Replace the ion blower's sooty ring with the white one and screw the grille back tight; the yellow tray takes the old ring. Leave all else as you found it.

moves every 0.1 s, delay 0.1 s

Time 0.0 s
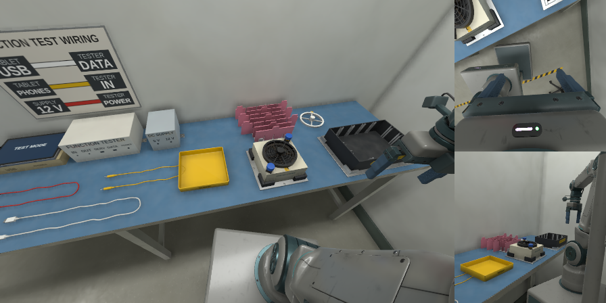C549 R603588307500600501600500491110e542520243

hold
R498500501500502500500
R495501503500506500460
R488502506500514500460
R482503509500525500460
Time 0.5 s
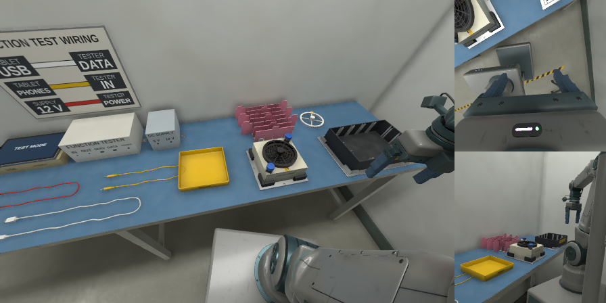C549 R600588308500600501598500481070e541520243

R474504513500537500467
R468504517500547500500
R463505519500553500500
R462506519500555500500
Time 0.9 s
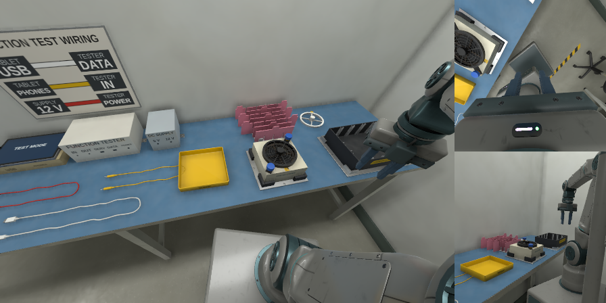C549 R587590314501600500566500425037e536521242

R461506519500556500500
R461506520500556500500
R461508520500556500500
R460510521500556500500
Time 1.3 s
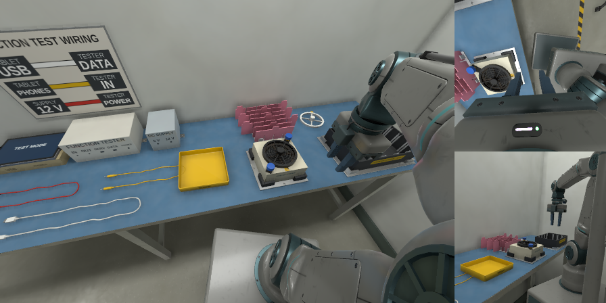C549 R570593322501600499490500401037e532521244

R458512522501556500500
R457514522501556500500
R458517521501551500500
R462520520501542500500
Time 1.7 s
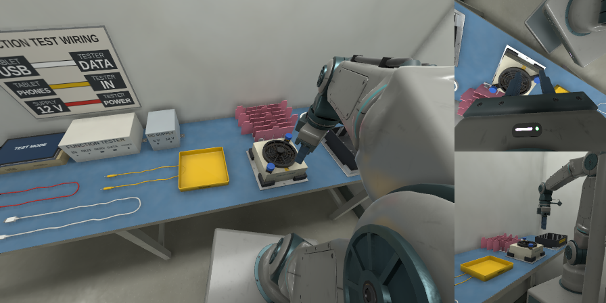C549 R552599331500600500422500438037e529521248

R469521516501531500500
R478519512501519500500
R486514508500510501500
R492510504
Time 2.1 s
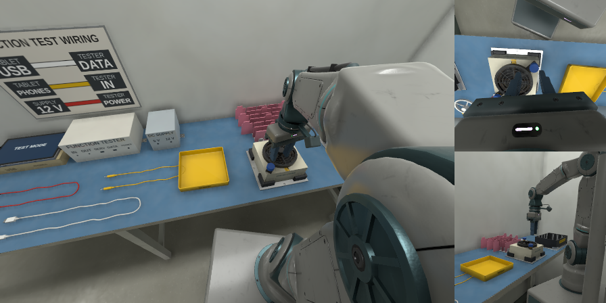C549 R541607336500600499406500466037e531520254

R496505502
R498502501501500500500
hold
hold
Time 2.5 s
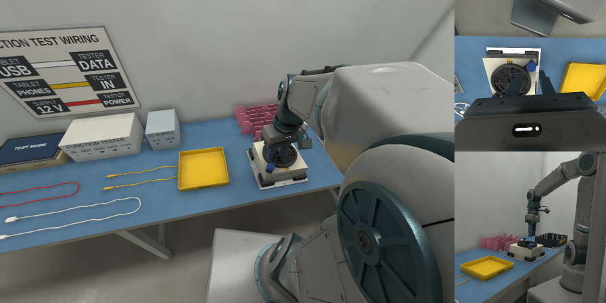C549 R540609337500600500405500467037e531520255

hold
R499504500
R497510501
R497520501
R499527500
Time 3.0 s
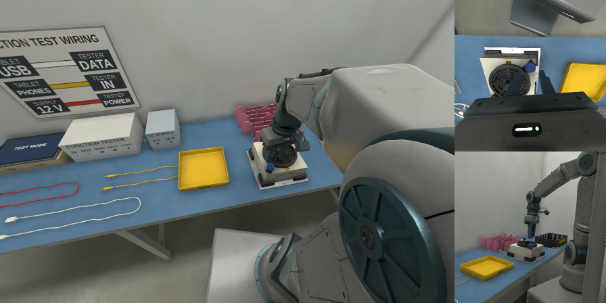C549 R539613337500600500405500467037e532519257

R500525500
R500520500
R500513500
R500508500
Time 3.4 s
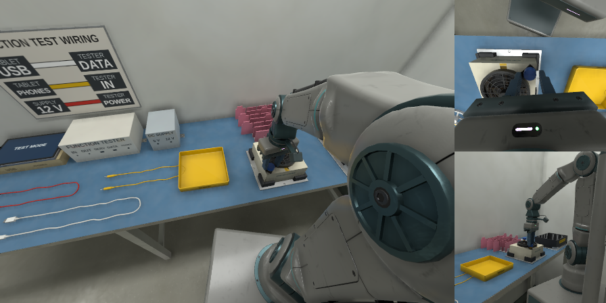C549 R539622337500600500405500467037e536519261

R500504500
hold
hold
R500499500500500500463
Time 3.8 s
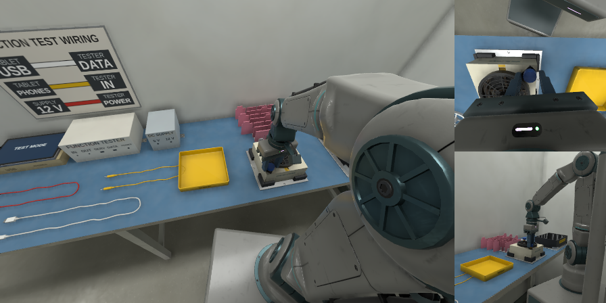C549 R539623337500600500405500467037e536519262

hold
R500500500
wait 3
R500500500500485500500
R500500500500469500500
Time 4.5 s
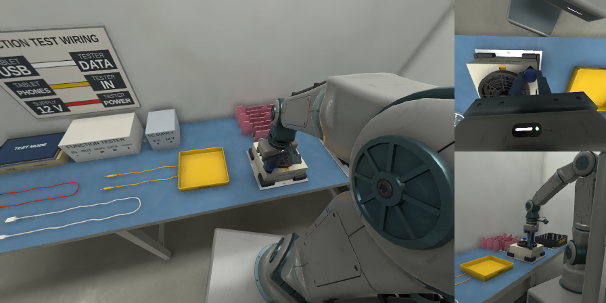C549 R539623337500600500406500465026e536519262

R500500500500457500500
R500500500500449500500
R501500500500445500500
R501500500499444500500
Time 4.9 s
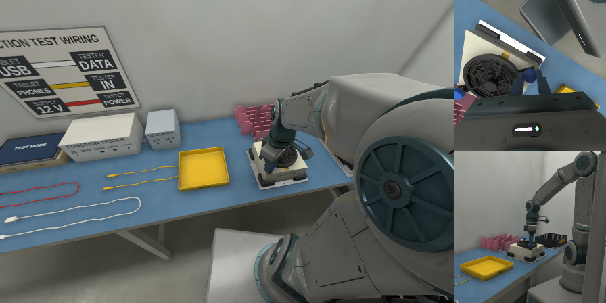C549 R539623337500600500448500414026e537519261

R501500501499444500500
R501500501499444501500
R501500501499443501500
R501500501499443500500
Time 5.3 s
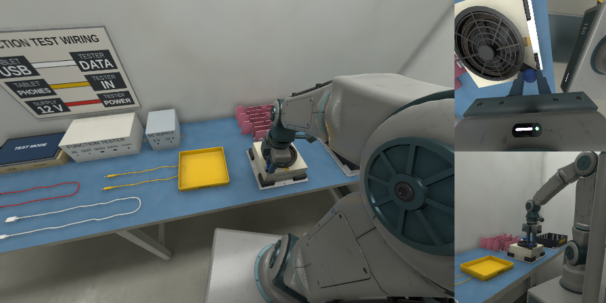C549 R539623337500600501529501404026e538519261

R501500501499444500500
R501500501499444500500
R500500502499444500500
R500500502499444500500
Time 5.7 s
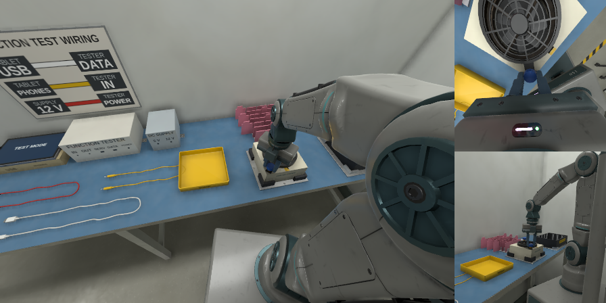C549 R539623337500600501590500457026e539519261

R500500502499444500500
R500500502500444500500
R500500502500444500500
R500500502500444500500
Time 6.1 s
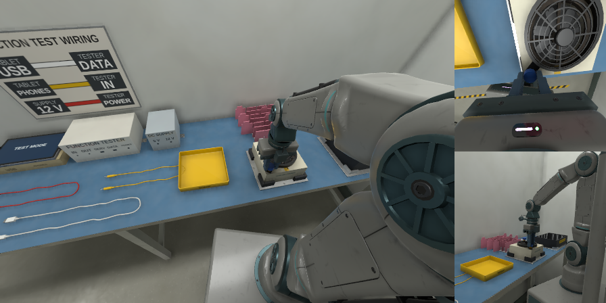C549 R539623337500600500593500538026e540518262

R500500502500444500500
R500500501500443501500
R499500501499443501500
R499500501499444501500
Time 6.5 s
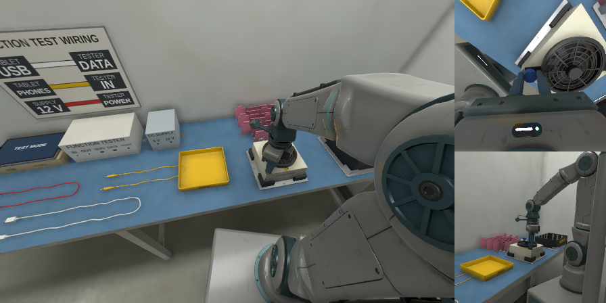C549 R539623337500600500533500594026e541518261

R499500501499444501500
R499500501499444501500
R499500500499444501500
R499500500499445500500
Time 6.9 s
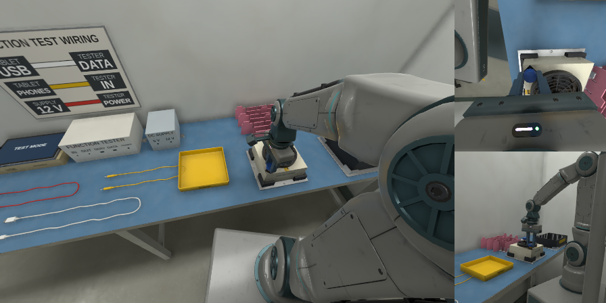C549 R539623337500600501453499588026e542518261

R499500500499452500500
R500500500499463500510
R500500500499479500508
hold
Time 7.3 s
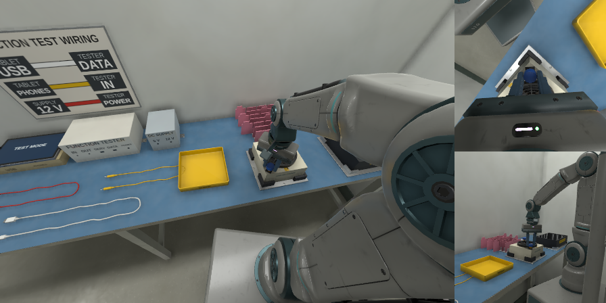C549 R539623337500600501410500543036e542518262

R500500500499499500500
hold
hold
R500499499500520500500
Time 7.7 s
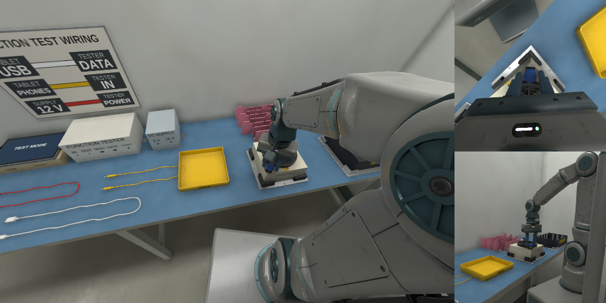C549 R539623337500600500409500541034e542518262

R500499500500541500500
R500500500500551499500
R500501500500554499500
R500500500501556500500
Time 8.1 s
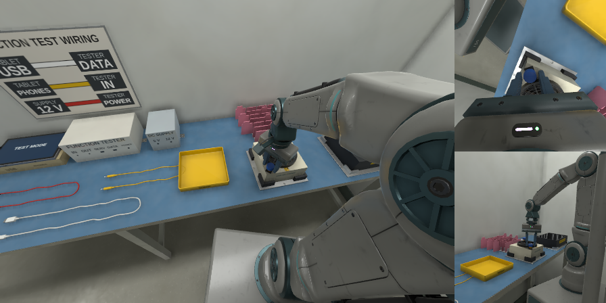C549 R539623337500600500447500584034e542518262

R500500500501556500500
R500500500500556500500
R500500500499556500500e495500501
R500500500500556499500
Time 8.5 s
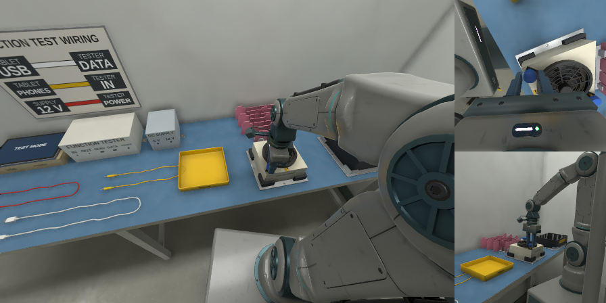C549 R539623337500600500527500596034e541518262

R500500500500556499500
R500500500500556500500
R500500500500556500500
R500500500500556500500
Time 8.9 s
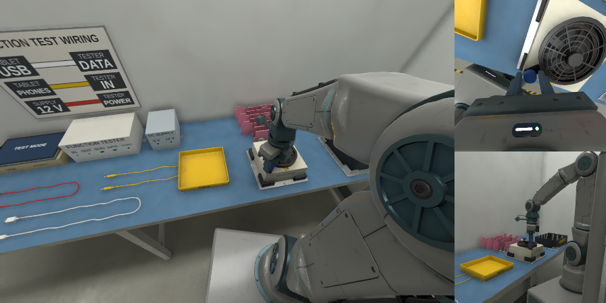C549 R539623337500600500589500545034e540519262

R500500500500556500500
R501500500500556499500
R500500500500556499500
R500500500500556500500
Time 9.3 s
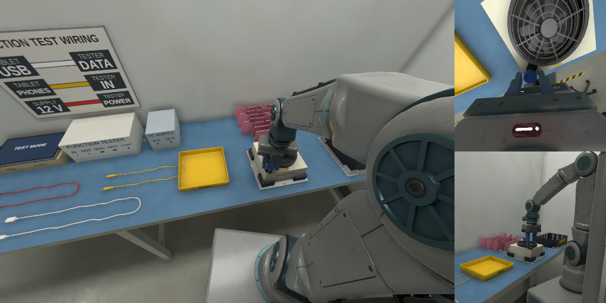C549 R539623337500600500593500464034e539519262

R500500500501557500500
R500500500501556500500
R500500500500556500500
R500500500500556500500
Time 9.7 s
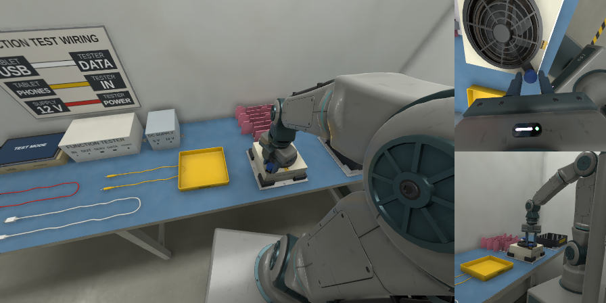C549 R539623337500600500536500407034e539519262

R500500500500556499500
R500499499500556499500
R500500500500556500500
R500500500501553500500
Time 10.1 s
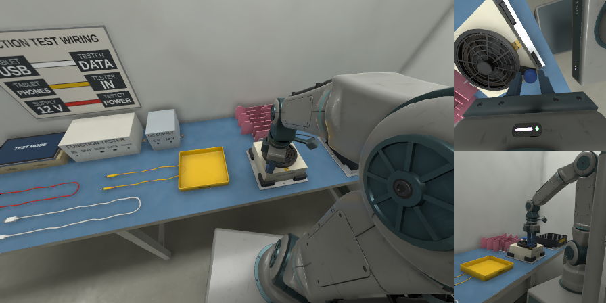C549 R539623337500600500455500411034e538519262

R500500500500547500500
R500500500500529500500
hold
hold
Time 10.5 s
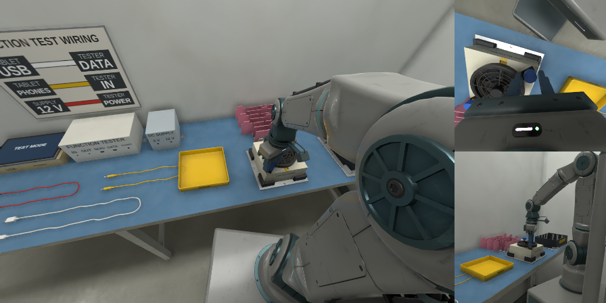C549 R539623337499600500415499448034e537519262

R500499500500500500466
hold
hold
hold
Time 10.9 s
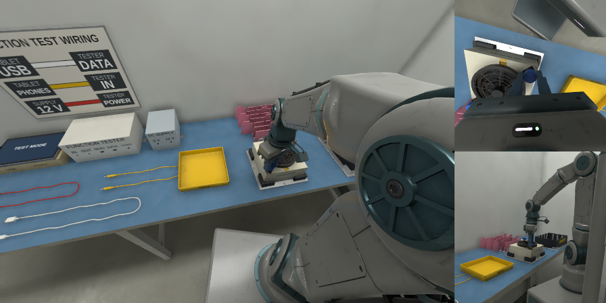C549 R539623337499600500415500448026e537519262

R500500500500496500500
R500500500500480500500
R500500500500461500500
R500500500500450500500
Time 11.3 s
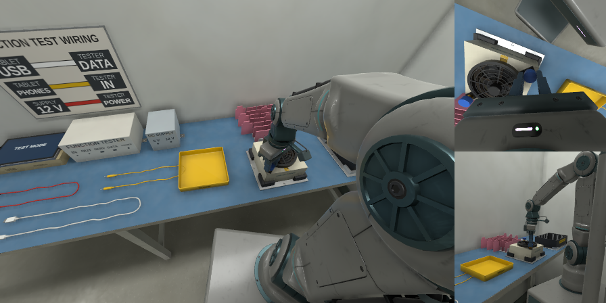C549 R539623337500600500434500425026e538519262

R500500500500446500500
R501500500500444500500
R501500500500444500500
R501500500500444501500
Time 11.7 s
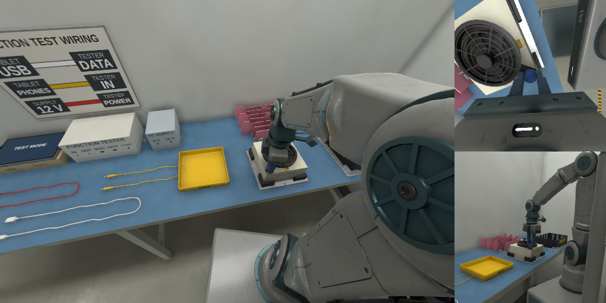C549 R539623337500600500509500400026e539519261

R501499501499444501500
R500500501499444500500
R500500501499444500500
R500500501499444500500
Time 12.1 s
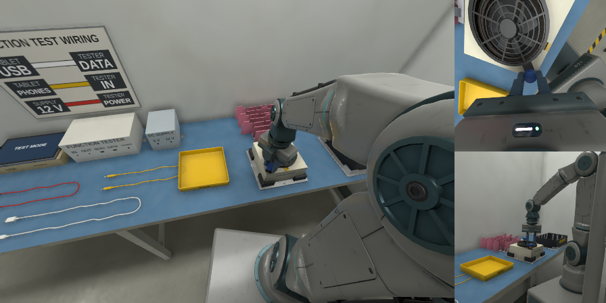C549 R539623337500600500580500440026e539519262

R500499501499444500500
R500499501499444500500
R500499501499444500500
R500499501500444500500
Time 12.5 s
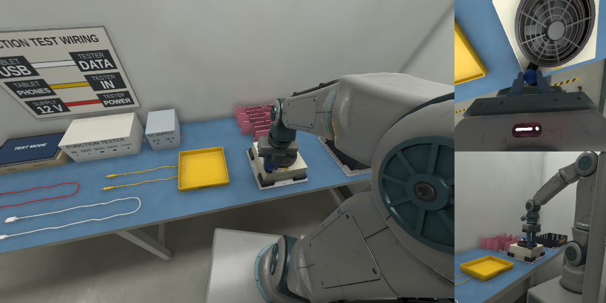C549 R539623337500600500598500518026e540518262

R500499501500443500500
R500499501500443501500
R500499501499444501500
R500499501499444501500
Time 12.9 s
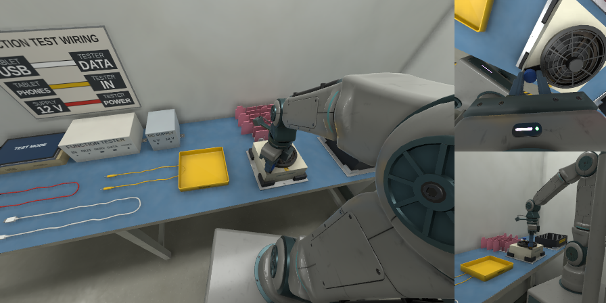C549 R539623337500600500552500585026e541518262

R500499501499444501500
R500499501499444501500
R500499501499444501500e498500501
R500499500499444501500
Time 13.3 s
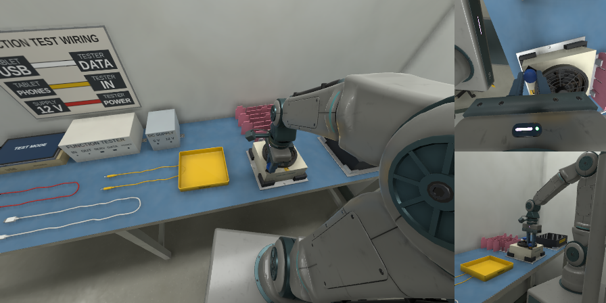C549 R539623337500600501472500596026e541518261

R500499500499445501500
R500499500499447500500
R500499500499453500510
R500500500499471500508
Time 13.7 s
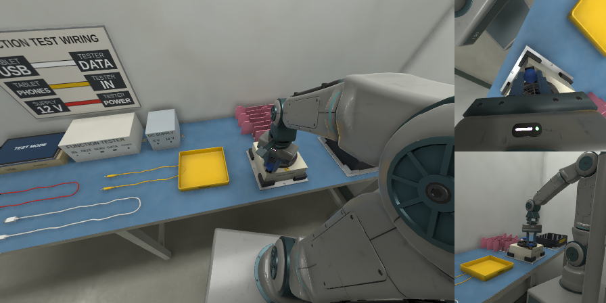C549 R539623337500600501413500549035e541518261

R500500500499489500500
hold
hold
hold
R500500500500520500500
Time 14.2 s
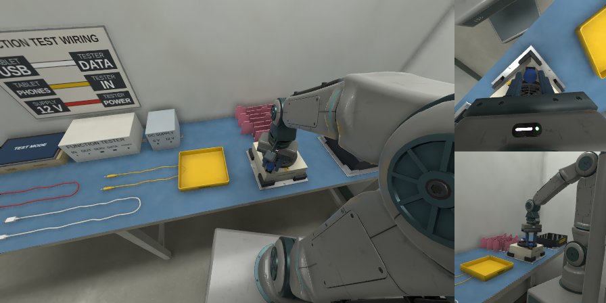C549 R539623337500600500409500540034e542518262

R500500500500541500500
R500500500500552499500
R500500500500555499500
R500500500500556500500
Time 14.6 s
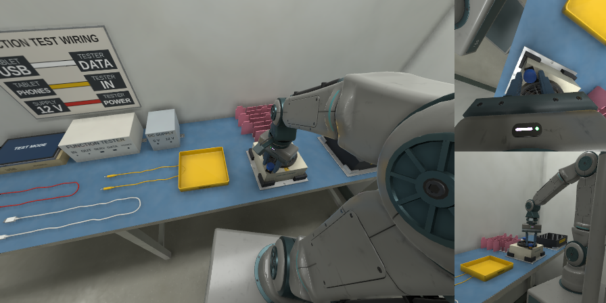C549 R539623337500600500447500585034e541518262

R500499500501556500500
R500499500500556499500
R500500500500556499500
R500501500500556500500
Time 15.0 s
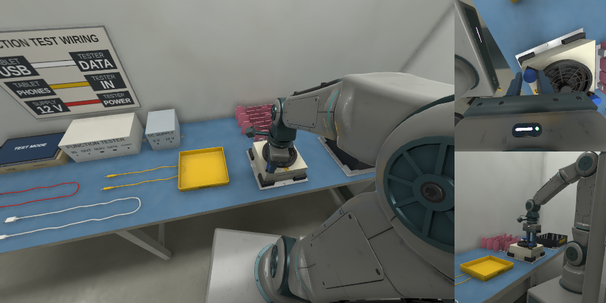C549 R539622337500600500527500596034e541518262

R500500499500556500500
R500500500500556500500
R501500501500556500500
R500500500500556500500
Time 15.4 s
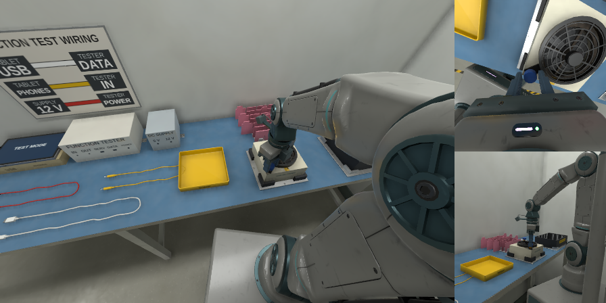C549 R539623337500600500589500545034e540518262

R500500500500556499500
R500500500500556499500
R500500500500556500500
R500500500500556500500
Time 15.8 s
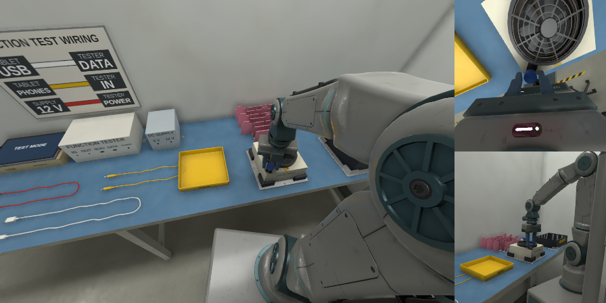C549 R539623337500600500593500464034e540519262

R500500500500556499500
R500500500500556499500
R500500500501556500500
R500500500501556500500e494500499
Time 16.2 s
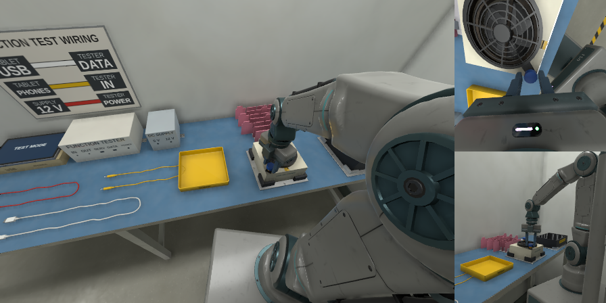C549 R539623337500600500536500407034e539519262

R500500500500556500500
R500500500500556500500
R500499500500556499500
R500499499500553499500
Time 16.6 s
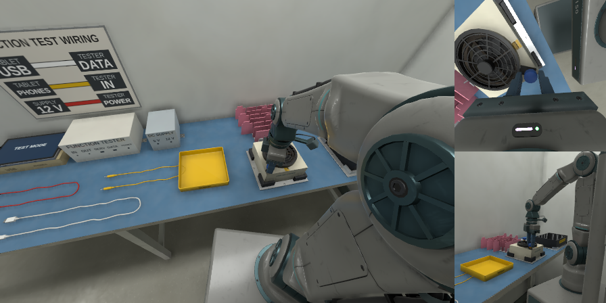C549 R539623337500600500455500411034e537519262

R500500500500547500500
R501500500500529500500
R500500500
hold
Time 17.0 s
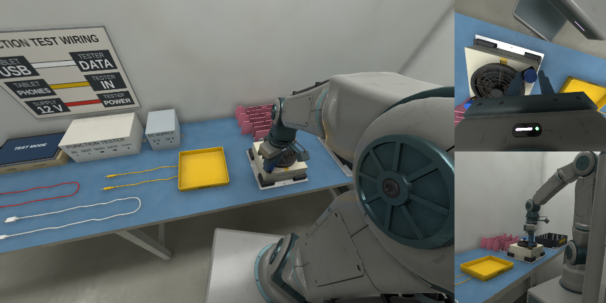C549 R539623337500600500415499448034e537519262

R500500500501500500466
hold
hold
hold
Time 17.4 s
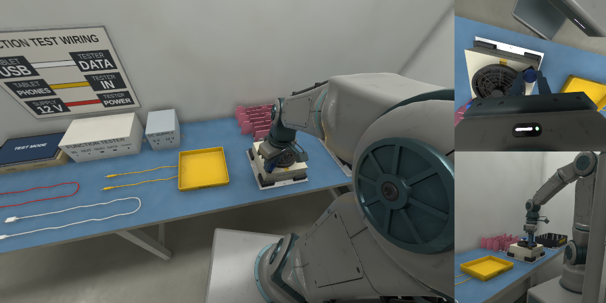C549 R539623337500600500415500448026e537519261

R500500500500496500500
R500500500500480500500
R500500500500462500500
R500500500499450500500
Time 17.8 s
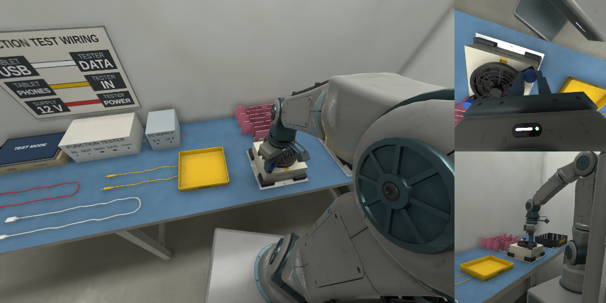C549 R539623337500600500427500432026e537519261

R500500500499445500500
R500500500499444500500
R500500500499444501500
R500500500499444501500
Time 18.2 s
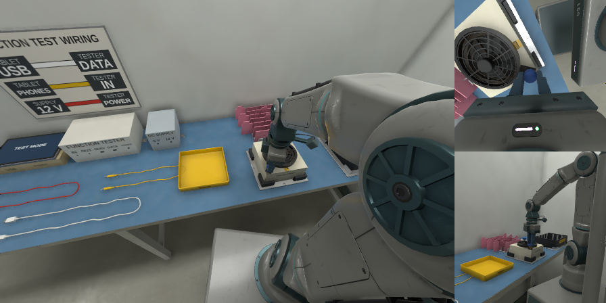C549 R539623337500600500499500400026e538519261

R500500500499444501500
R500500501499444500500
R500500501499444500500
R500500501499444500500
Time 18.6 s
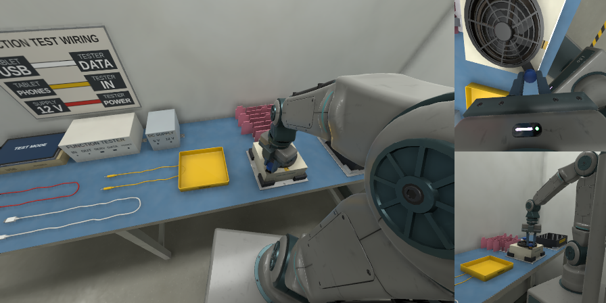C549 R539623337500600501573501432026e539519261

R500500501499444500500
R500500501499443500500
R500500501499443500500
R500500501499444500500
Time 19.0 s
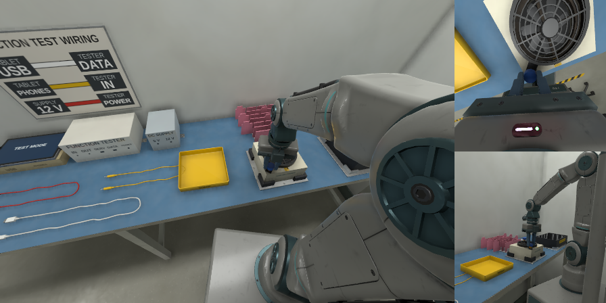C549 R539623337500600501600500509026e540519261

R500500501499444500500
R500500501499444500500
R500500501500444500500
R500500501500444500500
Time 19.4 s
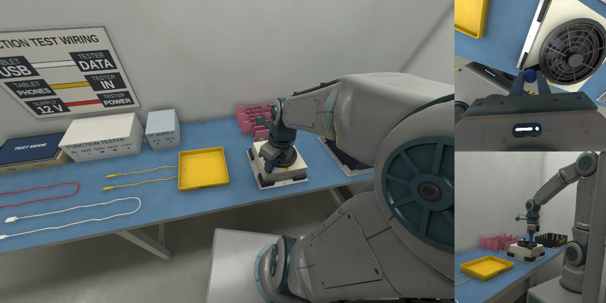C549 R539623337500600500561500579026e541518261

R500500501499444501500
R499500501499444501500
R499500501500444501500
R499500500499443501500
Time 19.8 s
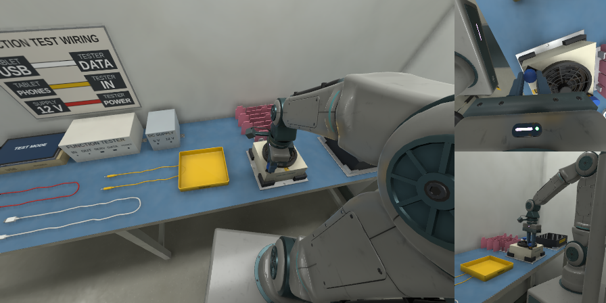C549 R539622337500600500482500598026e541518261

R499500500499444500500
R500500500499447500500
R500500500499453501510
R500500500499471500508
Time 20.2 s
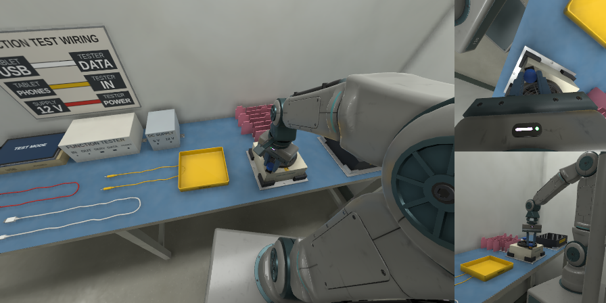C549 R539622337500600501417500556028e542518261

hold
hold
R500500500500500500500
hold
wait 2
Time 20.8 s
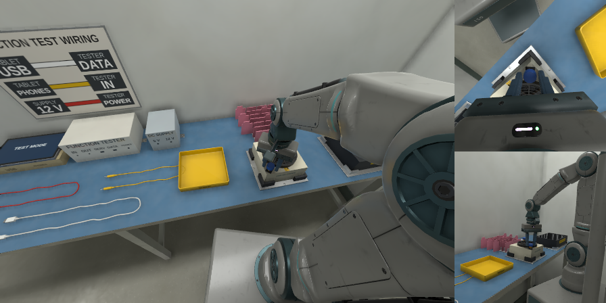C549 R539623337500600500409500541034e542518262

hold
R500500500500520500500
R500500500500541500500
R500500500500551500500
R500500500500554500500
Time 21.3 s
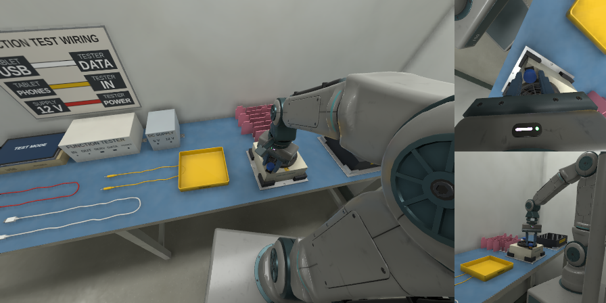C549 R539623337500600500438500579034e542518262

R500499500500556500500e495500499
R500499500500556499500
R500500500500556499500
R500501500500556500500
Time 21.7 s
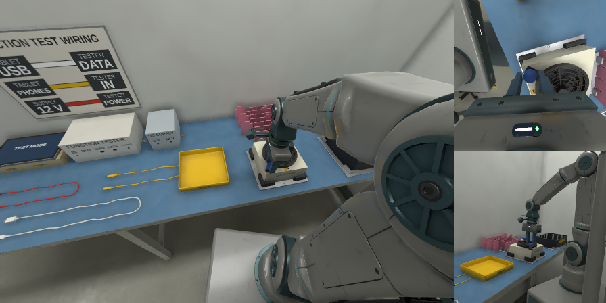C549 R539622337500600500516500599034e541518262

R500500500500556500500
R500500500500556499500
R500500500500556499500
R500500500500556500500
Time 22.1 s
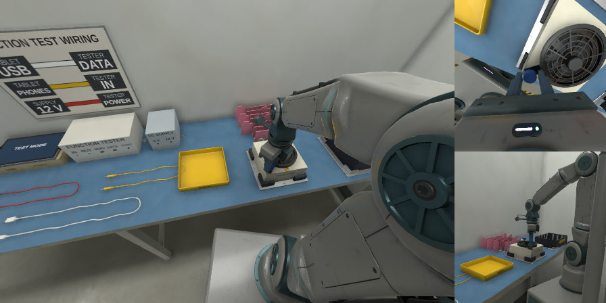C549 R539622337500600500584500554034e540518262

R500500500500556500500
R500500500500556500500
R501500500500557499500
R500500500500556499500
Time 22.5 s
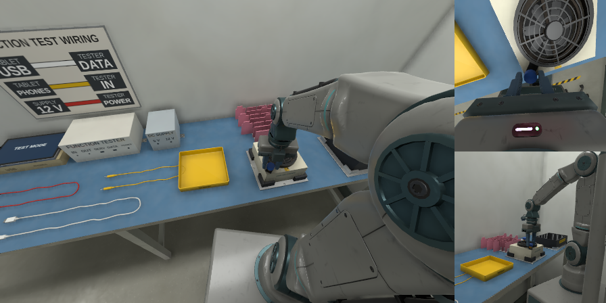C549 R539622337500600500596500474034e540519262

R500500500501556500500
R500500500501556500500
R500500499500556500500
R500500500500556500500
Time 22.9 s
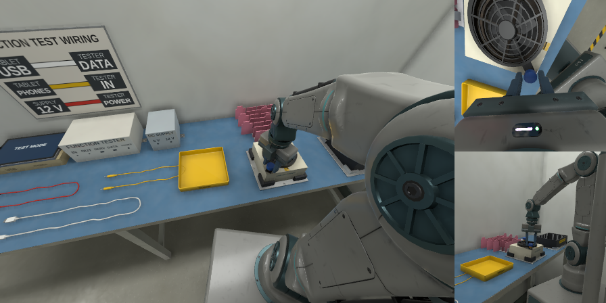C549 R539622337500600500546500411034e539519261

R500500500500556499500
R500500500500556499500
R500500500500556500500
R500499500501556500500
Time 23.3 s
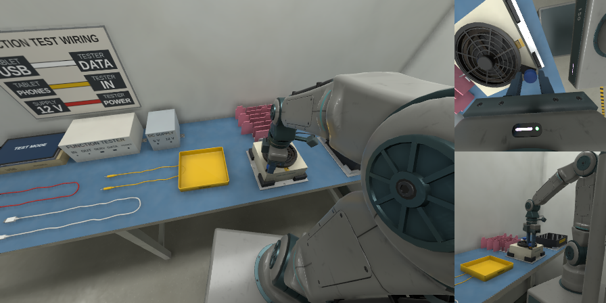C549 R539623337500600500465500406034e538519262

R500499500501553499500e493500499
R500500500500547499500
R500501500500529500500
R500500500
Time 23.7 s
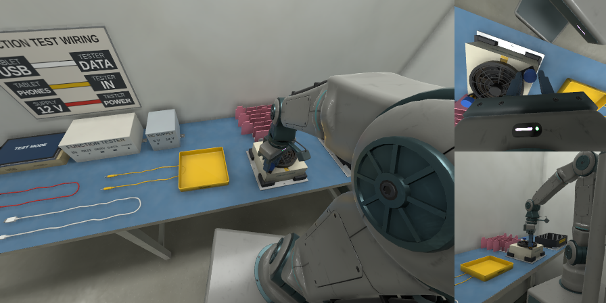C549 R539623337500600500415500447034e536519262

hold
R500500500500500500466
hold
hold
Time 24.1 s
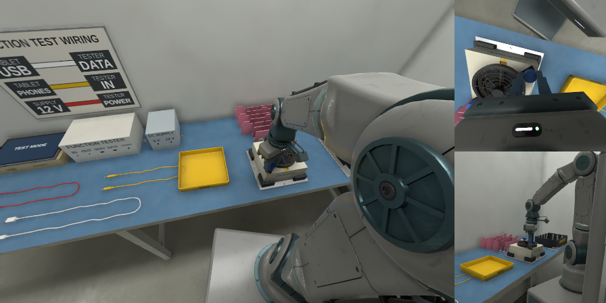C549 R539623337500600500415500448026e536519261

hold
R500500500500496500500
R500500500500480500500
R500500500500462500500
R500500500500450500500
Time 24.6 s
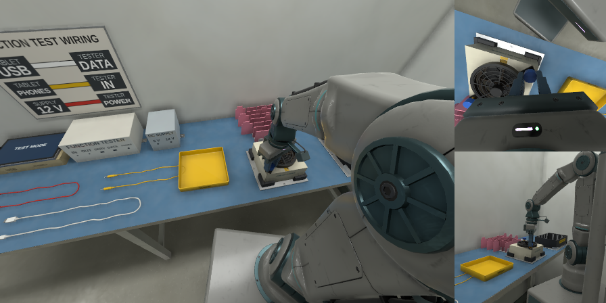C549 R539623337500600500427500432026e537519261

R500500500500445501500
R500500500499444501500
R500500500499444500500
R500500500499444501500
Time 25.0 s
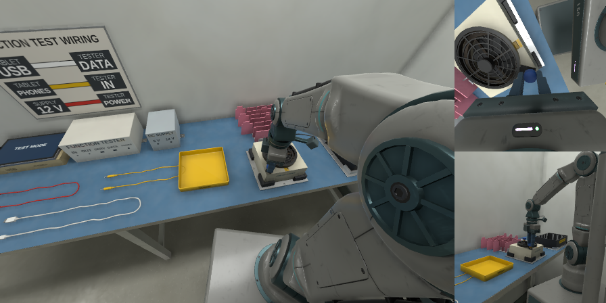C549 R539623337500600500499500400026e538519261

R500500500499444501500
R500500501499444500500
R500500501499444500500
R500500501499444500500
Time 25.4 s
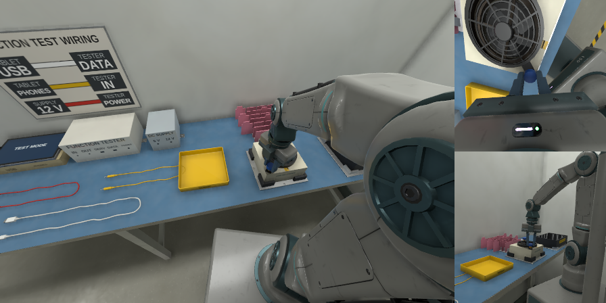C549 R539622337500600500573500432026e539519261

R500500501499444500500
R500500501499444500500
R500500501500444500500
R500500501500443500500
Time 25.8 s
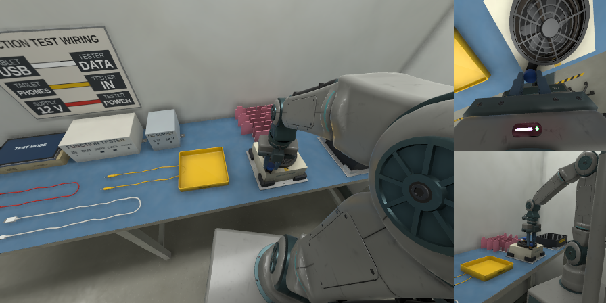C549 R539622337500600500600500508026e540519261

R500500501499443500500
R500500501499444501500
R500500501499444501500
R500500501500444501500
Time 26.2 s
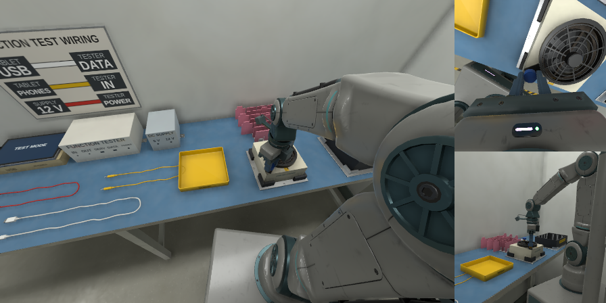C549 R539622337500600500561500579026e541518261

R500500501499444501500
R499500501499444501500
R499500501499444501500
R499500500499444500500
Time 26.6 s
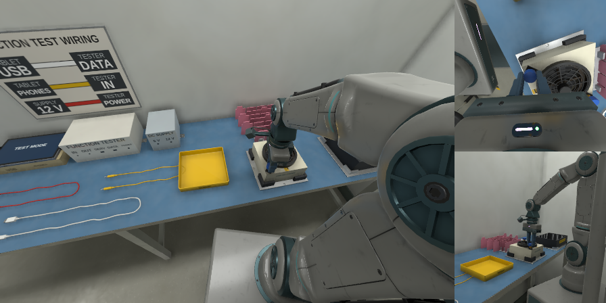C549 R539622337500600500482500598026e541518261

R500500500499444500500
R500500500499447500500
R500500500499453500510
R500500500499471500508
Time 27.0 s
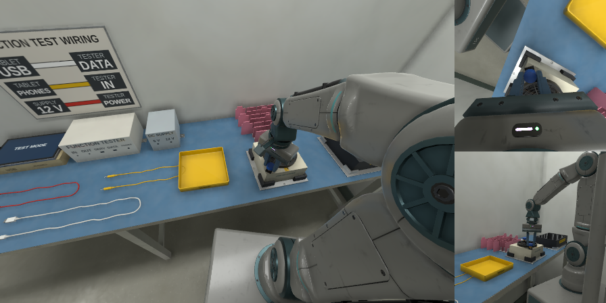C549 R539622337500600501417500556026e542518261

hold
hold
R500500500500500500500
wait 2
R500500500500520500500
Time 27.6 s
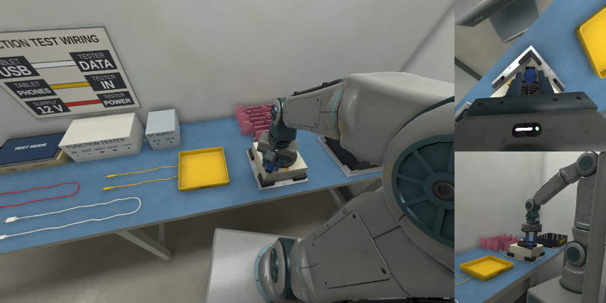C549 R539622337500600500409500541034e542518262

R500500500500541500500
R500500500500551500500
R500500500500554500500
R500500500500556499500
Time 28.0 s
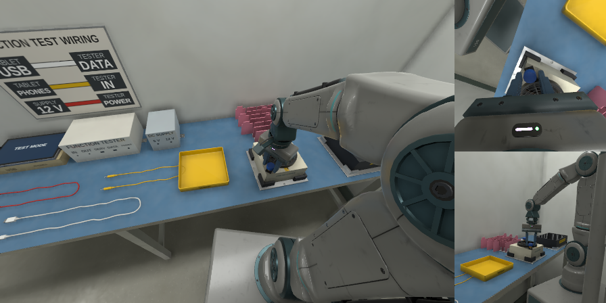C549 R539622337500600500446500584034e542518262

R500500500500557499500
R500500500500556500500e495501499
R500499500500556500500
R500499500500556500500
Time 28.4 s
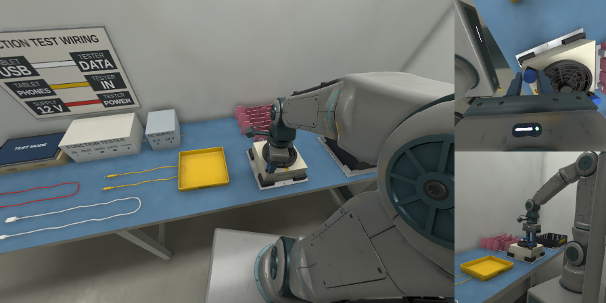C549 R539622337500600500527500596034e540519261

R500500500500556499500
R500500500500556499500
R500500500500556500500
R500500500500556500500
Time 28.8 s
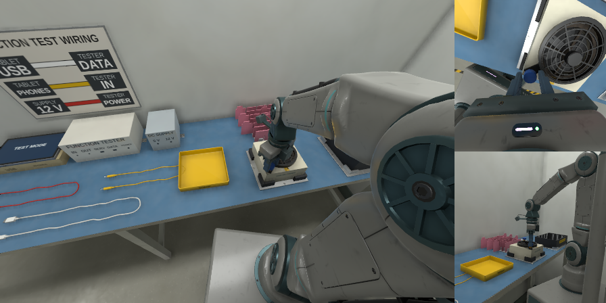C549 R539622337500600500589500545034e540519261

R501500500500556500500
R500500500500556499500
R500500500500556499500
R500500500501556500500
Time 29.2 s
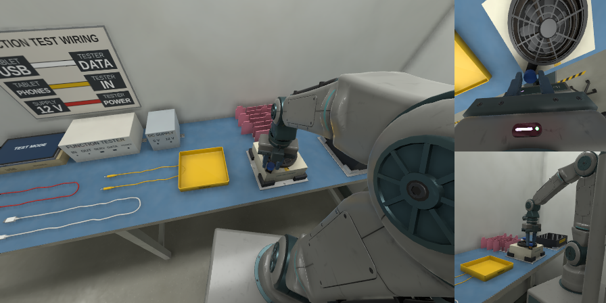C549 R539622337500600500593500464034e539519262

R500500500501556500500
R500500499500556500500
R500500500500556500500
R500500500500556500500
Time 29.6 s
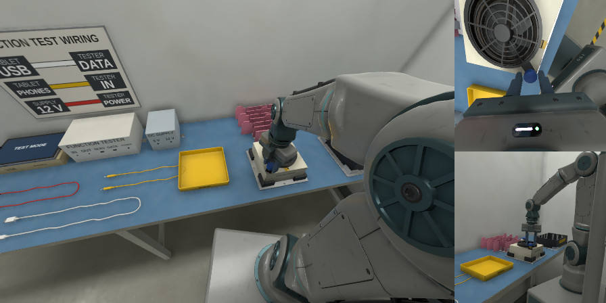C549 R539622337500600500536500407034e538519261

R500500500500556499500
R500500500500556499500
R500500500500556500500
R500500500501553500500
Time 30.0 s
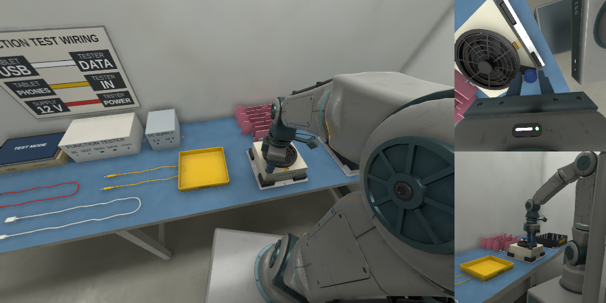C549 R539622337500600500455500411034e538519261

R500500500501547499466
R500500500500529499500
hold
R500500500500501500500
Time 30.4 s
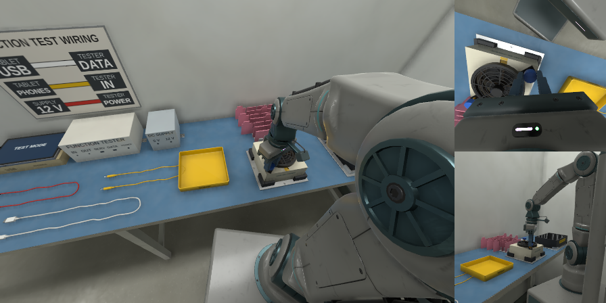C549 R539622337500600500415500448026e537519261

R500500500500497500500
R500500500500485500500
R500500500500471500500
R500500500500458500500
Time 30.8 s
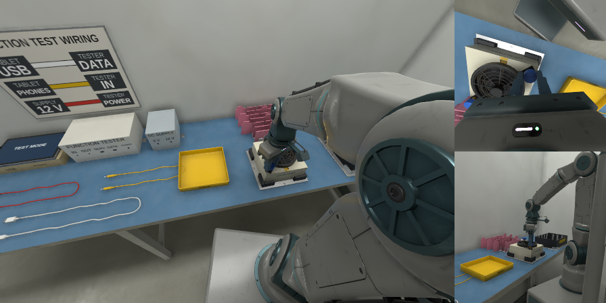C549 R539622337500600500424500435026e537519261

R500500500500449501500
R500500500499445501500
R500499500499444500500
R500499500499444501500
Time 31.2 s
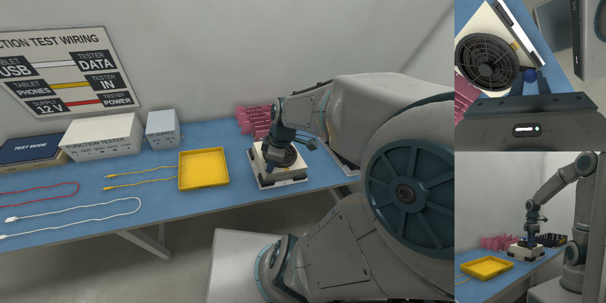C549 R539622337500600500489500401026e538519261

R500500500499444501500
R500500501499444500500
R500499501499443500500
R500499501499443500500
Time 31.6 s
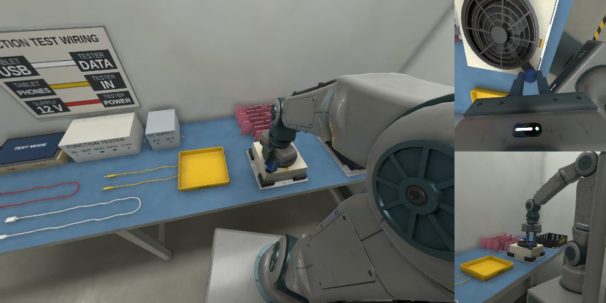C549 R539622337500600501566501425026e539519261

R500499501499444500500
R500499501499444500500
R500499501499444500500
R500499501499444500500
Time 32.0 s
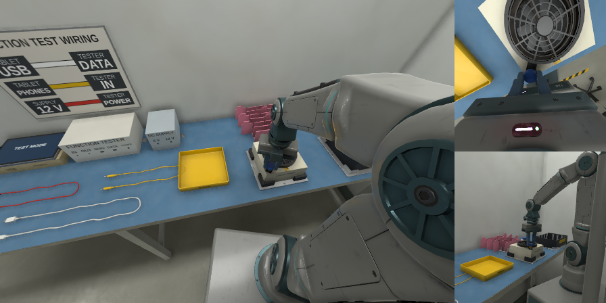C549 R539622337500600500600500499026e540519261

R500499501499444500500
R500499501499444500500
R500499501500444500500
R500499501500444500500e498500501
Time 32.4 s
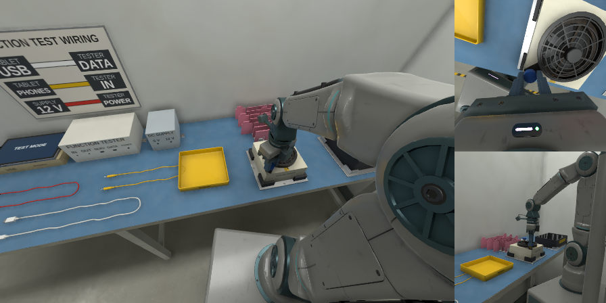C549 R539622337500600500568500573026e541518261

R500499501499444501500
R500499501499444501500
R499499501499443500500
R499499500499443500500
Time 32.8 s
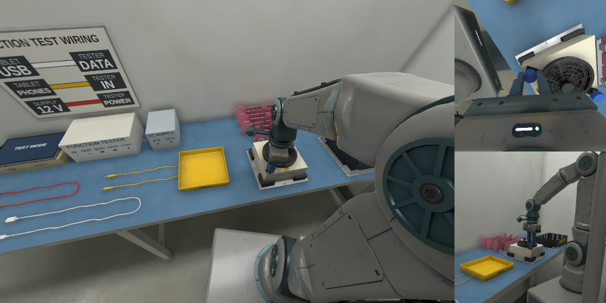C549 R539622337500600500492500600026e541518261

R499499500499444501500
R500499500500444501500
R500498500500445501500
R500496500500453500500
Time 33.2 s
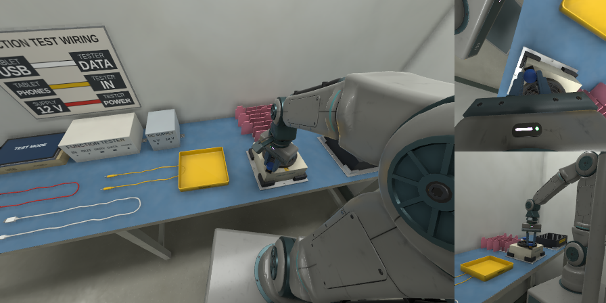C549 R539622337500600500421500561026e542518261

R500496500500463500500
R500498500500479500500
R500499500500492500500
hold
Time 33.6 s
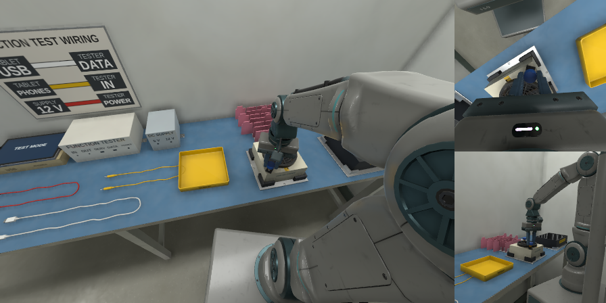C549 R539621337500600500402500520026e542518260

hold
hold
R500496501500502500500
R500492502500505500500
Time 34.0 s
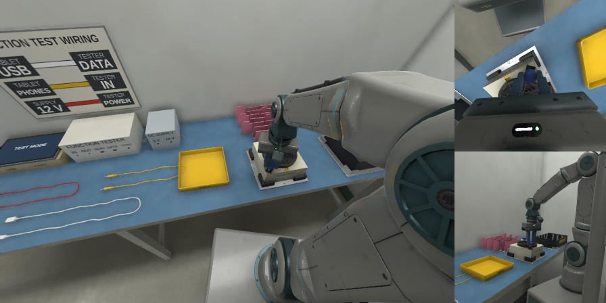C549 R539620337500600500402500520027e542518260

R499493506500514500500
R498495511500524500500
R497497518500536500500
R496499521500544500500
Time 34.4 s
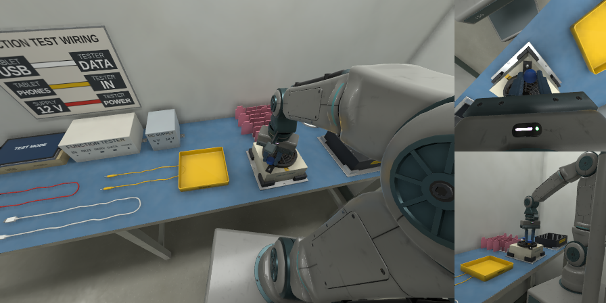C549 R538617342500600500415500552026e542518264

R495500523500549499500
R495500524500551499500
R495500524501551500500
R496500524501552500500
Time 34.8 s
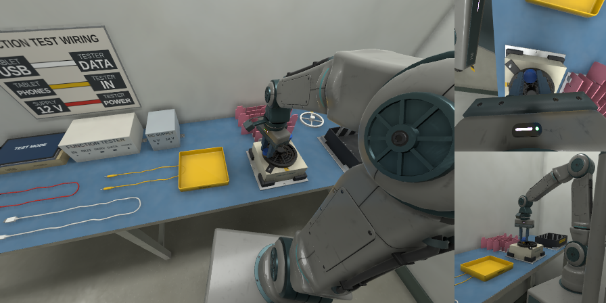C549 R535618352500600500473500596026e543519273

R495500524500552500500
R495500524500551500500
R496500523501550499500
R496500522501548499500
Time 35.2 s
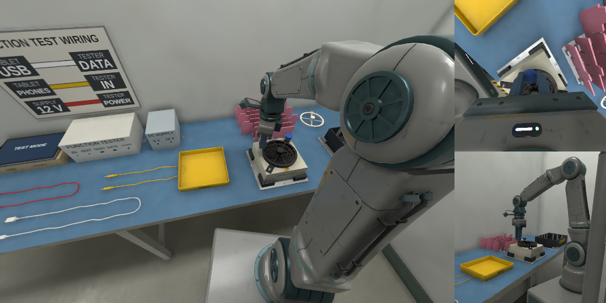C549 R533617362500600500546500589026e543521283

R496503518500541500500
R497507514500531500500
R498511508500517500500
R499514503501507500500
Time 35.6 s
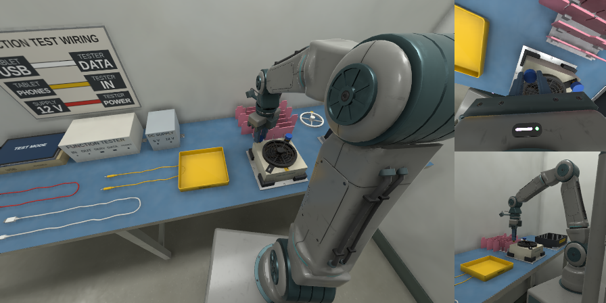C549 R532620368500600500581500559026e543523290

R500512500
R500508499500500500511
R500504500
hold
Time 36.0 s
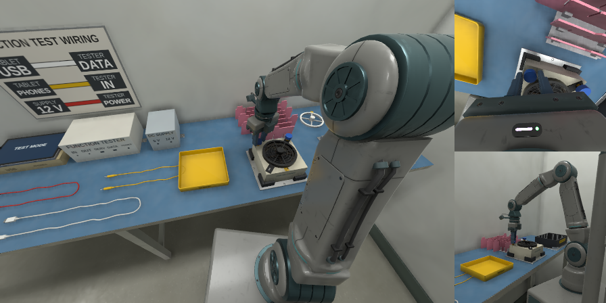C549 R531624368500600500582500557037e543523292

hold
hold
hold
R501494500
R501488500500501500500
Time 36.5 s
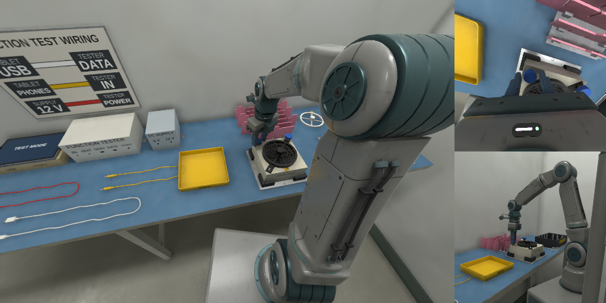C549 R532623368500600500582500557037e543523291

R502482500500505500500
R503480501500511500500
R507485502500524500500
R511493502500536500500
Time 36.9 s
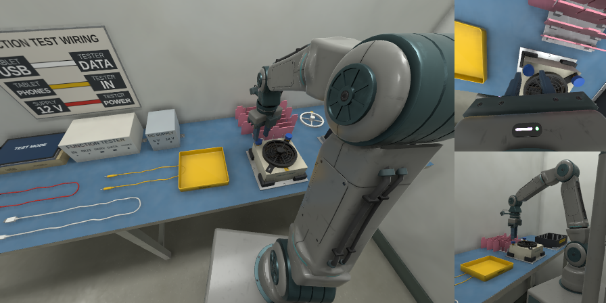C549 R533616369500600500591500541037e543522288

R513498503500545500500
R515499503500550500500
R516500503500551500500
R516500503500552500500
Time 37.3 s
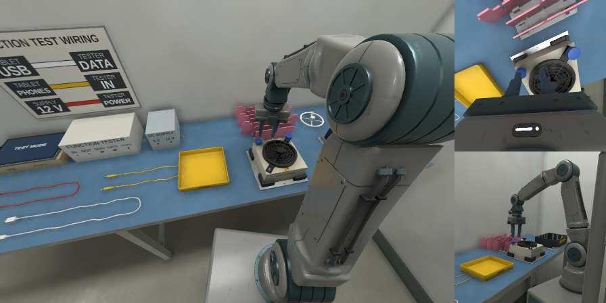C549 R540615370500600500596500471037e543522289

R515500503500552499500
R515500503500552499500
R515500503500552500500
R515500503501552500500
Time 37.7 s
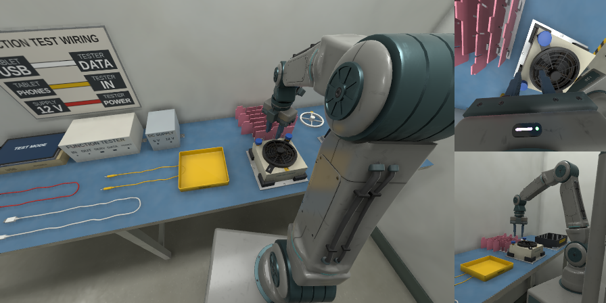C549 R546615372500600500548500412037e543523290

R516500503500551499500
R516500503500551499500
R516501503500552500500
R515500503501552500500
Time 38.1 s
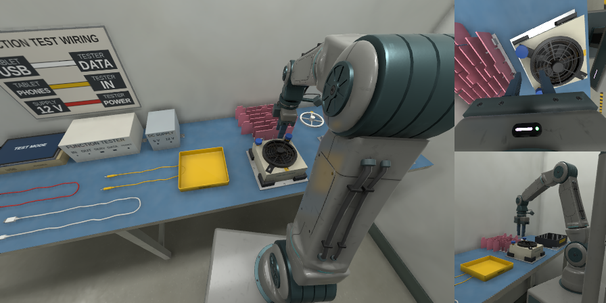C549 R553616373500600500473500404037e543523292

R515500503500552499500
R515500503500551499500
R514500503500548500500
R513500502500544500500
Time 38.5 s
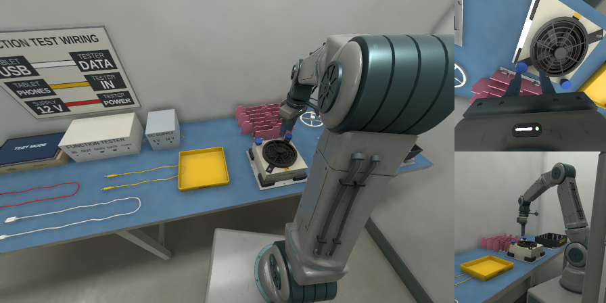C549 R559616375500600500415500448037e543524295

R510500502500534499500
R507500502500524499500
R505500501500515500500
R503500500500509500500
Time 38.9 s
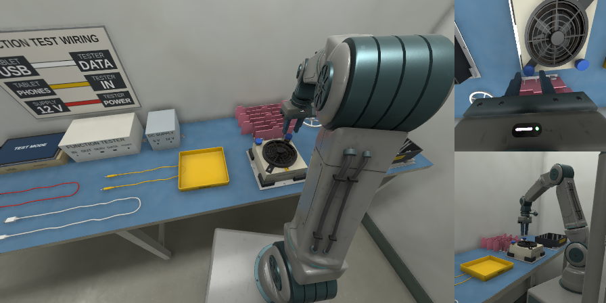C549 R563616376500600500401500485037e542525296

hold
hold
R500500500500500500500
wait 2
R501505500
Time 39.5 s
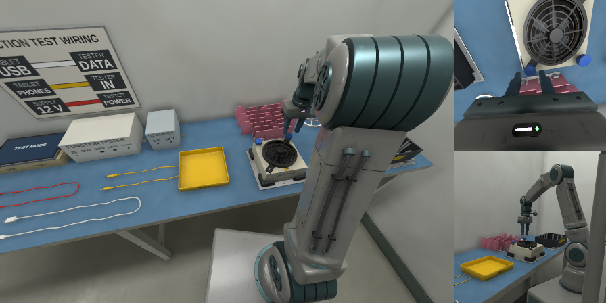C549 R563616375500600500401500488037e542525296

R501510500
R500514500
R500515500
R500512500
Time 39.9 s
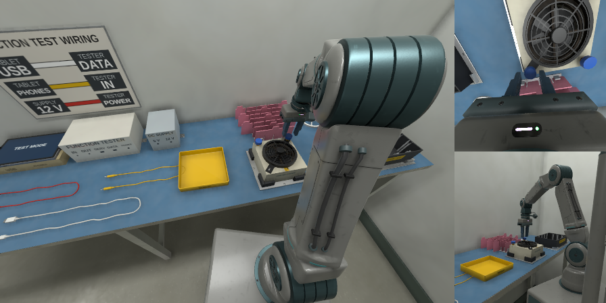C549 R563621375500600500401500488037e542526298

R500508500
hold
R500501500
R500500500501500500463
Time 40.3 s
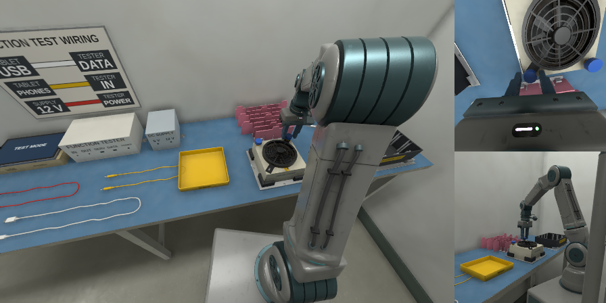C549 R563623375500600500401500488037e542526299

hold
R500500500500500500500
hold
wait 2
R500500500500486500500
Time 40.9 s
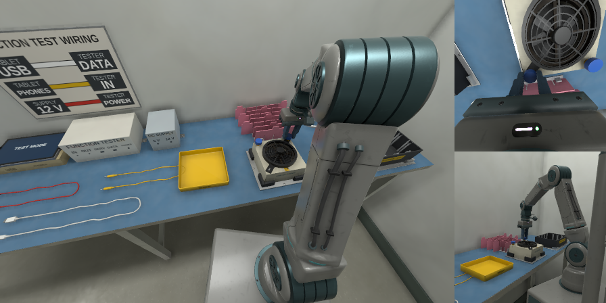C549 R563623376500600500401500488026e542526299

R500500500500471500500
R500500500500457500500
R500500500500449500500
R500500500500445501500
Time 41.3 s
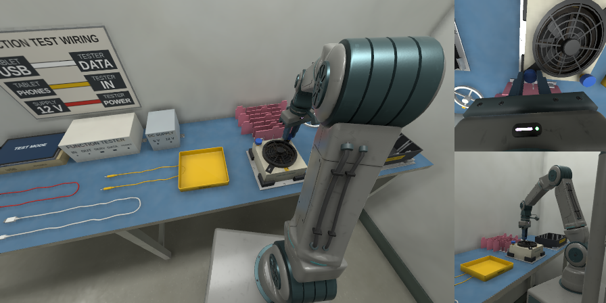C549 R563623376500600500417500444026e544526298

R500500500499444501500
R500500500499444501500
R500500500499444501500
R500500500499444501500
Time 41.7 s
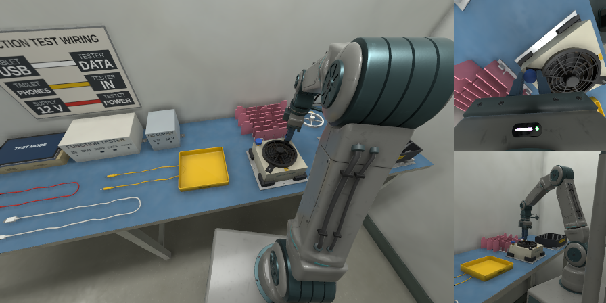C549 R563623376500600501486501401026e547525298

R500500500499444501500
R500500500499444500500
R500500500499444500500
R500500500499443500500
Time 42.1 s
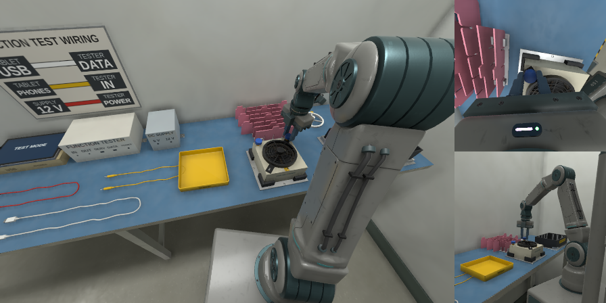C549 R563623376500600501564501423026e549525297

R500500500499443500500e510501500
R500500500499444500500
R500500500499444500500
R500500500499444500500
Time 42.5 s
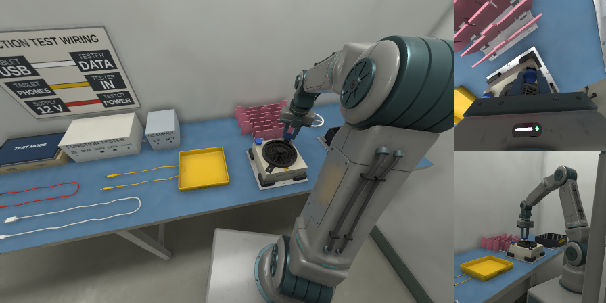C549 R563623376500600501600500496026e553525297

R500500500499444500500
R500500500499444500500
R500500500499444500500
R500500500499444500500
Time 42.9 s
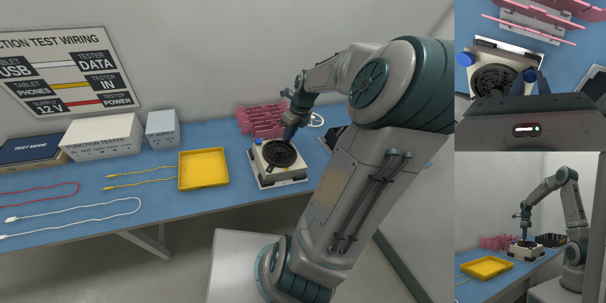C549 R563623376500600501570500571026e556526296

R500500500499444500500
R500500500499444500500
R500500500499444500500
R500500500499444500500
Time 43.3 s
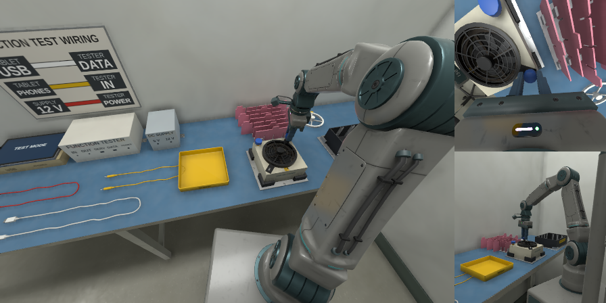C549 R563623376500600501495499600026e558526296

R500500500499445500500
R500500500499453500500
R500500500499464500510
R500500500499479500508
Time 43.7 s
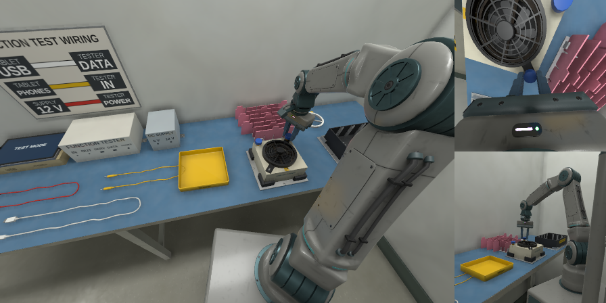C549 R563623376500600501429499570026e561526295

hold
hold
R500500500
hold
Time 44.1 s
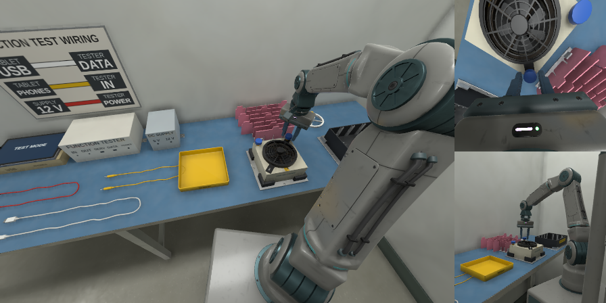C549 R563623376500600500421500561034e562526296

hold
R500500500500520500500
R500500500500540499500
R500500500500551499500
R500499500500555500500
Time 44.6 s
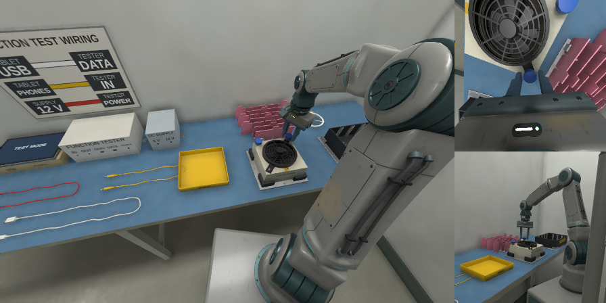C549 R563623376500600500449500586034e560526296

R501499500500556500500
R500500500500556499500
R500500500500556499500
R500500500501556500500
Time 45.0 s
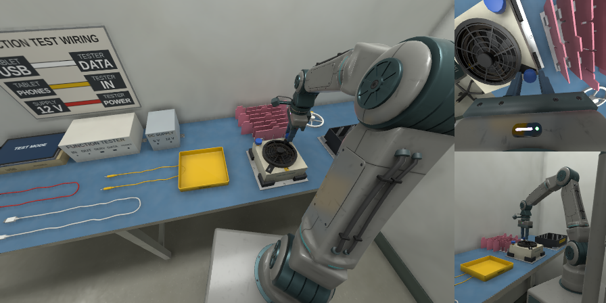C549 R563623376500600500529500596034e556526296

R500500500501556500500
R500500500500556500500
R500500500500556500500
R500500500500556500500
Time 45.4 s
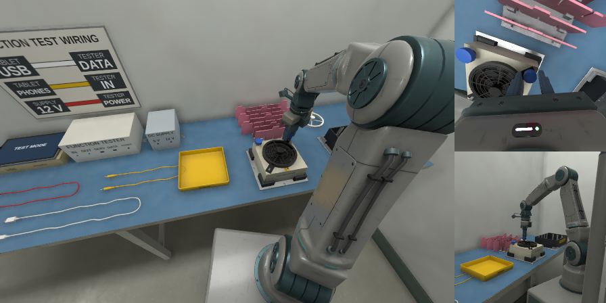C549 R563623376500600500591500542034e553525297

R500500500500556499500
R500500500500556499500
R500500500500556500500
R500499499500556500500
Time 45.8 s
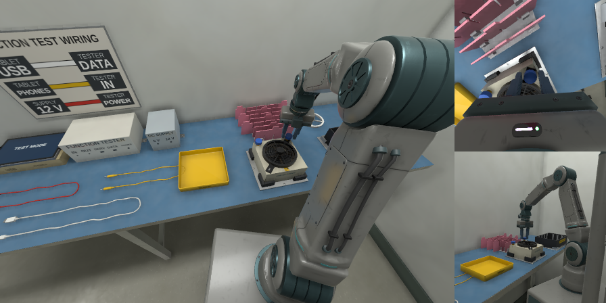C549 R563623376500600500592500461034e550525297

R500500500500556500500
R500500500500556500500
R500500500500556500500
R500500500500556499500
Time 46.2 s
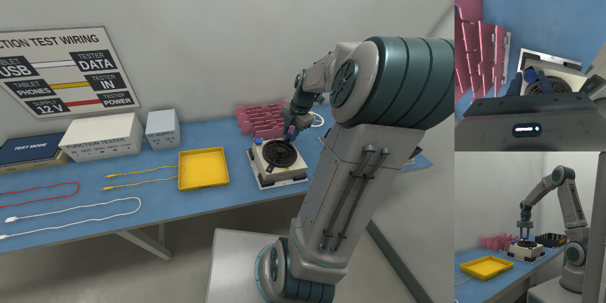C549 R563623376500600500533500406034e548525298

R500500500500556499500
R500500500500556500500
R500500500501556500500
R500500500500556499500
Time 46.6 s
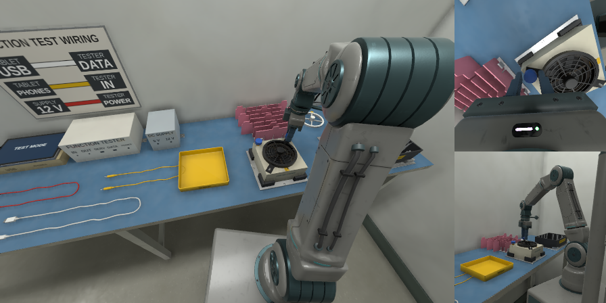C549 R563623376500600500452500412034e545526298

R500500500500553499500
R500500500500546500500
R500500500500528500500
R500500500500510500500
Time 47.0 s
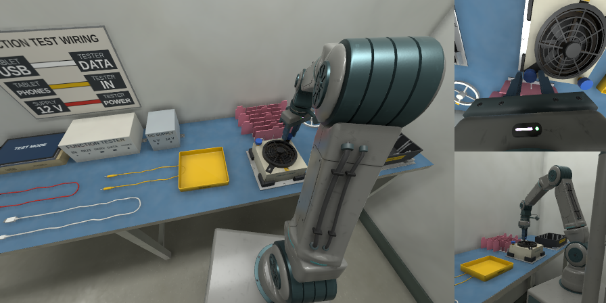C549 R563623376500600500406500465034e543526299

R500500500500502500500
R500500500500500500466
R500500500
hold
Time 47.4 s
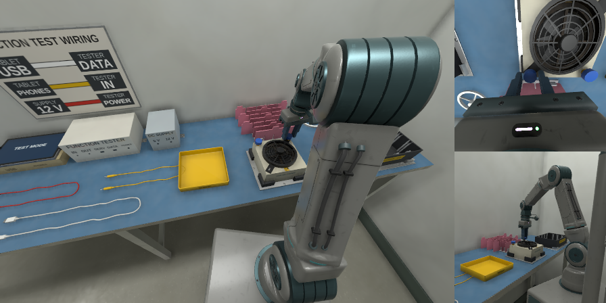C549 R563623376500600500405500469027e543526299

hold
R500500500500497500500
R500500500500480500500
R500500500500461500500
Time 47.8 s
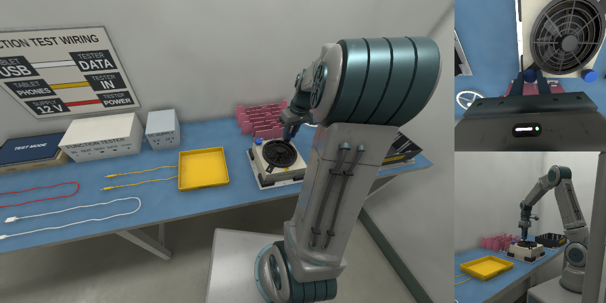C549 R563623376500600500407500464026e543526299

R500500500500450500500
R500500500500446500500
R500500500500444501500e511499497
R500500500500444501500
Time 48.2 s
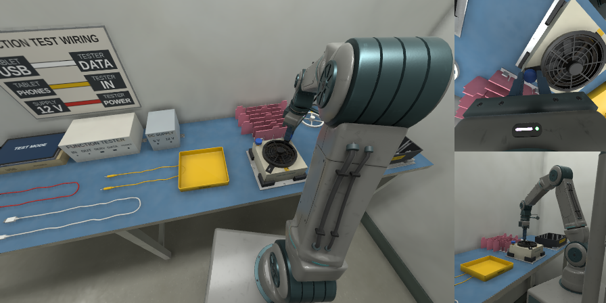C549 R563623376500600500456500410026e546525298

R500500500500444501500
R500500500500444501500
R500500500499444501500
R500500500499444501500
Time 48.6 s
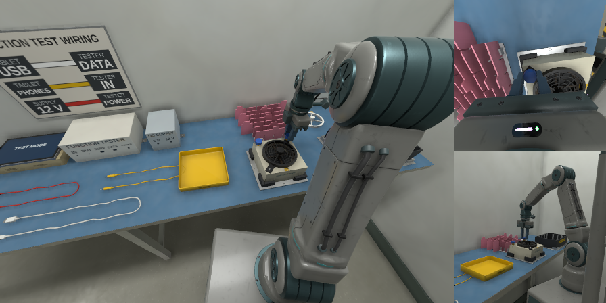C549 R563623376500600500537500407026e549525297

R500500500499444501500
R500500501499444501500
R500500501500444500500
R500500501500444500500
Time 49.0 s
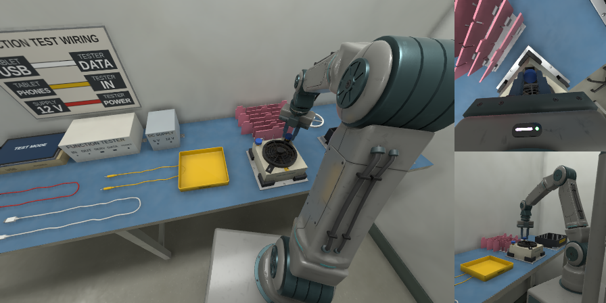C549 R563623376500600500594500465026e552525297

R500500501500444501500
R500500501500444501500
R500500501500444501500
R500500501499444501500
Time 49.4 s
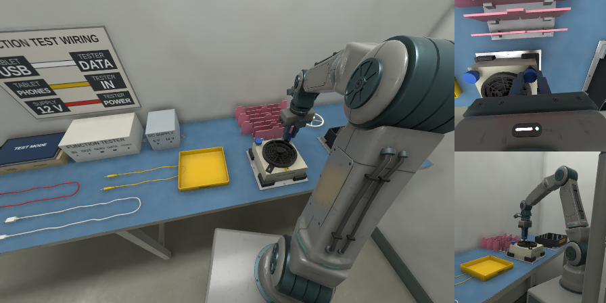C549 R563623376500600500589500545026e554525296

R500500501499444501500
R500500501499444501500
R500500501499444501500
R500500500499444501500
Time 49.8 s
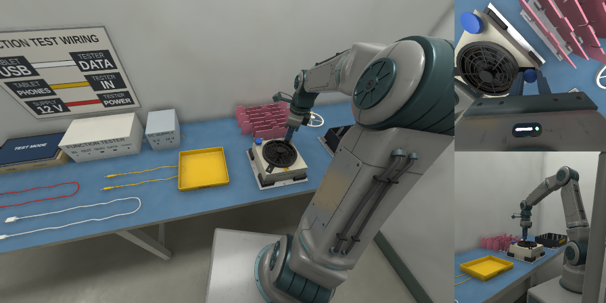C549 R563623376500600501526499596026e557526296

R500500500499443501500
R500500500499444500500
R500500500499447500500
R500500500499453500510
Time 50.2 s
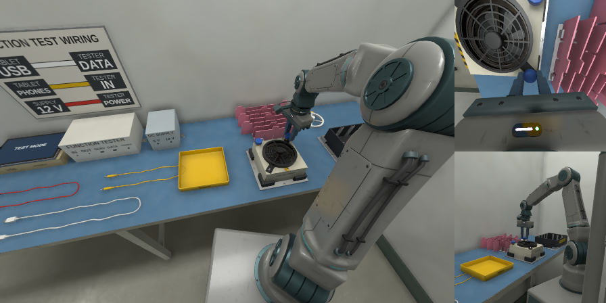C549 R563623376500600501447499585026e560526295

R500500500499471500508
hold
R500500500499499500500
hold
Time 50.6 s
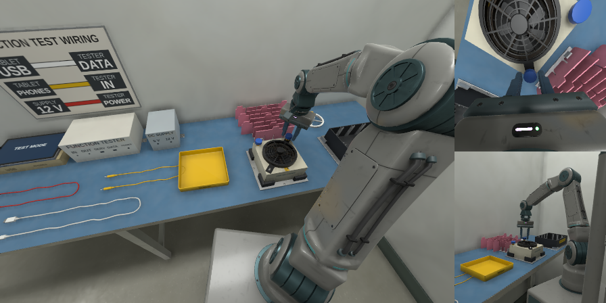C549 R563623376500600500421500561034e562526296

hold
R500500499500520500500
R500500500500540500500
R500500500500551499500
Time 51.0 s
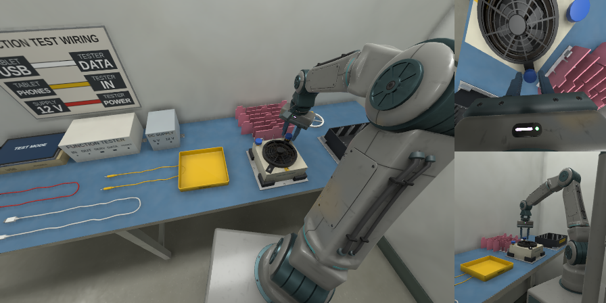C549 R563623376500600500434500575034e560526296

R500499500500555499500
R500499500501556500500
R500500500501556500500
R500500500500556500500
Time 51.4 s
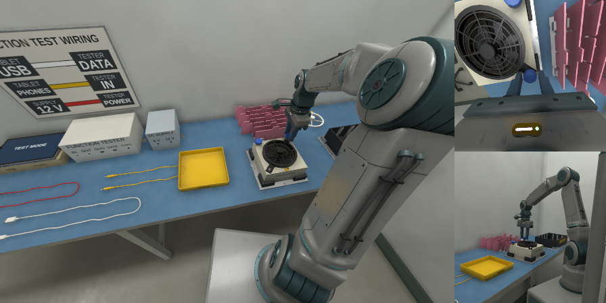C549 R563623376500600501509500600034e557526296

R500500500499556499500
R500500500500556499500
R500500500500556500500
R500500500500556500500
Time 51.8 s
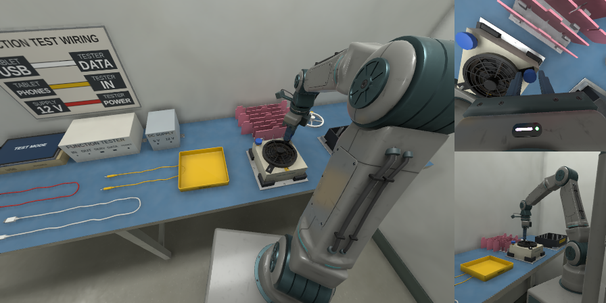C549 R563623376500600500580500560034e554525297

R500500500500556500500
R499500500500556499500
R500500500500556499500
R500500500500556500500
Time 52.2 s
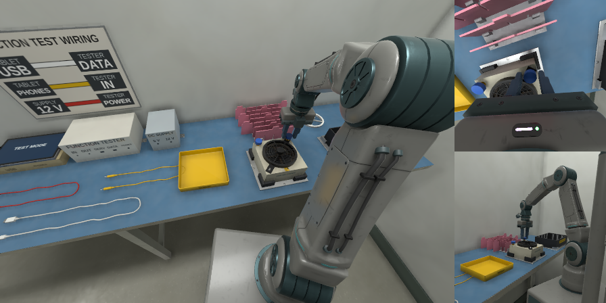C549 R563623376500600500598500481034e551525297

R500500500501556500500
R500499500500556499500
R500499500500556500500
R500500500500556500500
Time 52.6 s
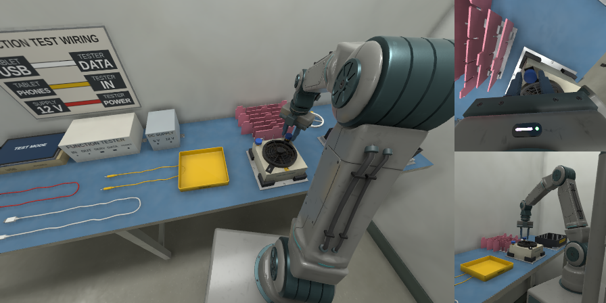C549 R563623376500600500552500415034e548525298

R500500499500556499500
R500500500500556499500
R500500500500556500500
R500500500501556500500
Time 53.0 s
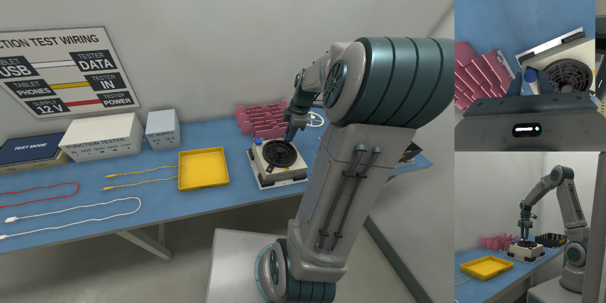C549 R563623376500600500472500404034e546526298

R500500500500555499500e497500500
R500500500500553499500
R501500500500547500500
R500500500500529500500
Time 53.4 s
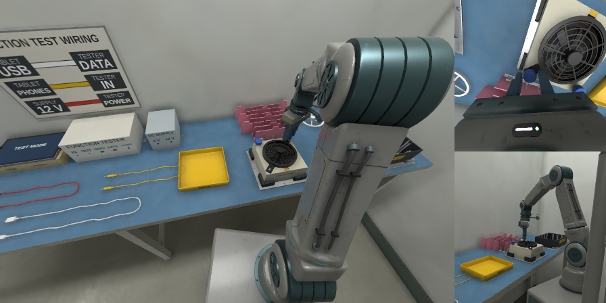C549 R563623376500600500412500453034e544526298

hold
hold
R500500500500500500466
hold
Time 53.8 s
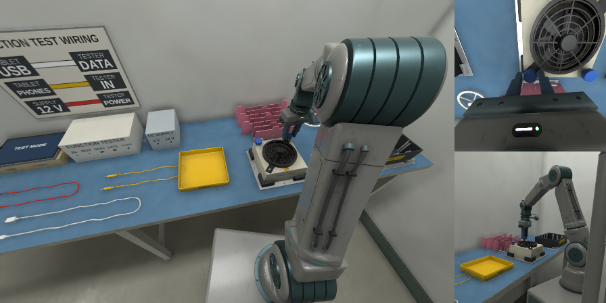C549 R563623376500600500405500469034e543526299

hold
hold
R500500500500496500500
R500500500500480500500
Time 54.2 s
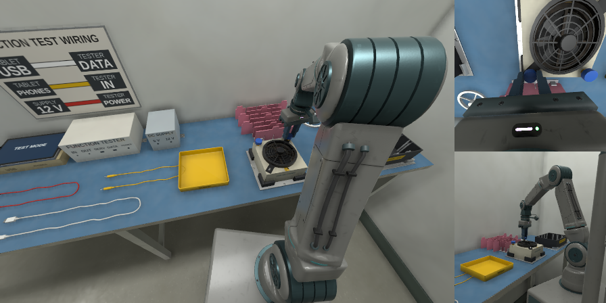C549 R563623376500600500405500469026e544526299

R500500500500461500500
R500500500500450500500
R500500500500446501500
R500500500500444501500
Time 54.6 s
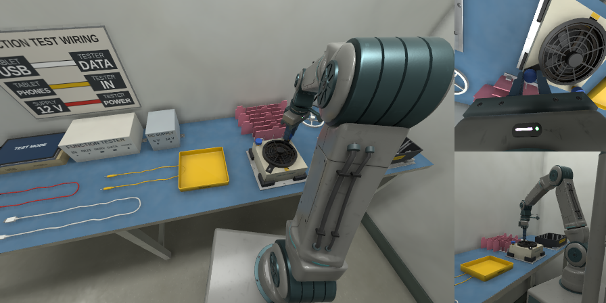C549 R563623376500600500438500421026e546525298

R500500500500444501500
R500500500500444501500
R500500500499444501500
R500500500499444501500
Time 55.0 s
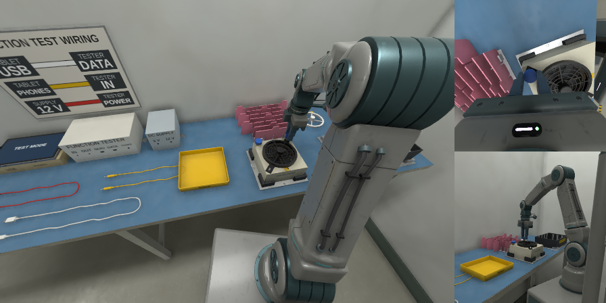C549 R563623376500600501517500401026e548525297

R500500500499444501500
R500500500499444501500
R500500500499444501500
R500500500499444500500
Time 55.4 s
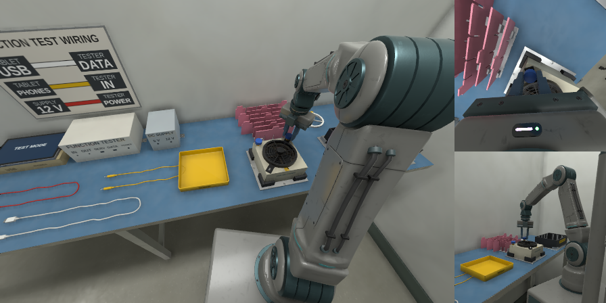C549 R563623376500600500584500446026e551525297

R500500500499443500500
R500500500499443500500
R500500500499444500500
R500500500499444500500
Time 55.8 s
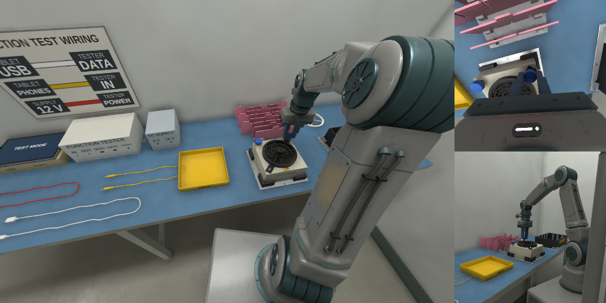C549 R563623376500600500596500527026e553525296

R500500500499444501500
R500500500499444501500
R500500500499444500500
R500500500499444500500
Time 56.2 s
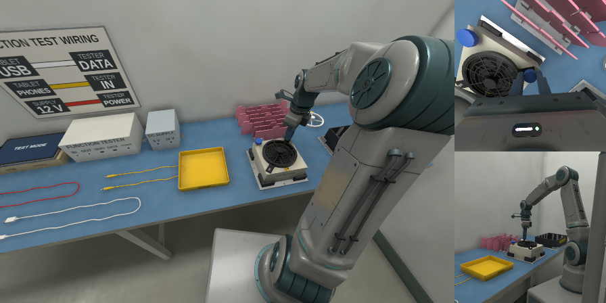C549 R563623376500600501545499589026e556525296

R500500500499444501500
R500500500499444501500
R500500500499444500500e512502500
R500500500499447500500
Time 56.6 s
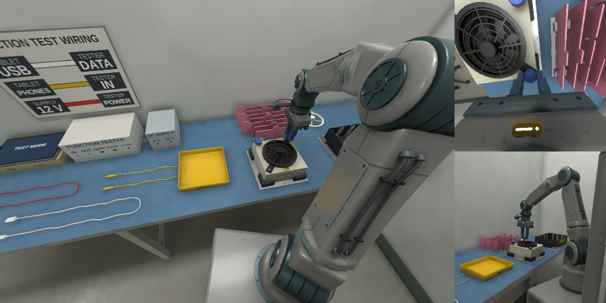C549 R563622376500600501465499594026e560526295

R500500500499453500510
R500500500499471500508
hold
hold
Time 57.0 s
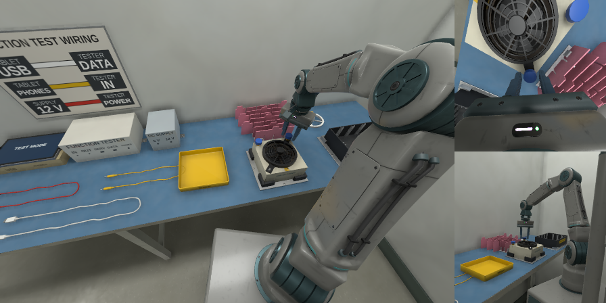C549 R563622376500600501421499561034e562526295

hold
hold
R500500500500520500500
R500500500500540500500
R500500500500551499500
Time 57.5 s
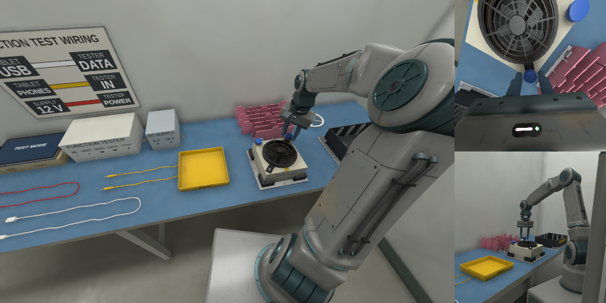C549 R563623376500600500434500575034e561526296

R500500500500555499500
R500500500500556500500
R500500500500556500500
R500500500500556499500
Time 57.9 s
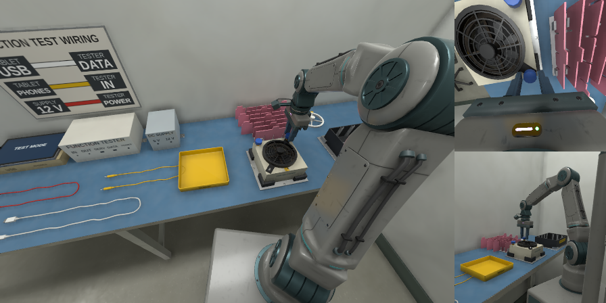C549 R563623376500600500509500600034e557526296

R500500500500556499500
R500500500500556500500
R500499500501556500500
R500499500500556499500
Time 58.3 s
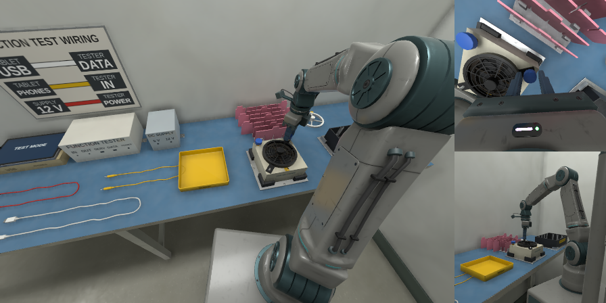C549 R563623376500600500580500560034e554525296

R500500499500556499500
R500501500500556500500
R500500500501556500500
R500499500500556500500
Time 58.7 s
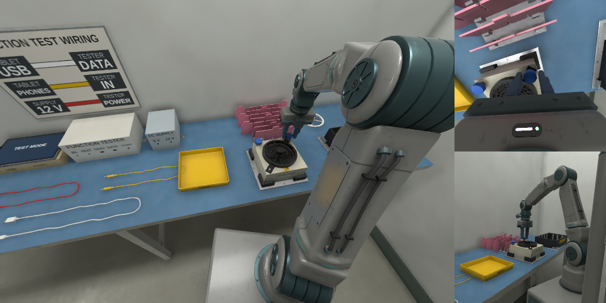C549 R563623376500600500598500481034e551525297

R500500500500556500500
R500500500500556499500
R500500500500556499500
R500500500500556500500
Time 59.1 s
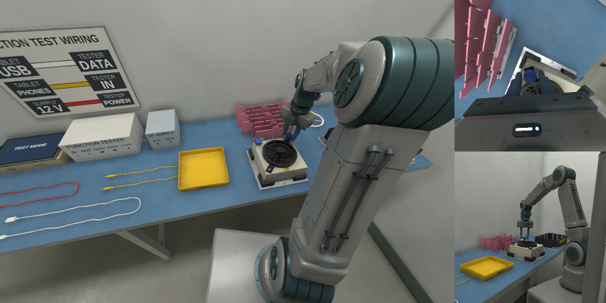C549 R563623376500600500552500415034e549525297

R500500500500556500500
R500500500500556500500
R500500500500556499500
R500500500500556499500
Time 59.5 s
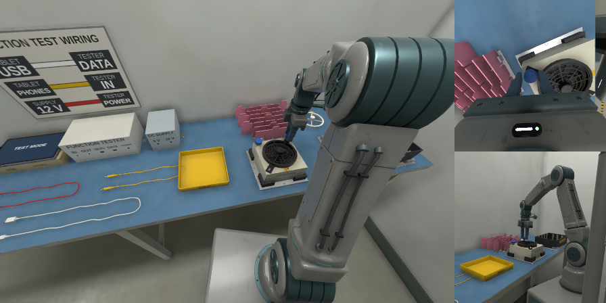C549 R563623376500600500472500404034e546526298

R500500500501555499500
R500500500501553500500
R500500500500547500500
R500500500500529500500
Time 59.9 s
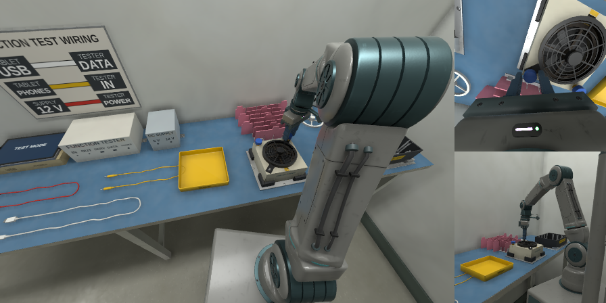C549 R563623376500600500411500453034e543526299

hold
hold
R500500500500500500466
hold
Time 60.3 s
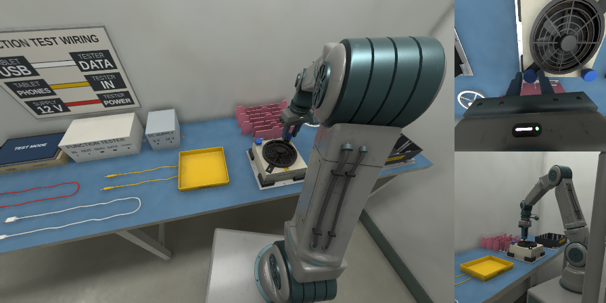C549 R563623376500600500405500469033e543526298

hold
hold
R500500500500496500500
R500500500500479500500
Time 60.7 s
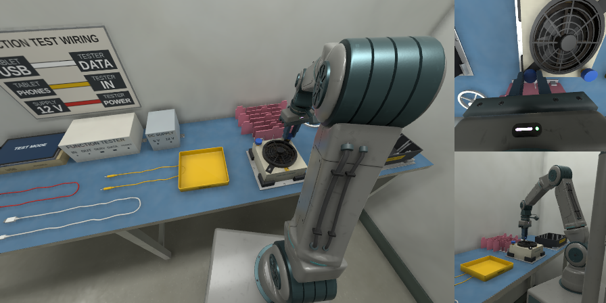C549 R563623376500600500406500467026e543526298

R500500500500461500500
R500500500500451500500
R500500500500446500500
R500500500500444500500
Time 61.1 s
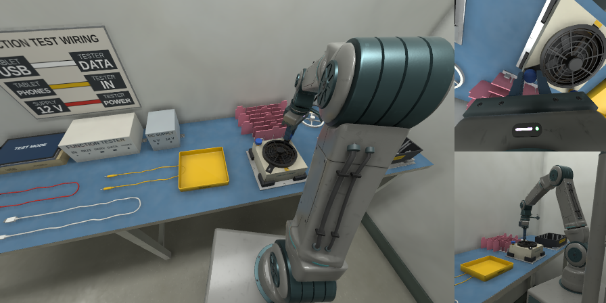C549 R563623376500600500447500415026e545525298

R500500500499444500500
R500500500499444500500
R500500500500444501500
R500500500499444501500
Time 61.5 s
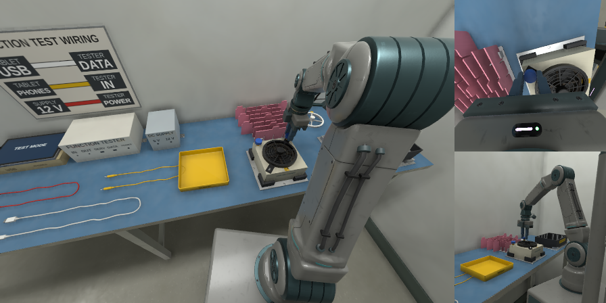C549 R563623376500600501527501404026e548525297

R500500500499444500500
R500500500499444500500
R500500500499444500500
R500500500499444500500
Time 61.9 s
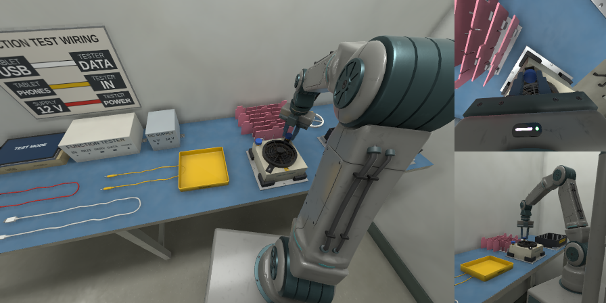C549 R563623376500600500589500455026e550525297

R500500500499444500500
R500500500499444500500
R500500500499444500500
R500500500499443500500e510501499
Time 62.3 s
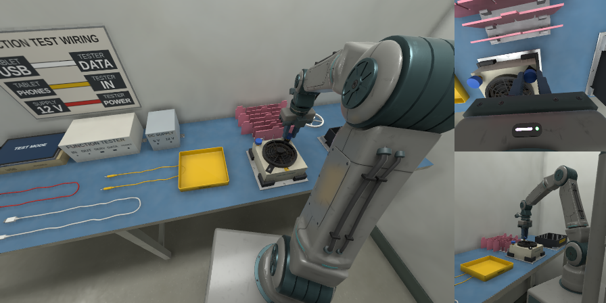C549 R563622376500600501593500536026e553525296

R500500500499443500500
R500500500499444500500
R500500500499444500500
R500500500499444500500
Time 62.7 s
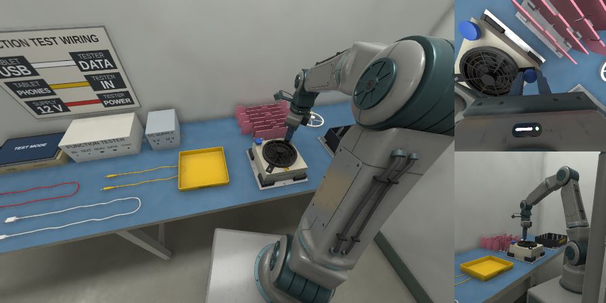C549 R563622376500600501536499593026e556525296

R500500500499444500500
R500500500499444500500
R500500500499444500500
R500500500499447500500
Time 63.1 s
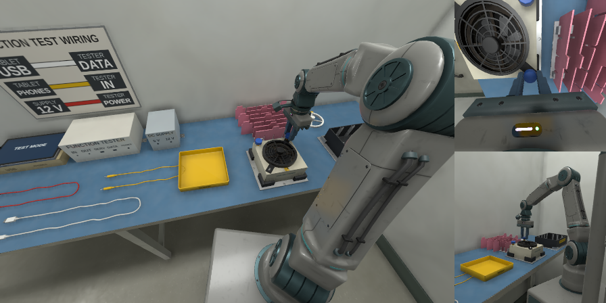C549 R563622376500600501455499589026e560526295

R500500500499453500510
R500500500499471500508
hold
hold
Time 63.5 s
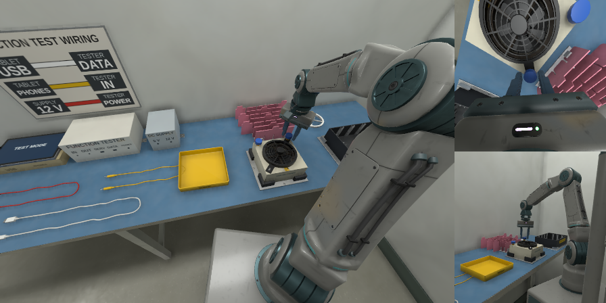C549 R563622376500600501421499561034e562526295

hold
hold
R500500500500520500500
R500500500500540500500
R500500500500551499500
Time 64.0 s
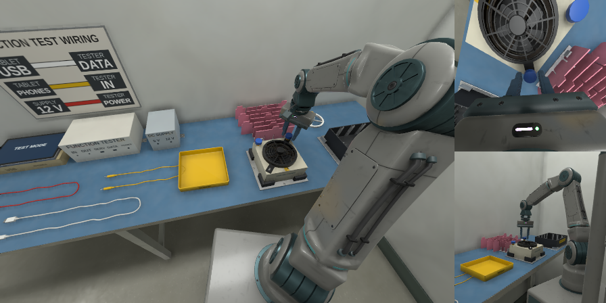C549 R563622376500600500434499575034e560526295

R500500500500555499500
R500500500500556500500
R500500500500556500500
R500499500500556500500
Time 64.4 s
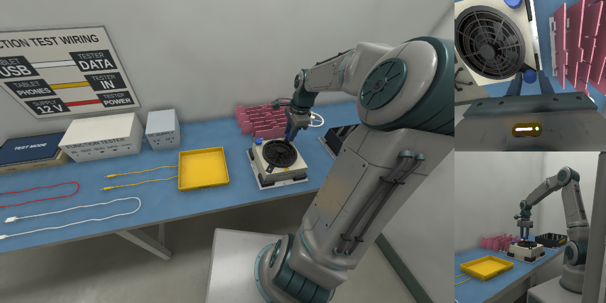C549 R563622376500600500509500600034e557526296

R500499500500556500500
R500500500500556499500
R500500500500556499500
R500500500500556500500
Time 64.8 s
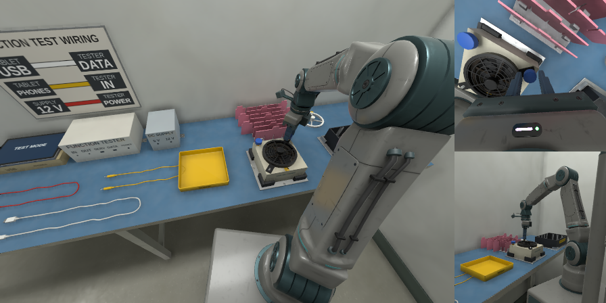C549 R563622376500600500580500560034e554525296

R501500500500556500500
R500500500500556500500
R500500500500556499500
R500500499500556499500
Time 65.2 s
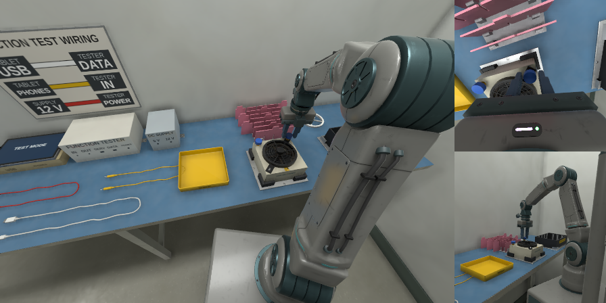C549 R563622376500600500598500481034e551525297

R500500500500556500500
R500500500500556500500
R500500500500556500500
R500500500500556499500
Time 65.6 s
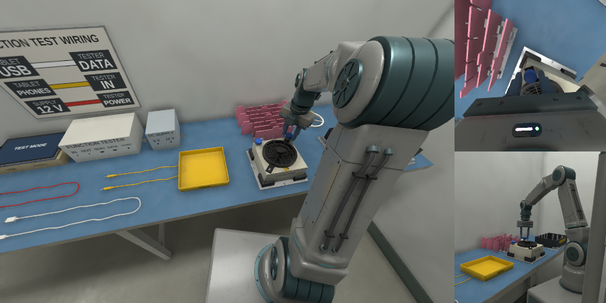C549 R563622376500600500552500415034e549525298

R500499500500556499500
R500500500500556500500
R500500500501556500500
R500500500500556499500
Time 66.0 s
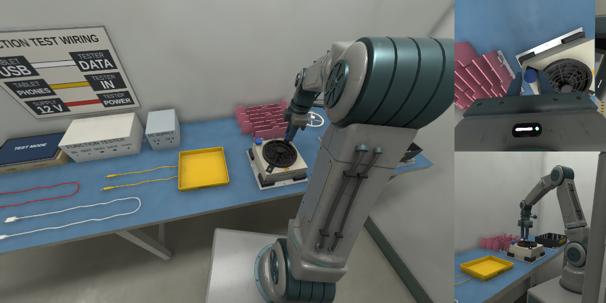C549 R563622376500600500472500404034e546525298

R500500500500556499500
R500500500500553499500
R500500499500546500466
R500500500500528500500
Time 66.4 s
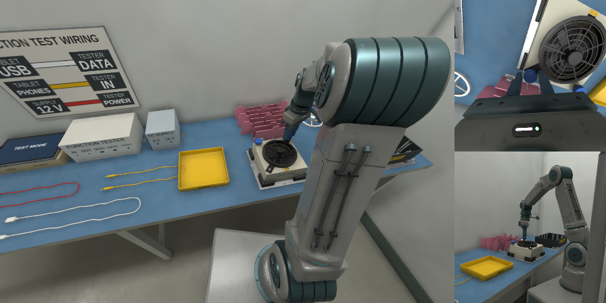C549 R563622376500600500412500453034e543526298

R500500500500511500500
hold
R500500500500497500500
R500500500500485500500
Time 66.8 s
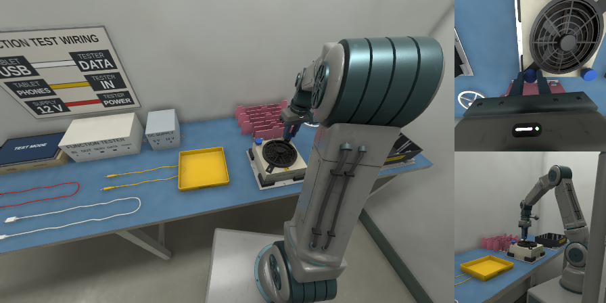C549 R563622376500600500405500469026e543526298

R500500500500471500500
R500500500500457500500
R500500500500448500500
R500500500500445501500
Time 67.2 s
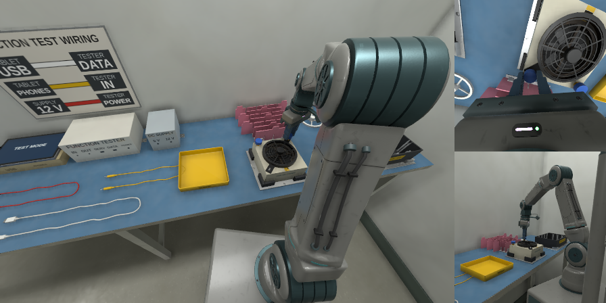C549 R563622376500600500431500428026e545525298

R500500500500444501500
R500500500500444501500
R500500500500444501500
R500500500500444501500
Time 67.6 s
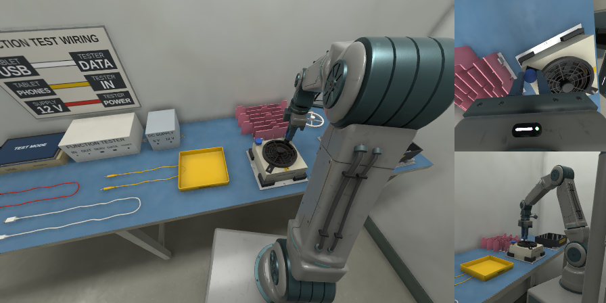C549 R563622376500600500507500400026e547525297

R500500500499444501500
R500500500499444501500
R500500500499444501500e510500499
R500500500499444500500
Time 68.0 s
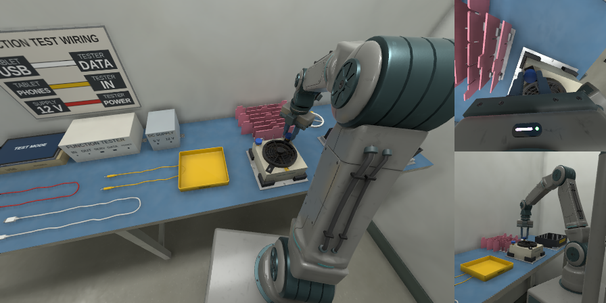C549 R563622376500600500578500438026e550525297

R500500500499444500500
R500500500499444500500
R500500500499443500500
R500500500499443500500
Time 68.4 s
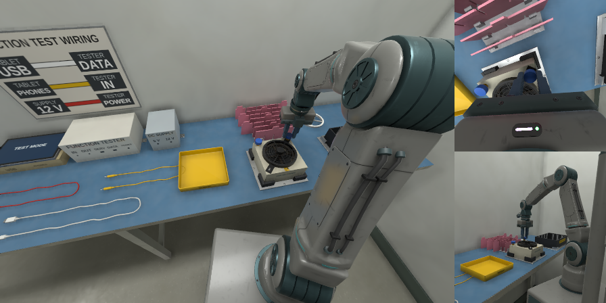C549 R563622376500600501599500516026e553525296

R500500500499444500500
R500500500499444500500
R500500500499444500500
R500500500499444500500
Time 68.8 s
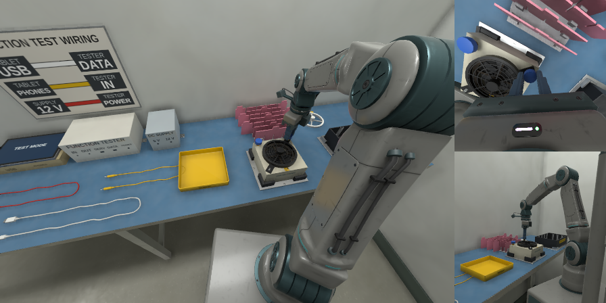C549 R563622376500600501554499584026e556525296

R500500500499444500500
R500500500499444500500
R500500500499444501500
R500499500499444501500
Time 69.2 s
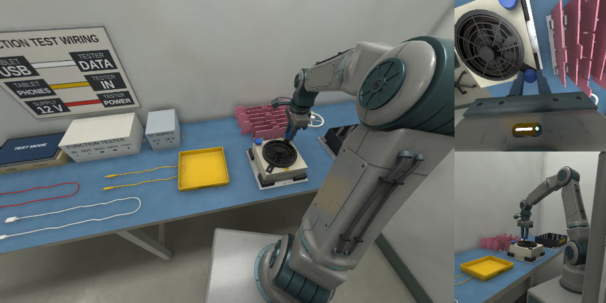C549 R563622376500600500474500597026e559526296

R500498500500445501500
R500497500500453500500
R501496500500463500500
R500497500500479500500
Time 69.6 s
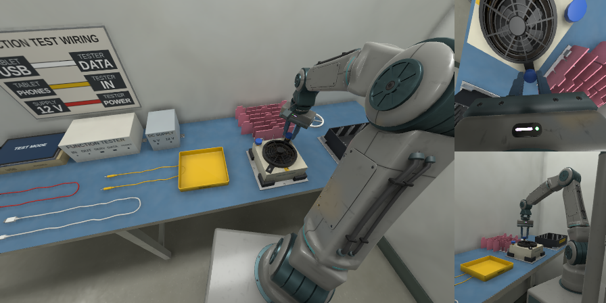C549 R563621376500600500415500553026e562526295

R500499500500492500500
R500500500500499500500
hold
hold
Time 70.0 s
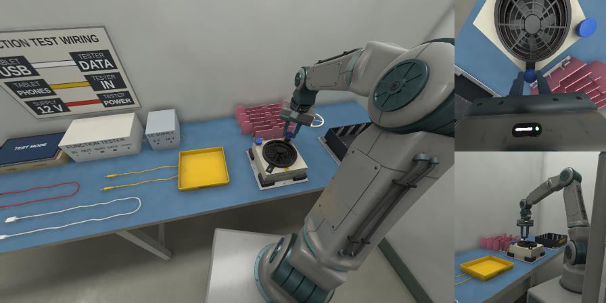C549 R563621376500600500409500542026e562526295

hold
R500496498500502500500
R501492496500505500500
R503492488500514500500
R504495478500525500500
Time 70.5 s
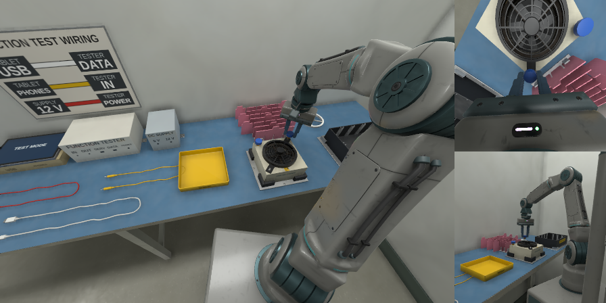C549 R563618373500600500414500551026e560525292

R506497467500538500500
R507499459500547500500
R509500456500552500500
R508500457500551500500
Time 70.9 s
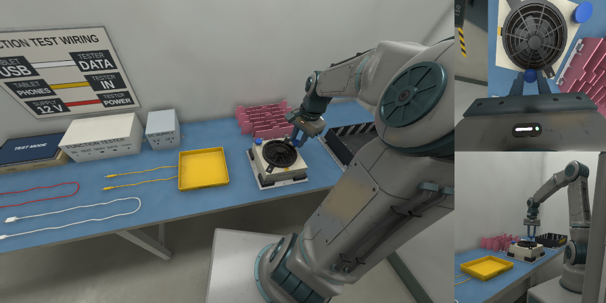C549 R567618357500600500463500593026e552520279

R507502463499544500500
R505505471499534500500
R504510483499520499500
R501514493500509499500
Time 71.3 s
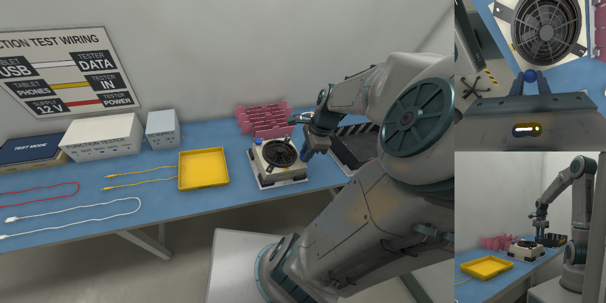C549 R570620345500600500513500599026e546519271

R500514498
R500510500500500500511
hold
hold
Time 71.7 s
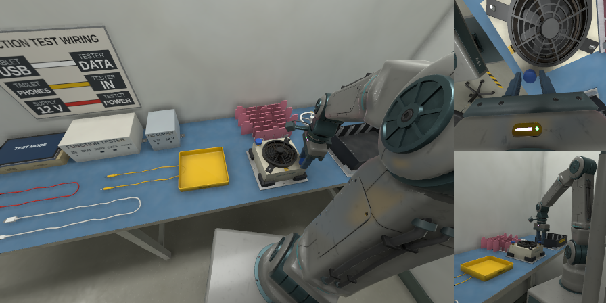C549 R570624344500600500516500599037e548519273

R500500500
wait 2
R500493500
R499486501
R494480504
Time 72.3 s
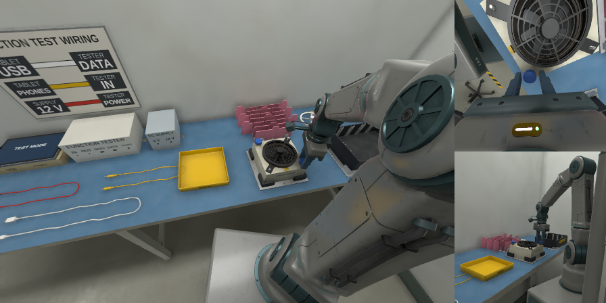C549 R570623344500600500516500599037e547519271

R486480509
R474486518
R466494524
R467499523
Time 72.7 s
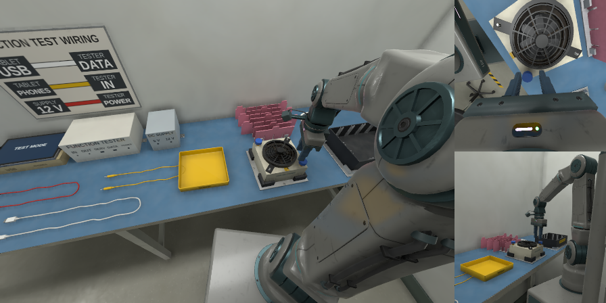C549 R561616350500600500516500599037e546519273

R474500517
R483500511
R491500506
R496500503
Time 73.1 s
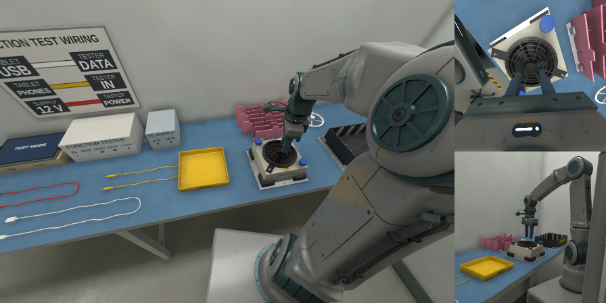C549 R551616356500600500516500599037e547520276

hold
hold
hold
hold
R500505500
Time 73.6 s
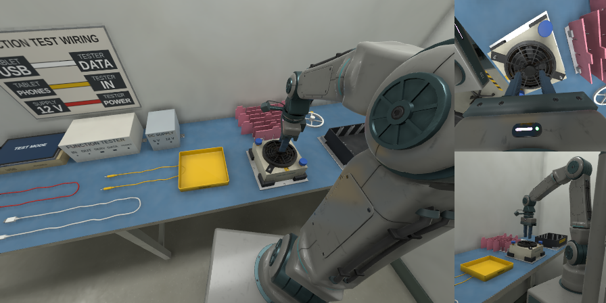C549 R551616357500600500516500599037e547520277

R500510500
R500514500
R501515500
R500512500
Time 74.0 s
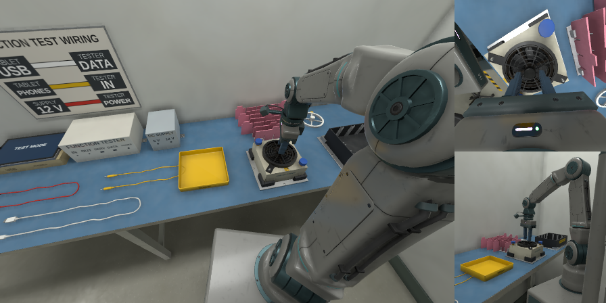C549 R551621357500600500516500599037e549520279

R500508500
hold
R500501500
hold
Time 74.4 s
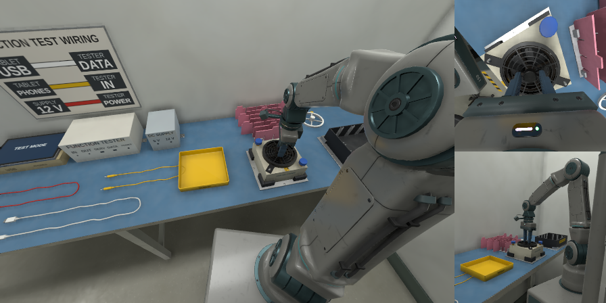C549 R551623357500600500516500599037e549520280

R500500500500500500463
hold
hold
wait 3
R500493500
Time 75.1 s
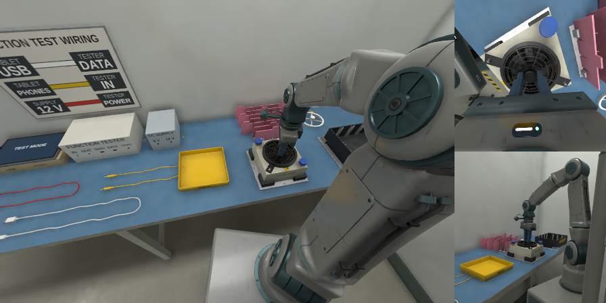C549 R551623357500600500516500599027e549520280

R500486500
R502478500
R507475501500499500500
R520479502500495500500
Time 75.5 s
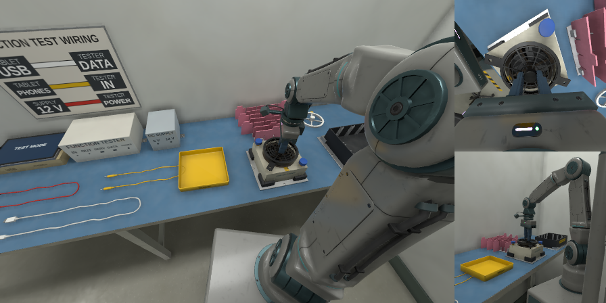C549 R551616357500600500515500599027e547520276

R534486504500491500500
R548494506500488500500
R557498507500486500500
R561501508500485500500e527506515
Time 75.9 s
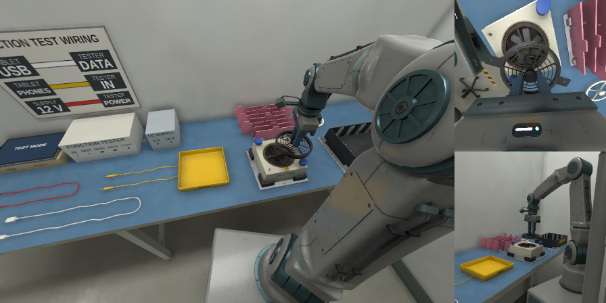C549 R568611359500600500501500600027e552520279

R560502507500485500500
R551510506500488500500
R538519505500491500500
R523533503500494499500
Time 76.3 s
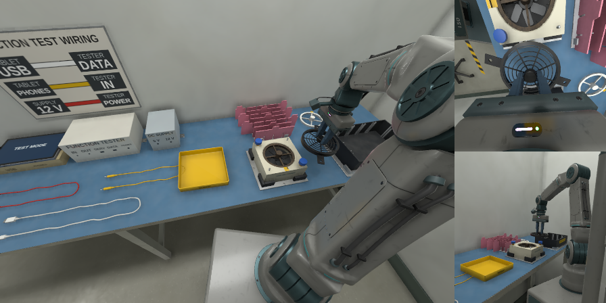C549 R591614362499600500481500598027e564524286

R511544501500497499500
R503547500
R500544500
R499533500
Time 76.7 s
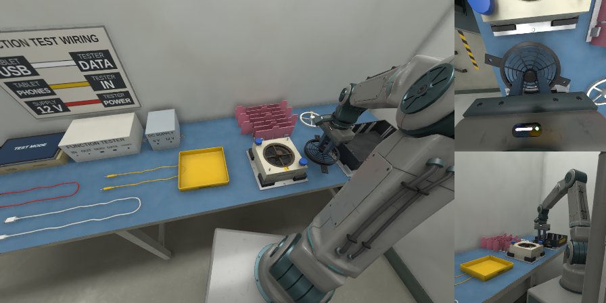C549 R596632363500600499477500597027e571528293

R499522500
R500513500
R500509499500500500510
hold
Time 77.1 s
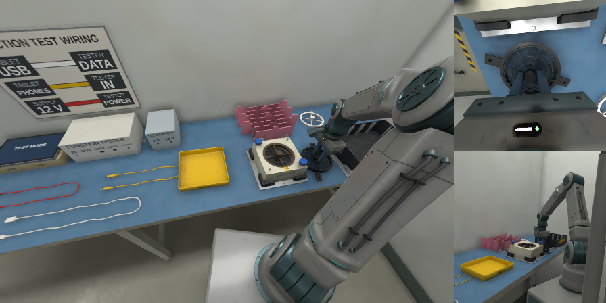C549 R596642363500600500477500597028e573530296

R500501500
hold
hold
hold
R500494500
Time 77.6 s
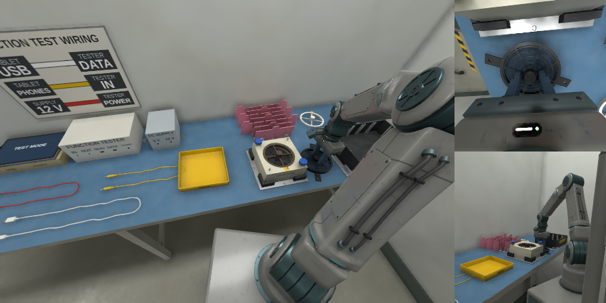C549 R596642363500600500477500597037e574530296

R500487500
R500479500
R499475500
R499472500
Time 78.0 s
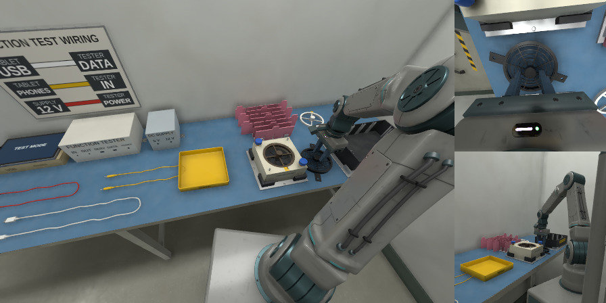C549 R596634363500600500477500597037e571528293

R498471500
R491468499
R480467497
R464473495
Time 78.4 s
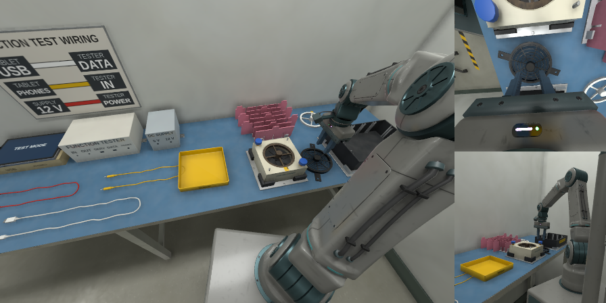C549 R591621362500600500477500597037e564524287

R451483494
R444492494
R442498493
R444501493
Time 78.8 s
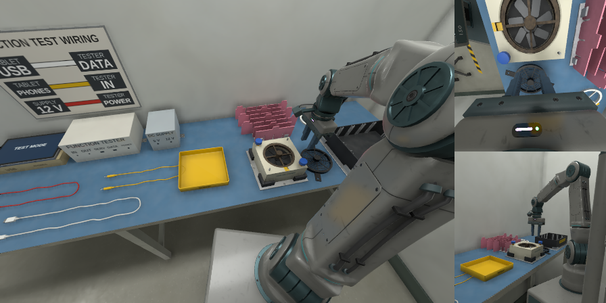C549 R569616359500600500477500597037e553521280

R449502494
R462506495
R476510497
R489510499
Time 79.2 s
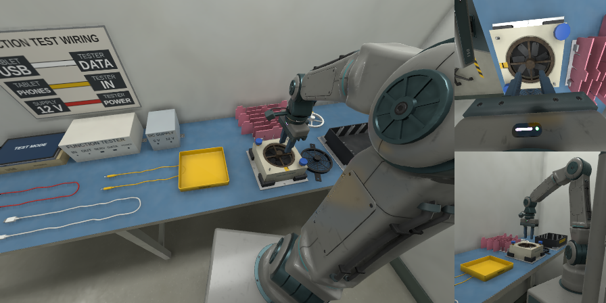C549 R552619357500600500477500597037e549520278

R497508500
R500504500
hold
R500500500
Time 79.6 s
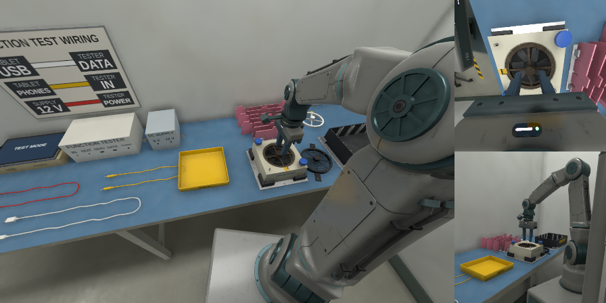C549 R551621357500600500477500597037e549520279

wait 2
R500505500
R500510500
R500514500
R500515499
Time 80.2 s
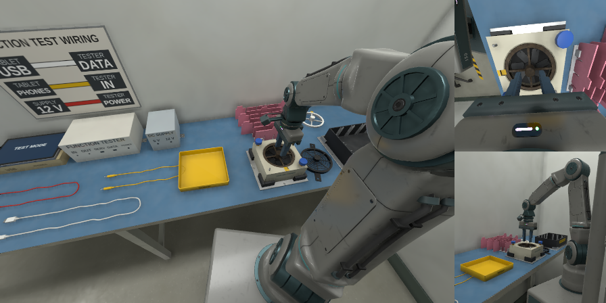C549 R551624357500600500477500597037e550521281

R500512499
R500508500501500500500
hold
hold
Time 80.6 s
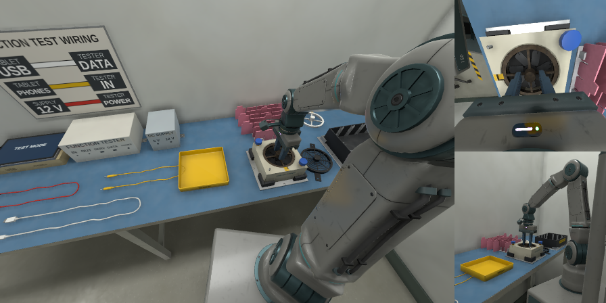C549 R551628356500600500477500597037e551521283

hold
R500500500500500500463
hold
hold
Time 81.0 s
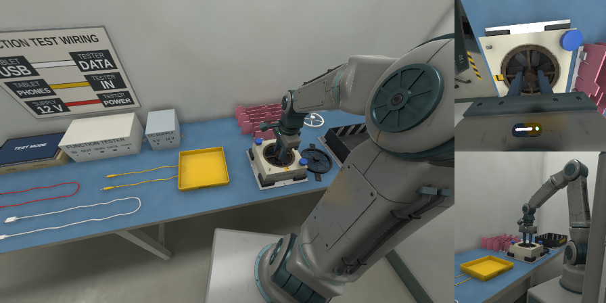C549 R551628356500600500477500597022e551521283

hold
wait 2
R500494500
R500487500
R499478500
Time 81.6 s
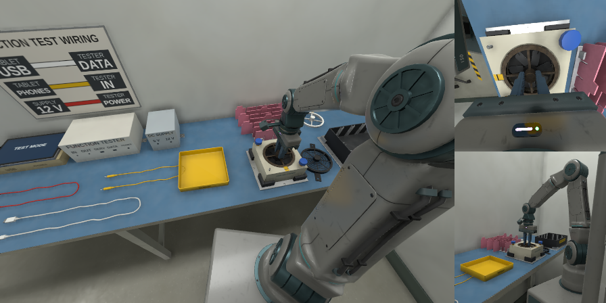C549 R551626356500600500477500597022e551521281

R496473500
R487473499500498500500
R475476498500496500500
R460485497499494500500
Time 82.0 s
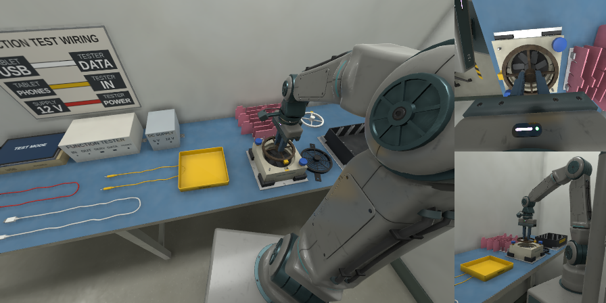C549 R545615356500600501474499597022e546519275

R449494496499493500500
R443498496500492500500
R441499495500492500500
R441500495500492500500
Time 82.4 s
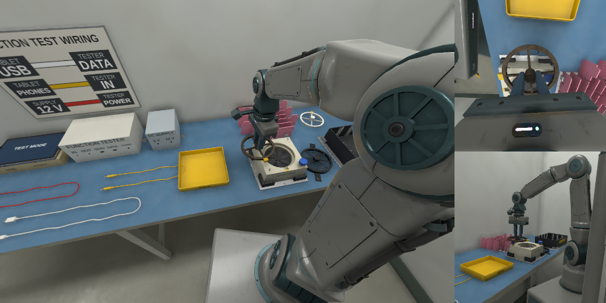C549 R521613354501600500464500593022e543519275

R441501496500491501500
R441500496500491501500
R441500496500492500500e500505525
R442501496500492500500e499507529
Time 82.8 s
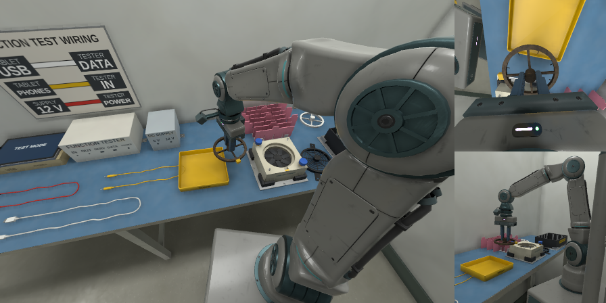C549 R496613351501600500452501588022e542521284

R446504496500492501500
R456512497500494501500
R469521498501496501500
R484528499
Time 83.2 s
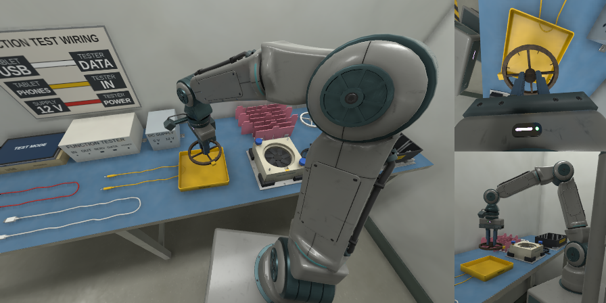C549 R477618349500600500444500583022e539525296

R495531499500499500500
R499529500
R500525500
R501517500
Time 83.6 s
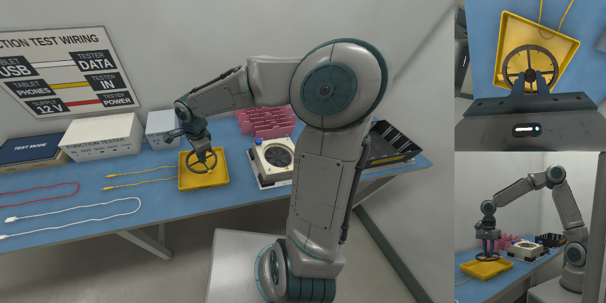C549 R475630349500600500444500583022e537528304

R501510500
hold
hold
hold
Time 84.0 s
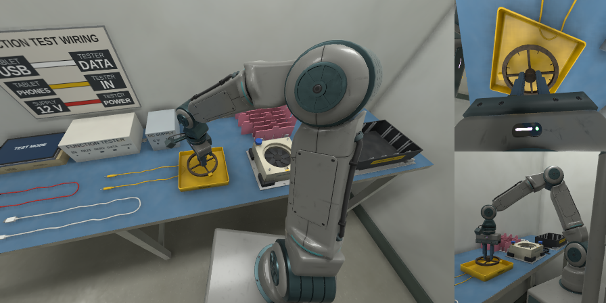C549 R475633349500600500444500583022e537529305

hold
R500500500
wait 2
R500506500
R500513501
R499518501
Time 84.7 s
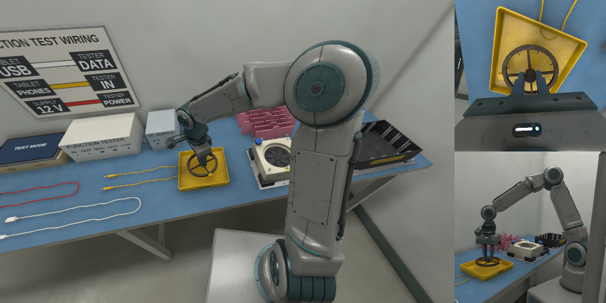C549 R475636349500600500444500583022e537530307

R499519501
R500516500
R501510500500500500515
R500504500
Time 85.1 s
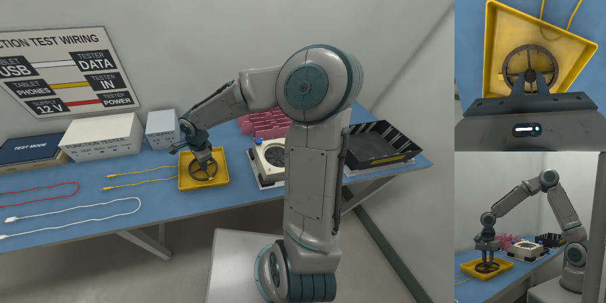C549 R475643349500600500444501583022e535532310

R500501500
R500500500
hold
hold
R500493500
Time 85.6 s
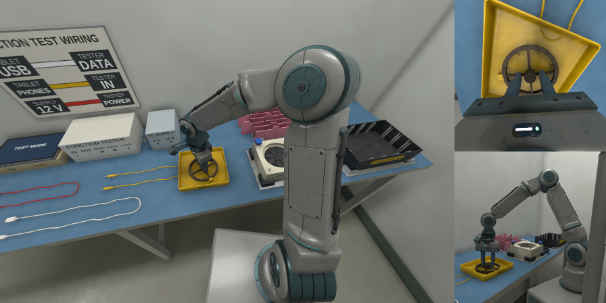C549 R475643349500600500444501583037e535532311

R500486500
R500479500
R501474500
R504465502
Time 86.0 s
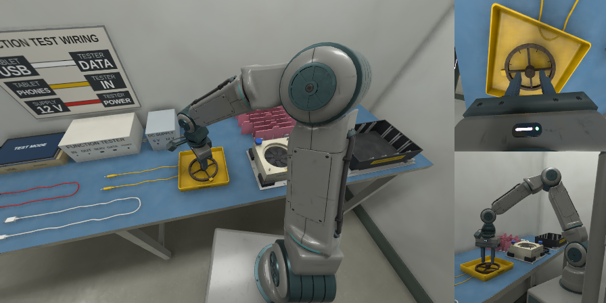C549 R475635349500600500444500583037e537529306

R510459506
R522461513501501499500
R534466519
R545477525501502498500
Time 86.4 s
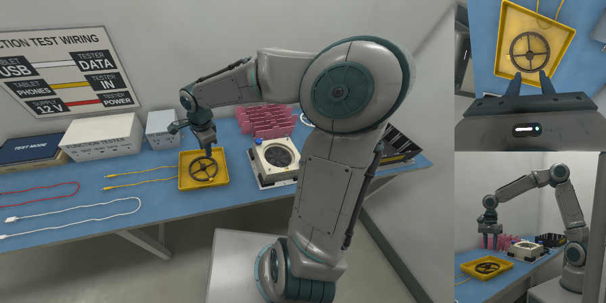C549 R484618355501600501444500583037e541525297

R552487529501503498500
R554495531501503497500
R555499531501502497500
R554501531501502497500
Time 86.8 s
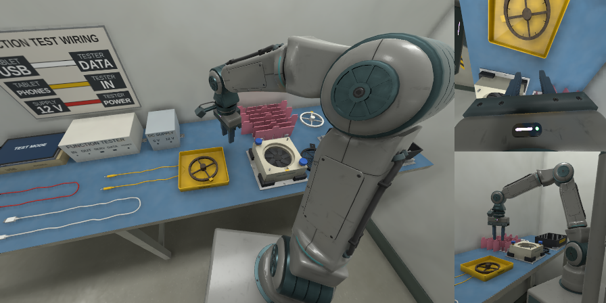C549 R506615368504600503447500585037e547525296

R555500532502502498500
R555500531502502498500
R555500531501503497500
R554500531501503497500
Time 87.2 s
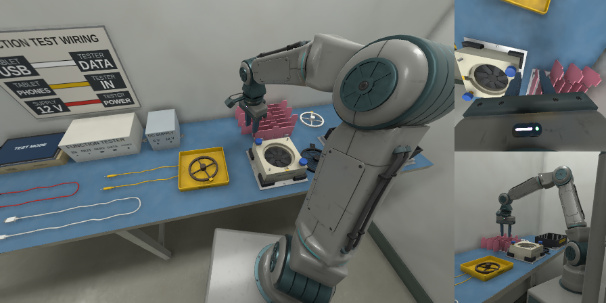C549 R530615382508600504451500587037e553527301

R554500531502502497500e521511517
R554500531502502497500
R554500532502502497500
R554500532501502497500
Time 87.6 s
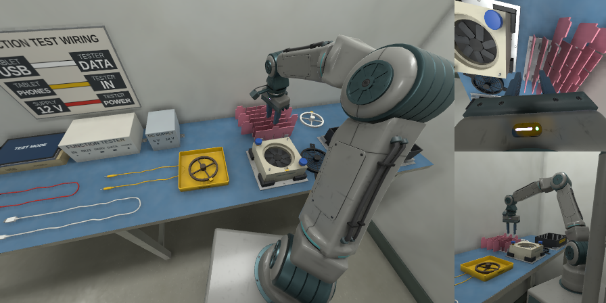C549 R553615396512599506453500588037e562533309

R555500531501502498500
R555500531502503498500
R554500531502503497500
R554499531501502497500
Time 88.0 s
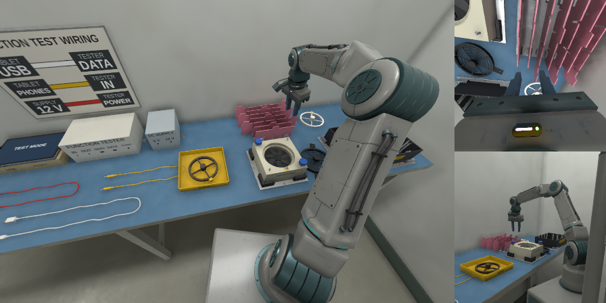C549 R576615410515599507457500590037e570542319

R554500532501502497500
R555501532502502497500
R553502531502502497500
R549510528502502497500
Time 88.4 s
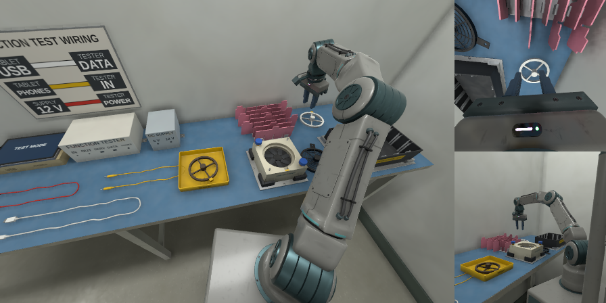C549 R599615424519598508460500591037e576557332

R541519525501502497500
R528530518
R516537511501501499500
R507534504
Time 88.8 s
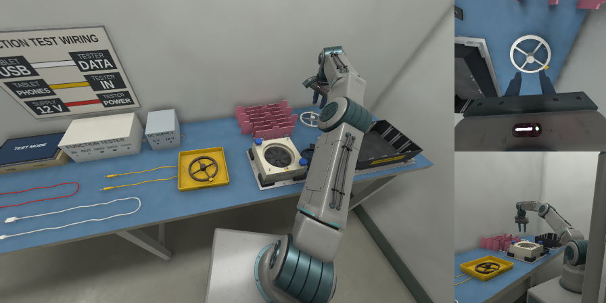C549 R612627432521597509462500592037e579574341

R502527501
R499519500
R500511500
R500504500
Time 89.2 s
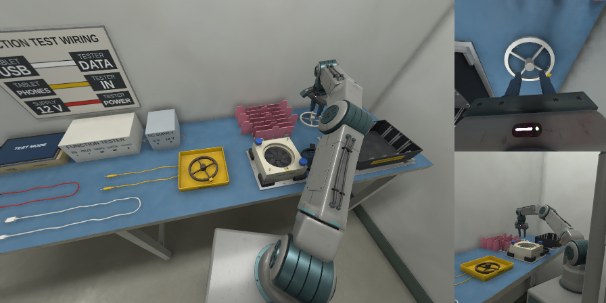C549 R613636432522597509462500592037e581575341

R500501500
hold
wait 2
R499505499
R498511499
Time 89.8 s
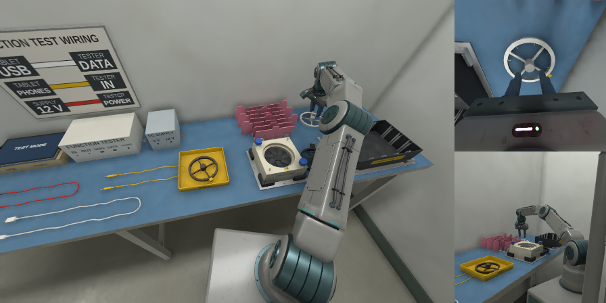C549 R613636432522597509462500592037e581575341

R499515499
R500515499
R500512499
R499508500
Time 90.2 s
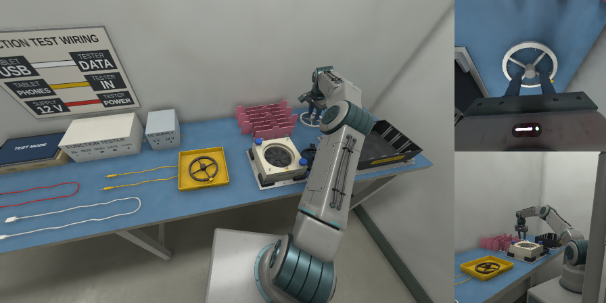C549 R613642432522597509462500592037e582575341

hold
hold
R500500500500500500463
hold
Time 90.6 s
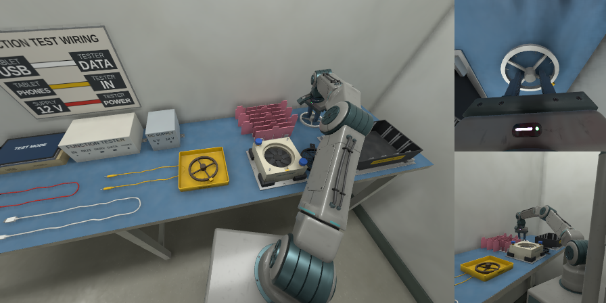C549 R612644432522597509462500592037e582576341

hold
hold
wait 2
R500494500
R500486500
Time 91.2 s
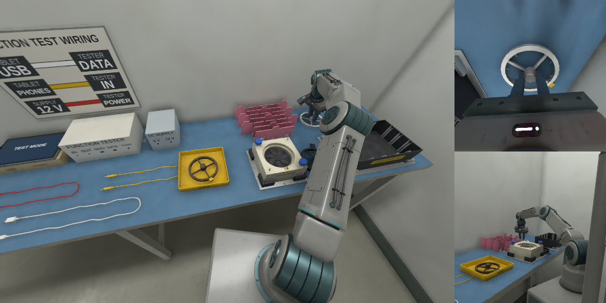C549 R612643432522597509462500592022e582575341

R500479500
R500475499
R500473500
R500472500
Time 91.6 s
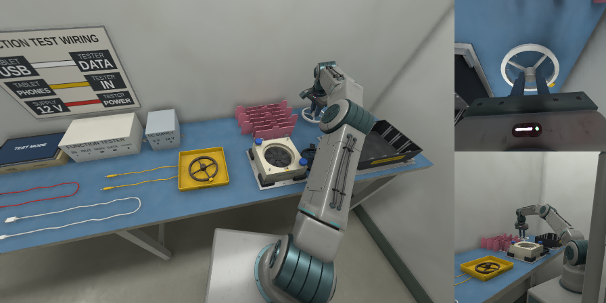C549 R612633432522597509462500592022e580573340

R499472499
R498470498500502500500
R495467493500507500500
R489467486500513500500
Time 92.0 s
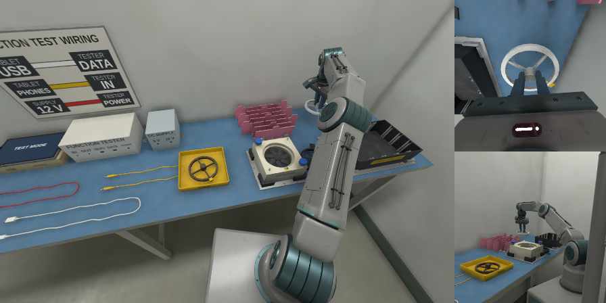C549 R611620431522597508466500594022e578571340

R481474475500524500500
R474483465500533499500e491460477
R467492457499541500500e489459473
R463497452500546500500
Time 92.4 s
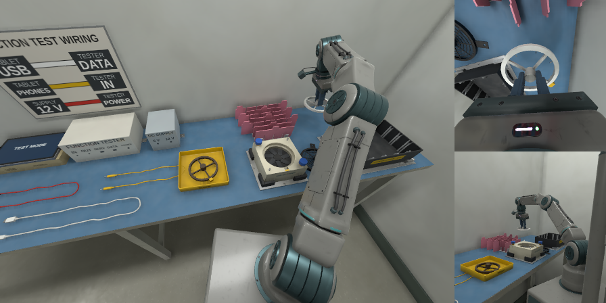C549 R601612417524597498511499599022e574555331

R460500451500548500500
R459500451499548500500
R459500451499548501500
R458500451500549501500
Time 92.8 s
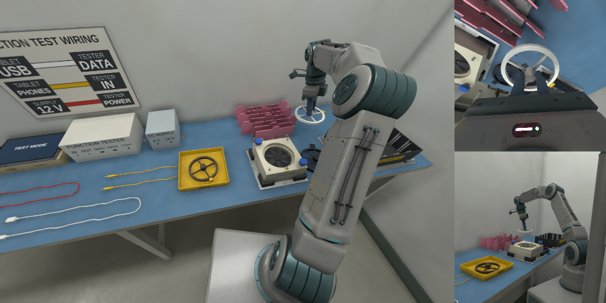C549 R584612395517597483573499568022e565540319

R458500452500549500500
R458500453500548500500
R458500453500548501500
R458500454500548501500
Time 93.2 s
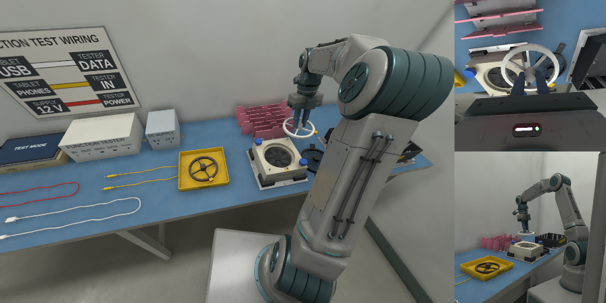C549 R567612375501597477600499503022e557529304

R461500459499544501500
R466501464499539501500
R474506473500530500500
R482511481500521500500
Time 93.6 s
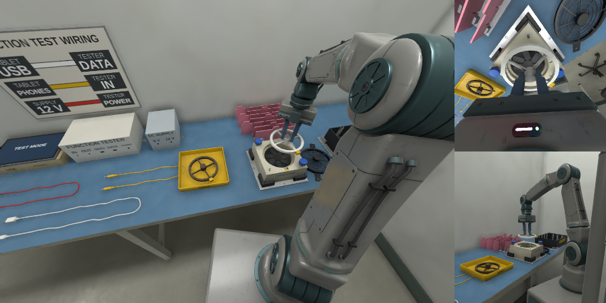C549 R553613359488597480586500448022e551523290

R490518490500512501500
R496520496500505501500
R499516499500501500500
R499510500
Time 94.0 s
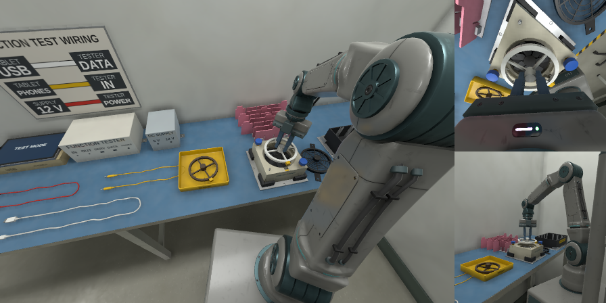C549 R550621356485597481579500439022e550523289

R500505500
hold
hold
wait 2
R501503500
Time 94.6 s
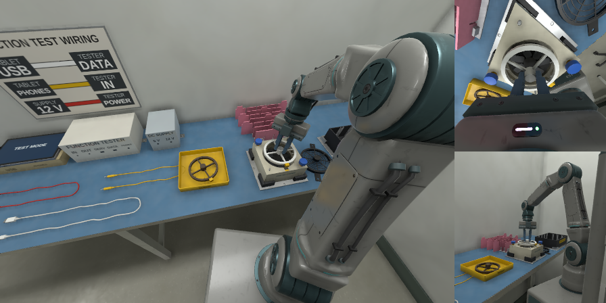C549 R550622356486597481579500439022e551523290

R501506500
R501508500
R501507500
R500506500
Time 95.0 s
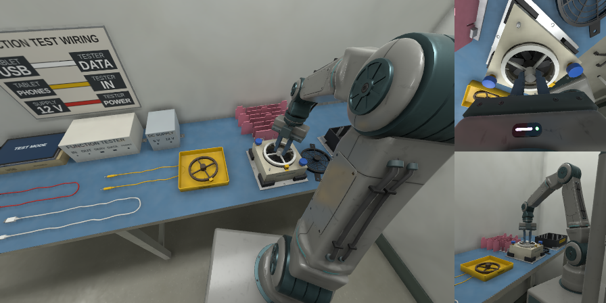C549 R551625356486597481579500439022e551523291

R500504500
R500502500
hold
hold
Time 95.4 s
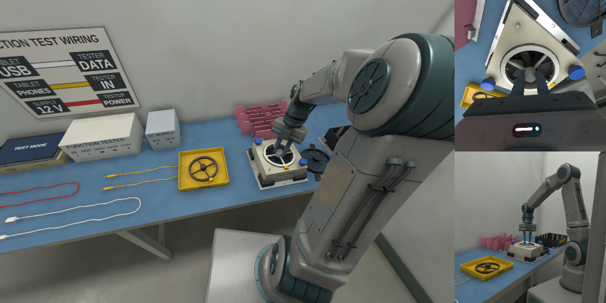C549 R551626356486597481579500439022e551524292

R500503500
R500505500
R500506500
R500504500
R500502500
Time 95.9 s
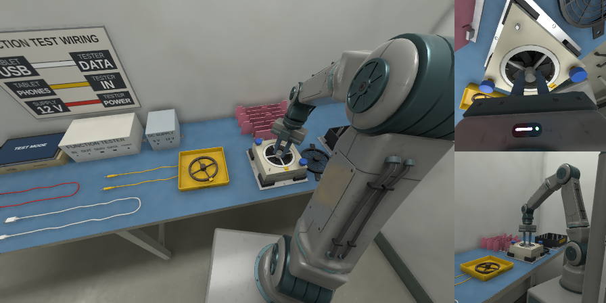C549 R551628356485597481579500439022e552524293

hold
hold
R500502500500500499515
hold
R500501500
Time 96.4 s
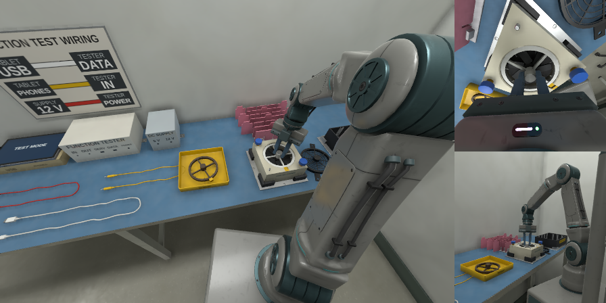C549 R551629356486597482579500439037e552524293

R501500500499500500500
hold
hold
R500499500
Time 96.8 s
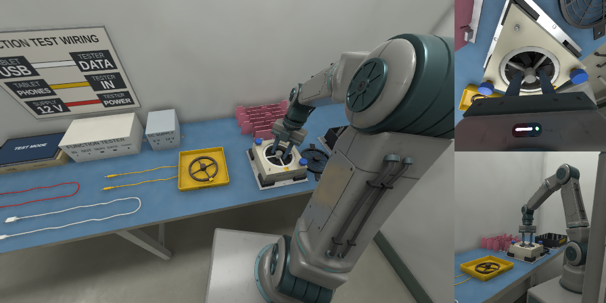C549 R551629356486597481579500439037e552524293

hold
hold
R500494500
R500487500
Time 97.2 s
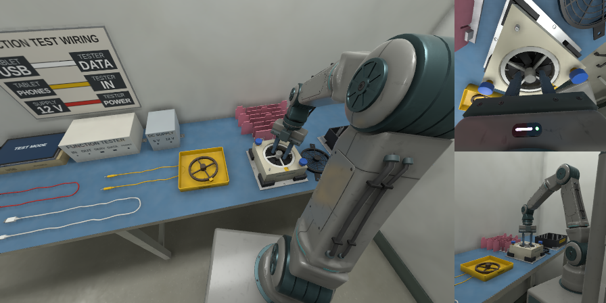C549 R551628356486597481579500439037e552524293

R502479500501501500500
R506476501501503499500
R517480502502508498500
R529488504503513497500
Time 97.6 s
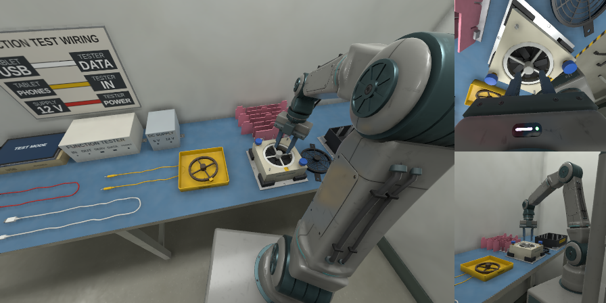C549 R554619357486598484576500435037e551522288

R543495506504519496500
R553499508505523494500
R558500508505525492500
R559501507504525491500
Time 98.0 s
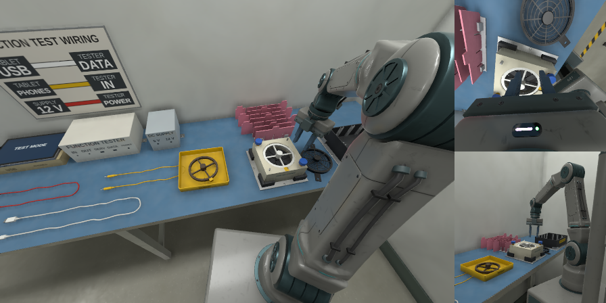C549 R575617360491599494551500414037e554523288

R552506506504523492500
R543513505503519494500
R528522504502512496500
R515529502501506497500
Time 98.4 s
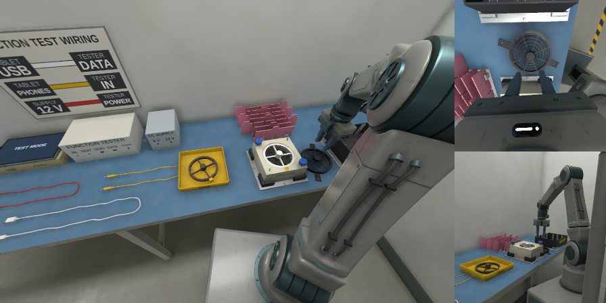C549 R594623363498600500526500403037e558525293

R506530501500503498500
R501525500
R500517500
R500510500
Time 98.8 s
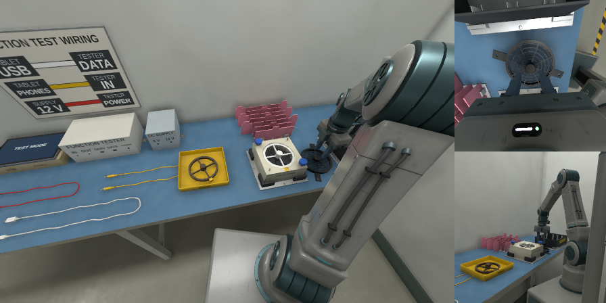C549 R595634363500600500523500403037e561527297

hold
hold
hold
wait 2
R500505500e505502500
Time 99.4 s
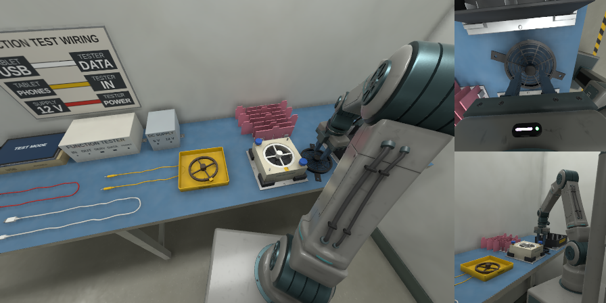C549 R595635363500600500523500403037e561527298

R501511500
R502514500
R501514500
R500512500
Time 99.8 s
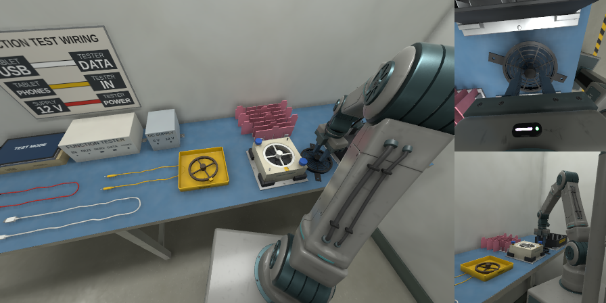C549 R596639363500600500523500403037e563529300

R500508500
R499504500
hold
hold
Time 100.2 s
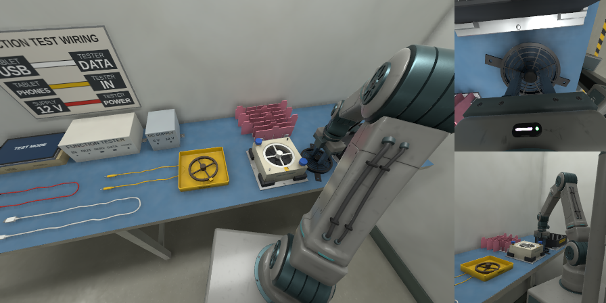C549 R596642363500600500523500403037e564529301

R500499500500500500463
hold
hold
hold
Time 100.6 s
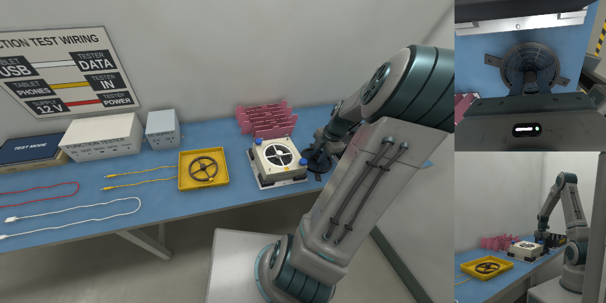C549 R596642363500600500523500403027e564529301

hold
hold
R500494500
R500487500
R500480500
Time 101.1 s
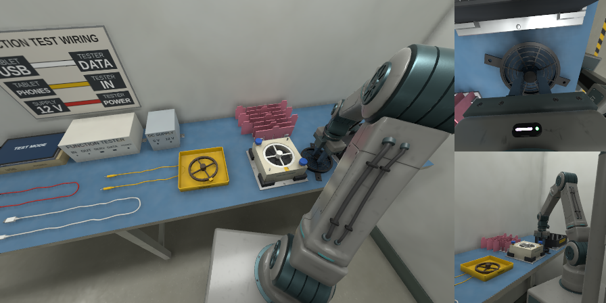C549 R596639363500600500523500403027e563528300

R500476500
R501474500
R500473500
R500474500
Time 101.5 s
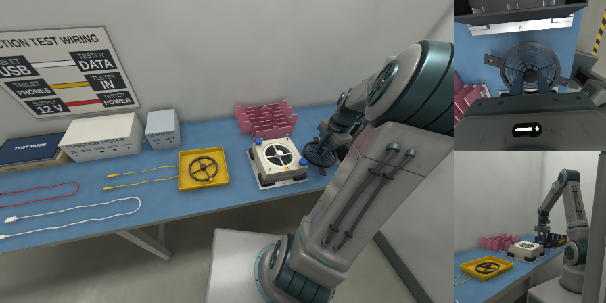C549 R596629363500600500523500403027e560526295

R499473500
R497471499500501500500
R491469498500502500500
R479473497500505500500
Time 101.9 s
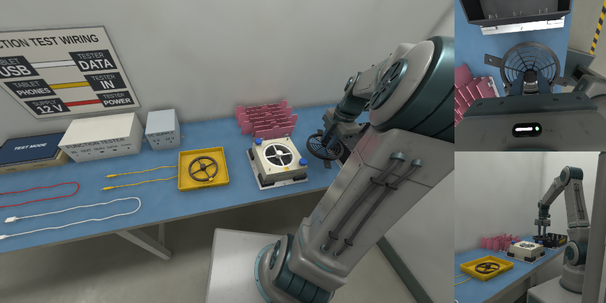C549 R594616363500600500522500402027e557524290

R466479496500509500500
R453488495499512500500
R445496493500513500500
R442500493500514500500
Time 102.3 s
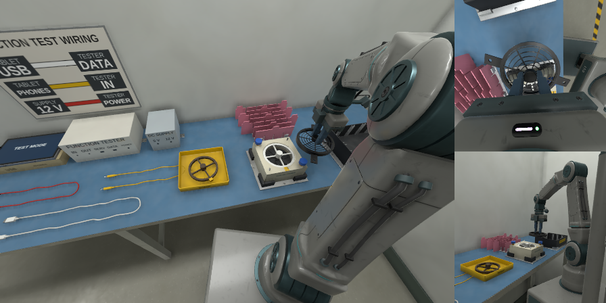C549 R575610360500600500506500400027e550521281

R444500493500514500500
R452503494500512500500
R461507495500510501500
R475513497500506501500
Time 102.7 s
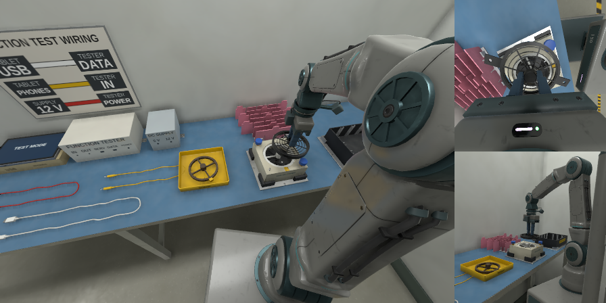C549 R554612357500600500487500401027e546519276

R488517499500503500500
R496514500
R499509500
hold
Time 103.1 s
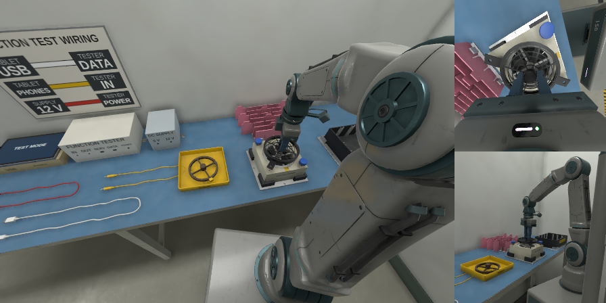C549 R551618357500600500485500401027e545520278

hold
hold
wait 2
R500503499
R500507499
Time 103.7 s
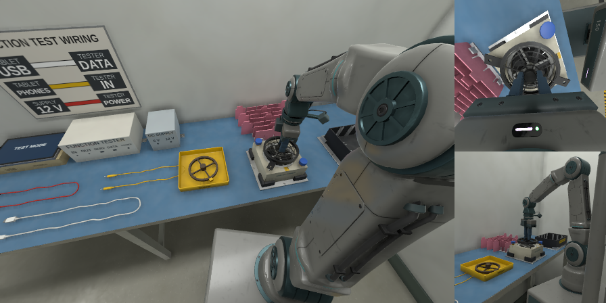C549 R551618357500600500485500401027e546520278

R500508499
R500506500
R500503500
hold
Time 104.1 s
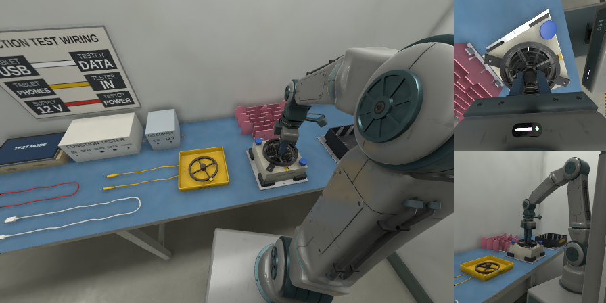C549 R551621356500600500485500401027e546520279

hold
R500502500
R500504500
R500505500
R500504500
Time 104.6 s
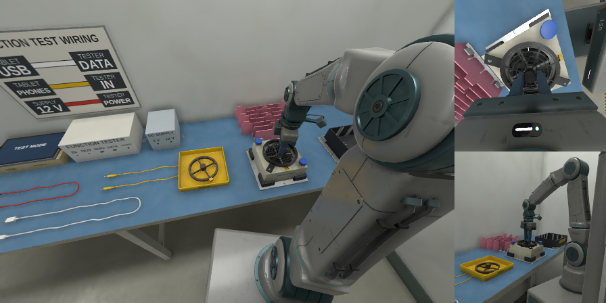C549 R551622356500600500485500401027e546520280

hold
R500501500500500500500
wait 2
R500501500500500500510
hold
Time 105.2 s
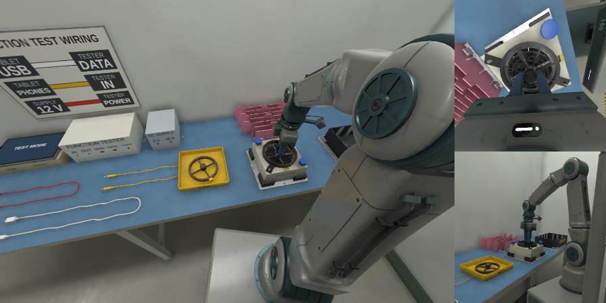C549 R551623356500600500485500401037e546520280

hold
hold
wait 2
R501494500
R500487500500499500500
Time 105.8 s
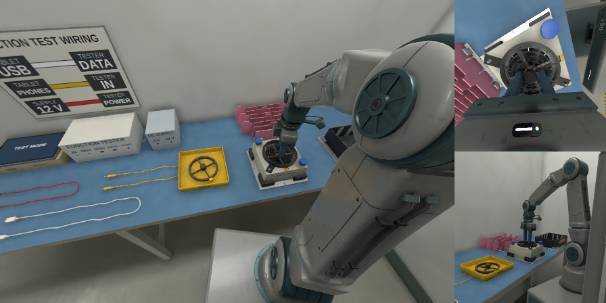C549 R551622356500600500485500401037e546520280

R498483501500493500500
R495485503500483500500
R491491506500469500500
R488496508500457500500
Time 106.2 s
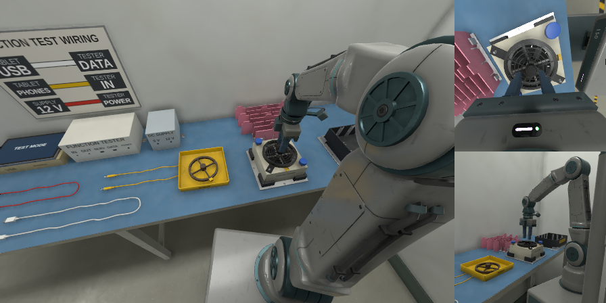C549 R549616358500600500510500401037e545520278

R486499510500450500500
R485500510499447500500
R484500511499445501500
R484500511500445501500
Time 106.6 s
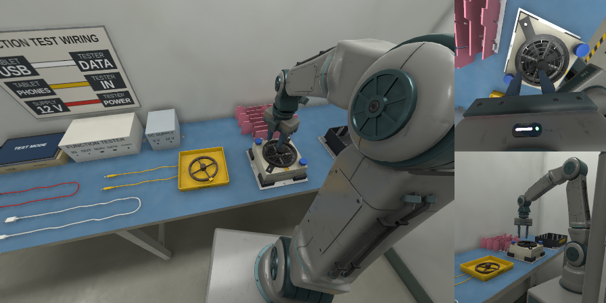C549 R542616362500600500577500436037e545520282

R485500510500445501500
R485500510500445500500
R485500510500447500500
R486500510500451500500
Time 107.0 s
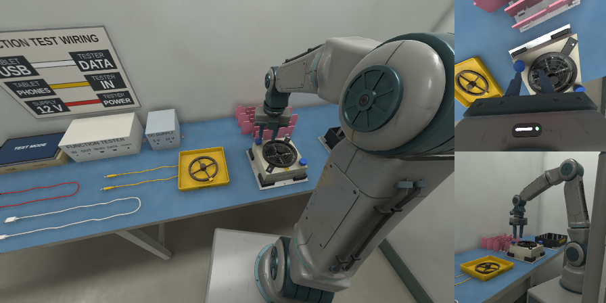C549 R536616366500600500599500512037e545521286

R489500508500461500500
R493501505500472500500
R495501503500483500500
R498501502500490500500
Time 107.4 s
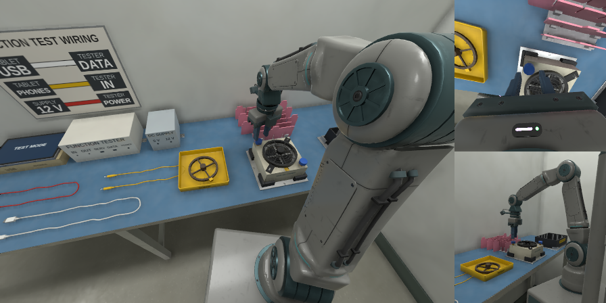C549 R532616368500600500584500554037e545522289

R499501501
hold
hold
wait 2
R500505500
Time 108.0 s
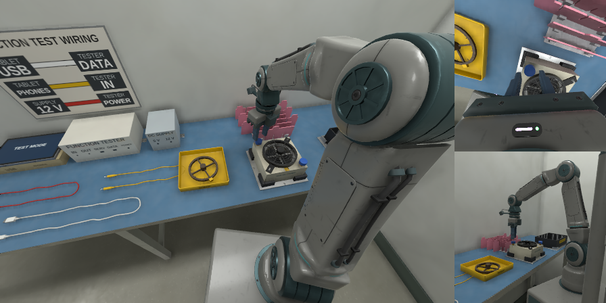C549 R532617369500600500582500557037e545522289

R500510499
R500514500
R500515500
R500512500
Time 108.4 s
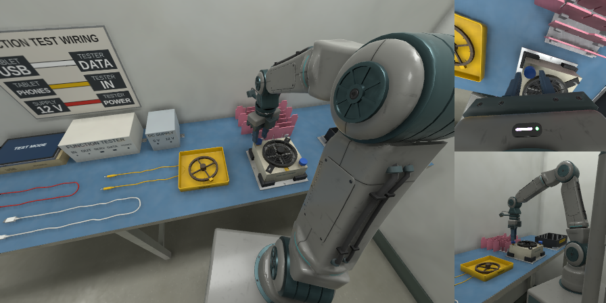C549 R532621369500600500582500557037e546523291

R500508499
hold
hold
R500500500500500500463
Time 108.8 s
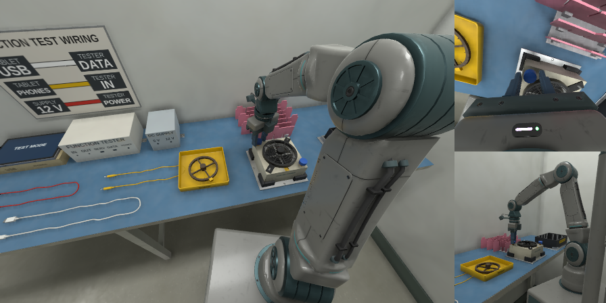C549 R532624368500600500582500557037e546523292

hold
hold
hold
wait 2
R500493500
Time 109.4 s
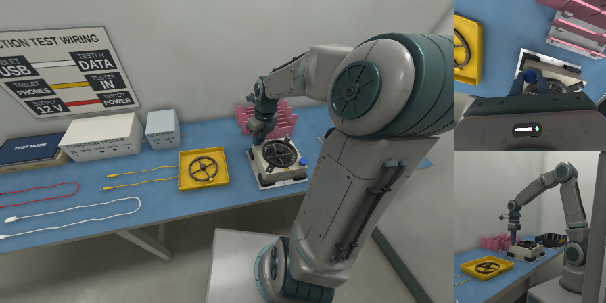C549 R532624368500600500582500557026e546523292

R500487500500499500500
R502483501500495500500
R506483501500489500500
R514488503500476501500
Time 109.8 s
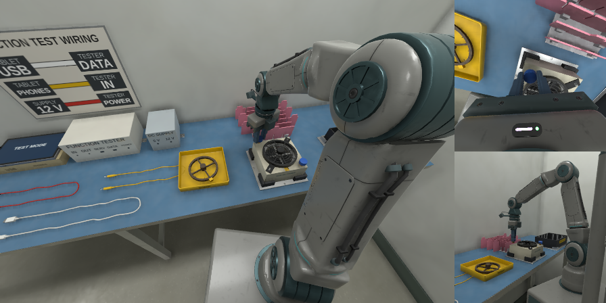C549 R532619369500600500579500561026e546522289

R520495504499464501500
R526499506499455500500e513501504
R528500506500449500500
R530500505500447500500
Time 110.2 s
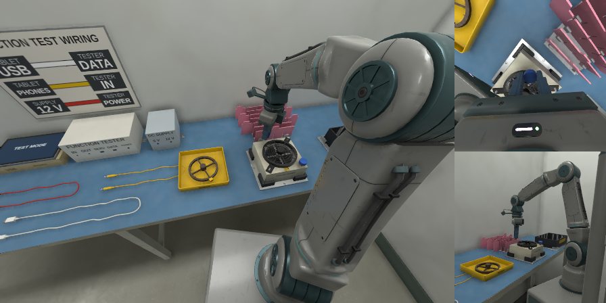C549 R541617371500600500534500594026e551523290

R529500505500447500500
R529500506500447500500
R528500506500447500500
R526500505500452500500
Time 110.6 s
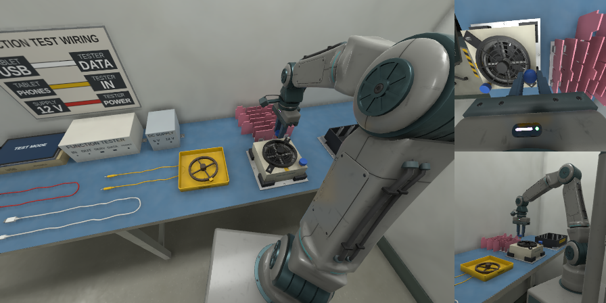C549 R554617374500600500457500590026e556524292

R523501504500458500500
R517504503500469500500
R510507502500480500500
R505507501500491500500
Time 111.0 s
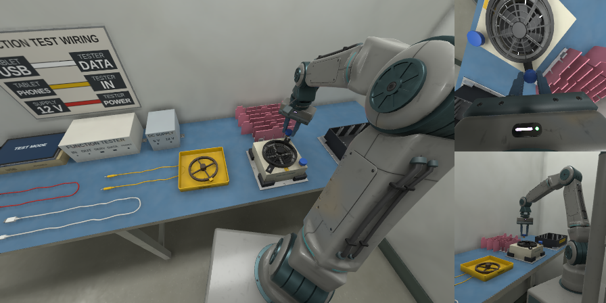C549 R562618375500600500416500555026e560525294

R502507500500497500500
R500504500
R499501500
hold
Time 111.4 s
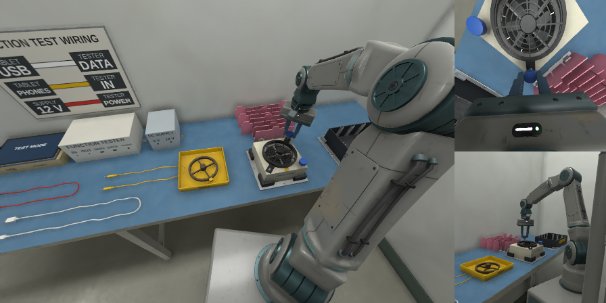C549 R563620376500600500414500550026e561526295

hold
hold
R499503499
R499506499
R499506500
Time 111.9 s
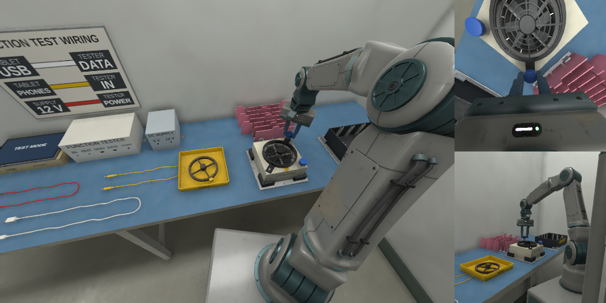C549 R563621375500600500414500550026e561526295

R500505500
hold
R500502499
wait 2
R500502499500512500500
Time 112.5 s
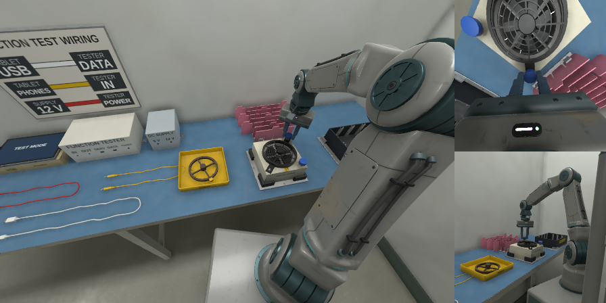C549 R563622376500600500414500550026e561526295

R500502500500526500500
R500502500500540500500
R500502500500550500500
R500502500500555500500
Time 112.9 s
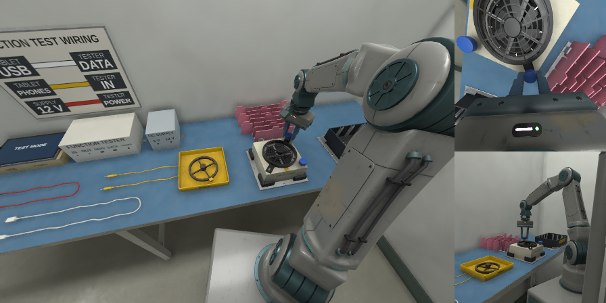C549 R563622376500600500443500582026e559526296

R500502500500557500500
R500502500500557500500
R500502500500557499500
R500502500500557499500
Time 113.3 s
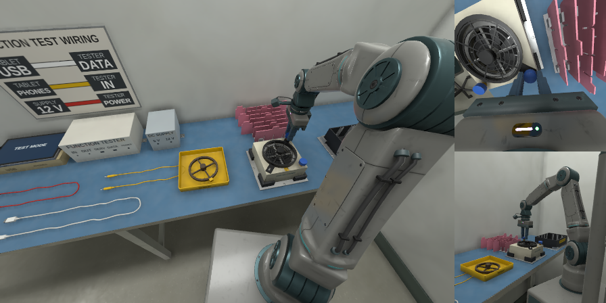C549 R563623376500600500522500597026e556526296

R500502500500557499500
R500502500500557499500
R500502500500557499500
R500502500500557499500
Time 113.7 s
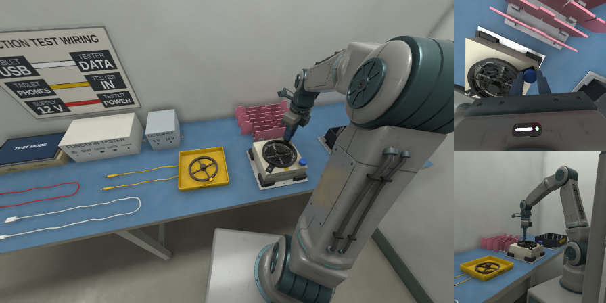C549 R563623376499600500587501549026e553525297

R500501500500557499500
R500501500500557499500
R500501500500557499500
R500501500499556499500
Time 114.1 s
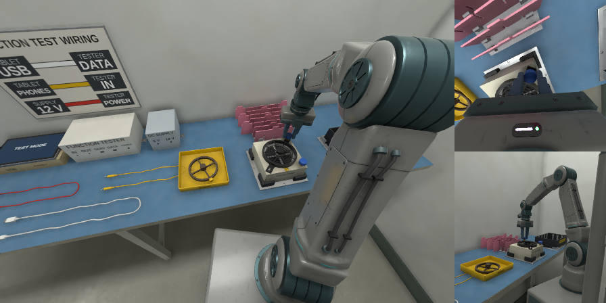C549 R563623376499600500595501468026e550525297

R500501500499556499500
R500501500499557499500
R500501499499557499500
R500501499499556499500
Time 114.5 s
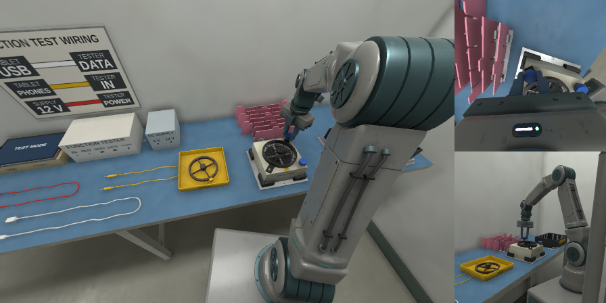C549 R563623376499600501539501408026e548525297

R500501499499556499500
R500501499499556499500
R500501499498556499500
R500501499498556500500
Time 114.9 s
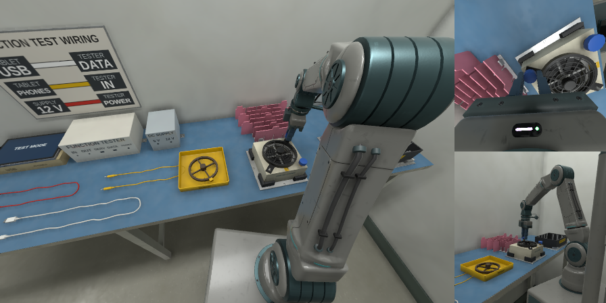C549 R563623376500600501458501409026e545525298

R500501499499554500500
R500501499499545500500
R500501499499533500510
R500501499499518500508
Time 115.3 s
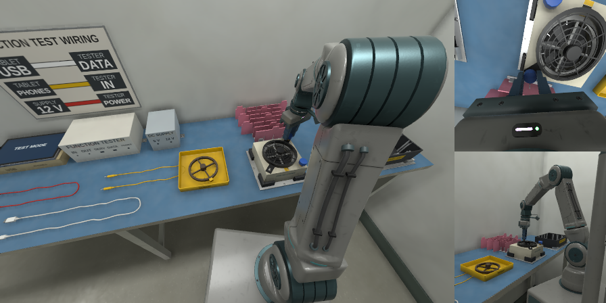C549 R563623376500600501409500459029e542526298

hold
R500500501500501500500
R499500501500497500500
R499500501500480500500
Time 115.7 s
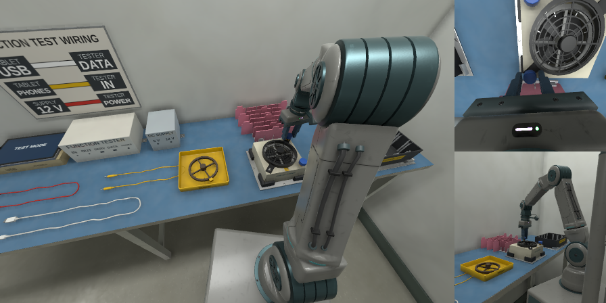C549 R563623375500600500405500469034e542526299

R500500501500461500500
R501500500500450501500
R500500500500446501500
R500500500500444500500
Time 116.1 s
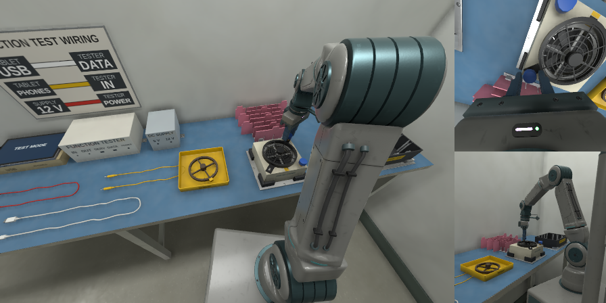C549 R563623376500600500438500421034e544526298

R500499500500444500500
R500499500500444501500
R500500500500444501500
R500500500500444500500
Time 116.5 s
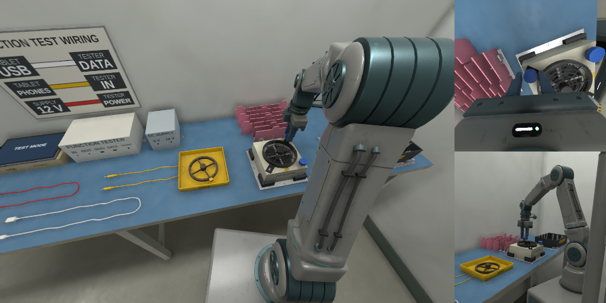C549 R563623376500600500517500401034e547525298

R500500500500444500500
R500500500500444500500
R500500500500444500500
R500499500499444500500
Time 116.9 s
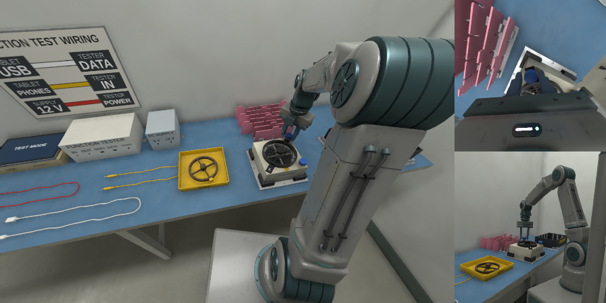C549 R563623376500600501584500446034e550525297

R500500500499444500500e510501499
R500500500500444500500
R501500500500444501500
R500499500500444501500
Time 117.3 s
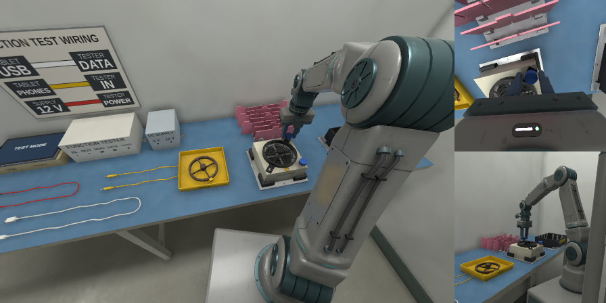C549 R562623376500600500597500526034e553525297

R500500500500444500500
R500500500500444500500
R500500500500444500500
R500500500499444500500
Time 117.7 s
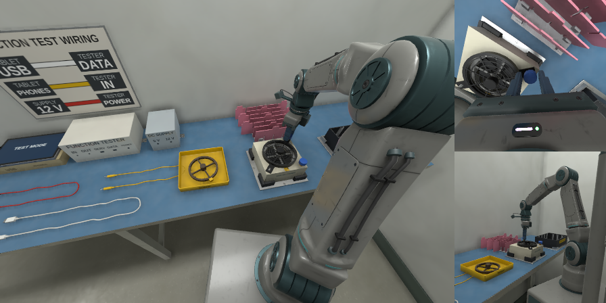C549 R563623376500600500546500589034e556526296

R500500500499444500500
R500500500500444501500
R500500500500444501500
R500500500500447500500
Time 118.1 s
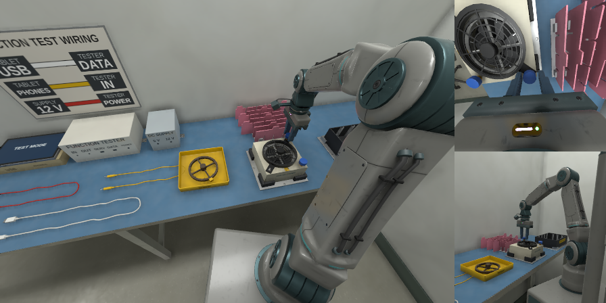C549 R563623376500600500465500594034e559526296

R500500500500453500500
R500500500500471500500
hold
hold
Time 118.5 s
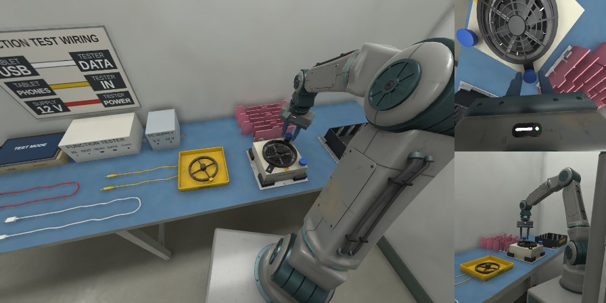C549 R562623376500600500421500561034e561526296

R500500500500500500466
hold
hold
hold
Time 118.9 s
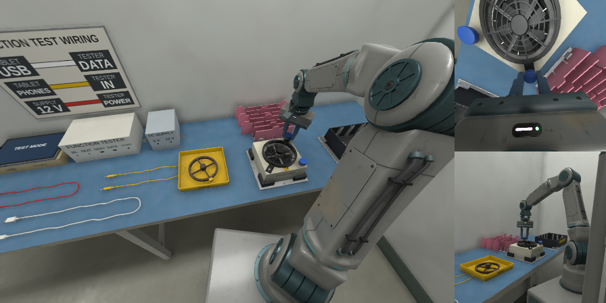C549 R563623376500600500421500561026e561526296

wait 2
R500500500500520500500
R499500500500541500500
R499500500501552500500
R499500500501554500500
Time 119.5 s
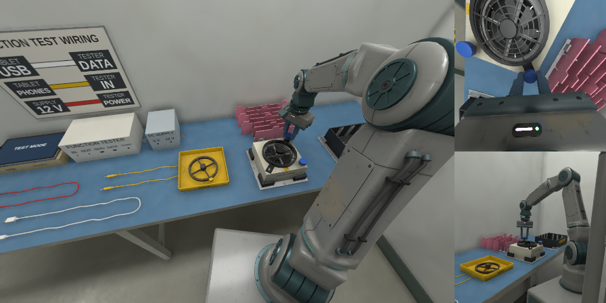C549 R563623376500600500450500586026e559526296

R499500500500556500500
R499500500500556499500
R499500501501556499500
R499500501501556499500
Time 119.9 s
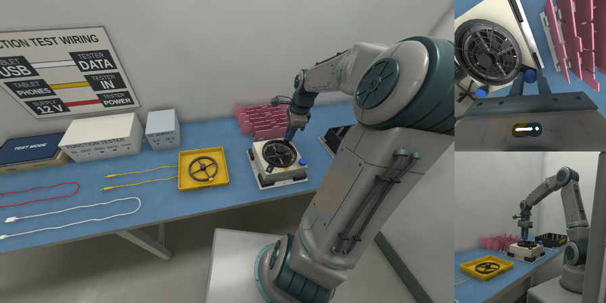C549 R563623376500600500529500596026e556526296

R499500501500556499500
R499499501500556499500
R499499501501556499500
R499499501501556499500
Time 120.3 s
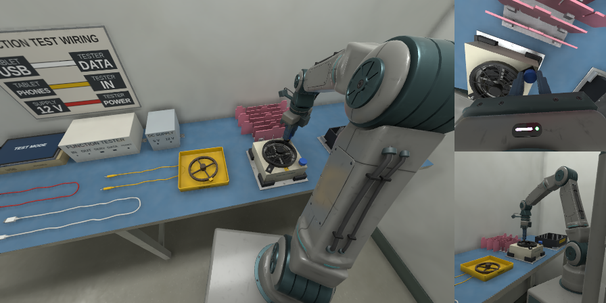C549 R563623376499600500591501542026e553525297

R500499501500556499500
R500499501500556499500
R500499501500556498500
R500499501500556498500
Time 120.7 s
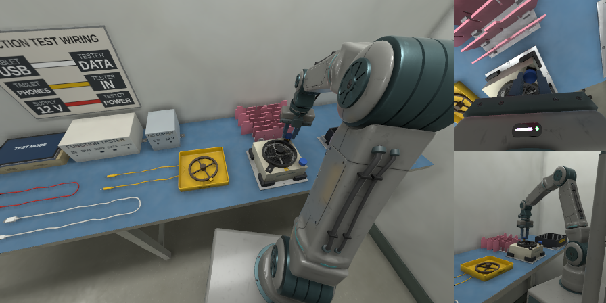C549 R563623376499600500592501462026e550525297

R500499501500556499500
R500499501500556499500
R500499501500556498500
R500499500499556499500
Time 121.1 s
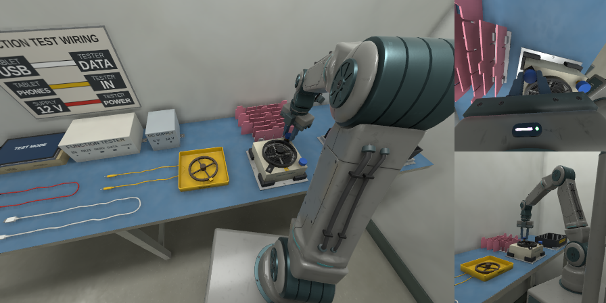C549 R563623376499600500534501406026e547525298

R500499500499556499500
R500499500499557499500
R500499500499557499500
R499499500499556499500
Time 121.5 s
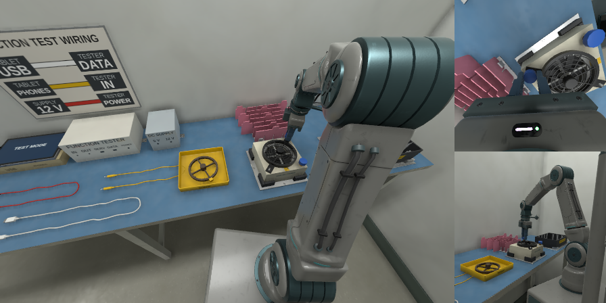C549 R563623376500600501452500412026e545525298

R499499500499553500500
R499499500499546500510
R499499500499528500508
R500499500500511500500
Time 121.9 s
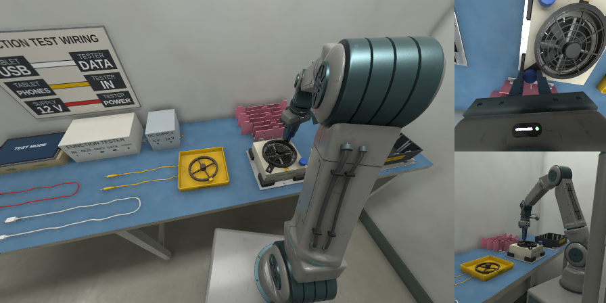C549 R562623376500600500406500465035e542526299

R501501500500502500500
R500501500500496500500
R500500500500479500500
R500500499500461500500
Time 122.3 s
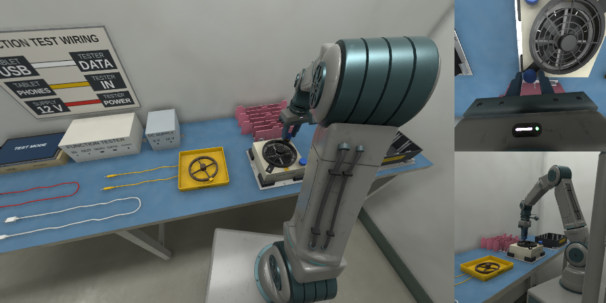C549 R562623376500600500407500464034e543526298

R501500499499450500500
R500500500499446500500
R500500501500445501500
R500499500500444501500
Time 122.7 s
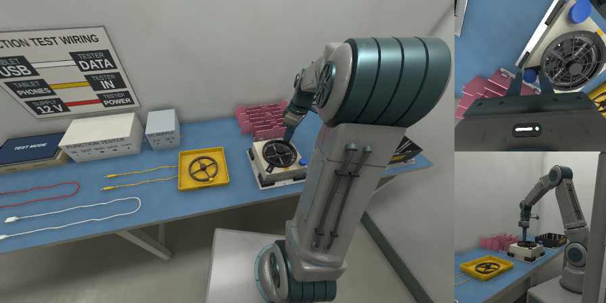C549 R562623376500600500456500410034e545526298

R500499500500444500500
R500500500500444500500
R500500500500444501500
R500500500500444501500
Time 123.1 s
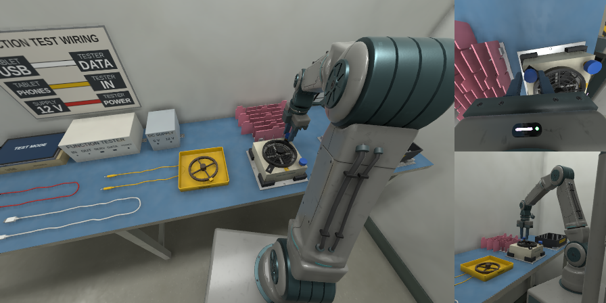C549 R563623376500600500537500407034e548525298

R500500500500444500500
R500500500500444500500
R501500500500444500500
R501500500500444500500
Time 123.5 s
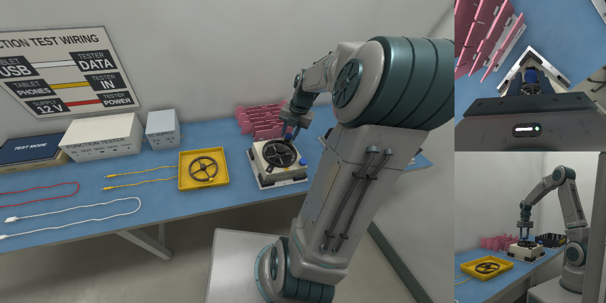C549 R562623376500600500594500465034e550525297

R500500500499444500500
R500500500499444500500e510501499
R500500500500444500500
R500500499500444501500
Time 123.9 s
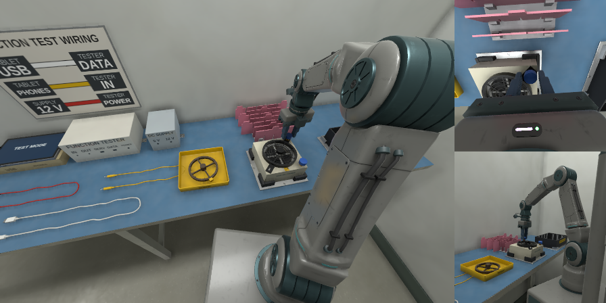C549 R563623376500600500589500546034e554525296

R499500500500444501500
R500500500500444500500
R501500500500444500500
R500500500500444500500
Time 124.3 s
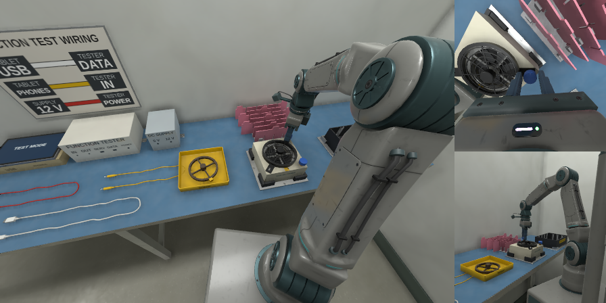C549 R562623376500600500526500597034e557526296

R500500500499444500500
R500500500499444500500
R500500500500447501500
R500500500500454501500
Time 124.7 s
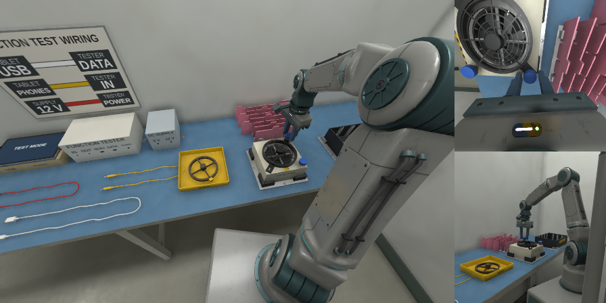C549 R562623376500600500446500584034e560526296

R501500500500472500500
R500500500500489500500
hold
R500500500500501500466
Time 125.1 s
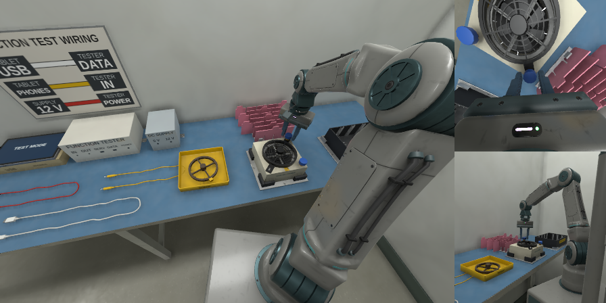C549 R562623376500600500420500560034e561526296

R501500500500501500500
hold
hold
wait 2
R500500501500520500500
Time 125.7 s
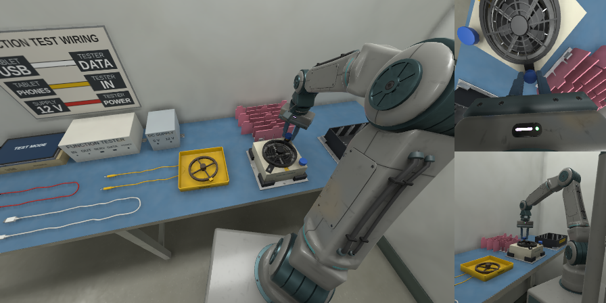C549 R563623376500600500421500561026e561526296

R500500501501541500500
R500500501501551499500
R500500501500555499500
R500500501501556499500
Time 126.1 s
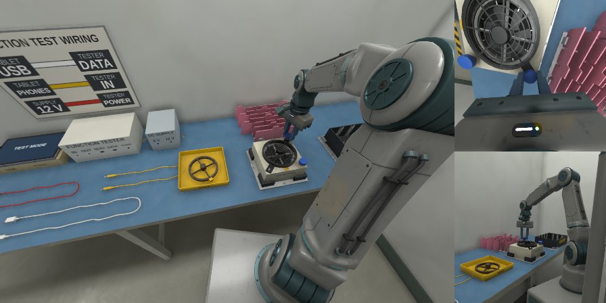C549 R563623376500600500468500595026e558526296

R500500501500556499500
R500500500500556499500
R500500500500556499500
R500500500500557499500
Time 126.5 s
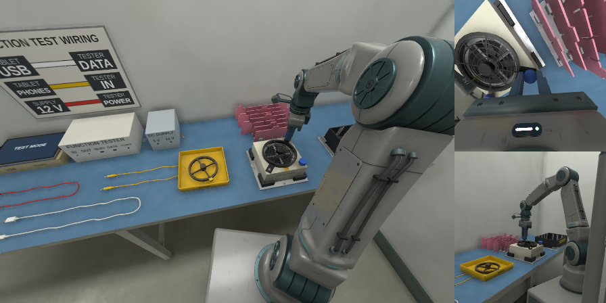C549 R563623376499600500548500588026e555526296

R500500500500556499500
R500500500500556499500
R500500500500556499500
R500500500500556499500
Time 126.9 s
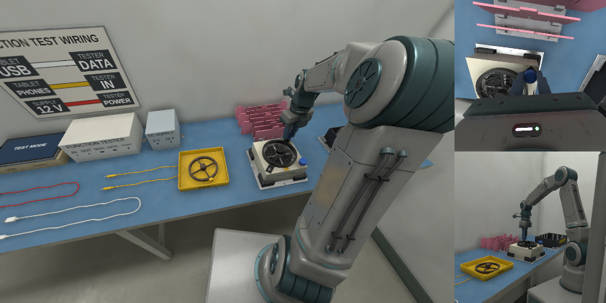C549 R563623376499600500597501523026e552525297

R500500500500556499500
R499500500499556499500
R499500500499556499500
R499500500499556499500
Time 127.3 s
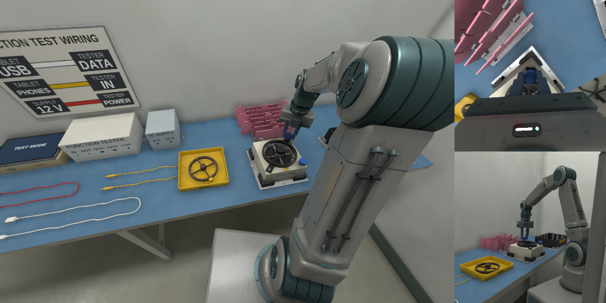C549 R563623376499600501582501443026e549525297

R499500500499556499500
R499500500499556499500
R499500500499556499500
R499500500499556499500
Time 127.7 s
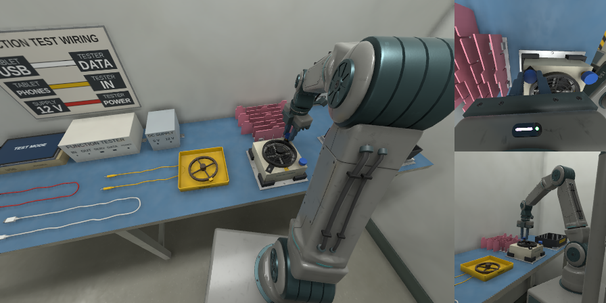C549 R563623376499600501513501401026e547525298

R499500500499556499500
R499500500499556500500
R499500500499556500500
R499500500499553500500
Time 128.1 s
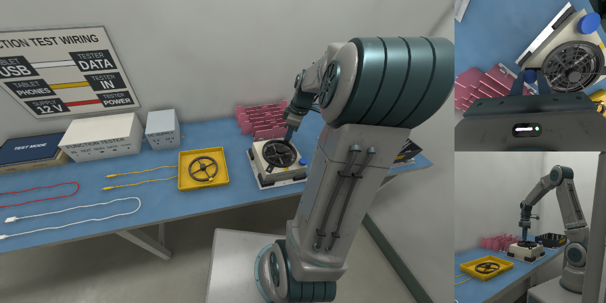C549 R563623376500600501436501424026e544525298

R499500500499547500510
R499500501499529500508
R500500500
hold
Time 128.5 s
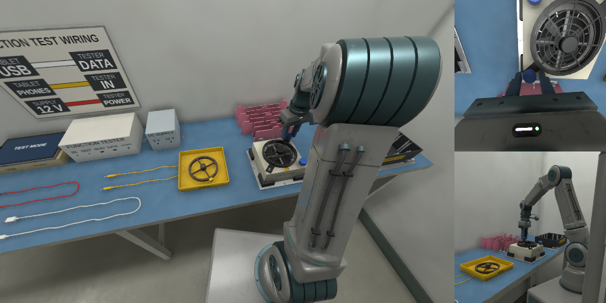C549 R562623376500600500405500469036e542526299

R500500500500497500500
R500500500500480500500
R500500500500461500500
R501500500500450501500
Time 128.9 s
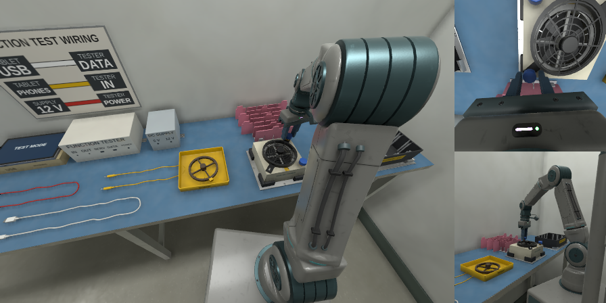C549 R563623376500600500413500451034e543526298

R500500500500446501500
R500500500500444500500
R500499500500444500500
R500500500500444500500
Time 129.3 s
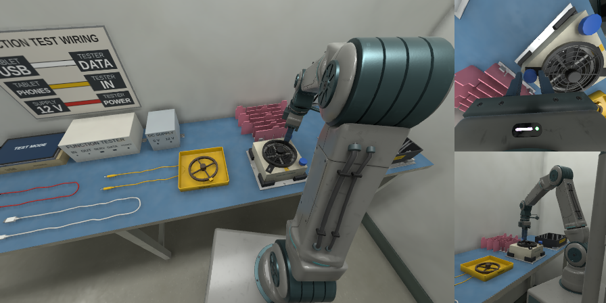C549 R562623376500600500476500403034e546525298

R500500500500444500500
R500500499499444500500
R500500500499444501500
R500500500500444501500
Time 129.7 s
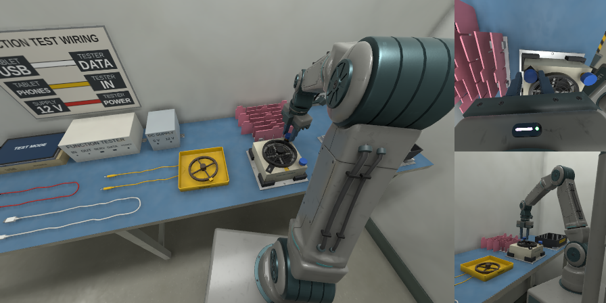C549 R562623376500600500555500417034e549525298

R501500500500444500500
R500499500500444500500
R500500500500444500500
R500500500500444500500
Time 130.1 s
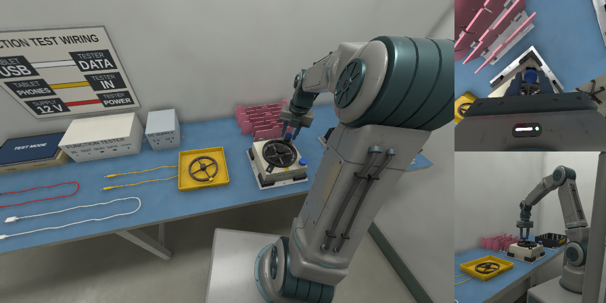C549 R562623376500600500599500485034e551525297

R500500500499444500500
R500500500499444500500e511500499
R501500500500444501500
R501500500500444501500
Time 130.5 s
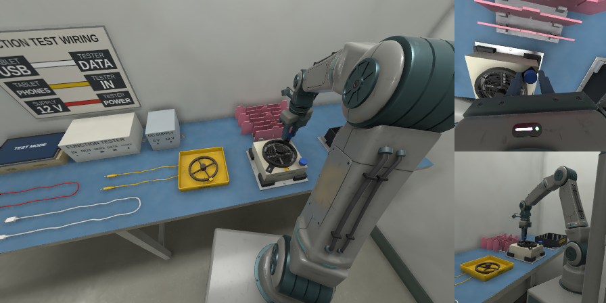C549 R562623376500600500578500563034e555526297

R500500500500444500500
R500500500500444500500
R500500500500444500500
R500500500500444500500
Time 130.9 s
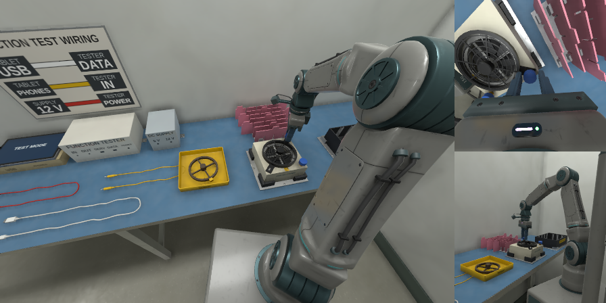C549 R563623376500600500505500600034e558526296

R500500500499445500500
R500500500499447501500
R500500500500453501500
R500500499500471500500
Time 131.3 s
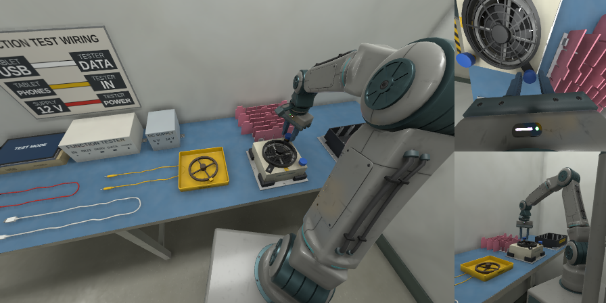C549 R562623376500600500432500573034e561526296

hold
R500500501500499500500
R500500500500500500466
hold
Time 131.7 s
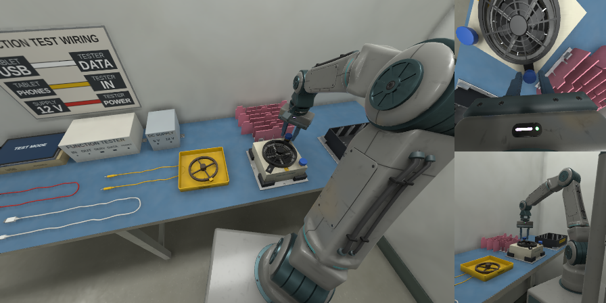C549 R562623376500600500421500561034e561526296

hold
hold
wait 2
R499500500501520500500
R499500500501541500500
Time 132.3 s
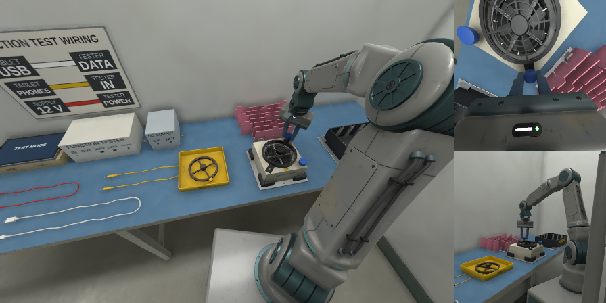C549 R563623376500600500422500563026e561526296

R499500500501552500500
R499500500501555500500
R499500501501556500500
R499500501501556499500
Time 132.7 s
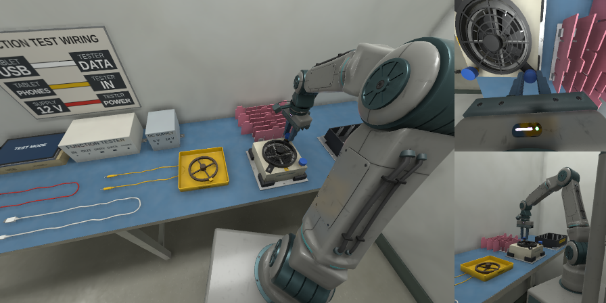C549 R563623376500600500488500599026e558526296

R499500501501556499500
R499500501501556499500
R499500501501556499500
R499500501501556499500
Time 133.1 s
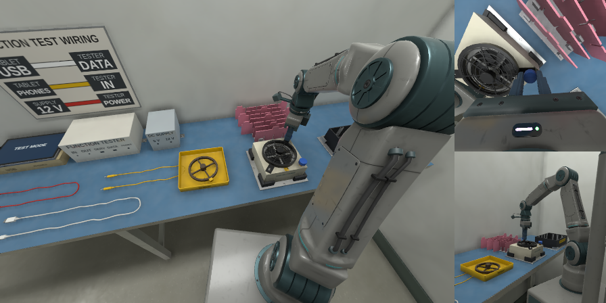C549 R563623376500600500565500576026e554526297

R499500501501556499500
R499500501501557499500
R499500501501557499500
R500500501501556499500
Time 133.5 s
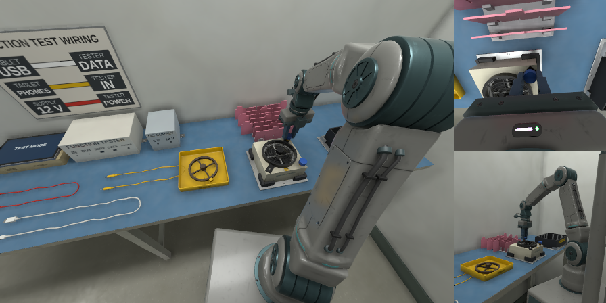C549 R563623376499600500600501502026e552526297

R500500501500556499500
R500500501500556499500
R500500501500556498500
R499500501500556498500
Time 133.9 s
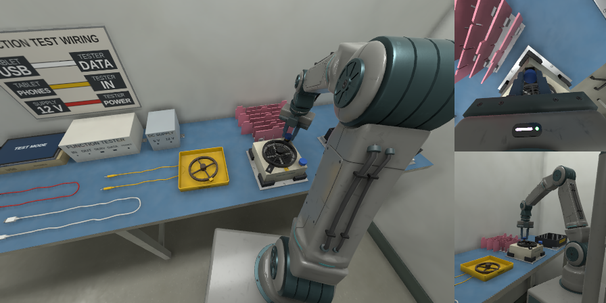C549 R563623376499600500569501427026e549525298

R499500500500556499500
R499500500500556499500
R499500500499556499500
R500500500499556499500
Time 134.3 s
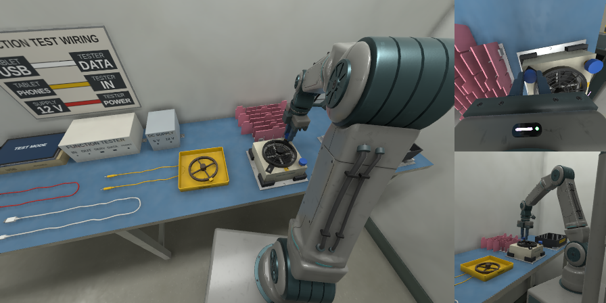C549 R563623376500600501493501400026e546525298

R500500500499556500500
R500500500499556500500
R499500500499553500500
R499500500499547500510
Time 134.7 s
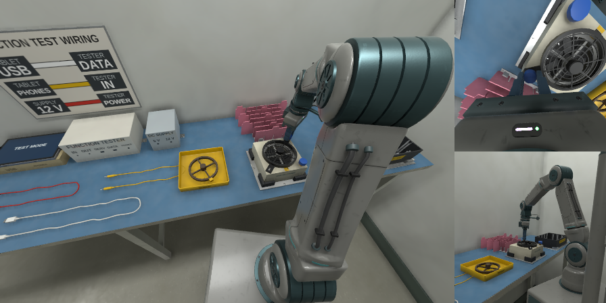C549 R563623376500600501422500438026e543526299

R499500500499529500508
R500500500
R501500500500502500500
R500500500500497500500
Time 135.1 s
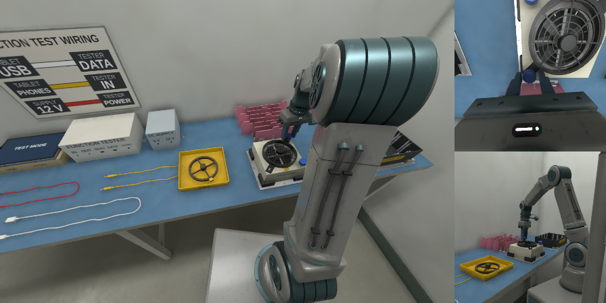C549 R563623376500600500405500469036e542526299

R500500500500480500500
R500500500500461500500
R501499500500450500500
R500499500500445500500
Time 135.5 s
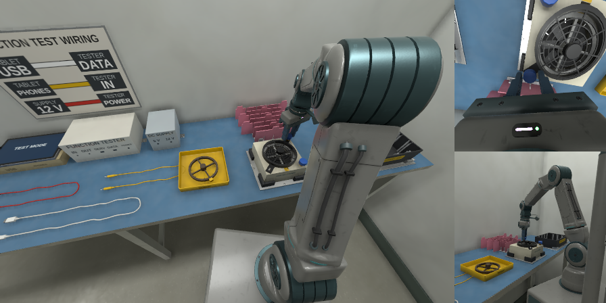C549 R562623376500600500424500435034e544526299

R500500500500444501500
R500500500500444501500
R500500500500444500500
R500500500500444500500
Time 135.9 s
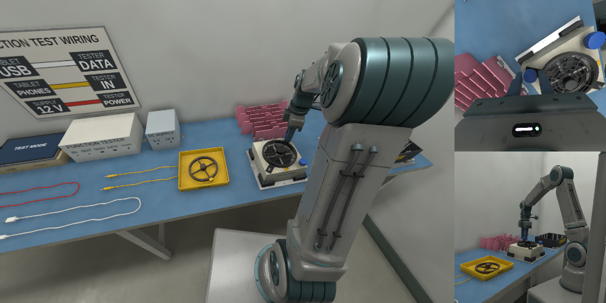C549 R562623376500600500496500400034e547525298

R500500500499444500500
R501500500499444500500
R500500500500444501500
R500500500500444501500
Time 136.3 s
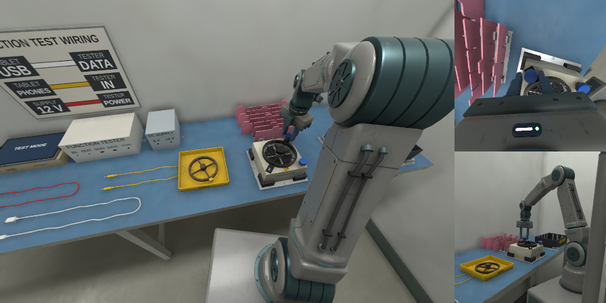C549 R563623376500600500571500430034e549525298

R500500500500444500500
R500500500500444500500
R501500499500444500500
R501500499499444500500
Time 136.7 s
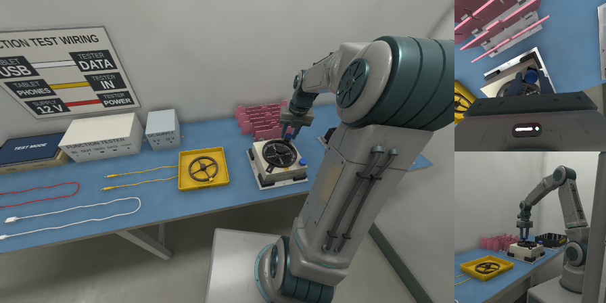C549 R562623376500600500600500506034e552525297

R500500500499444500500
R500500501500444501500
R500500500500444501500
R500500500500444500500e510501498
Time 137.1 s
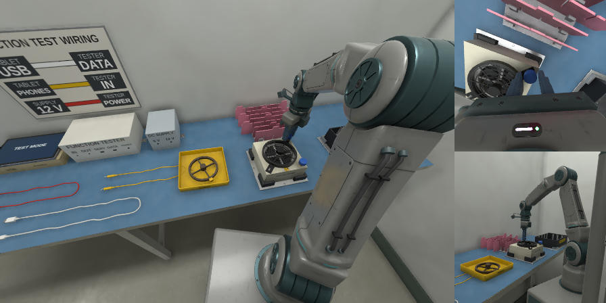C549 R563623376500600500563500578034e555526297

R500500500500444500500
R501500500500444500500
R500500500500444500500
R500500500500445500500
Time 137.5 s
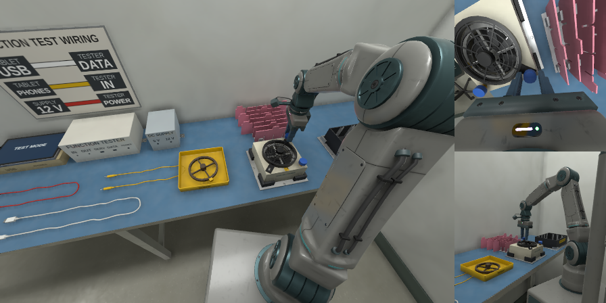C549 R563623376500600500484500599034e559526296

R500500500499447501500
R500500500499453501500
R500500500500471500500
hold
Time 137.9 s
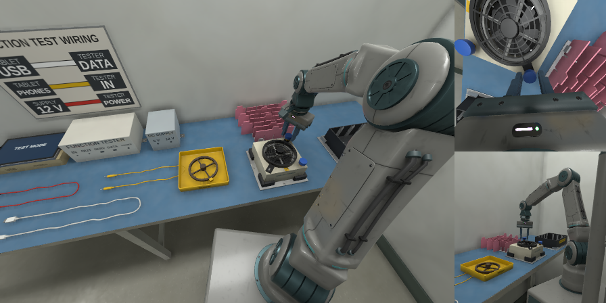C549 R563623376500600500423500564034e561526296

hold
R500500500500500500466
hold
hold
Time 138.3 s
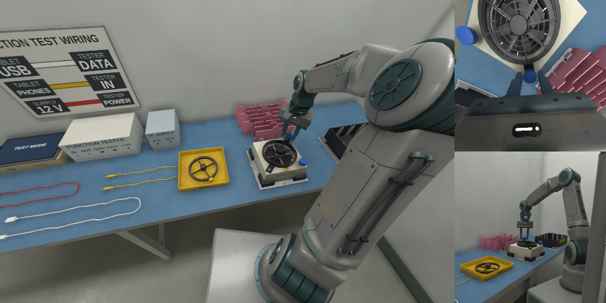C549 R563623376500600500420500561026e561526296

hold
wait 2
R500500500500514500500
R500500500500529500500
R500500500500542500500
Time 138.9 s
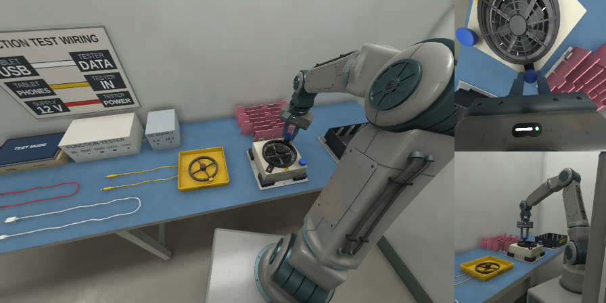C549 R563623376500600500430500571026e560526296

R499500500501551500500
R499500500501555500500
R499500501501556499500
R499500501500556499500
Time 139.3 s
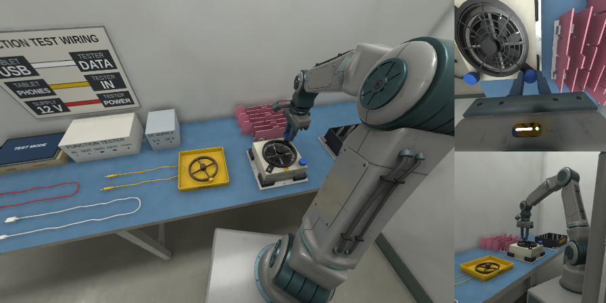C549 R563623376500600500497500600026e557526296

R499500501500556499500
R500500501501556499500
R500500501501556499500
R500500501500556499500
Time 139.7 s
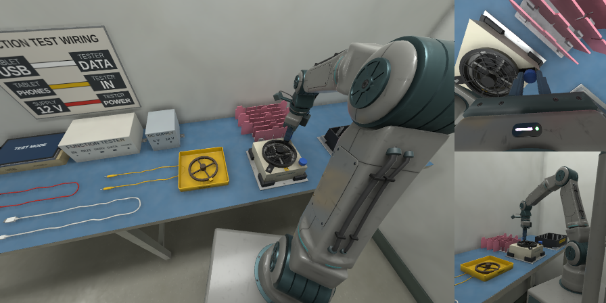C549 R563623376500600500572501569026e554526297

R500500501500556499500
R500500501501556499500
R500500501500556499500
R500500501500556499500
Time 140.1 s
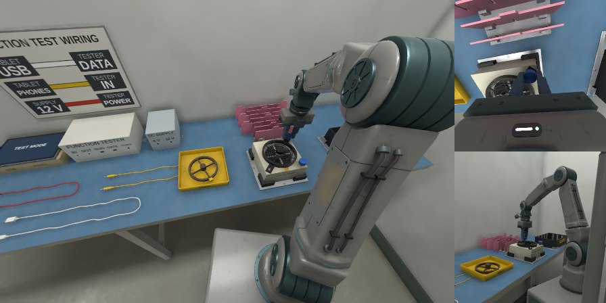C549 R563623376499600500600501493026e551526298

R500500501500556498500
R500500501500556498500
R500500501500556499500
R500500500500556499500
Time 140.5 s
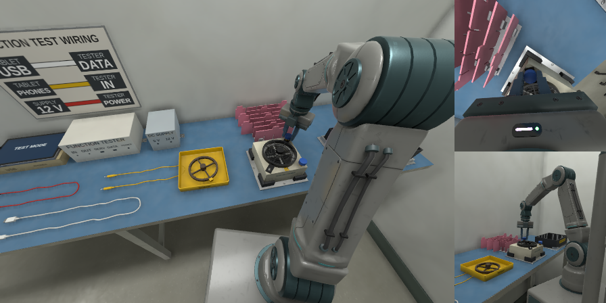C549 R563623376499600500562501422026e549526298

R500500500500556498500
R500500500499556498500
R500500500499557499500
R499500500499557499500
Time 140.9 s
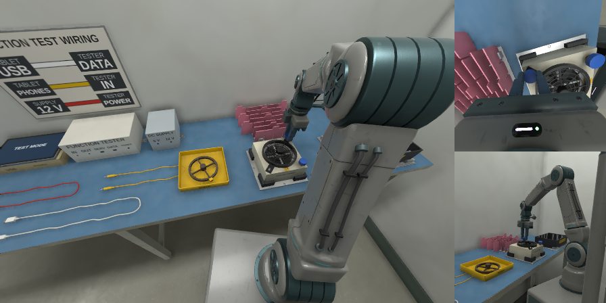C549 R563623376500600501484500401026e546525298

R499500500499556499500
R499500500500556500500
R499500500500555500500
R500500500500548500500
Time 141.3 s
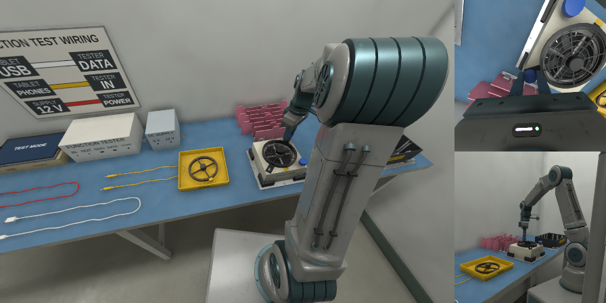C549 R563623376500600500417500445026e543526299

R500500500500538500500
R500500500500522500500
R500500499500510500500
hold
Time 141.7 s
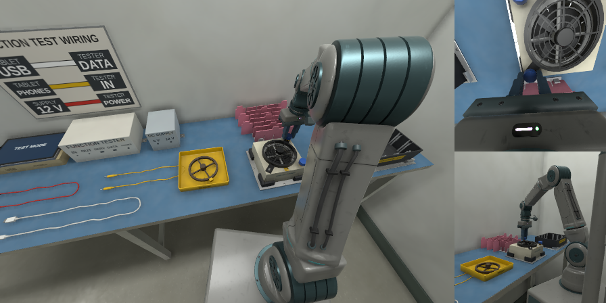C549 R563623376500600500401500484026e541526299

hold
R499500499499502500511
hold
hold
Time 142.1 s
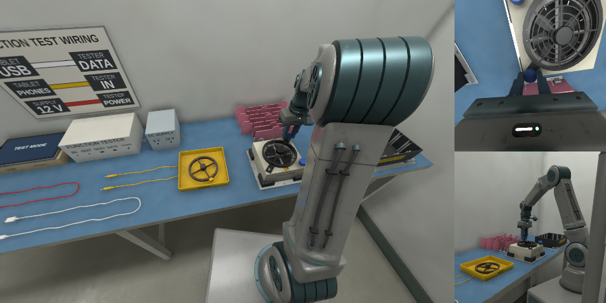C549 R562624376500600500401500486037e541526299

hold
hold
hold
R501493500
R501486500500498500500
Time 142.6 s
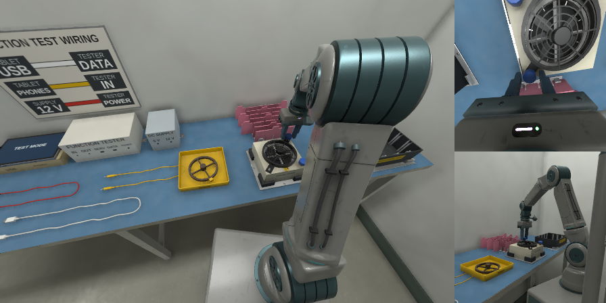C549 R562623376500600500401500487037e541526299

R501483497500492500500
R501485495500483500500
R502490490500469500500
R502496487500457501500
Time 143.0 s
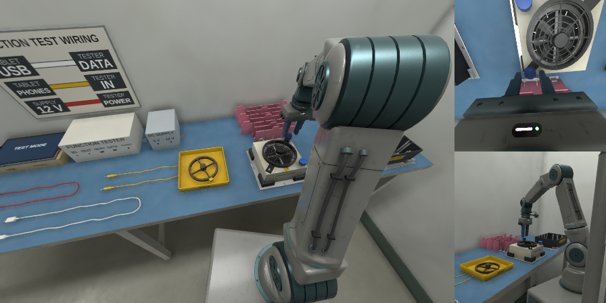C549 R563617374500600500405500469037e543524294

R503499484500449501500
R504500484500446500500
R504500483500444500500
R503500483500444501500
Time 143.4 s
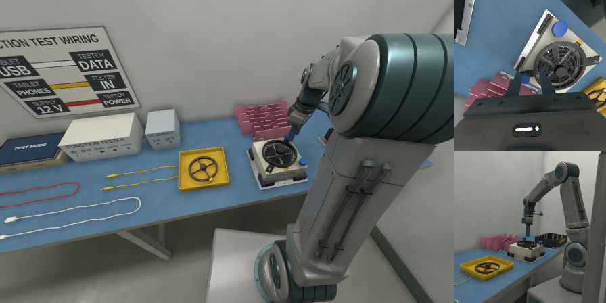C549 R565616368500600500453500412037e545522288

R503500483500445501500
R504500483500445500500
R504500483499444500500
R503500483499444500500
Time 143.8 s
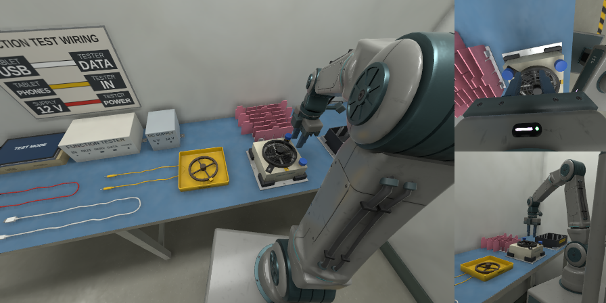C549 R566616360500600501533501406037e546520282

R503500484500444500500
R504500483500444500500
R504500483500445500500
R503500484500445501500
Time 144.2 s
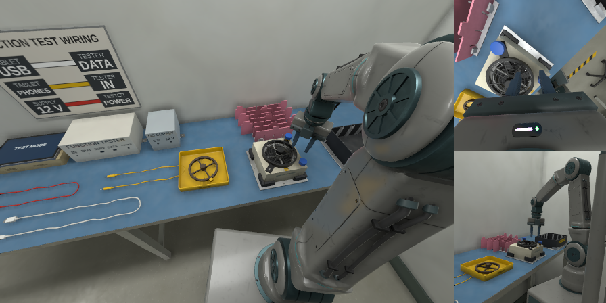C549 R568616353500600500592500461037e547519275

R503500484499446501500
R503500485499450500500
R503500488500460500500
R502500492500471500500
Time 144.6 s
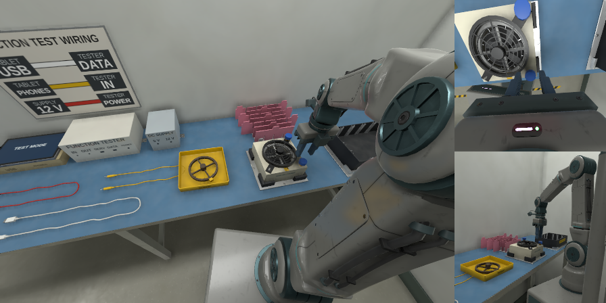C549 R569616346500600500594500535037e546519270

R501501495500482500500
R500502497500490500500
R500501498500496500500
hold
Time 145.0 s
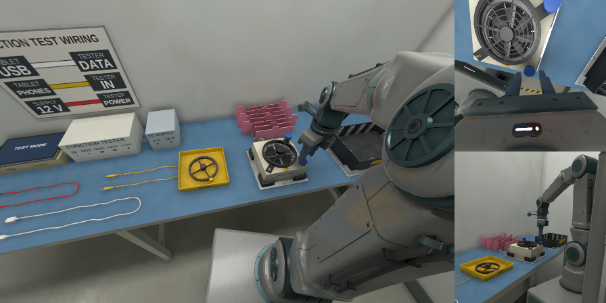C549 R570617344500600500583500556037e546519269

hold
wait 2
R500505500
R500510500
R500514500
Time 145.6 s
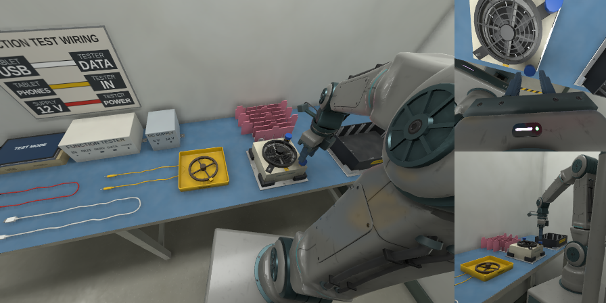C549 R570618344500600500583500556037e546519270

R500515500
R500512500
R500507500
R500503500
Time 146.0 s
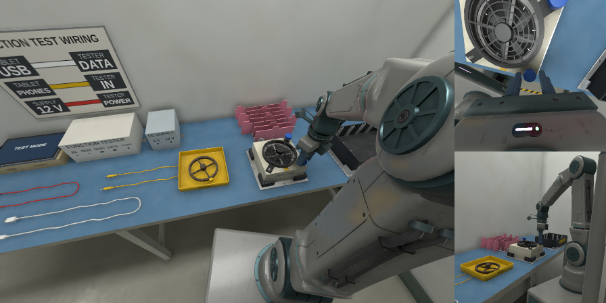C549 R570624344500600500583500556037e547519272

hold
hold
R500500500500500500463
hold
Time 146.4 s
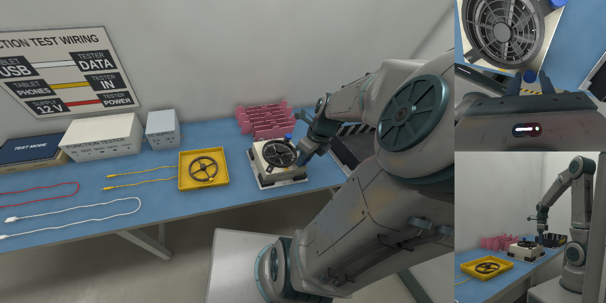C549 R570624344500600500583500556029e547519273

hold
hold
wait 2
R500494500
R499488500500499500500
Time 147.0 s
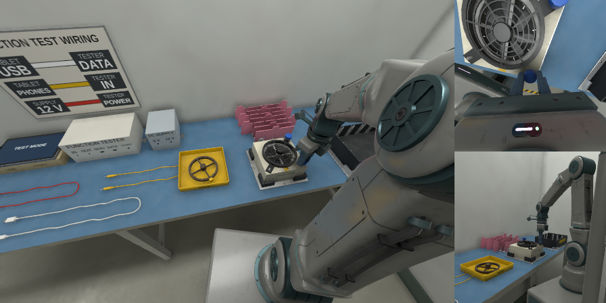C549 R570623344500600500583500556026e547519272

R498484499500496500500
R495483499500490500500
R490487498500478500500
R484494497500467500500
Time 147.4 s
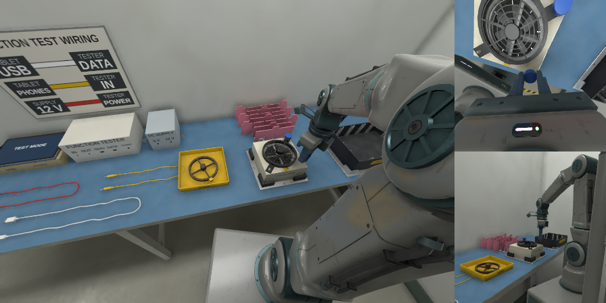C549 R567617344500600500572500570026e546519268

R479498496500458500500
R477499495500452500500
R476500495500449500500
R475500495500449501500
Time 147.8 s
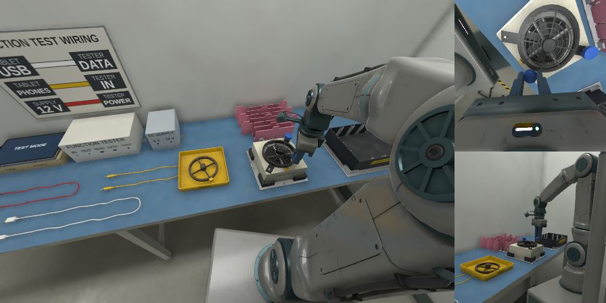C549 R558616342500600500511500599026e545518263

R475500495499449501500
R476500495500449500500
R476500496500449500500
R476500495500450501500
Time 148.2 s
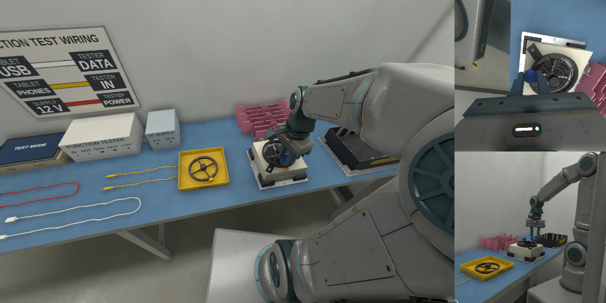C549 R547616339500600500440500580026e545518260

R479501496500455501500
R482501496500463501500
R487503497500474500500
R492506499500483500500
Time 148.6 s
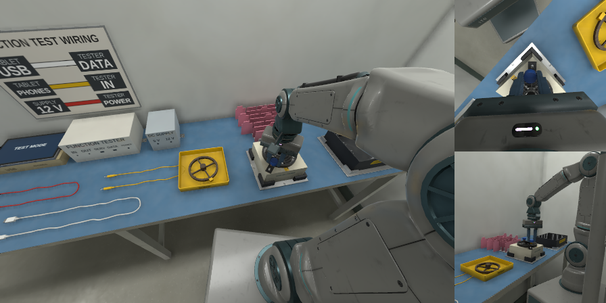C549 R539617337500600500407500536026e545519259

R497507500500492500500
R499507500
R500504499500500500500
hold
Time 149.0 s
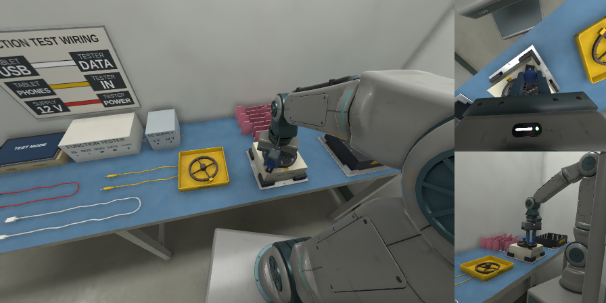C549 R538620337500600500404500529026e545518260

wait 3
R501503500
R501506500
R501506500
R500505500
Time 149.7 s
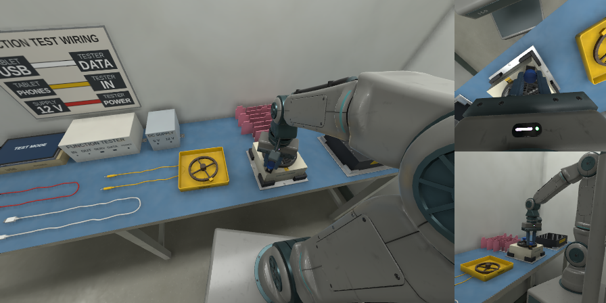C549 R539621337500600500404500529026e545518261

R500503499
hold
hold
R500502500500511500500
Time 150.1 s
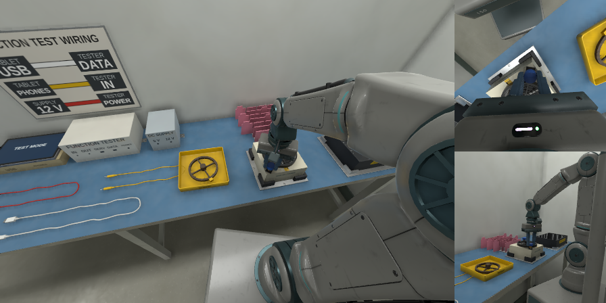C549 R539622337500600500404500529026e545518261

R500502500500525500500
R500502500500540500500
R500502500500551500500
R500502500500556500500
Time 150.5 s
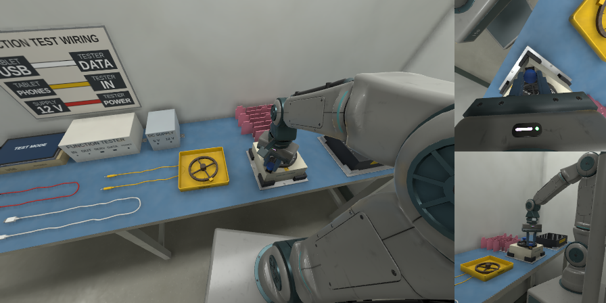C549 R539622337500600500433500574026e544518261

R500502500500557500500
R500502500500557499500
R500502500500557499500
R500502500500557499500
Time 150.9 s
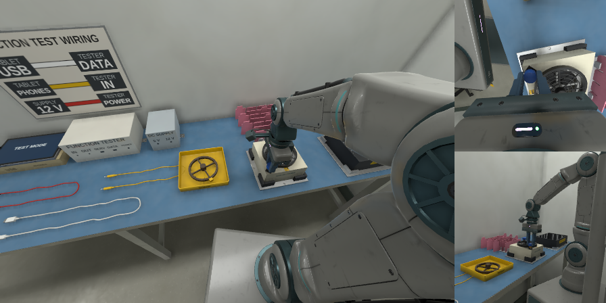C549 R539622337500600500510500600026e544518261

R500502500500557499500
R500502500500557499500
R500502500500557499500
R500502500500556499500
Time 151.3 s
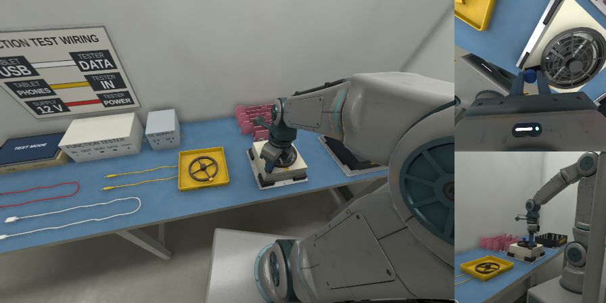C549 R539622337499600500580500560026e543518261

R500502500500556499500
R500502500500557499500
R500502500500557499500
R500502500500557499500
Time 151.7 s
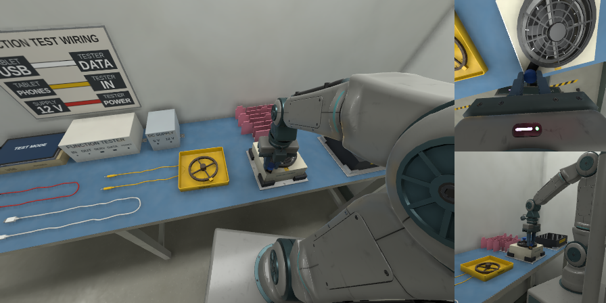C549 R539622337499600501598501481026e543518261

R500502500499557499500
R500502500499557499500
R500502500499557499500
R500502500500557499500
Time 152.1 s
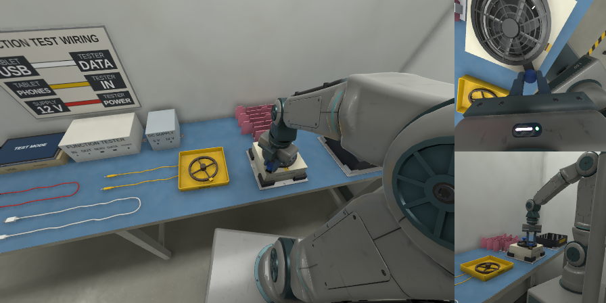C549 R539622337499600501552501414026e542518261

R500502500499557499500
R500502500499557499500
R500502500500557499500
R500502500499557499500
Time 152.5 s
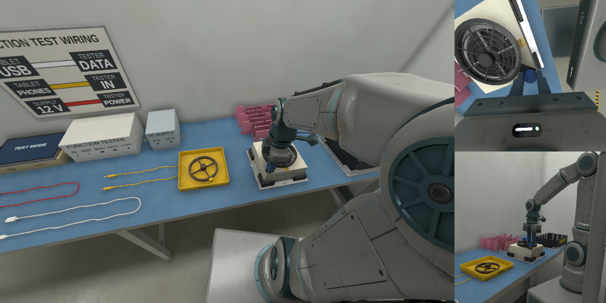C549 R539622337500600501471501404026e541518261

R500502500499555500500
R500502500500545500500
R500502500500534499510
R500502500499519500508
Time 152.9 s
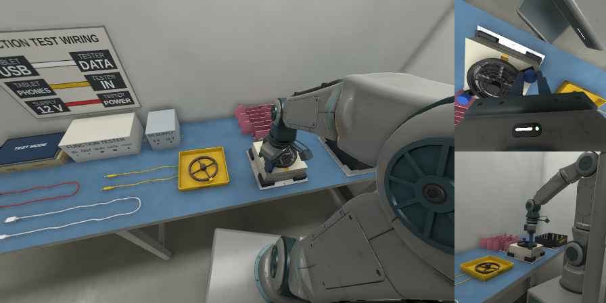C549 R539622337500600501418500442031e541518261

hold
R500500500500501500500
R500499500501497500500
R500499500500480500500
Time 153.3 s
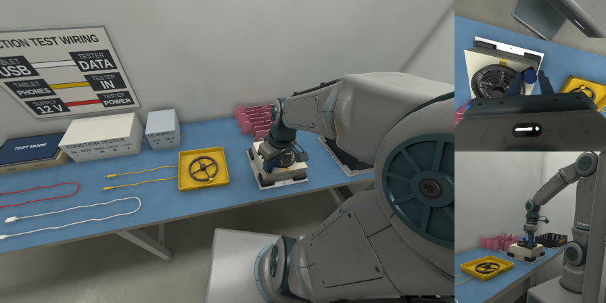C549 R539623337500600500416500446034e541518261

R500500500500462500500
R500500500500450500500
R500500500500445500500
R500500500500444500500
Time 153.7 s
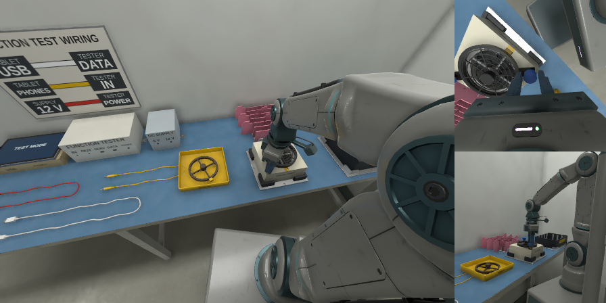C549 R539623337500600500468500405034e541518261

R500500500500444500500
R500500500499444500500
R500500500499444500500
R500500500500444501500
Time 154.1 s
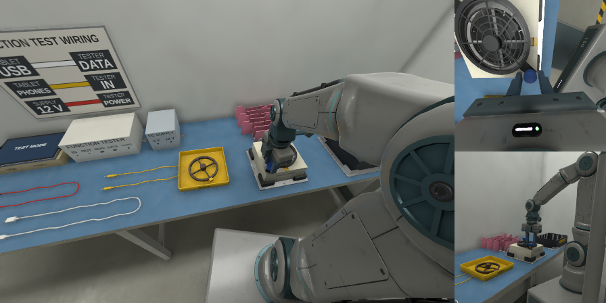C549 R539623337500600500549500413034e542518262

R500500499500444501500
R500500500500444500500
R500500500499444500500
R501499500499444500500
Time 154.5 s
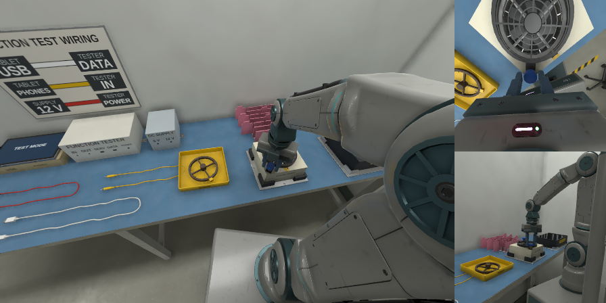C549 R539623337500600500597500477034e543518261

R501500500500444500500
R500500500500444500500
R499500500500444501500
R500500500500444501500
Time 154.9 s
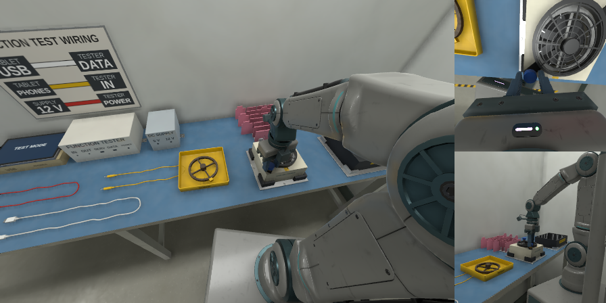C549 R539623337500600500582500557034e543518261

R500500500500444500500
R500499500500444500500
R500500500500444500500
R500500500500444500500
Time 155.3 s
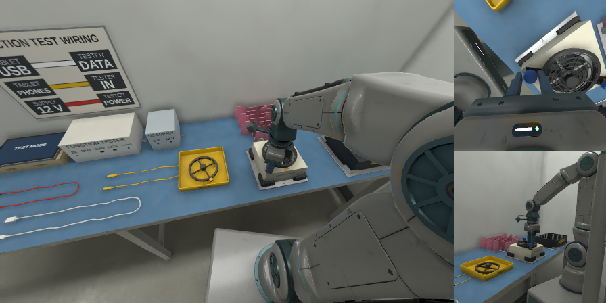C549 R539623337500600500513500599034e544518261

R500500500500444500500
R500500500500444500500
R501500500500444500500
R500499500500447500500
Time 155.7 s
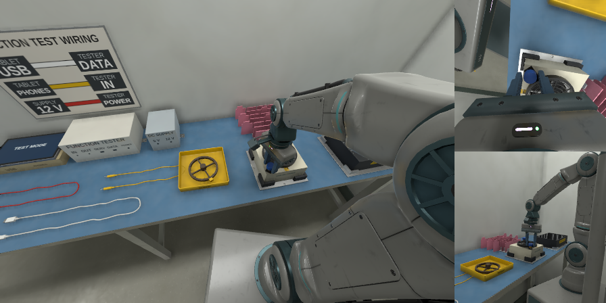C549 R539623337500600500435500576034e544518261

R500499500500453500500
R500500500500471500500
hold
hold
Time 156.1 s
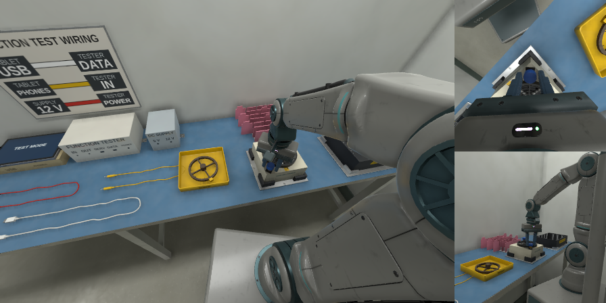C549 R539622337500600500409500541034e545518261

R500500500500500500466
hold
hold
hold
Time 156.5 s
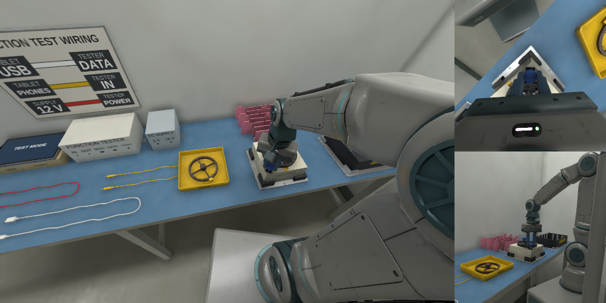C549 R539622337500600500409500540026e545518261

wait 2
R500500500500520500500
R500500500500541500500
R500500500500551500500
R500500500500554500500
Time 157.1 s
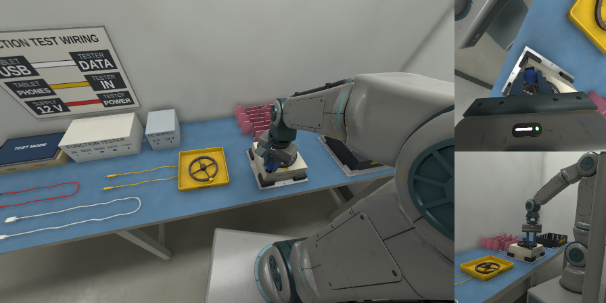C549 R539622337500600500438500579026e544518261

R500500500500556500500
R500500500500556500500
R500500500500556500500
R500500500500556499500
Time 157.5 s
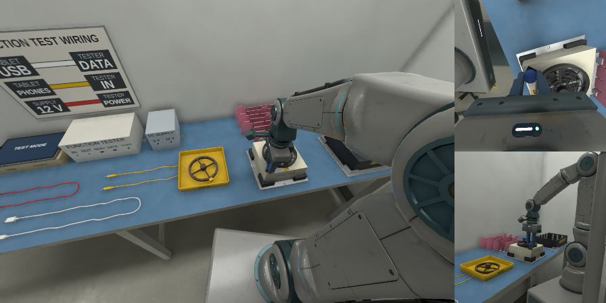C549 R539622337500600500516500599026e544518261

R500500500500556499500
R500500500500556499500
R500500500500556499500
R500500500500556499500
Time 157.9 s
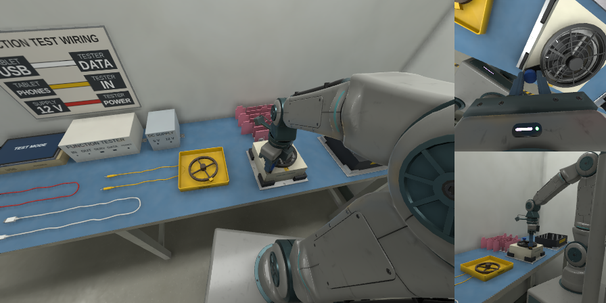C549 R539622337499600500584500554026e543518262

R500500500500556499500
R500500500500557499500
R500500500500557499500
R500500500500556499500
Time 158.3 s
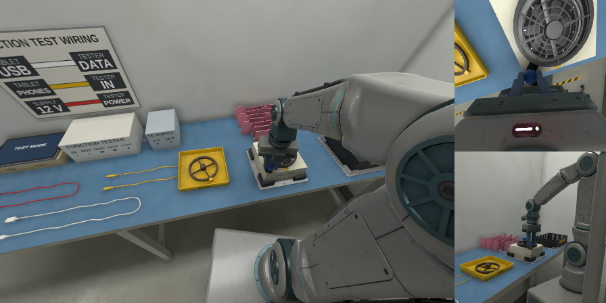C549 R539623337499600500596501474026e543518261

R500500500500556499500
R500500500499556499500
R500500500499556499500
R500500500499556499500
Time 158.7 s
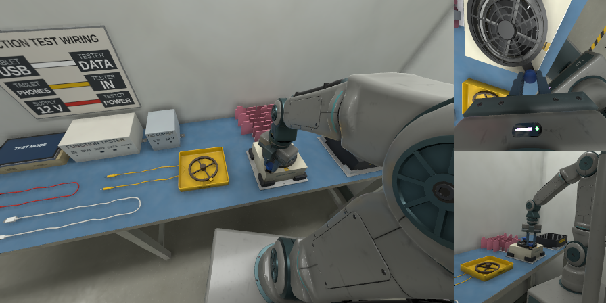C549 R539623337499600501546501411026e542518261

R500500500499556499500
R500500500499556499500
R500500500499556499500
R500500500499556499500
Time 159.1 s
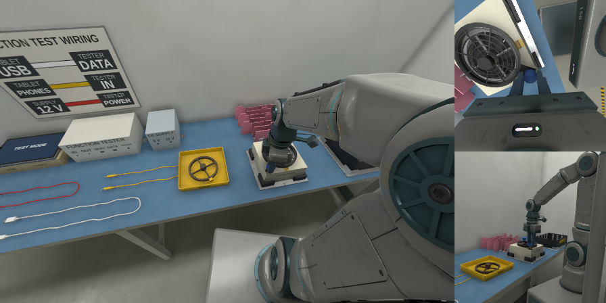C549 R539623337500600501465501406026e541518261

R500500500499553499500
R500500500499547500510
R500500500500529500508
hold
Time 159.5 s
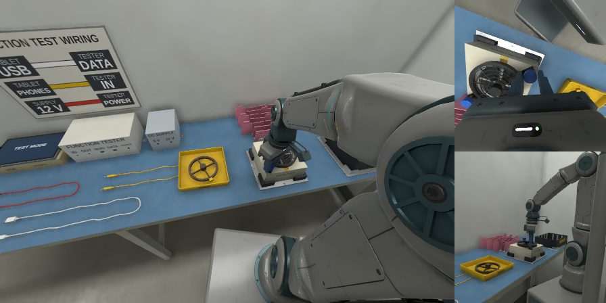C549 R539623337500600501416500446034e541518261

hold
R500500500499497500500
R500500500499480500500
R500500500500461500500
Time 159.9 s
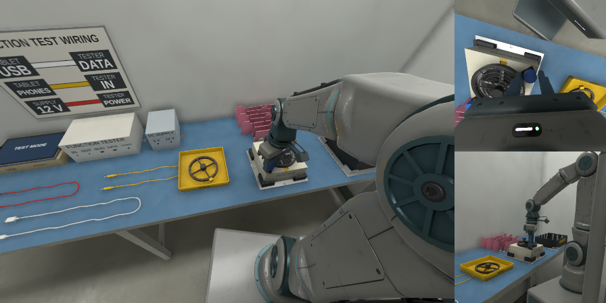C549 R539623337500600500422500437034e541518262

R500500500500450500500
R500500500500446500500
R500500500500444500500
R501500500500444501500
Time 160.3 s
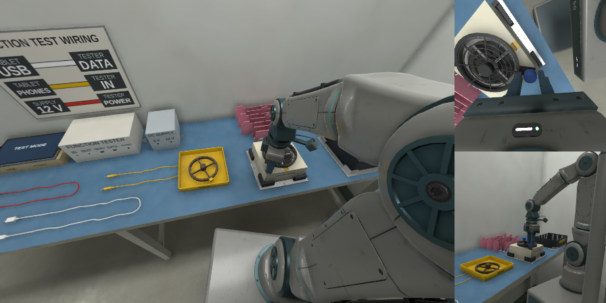C549 R539623337500600500489500401034e542518261

R500500500499444501500
R500500500499444500500
R500500500500444500500
R500500500500444500500
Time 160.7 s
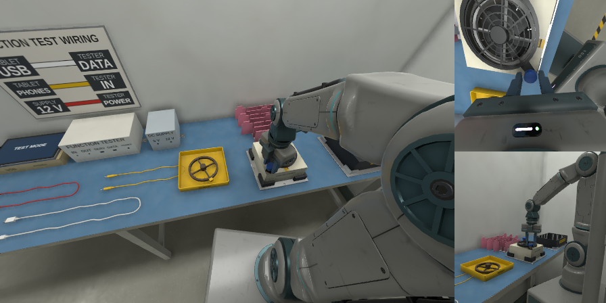C549 R539623337500600500566500425034e542518262

R500500500500444500500
R500500500500444500500
R500500500500444501500
R500500500499444500500
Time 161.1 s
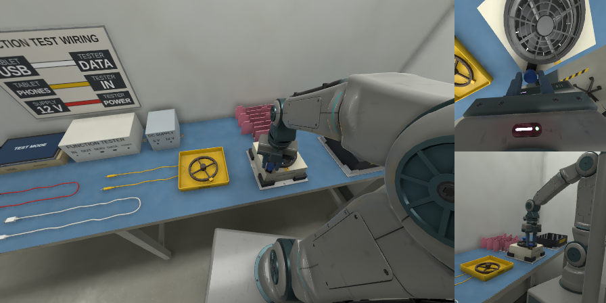C549 R539623337500600500600500498034e543518261

R500500500500444500500
R500499500500444500500
R501499500500444500500
R500500500500444500500
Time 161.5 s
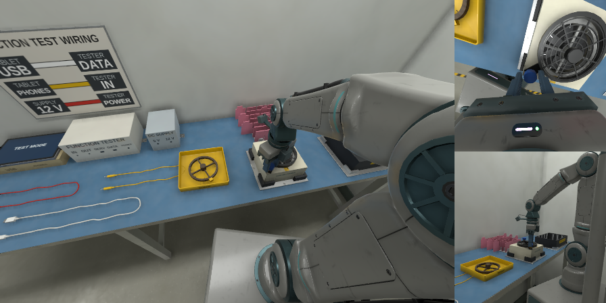C549 R539622337500600500569500573034e543518261

R500500500499444500500
R500500500499444500500
R500500500500444501500
R500500499500444501500
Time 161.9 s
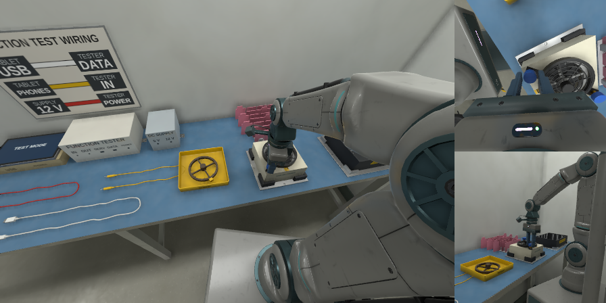C549 R539623337500600500492500600034e544518262

R500500500500444500500
R500500500500444500500
R500500500500447500500
R501500500500453500500
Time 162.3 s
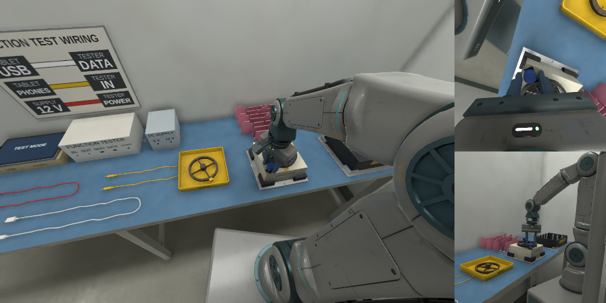C549 R539623337500600500422500563034e545518262

R500500500500471500500
R500500500
hold
R500500500500500500466
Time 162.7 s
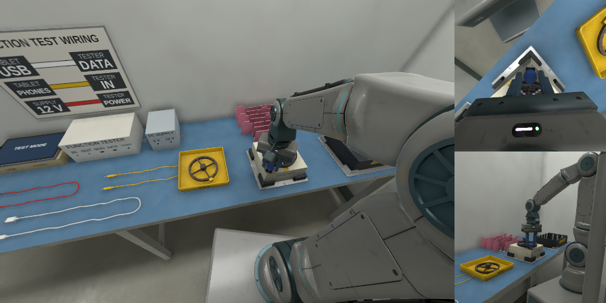C549 R539623337500600500409500541034e545518262

hold
hold
R500500500
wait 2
R500500500500520500500
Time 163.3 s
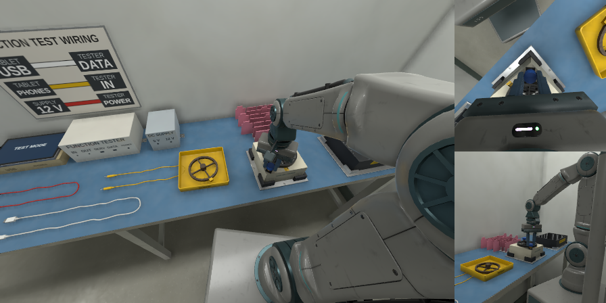C549 R539623337500600500409500541026e545518262

R500500500500541500500
R500500500500551500500
R500500500500554500500
R500500500500556500500
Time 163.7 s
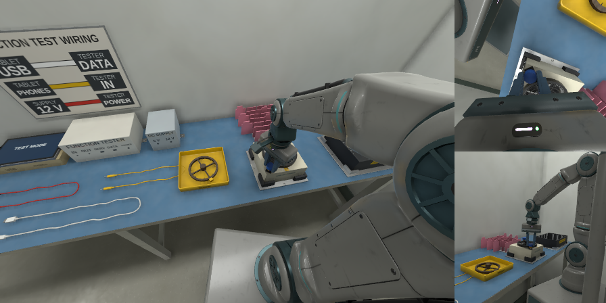C549 R539623337500600500455500590026e544518262

R500500500500556500500
R500500500500556499500
R500500500500556499500
R500500500500556499500
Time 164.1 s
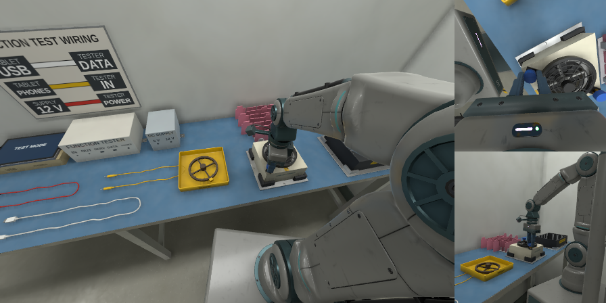C549 R538623337499600500536500593026e544518262

R500500500500556499500
R500500500500556499500
R500500500500556499500
R500500500500556499500
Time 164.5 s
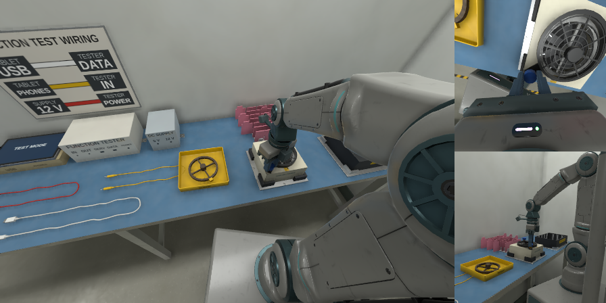C549 R539623337499600500593501536026e543518262

R500500500500556499500
R500500500499557499500
R500500500499557499500
R500500500499556499500
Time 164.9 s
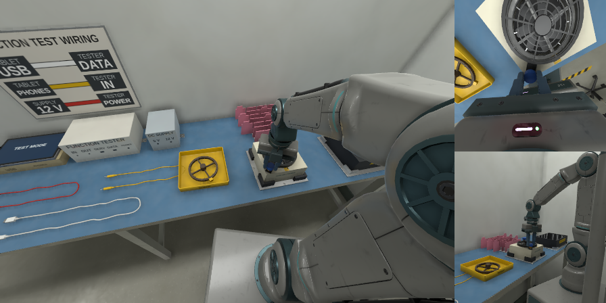C549 R539623337499600500589501454026e543518261

R500500500499556499500
R500500500499556499500
R500500500499556499500
R500500500499556499500
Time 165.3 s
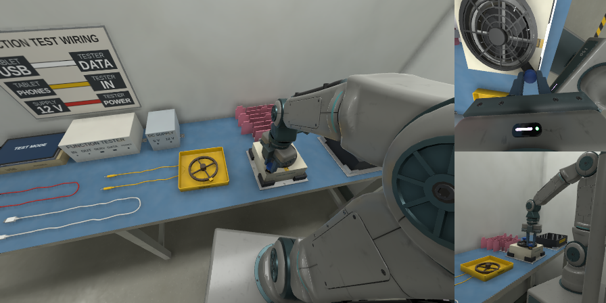C549 R539623337499600501526501404026e542518261

R500500500499556499500
R500500500499556499500
R500500500499556499500
R500500500499553500500
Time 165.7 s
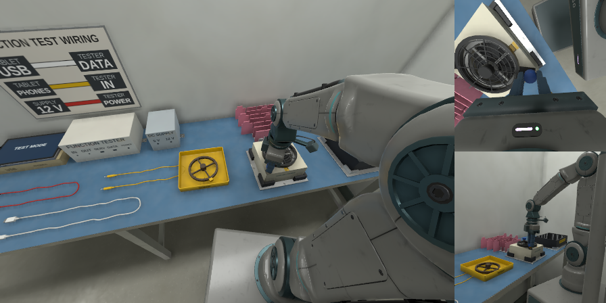C549 R539623337500600501446500416026e541518261

R500500500500547500510
R500500500500529500508
R500500500499507500500
R500500500499482500500
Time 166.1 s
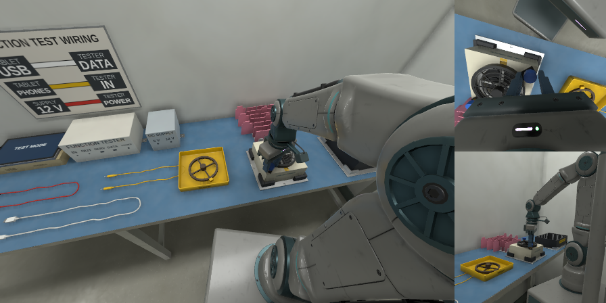C549 R539623337500600500416500446034e541518262

R500500500500462500500
R500500499500450500500
R500500500500445500500
R500500500499444501500
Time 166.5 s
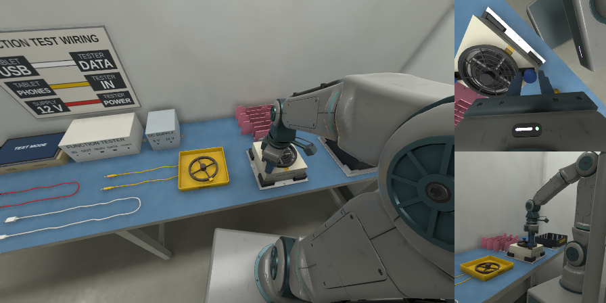C549 R539623337500600500468501405034e542518261

R500500500499444501500
R500500500500444500500
R500500500500444500500
R500500500500444500500
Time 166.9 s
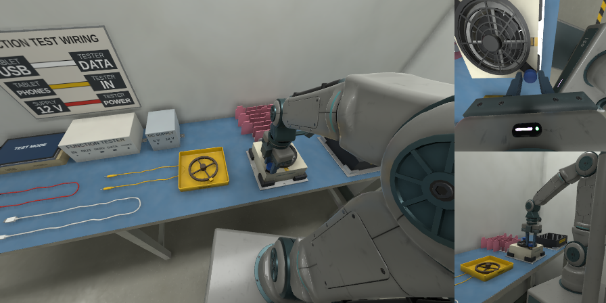C549 R538623337500600500549500413034e542518262

R501500500500444500500
R501500500500444500500
R500500500499444501500
R500500500499444501500
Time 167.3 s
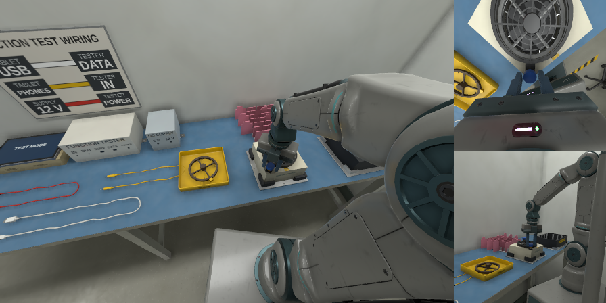C549 R539623337500600500597500477034e543518262

R500500500500444500500
R500499500500443500500
R500500500500443500500
R500500500500444500500
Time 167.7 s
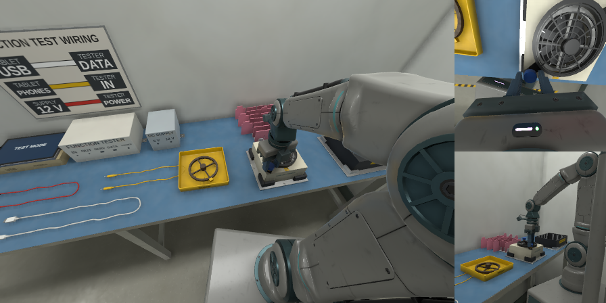C549 R539623337500600500582500557034e543518262

R500500500500444500500
R500500500500444500500
R500500500500444501500
R500500500500444501500
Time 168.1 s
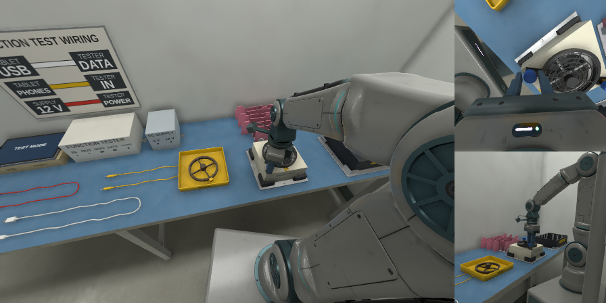C549 R539623337500600500513500599034e544518262

R500500500500444500500
R500500500500444500500
R500500500500445500500
R500500500500447500500
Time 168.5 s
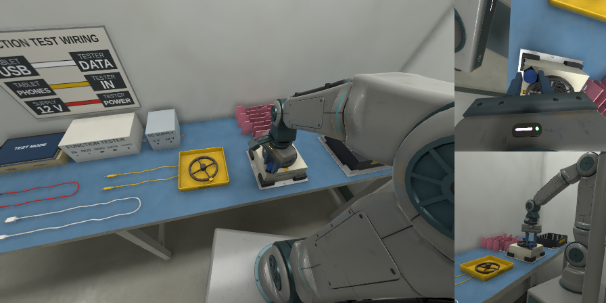C549 R539623337500600500436500576034e544518262

R500500500500453500500
R500500500500471500500
hold
hold
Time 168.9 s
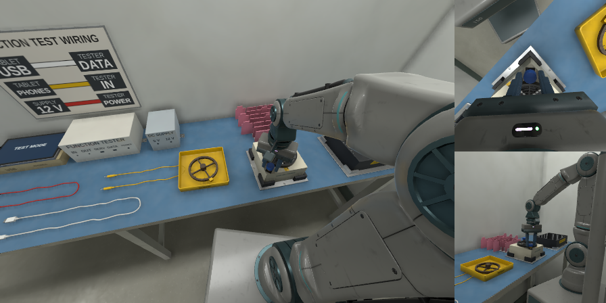C549 R539623337500600500409500541034e545518262

R500500500500500500466
hold
hold
hold
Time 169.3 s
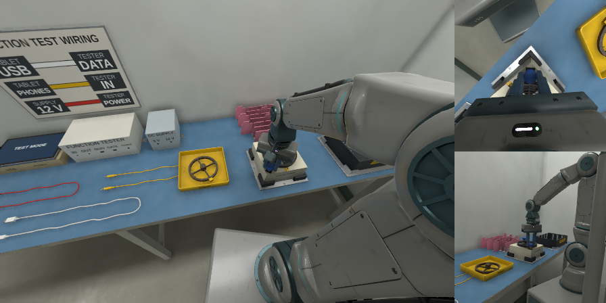C549 R539623337500600500409500540026e545518262

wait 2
R500500500500520500500
R500500500500541500500
R500500500500551500500
R500500500500554500500
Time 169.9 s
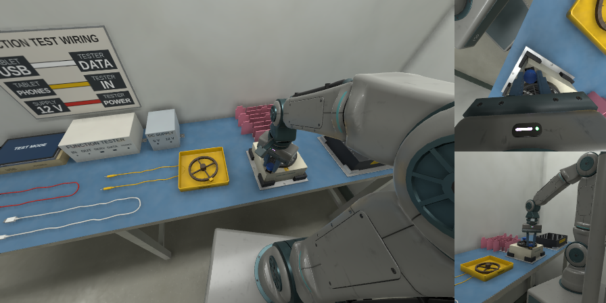C549 R539623337500600500438500579026e544518262

R500500500500556500500
R500500500500556499500
R500500500500556499500
R500500500500556499500
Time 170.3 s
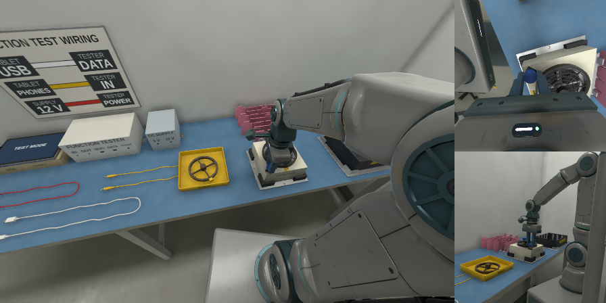C549 R539623337500600500516500599026e544518262

R500500500500556499500
R500500500500556499500
R500500500500557499500
R500500500500557499500
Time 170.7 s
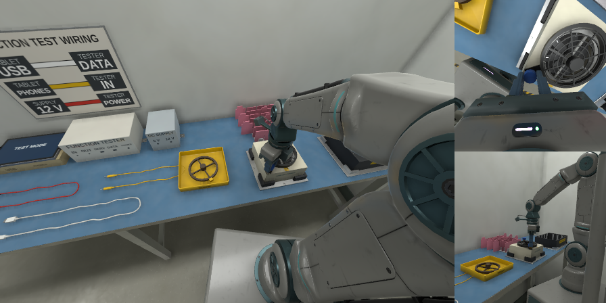C549 R539623337499600500584501554026e543518262

R500500500500556499500
R500500500500556499500
R500500500500556499500
R500500500499556499500
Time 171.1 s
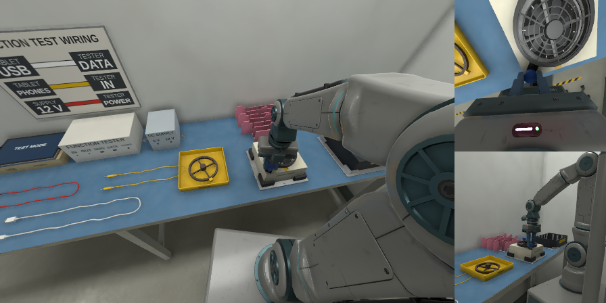C549 R539623337499600501597501474026e543518261

R500500500499556499500
R500500500499556499500
R500500500499556499500
R500500500499556499500
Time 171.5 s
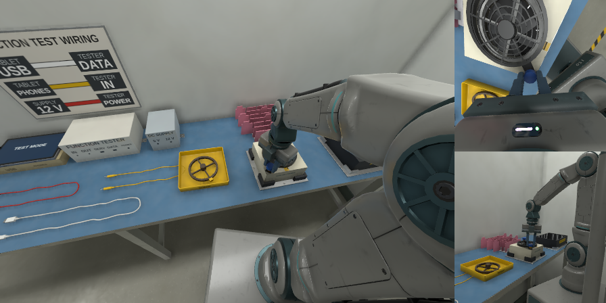C549 R539623337499600501546501411026e542518261

R500500500499556499500
R500500500499556499500
R500500500499556499500
R500500500499556500500
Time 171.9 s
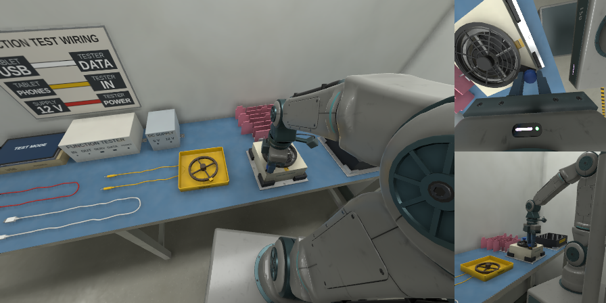C549 R539623337500600501465501406026e542518262

R500500500500554500500
R500500500500547500510
R500500500500529500508
hold
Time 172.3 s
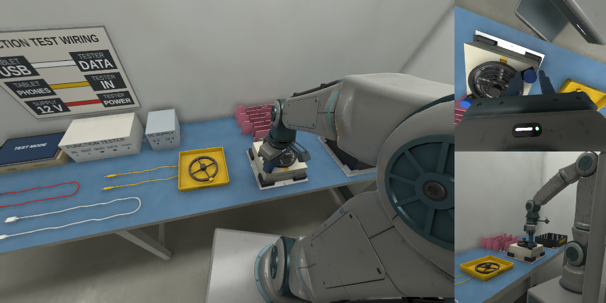C549 R539623337500600500416500446035e541518262

hold
R500500500500497500500
R500499500499480500500
R500499500499461500500
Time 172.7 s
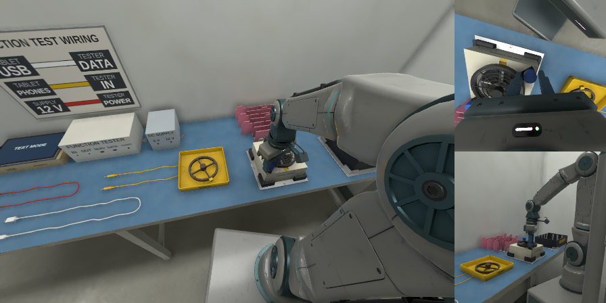C549 R539623337500600500422500438034e541518262

R500500500500450500500
R500500500500446501500
R501500500500444501500
R500500500500443500500
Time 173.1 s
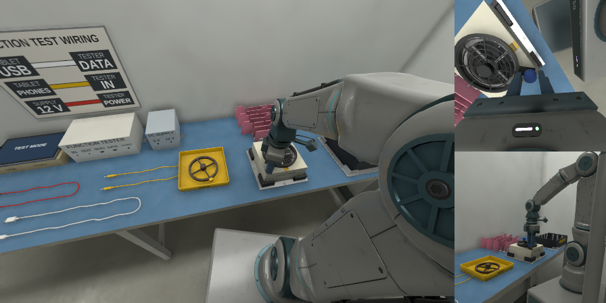C549 R539623337500600500488500401034e542518262

R500500500500444500500
R500500500500444500500
R501500500500444500500
R500500500500444500500
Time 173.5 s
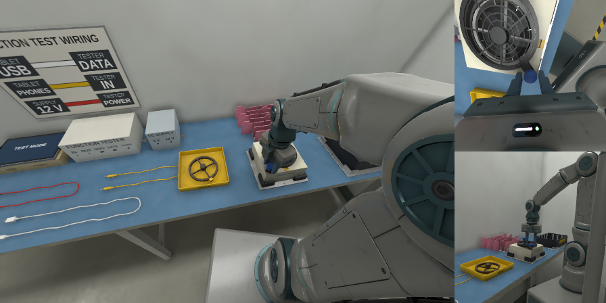C549 R539623337500600501566500425034e542518261

R500500500499444500500
R500500500499444500500
R500500500500444501500
R500500500500444501500
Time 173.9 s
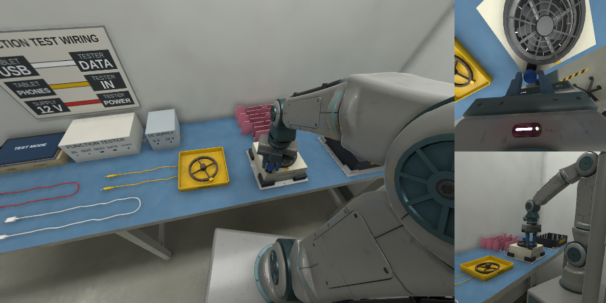C549 R539623337500600500600500498034e543518262

R500500500500444500500
R500500500500444500500
R500500500500444500500
R500500500500444500500
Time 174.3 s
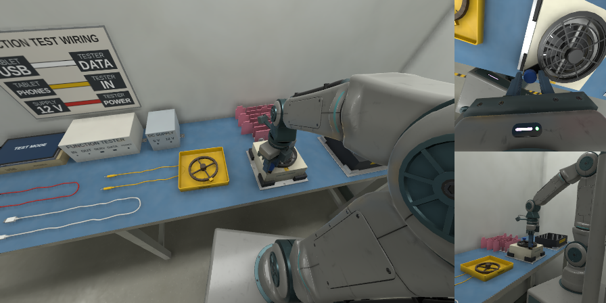C549 R539623337500600500569500573034e544518262

R500500500500444500500
R500500500500444500500
R500500500500444500500
R500500500500444500500
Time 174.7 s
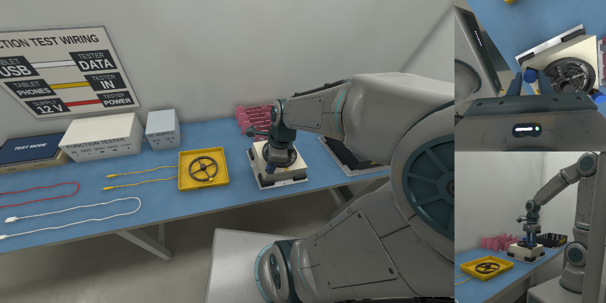C549 R539623337500600500492500600034e544518262

R500500500500444500500
R500500500500444500500
R500500500500447500500
R501500500500453500500
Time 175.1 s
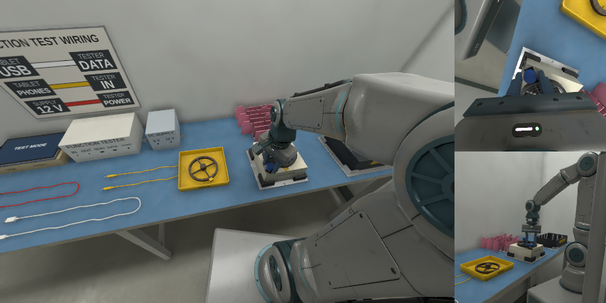C549 R538623337500600500422500563034e545518262

R501500500500471500500
hold
hold
R499500500500500500466
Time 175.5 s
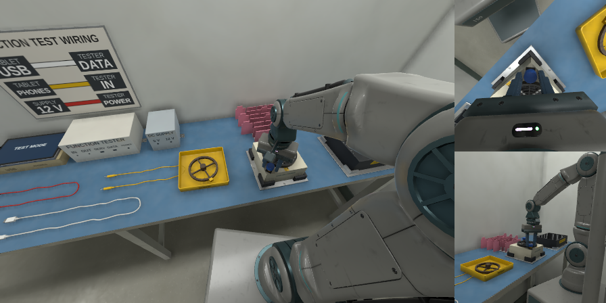C549 R539623337500600500409500541034e545518262

hold
hold
hold
hold
hold
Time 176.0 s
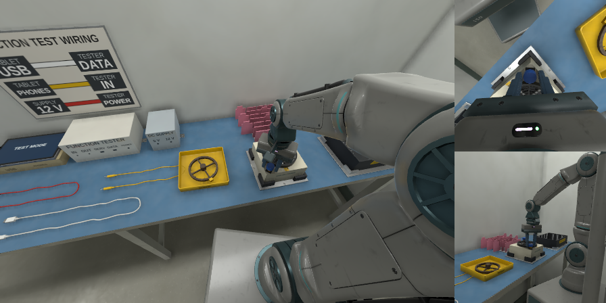C549 R539623337500600500409500541027e545518262

R500499500
hold
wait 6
R500498500500513500500
R500498500500529500500
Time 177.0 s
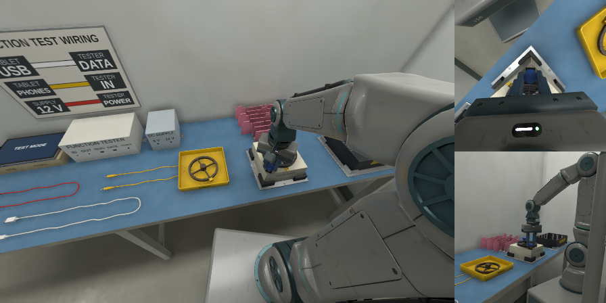C549 R539623337500600500412500547026e545518262

R500499500500542500500
R500499500500551500500
R500499500500555500500
R500499500500556500500
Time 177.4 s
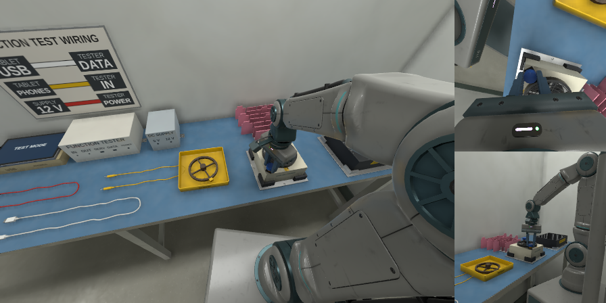C549 R539623337500600500464500593026e544518262

R500499500500556500500
R500499500500556499500
R500499500500556499500
R500499500500556499500
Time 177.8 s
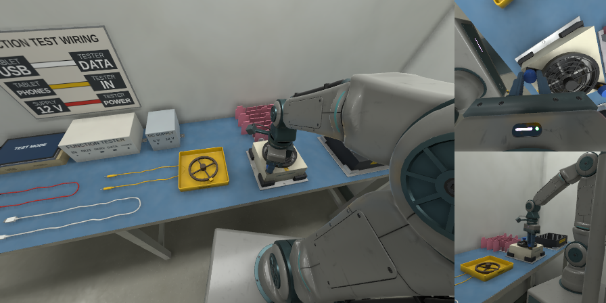C549 R539623337500600500544500590026e544518262

R500499500500556499500
R500499500500557499500
R500499500500557499500
R500499500500556499500
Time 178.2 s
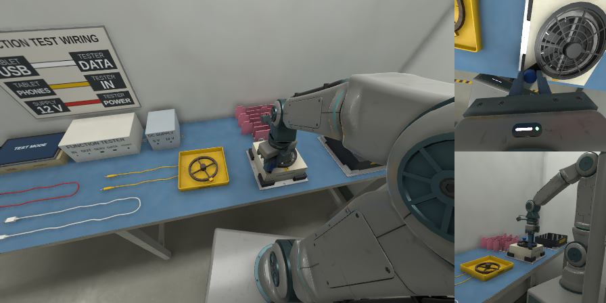C549 R539623337499600500596501526026e543518262

R500499500500556499500
R500499500500556499500
R500499500500556499500
R500499500499556499500
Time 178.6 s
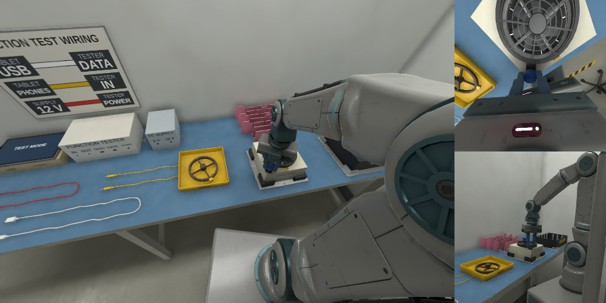C549 R539623337499600501585501447026e543518262

R500499500499556499500
R500499500499556499500
R500499500499556499500
R500499500499556499500
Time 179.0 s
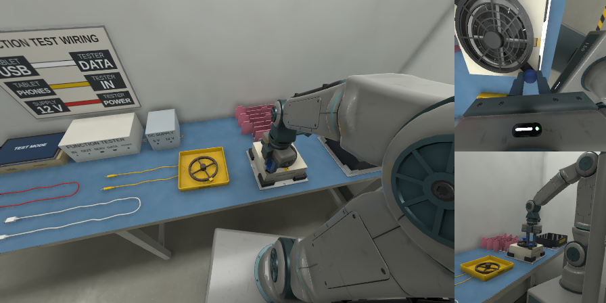C549 R539623337499600501518501402026e542518261

R500499500499556499500
R500499500499557499500
R500499500499557500500
R500499500500555500500
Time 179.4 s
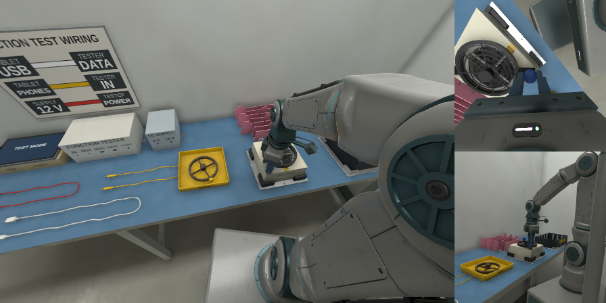C549 R539623337500600500440500420026e541518262

R500499500500548500500
R500499500500538500500
R500499500500522500500
hold
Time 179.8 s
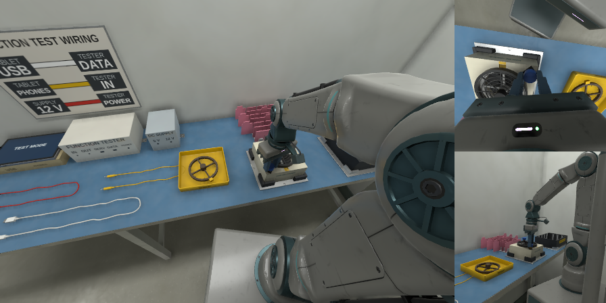C549 R539623337500600500408500461026e541518262

R500499500500503500500
hold
hold
R500499499500502500511
hold
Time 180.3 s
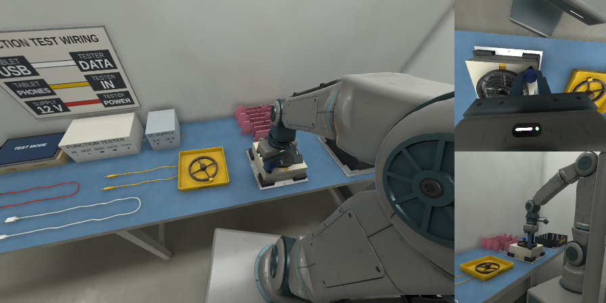C549 R539623337500600500407500462028e541518262

hold
hold
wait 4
R500501500
hold
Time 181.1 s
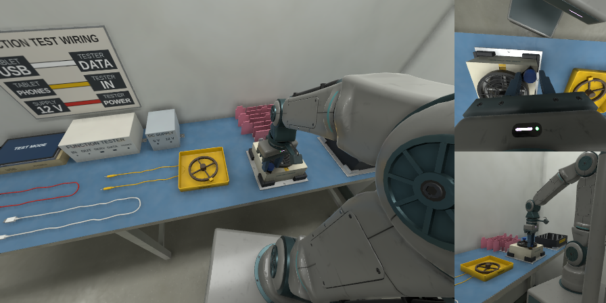C549 R539623337500600500407500464037e541518262

hold
hold
R500494500
R500488500500499500500
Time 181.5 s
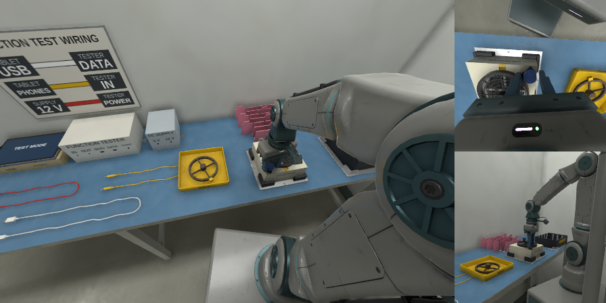C549 R539622337500600500407500464037e541518261

R500480500500497500500
R500474500500495500500
R501466500500487500500
R501461500500479500500
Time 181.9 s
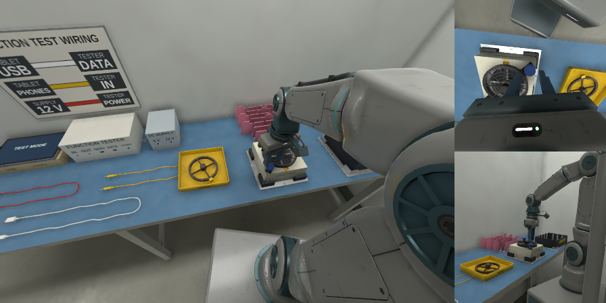C549 R539611337500600500411500454037e540519255

R500460500499477500500
R500464500499478500500
R501472500500482500500
R501480500500487500500
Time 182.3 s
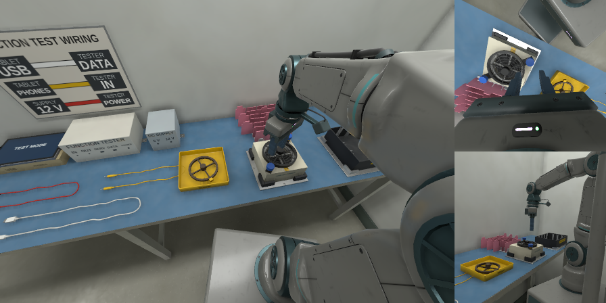C549 R539596337500600500430500429037e540519250

R500488500500492500500
R500493500500496500500
hold
hold
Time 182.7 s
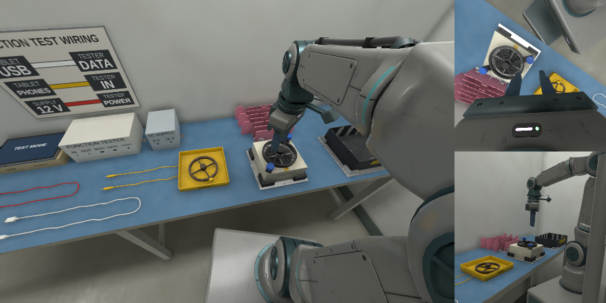C549 R539592337500600501436500423037e540519249

hold
hold
hold
hold
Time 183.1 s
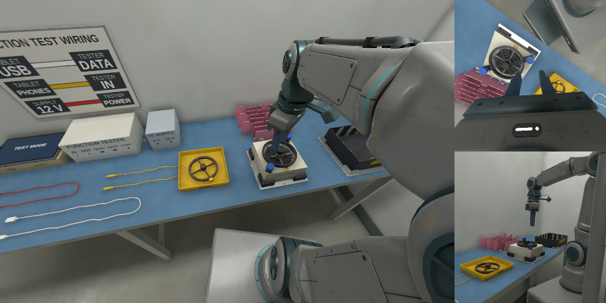C549 R539592337500600500436500423037e540519249

hold
hold
hold
hold
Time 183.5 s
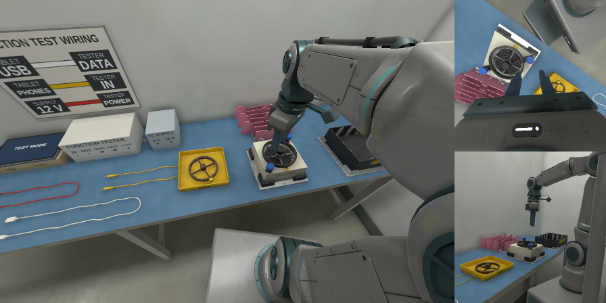C549 R539592337500600500436500423037e540519250

done
